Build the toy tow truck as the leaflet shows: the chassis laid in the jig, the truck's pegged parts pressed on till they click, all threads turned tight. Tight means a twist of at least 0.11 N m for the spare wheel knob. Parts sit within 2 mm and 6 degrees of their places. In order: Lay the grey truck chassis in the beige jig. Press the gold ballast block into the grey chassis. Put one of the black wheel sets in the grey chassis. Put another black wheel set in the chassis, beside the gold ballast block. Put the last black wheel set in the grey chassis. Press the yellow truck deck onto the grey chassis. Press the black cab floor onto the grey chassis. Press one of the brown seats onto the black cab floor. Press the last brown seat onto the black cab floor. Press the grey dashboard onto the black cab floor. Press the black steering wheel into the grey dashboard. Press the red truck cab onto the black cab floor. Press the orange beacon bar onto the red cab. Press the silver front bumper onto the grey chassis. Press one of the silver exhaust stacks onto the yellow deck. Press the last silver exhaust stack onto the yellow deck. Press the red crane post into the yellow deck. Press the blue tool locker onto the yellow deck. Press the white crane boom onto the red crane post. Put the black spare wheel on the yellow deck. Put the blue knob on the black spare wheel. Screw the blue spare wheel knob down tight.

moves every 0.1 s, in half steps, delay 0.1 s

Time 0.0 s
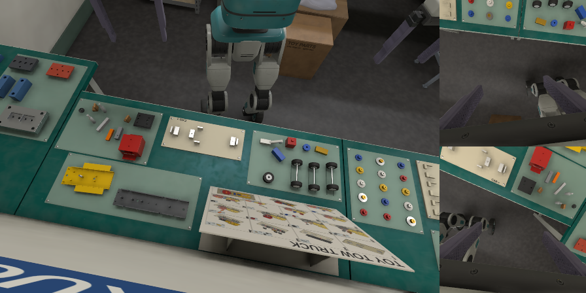C566 R449614381500600500400500492128e408575437 L635611368500600500400500492128e673555432

hold
B500500497
B501500490
B501500480
L499500499 B501500469
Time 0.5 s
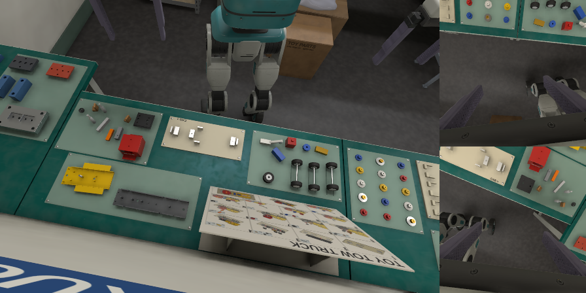C566 R447614383500600500400500494128e407575438 L633611366500600500400500494128e673555430

R499500501 B502500459
B503500450
L499500499 B503500443
R499500501 L499500499 B503500437
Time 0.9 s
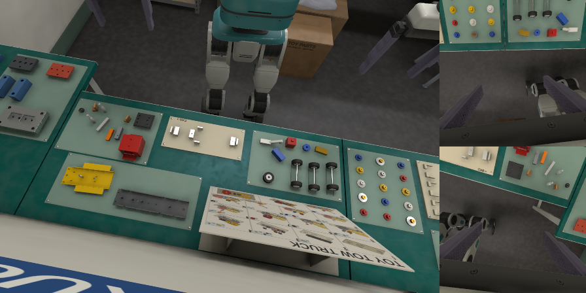C566 R437614395500600500400500508128e405575454 L619611354500600500400500508128e667555414

B504500431
B504499426
B504499423
B504500422
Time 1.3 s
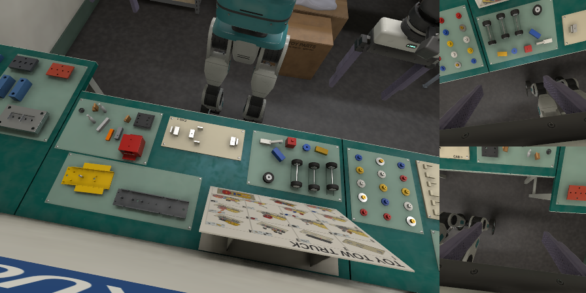C566 R424614418500600500404500529128e405575482 L592611339500600500404500529128e653554388

B504500421
R500500500 L500500500 B504500422
B504500425
B504500429
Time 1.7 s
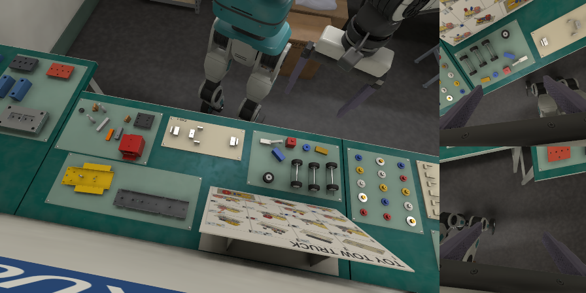C566 R416614447500600500414500551128e413576513 L560611329500600500414500551128e631554362

B503499435
B503499441
B503500448
R501500499 L501500499 B502500456
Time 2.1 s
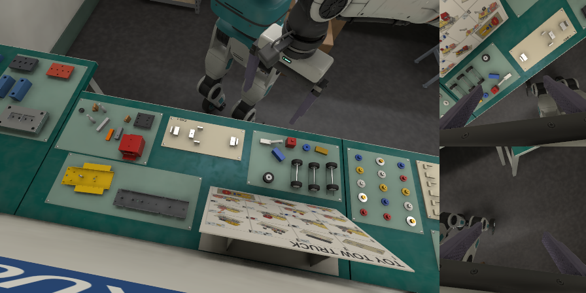C566 R414614470500600500425500567128e425576537 L533611327500600500426500567128e608554345

B502500465
L503500500 B501500475
R499500499 B501500486
R500500497 L503500500 B501500496
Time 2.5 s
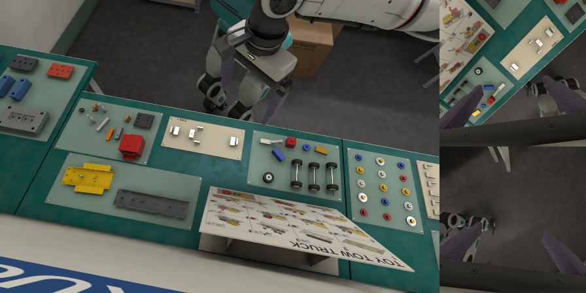C566 R415614482500600500432500574128e434575548 L520611328500600500432500574128e595555337

B504500508
B509500520
B515501532
R498500496 L500502497 B521501543
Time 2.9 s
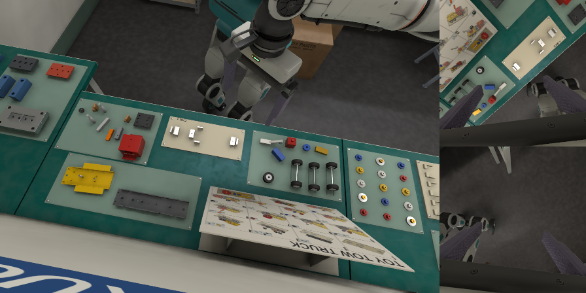C566 R413614475500600500430500571128e431575545 L524611325500600500430500571128e596555337

L503502497 B525501553
B529501561
B532502567
R500500497 B535503572
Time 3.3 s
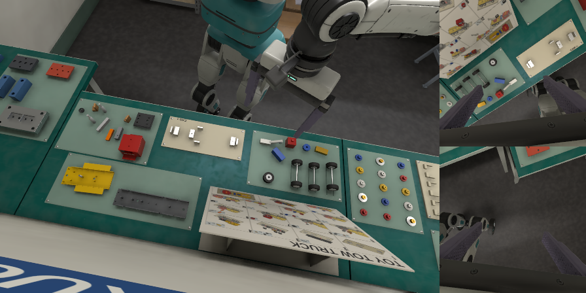C566 R404614445500600500419500558128e411575519 L539611316500600500419500558128e607555340

B536503575
B536502576
L501500501 B535502574
B533502571
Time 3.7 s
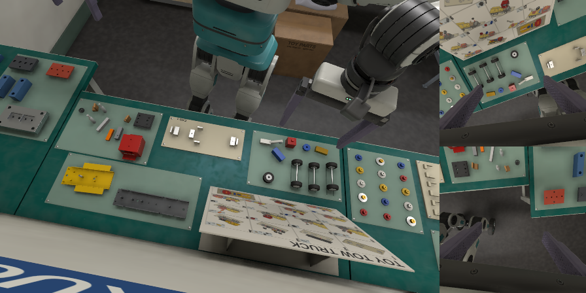C566 R401614401500600501407500538128e391574476 L562611307500600500408500538128e623555346

B531502566
B528502559
B523502549
R500500503 B518501539
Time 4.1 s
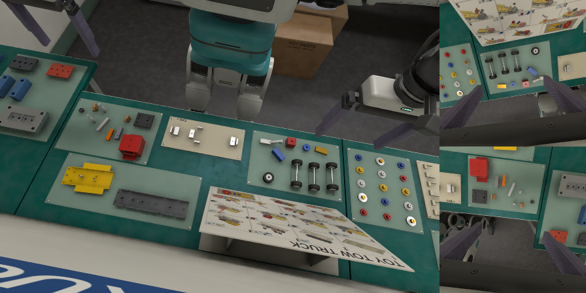C566 R406614366500600501402500519128e382574435 L582611304500600500402500519128e635555355

L499498501 B513500528
B508500516
R497500503 L496500499
hold
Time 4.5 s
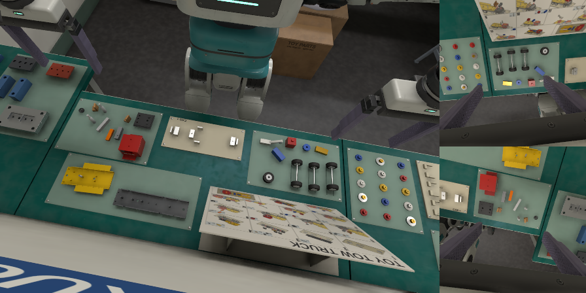C566 R410614353500600501401500512128e381574416 L590611304500600500401500512128e640555359

hold
hold
hold
R512510481500506500460 L505522507500492500460
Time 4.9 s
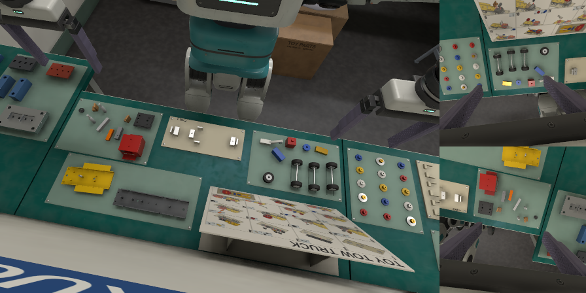C566 R410614353500600500401500512128e381575417 L589611304500600500401500512128e640555359

R525522460500512500460 L509546516500482500460
R536534438500522500460 L517572523500468500460
R544542424499532499500e512450433 L520588529500452500500
R549548415499542499460e515460420 L522598533500438500500
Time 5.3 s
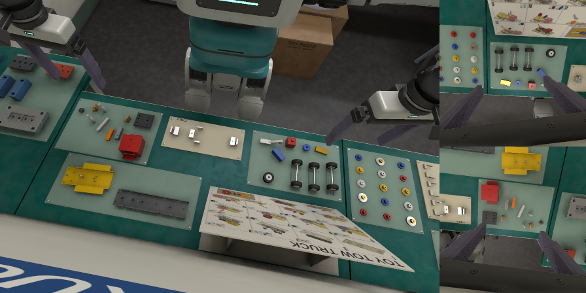C566 R416620343499600501403499525100e381567410 L592623308500600500400500493128e643559361

R552552412499550499476 L520602534500428500500
R553554411499556499500 L520604534500424500500
R554554409497560500500 L522604536499422501460
R551556409497562500500 L520604534499424501460e520548534
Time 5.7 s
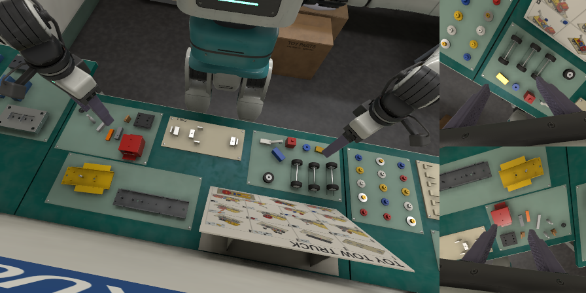C566 R427631324500600502420499559066e387558390 L597645315501600500418501442088e648569367

R551556409496564499500 L520602531500430500460
R550558411496564499500e556500410 L519590527500444500460
R552558412499564499500e563506411 L514576523500458500460e507524517
R550560413499562499500e567518415 L511558518500474500466
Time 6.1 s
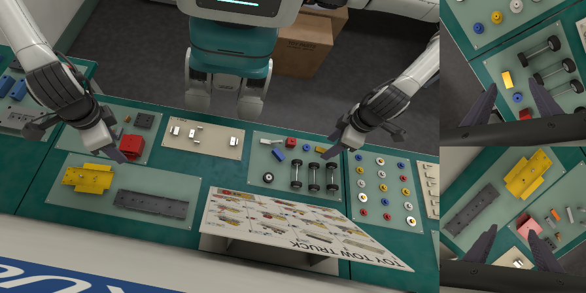C566 R438644305500600501456499590066e399556369 L601666322500600500454500411056e651577373

R550564413497558500500 L509542511500484500500
R548566416497554500500 L504520504
R545568419497548500500 L500506503
R539566433497538500500
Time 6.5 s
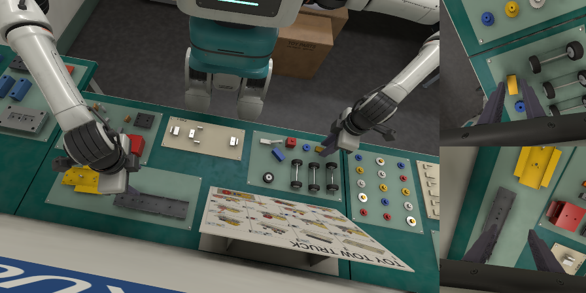C566 R449658287500600501497499600066e415563351 L602674324500600500464500407032e651580374

R529560446497528500500 L500500500
R518550465497520500500
R510540480497514500500
R504522490
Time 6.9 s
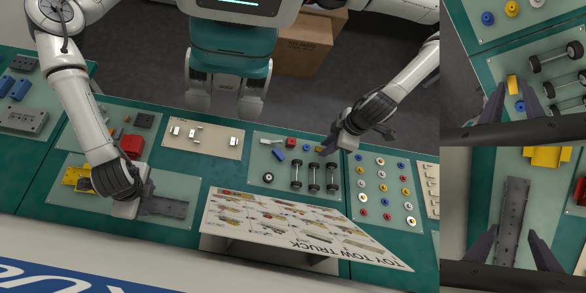C566 R455671277500600501517499598066e429576341 L602674324500600500464500407032e651580374

hold
R499500499
hold
R500500500
hold
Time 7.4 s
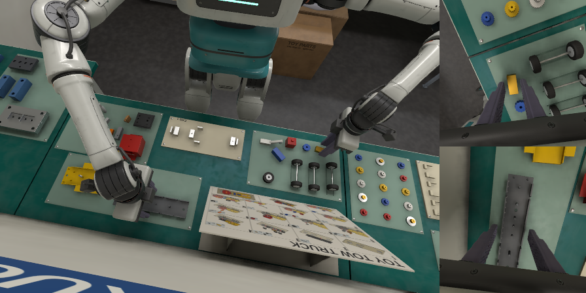C566 R455672276500600500518500598066e429576341 L602674324500600500464500407032e651580374

R500506500
R500520500
R500526500
R500522500
R500516500
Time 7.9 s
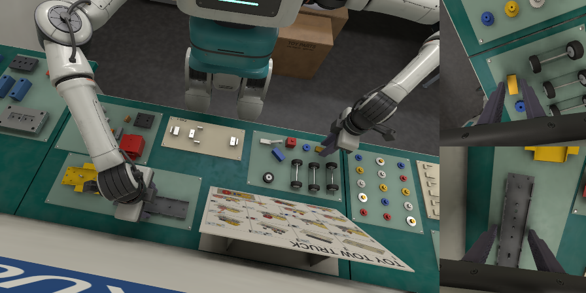C566 R455676276500600500518500598066e430579340 L602674324500600500464500407032e651580374

R500510500500498500500
R500506500500498500473
hold
R500500500500502500500
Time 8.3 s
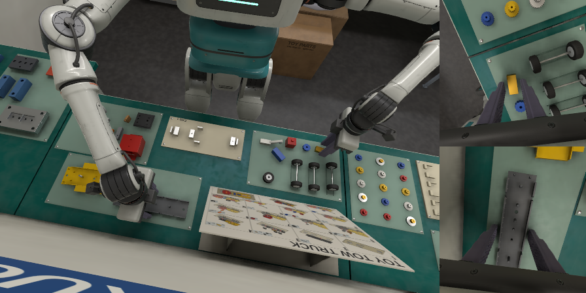C566 R455678276500600500517500599066e430580340 L602674324500600500464500407032e651580374

hold
hold
hold
hold
R501474501
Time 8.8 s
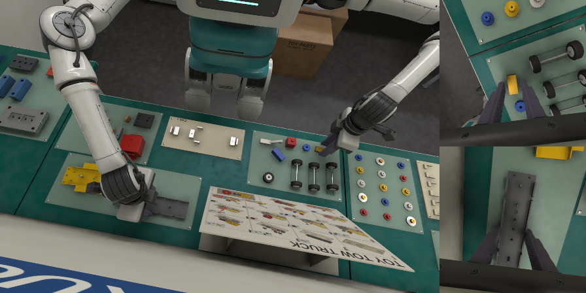C566 R455678276500600500518500598052e430580340 L602674324500600500464500407032e651580374

R503444505
R512416516e481438512
R525404535e476422521
R537406554
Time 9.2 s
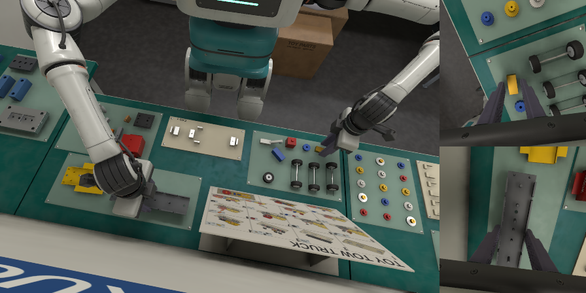C566 R457665279500600499518501598052e427572342 L602674324500600500464500407032e651580374

R549418571
R560436586
R565454595
R568474601e498454520
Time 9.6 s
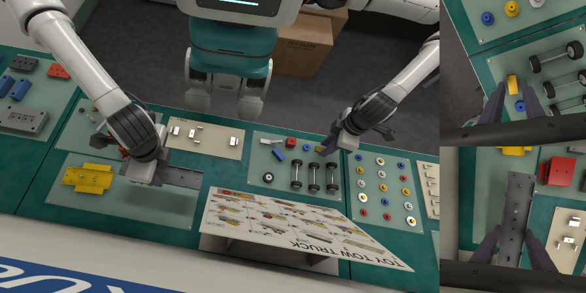C566 R468649295500600499518501598052e422556348 L602674324500600500464500407032e651580374

R568488601e509460514
R568506601e519472503
R570524599e527482494
R565546593e539494484
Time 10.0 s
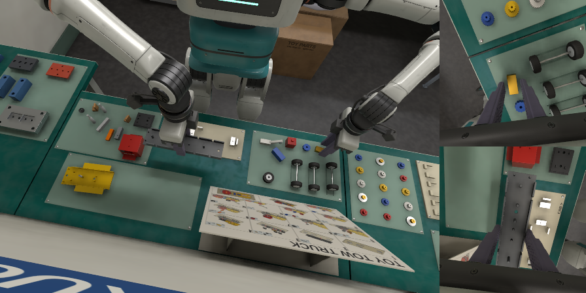C566 R483648317499600499518501598052e424548351 L602674324500600500464500407032e651580374

R557562583
R543572563
R528574541
R515564522
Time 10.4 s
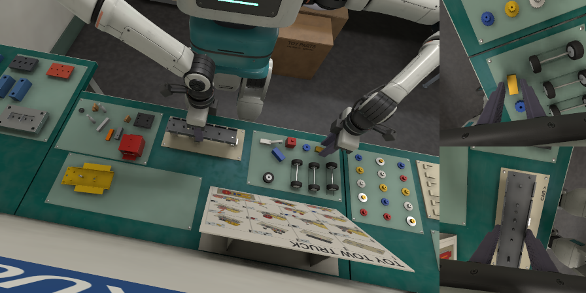C566 R494662333499600500518500598052e434549346 L602674324500600500464500407032e651580374

R508548509
R503526503
hold
hold
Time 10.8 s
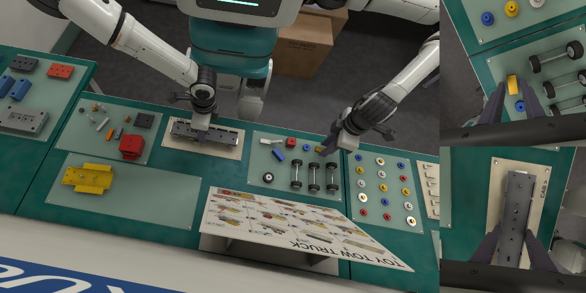C566 R495671335500600500518500598052e438555342 L602674324500600500464500407032e651580374

hold
R499498499
R499500499
R499504499
R500508500
R500510500
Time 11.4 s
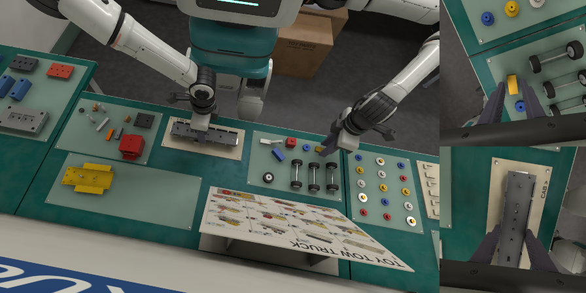C566 R495671335500600500518500598052e438555342 L602674324500600500464500407032e651580374

R500510500
R500506500
hold
hold
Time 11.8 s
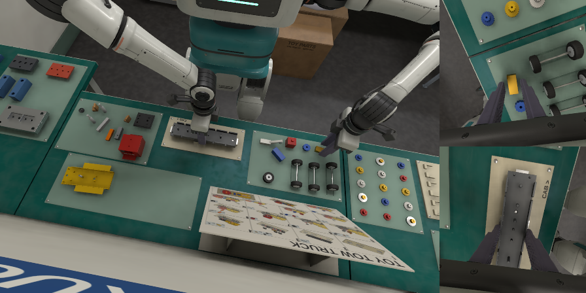C566 R495673335500600500518500598052e438556342 L602674324500600500464500407032e651580374

R500502500500500500510
R500500500500500500505
hold
hold
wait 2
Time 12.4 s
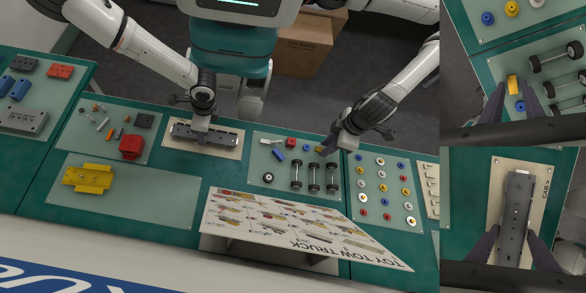C566 R495673335500600500518500598062e439556342 L602674324500600500464500407032e651580374

hold
hold
R497476500500500500514 L500508500
R490452496 L500514500500498500500
R462444485e452464530 L500514500
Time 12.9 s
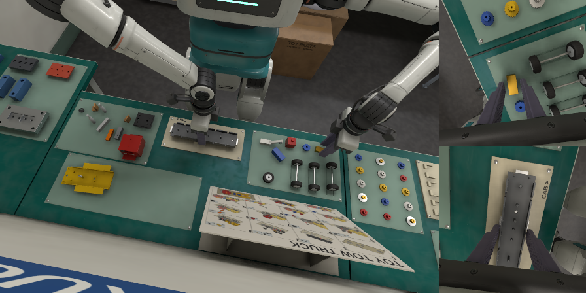C566 R495671335500600500518500598057e438555342 L602675324500600500464500407032e651580374

R429448474500498500500e426472541 L500512500
R407458466e401502548 L500506500499498501500
R396472464e395526551 L500502500500498500475
R393482461500498500500e397542556
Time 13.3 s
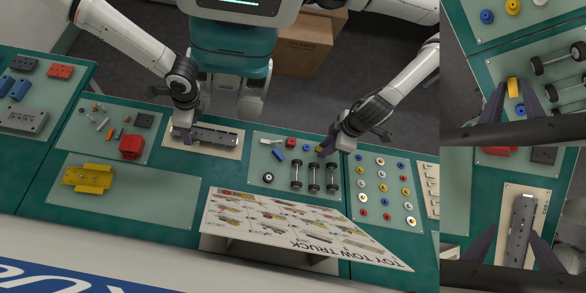C566 R481659330500600499517501599071e422550351 L602677324500600500465500406032e651580373

R391488460e417538554 L499500499500502500500
R390494461501498501500e432534552
R390496461500498503500e443536549
R389500460500498503500
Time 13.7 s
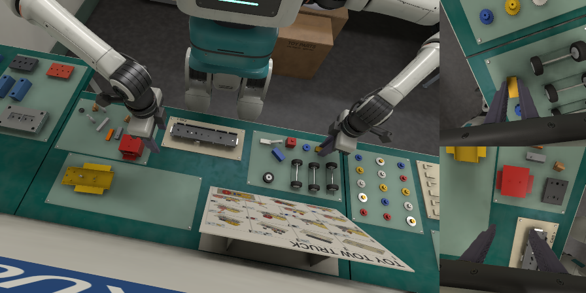C566 R458656321501600500515500599071e402559363 L602677324500600500465500406019e651580373

R389504460
R390506461499498501500 L500502500
R391508460499496501500
R391510460
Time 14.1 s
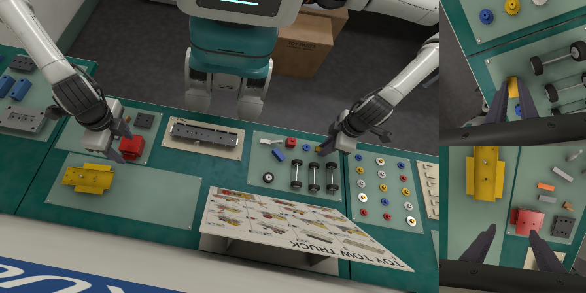C566 R433657312501600500514500599071e394565372 L602677324500600500465500406019e651580373

R391514460
R393520461499498501500e500514497
R397524462
R412530467
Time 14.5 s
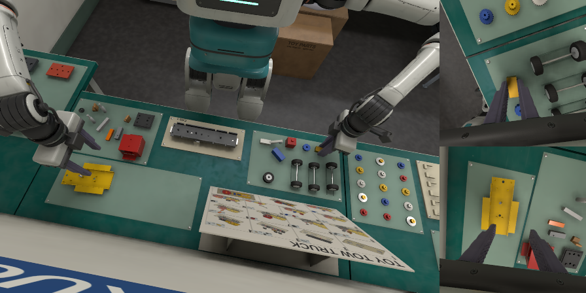C566 R409660304501600500512499599071e392569373 L602677324500600500465500407019e651580373

R428534473
R451534480
R474530487499498501500
R490520494
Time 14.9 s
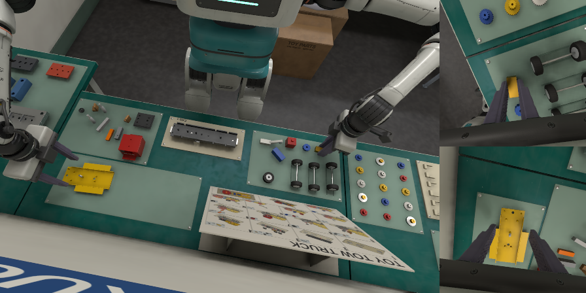C566 R393667298501600500512499599071e394574369 L602677324500600500465500407019e651580373

hold
hold
hold
R500500500 L492478500
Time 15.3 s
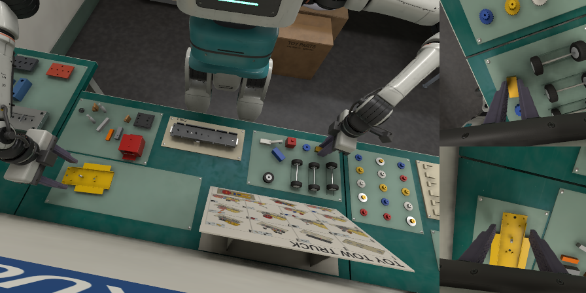C566 R392669297500600500511500599071e395576368 L602677324500600500465500406019e651580373

L476454503500498500500
L444444506
L413450508500496500500
L392460511500496500500
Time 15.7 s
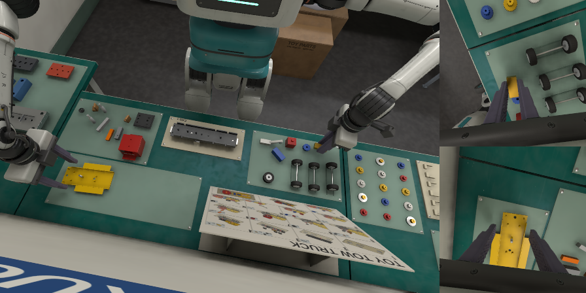C566 R392669297500600500511500599071e395576368 L596669324500600500465500406019e650579371

L385470512500496500500
L380478514501494501500e433478400
L379482513500492503500e421478403
L377488511500492503500e407482406
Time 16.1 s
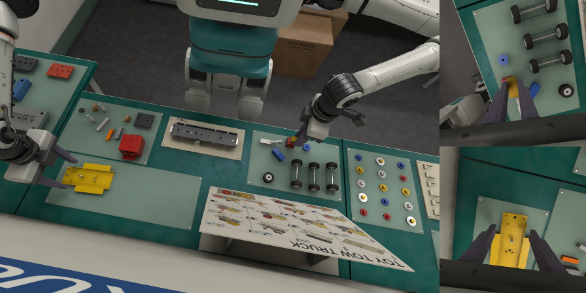C566 R392669297500600500511500599071e395576368 L571662327501600500469500405019e639575351

L377492511500494503500
L378494514500494503500
L376498513499492501500
L377502511499492501500
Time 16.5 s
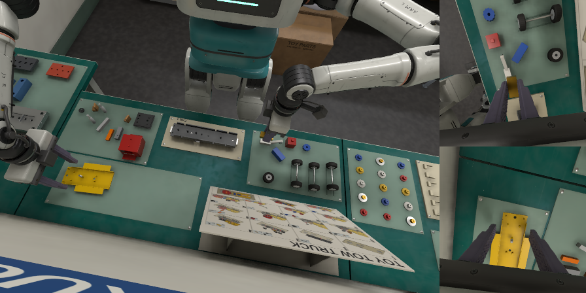C566 R392669297500600500511500599071e395576368 L545660330501600500474500403019e617572331

L377504511500494503500e380502460
L379508513500494503500e378508472
L380512511499494501500e379516483
Re501496499 L393518509499496501500
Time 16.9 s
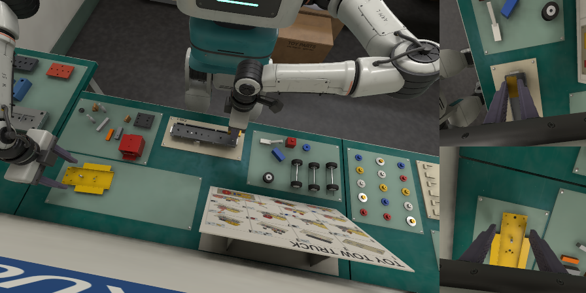C566 R392669297500600500511500599071e395576368 L518661333501600500480501402019e589574322

L411524507
L438526504500498503500
L463530502
L483518498
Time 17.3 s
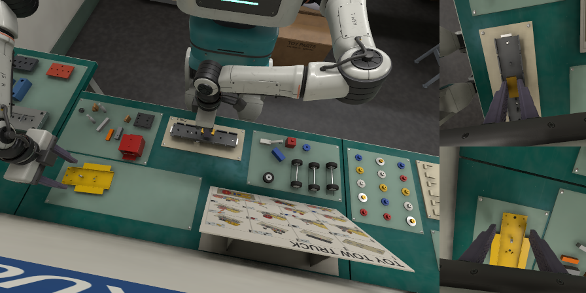C566 R392670297500600500511500599071e395575368 L497667335501600501482501402019e567579321

L496506496499500501500
hold
hold
L504500501
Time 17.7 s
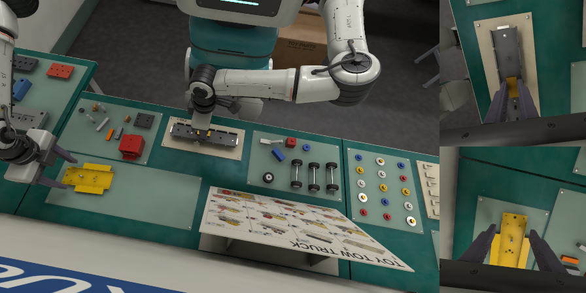C566 R392669297500600500511500599071e395575368 L496669335500600500482500402019e567580321

L506502502
L504506501
L501508499
L500510497
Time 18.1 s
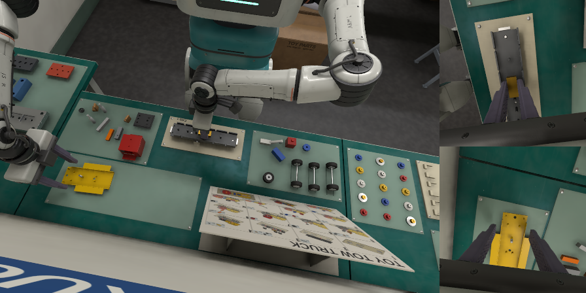C566 R392669297500600500511500599071e395575368 L497669335500600500482500402019e567580321

L500510500
hold
hold
L500500500
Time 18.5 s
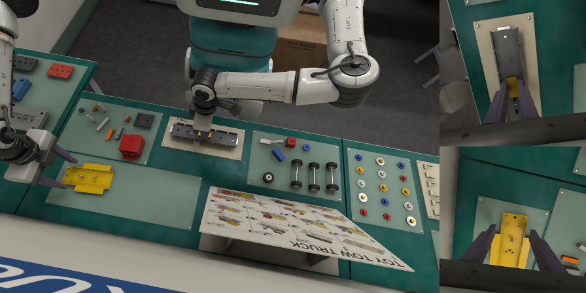C566 R392669297500600500511500599071e395575368 L497671335500600500482500402019e567581321

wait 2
L500506500
L500514500
L500520500
L500526500500502500500
R499502499 L500526500
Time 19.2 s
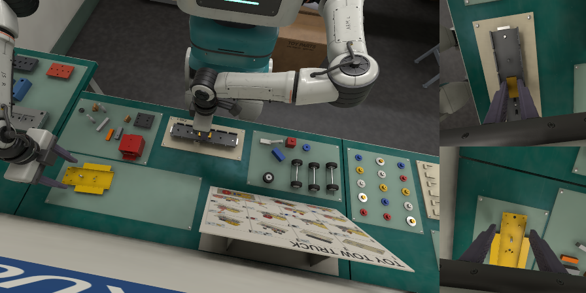C566 R392669297500600500511500599071e395575368 L496672335500600500482500402019e567581321

hold
hold
L500514500
L500504500500500500510
L500502500
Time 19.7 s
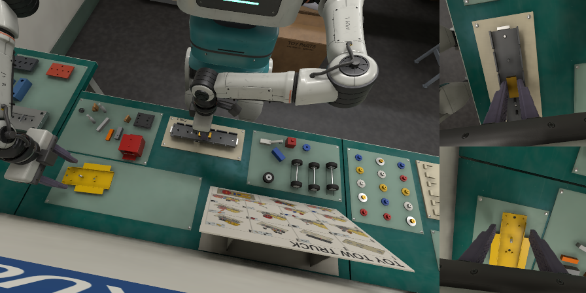C566 R392670297500600500511500599071e395576368 L496672335500600500482500402019e567582321

L500500500
L500500500500500500495
hold
hold
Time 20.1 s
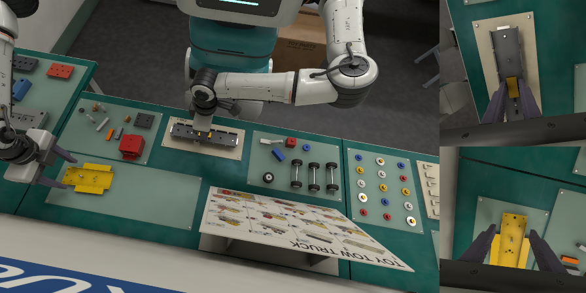C566 R392669297500600500511500599071e395576368 L496672335500600500482500402024e567582321

hold
L500496500
L500490500
L500484500
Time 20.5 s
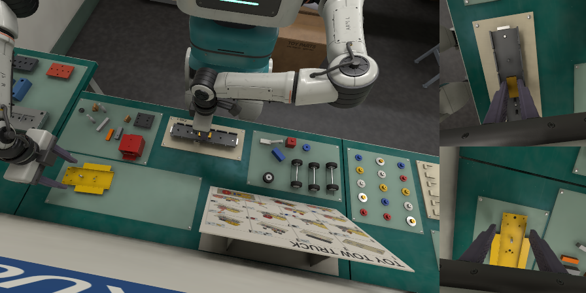C566 R392669297500600500511500599071e395575368 L496671335500600500482500402020e567581321

L500482500
L500488500
hold
hold
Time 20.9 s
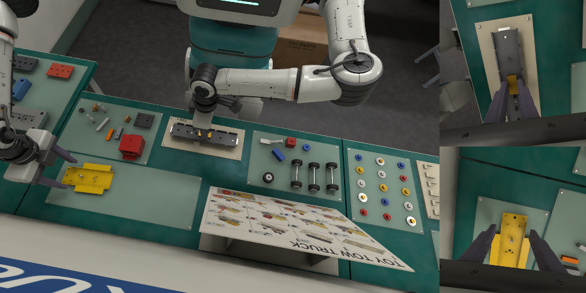C566 R392669297500600500511500599071e395575368 L496668335500600500482500402020e567580321

L512482495500500500540
L528464487500500500540
L552458477500500500540
L576464469500500500540
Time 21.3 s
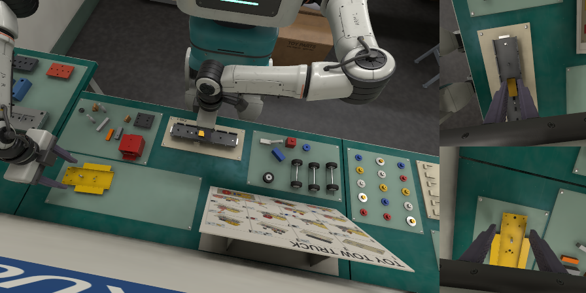C566 R392669297500600500511500599071e395575368 L501663333500600500482500402020e571577321

L593472459501500499540
L601480456501500499540
L604488456501500499540
L604492456501500499540
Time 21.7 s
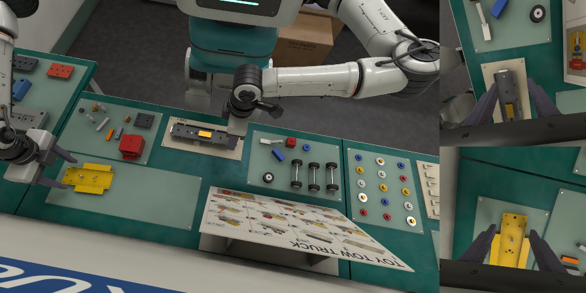C566 R392669297500600500511500599071e395575368 L521657324499600500482500402062e592573322

L604496456500500500529
L604500456
L604506456500498497500e576496541
L602510454
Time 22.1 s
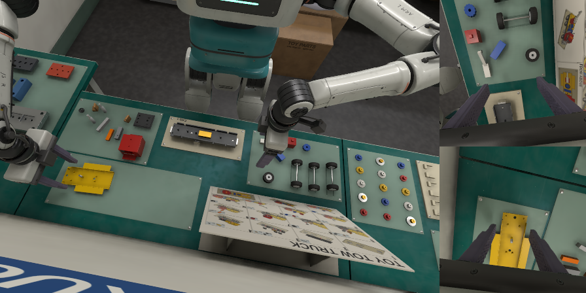C566 R392669297500600500511500599071e395576368 L547657313499600500482500402101e618572332

L599514455
L598520459
L586528464
L568532472
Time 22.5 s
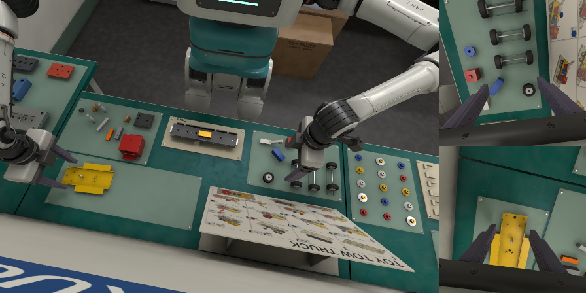C566 R392669297500600500511500599071e395576368 L568661304500600500482500402101e631575342

L544534480
L525532487
L511520497
hold
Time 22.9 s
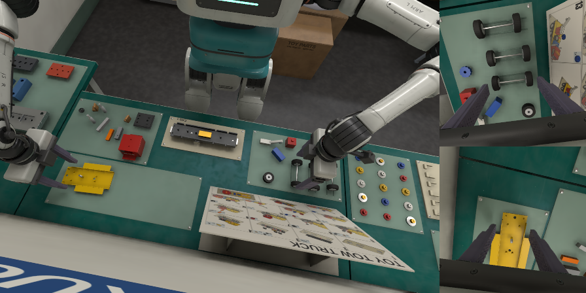C566 R392669297500600500511500599071e395576368 L575668301500600500483500402101e633578343

hold
L499500499
L499502499500500500503
L500514500
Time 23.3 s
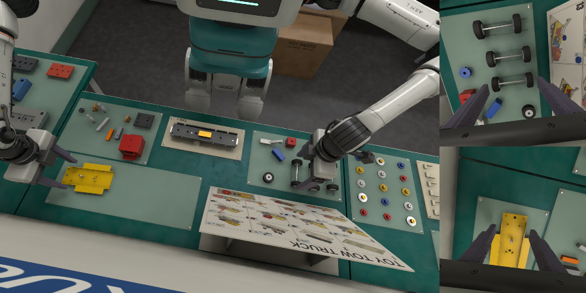C566 R392669297500600500511500599071e395576368 L575668301500600500483500402101e633578343

L501528501
L501532501
L500526500
L500520500e497500495
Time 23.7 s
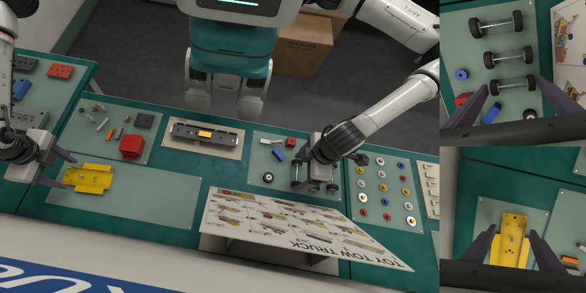C566 R392669297500600500511500599071e395576368 L575674301500600500483500402104e632580343

L500516500
L500510500
L501506501500500500473
hold
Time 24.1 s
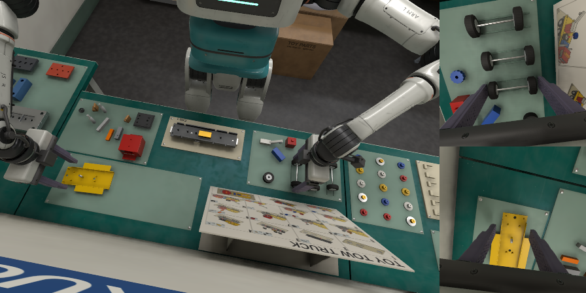C566 R392669297500600500511500599071e395576368 L575676301500600500483500402104e631581342

hold
L500500500500502500500
hold
hold
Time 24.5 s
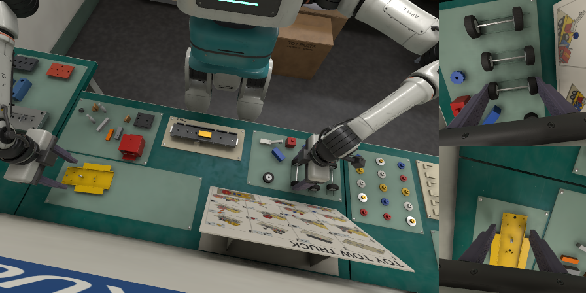C566 R392669297500600500511500599071e395576368 L575676301500600500482500402091e631581342

hold
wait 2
L496478502
L489454503
L467438513
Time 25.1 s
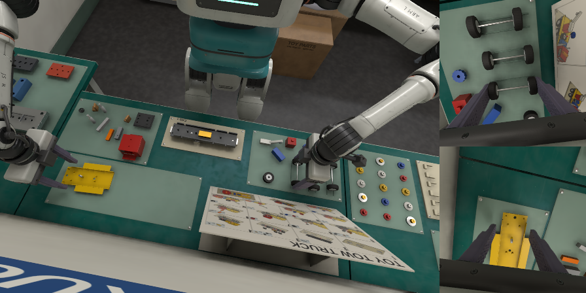C566 R392669297500600500511500599071e395576368 L574672302500600500482500402090e632579343

L443434522
L420444530
L404458535
L399472538e438478455
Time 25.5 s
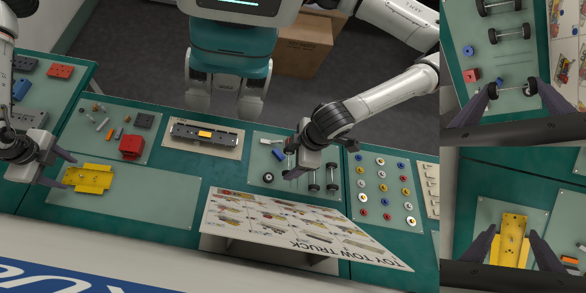C566 R392669297500600500511500599071e395576368 L557659308501600500482500402090e624574336

L396480539
L395488540
L393494542
L395498540
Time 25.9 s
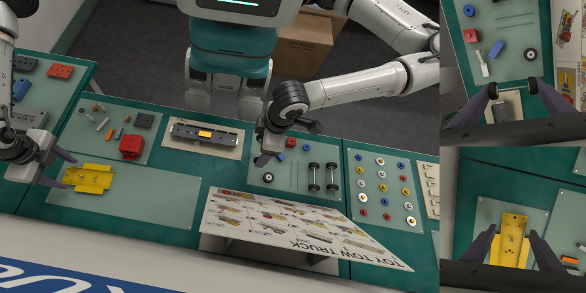C566 R392669297500600500511500599071e395576368 L534656317501600500482500402090e606572326

L395502540
L393506542e400500478
L395510540
L396514539
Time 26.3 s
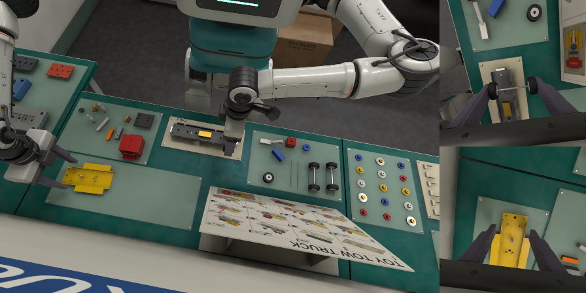C566 R392670297500600500511500599071e395576368 L514657325501600500482500402090e589572322

L396518539
L396522539
L400526537
L415530532
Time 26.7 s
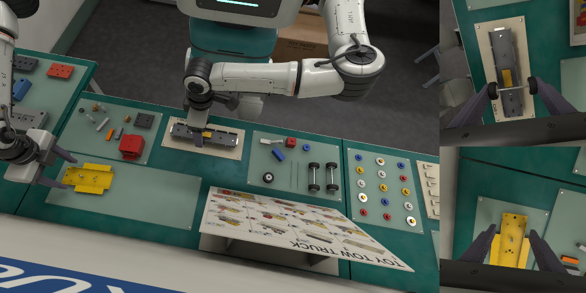C566 R392669297500600500511500599071e395576368 L491662333501600500482501402090e566576322

L432534525
L454534515
L474530509
L489520503
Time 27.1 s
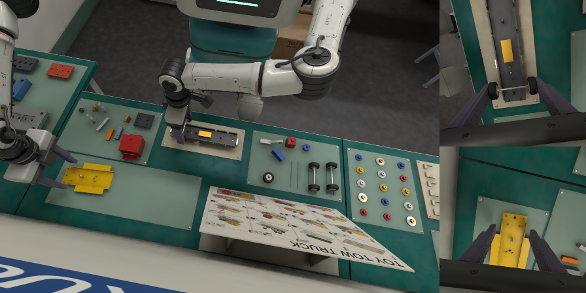C566 R392669297500600500511500599071e395576368 L478670338501600500482500402090e549583326

hold
hold
hold
L501500499
L501504499
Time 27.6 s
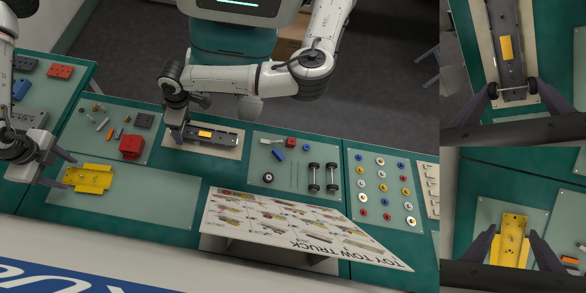C566 R392669297500600500511500599071e395576368 L477671338500600500482500402090e549583326

L501510499
L500516500
L500518500
L500516500
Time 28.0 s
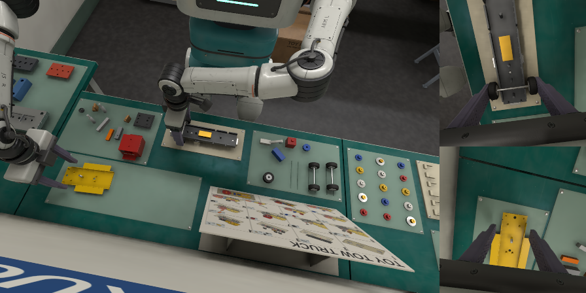C566 R392669297500600500511500599071e395576368 L477673338500600500482500402090e549584326

hold
L500502500
hold
hold
L500500500500498500510
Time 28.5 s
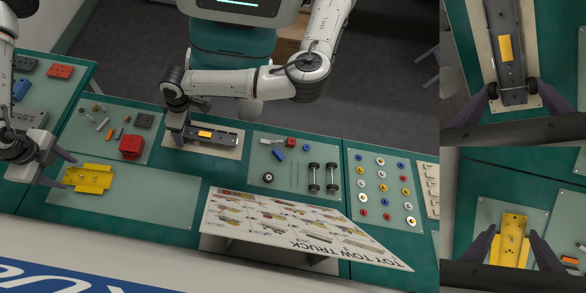C566 R392669297500600500511500599071e395576368 L477675338500600500482500402090e548586326

L500500500500498500506
hold
hold
hold
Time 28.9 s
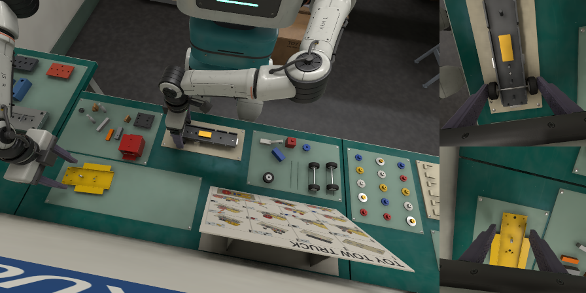C566 R392669297500600500511500599071e395576368 L477675338500600500483500402098e548586326

hold
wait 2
L501476499500500500508
L507450498
L529434488
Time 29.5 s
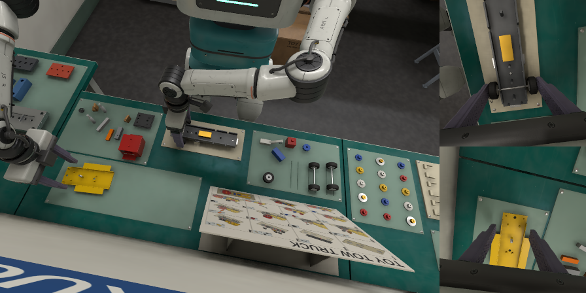C566 R392670297500600500511500599071e395576368 L477673338500600500483500402096e549585326

L554432481
L579442471
L597458466
L605470463
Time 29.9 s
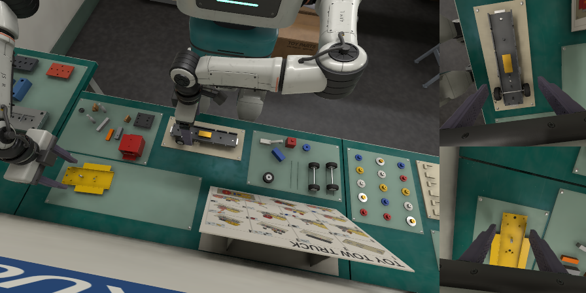C566 R392669297500600500511500599071e395576368 L488659334500600500483500402104e561576322

L608480463
L608488463e611482505
L610494461
L610498461
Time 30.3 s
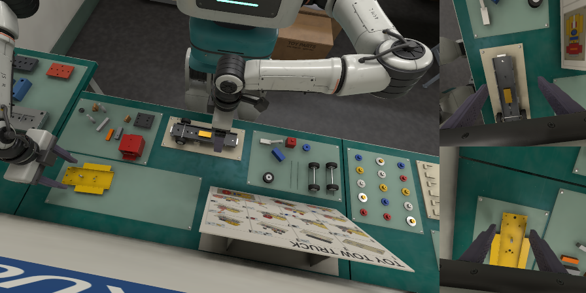C566 R392669297500600500511500599071e395576368 L512654326499600500483499402104e586571321

L610502461
L610504461
L610506461
L608508463e589502547
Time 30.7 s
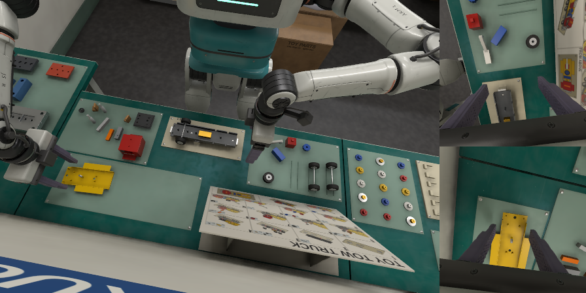C566 R392669297500600500511500599071e395576368 L536654318499600500483500402104e609572328

L608512463e581502551
L607516461499502499500e568510550
L607520461e564514552
L605522463e551510548
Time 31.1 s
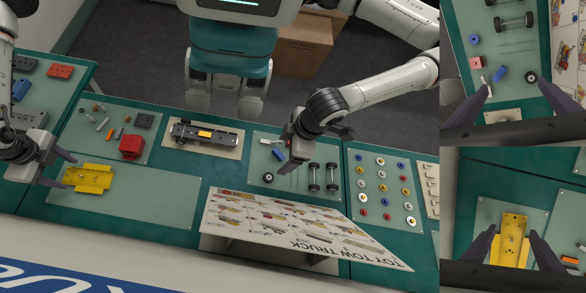C566 R392669297500600500511500599071e395576368 L560656309499600500482500402104e628573339

L601526464
L590528468
L574530474
L551532481
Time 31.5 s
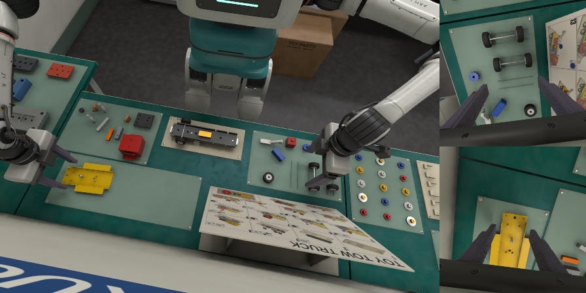C566 R392669297500600500511500599071e395576368 L582662301499600500482500402104e638576349

L531530490
L514518494
hold
hold
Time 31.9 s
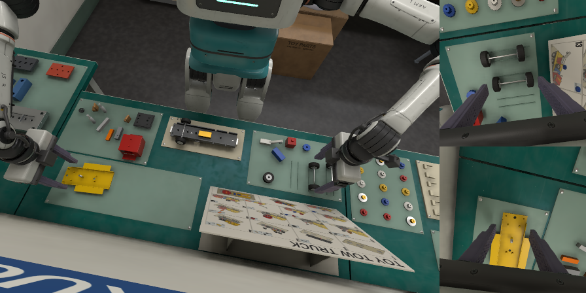C566 R392669297500600500511500599071e395576368 L589668299500600500482500402104e639579351

L499500501
L499502501
L500514500
L500528500
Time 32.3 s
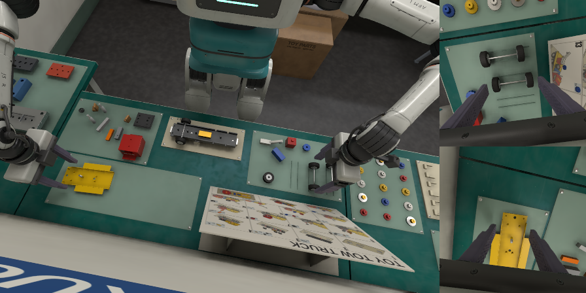C566 R392669297500600500511500599071e395576368 L589668299500600499482499402104e639579351

L500532500
L499526501
L497520500
L500514500
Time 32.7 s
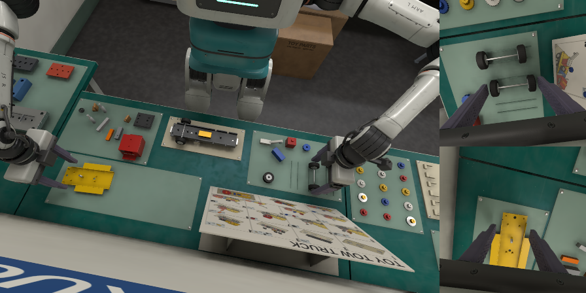C566 R392669297500600500511500599071e395576368 L589674299500600500482500402104e639581350

L501510499500498500500
L501506499500496500473
L499502499500500500500
hold
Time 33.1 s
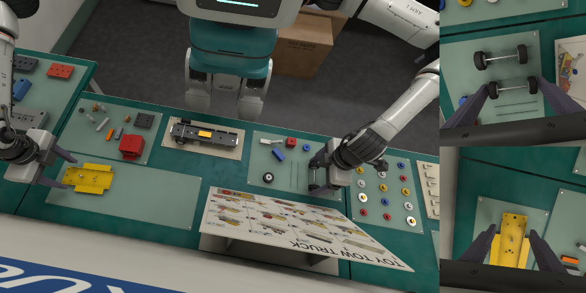C566 R392669297500600500511500599071e395576368 L589676299500600500483500401104e638582349

L500500500
hold
hold
hold
hold
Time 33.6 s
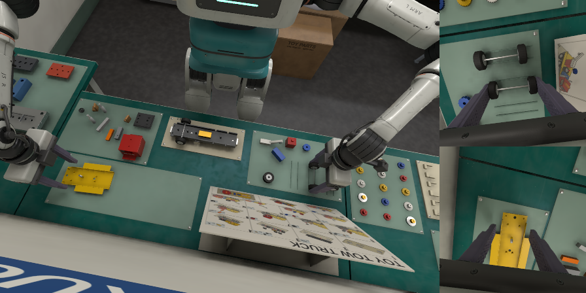C566 R392669297500600500511500599071e395576368 L589676299500600500482500402090e638582349

L492478503
L478454510
L447448520e489476488
L420454533
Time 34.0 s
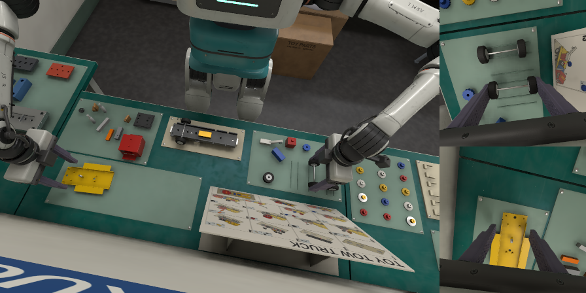C566 R392669297500600500511500599071e395576368 L586670300500600499482499402090e638580350

L400464543
L392472546
L388480545
L388486545e432488444
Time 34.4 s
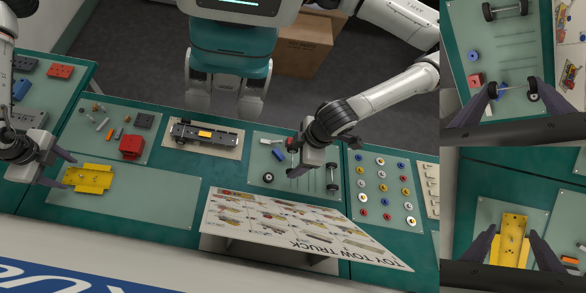C566 R392669297500600500511500599071e395576368 L564662309501600499482499402090e631576342

L389492546e425490446
L389494546e412496448
L388500548e404502452
L388502545e396506458
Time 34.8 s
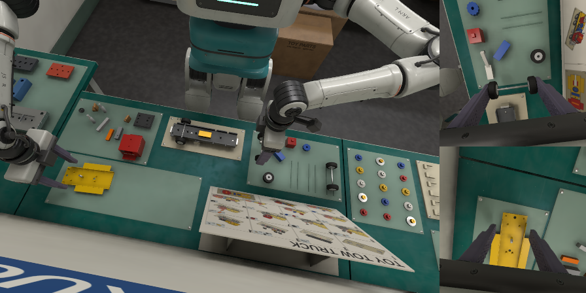C566 R392670297500600500511500599071e395576368 L539661319501600499482500402090e614575330

L388508545e392510465
L392516546e394514475
L403522540
L421528532
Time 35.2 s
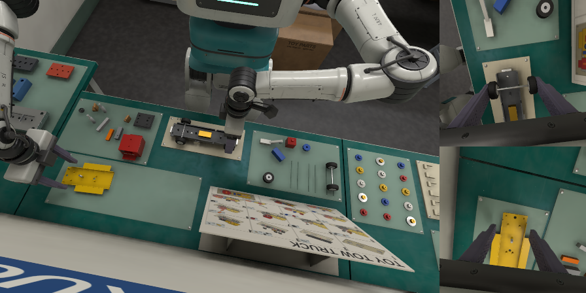C566 R392670297500600500511500599071e395576368 L515664329501600500482500402090e590576321

L447532520
L471534512
L488520505
hold
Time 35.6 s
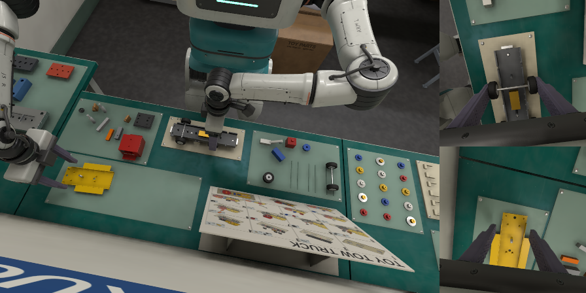C566 R392669297500600500511500599071e395576368 L505670333500600500482500402090e576582321

hold
hold
L500502500
L500504500
L500510500
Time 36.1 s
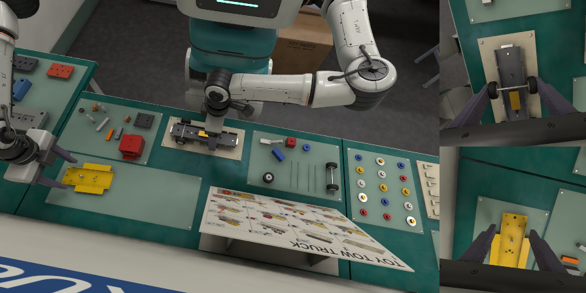C566 R392669297500600500511500599071e395576368 L505671333500600500482500402090e576582321

L500516500
L500518500
L500516500
hold
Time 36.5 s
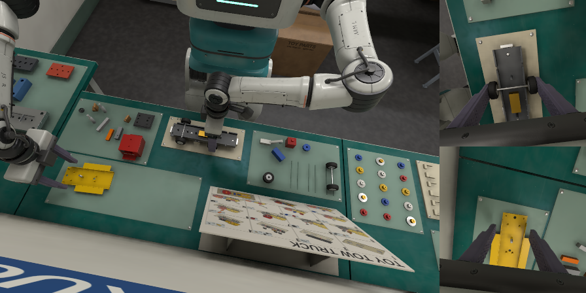C566 R392669297500600500511500599071e395576368 L505673333500600500482500402090e575584321

L500502500
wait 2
L500502500500500500510
L500500500500500500506
hold
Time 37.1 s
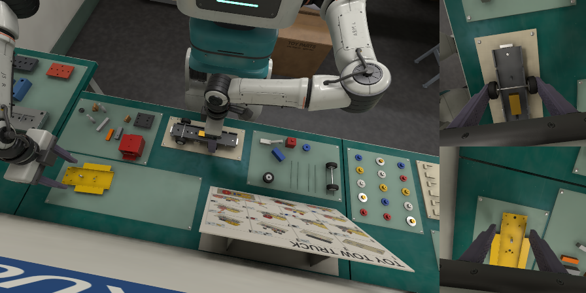C566 R392669297500600500511500599071e395576368 L505674333500600500482500402099e575585321

hold
hold
hold
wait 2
L501476499500500500508
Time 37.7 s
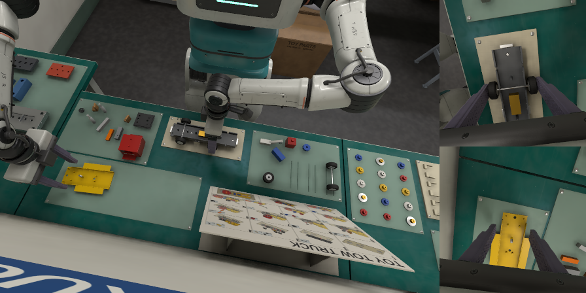C566 R392669297500600500511500599071e395576368 L505674333500600500482500402096e575585321

L507450498
L529434488
L555430480
L581438473
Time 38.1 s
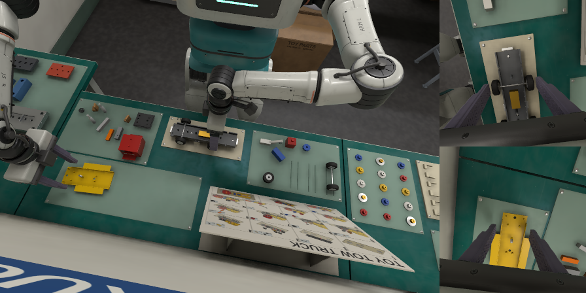C566 R391670297500600500511500599071e395576368 L509663332500600499482499402104e584577321

L596454467
L604470464
L607482464e603484535
L610490464e603488544
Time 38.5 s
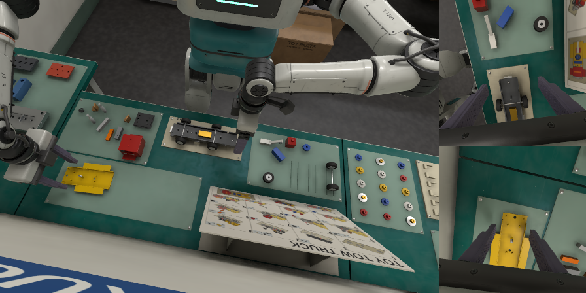C566 R392669297500600500511500599071e395576368 L527655326499600499482499402104e602573325

L611494462501498499500
L610500461
L610504461
L611508462
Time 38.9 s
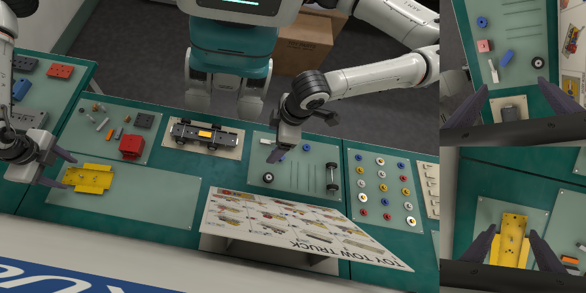C566 R392669297500600500511500599071e395575368 L551653317499600500483500401104e624573336

L610510464
L608514463
L608518463e541504553
L605524463
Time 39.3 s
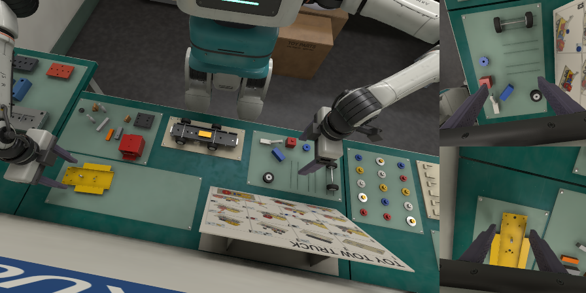C566 R392669297500600500511500599071e395575368 L576655309499600500483500401104e638576350

L601526464
L590530471
L575534476
L549534482
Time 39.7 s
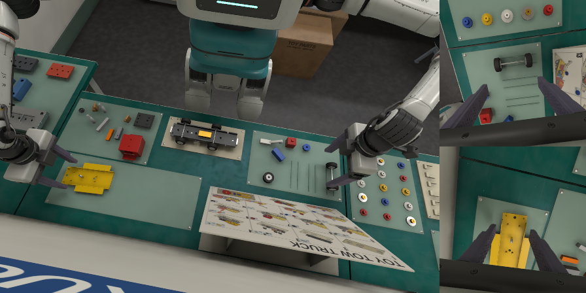C566 R392669297500600500511500599071e395576368 L598661302499600500483500401104e644578359

L528532490
L512518495
L504506498
hold
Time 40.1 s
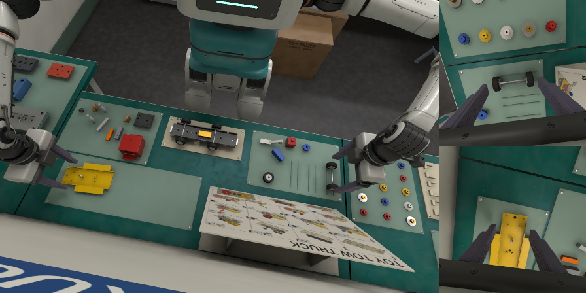C566 R392669297500600500511500599071e395576368 L605667299500600500483500401104e645580360

hold
L500514500
L500528500
L500532500
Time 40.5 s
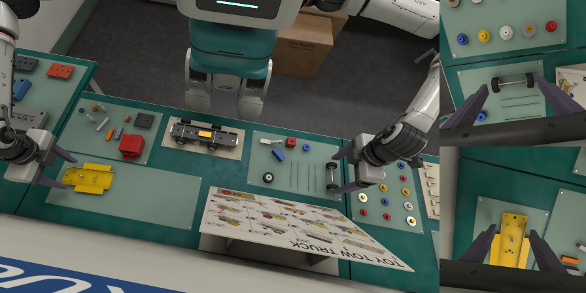C566 R392669297500600500511500599071e395576368 L605670299500600500483500401104e645581359

L499526499
L500520500
L500516500
L500510500500498500500
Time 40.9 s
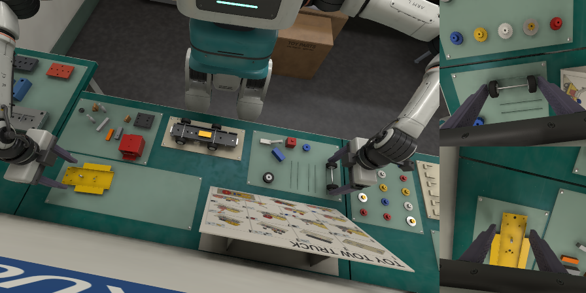C566 R392669297500600500511500599071e395576368 L605675299500600500483500401104e644582358

L500506500500498500473
hold
L500500500500502500500
hold
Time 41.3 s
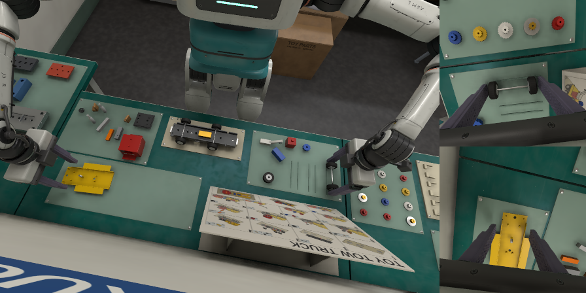C566 R392669297500600500511500599071e395576368 L605676299500600500484500401104e644582358

hold
hold
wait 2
L493478502
L481458507
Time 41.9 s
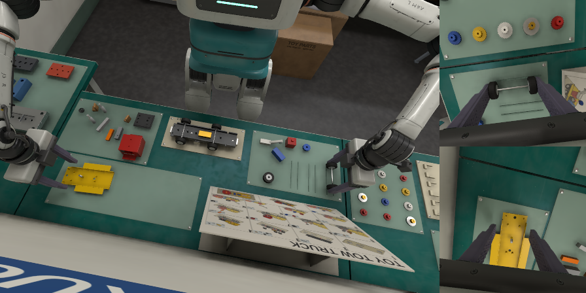C566 R392669297500600500511500599071e395576368 L605676299500600500483500401090e644582358

L454450518
L428454527
L410462532
L400470537e474480463
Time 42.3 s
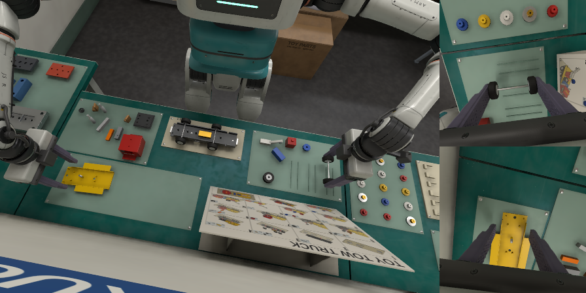C566 R392669297500600500511500599071e395576368 L595666302500600500483500401090e644580357

L396478539e468484455
L395484537e456488447
L393490539
L395492537
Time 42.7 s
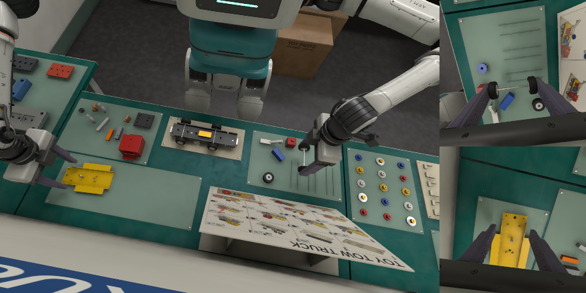C566 R392669297500600500511500599071e395576368 L573661311500600500483500401090e636577347

L393494539
L395500540
L393504539499502501500
L395506537
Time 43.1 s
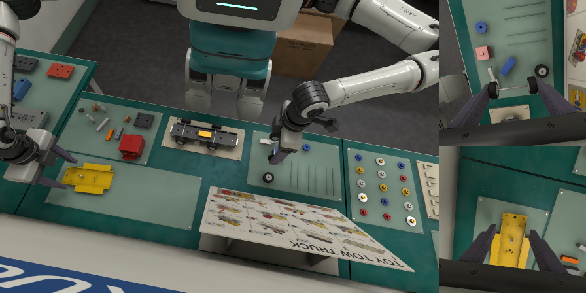C566 R392669297500600500511500599071e395577368 L550660319501600500483500401090e621576334

L397512537e401504455
L399518536e400506462
L413526532
L429530525
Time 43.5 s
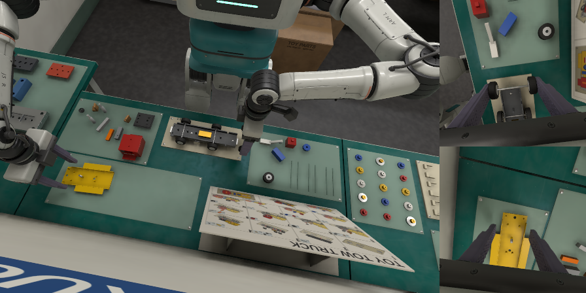C566 R392669297500600500511500599071e395576368 L527663327501600500482500402090e599577324

L453532517
L475530510
L492518503
hold
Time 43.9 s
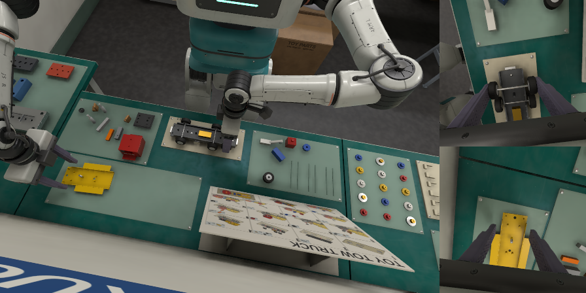C566 R392670297500600500511500599071e395576368 L516669331500600500482500402090e587582321

hold
L500502500
L501504499
L501510499
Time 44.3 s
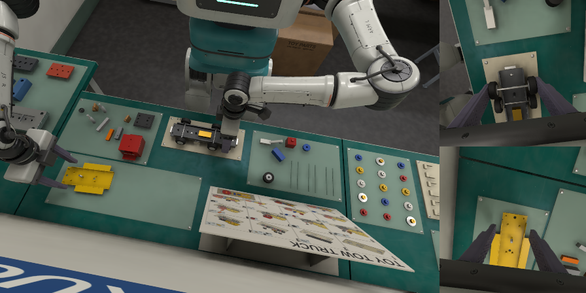C566 R392669297500600500511500599071e395576368 L515670331500600500482500402090e587582321

L500514500
L500516500
L500516500
L500510500
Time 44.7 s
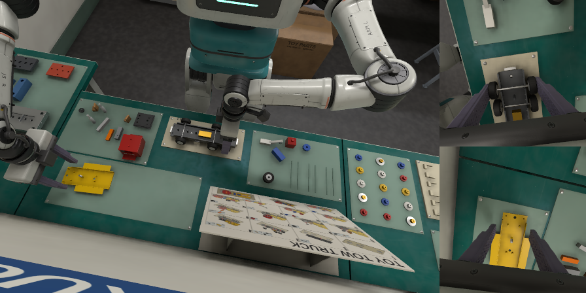C566 R392669297500600500511500599071e395576368 L516673331500600500482500402090e587584321

L500504500
hold
hold
L500500500500502500510
L500500500500502500506
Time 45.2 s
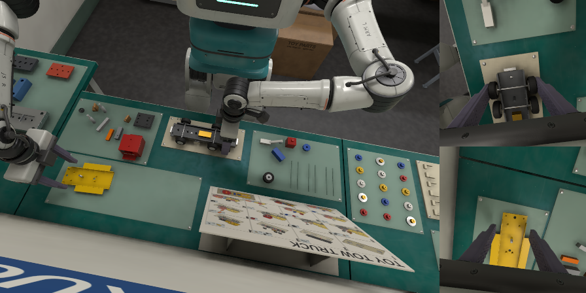C566 R392669297500600500511500599071e395576368 L516674331500600500482500402090e587585321

L500500500500500500500
hold
hold
hold
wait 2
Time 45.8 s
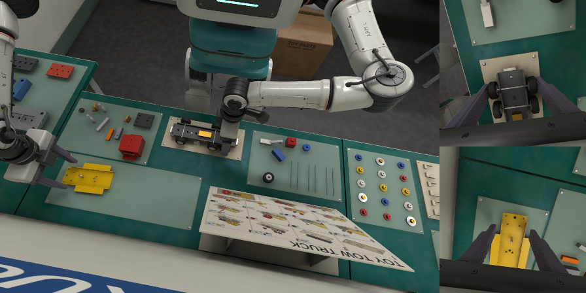C566 R392669297500600500511500599071e395576368 L516674331500600500482500402096e587585321

hold
hold
R500514500 L501476499
R501528501 L507450498
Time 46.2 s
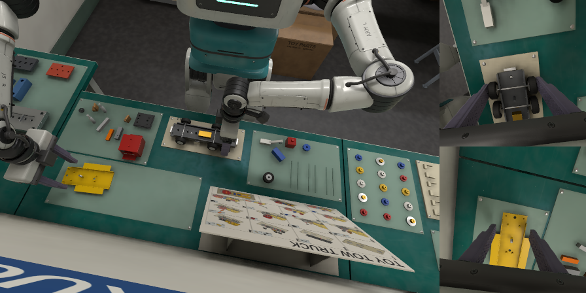C566 R392669297500600500511500599071e395576368 L516674331500600500482500402096e587585321

R503530503 L531432498
R501524501 L559430499
R500518500 L588446498500498500500
R500514500 L608470499501498499460
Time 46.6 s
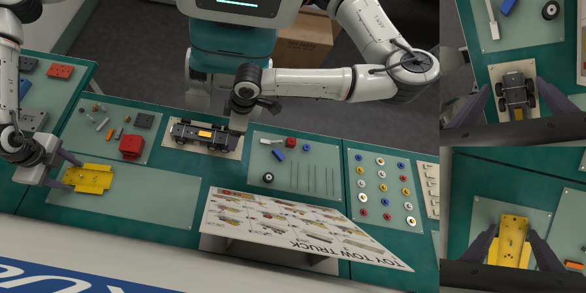C566 R392676298500600500511500599071e396579367 L525660331500600499482499402096e601576324

R500508500 L616490499501498499460e615488551
R500506500499500501473 L617504497501500499460e613496563
L616516499501500499500e608510572
L613522499501498499465e598514579
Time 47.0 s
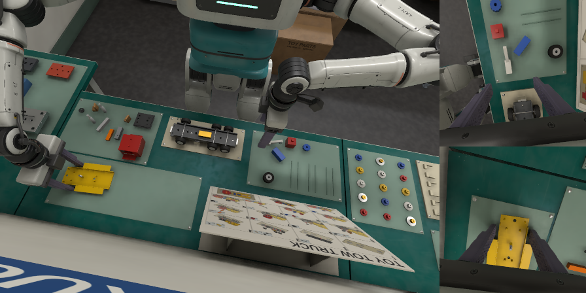C566 R392678298500600500511500599071e395580367 L547658331499600500483500402075e621574334

L600528498
L584530499
R500500500500502500500 L559528499
L538526499
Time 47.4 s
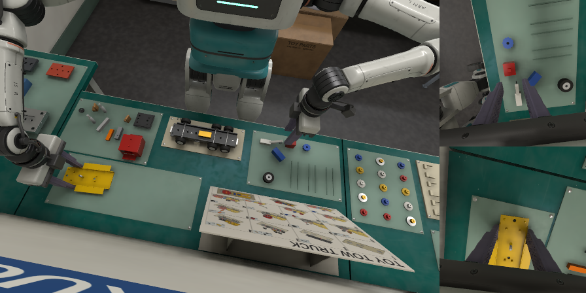C566 R392677298500600500511501599057e395580367 L569663330499600500483500401040e639578351

L518516498
hold
L500500500
hold
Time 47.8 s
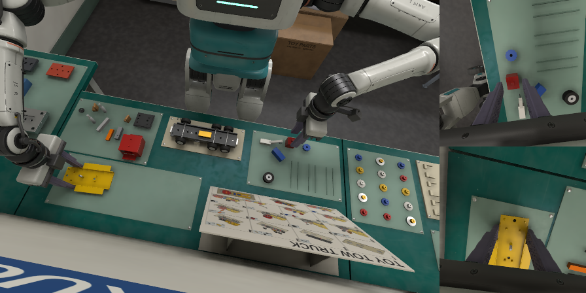C566 R392677298500600499512501599057e395580367 L574667330500600500483500401040e642580355

R501496501
R509478502
R523456507
R555448519
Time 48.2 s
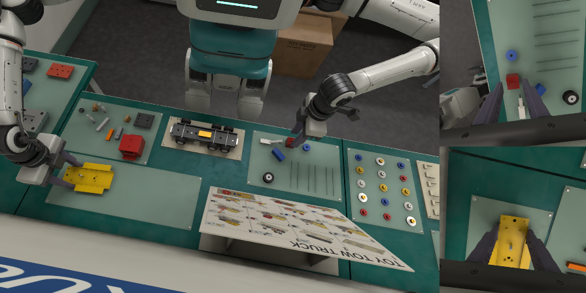C566 R393674298500600499512501599057e394577369 L574667330500600500483500401040e642580355

R586452533
R604462539501502499500e487482523
R611470540
R614478540501502499500
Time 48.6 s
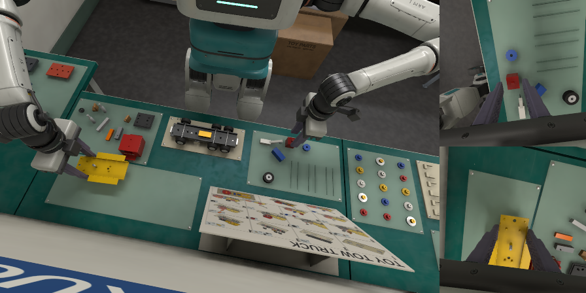C566 R409665304499600499512501599057e392573373 L574667330500600500484500401040e642580355

R616482541501502499500
R617486543503502497500
R617488543501502499500e525478469
R617492543501504499500
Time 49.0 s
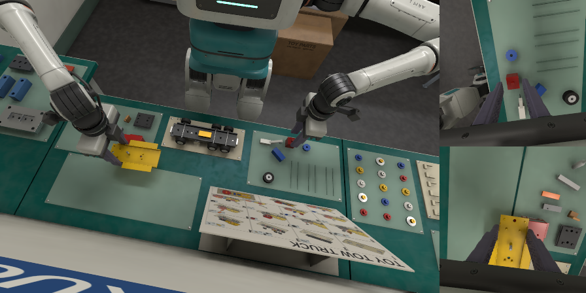C566 R434661313499600499514501599057e393570372 L574667330500600500484500401040e642580355

R617494543
R616498541501502499500
R616502541501502499500
R617504540e564492440
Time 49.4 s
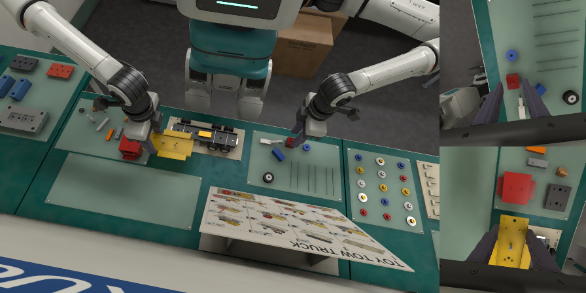C566 R460660322499600499516501599057e402566362 L574667330500600500484500401040e642580355

R614508540501502499500e576492439
R603512538
R588516533500502497500
R562520523
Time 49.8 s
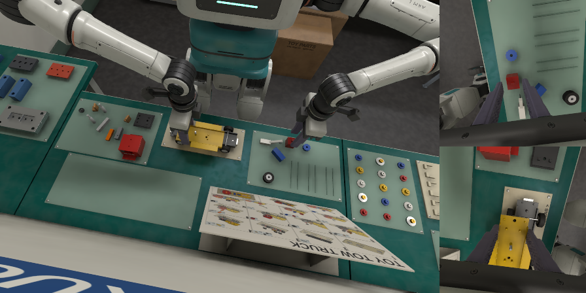C566 R487662332499600500517500598057e422566346 L574667330500600500484500401040e642580355

R538524515
R519516506
hold
hold
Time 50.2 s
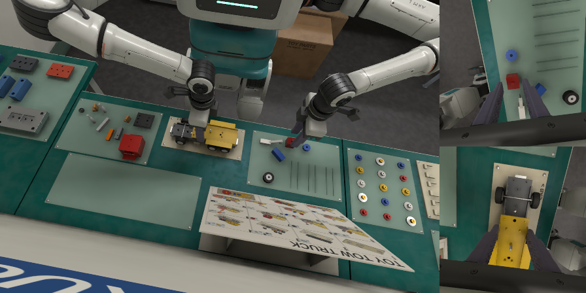C566 R494666335500600500518500598057e426568343 L574667330500600500484500401040e642580355

hold
R500502500
R500504500
R500510500
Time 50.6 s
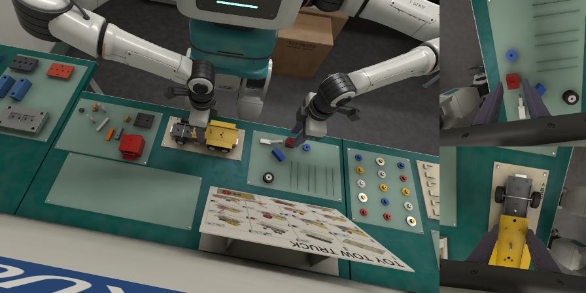C566 R494666335500600499518501598057e426568343 L574667330500600500484500401040e642580355

R500514500
R500510500
hold
hold
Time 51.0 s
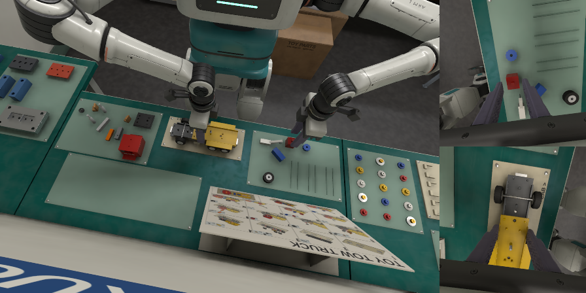C566 R494669335500600500518500598057e426569343 L574667330500600500484500401040e642580355

R500506500
R500512500
R500518500
R500524500503500500500
hold
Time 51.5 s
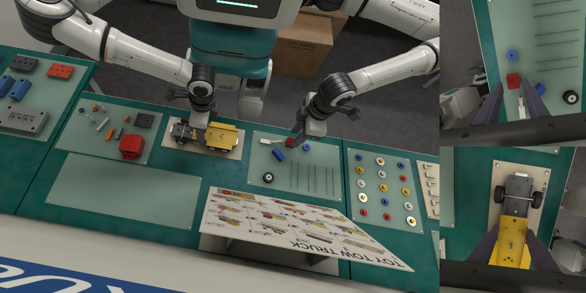C566 R494669335501600499518501598057e426570343 L574667331500600500484500401040e642580355

hold
R500512500
R500504500501500501510
R500502500501500501506
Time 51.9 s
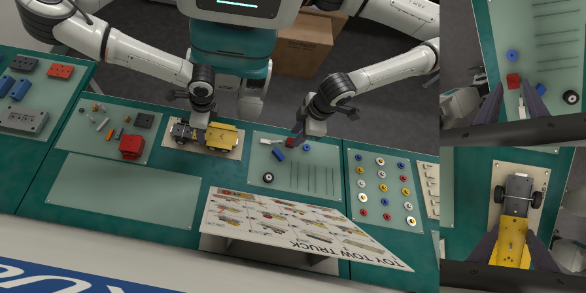C566 R494669335500600499518501598057e427570343 L574667330500600500484500401040e642580355

R500500500
hold
hold
hold
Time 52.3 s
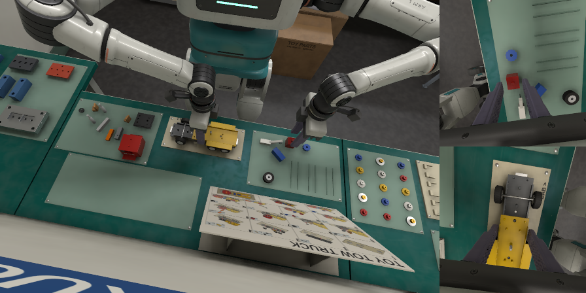C566 R494669335500600500518500598063e427570343 L574667330500600500484500401040e642580355

hold
R493478502500494500500
R483458504500486500500
R452458511500466500500e449468533
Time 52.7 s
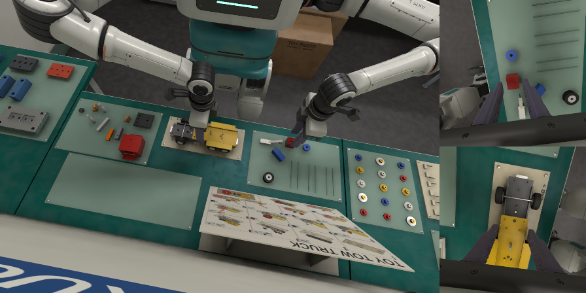C566 R493664335500600500513500599063e424567344 L574667330500600500484500401040e642580355

R420470517500446500484e422474551
R402484523500428500500e406490566
R397496526500414500500e408500576
R398506524501408501500e415508580
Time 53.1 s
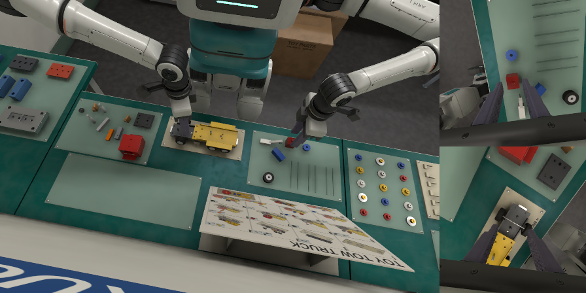C566 R476660339500600499470501595055e411564354 L574667330500600500484500401040e642580355

R399512523500408503500e426512584
R401518524500408503500e426526592
R402524526501414501500e435544597
R411530522500430503500e450544589
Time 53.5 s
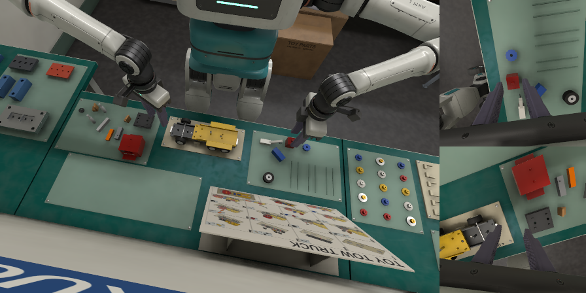C566 R454663344501600500416501554047e392568374 L574667330500600500484500401040e642580355

R427534516499446501500e466542574
R450534511500462503500e480530546
R471530506500478503500
R487518502500490503500
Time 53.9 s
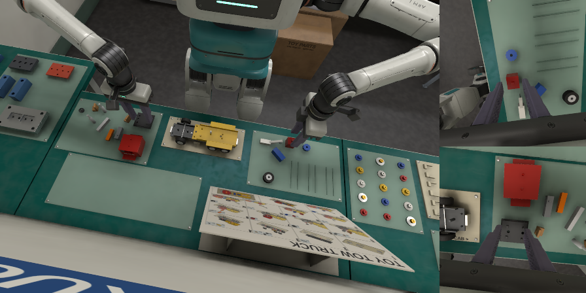C566 R440670348501600500402501520047e384577390 L574667330500600500484500401040e642580355

hold
R500500500500500500500
R500500500
hold
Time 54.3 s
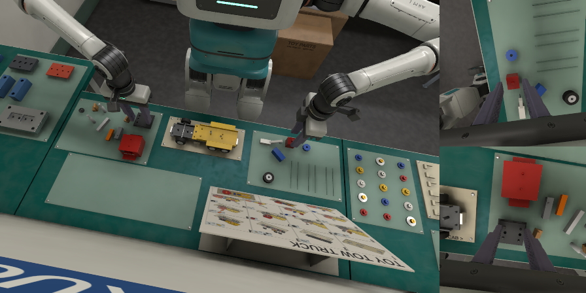C566 R439672348500600500402500518047e384577391 L574667330500600500484500401040e642580355

R501502501
R503506511
R505512518e496518510
R504514520
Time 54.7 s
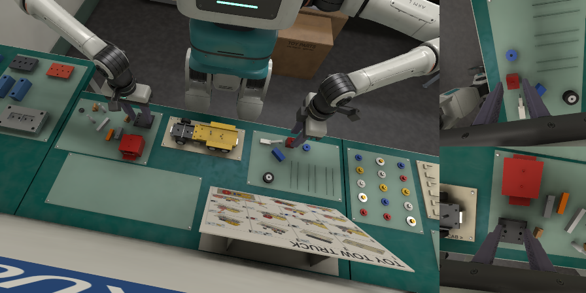C566 R440673350500600500402500518047e383579392 L574667330500600500484500401040e642580355

R504514517
R503508508
R500506503500498500480
hold
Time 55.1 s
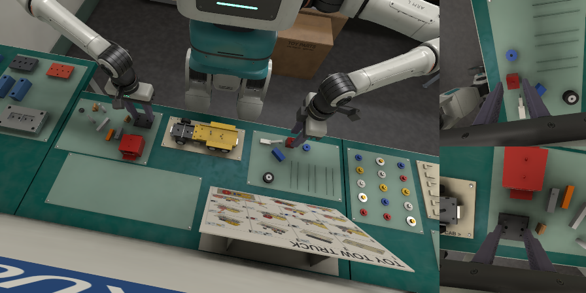C566 R440675352500600500402500518047e383581393 L574667330500600500484500401040e642580355

R500504500500502500500
hold
hold
hold
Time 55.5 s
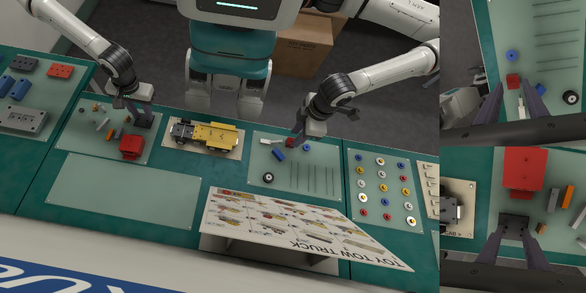C566 R440675352500600500402500518040e383580393 L574667330500600500484500401040e642580355

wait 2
R510484498
R524462494
R553454483
R581460473
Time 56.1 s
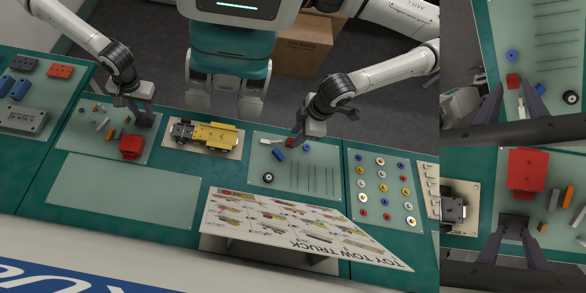C566 R443671352500600499402500518040e383579391 L574667330500600500484500401040e642580355

R599470467
R603480466
R597490469
R583496472e562492424
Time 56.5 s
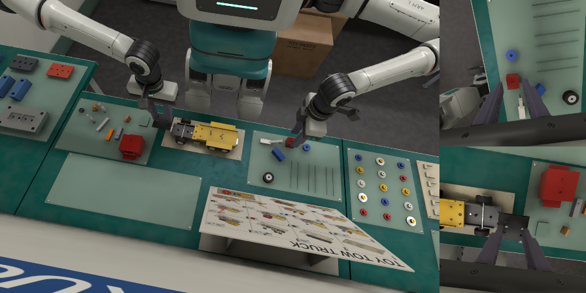C566 R463664345499600500402499518040e395575368 L574667330500600500484500401040e642580355

R561506479
R539512486
R519510493
hold
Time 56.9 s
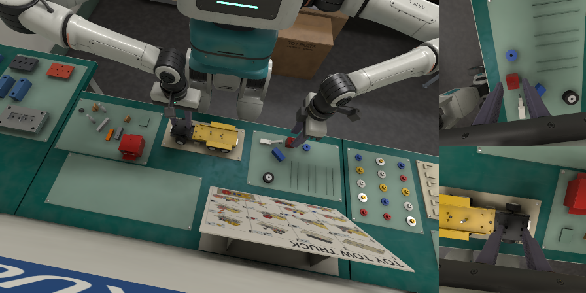C566 R477665340499600500402499518040e407575355 L574667330500600500484500401040e642580355

hold
hold
hold
R499502499
R499504499
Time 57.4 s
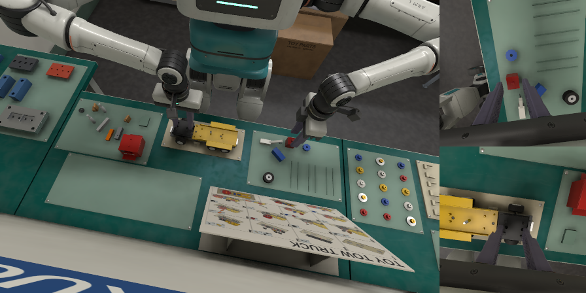C566 R478665340500600500402500518040e407575355 L574667330500600500484500401040e642580355

R500506500
R500508500500498500500
R500510500
R500510500
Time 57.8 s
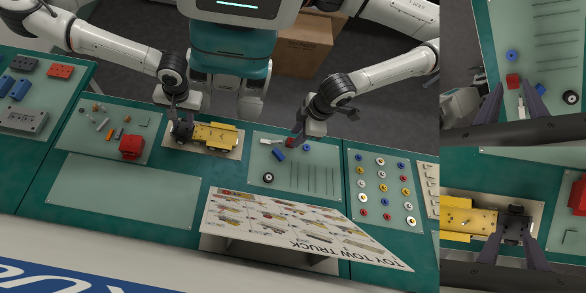C566 R477666340500600500402500518040e407576354 L574667330500600500484500401040e642580355

R500506500
hold
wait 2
R500508500
R500514500
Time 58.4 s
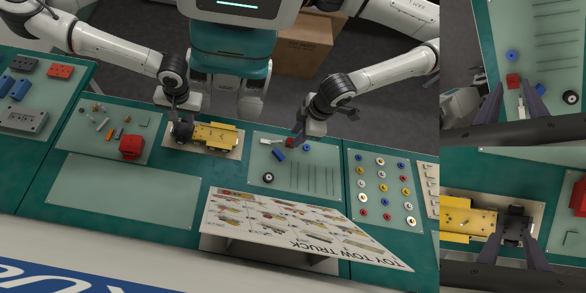C566 R477668340500600500402500517040e407577354 L574667330500600500484500401040e642580355

R500520500
R500526500
hold
hold
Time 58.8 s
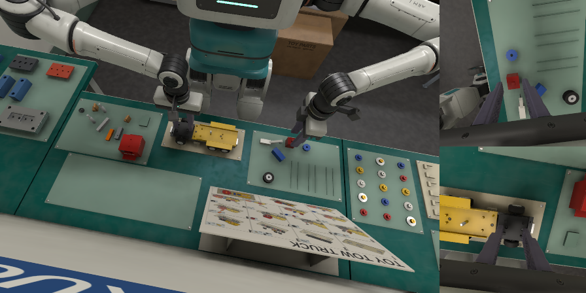C566 R477668340500600499402500517040e408577354 L574667331500600500484500401040e642580355

R497514500
R497504500501500499510
R500502500501500499506
R500500500
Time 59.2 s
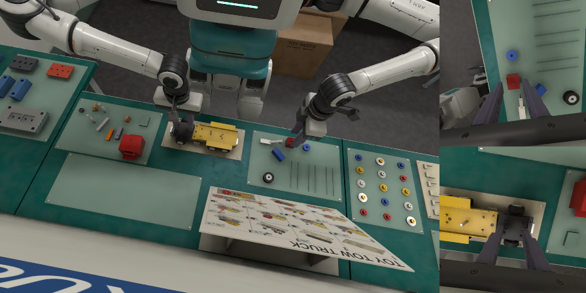C566 R477668340500600500402500517040e407577354 L574667330500600500484500401040e642580355

hold
hold
hold
hold
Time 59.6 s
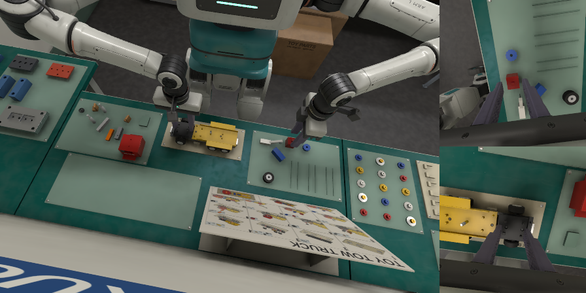C566 R477668340500600500402500517046e407577354 L574667330500600500484500401040e642580355

hold
R497480500
R490458502500502500500
R464456508500504500500
R431466514500506500485e443478564
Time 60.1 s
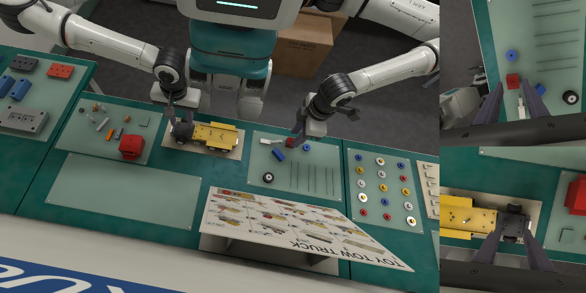C566 R476662340500600500402500518046e406575356 L574667330500600500484500401040e642580355

R409480518500508500500
R398496522501510501500
R395506525501512501500
R397512523500514503500
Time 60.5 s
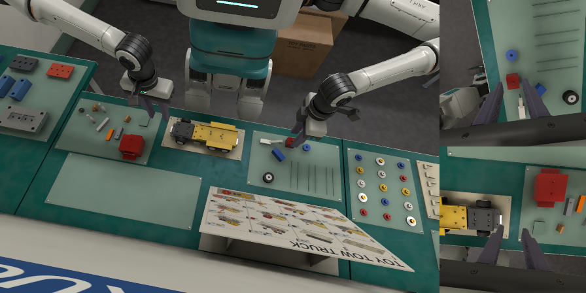C566 R452659345501600500403501526031e388575381 L574667330500600500484500401040e642580355

R398518522500512503500
R402526520500510503500
R415530518500508503500
R433530515501506501500
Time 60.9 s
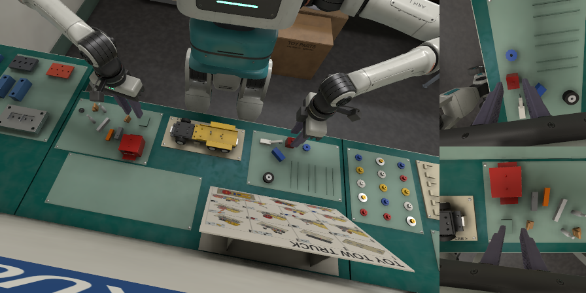C566 R434663349501600500406501533031e382579399 L574667330500600500484500401040e642580355

R455530511501506501500
R475528504
R489518501
R497506500499500501500
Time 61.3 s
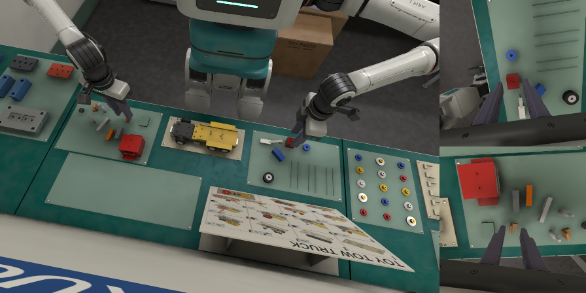C566 R425670351500600501407500536031e380582408 L574667330500600500484500401040e642580355

R500500500
hold
R500502500
R500514500
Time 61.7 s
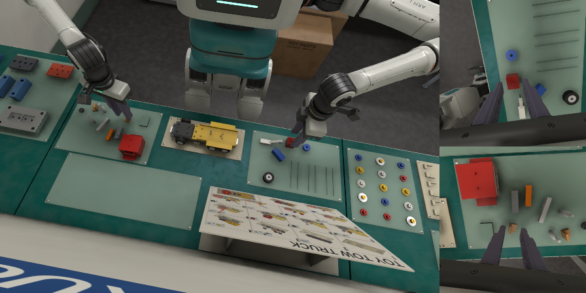C566 R425670351500600500407500536031e380582408 L574667330500600500484500401040e642580355

R500526500
R500526500
R500522500
R500518500
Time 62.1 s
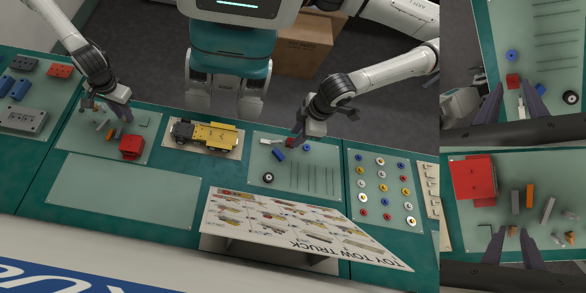C566 R425675351500600500407500536031e381582406 L574667330500600500484500401040e642580355

R500514500
R500508500500498500500
R500504500500498500476
R500502500
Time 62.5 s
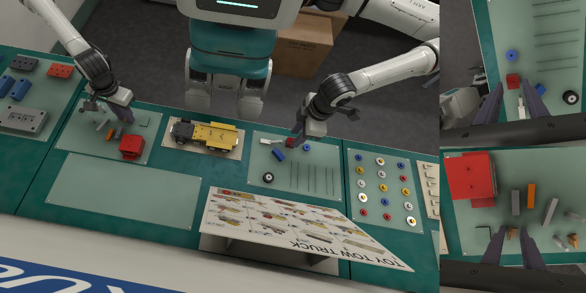C566 R425677351500600500406500535031e381583406 L574667330500600500484500401040e642580355

hold
R500500500500502500500
hold
hold
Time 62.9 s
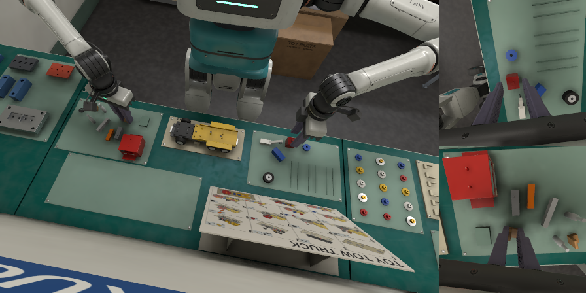C566 R425678351500600500407500536017e381583406 L574667330500600500484500401040e642580355

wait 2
R508482500
R521462495500498500500
R546456485500494500500
R572460476501492499500e513474426 Le499500501
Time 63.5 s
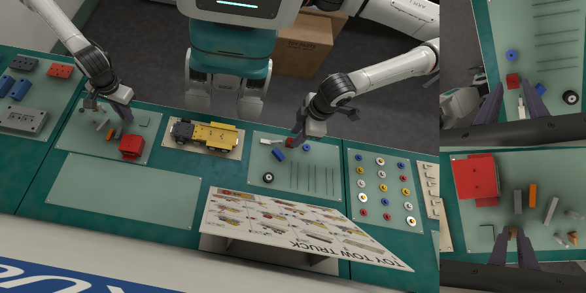C566 R427673351500600500407500536017e381582405 L574667330500600500484500401040e642580355

R590466471500492500500e522468400
R600470469500490500500
R602476470501488499500
R603482468500488497500
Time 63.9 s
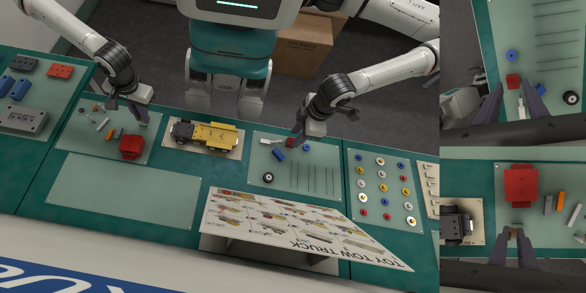C566 R448665344499600500404499528017e389576378 L574667330500600500484500401040e642580355

R603488468500490497500
R599492467499490499500e568488408
R588496471499492499500e568492424
R574502477500494497500e556498443 Le497492500
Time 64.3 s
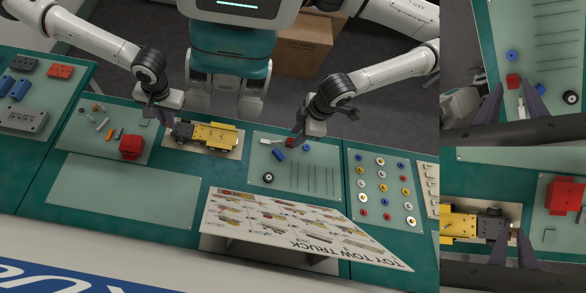C566 R470663337499600500402499520017e404573358 L574667330500600500484500401040e642580355

R554510484500496497500
R535514488
R518510495
hold
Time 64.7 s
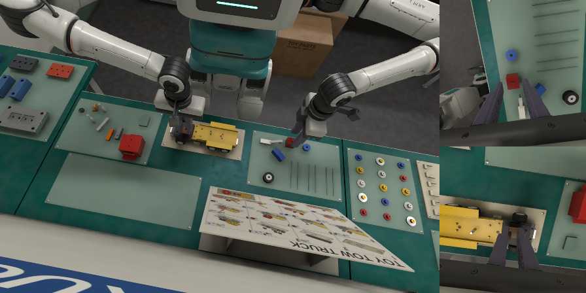C566 R481665334500600500402500518017e411575351 L574667330500600500484500401040e642579355

R500500500500498500500
hold
hold
R500508500
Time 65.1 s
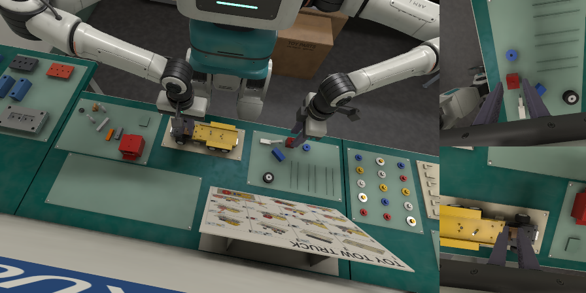C566 R481665334500600500402500517017e411575351 L574667330500600500484500401040e642579355

R500514500
R500512500
hold
hold
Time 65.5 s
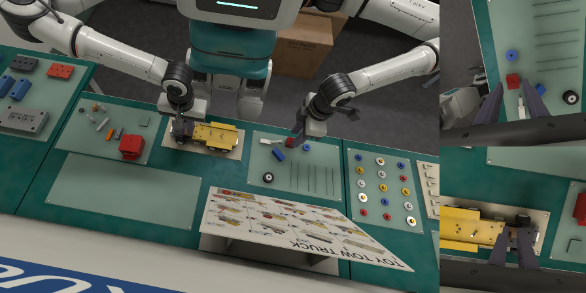C566 R481667334500600500402500517017e411576351 L574667330500600500484500401040e642579355

hold
R499506499
R499514499
R499520501
R499526501
hold
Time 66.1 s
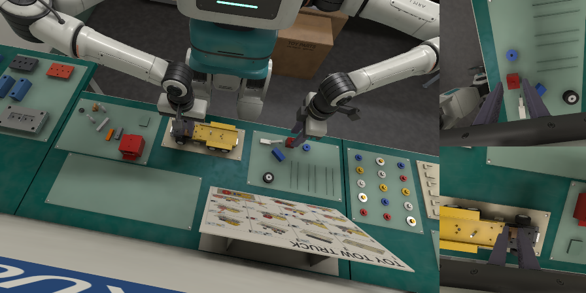C566 R481667334500600500402500517017e411576351 L574667331500600500484500401040e642579355

hold
R500514500
R499504501501500499510
R500502500501500499506
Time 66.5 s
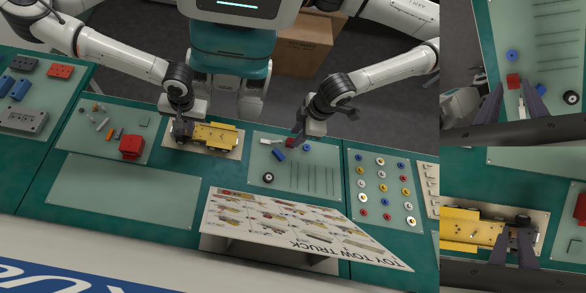C566 R481667334500600500402500517017e412576351 L574667330500600500484500401040e642579355

R500500500
hold
R500500500
hold
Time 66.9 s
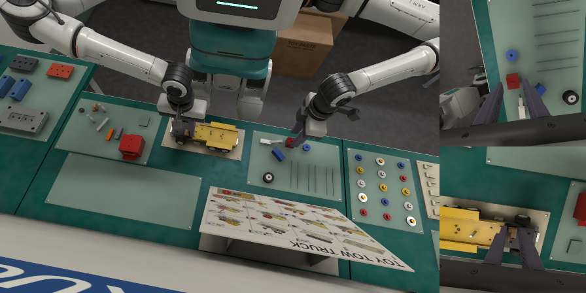C566 R481667334500600500402500517023e411577351 L574667330500600500484500401040e642579355

hold
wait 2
R500474500500500500503
R497446500500502500500
R489420503500512500500
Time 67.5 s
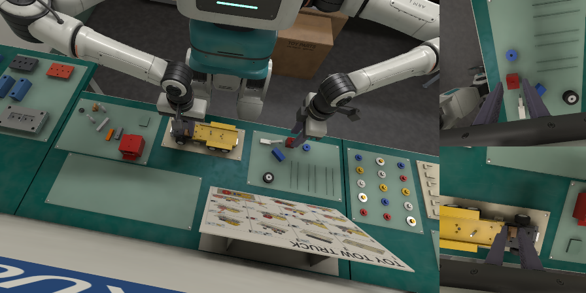C566 R481665334500600500402500517023e411575351 L574667330500600500484500401040e642579355

R475410510500526500500
R442424520500548500500e447458560
R408450531501570501500
R393474536501586501500
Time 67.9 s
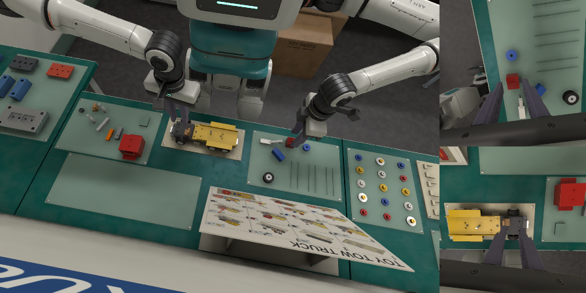C566 R474648336501600499407501537026e403567360 L574667330500600500484500401040e642579355

R392488537501594501500
R394498534501598501500
R400506534501600501500
R403512534501600501500
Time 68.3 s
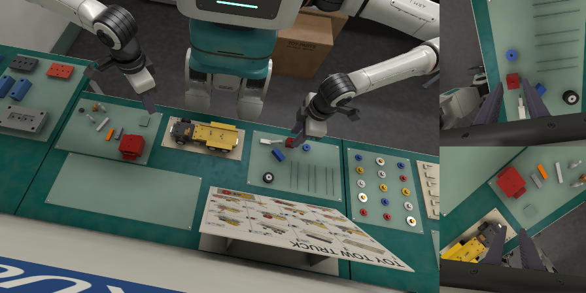C566 R451644344501600499452501588026e387569384 L574667330500600500484500401040e642579355

R404514533501600501500
R406518534501600501500
R405520531501600501500
R403524531501598501500
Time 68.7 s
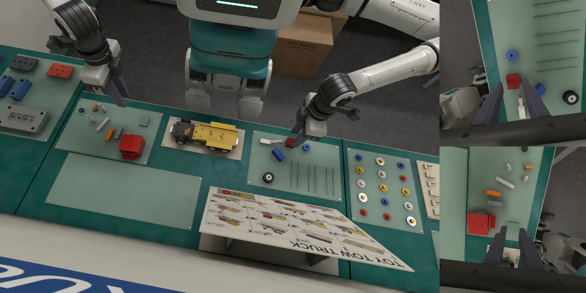C566 R430646351501600499526501596026e380578408 L574667330500600500484500401040e642579355

R401530533501598501500
R399538536501594501500e516536584
R400546534501588501500e517532574
R415552529500572503500e516522554
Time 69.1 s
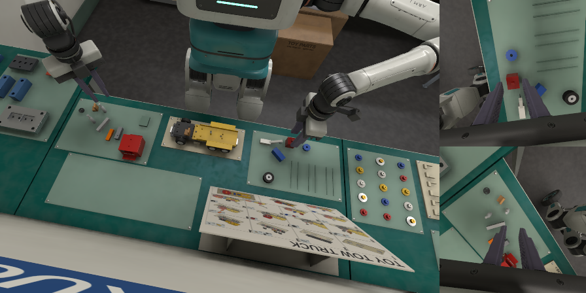C566 R408653358501600500585499553026e382586429 L574667330500600500484500401040e642579355

R435556522500552503500e512512535
R461552511500530503500e505506515
R483544504499514501500
R497526500500506500500
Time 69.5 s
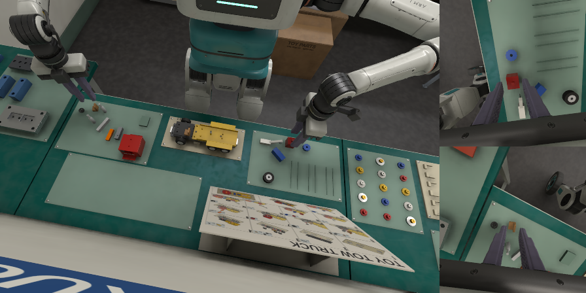C566 R394665363500600500599500514026e385589437 L574667330500600500484500401040e642579355

hold
hold
hold
hold
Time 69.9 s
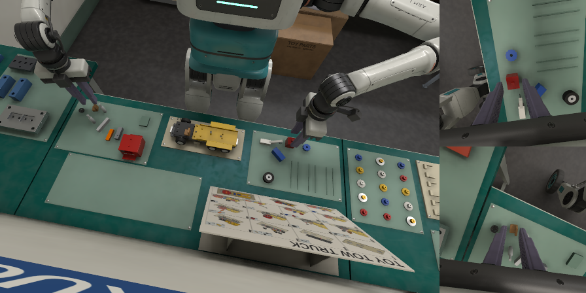C566 R394668363500600500599500511026e384589437 L574667330500600500484500401040e642579355

R503504500499498501500
R504510501
R504520501500498500500
R500528500
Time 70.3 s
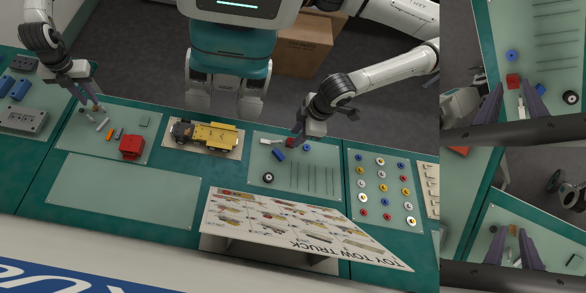C566 R394670363500600500599500512026e385589437 L574667330500600500484500401040e642579355

R499530499
R500526500
R501520501
R500514500
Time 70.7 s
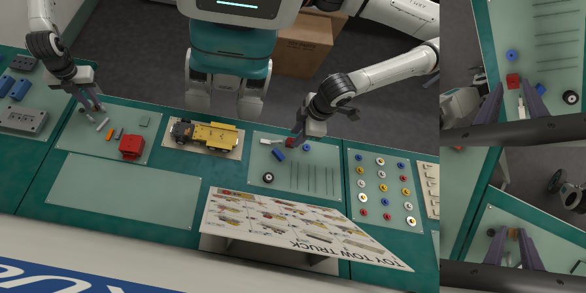C566 R394676363500600500599500512026e384588435 L574667330500600500484500401040e642579355

R499508499500498500500
R500506500500498500481
Re498492496
R500500500500502500500
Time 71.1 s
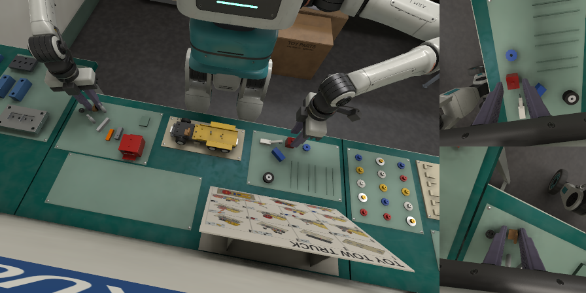C566 R394678363500600500599500513026e383587434 L574667330500600500484500401040e642579355

hold
hold
hold
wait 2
R500476500
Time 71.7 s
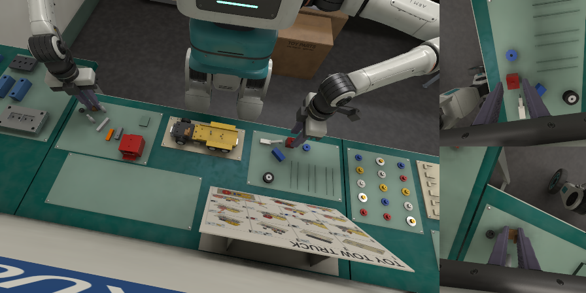C566 R394678363500600500599500512017e383587434 L574667330500600500484500401040e642579355

R503446500
R510420498
R524408494500502500500
R554420487501506499500
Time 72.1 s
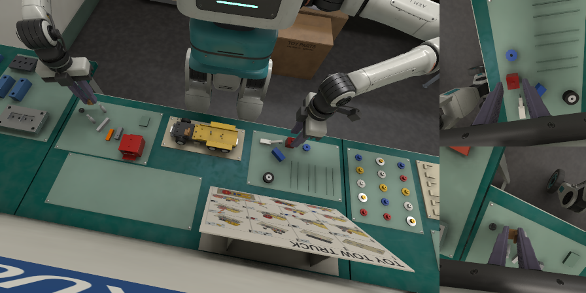C566 R396664363500600499599500512017e384587437 L574667330500600500484500401040e642579355

R585440479503508500500
R606462474503510500500
R613478472501512499500
R616492472500512497500
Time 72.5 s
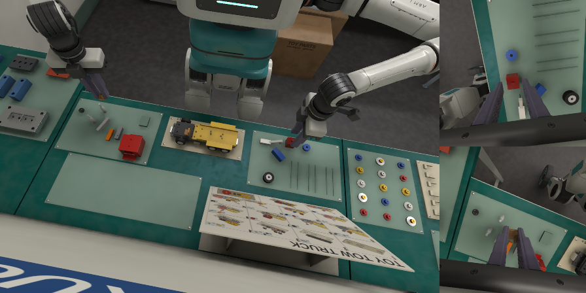C566 R415652358499600500600501505017e382584428 L574667330500600500484500401040e642579355

R617500470500512497500
R617504470500512497500
R617508470499512499500e523460363
R616514472499514499500e541460357
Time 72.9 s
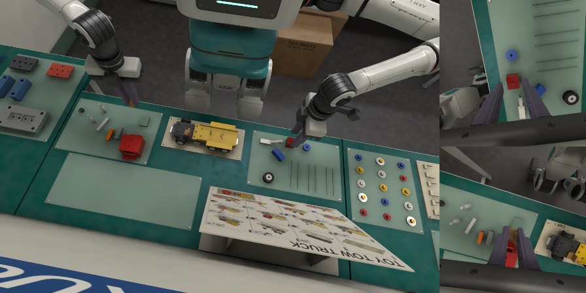C566 R440652352499600500600501496017e381579402 L574667330500600500484500401040e642579355

R614518471500514497500e556474362
R614524471500512497500e570490367
R612526471500510497500e577500381
R599528473500508497500e575510404
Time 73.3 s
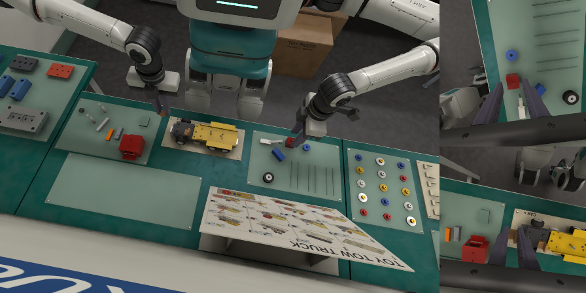C566 R465657346499600500599502487017e393572371 L574667330500600500484500401040e642579355

R582530477500506497500e565514427
R558532482499504499500 L500500500
R536528489
R517518496499502499500
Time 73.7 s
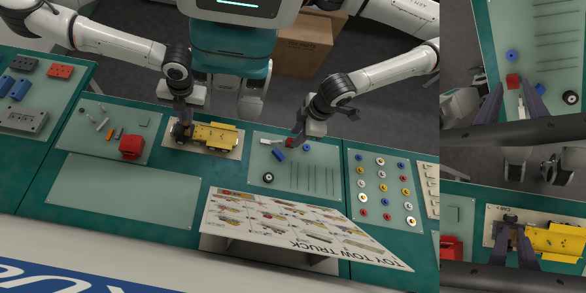C566 R481663342499600501599501483017e409575353 L574667330500600500484500401040e642579355

hold
R501500499
hold
hold
hold
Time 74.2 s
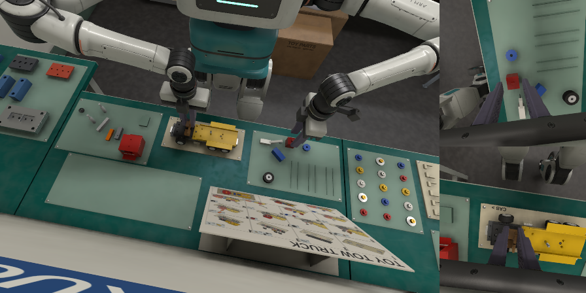C566 R482665342500600500598500482017e411577351 L574667330500600500484500401040e642579355

R500502500
R501504499
R501508499
R499512499
hold
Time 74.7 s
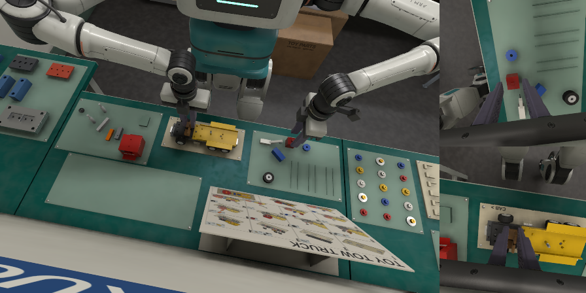C566 R482666341500600500598500482017e411577351 L574667330500600500484500401040e642579355

R500504500
R500502500
hold
hold
R500506500
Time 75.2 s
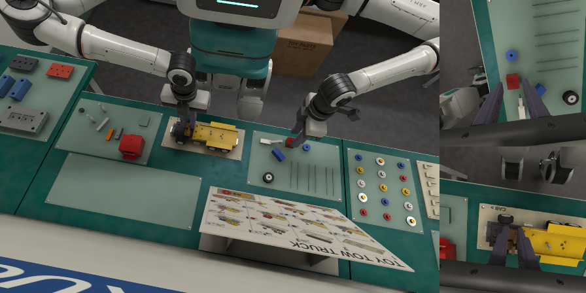C566 R482667341500600500598500482017e411578351 L574667330500600500484500401040e642579355

R500514500
R500520500
R500526500
hold
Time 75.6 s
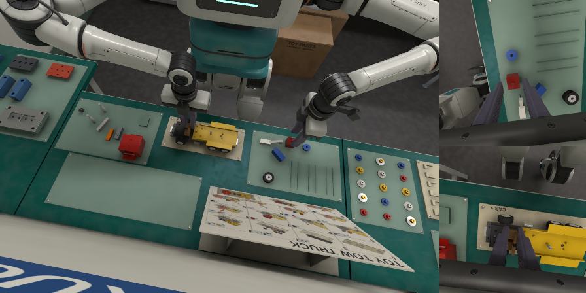C566 R482667341499600500598501482017e411578351 L574667331500600500484500401040e642579355

hold
R500514500
R500504500501500499510
R500502500501500499506
R500500500
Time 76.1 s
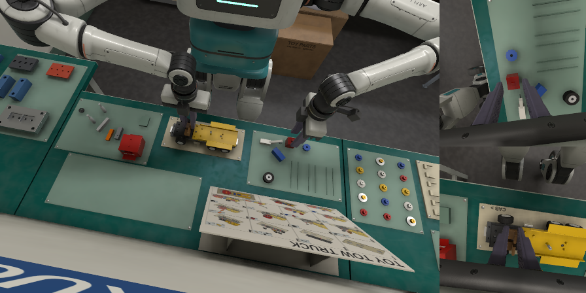C566 R482667341499600500598501482017e411578351 L574667330500600500484500401040e642579355

hold
hold
hold
hold
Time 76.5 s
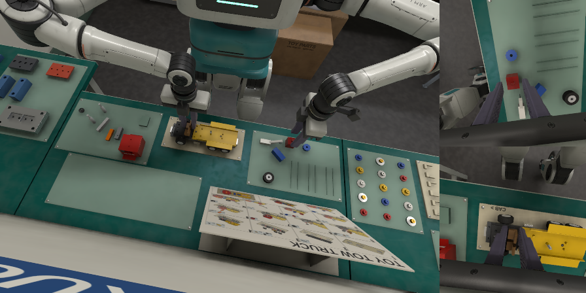C566 R482667341500600500598500482023e411578351 L574667330500600500484500401040e642579355

hold
R500474500
R499444499500498500500
R490418499500492500500e483450519
R473410497500482500536
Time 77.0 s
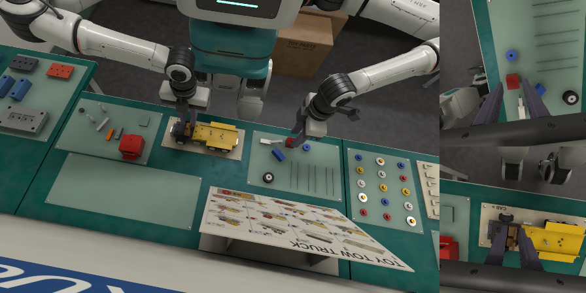C566 R482661341500600500598500483023e410575352 L574667330500600500484500401040e642579355

R435434495500462500500
R399470493500442500500
R382500491500426500500
R379516491499416501500e434520599
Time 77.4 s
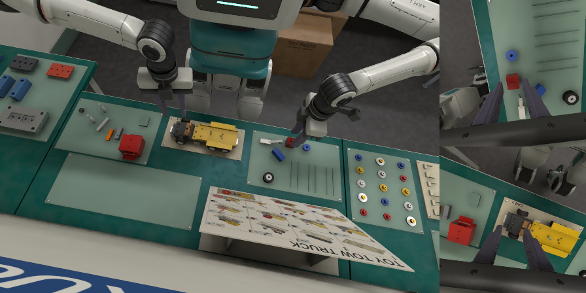C566 R466647340501600500598499517059e394571371 L574667330500600500484500401040e642579355

R382528491500410503500
R388536491500410503500
R390546491499412501500
R393554491499416501500
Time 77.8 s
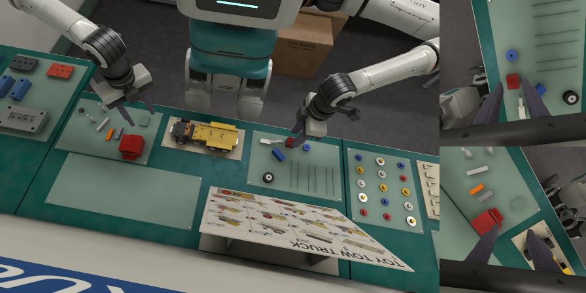C566 R443653338500600500573500569059e385575386 L574667330500600500484500401040e642579355

R407558493500430503500
R427560494500446503500
R454554497499464501500
R476544500499478501500
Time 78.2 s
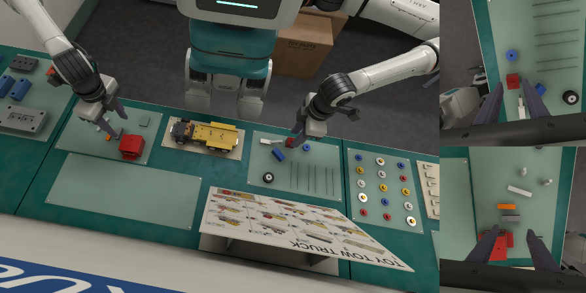C566 R423665337500600500528500596059e382580397 L574667330500600500484500401040e642579355

R490526499
R499508499500496500500
hold
hold
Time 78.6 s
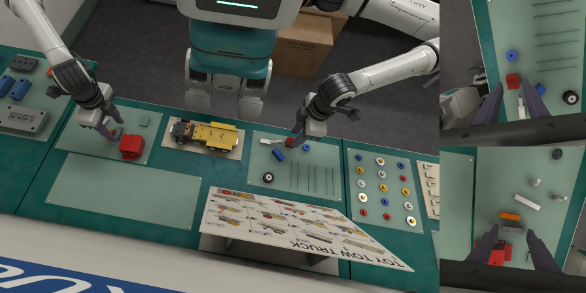C566 R420671337500600500518500598059e382582398 L574667330500600500484500401040e642579355

R500512500
R500524500
R500524500
R500518500
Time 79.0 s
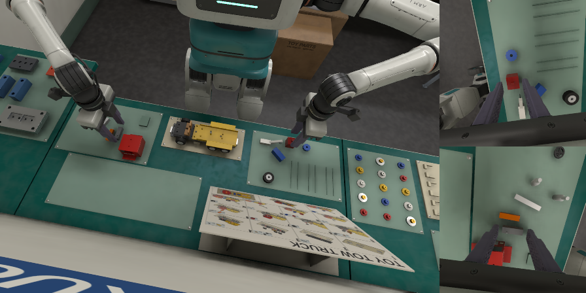C566 R420674337500600500518500598059e382582397 L574667330500600500484500401040e642579355

R500512500
R501506499500498500473e498494496
hold
R500500500499502501500
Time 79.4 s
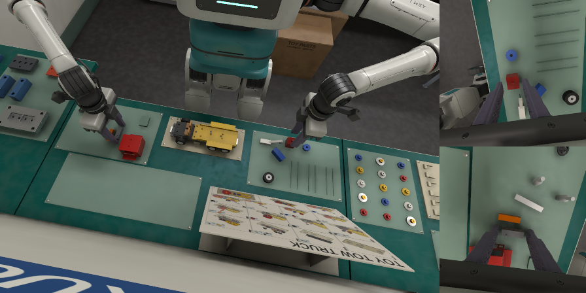C566 R420677337500600500517500599059e382582396 L574667330500600500484500401040e642579355

hold
R500500500
hold
hold
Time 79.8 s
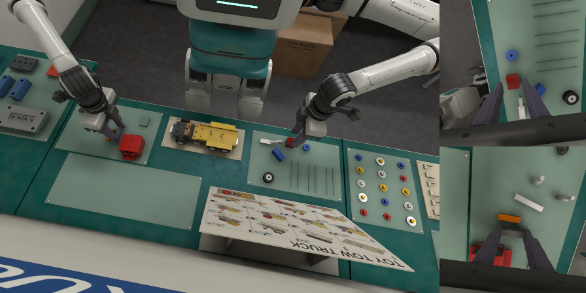C566 R420677337500600500518500598046e382582396 L574667330500600500484500401040e642579355

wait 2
R501476501
R506448500
R523426502
R543416503501500499500
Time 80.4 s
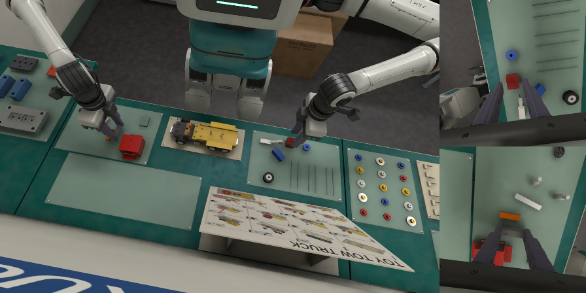C566 R421671337500600499518501598046e382581397 L574667330500600500484500401040e642579355

R570426503
R594444503e515474444
R609468504e525474421
R614486505e534480410
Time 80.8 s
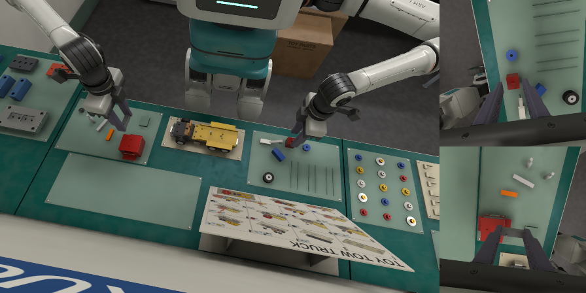C566 R438655337500600499518501598046e385576386 L574667330500600500484500401040e642579355

R615506506e544486405 Le500502503
R611520505
R596528503
R578534503
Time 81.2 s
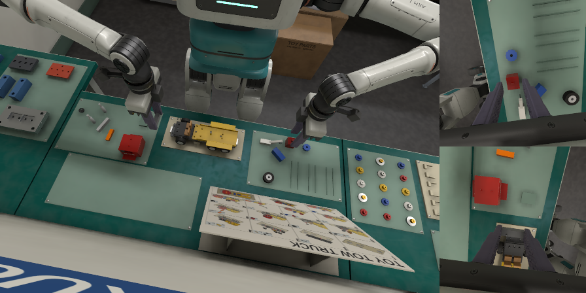C566 R460656338499600500518500598046e394574370 L574667330500600500484500401040e642579355

R552536501
R531534501
R513520501
hold
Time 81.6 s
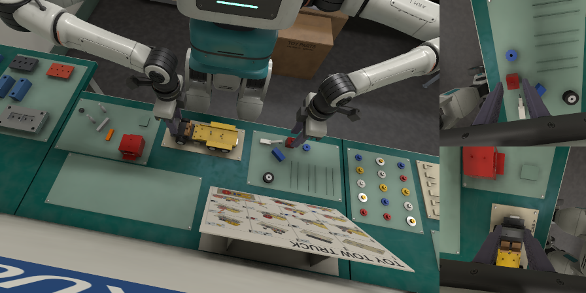C566 R472663339500600500518500598046e402577359 L574667330500600500484500401040e642579355

hold
hold
hold
R500502500
R500504500
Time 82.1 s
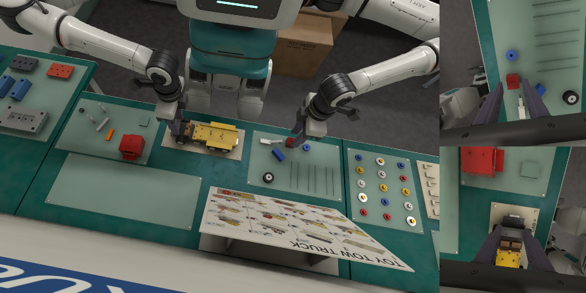C566 R473664339500600500518500598046e402578359 L574667330500600500484500401040e642579355

R500508500
R500512500
R500510500
hold
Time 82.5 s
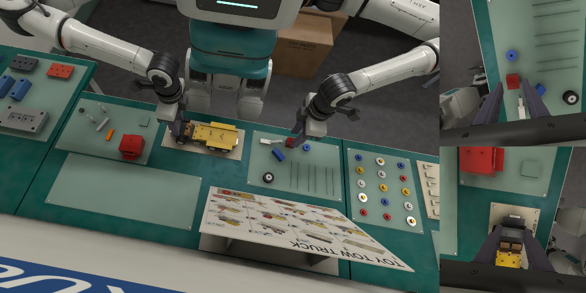C566 R473666339500600500518500598046e402579359 L574667330500600500484500401040e642579355

hold
hold
R500506500
R500514500
R500520500
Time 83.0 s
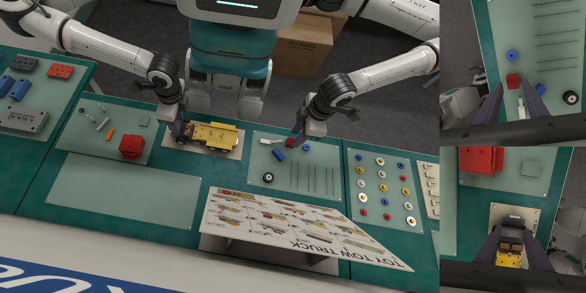C566 R473666339500600500518500598046e403579358 L574667330500600500484500401040e642579355

R500524500
R500524500
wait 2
R500514500
R500504500501500499510
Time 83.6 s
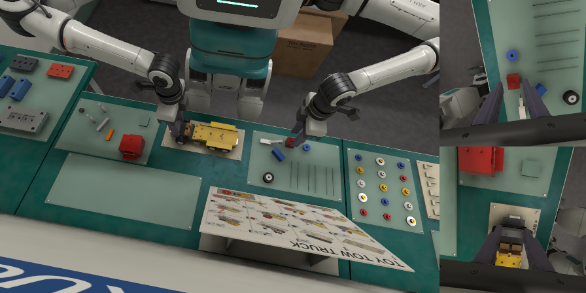C566 R473667339500600499518501598046e403580358 L574667331500600500484500401040e642579355

R500502500501500499506
R500500500500500500500
hold
hold
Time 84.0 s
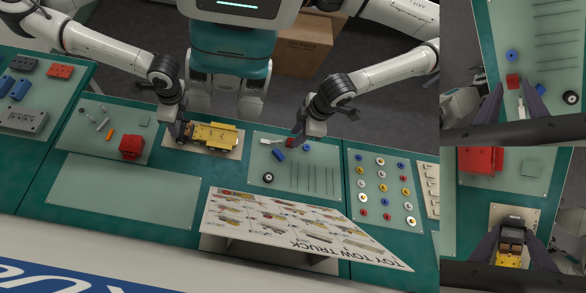C566 R473667339500600500518500598056e403580358 L574667330500600500484500401040e642579355

hold
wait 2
R493480502
R480460504e480474522
R451458510e459472549
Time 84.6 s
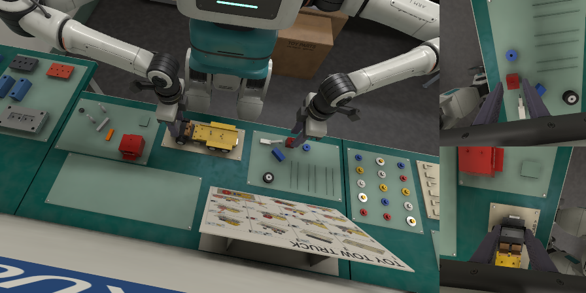C566 R472665339500600500518500598052e402579359 L574667330500600500484500401040e642579355

R422464519500500500481
R401474524
R394484526
R391490526
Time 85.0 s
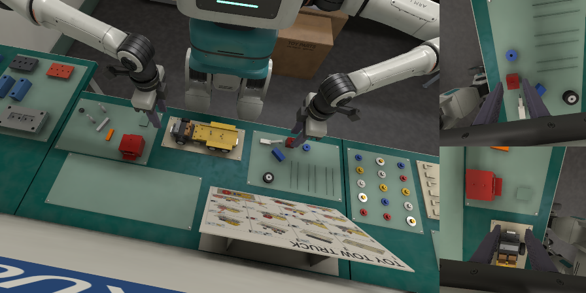C566 R457657342500600499518501598052e390575376 L574667330500600500484500401040e642579355

R390494525
R390498525
R390502525
R390508525
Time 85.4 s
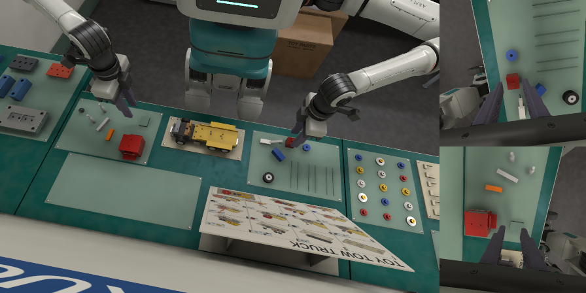C566 R433655348501600499518500598033e381579403 L574667330500600500484500401040e642579355

R390512525
R391516526
R392522525e512520564
R397530523e510518552
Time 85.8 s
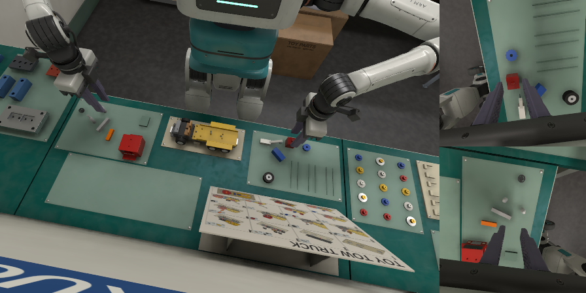C566 R406658354501600500518500598033e382584427 L574667330500600500484500401040e642579355

R402538523e509512538
R419546519
R440552513
R465548506
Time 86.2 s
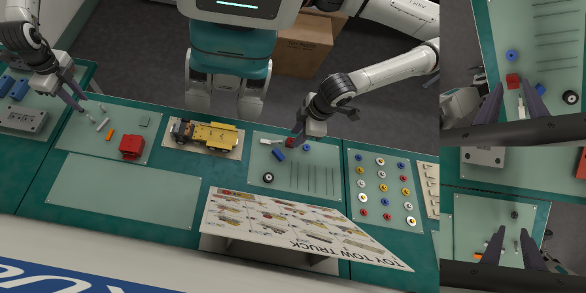C566 R388666358501600500518500598033e383586432 L574667330500600500484500401040e642579355

R485538502
R494522500
hold
hold
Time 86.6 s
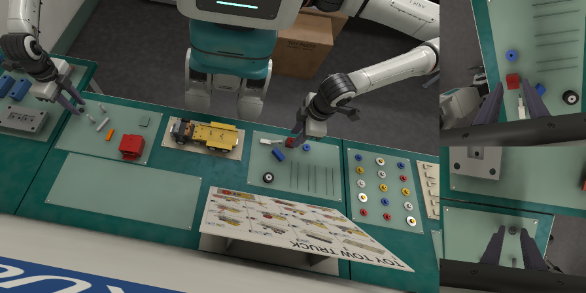C566 R383674359500600500518500598033e383585431 L574667330500600500484500401040e642579355

hold
hold
R501506501
R501512501
R501514501
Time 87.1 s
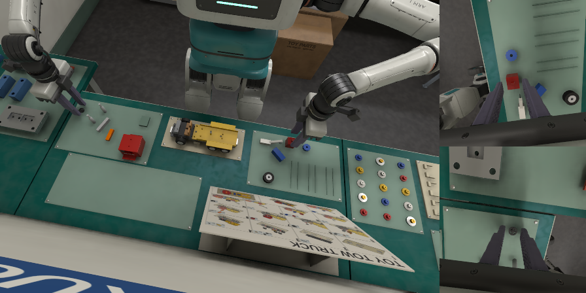C566 R383675359500600500518500598033e383585431 L574667330500600500484500401040e642579355

R501510499
R501506499
R500504500500498500475
hold
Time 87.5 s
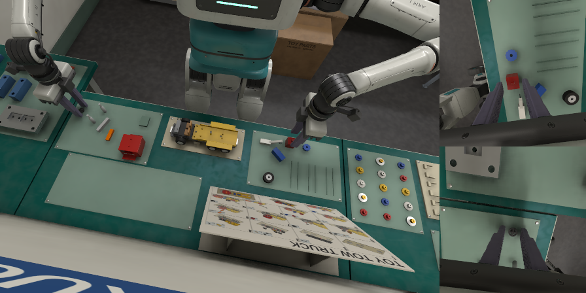C566 R383677359500600500518500598033e382585431 L574667330500600500484500401040e642579355

R499500499500502500500
hold
hold
hold
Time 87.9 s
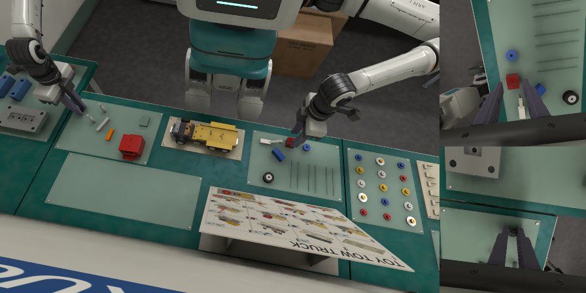C566 R383677359500600500518500598018e382585430 L574667330500600500484500401040e642579355

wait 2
R506474500
R515448498
R545434489
R574432480
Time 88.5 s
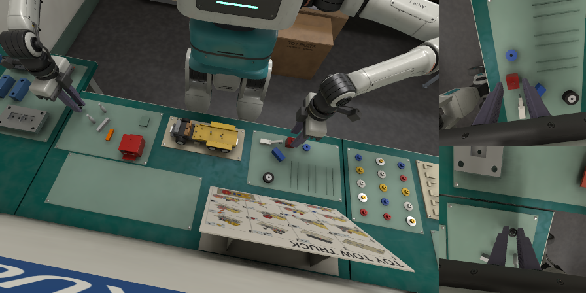C566 R386670359500600500518500598018e383585432 L574667330500600500484500401040e642579355

R596444473
R609458471
R616470469
R619480469
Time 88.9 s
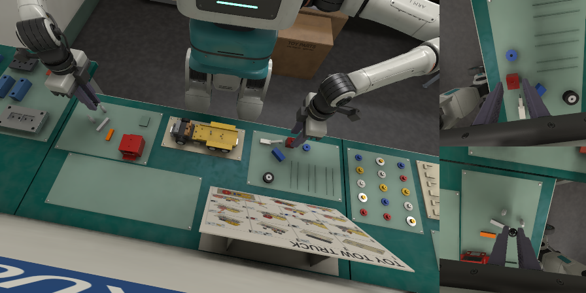C566 R407658353499600500518500598018e381583425 L574667330500600500484500401040e642579355

R621486469
R621490469
R621496469e520462378
R620500468
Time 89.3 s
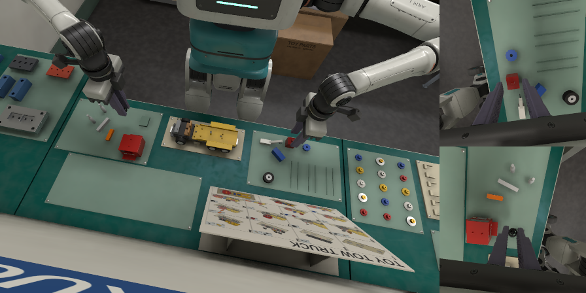C566 R434655346500600500518500598018e381581403 L574667330500600500484500401040e642579355

R618502466
R619510469
R606512471
R592516475e560494414
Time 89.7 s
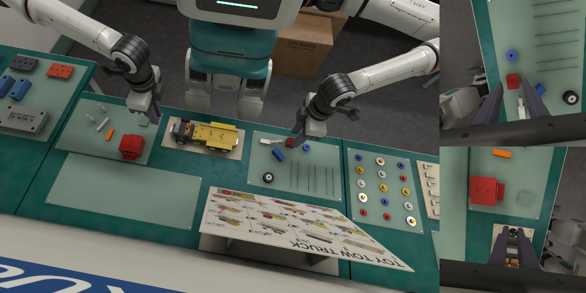C566 R459656339499600500518500598018e391574373 L574667330500600500484500401040e642579355

R568518480e549500439
R545518486
R521512492
R505504497
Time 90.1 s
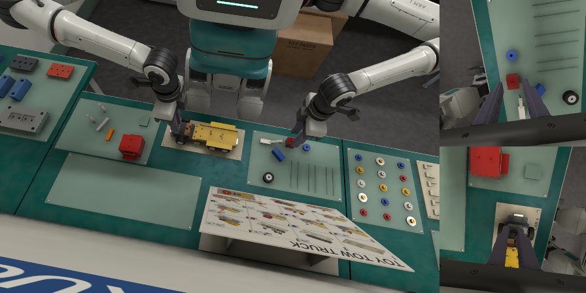C566 R473660336500600500518500598018e403575359 L574667330500600500483500401040e642579355

hold
hold
R499502499
R499504499
R500510500
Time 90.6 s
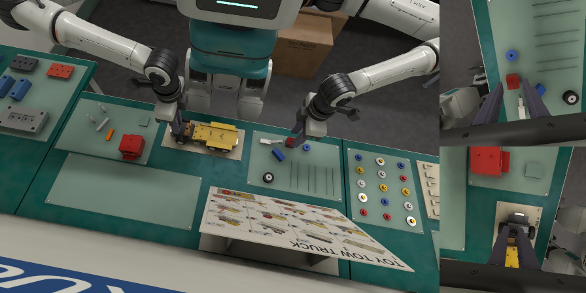C566 R473660336500600500518500598018e403575358 L574667330500600500484500401040e642579355

R500514500
R500510500
hold
hold
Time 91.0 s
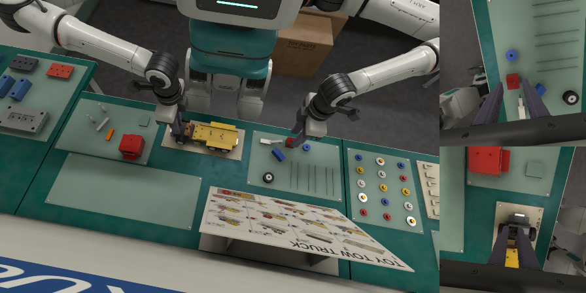C566 R473663336500600500518500598018e403576358 L574667330500600500484500401040e642579355

R500506500
R500514500
R500520500
R500526500
hold
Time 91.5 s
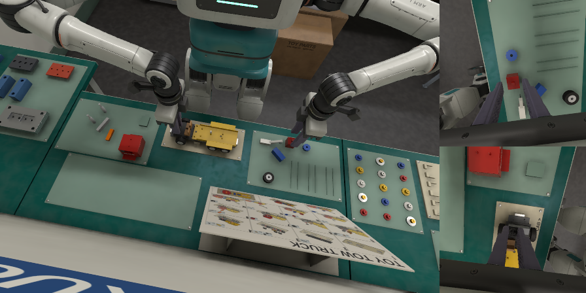C566 R473663336500600499518501598018e404577358 L574667330500600500484500401040e642579355

R499522501
hold
hold
R499512501
R499504501503500500510
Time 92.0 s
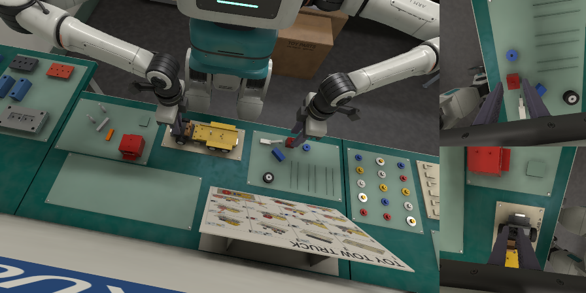C566 R473664336500600499518501598018e404577358 L574667331500600500484500401040e642579355

R499502501503500500506
R499500501
hold
hold
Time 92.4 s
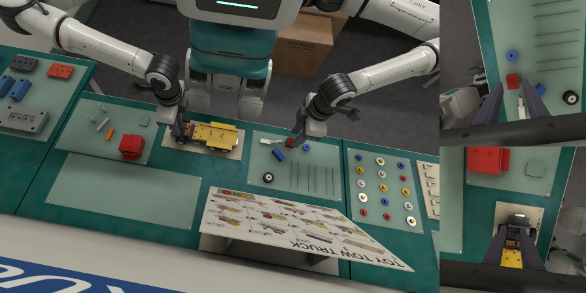C566 R473664336500600500518500598028e404577358 L574667330500600500484500401040e642579355

hold
hold
hold
R497474497500500500540
R488450495500500500540
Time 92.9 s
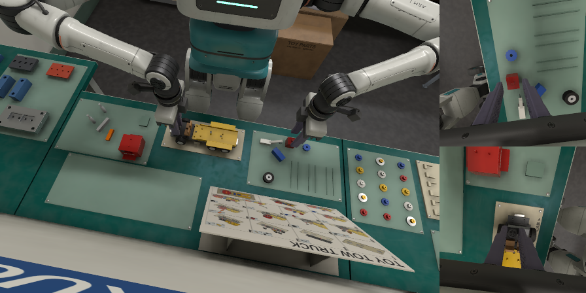C566 R473663336500600501518499598024e403577358 L574667330500600500484500401040e642579355

R452454484500498500540
R409474473500498500540
R389496465500496500540e447496571
R385514464499496501520
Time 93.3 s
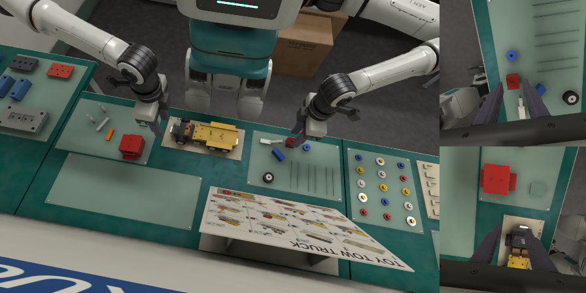C566 R459655331500600500517500599062e396574366 L574667330500600500484500401040e642579355

R396524466499496501500
R412532473
R438534480
R462532488
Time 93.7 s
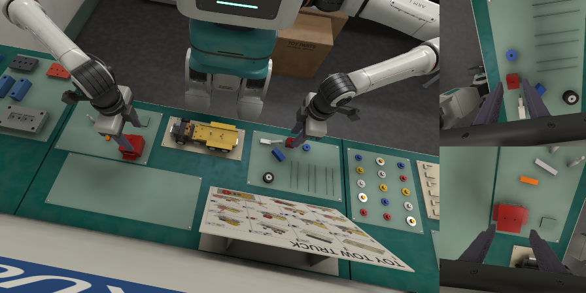C566 R438661325501600500514500599072e389576378 L574667330500600500484500401040e642579355

R483518495
R496506499
R500500500500498500500
hold
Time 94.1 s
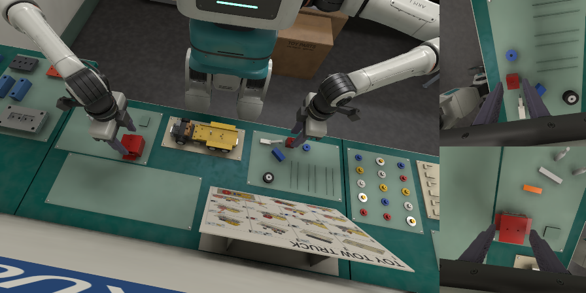C566 R435664324500600500514500599072e388578380 L574667330500600500484500401040e642579355

hold
R503520500
R503538500
R500540500
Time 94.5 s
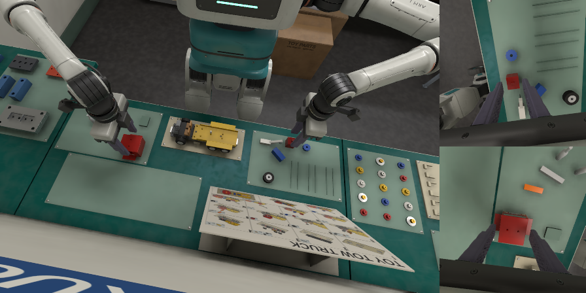C566 R435667324500600500513500599072e388579379 L574667330500600500484500401040e642579355

R499534499
R499526499
R500520500
R500512500
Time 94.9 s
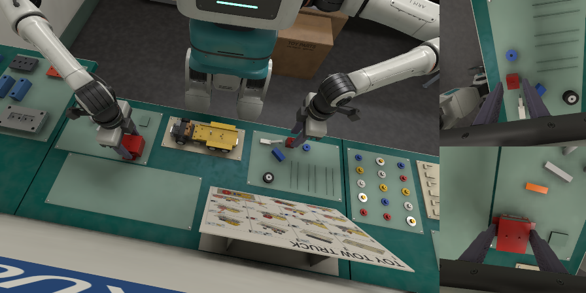C566 R435674323500600500513500599072e389581378 L574667330500600500484500401040e642579355

R500506500500498500473
hold
R500502500500502500500
hold
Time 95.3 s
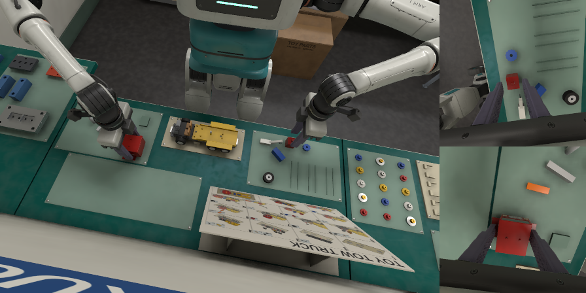C566 R435675323500600500513500599058e389582377 L574667330500600500484500401040e642579355

R500500500
hold
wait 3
R506478502
R516456506e501480499
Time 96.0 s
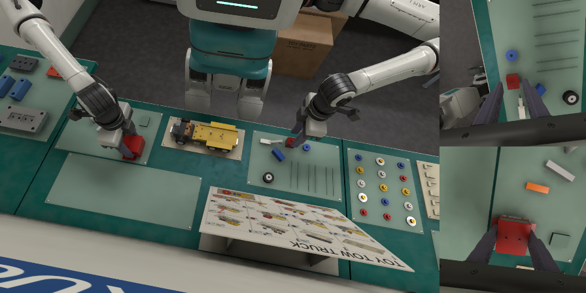C566 R435675324500600500514500599058e389582378 L574667330500600500484500401040e642579355

R542444513e505474491 Le501500501
R566442522500502500500e512476481
R582448528e522480466
R594452530500504500500e531476453
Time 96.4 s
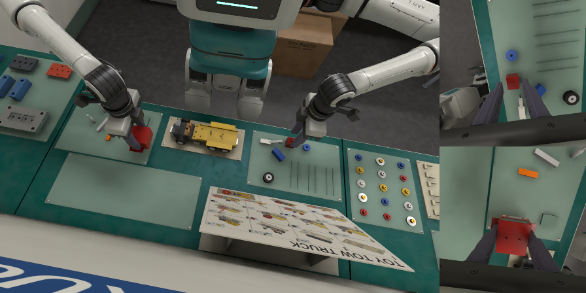C566 R446663327500600500515500599058e390578376 L574667330500600500484500401040e642580355

R598464534
R598472534501502499500
R588484530501502499500
R575492524
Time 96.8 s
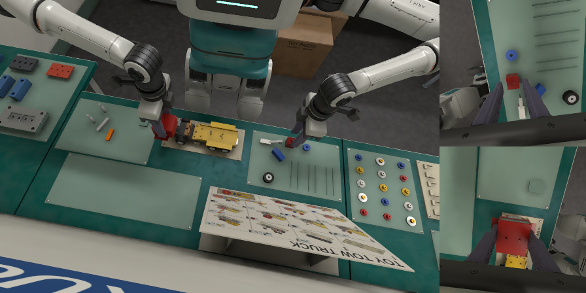C566 R467655334499600500517500599058e398573365 L574667330500600500484500401040e642580355

R555504519
R535512512
R517510505
hold
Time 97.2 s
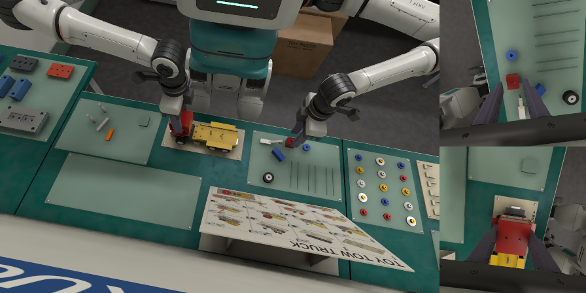C566 R477657338500600500517500599058e406573356 L574667330500600500484500401040e642580355

R500500500
R500500500
hold
R500500500
R500504500
R500508500
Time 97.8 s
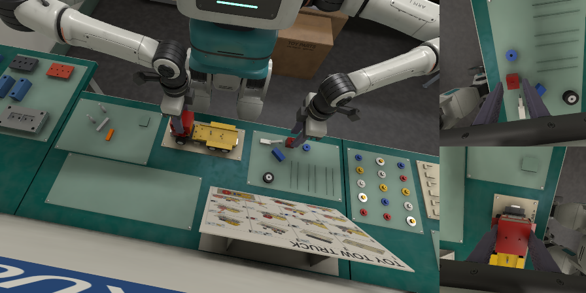C566 R478657338500600500517500599058e406574356 L574667330500600500484500401040e642580355

R500512500500502500500
R500514500
R500516500
R500516500
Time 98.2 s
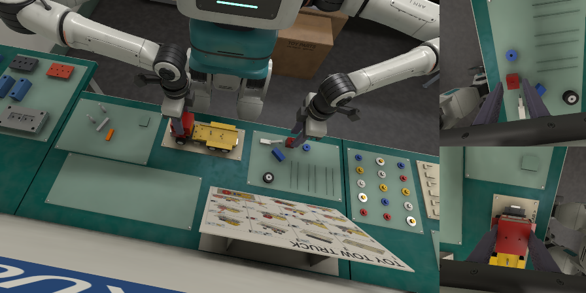C566 R478659338500600500518500598058e406575355 L574667330500600500484500401040e642580355

R500514500
R500514500
R500514500
R500514500
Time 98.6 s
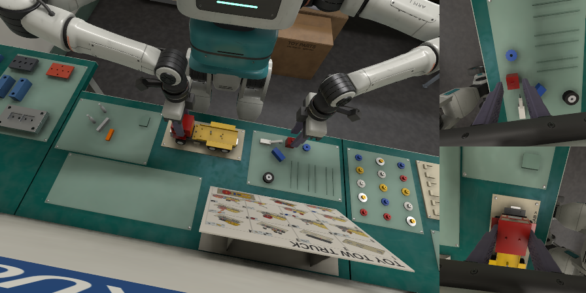C566 R477663338500600500518500598058e407577355 L574667330500600500484500401040e642580355

R500512500
R500508500
hold
hold
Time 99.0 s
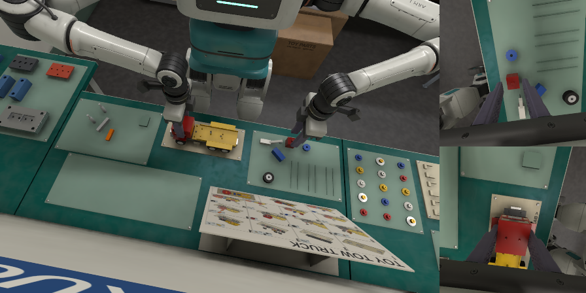C566 R477665338499600499518501598058e407578354 L574667330500600500484500401040e642580355

hold
R500506500
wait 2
R497506500
R499504501
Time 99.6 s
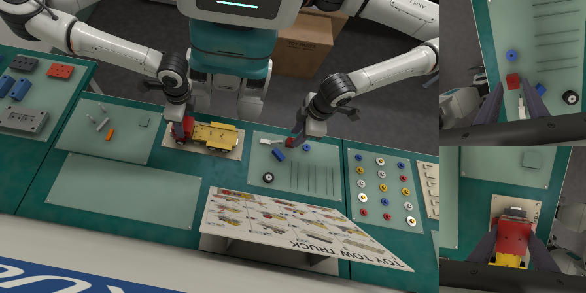C566 R477665338499600499518501598058e407578354 L574667330500600500484500401040e642580355

R499504504
R502506504
hold
R501506501
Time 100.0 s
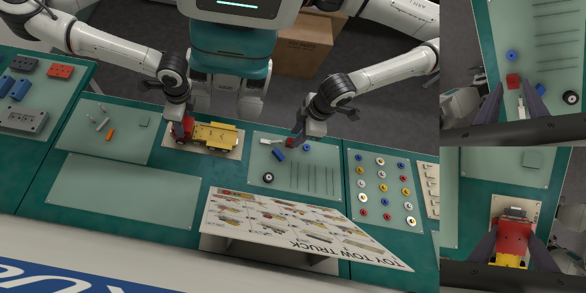C566 R477665338499600499518501598058e407578354 L574667330500600500484500401040e642580355

R503506500
hold
R501502499
R499502499
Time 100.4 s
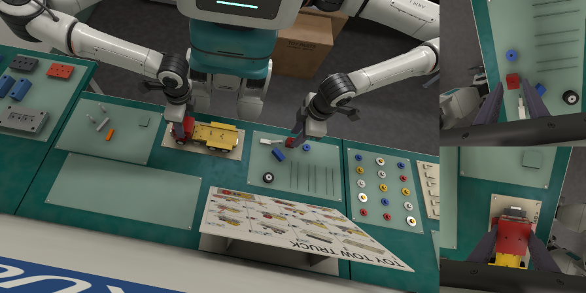C566 R478665338499600500518500598058e407578354 L574667330500600500484500401040e642580355

R500504500501500499500
R500506500
R500508500501498499500
R500510500501498496500
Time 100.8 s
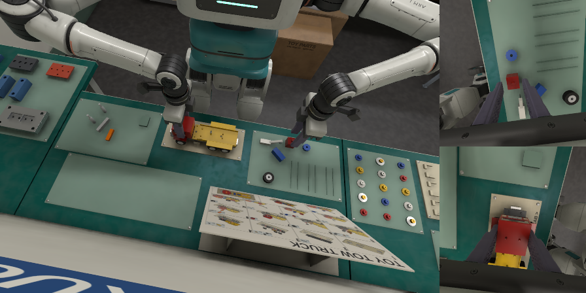C566 R478665338500600500517500598058e407579355 L574667330500600500484500401040e642580355

hold
R500512503503500497500
R500514503
R500516503
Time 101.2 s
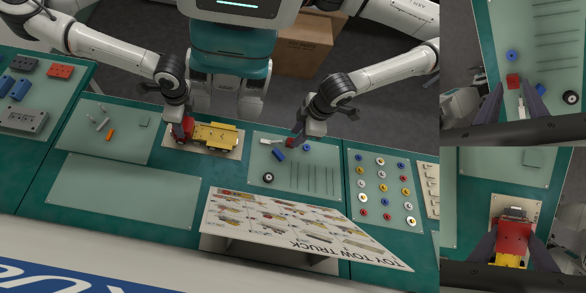C566 R478666338502600501517499599058e406579355 L574667330500600500484500401040e642580355

R500518503503500497500
R500520503
R500520503
R499522504
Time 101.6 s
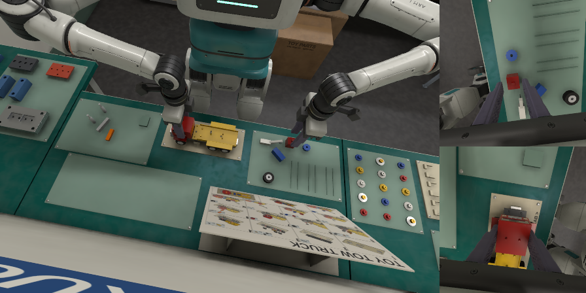C566 R478666338502600501517499599058e406579355 L574667330500600500484500401040e642580355

R499522504501500499500
R500500497500500500500
hold
hold
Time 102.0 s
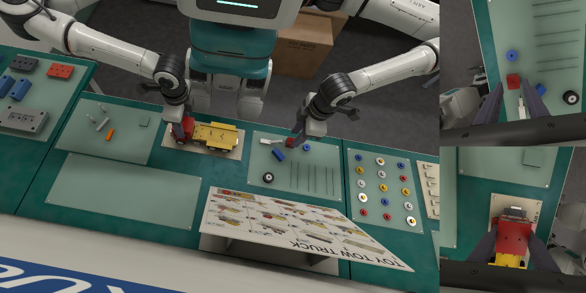C566 R478666338502600500517499599058e406579356 L574667330500600500484500401040e642580355

hold
hold
R499502499500500500510
R499502499500500500505
hold
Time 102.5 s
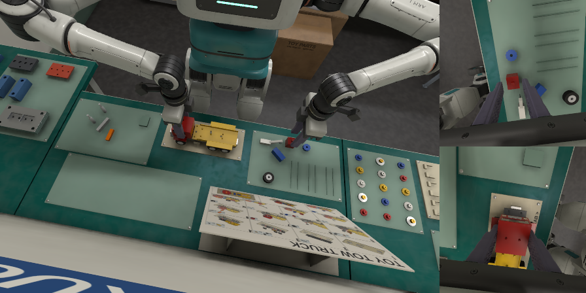C566 R478666338502600501517499599058e406579356 L574667330500600500484500401040e642580355

hold
hold
hold
hold
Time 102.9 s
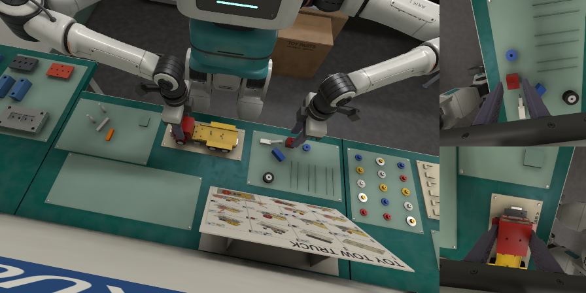C566 R477666338502600501517499599063e405579356 L574667330500600500484500401040e642580355

hold
R500472500500500503500
R497442500499500504500
R484420499499500504500
R463414499
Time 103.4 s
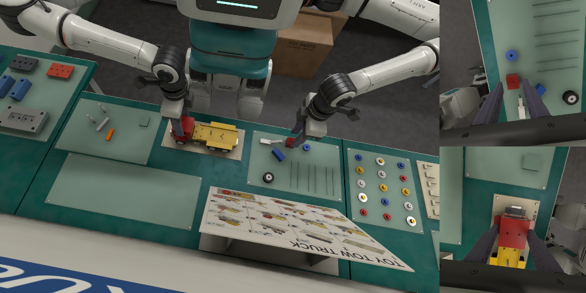C566 R476655337500600500517500599063e405574357 L574667330500600500484500401040e642580355

R426440499500502500500
R394476496500502500494e432494589
R378508496501502501500
R378528496501502501500
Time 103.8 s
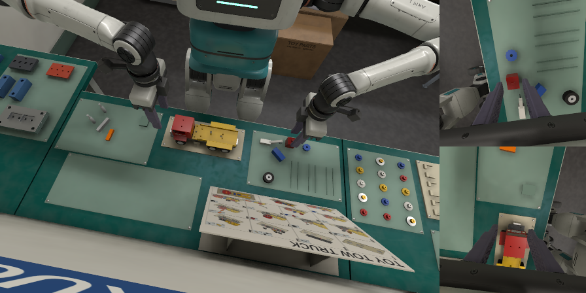C566 R459647337501600499518501598063e394571369 L574667330500600500484500401040e642580355

R381542496501504501500
R384550495
R388556497499502501500
R395560498499502501500
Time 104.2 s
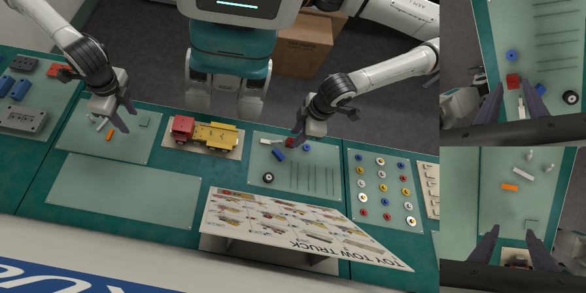C566 R433657336501600500520499598057e384578389 L574667330500600500484500401040e642580355

R409562497500504503500
R426560496
R449552497
R472542499e499504501
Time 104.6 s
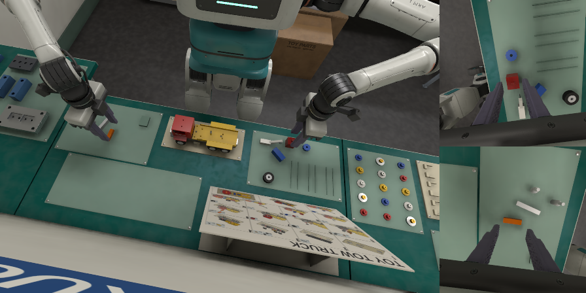C566 R415670335500600501522499598057e382582399 L574667330500600500484500401040e642580355

R487524499e500498497
hold
hold
hold
R501506501
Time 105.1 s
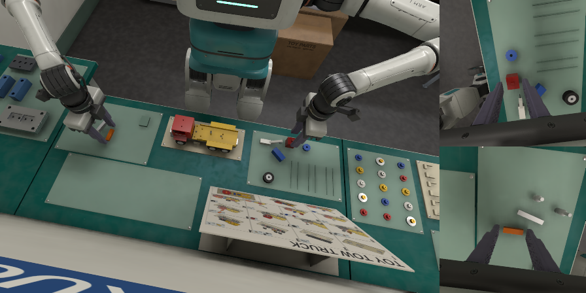C566 R412674335500600500522500598057e381582399 L574667330500600500484500401040e642579355

R503512500
R503514500
R501512501
R501506501499498499500
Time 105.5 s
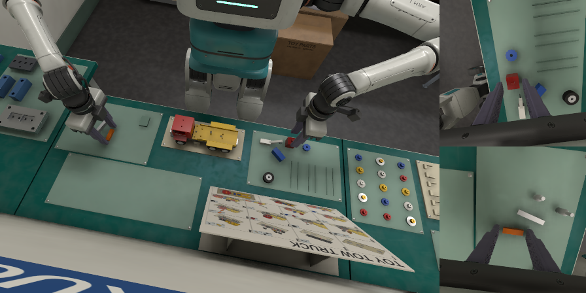C566 R413676335500600500522500598057e382583398 L574667330500600500484500401040e642579355

R500502500499498499473
R499502499500500500500
hold
R500500500500502500500
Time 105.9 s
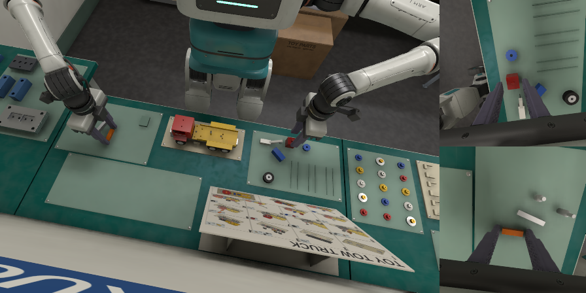C566 R412677335500600500521500598044e382583399 L574667330500600500484500401040e642579355

hold
hold
hold
hold
R510478501
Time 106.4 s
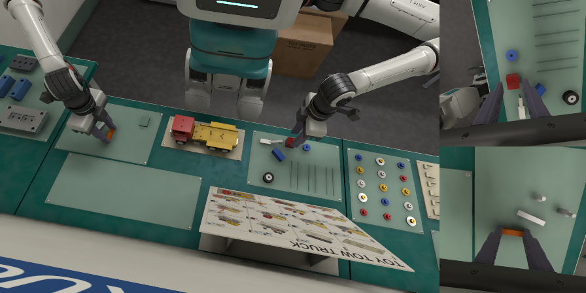C566 R413677335500600500522500598044e382583399 L574667330500600500484500401040e642579355

R526456501
R554446503500498500500
R582446504
R602452503501498501500
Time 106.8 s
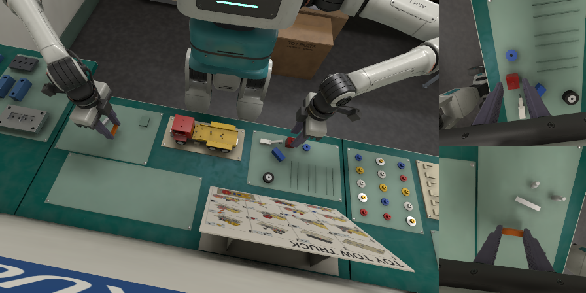C566 R421668336500600499522501598044e382582398 L574667330500600500484500401040e642579355

R609458504e520480429
R614462505501496499500e527478422
R615466506e538478416
R616472505e543480412
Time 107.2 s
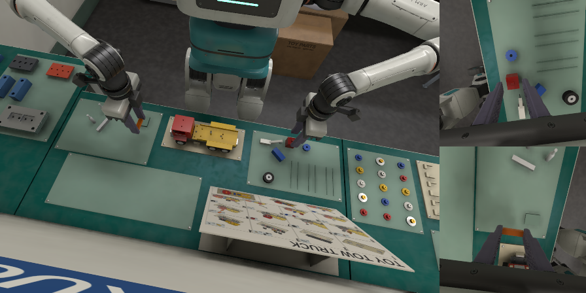C566 R448658337499600500519500598044e388577379 L574667330500600500484500401040e642579355

R614474505501498499500e557480409
R604482504
R588490503500498497500
R568496502
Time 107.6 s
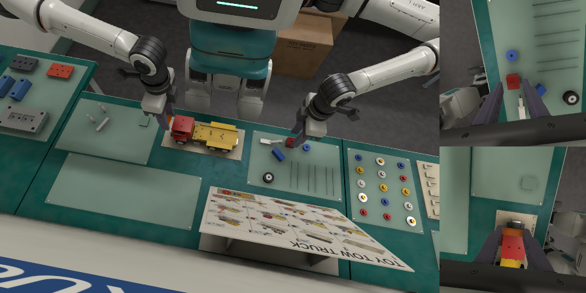C566 R469654338499600500518500598044e398574364 L574667330500600500484500401040e642580355

R547504502
R524504500
R507502501
hold
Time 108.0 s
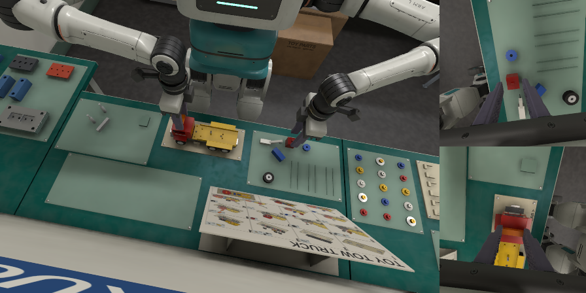C566 R477654338500600500518500598044e405574356 L574667330500600500484500401040e642580355

hold
R499502499
R499504499500498500500
R500508500
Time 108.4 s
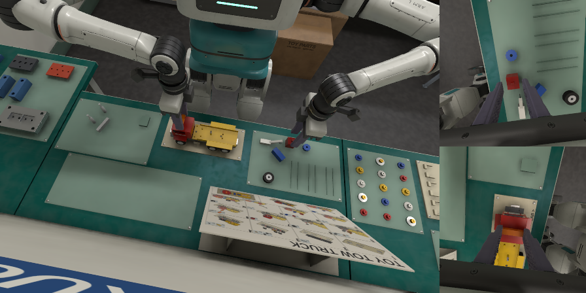C566 R477654338500600500518500598044e405574356 L574667330500600500484500401040e642580355

R500512500
hold
hold
hold
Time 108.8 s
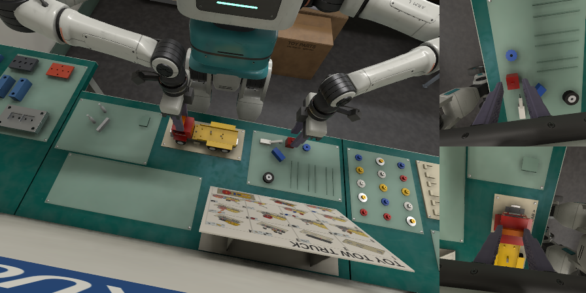C566 R477656338501600500517500599044e405575356 L574667330500600500484500401040e642580355

R500508500
R500516500
R500520500
R500526500
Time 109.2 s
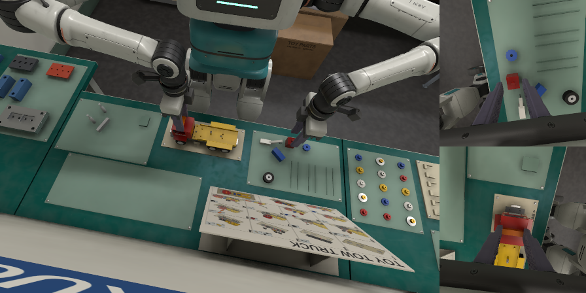C566 R477657338500600500517500599044e406575356 L574667330500600500484500401040e642580355

hold
hold
hold
R497512500
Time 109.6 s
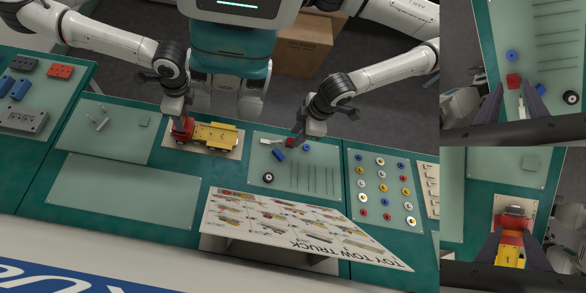C566 R478657338500600499517501598043e406575356 L574667331500600500484500401040e642580355

R497504500501500501510
R500502500501500501506
R500500500
hold
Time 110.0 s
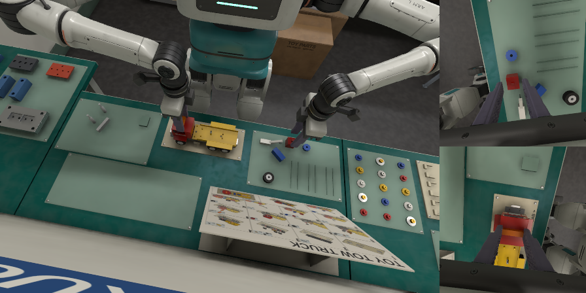C566 R478657338500600500518500598044e406575356 L574667330500600500484500401040e642580355

hold
hold
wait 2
R486484501500500500522
R468470503500502500500
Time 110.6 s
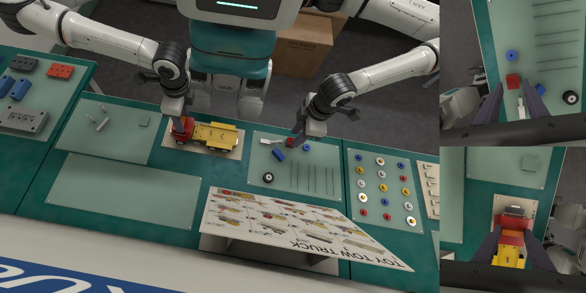C566 R477657338500600500517500598050e406575356 L574667330500600500484500401040e642580355

R438476506500506500500
R408492510500510500500e434496580
R392506513500512500500
R386512514500514500500
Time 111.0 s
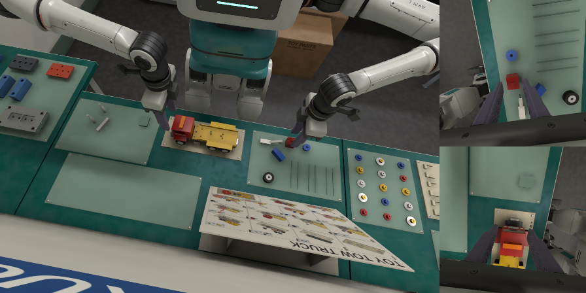C566 R464653339500600500522500598071e395574367 L574667330500600500484500401040e642580355

R386518514501514501500
R386520511500516503500
R386524511500516503500
R389530514500516500500
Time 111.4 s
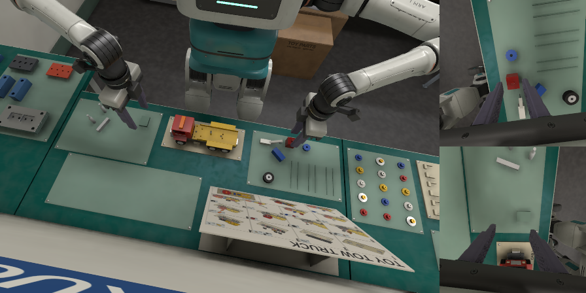C566 R436657342500600500534500594072e382579397 L574667330500600500484500401040e642580355

R390534512499516501500
R394538510500514503500
R408540510500512503500
R427542510500508503500
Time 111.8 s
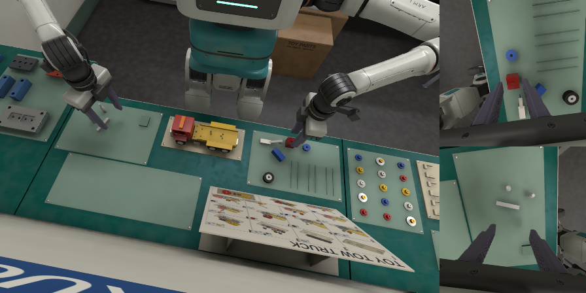C566 R415664344501600500543500590072e380582410 L574667330500600500484500401040e642580355

R452540506499506501500
R473534503
R489520501
R496506499
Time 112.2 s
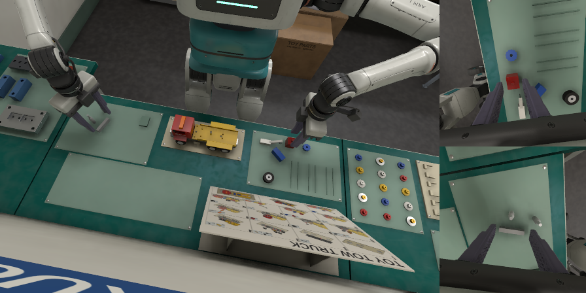C566 R404672346500600500547500588072e380583414 L574667330500600500484500401040e642580355

hold
hold
R503510500
R503520500500502500500
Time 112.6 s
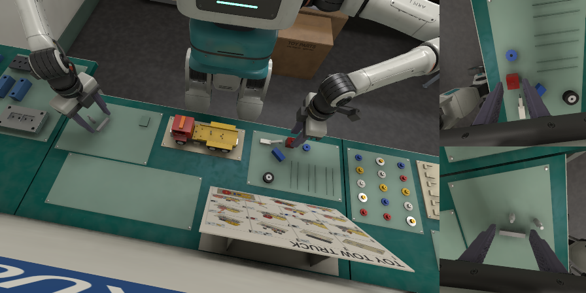C566 R403673346500600499547501588072e380583414 L574667330500600500484500401040e642580355

R500520500
R500514500
R500508500500498500500
R500506500500498500473
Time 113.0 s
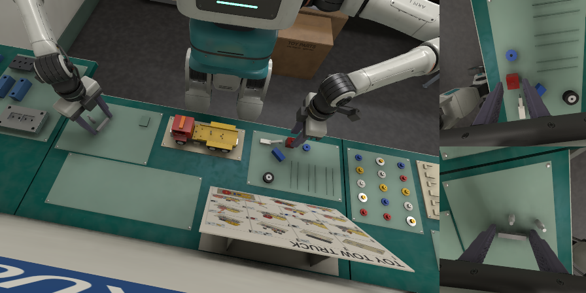C566 R404677346500600500548500588072e380584413 L574667330500600500484500401040e642580355

hold
hold
R500500500500502500500
hold
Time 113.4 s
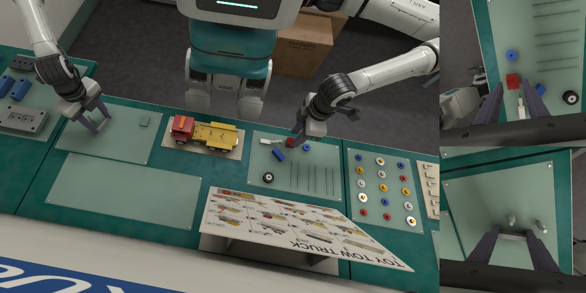C566 R404678346500600500547500588057e380584413 L574667330500600500484500401040e642580355

hold
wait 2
R508480500500498500500
R523460499500496500500
R553454494500492500500
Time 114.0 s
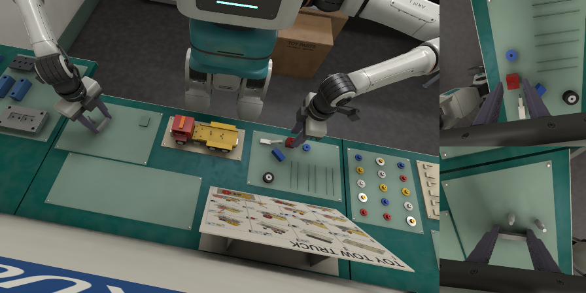C566 R404676346500600500547500588058e380583413 L574667330500600500484500401040e642580355

R582460492503490500500e499490459
R600466490503486500500e504486439 Le497496500
R608474489500482500500e507486426
R610480491500480500500e513488416 Le499498501
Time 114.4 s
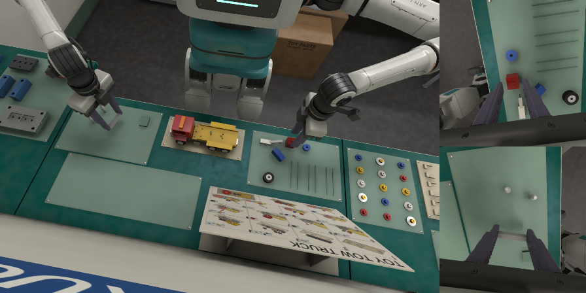C566 R420667344499600500540500592058e381581405 L574667330500600500484500401040e642579355

R611484489500480497500e522488409
R611488489500482497500
R608492489501484499500
R597498490501486499500
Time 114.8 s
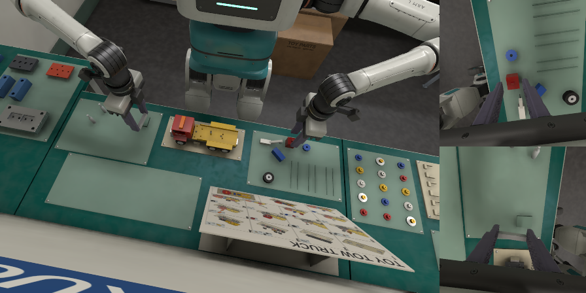C566 R444663342499600500527500596058e385579385 L574667330500600500484500401040e642579355

R583502491500490497500
R561506495500494497500
R541508496499496499500
R521508497
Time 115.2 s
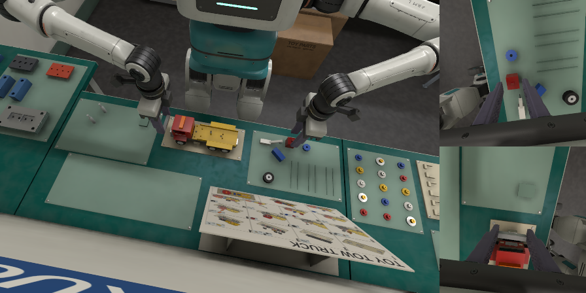C566 R463663340499600500519500598058e395579368 L574667330500600500484500401040e642579355

hold
R500500500
hold
hold
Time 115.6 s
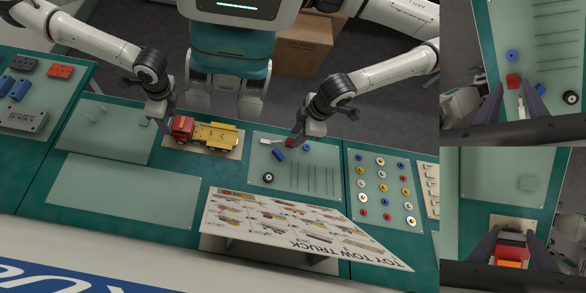C566 R465664340500600500518500598058e397579365 L574667330500600500484500401040e642579355

R504500498
R507502498500498500500
R506508500
R501514499
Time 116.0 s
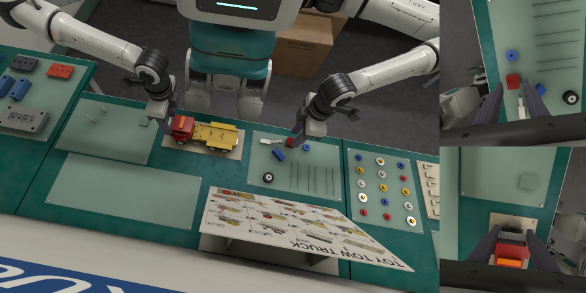C566 R466665340500600500517500599058e398580364 L574667330500600500484500401040e642579355

R500516500
R500516500
R500516500
R500514500
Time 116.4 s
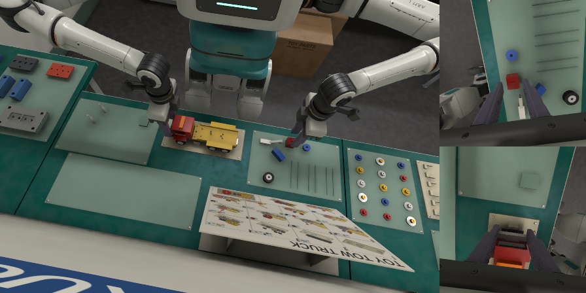C566 R466669340500600500517500599058e398581364 L574667330500600500484500401040e642579355

R500514500
R500514500
R500510500
R500504500
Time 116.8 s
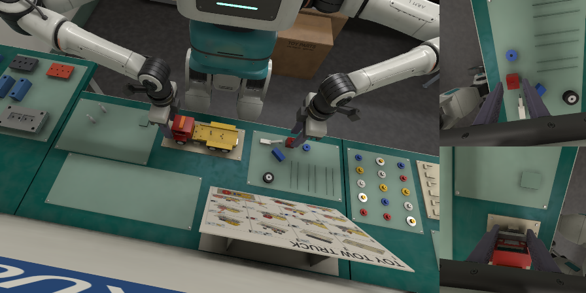C566 R466671340500600500517500599058e398583363 L574667330500600500484500401040e642579355

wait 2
R500506500
R500514500
R500520500
R500526500
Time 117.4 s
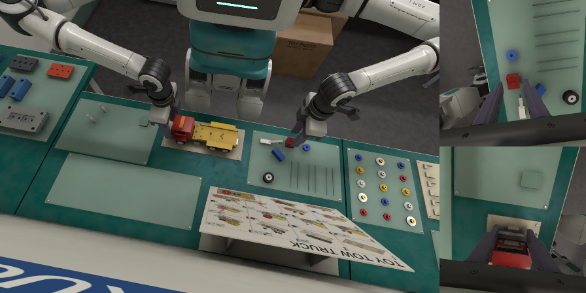C566 R466672340500600499517501599058e398583363 L574667330500600500484500401040e642579355

R500526500
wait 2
R499514501
R499504501503500500510
R500502500501500501506
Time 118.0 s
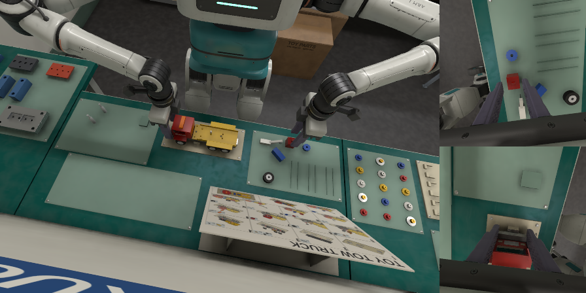C566 R466672340500600499517501599058e398584364 L574667331500600500484500401040e642579355

R500500500
R500500500500500500500
hold
hold
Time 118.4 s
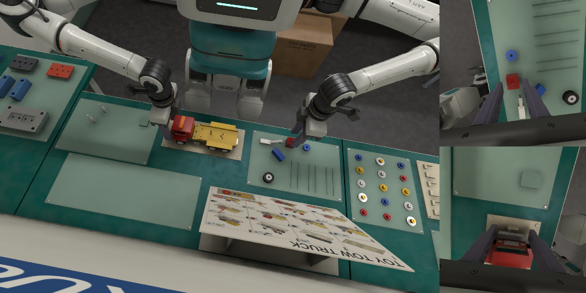C566 R466672340500600500517500599063e398584363 L574667330500600500484500401040e642579355

hold
hold
R493478502
R481456507
R450452517
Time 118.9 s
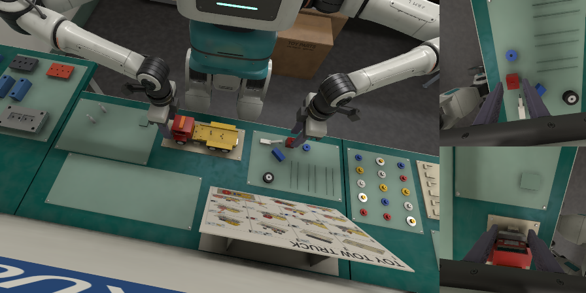C566 R465669340500600500517500599064e398583364 L574667330500600500484500401040e642579355

R417462528500500500462e444480592
R397472534e439488620
R390480536
R389488535
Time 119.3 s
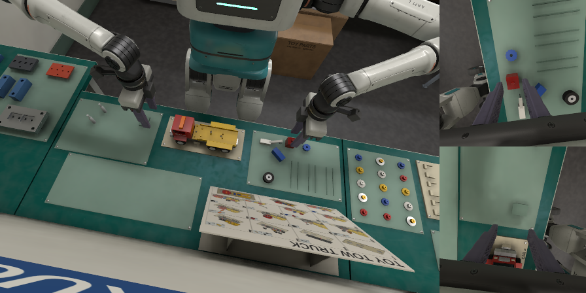C566 R447661346501600499517501599064e386579383 L574667330500600500484500401040e642579355

R387494536
R387500536
R389504535
R400510531
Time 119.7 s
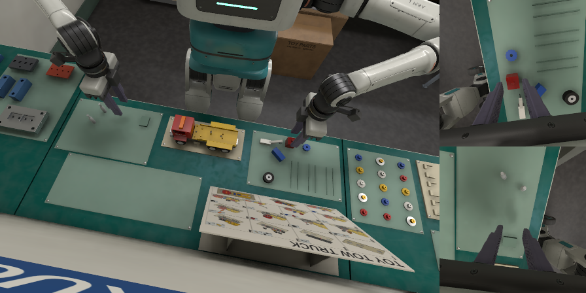C566 R419660355501600500517500599025e381584419 L574667330500600500484500401040e642579355

R417514528
R439518521
R460518512
R479512505e503506511
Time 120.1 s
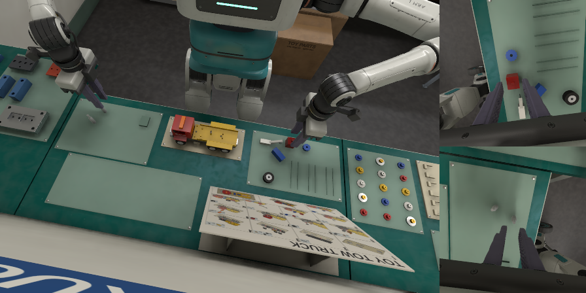C566 R406663359501600500517500599026e382585429 L574667330500600500484500401040e642579355

Re501508501
hold
hold
R500520500
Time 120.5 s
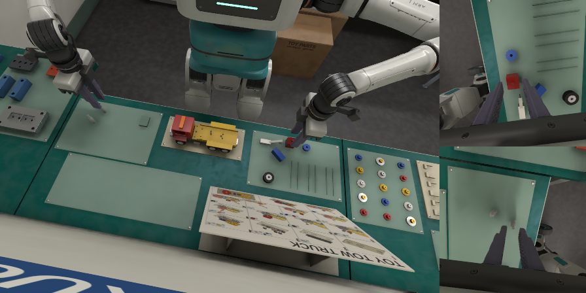C566 R405664359500600500517500599026e382586431 L574667330500600500484500401040e642579355

R500536500
R499538499
R499530499
R500524500
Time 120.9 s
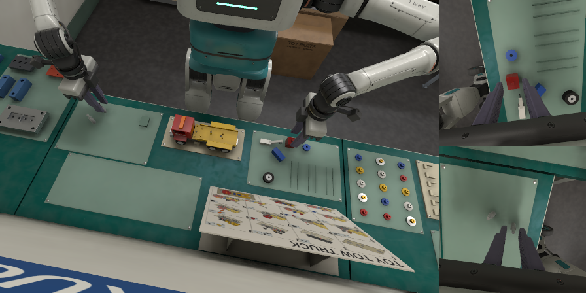C566 R404671359500600500517500599026e382585429 L574667330500600500484500401040e642579355

R500518500
R500512500
R500506500500498500475
R500502500500500500500
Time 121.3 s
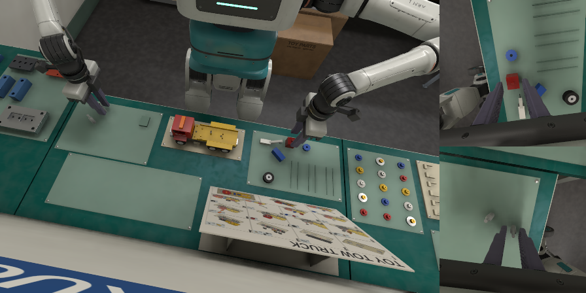C566 R404674359500600500516500599026e382585428 L574667330500600500484500401040e642579355

hold
hold
hold
hold
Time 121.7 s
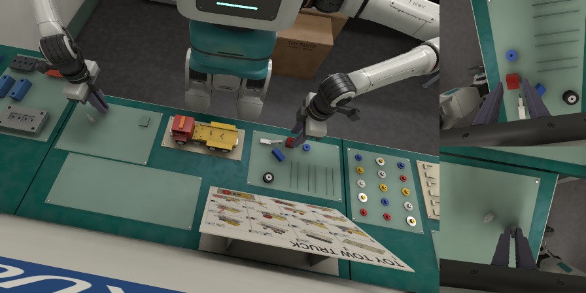C566 R404674359500600500517500599011e382585428 L574667330500600500484500401040e642579355

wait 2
R507476498
R519452493
R546442485
R574440474
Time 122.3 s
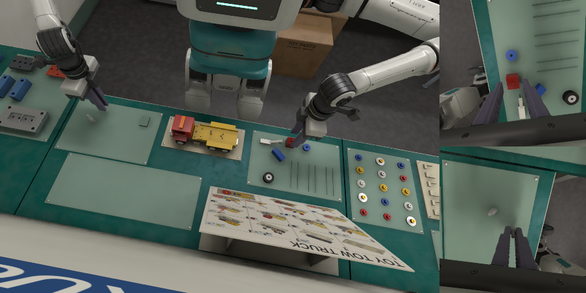C566 R408667358500600500517500599011e382585428 L574667330500600500484500401040e642579355

R593442468
R601448464
R607456464
R608462463e516466377
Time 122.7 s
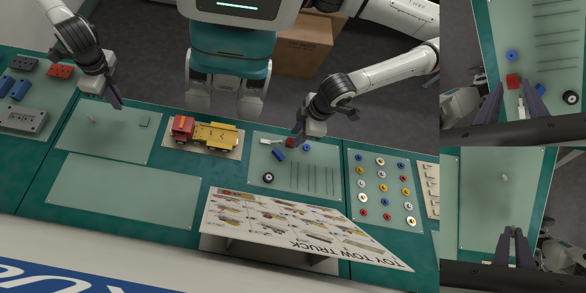C566 R428655351499600500517500599011e380582412 L574667330500600500484500401040e642579355

R608466463e527458377
R608468463e542458377
R610472461
R612476461
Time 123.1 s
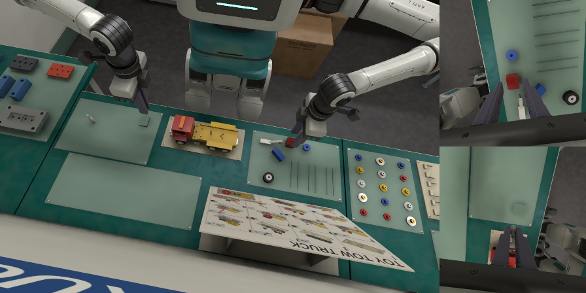C566 R452648343499600500517500599011e386574384 L574667330500600500484500401040e642579355

R614482462
R612490461
R610506461e588488413
R601528464
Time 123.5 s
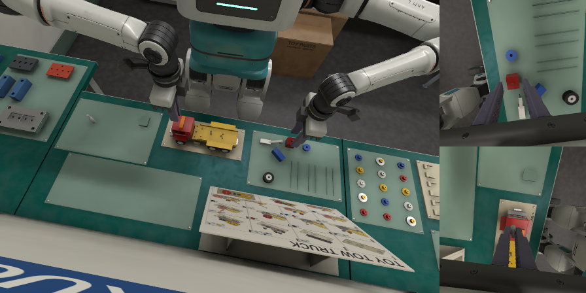C566 R477645335499600501517500599011e403568359 L574667330500600500484500401040e642579355

R564554476
R525574490
R503570497
R499552499
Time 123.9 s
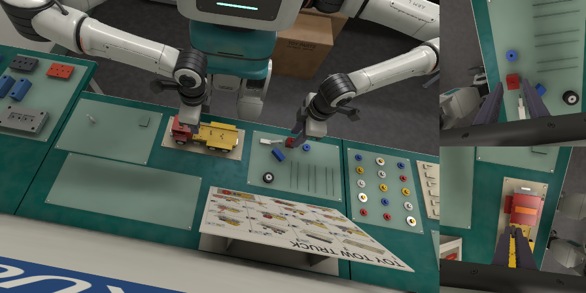C566 R488657331499600500517500599011e417572348 L574667330500600500484500401040e642579355

R499526499
hold
hold
R500500500
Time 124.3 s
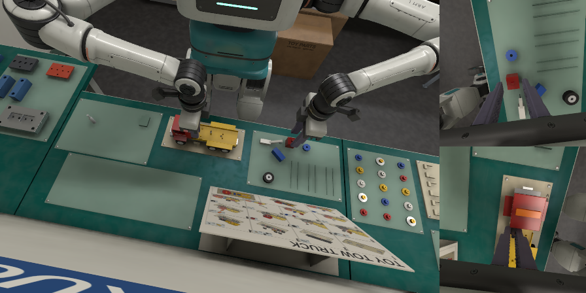C566 R488662331500600500517500599011e417576347 L574667330500600500484500401040e642579355

hold
R500502500
R499504499
R499508499
R500512500
R500510500
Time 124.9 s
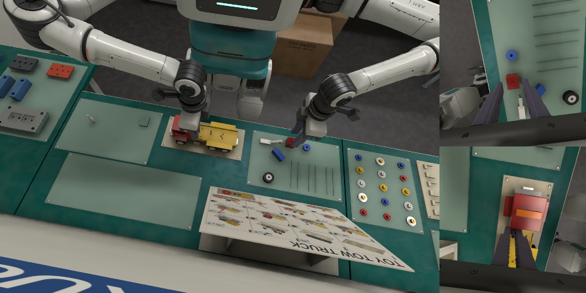C566 R488663331500600500517500599011e417577347 L574667330500600500484500401040e642579355

hold
hold
hold
R500508500
R500514500
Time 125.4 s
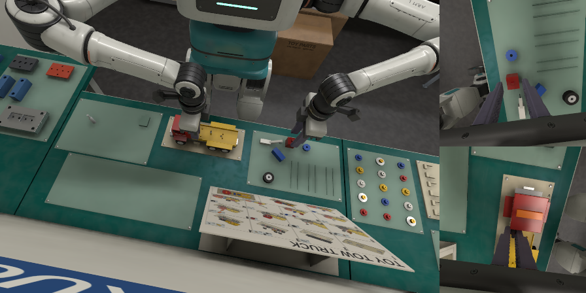C566 R488664331500600500517500599011e417577347 L574667330500600500484500401040e642579355

R500520500
R500526500
hold
hold
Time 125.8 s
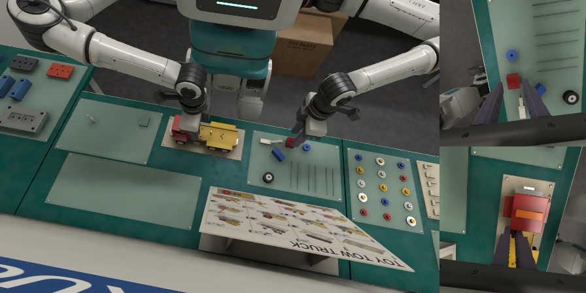C566 R488665330499600500517500599011e418578347 L574667331500600500484500401040e642579355

hold
R499512501
R499504501501500499510
R500502500501500499507
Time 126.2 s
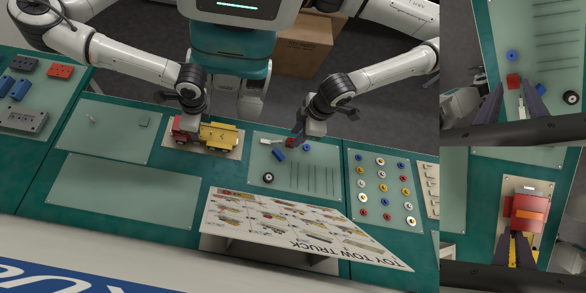C566 R488665331500600500517500599011e418578347 L574667330500600500484500401040e642579355

R500500500500500500500
hold
hold
hold
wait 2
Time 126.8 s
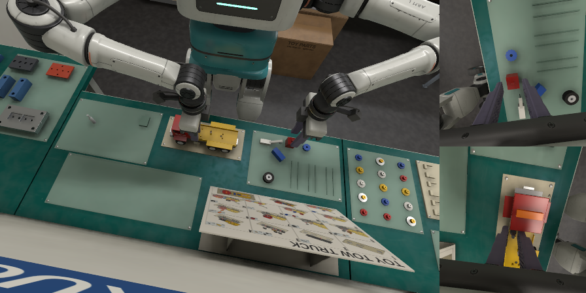C566 R488665331500600500517500599021e417578347 L574667330500600500484500401040e642579355

hold
hold
hold
hold
R500478500500500500508
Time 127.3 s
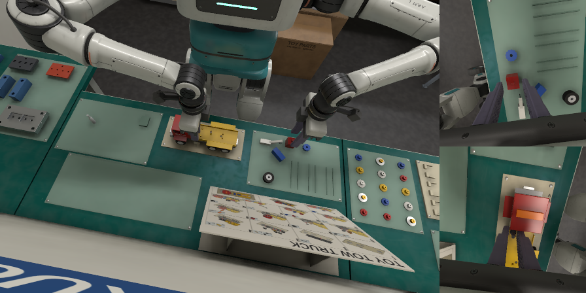C566 R488665331500600500517500599018e417578347 L574667330500600500484500401040e642579355

R500450500e495466506
R496424502
R486412504
R454422510
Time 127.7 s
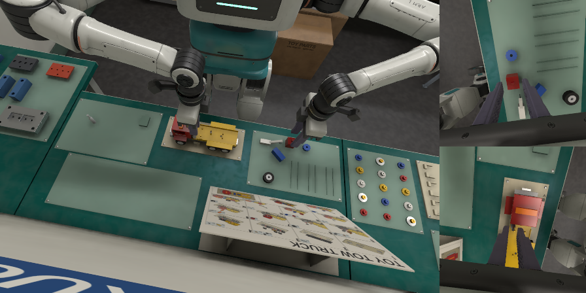C566 R488652331500600500517500599023e416572348 L574667330500600500484500401040e642579355

R419442516
R399466520
R391484521
R388498521e423514595
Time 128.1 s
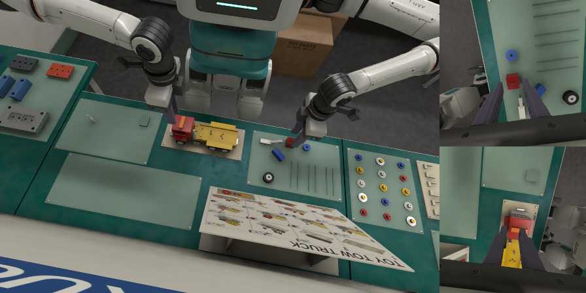C566 R470641334501600500517500599026e402567361 L574667330500600500484500401040e642579355

R387506522e432518600
R389512522e443526600
R389518522e455530599
R391522521e463526601
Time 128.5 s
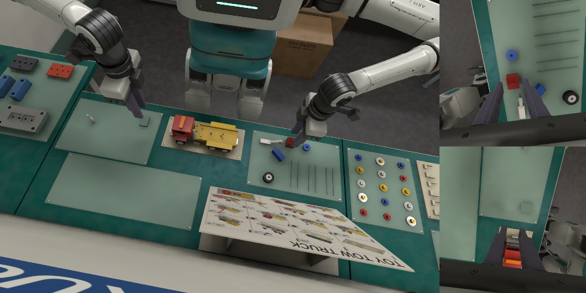C566 R445642339501600500517500599026e387572383 L574667330500600500484500401040e642579355

R391524521
R391528521
R392534522
R396540520
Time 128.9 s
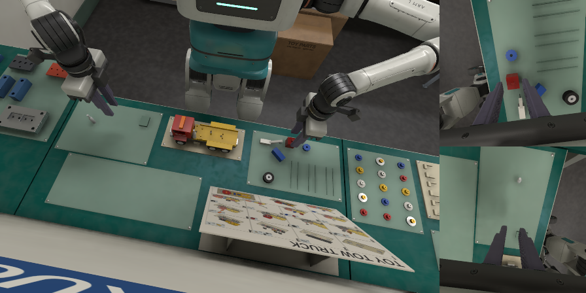C566 R421648343501600500517500599026e381579405 L574667330500600500484500401040e642579355

R402544517
R416546516
R434546511
R458542508
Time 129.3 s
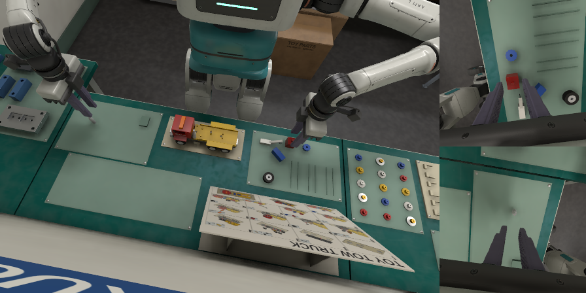C566 R402658347501600501517499599026e380583418 L574667330500600500484500401040e642579355

R478534504
R490520502
R497506500499500501500
hold
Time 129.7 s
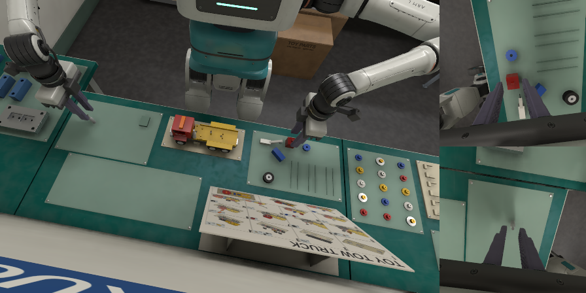C566 R397664348500600501517499599026e381584420 L574667330500600500484500401040e642579355

hold
hold
R501518499
R501536499
R500538500
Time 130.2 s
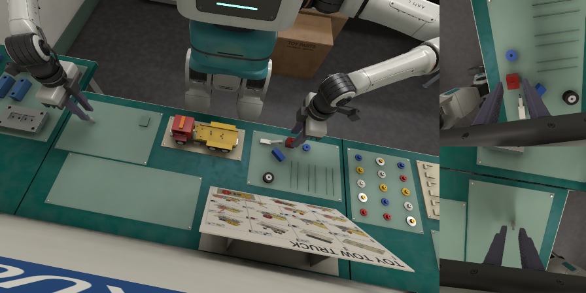C566 R397667348500600500517500599026e381584419 L574667330500600500484500401040e642579355

R501530501
R501524501
R500518500
R500512500
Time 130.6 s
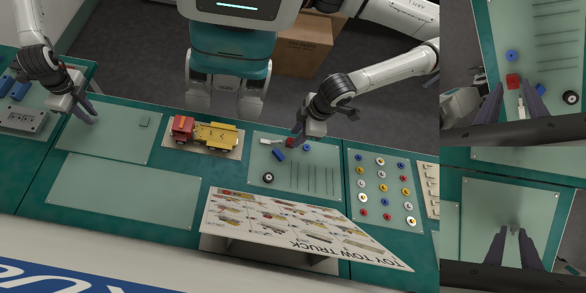C566 R397673348500600500517500599026e380584418 L574667330500600500484500401040e642579355

R500506500500498500475
R500502500
R500500500500502500500
hold
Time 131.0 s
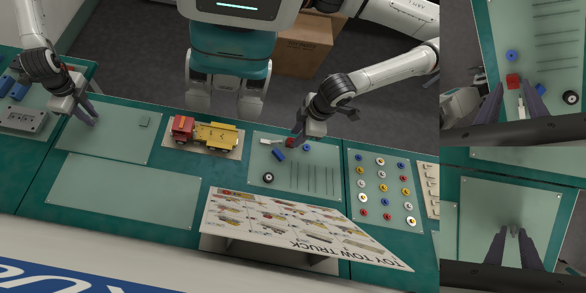C566 R397674348500600500516500599026e380584418 L574667330500600500484500401040e642579355

hold
hold
hold
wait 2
R506478500
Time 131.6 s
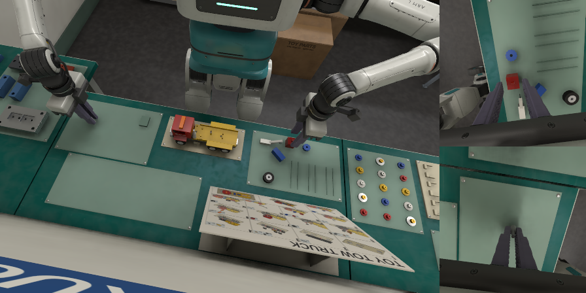C566 R397674348500600500517500598011e380584418 L574667330500600500484500401040e642579355

R517456499
R545444497
R570442493
R587444492
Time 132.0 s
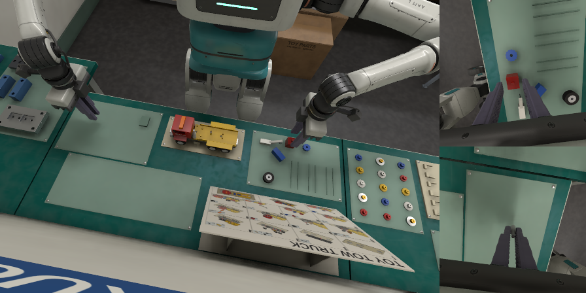C566 R404665348500600500517500598011e380584419 L574667330500600500484500401040e642579355

R599450491
R604456491e502478435 Le499500501
R606462492e507474423
R609466492e513470413
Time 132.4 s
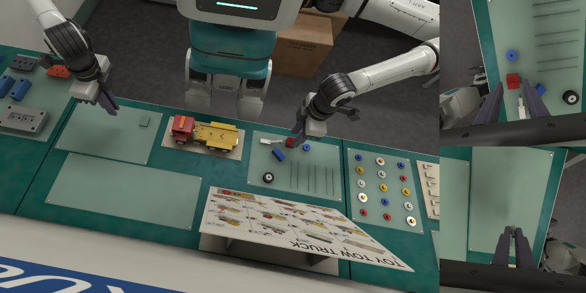C566 R428653345499600500517500598011e381579403 L574667330500600500484500401040e642579355

R609468492e521470407
R610470491e532466400
R611476492
R611480492
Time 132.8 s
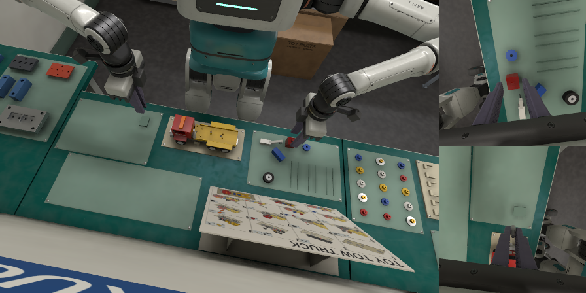C566 R450647344499600500517500598011e385574387 L574667330500600500484500401040e642580355

R613484491
R613488491
R613498491e585478407
R607516491
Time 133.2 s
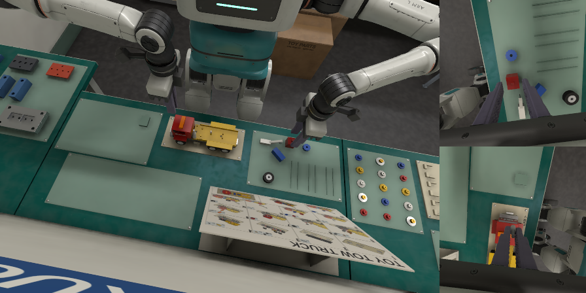C566 R474644342499600500517500598011e400568363 L574667330500600500484500401040e642580355

R593536492500500497500
R555558495
R517572496
R500564497
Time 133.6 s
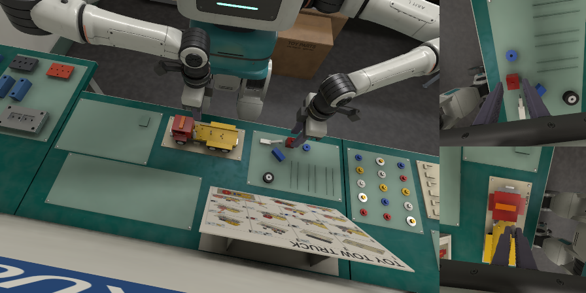C566 R490653341499600500517500599011e417569348 L574667330500600500484500401040e642580355

R499546499
R500524500
hold
hold
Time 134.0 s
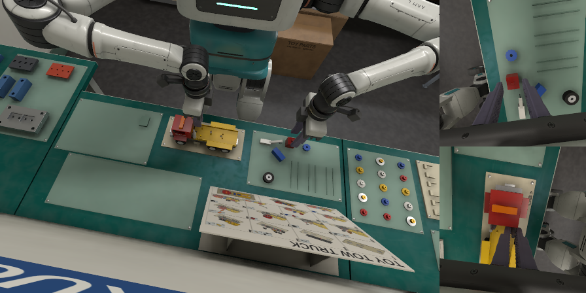C566 R490662341500600500517500598011e418576347 L574667330500600500484500401040e642580355

hold
R499500499
R499504499
R500510500
R500514500
hold
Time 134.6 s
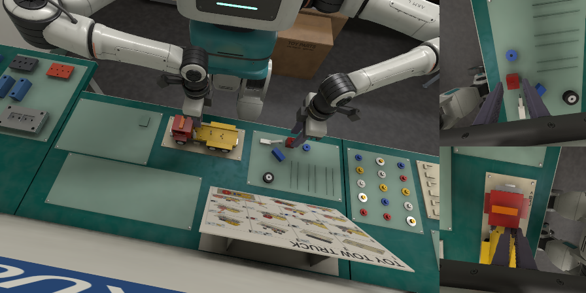C566 R490663341500600500517500598011e418576347 L574667330500600500484500401040e642580355

hold
hold
R500508500
R500516500
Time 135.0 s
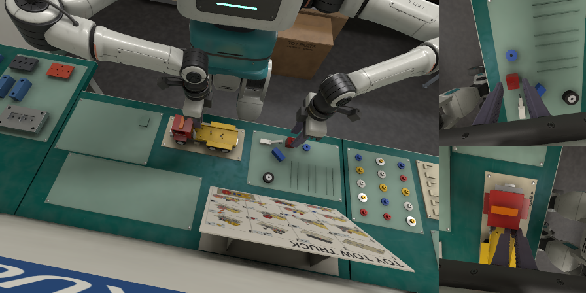C566 R490664341500600500517500598011e418577347 L574667330500600500484500401040e642580355

R500520500
R500526500
hold
hold
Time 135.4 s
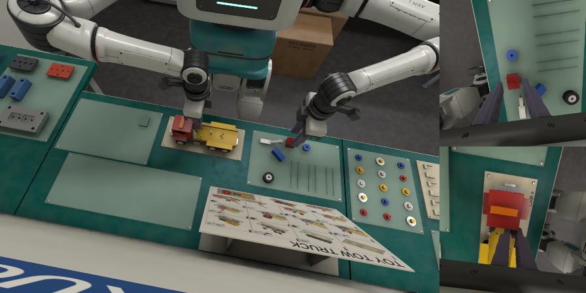C566 R490665341500600500517500598011e418578346 L574667331500600500484500401040e642579355

hold
R500512500e497498500
R500504500501500499510
R500502500500500500506
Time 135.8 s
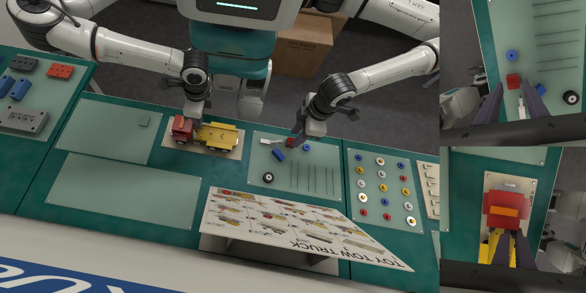C566 R490665341500600500517500598011e418577346 L574667330500600500484500401040e642580355

R500500500
hold
hold
hold
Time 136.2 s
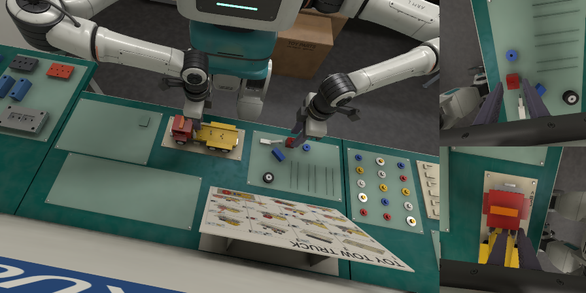C566 R490665341500600500517500598017e418577346 L574667330500600500484500401040e642580355

hold
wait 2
R500476500 L500516500
R497446500 L500530500
R492420500 L500530500
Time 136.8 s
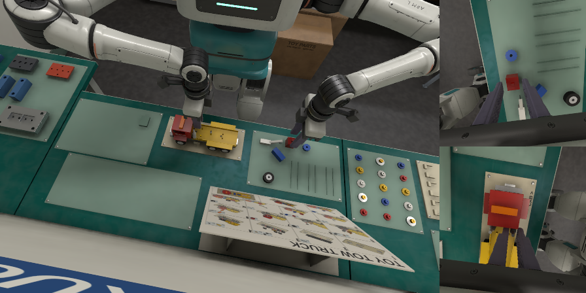C566 R490661341500600500517500598017e418576347 L574669330500600500484500401040e642580355

R478408504 L499524501
R444422512 L499520501
R409446518501500501534 L499514499
R388470521e408496595 L499508499
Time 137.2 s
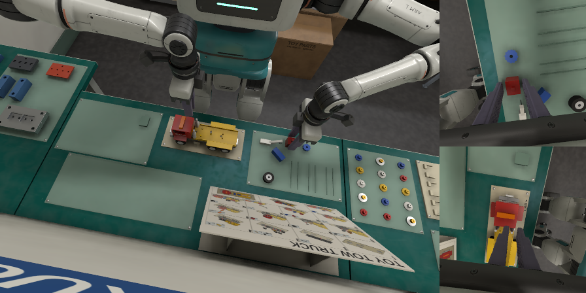C566 R481644343500600499517501598017e410567354 L574674330500600500484500401040e641582353

R382486521e409510609 L500506500500498500473
R382498521e418524617
R381506523e432530622 L500500500500502500500
R381512523
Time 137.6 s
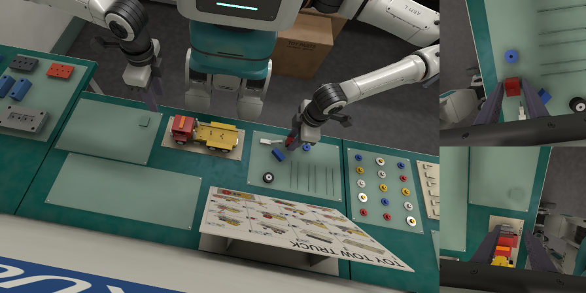C566 R456641347501600500517500598051e390569377 L574675330500600500484500401028e641583353

R384516522
R395520519
R410522517
R433524512
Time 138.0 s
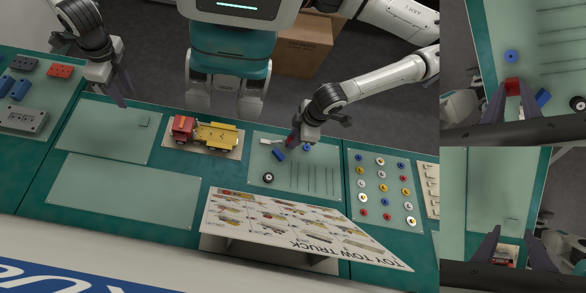C566 R433644351501600500517500598051e381578404 L573675330500600500483500401026e641583353

R455522508
R478514504
hold
hold
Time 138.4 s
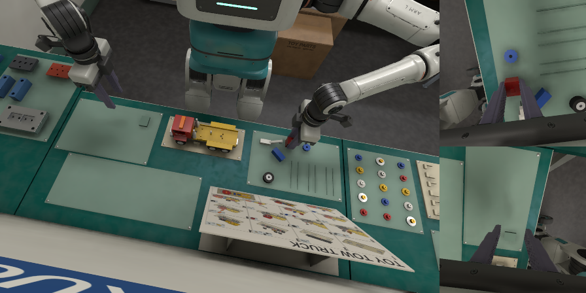C566 R425648353500600500517500598051e380581413 L573675330500600500483500401026e641583353

hold
L500476500
L497448500
L484424499e500470500
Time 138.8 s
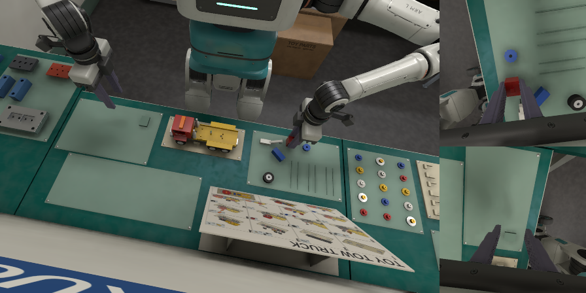C566 R425648353500600500517500598051e380581413 L573671330500600500483500401026e641582353

L469410502e483458483
L442414502
L417428503
L398454503
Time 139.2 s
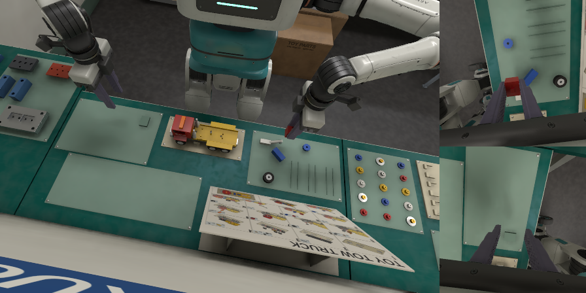C566 R425648353500600500517500598051e380581413 L561651331500600500483500401026e634572346

L390478504500502500500e402472421
L384500504e389482426
L384514504e386498436
L387528504e386510447
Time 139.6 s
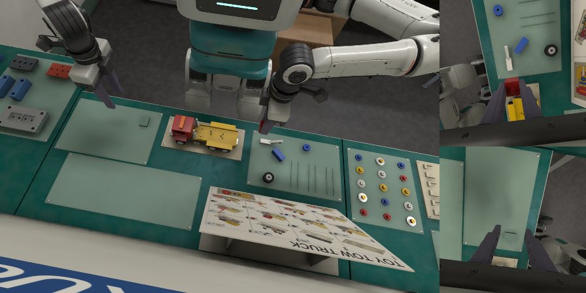C566 R425648353499600500517500598051e380581413 L540649331501600500482500402026e616568332

L393536503e391516460
L407540503e405524472
L422542500e422526482
R500500500 L446540500
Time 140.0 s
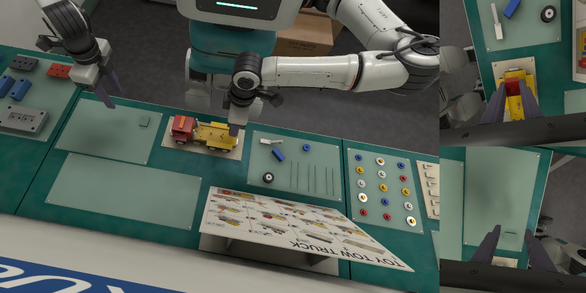C566 R425648353500600500517500598051e380581413 L518657332501600500482501402026e591571323

L467534500
L486518498
hold
hold
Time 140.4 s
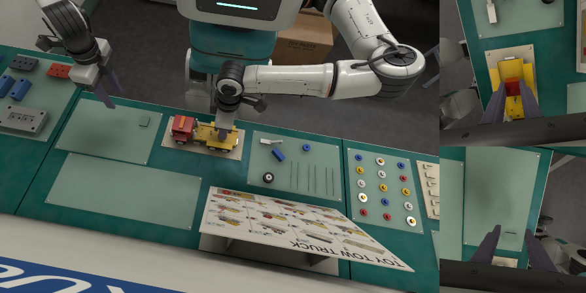C566 R425648353500600500517500598051e380581413 L511662332500600500482500402026e583575321

L500500500
hold
L500502500
L501504499
L500510500
L500514500
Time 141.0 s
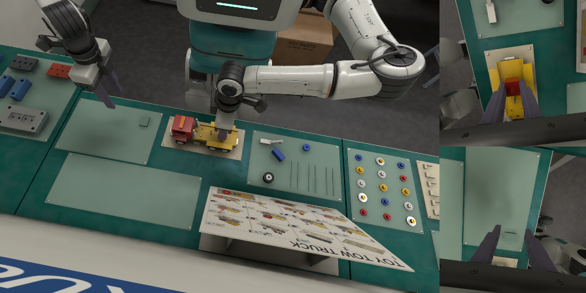C566 R425648353500600500517500598051e380581413 L511663332500600500482500402026e583575321

hold
hold
hold
L501508501
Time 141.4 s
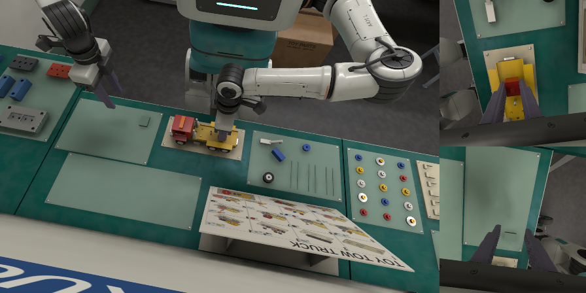C566 R425648353500600500517500598051e380581413 L511665332500600500482500402026e583576321

L500516500
L500520500
L500526500
hold
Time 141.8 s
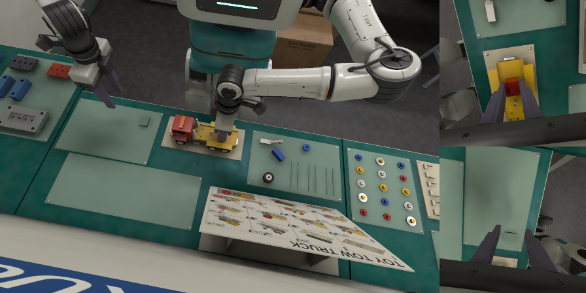C566 R425648353500600500517500598051e380581413 L511665332500600500482500402026e583577321

hold
L500514500
L500506500500500500510
L500502500500500500506
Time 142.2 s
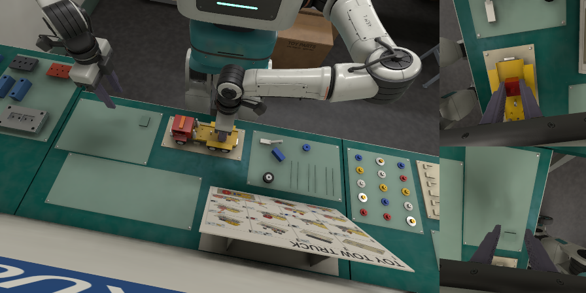C566 R425648353500600500517500598051e380581413 L511665332500600500482500402026e583577321

hold
L500500500
hold
hold
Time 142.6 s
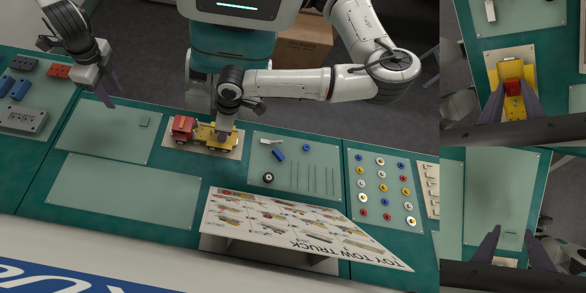C566 R425648353500600500517500598051e380581413 L511666332500600500482500402032e583577321

hold
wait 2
L503478500500502500500
L510456498500506500500
L536448489500516500500
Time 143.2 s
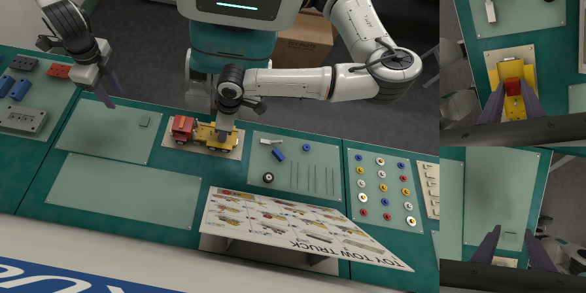C566 R425648353500600500517500598051e380581413 L512662332500600500481500402032e584574321

L565452481500526500500
L588470476500536500500
L600490474501542499500
L606508471501546499500e603500538
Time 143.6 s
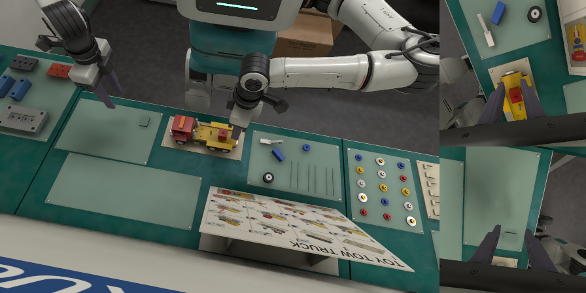C566 R425648353500600500517500598051e380581413 L527654328499600500460499408032e604571326

L603520471501548499500
L599530473501546499500
L594540476500542497500
L578548478499534499500
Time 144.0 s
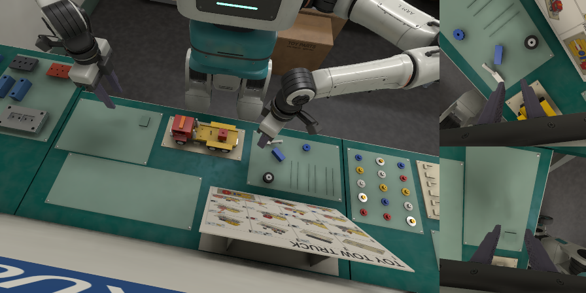C566 R425648353500600500517500598051e380581413 L547658323499600501434500425032e620573334

L557550484499526499500
L536546489500518497500
L518536495501510499500
L507520498500504500500
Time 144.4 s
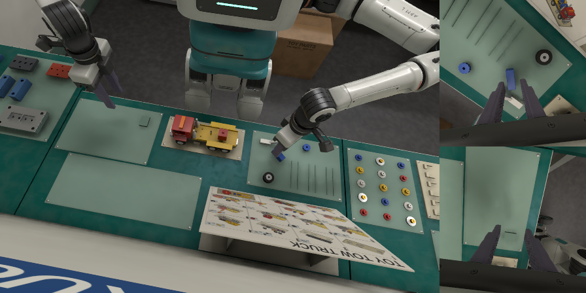C566 R425648353500600500517500598051e380581413 L561669319500600500419500441032e629579340

hold
hold
hold
hold
L500500500
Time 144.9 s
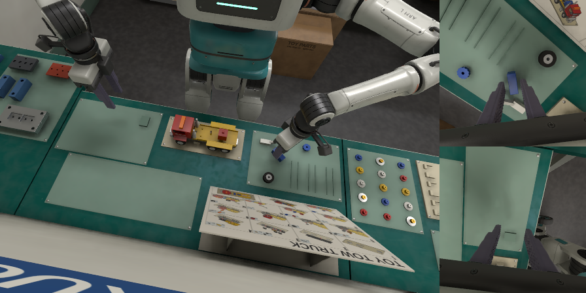C566 R425648353500600500517500598051e380581413 L561670319500600500419500442032e629580340

L500506500
L500516500
L500522500500502500500
L500518500
L500512500
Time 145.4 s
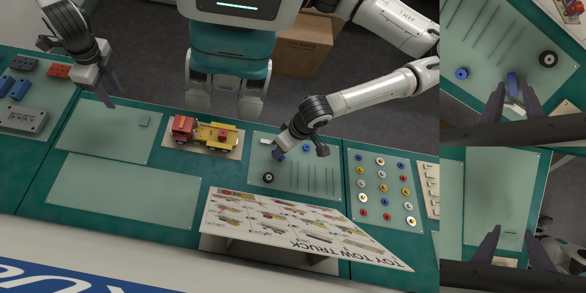C566 R425648353500600500517500598051e380581413 L561674319500600500418500442032e629582340

L500508500500498500500
L500506500500498500474
hold
L500500500500502500500
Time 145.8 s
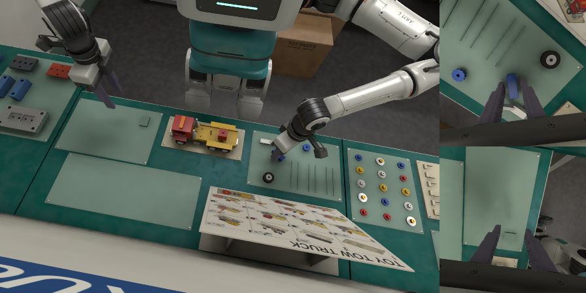C566 R425648353500600500517500598051e380581413 L561675319500600500419500442032e629582339

hold
hold
hold
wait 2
Re501500499 L497474500500502500500e500482500
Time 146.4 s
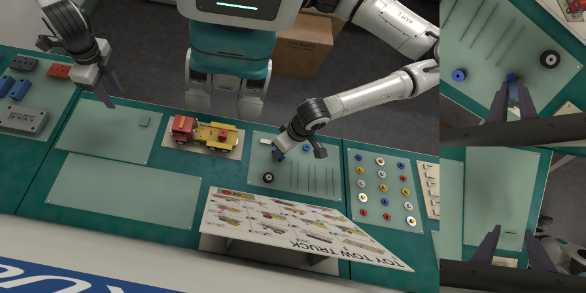C566 R425648353500600500517500598051e380581413 L561675319500600500418500442017e628582339

L489448503500506500500
L462432509500514500500
L434428517500524500500
L412436521501530499500
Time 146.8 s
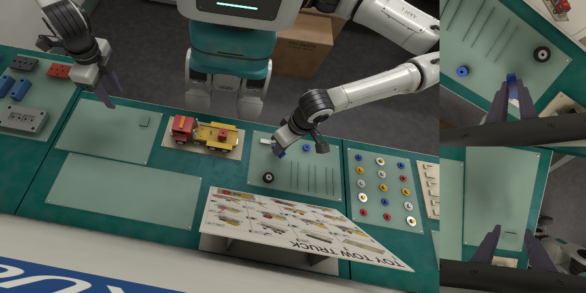C566 R425648353500600500517500598051e380581413 L557666320500600500415500447017e627577339

L398450524501536499500e412468448
L390464528500540500500e399474451
L386474529499540501500e396484458
L386484529500540503500e392496465
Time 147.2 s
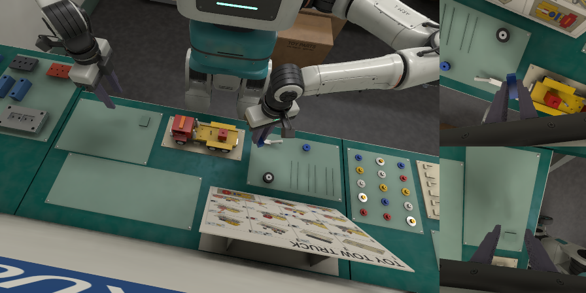C566 R425648353500600500517500598051e380581413 L536654325501600500404501471017e609571328

L384492528501540501500e385502473
L384504528501538501500e386508481
L387514528500534503500e386510492
L404526524499526504500e401518500
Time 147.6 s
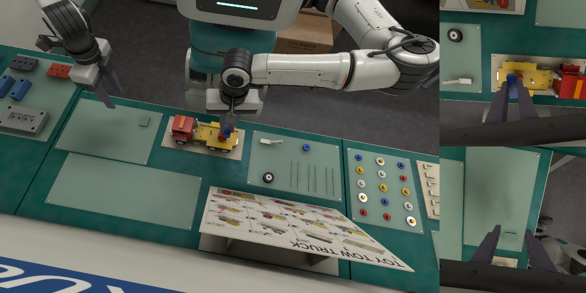C566 R425648353499600500517500598051e380581413 L510653331501600501400501501017e583571322

L425538519499520501500
L455544508499512501500
L482540502
L497524500500502503500
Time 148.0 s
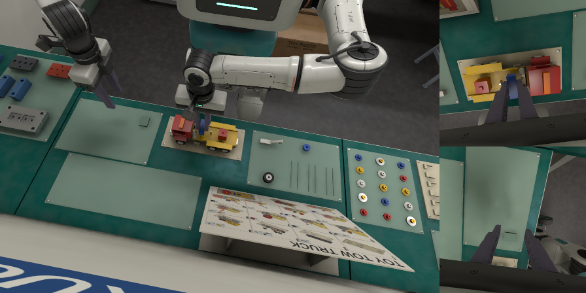C566 R425648353500600500517500598051e380581413 L494660336501600500401501517017e565575322

hold
hold
L501500499
hold
L501502499
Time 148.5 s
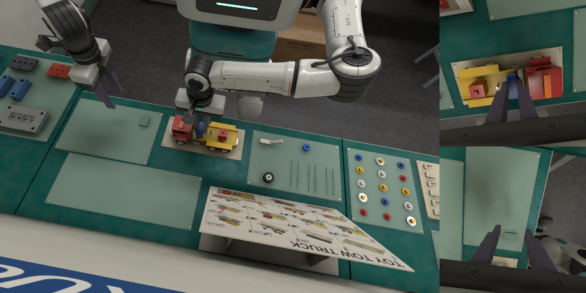C566 R425648353500600500517500598051e380581413 L493663336500600500402500518017e565577322

L500504500
L500510500
L500514500
hold
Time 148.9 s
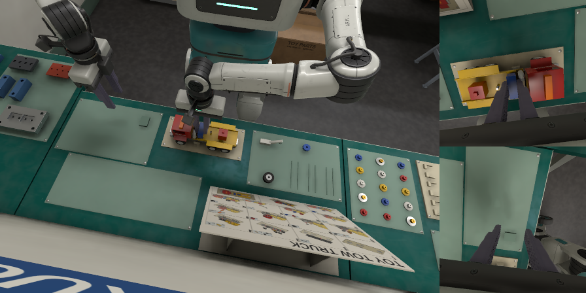C566 R425648353500600500517500598051e380581413 L493665335500600500402500518017e565578322

L500504500
hold
hold
L500506500
L500514500
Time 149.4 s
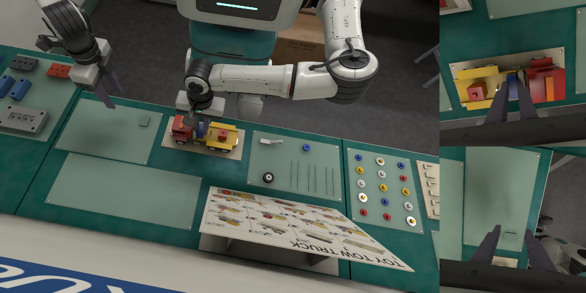C566 R425648353500600500517500598051e380581413 L493665335500600500402500518017e565579322

L500520500
L500526500
L500526500
hold
hold
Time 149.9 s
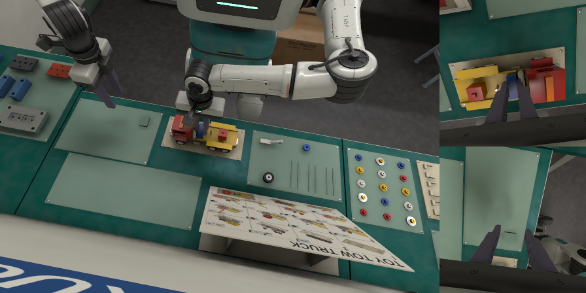C566 R425648353500600500517500598051e380581413 L493666335500600500402500518017e564579322

L501514499500500500500
L501506499500500500510
L500502500500500500505
L500500500
hold
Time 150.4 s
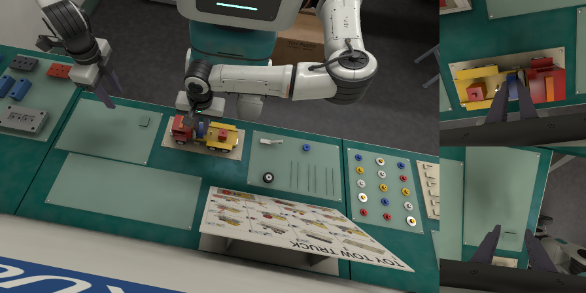C566 R425648353500600500517500598051e380581413 L493666335500600500402500518017e565579322

hold
hold
hold
hold
L500476500500498500500
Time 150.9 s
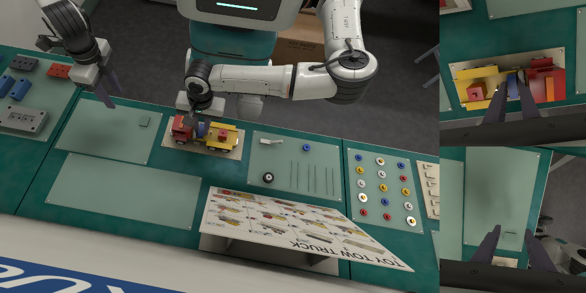C566 R425648353500600500517500598051e380581413 L493666335500600500402500518022e565579322

L507452498500494500500
L541446496500474500500
L575452494500450500506
L600470493500430500500
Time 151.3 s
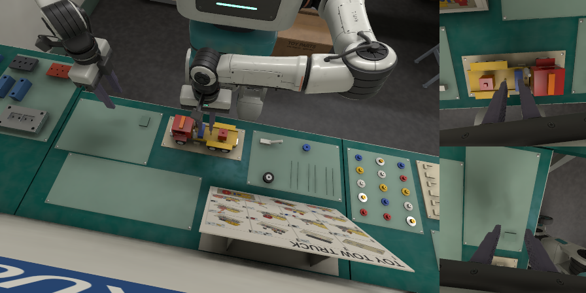C566 R424648353500600500517500598051e380581413 L499656335500600500400500504022e569574321

L610488491501414499500
L611502492501406499500
L611510492501404499500e608492523
L611520492501404499500e608496532
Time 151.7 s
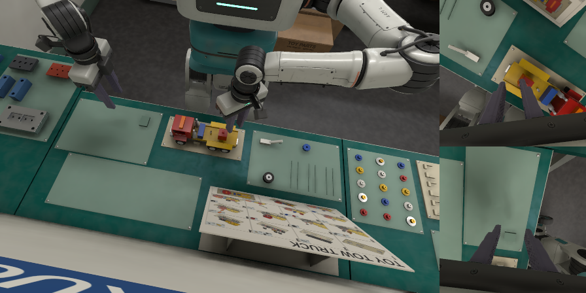C566 R425648353500600500517500598051e380581413 L526654333500600500424499435028e599570325

L606526492501410499500
L595532493501426499500
L578536494501442499500
L552538498500462497500
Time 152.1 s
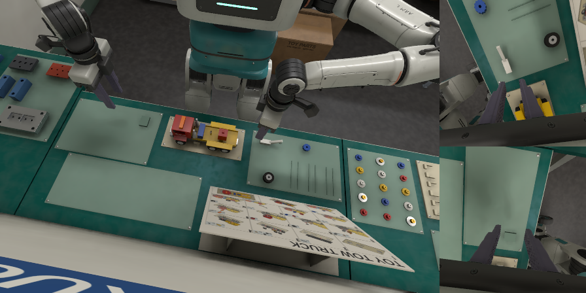C566 R425648353500600500517500598051e380581413 L545660332499600500467500405028e616572331

L528536498500478497500
L513522498
L504506498500498500500
L500500500
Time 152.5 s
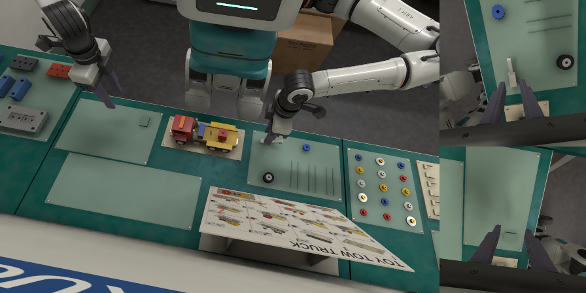C566 R425648353500600500517500598051e380581413 L550666331500600501482501402028e622576335

hold
L500502500
L500520500
L500536500
L499540501
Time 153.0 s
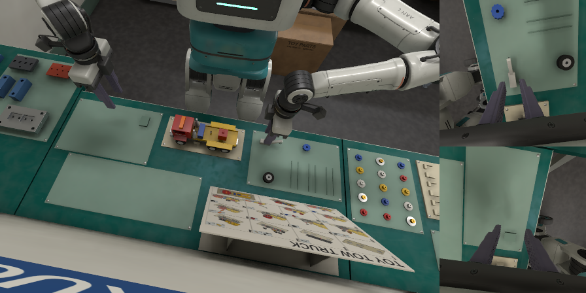C566 R425648353500600500517500598051e380581413 L550668331500600500482500402028e622577335

L500532500
L500526500e491506495
L500520500e493506496
L500512500500498500500e499508499
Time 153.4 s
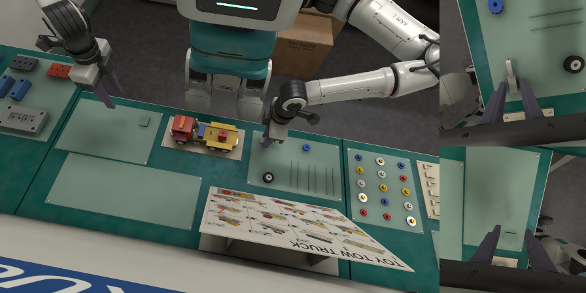C566 R425648353500600500517500598051e380581413 L550675331500600501482501402028e620580333

L500506500500498500471e499502499
hold
L500502500
L500500500500502500500
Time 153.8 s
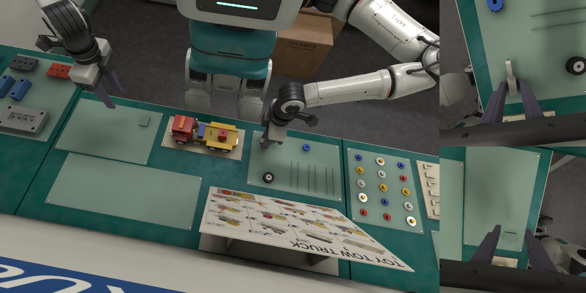C566 R425648353500600500517500598051e380581413 L550677331500600500483500402028e620581333

hold
hold
L500500500
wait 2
L489478501
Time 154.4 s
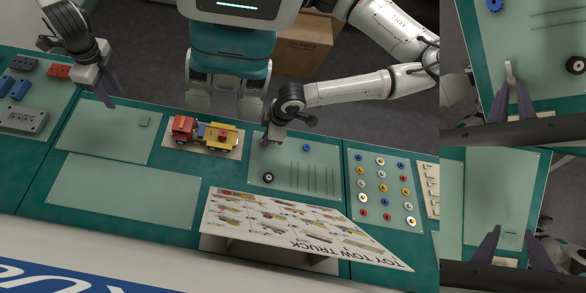C566 R425648353500600500517500598051e380581413 L550677331500600500482500402015e620581333

L473454500
L445442502
L418438502
L400440502
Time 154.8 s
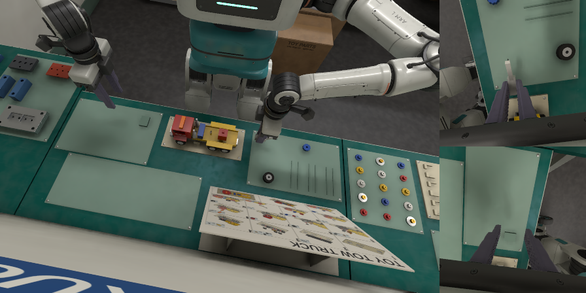C566 R425648353500600500517500598051e380581413 L539665332500600500482500402015e610576328

L394446502e400470468
L401458503
L412470502
L432490501
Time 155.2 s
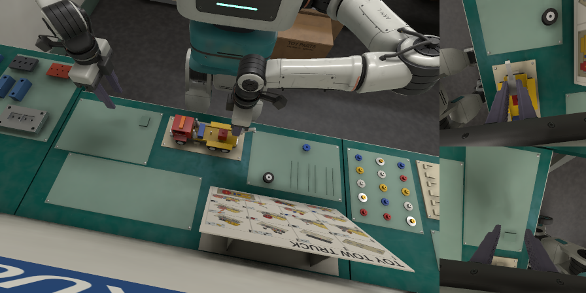C566 R425648353500600500517500598051e380581413 L520656332501600500482501402015e594571323

L455506500
L479506500
L494502500499498501500
hold
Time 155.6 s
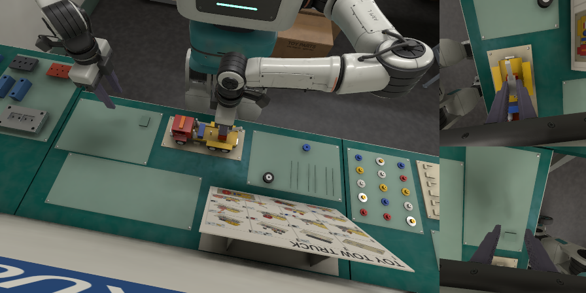C566 R425648353500600500517500598051e380581413 L511656332500600500482501402015e584572321

hold
L500502500500502500500
L500504500
L500510500
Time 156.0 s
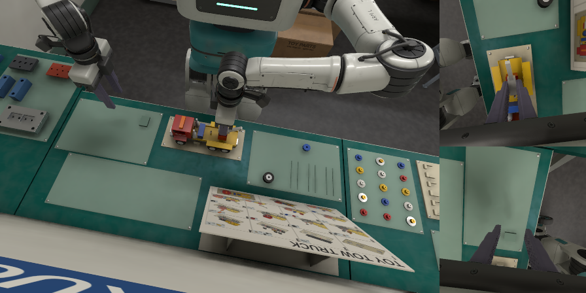C566 R425648353500600500517500598051e380581413 L511657332500600500482500402015e584572321

L500512500
L500508500
hold
hold
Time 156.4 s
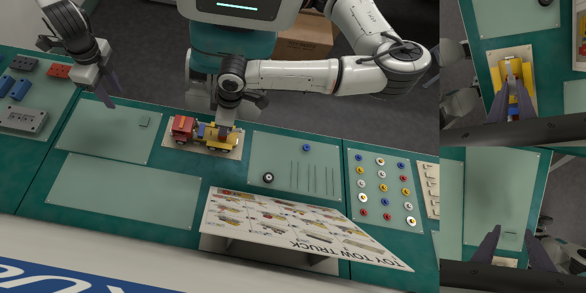C566 R425648353500600500517500598051e380581413 L511659332500600500482500402015e583573321

L500510500
L500518500
L500520500
L500526500
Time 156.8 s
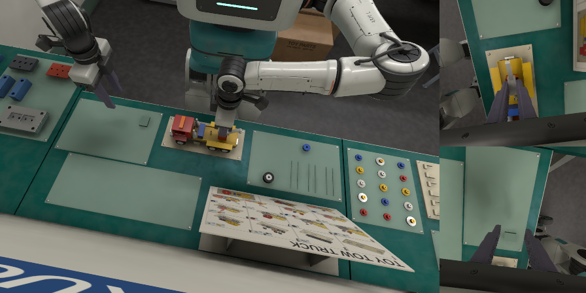C566 R425648353500600500517500598051e380581413 L511660332500600500482500402015e583574321

L500526500
hold
hold
L500514500
L500506500501500501510
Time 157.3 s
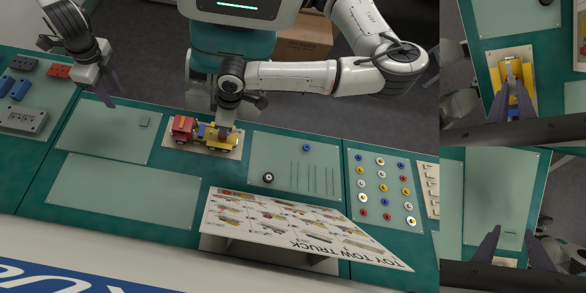C566 R425648353500600500517500598051e380581413 L511660332500600500482500402015e583574321

L500502500500500500506
L500500500
hold
hold
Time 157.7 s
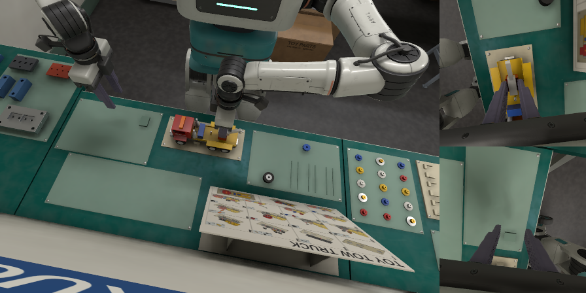C566 R425648353500600500517500598051e380582413 L511660332500600500482500402024e583574321

hold
hold
L500478500501500501525
L503454497
L515436486
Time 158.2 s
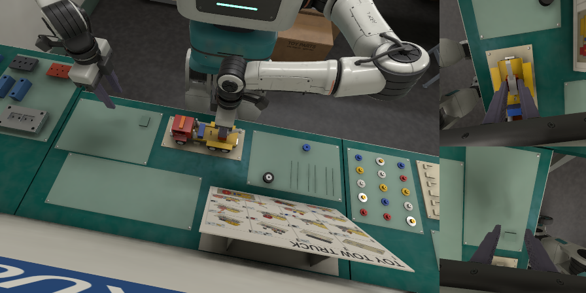C566 R425648353500600500517500598051e380581413 L511658332500600500482500402021e584573321

L531430474
L551450455
L571480438e570490517
L581508430
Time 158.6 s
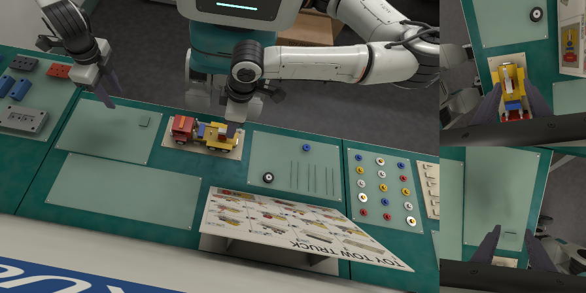C566 R425648353500600500517500598051e380581413 L520645324499600500482500402046e597567325

L581526430
L578540433
L573550436
L566562441
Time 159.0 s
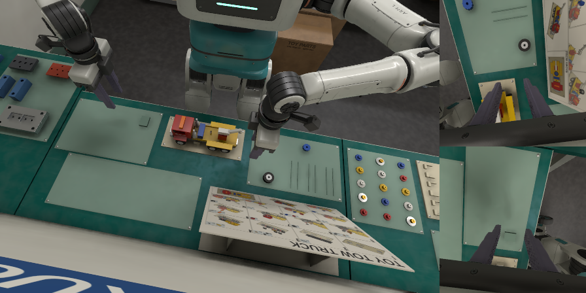C566 R425648353500600500517500598051e380581413 L537651309499600501482501402046e611573329

L558568447499500499500
L546570460
L531566474
L518554486
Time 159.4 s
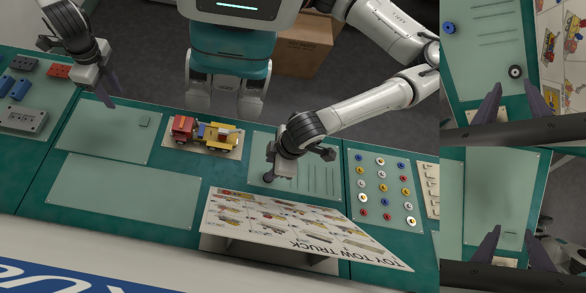C566 R425648353500600500517500598051e380581413 L548664300500600501482501402046e615579330

L505540494e499512499
L500520497
L500506500
hold
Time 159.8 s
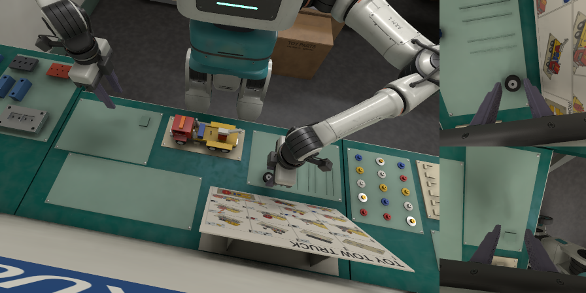C566 R425648353500600500517500598051e380581413 L550673298500600500482500402046e614582330

hold
L500506500
L500512500
L500514500
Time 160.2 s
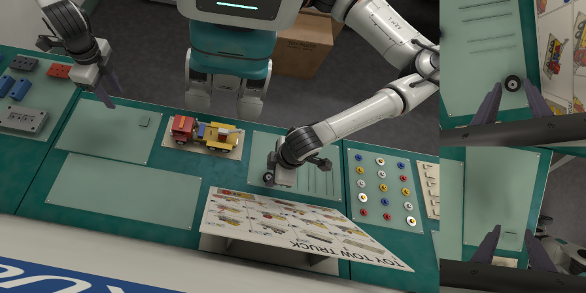C566 R425648353500600500517500598051e380581413 L551673298500600500482500402046e615582330

L500510500
L500506500
L500504500500498500476
hold
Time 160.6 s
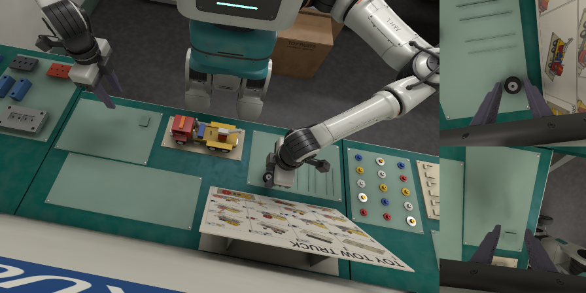C566 R425648353500600500517500598051e380581413 L551676298500600500482500402046e614583330

L500500500500502500500
hold
L500500500
hold
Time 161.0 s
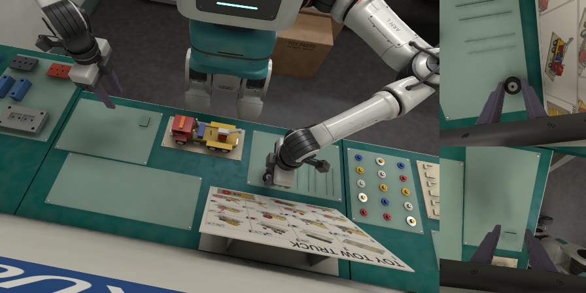C566 R425648353500600500517500598051e380581413 L551676298500600500482500402034e614584330

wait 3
L499474501
L493446505
L478424515
L461414529
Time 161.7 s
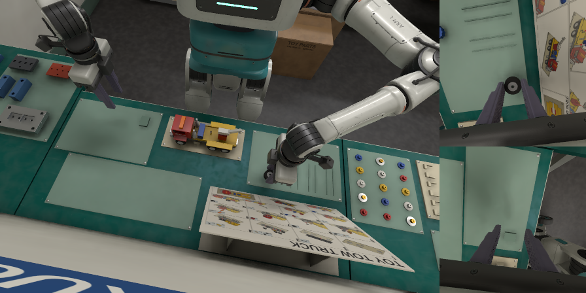C566 R425648353500600500517500598051e380581413 L549668299500600500482500402034e615581330

L440416543e470452489
L425430554
L414446563
L409460566
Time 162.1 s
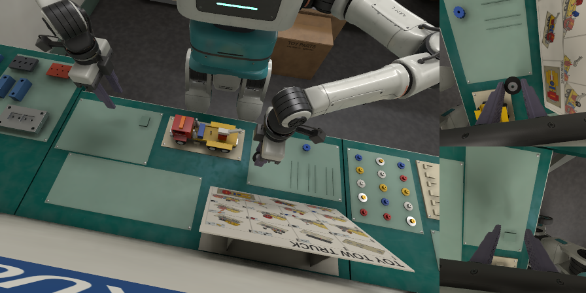C566 R425648353500600500517500598051e380581413 L535651309500600500482500402034e609572328

L405472568
L405482571
L405496571
L409510566
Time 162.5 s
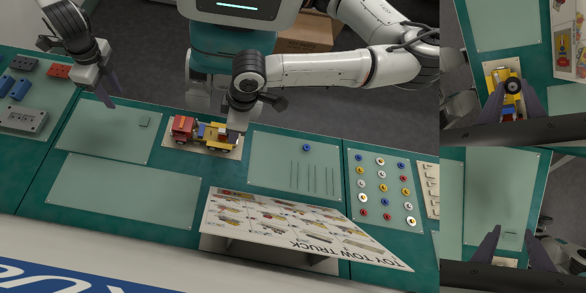C566 R425648353500600500517500598051e380581413 L515646324501600500482500402034e591568323

L431534551
L456554531
L481558512e476524497
L495546503
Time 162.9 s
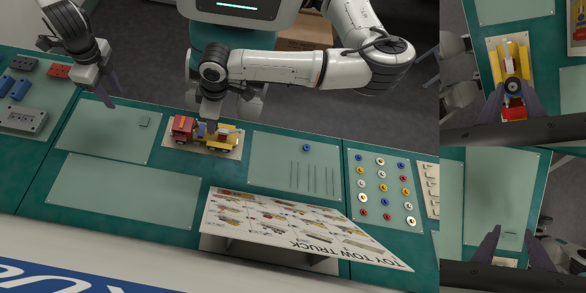C566 R425648353500600500517500598051e380581413 L501654334501600500482501402034e574571321

L500524500
L500508500
hold
hold
hold
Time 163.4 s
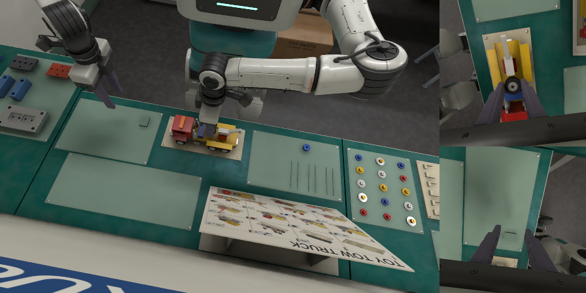C566 R425648353500600500517500598051e380581413 L501659334500600500482500402034e573573321

L501504499
L501508499
L500512500
hold
L501504501
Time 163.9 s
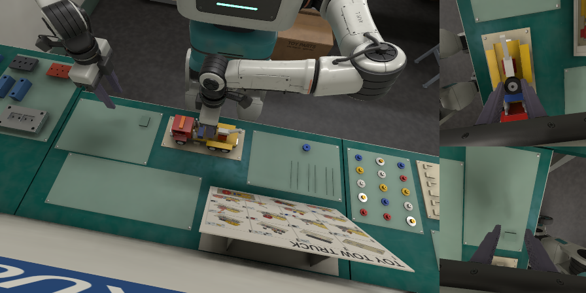C566 R425648353500600500517500598051e380581413 L501660334500600500482500402034e573574321

hold
L500500500
L499502499
L500510500
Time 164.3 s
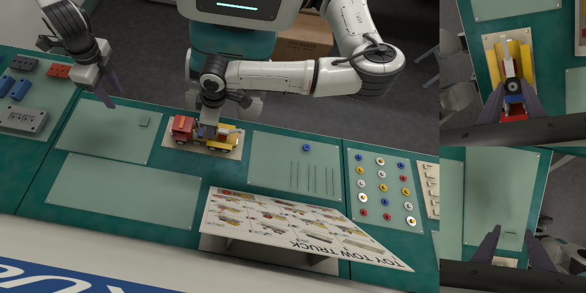C566 R425648353500600500517500598051e380581413 L501661334500600500482500402034e573575321

L500518500
L500520500
L500518500
L500514500
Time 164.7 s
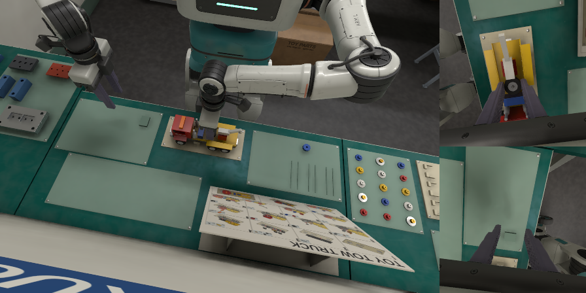C566 R425648353500600500517500598051e380581413 L501665334500600500482500402034e573577321

L500508500
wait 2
L500500500500500500510
L500500500500500500506
hold
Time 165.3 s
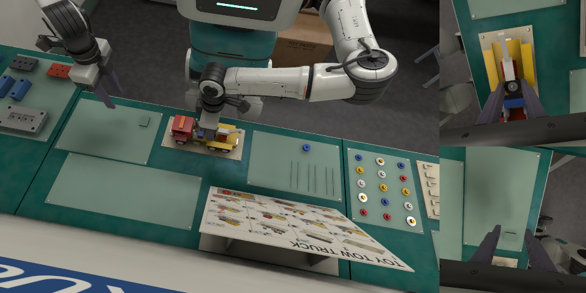C566 R425648353500600500517500598051e380581413 L501666334500600500482500402034e572577321

hold
hold
hold
hold
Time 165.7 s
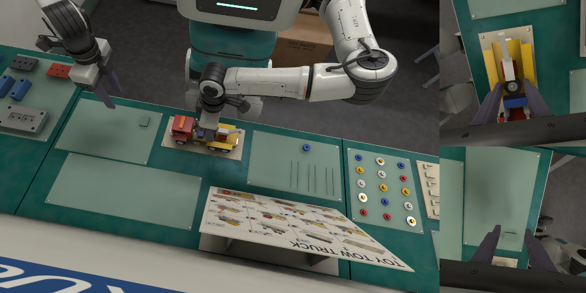C566 R425648353500600500517500598051e380581413 L501666334500600500482500402043e572577321

hold
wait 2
L503476500
L508448500500498500500
L530428497500496500500
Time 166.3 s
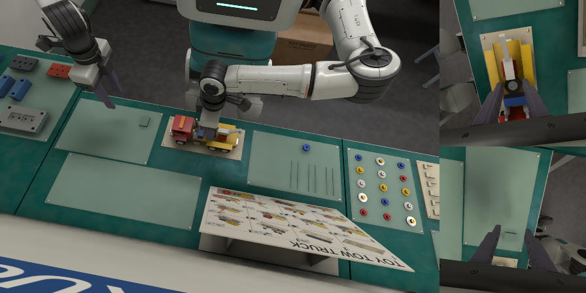C566 R425648353500600500517500598051e380581413 L502662334500600500482500402040e573576321

L553422494500494500500
L579430493500490500500
L600448490501490499497
L613468491501488499500
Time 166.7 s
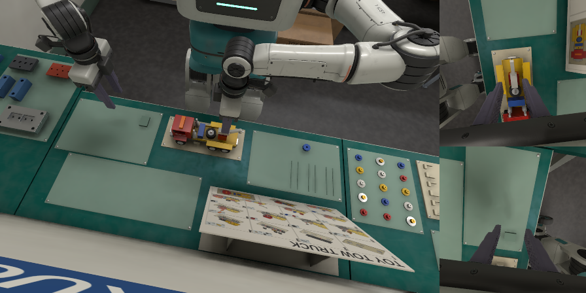C566 R425648353500600500517500598051e380581413 L515647333499600500488500401040e586568322

L618484490501488499500e618490538
L618496490500486497500
L618506490500486497500
L620518489501486499500
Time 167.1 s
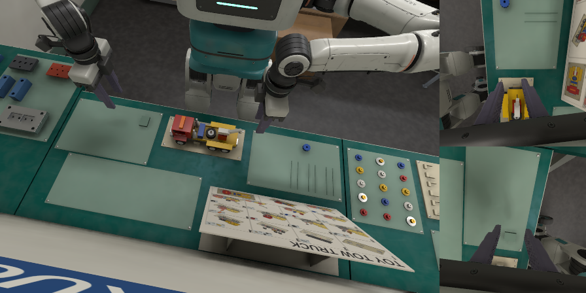C566 R425648353500600500517500598051e380581413 L541644330499600499497499400037e613566331

L617526489501486499500
L613536491501486499500
L608544489500488497500e579530583
L603558490500490497500
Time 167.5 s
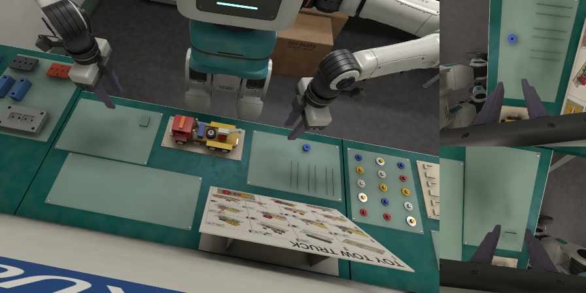C566 R425648353500600500517500598051e380581413 L566650328499600500508500400037e636573348

L592566490500490497500
L572572494500490497500
L549570496
L530560497500496500500
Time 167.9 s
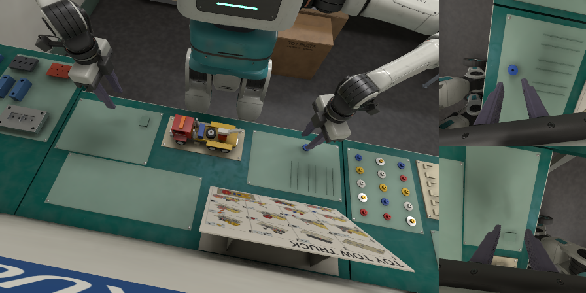C566 R425648353500600500517500598051e380581413 L584665327500600500515500401037e647580363

L513546498
L504524498
L500506500
L500500500
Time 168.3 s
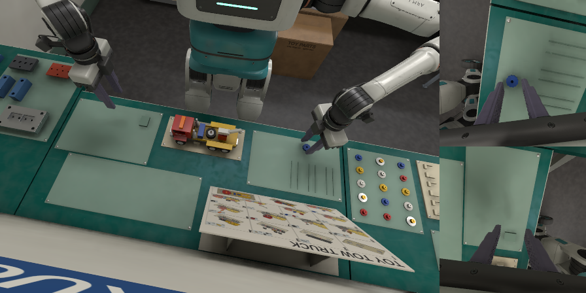C566 R425648353500600500517500598051e380581413 L587673326500600500516500401037e648583364

hold
hold
L500508500
L500514500
L499514501
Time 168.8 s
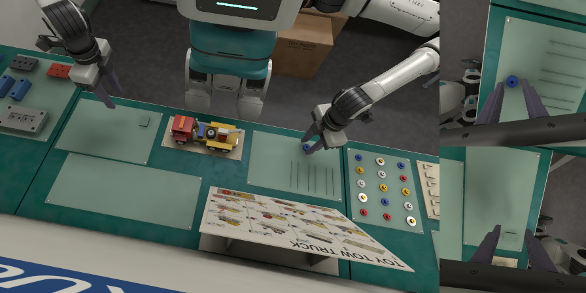C566 R425648353500600500517500598051e380581413 L587674326500600500516500401037e648583364

L500512500
L500508500499498499500
L500504500499498499473
hold
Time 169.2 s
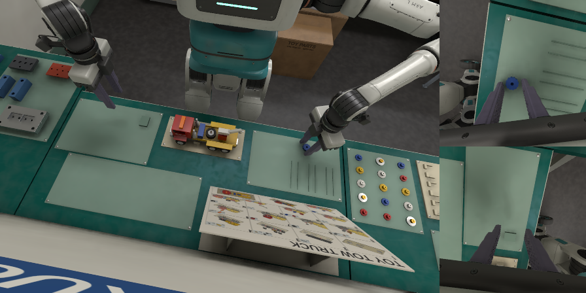C566 R425648353500600500517500598051e380581413 L587676326500600499517499401037e647584364

hold
hold
hold
hold
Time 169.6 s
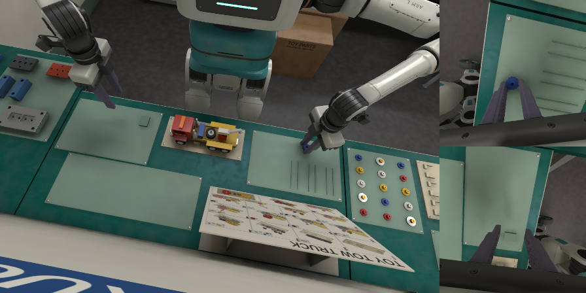C566 R425648353500600500517500598051e380581413 L587676326500600499517499401024e647584363

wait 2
L497476500
L492450500500498500500
L473428503501494499500e495476490
L451418504503490500500e481468467
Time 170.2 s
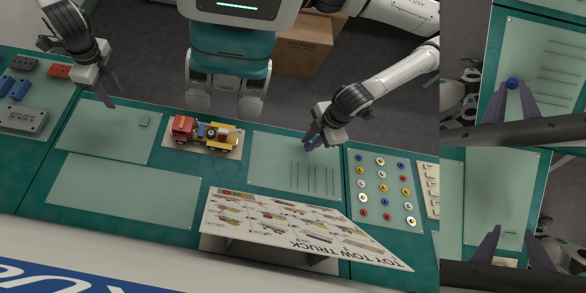C566 R425648353500600500517500598051e380581413 L584667327500600499519499402024e647581363

L427420504503488500500
L410432508500484500500
L397446510500482500500
L390456509501482501500
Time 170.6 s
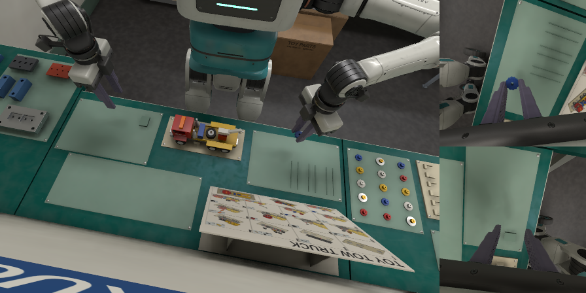C566 R425648353500600500517500598051e380582413 L565651328501600499530499405024e636573348

L389466508501480501500e409464419
L386476508500480503500e401466428
L384484510499480501500
L382488510499480501500
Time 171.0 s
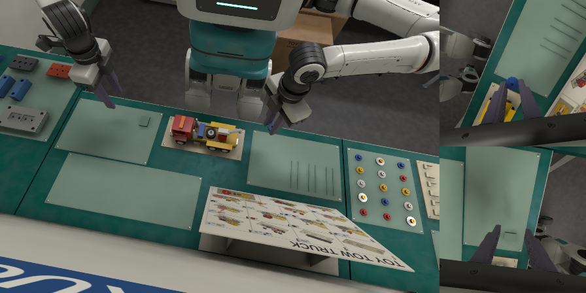C566 R425648353499600500517500598051e380581413 L544646330501600500542500409024e620568335

L382496510500482503500
L383504508500482503500
L386516508500484503500e385500476
L391526508499486501500
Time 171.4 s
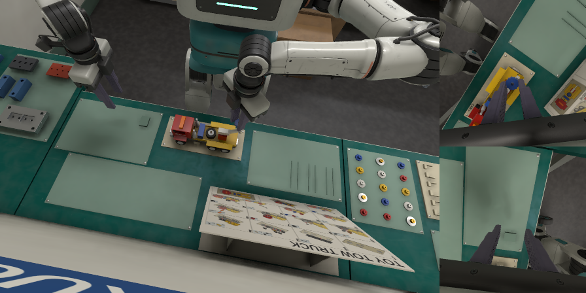C566 R425648353499600500517500598051e380581413 L518646332501600501555500416024e594566324

L411540507499488501500
L438552504499492501500
L467552500
L491546498
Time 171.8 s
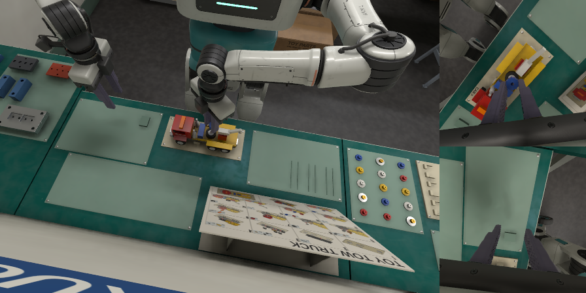C566 R425648353500600500517500598051e380581413 L500655333501600500561499421024e573569322

L500526497
L501508499
hold
hold
L501502499
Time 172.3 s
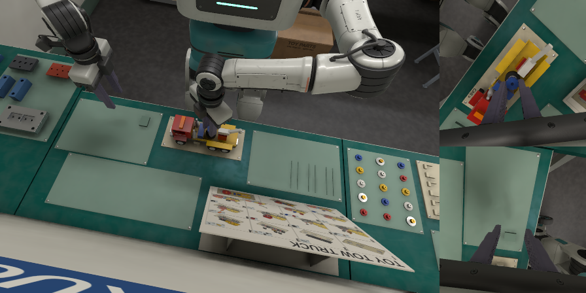C566 R425648353500600500517500598051e380581413 L500659333501600500561500421024e571573321

L501504499
L500506500
L500510500
L500512500
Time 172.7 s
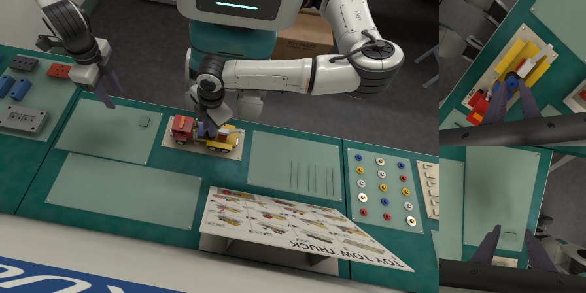C566 R425648353500600500517500598051e380581413 L500661333501600500561499421024e571573321

L500510500
L500506500
hold
hold
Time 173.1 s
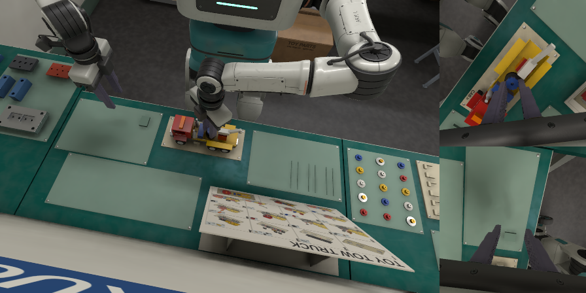C566 R425648353500600500517500598051e380581413 L500662333501600500561500421024e571574321

L500502503500546500500
L499500504500592500500
L499500504500608500500
L500500506500610500500
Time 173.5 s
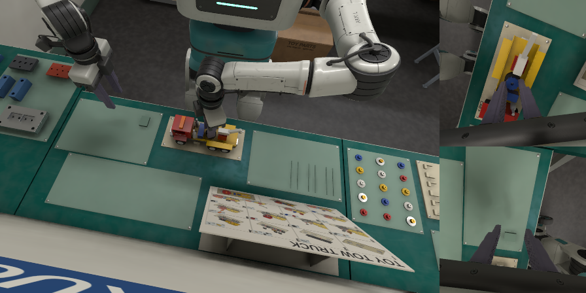C566 R425648353500600500517500598051e380581413 L500662334500600499521499402024e571575321

L502500504500610500500
L503500505501608499500
L504500504501608499500
L504500504500602500510
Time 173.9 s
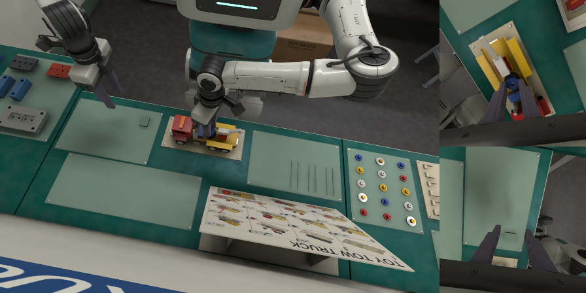C566 R425648353500600500517500598051e380581413 L500662335500600500434500425024e572576321

L503500503500566500506
L501500501501518499500
L499500499501458499500e493490502
L496500496500412500500
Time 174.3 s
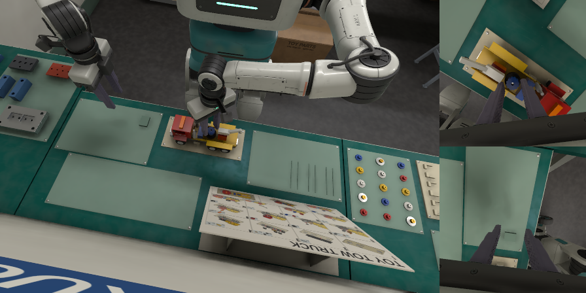C566 R425648353500600500517500598051e380581413 L501662335500600500418500442034e572577321

L497500495500394500500
L498500496500390500500
L498500496500390500500
L500500494500392500500
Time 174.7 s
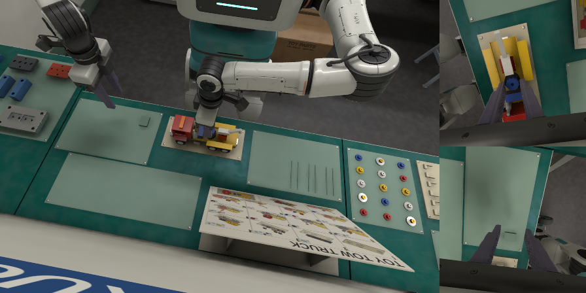C566 R425648353500600500517500598051e380581413 L500662334500600500484500401030e571575321

L500500494500392500500
L502500494500398500481
L503500497499434501500
L500500500499482501500
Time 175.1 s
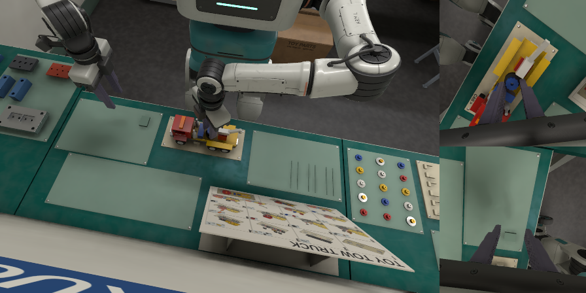C566 R425648353500600500517500598051e380581413 L500662333500600500557500418030e572575321

L499500501500542500500
L497500503500588500500
L499500504500606500500e497500500
L499500504500610500500
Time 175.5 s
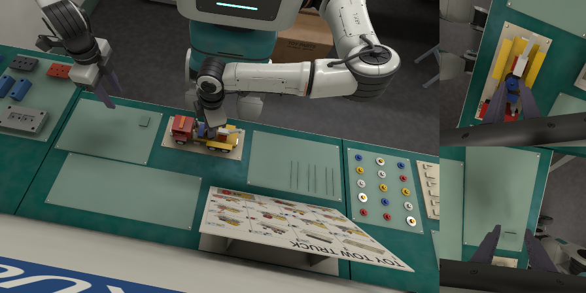C566 R425648353500600500517500598051e380581413 L500662334500600500521500402024e572575321

L500500506500610500500
L500500506500610500500
L503500505500610500500
L503498505500602500510
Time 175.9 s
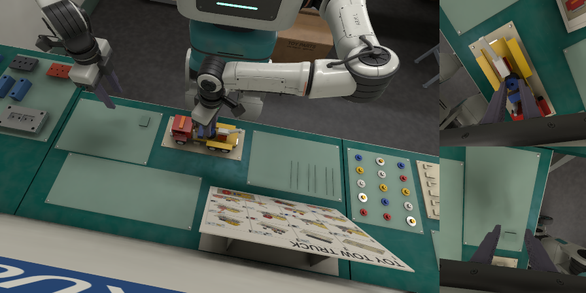C566 R425648353500600500517500598051e380581413 L500662335500600500442500419024e572576321

L502498504500564500506
L500498500500516500500
L499500499500458500500e493492502
L498500496500412500500
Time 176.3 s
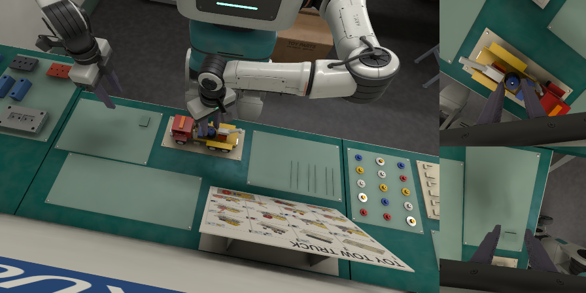C566 R425648353500600500517500598051e380581413 L500662335500600500419500442034e572576321

L498500496500394500500
L497500495500392500500
L498500496500390500500
L500500494500390500500
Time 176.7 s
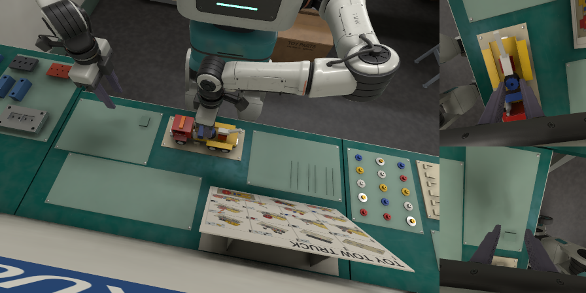C566 R425648353500600500517500598051e380581413 L500662334500600500484500401030e571575321

L501500493500390500500
L502500494500398500481
L501500499500436500500
L500500500500484500500
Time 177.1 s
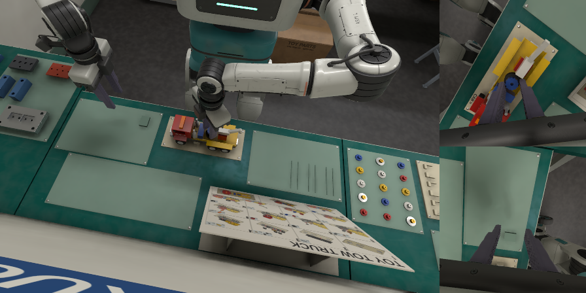C566 R425648353500600500517500598051e380581413 L500662333500600500557500418030e572575321

L499500501500542500500e500494500
L497500503500586500500
L499500504500606500500
R500500500 L500500506500610500500
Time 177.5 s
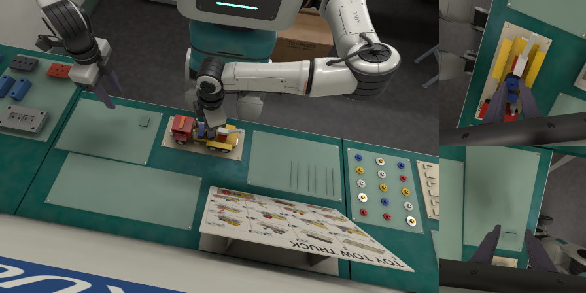C566 R425648353500600500517500598051e380581413 L500662334500600500511500401024e571575321

L500500506500610500500
L502500504500610500500
L503500505500610500500
L504500504500602500500
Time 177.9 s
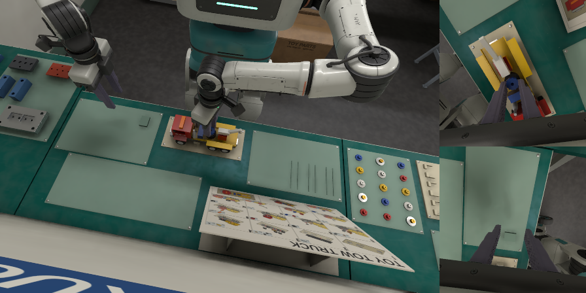C566 R425648353500600500517500598051e380581413 L500662335500600500442500419024e572576321

L503500503500564500500
hold
hold
hold
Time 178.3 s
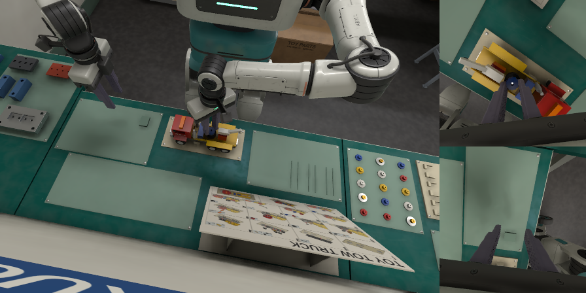C566 R425648353500600500517500598051e380581413 L501662335500600500415500447024e572577321

L500500500500502500510
L500500500500494500506
L499500499500456500500e496490502
L497500497500414500500
L496500496500394500500
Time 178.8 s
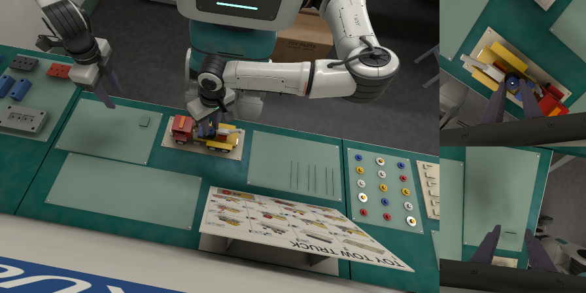C566 R425648353500600500517500598051e380581413 L500662335500600500423500436030e572576321

L497500495500390500500
L500500494500390500500
L501500496500390500500
L500500494500390500500
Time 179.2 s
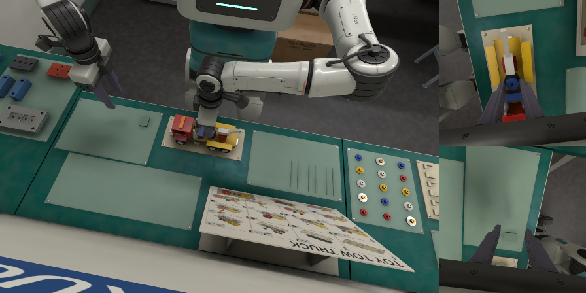C566 R425648353500600500517500598051e380581413 L500662334501600500494500400030e571575321

L500500494499398501481
L501500496499436501500
L501498499500484500500
L500498503500542500500
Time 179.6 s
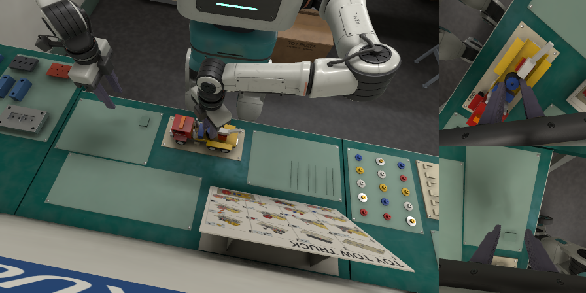C566 R425648353500600500517500598051e380581413 L500662333500600500560500420030e572575321

L498500506500586500500e497498500
L499502504500606500500
L500500506501610499500
L502500504500610500500
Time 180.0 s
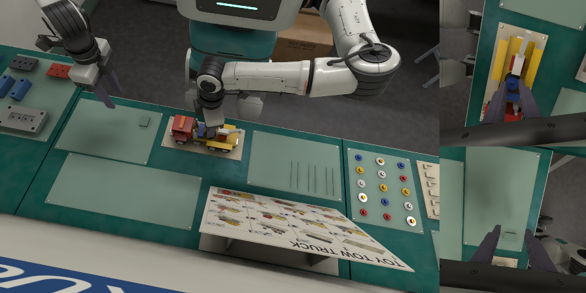C566 R425648353500600500517500598051e380581413 L500662334500600500511500401024e571575321

L503500505500610500500
L503500505500608500500
L504500504500602500510
L503500503501566499506
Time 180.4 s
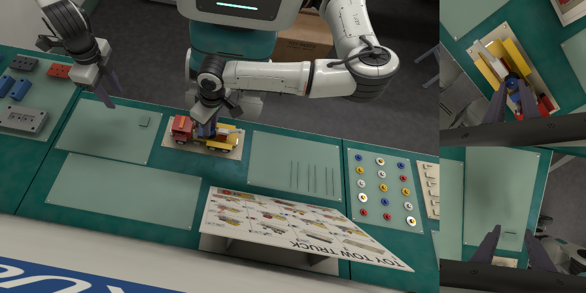C566 R425648353500600500517500598051e380581413 L500662335500600500434500425024e572576321

L501500501501516499500
L499500499500458500500e493492502
L497500497500414500500
L497500495500394500500
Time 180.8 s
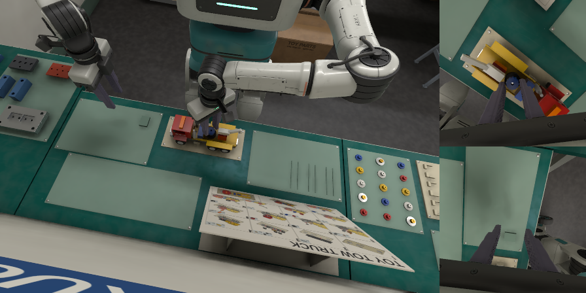C566 R425648353500600500517500598051e380581413 L500662335500600500423500436030e572576321

L497500495500390500500
L498500496500390500500
L500500494500390500500
L502500494500390500500
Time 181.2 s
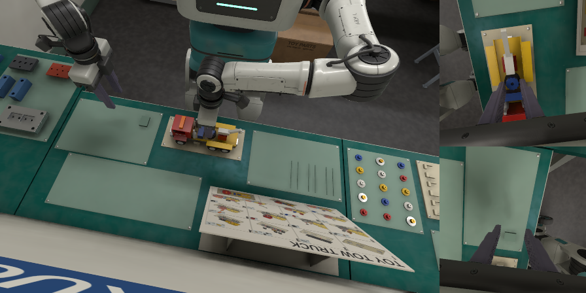C566 R425648353500600500517500598051e380582413 L500662334500600500494500400030e571575321

L502500494500398500481
L500500497500436500500
L500500500500484500500
L500500503500542500500e500494500
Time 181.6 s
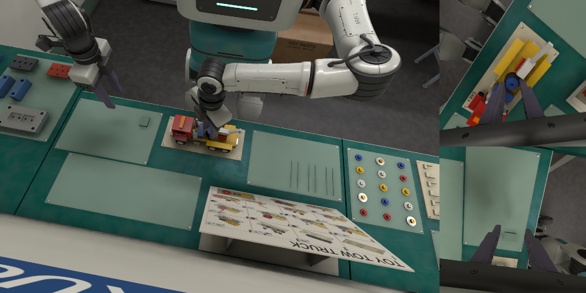C566 R425648353500600500517500598051e380582413 L500662333500600500559500419030e572575321

L499500504500586500500
L499500504500606500500
L500500506500610500500
L500500506500610500500
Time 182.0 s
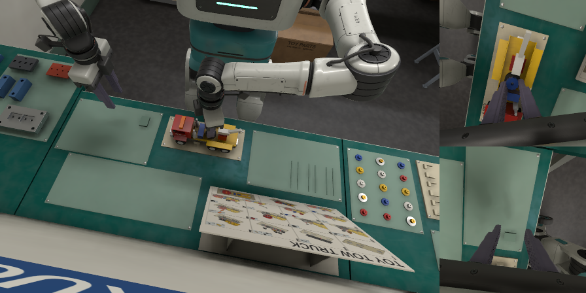C566 R425648353500600500517500598051e380581413 L500662334500600500501500400023e571575321

L503500505500610500500
L503500505500610500500
L504500504500602500510
L503500503500564500506
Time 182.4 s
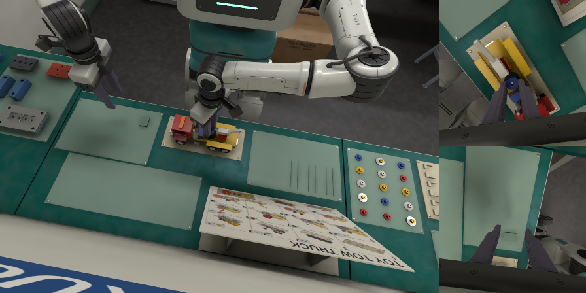C566 R425648353500600500517500598051e380581413 L500662335500600500434500425023e572576321

L501500501500516500500
L499500499500460500500e496490502
L496500496500414500500
L497500495500394500500
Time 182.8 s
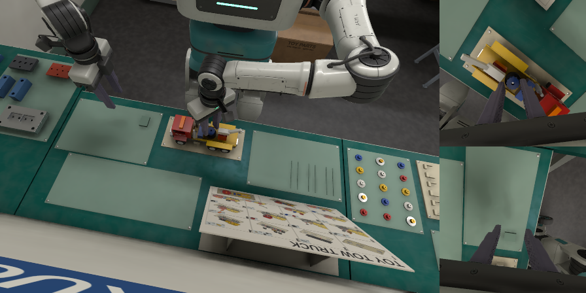C566 R425648353500600500517500598051e380581413 L500662335500600500423500436029e572576321

L497498495500390500500
L500500494500390500500
L500500494500390500500
L501500496500390500500
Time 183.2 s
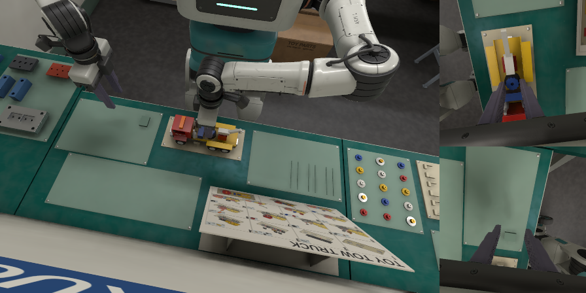C566 R425648353500600500517500598051e380582413 L500662334500600500494500400029e571575321

L501500496499398501481
L501500496499436501500
L501500499500484500500
L499500501500540500500
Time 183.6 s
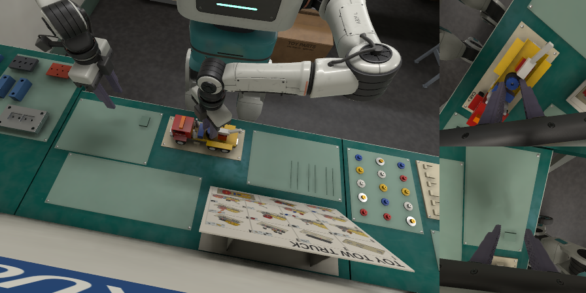C566 R425648353500600500517500598051e380582413 L500662333500600500560500420029e572575321

L499500504500586500500
L499500504500606500500
L500500506500610500500e497498500
L500500506500610500500
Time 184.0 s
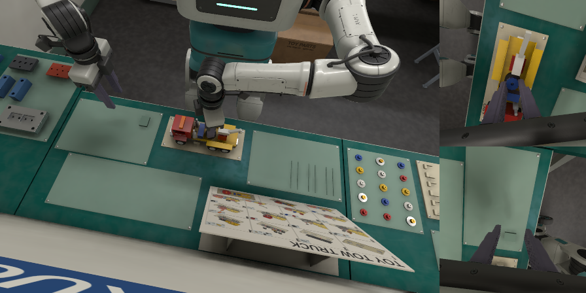C566 R425648353500600500517500598051e380582413 L500662334500600500511500401024e572576321

L503500505500610500500
L503500505500610500500
L504500504500602500500
L503500503500564500500
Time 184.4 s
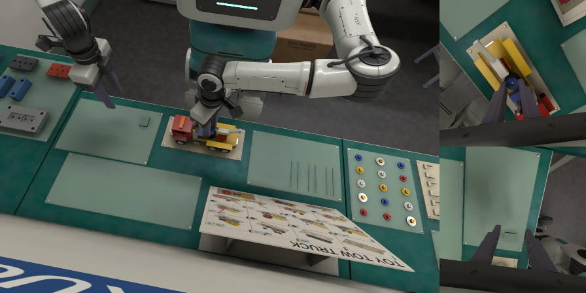C566 R425648353500600500517500598051e380581413 L500662335500600500434500425024e572576321

hold
hold
hold
L500500500500502500510
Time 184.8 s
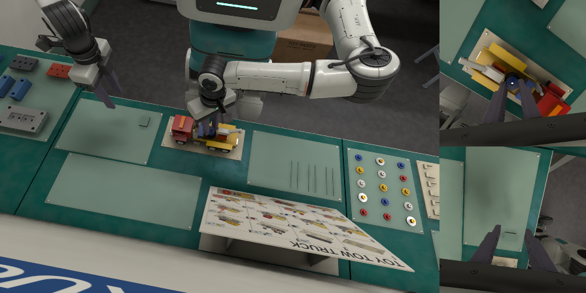C566 R425648353500600500517500598051e380581413 L501662335500600500416500446024e572576321

L500500500500496500506
L499500499500456500500
L497500497500412500500
L496498496500394500500e490492502
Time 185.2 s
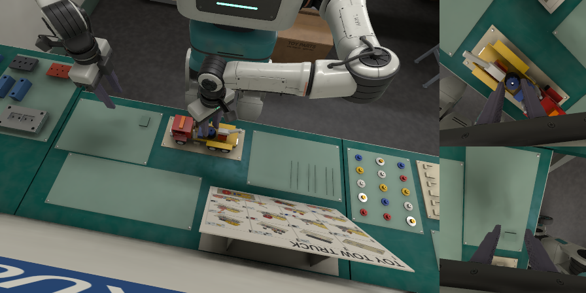C566 R425648353500600500517500598051e380581413 L500662335500600500430500429030e572576321

L497498495500390500500
L500500494500390500500
L500500494500390500500
L501500496500390500500
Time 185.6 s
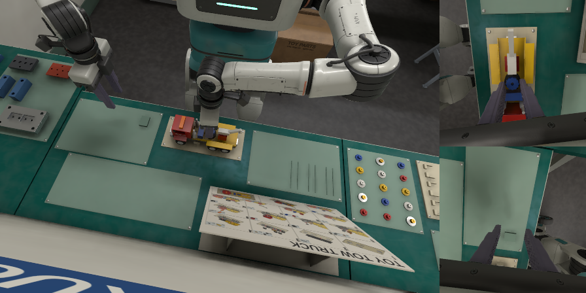C566 R425648353500600500517500598051e380581413 L500662334500600500505500400030e571575321

L501500496500398500481
L501500496500436500500
L501500499500484500500
L499500501500542500500
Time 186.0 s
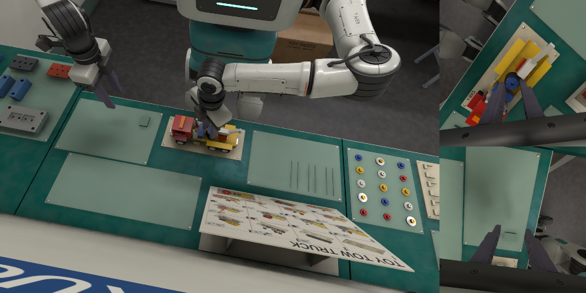C566 R425648353500600500517500598051e380581413 L500662333500600500559500419024e572575321

L499500504500586500500e500496500
L499500504500606500500
L500500506500610500500
L500500506500610500500
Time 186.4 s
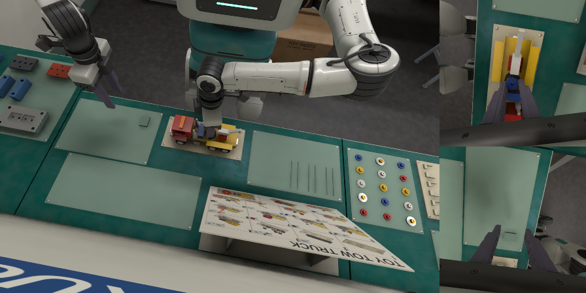C566 R425648353500600500517500598051e380581413 L500662334500600500501500400024e571575321

L503500505500610500500
L503500505500610500500
L504500504500602500510
L503500503500564500506
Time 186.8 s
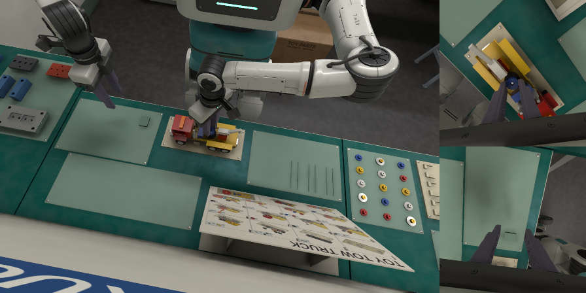C566 R425648353500600500517500598051e380581413 L500662335500600500427500432024e572576321

L501500501500516500500
L499500499500460500500
L496500496500414500500e493490502
L496500496500394500500
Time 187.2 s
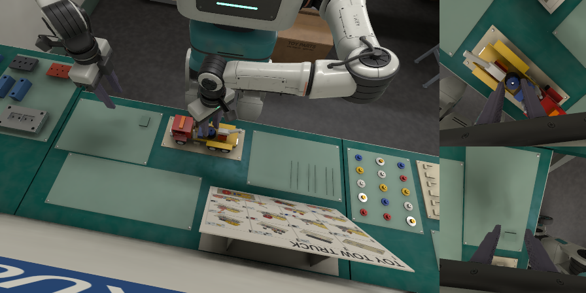C566 R425648353500600500517500598051e380581413 L500662335500600500437500422034e572576321

L498500496500390500500
L500500494500390500500
L500500494500390500500
L500500494500390500500
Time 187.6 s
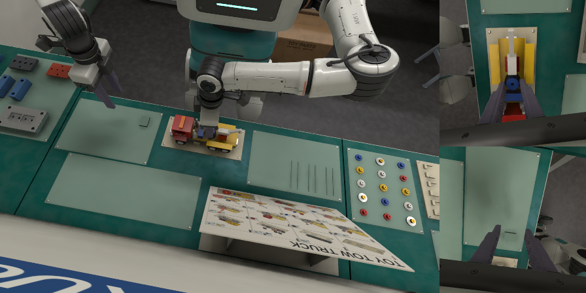C566 R425648353500600500517500598051e380582413 L500662334500600500505500400030e571575321

L501500496500398500481
L501500496500436500500
L501500499500484500500
L499500501499540501500
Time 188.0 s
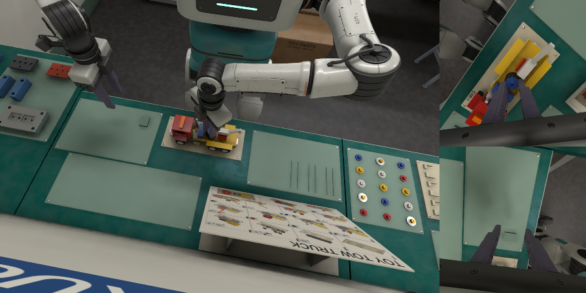C566 R425648353500600500517500598051e380582413 L500662333500600500560500420024e572575321

L499500504500586500500
L499500504500608500500
L500500506500610500500e497498500
L500500506500610500500
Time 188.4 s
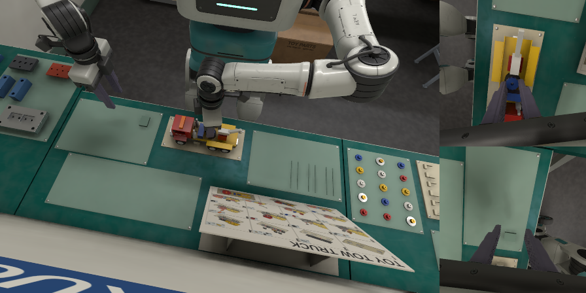C566 R425648353500600500517500598051e380581413 L500662334500600500490500400024e571576321

L502500504500610500500
L503498505500608500500
L504498504500602500510
L503498503500566500506
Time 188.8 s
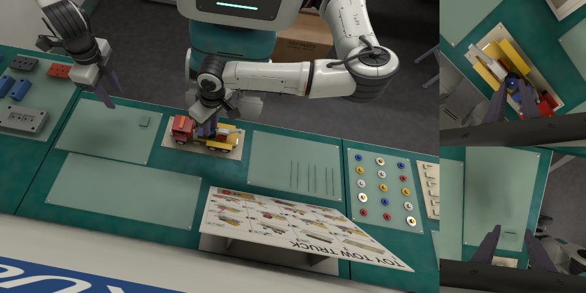C566 R425648353500600500517500598051e380581413 L500662335500600500427500432024e572576321

L501498501500516500500
L499498499500458500500
L497500497500414500500
L496500496500394500500e493492502
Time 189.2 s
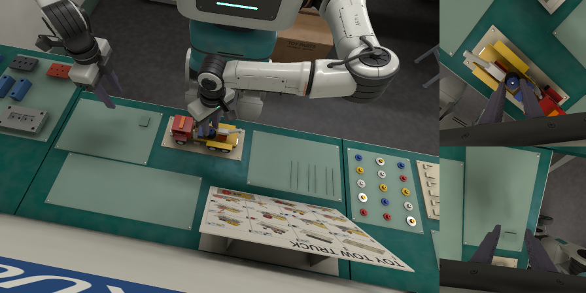C566 R425648353500600500517500598051e380581413 L500662335500600500430500429030e572576321

L497500495500390500500
L500500494500390500500
L500500494500390500500
L501500493500390500500
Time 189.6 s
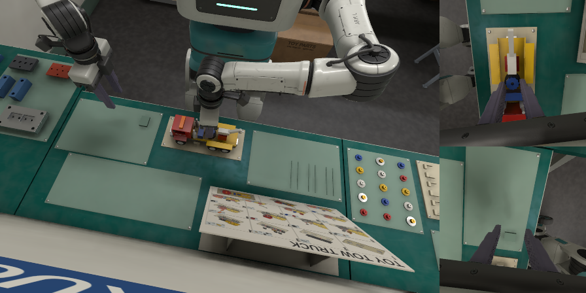C566 R425648353500600500517500598051e380582413 L500662334500600500505500400030e571575321

L501500496500398500481
L501500499500436500500
L500500500500484500500
L499500501500542500500
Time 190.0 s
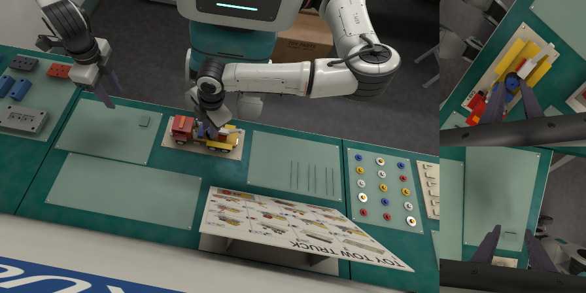C566 R425648353500600500517500598051e380582413 L500662333500600500560500420030e572575321

L499500504500586500500
L499500504500606500500e497498500
L500500506500610500500
L500500506500610500500
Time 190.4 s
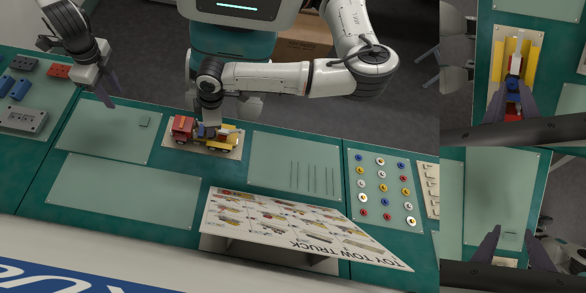C566 R425648353500600500517500598051e380582413 L500662334500600500500500400023e571575321

L502500504500610500500
L503500505500610500500
L504500504500602500500
L503500503500562500500
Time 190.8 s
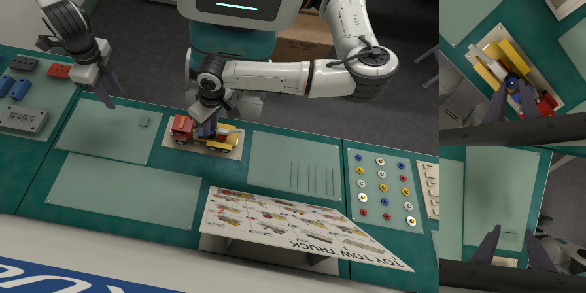C566 R425648353500600500517500598051e380581413 L500662335500600499427500432023e572576321

L501500501500522500500
hold
hold
L500500500500500500510
L500500500501494501506
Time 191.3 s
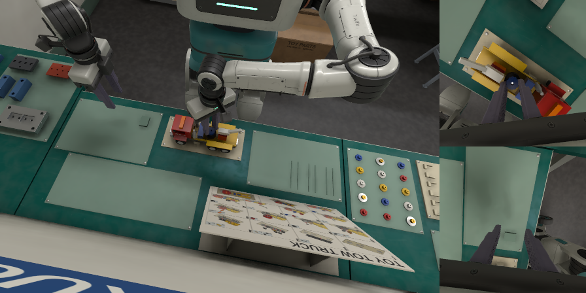C566 R425648353500600500517500598051e380581413 L501662335500600499415500447023e572576321

L499500499501456501500
L497500497500414500500e497492500
L496500496500394500500
L497500495500390500500
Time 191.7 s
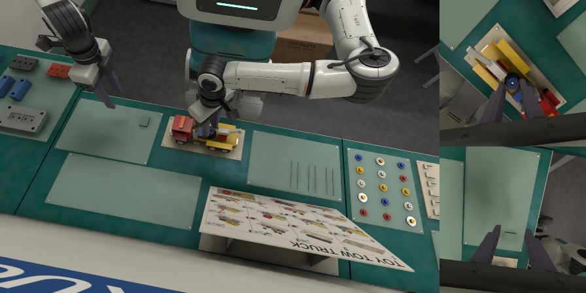C566 R425648353500600500517500598051e380581413 L500662335500600500437500422029e572576321

L500502494500390500500
L500500494500390500500
L501500496500390500500e499490501
L502500494500398500481
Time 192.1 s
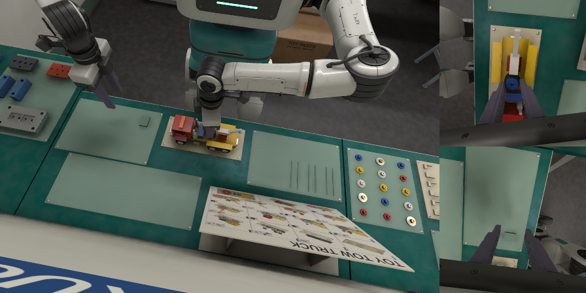C566 R425648353500600500517500598051e380581413 L500662334500600500515500401029e571576321

L501498496500436500500
L501498499500484500500
L499500501500542500500
L499500504500586500500
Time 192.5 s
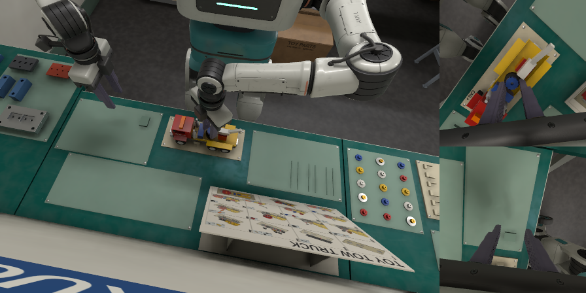C566 R425648353500600500517500598051e380581413 L500662333500600500559500419024e572574321

L499500504500606500500
L500500506500610500500
L500500506500610500500
L503500505500610500500
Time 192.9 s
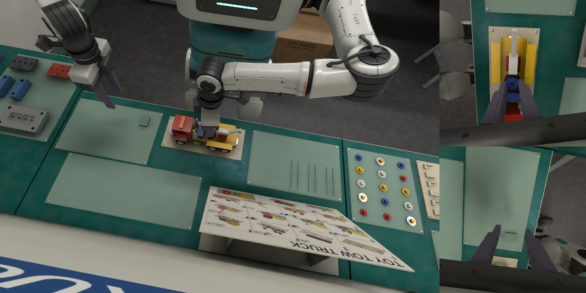C566 R425648353500600500517500598051e380581413 L500662334500600500490500400024e571576321

L503500505500610500500
L504500504500602500510
L503500503500564500506e503496500
L501500501500516500500
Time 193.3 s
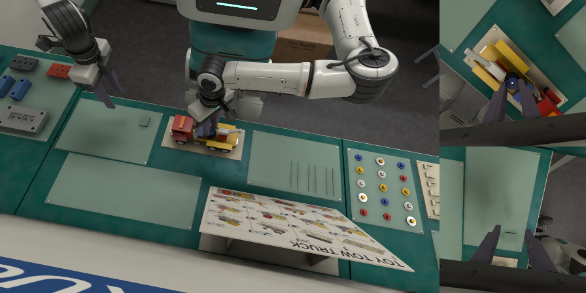C566 R425648353500600500517500598051e380581413 L500662335500600500421500439024e572577321

L499500499500460500500
L497500497500414500500
L497500495500394500500
L497500495500390500500
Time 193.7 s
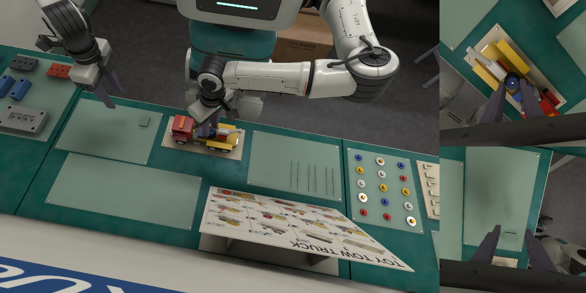C566 R425648353500600500517500598051e380581413 L500662335500600500437500422030e572576321

L498500496500390500500e496490502
L500500494500390500500
L500500494500390500500
L501498496500398500481
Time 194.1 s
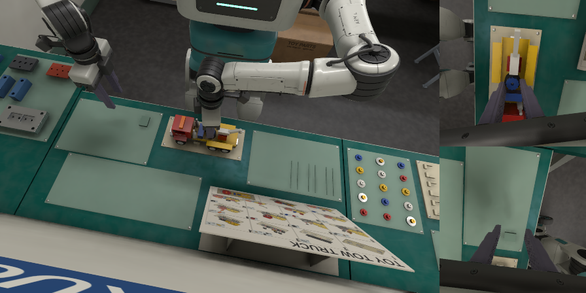C566 R425648353500600500517500598051e380582413 L500662334500600500515500401030e571575321

L503500497500436500500
L501500499500482500500
L499500501500540500500
L499500504500588500500
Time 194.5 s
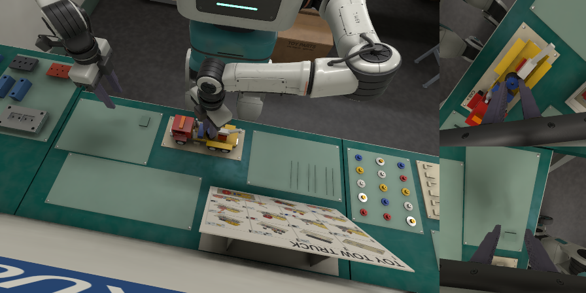C566 R425648353500600500517500598051e380581413 L500662333500600500559500420024e572575321

L499500504500608500500
L500500506500610500500
L500500506500610500500
L503500505500610500500e503496500
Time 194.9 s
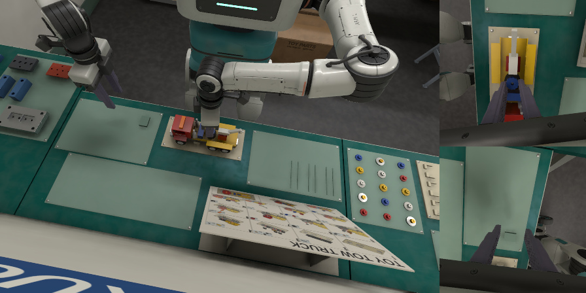C566 R425648353500600500517500598051e380582413 L500662334500600500490500401024e571576321

L503500505500608500500
L504500504500602500510
L503500503500566500506
L501500501501516499500
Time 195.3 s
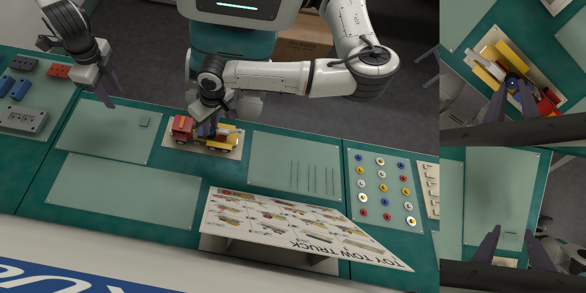C566 R425648353500600500517500598051e380581413 L500662335500600499421500439024e572576321

L499500499501458499500
L496500496500412500500
L496500496500394500500
L498500496500392500500
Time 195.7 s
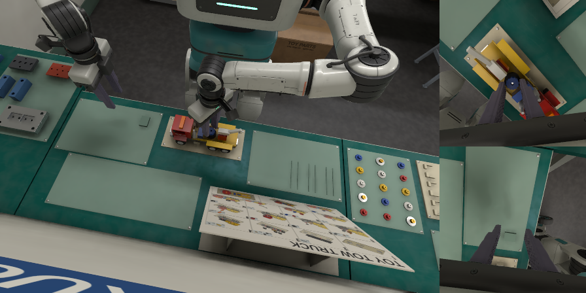C566 R425648353500600500517500598051e380581413 L500662335500600500437500422030e572576321

L500500494500390500500
L500500494499390501500e499488501
L500500494499390501500
L501500496500398500481
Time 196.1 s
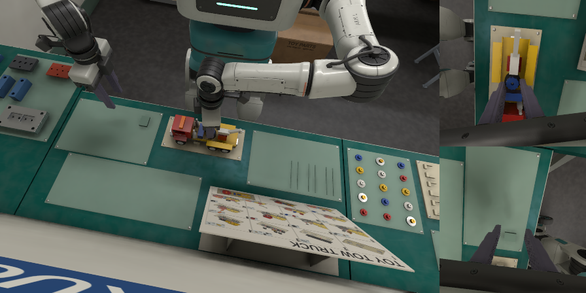C566 R425648353500600500517500598051e380581413 L500662334500600500515500401030e571575321

L501500496500436500500
L501500499500484500500
L499500501500542500500
L499500504500586500500
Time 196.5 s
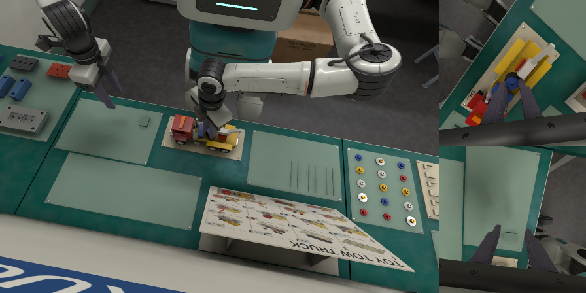C566 R425648353500600500517500598051e380581413 L500662333500600500559500419024e572575321

L500500506500606500500
L500500506500610500500
L500500506500610500500
L503498505500610500500
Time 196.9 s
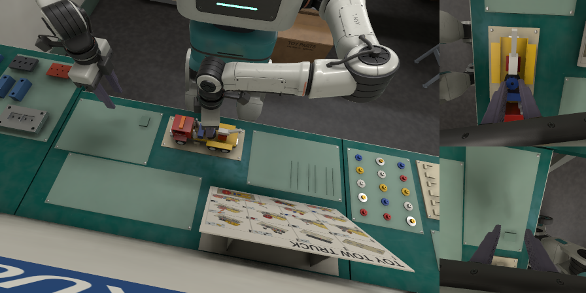C566 R425648353500600500517500598051e380581413 L500662334500600500490500401024e572576321

L503498505500610500500
L504498504500602500500e503496500
L503498503500562500500
L501498501500522500500
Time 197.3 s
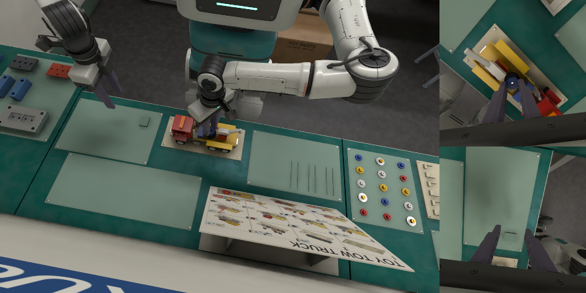C566 R425648353500600500517500598051e380581413 L500662335500600500421500439024e572576321

hold
hold
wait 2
L500498500500500500510
L500498500500494500506
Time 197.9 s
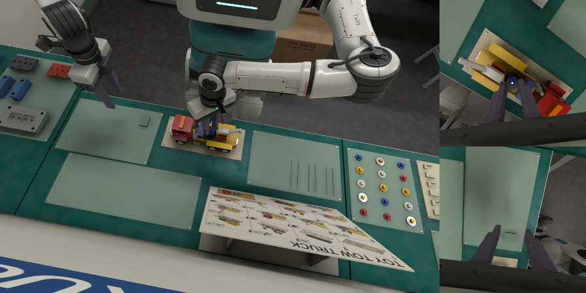C566 R425648353500600500517500598051e380581413 L501662335500600500415500447024e572576321

L499498499500456500500
L497498497500414500500
L498500496500394500500
L498500496501390499500
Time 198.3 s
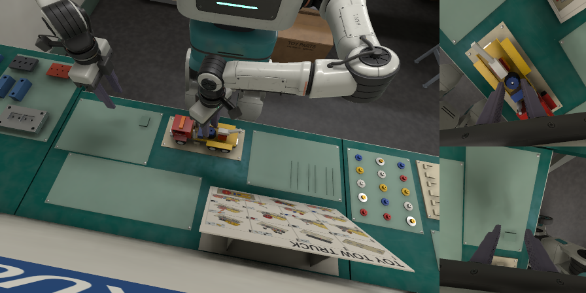C566 R425648353500600500517500598051e380581413 L500662335500600500454500411030e572576321

L500500494501390499500e493494502
L500500494500390500500
L500500494499390501500
L501500496500398500481
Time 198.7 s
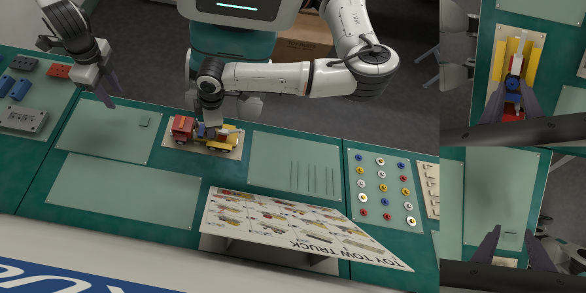C566 R425648353500600500517500598051e380582413 L500662334500600500526500403030e571575321

L501500496500436500500
L501500499500484500500
L499500501500542500500
L499500504500586500500
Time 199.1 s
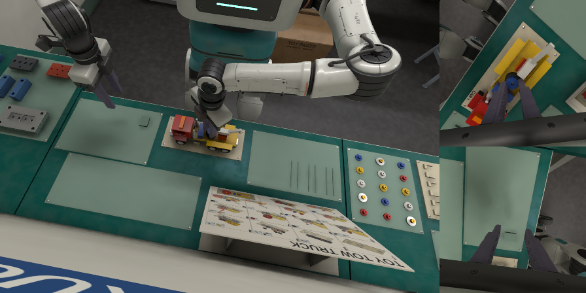C566 R425648353500600500517500598051e380582413 L500662333500600500556500417024e572575321

L499500504500606500500
L500500506500610500500e497498500
L500500506500610500500
L502500504500610500500
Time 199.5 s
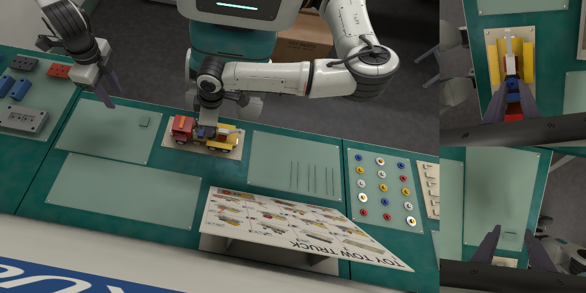C566 R425648353500600500517500598051e380581413 L500662334500600500480500402023e571576321

L503500505500610500500
L504500504500602500510
L503500503500564500506
L501500501500516500500
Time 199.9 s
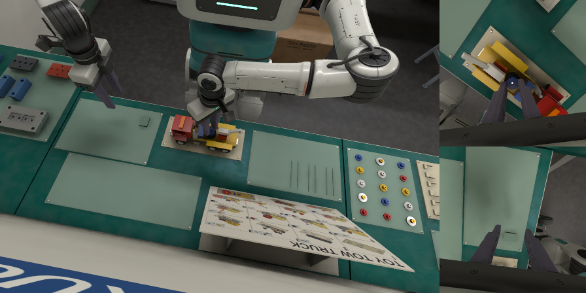C566 R425648353500600500517500598051e380581413 L501662335500600500418500443023e572576321

L499500499500460500500
L496500496500414500500
L496500496500394500500e493492502
L498500496500390500500
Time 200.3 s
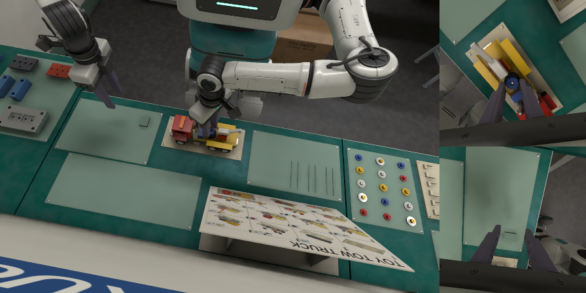C566 R425648353500600500517500598051e380581413 L500662335500600500445500416029e572577321

L500500494500390500500
L500500494500390500500
L500500494500390500500
L502500494499398501481
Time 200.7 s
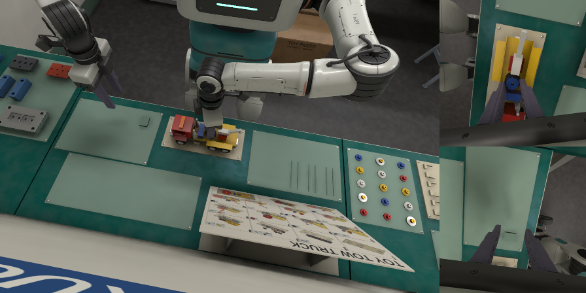C566 R425648353500600500517500598051e380582413 L500662334500600500525500403029e571575321

L503500497499436501500
L500500500500482500500
L499500501500540500500
L497500503500588500500
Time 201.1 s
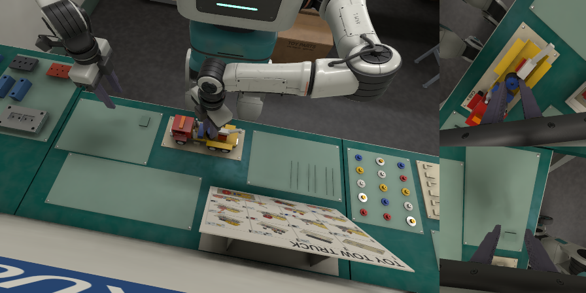C566 R425648353500600500517500598051e380582413 L500662333500600500549500413024e572575321

L499500504500608500500
L499500504500610500500
L500500506500608500500e497498500
L500500506500608500500
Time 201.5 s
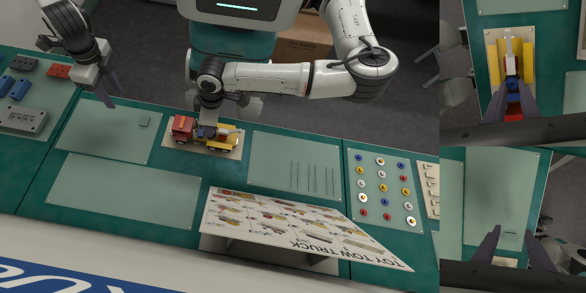C566 R425648353500600500517500598051e380582413 L500662334500600500480500402023e572576321

L503500505500610500500
L503500505500604500510
L503500503500566500506
L501500501500516500500
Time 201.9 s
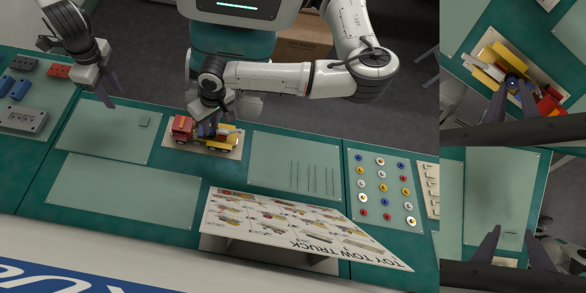C566 R425648353500600500517500598051e380581413 L501662335500600500416500446025e572577321

L499500499500458500500
L497500497500412500500
L496500496500394500500e493490502
L497498495500392500500
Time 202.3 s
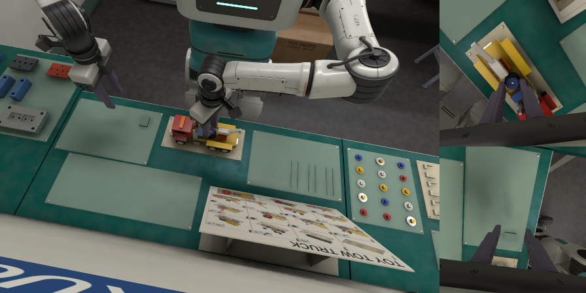C566 R425648353500600500517500598051e380581413 L500662335500600500446500416029e572577321

L500498494500390500500
L500500494500390500500
L501500493500390500500
L501500496500398500481
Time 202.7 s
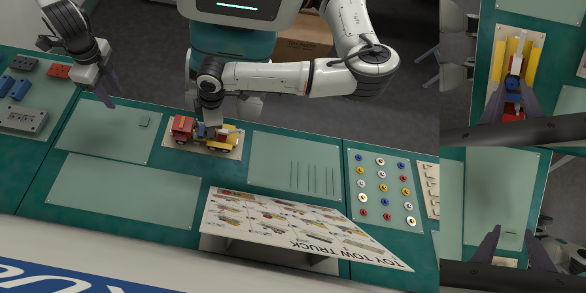C566 R425648353500600500517500598051e380581413 L500662334500600500525500403029e571575321

L501500499500436500500
L501500499500484500500
L499500501500540500500
L497500503500586500500
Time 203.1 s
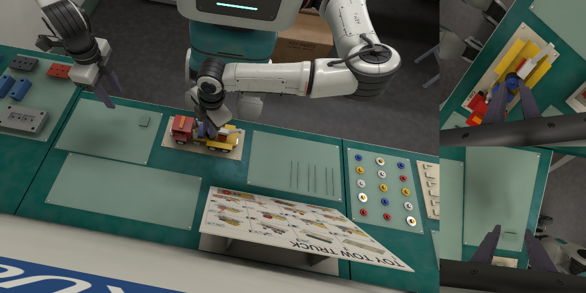C566 R425648353500600500517500598051e380581413 L500662333500600500555500417024e572575321

L499500504500606500500
L499500504500610500500
L500500506500610500500e500498500
L502500507500610500500
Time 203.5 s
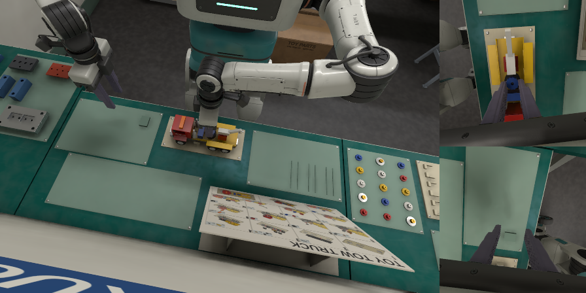C566 R425648353500600500517500598051e380581413 L500662334500600500480500402024e571576321

L503500505500610500500
L503500505500602500500
L503500503501564499500
hold
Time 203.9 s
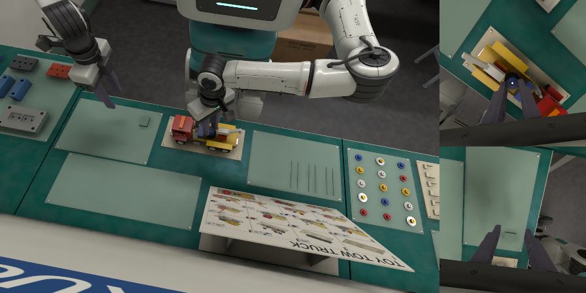C566 R425648353500600500517500598051e380581413 L501662335500600499418500443024e572576321

hold
L500500500500500500500
L500500500500500500510
L500500500500502500506
L500500500500494500500
L499500499500456500500
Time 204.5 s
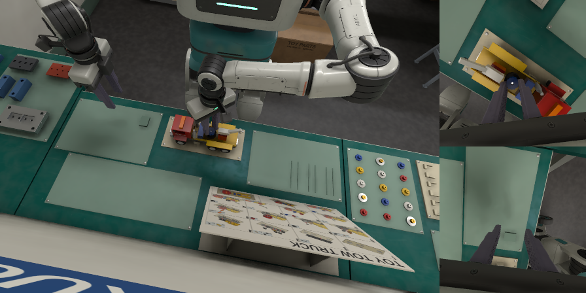C566 R425648353500600500517500598051e380581413 L501662335500600500415500447024e572576321

L497500497500414500500
L496500496501394501500e500494500
L498500496501390501500
L500500494500390500500
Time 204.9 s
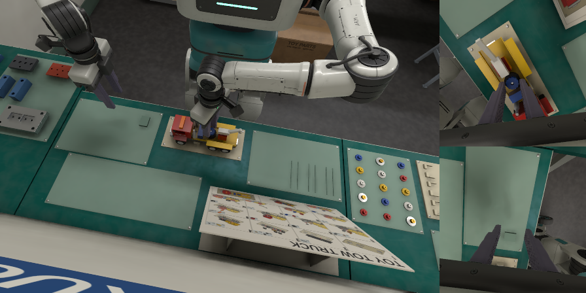C566 R425648353500600500517500598051e380581413 L500662334500600500464500407030e572576321

L500500494500390500500
L500500494500390500500
L501500496500398500481
L503500497500436500500
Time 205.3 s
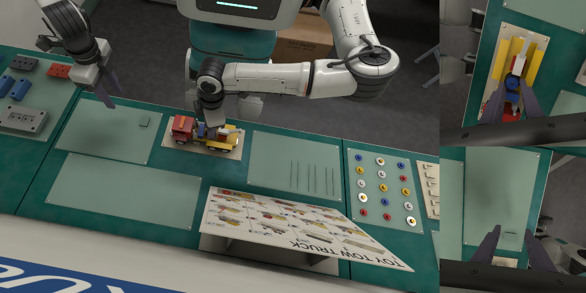C566 R425648353500600500517500598051e380581413 L500662333500600500536500407030e572576321

L501500499500482500500
L499500501500534500500
L500500503499574499500
L499500504500592500500e496494502
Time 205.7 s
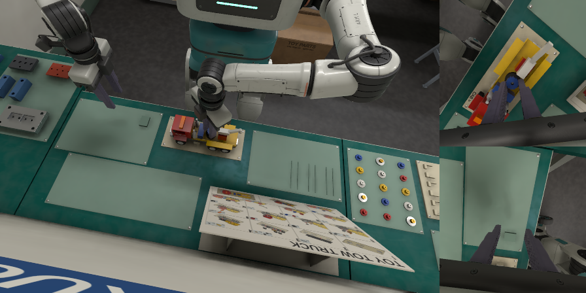C566 R425648353500600500517500598051e380581413 L500662333500600500551500414024e572576321

L499500504500594500500
L502500504500594500500
L502500504500594500500
L502500504500594500500
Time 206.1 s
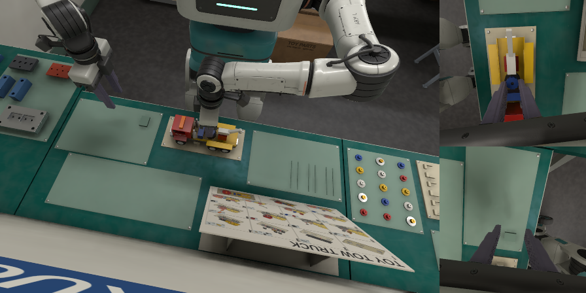C566 R425648353500600500517500598051e380582413 L500662334500600500483500401024e572576321

L502500504500588500500
L503500503500554500500
L501500501500520500500
hold
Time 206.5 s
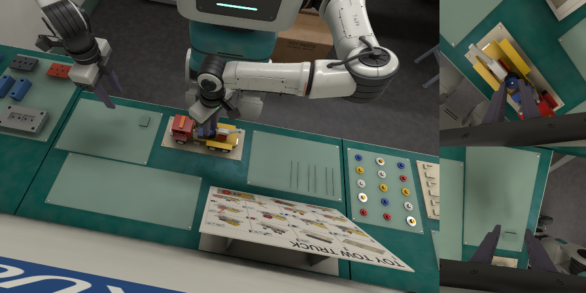C566 R425648353500600500517500598051e380582413 L500662335500600500432500426024e572576321

hold
L501500501500528500500
L501500501500552500500
L501500501500540500500
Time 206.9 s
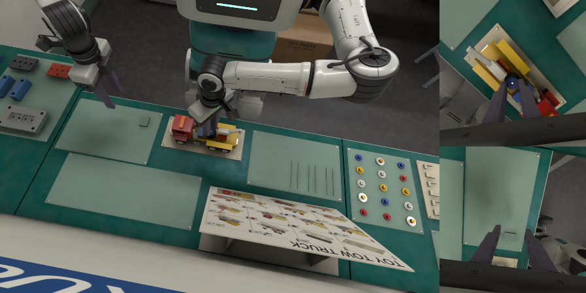C566 R425648353500600500517500598051e380582413 L500662335500600500426500432024e572577321

hold
hold
L499500501500502500510
L499500501500502500506
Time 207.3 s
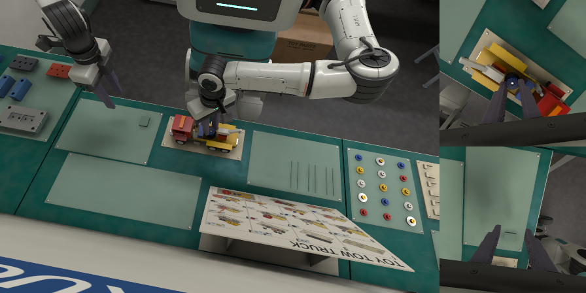C566 R425648353500600500517500598051e380582413 L501662335500600500416500446024e572577321

hold
L500500500
hold
hold
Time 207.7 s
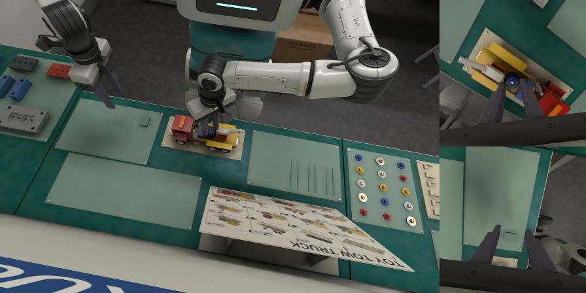C566 R425648353500600500517500598051e380582413 L501662335500600500415500447030e572577321

L500476500
L506450500
L531434498
L559430497
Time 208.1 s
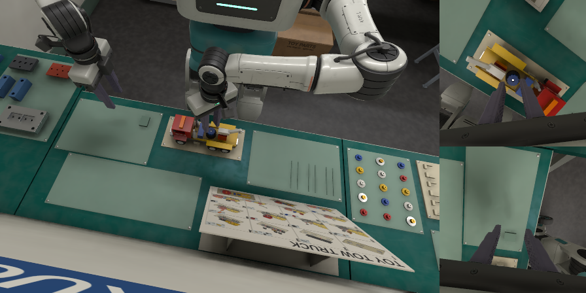C566 R425648353500600500517500598051e380582413 L502655335500600500415500447030e573574321

L585438495e589458512
L600450496501500499540
L609460495501500499540
L609468495501500499540
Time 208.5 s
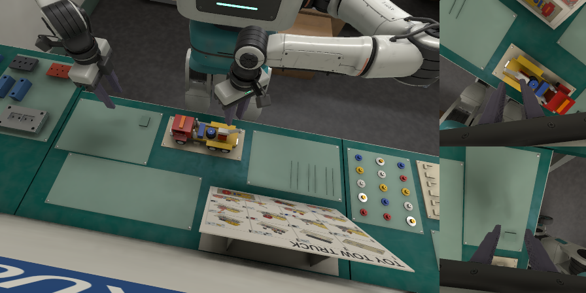C566 R425648353500600500517500598051e380581413 L521642334499600500415499447030e592566324

L599476497501500499540
L585484498500500497539
L565494496
L547500496e540500525
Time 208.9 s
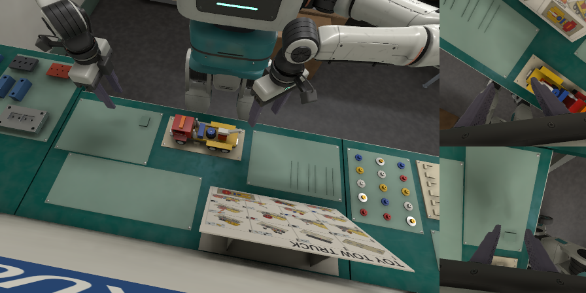C566 R425648353500600500517500598051e380581413 L541638334499600499415499447079e615565332

L525502499
hold
hold
hold
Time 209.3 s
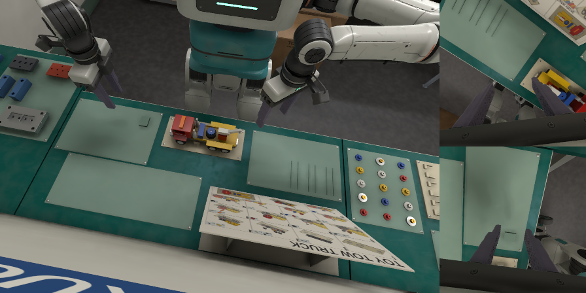C566 R425648353500600500517500598051e380581413 L546638333500600500415500447079e621566336

hold
hold
hold
hold
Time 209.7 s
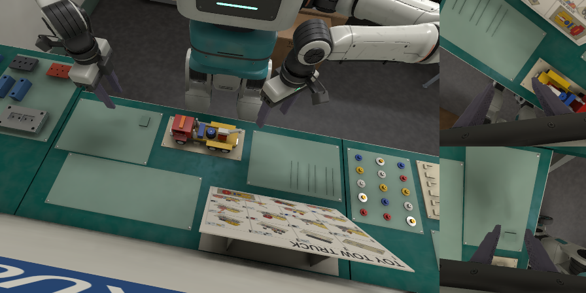C566 R425648353500600500517500598051e380581413 L546638333500600500415500447079e621566336

hold
hold
hold
hold
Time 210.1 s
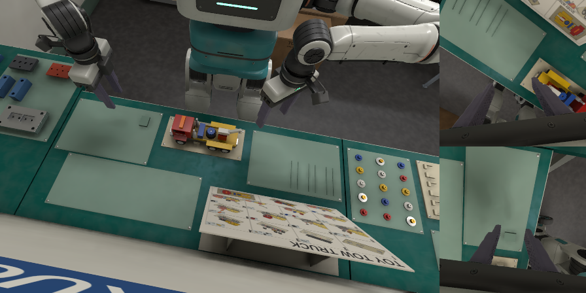C566 R425648353500600500517500598051e380581413 L546638333500600500415500447079e621566336

done
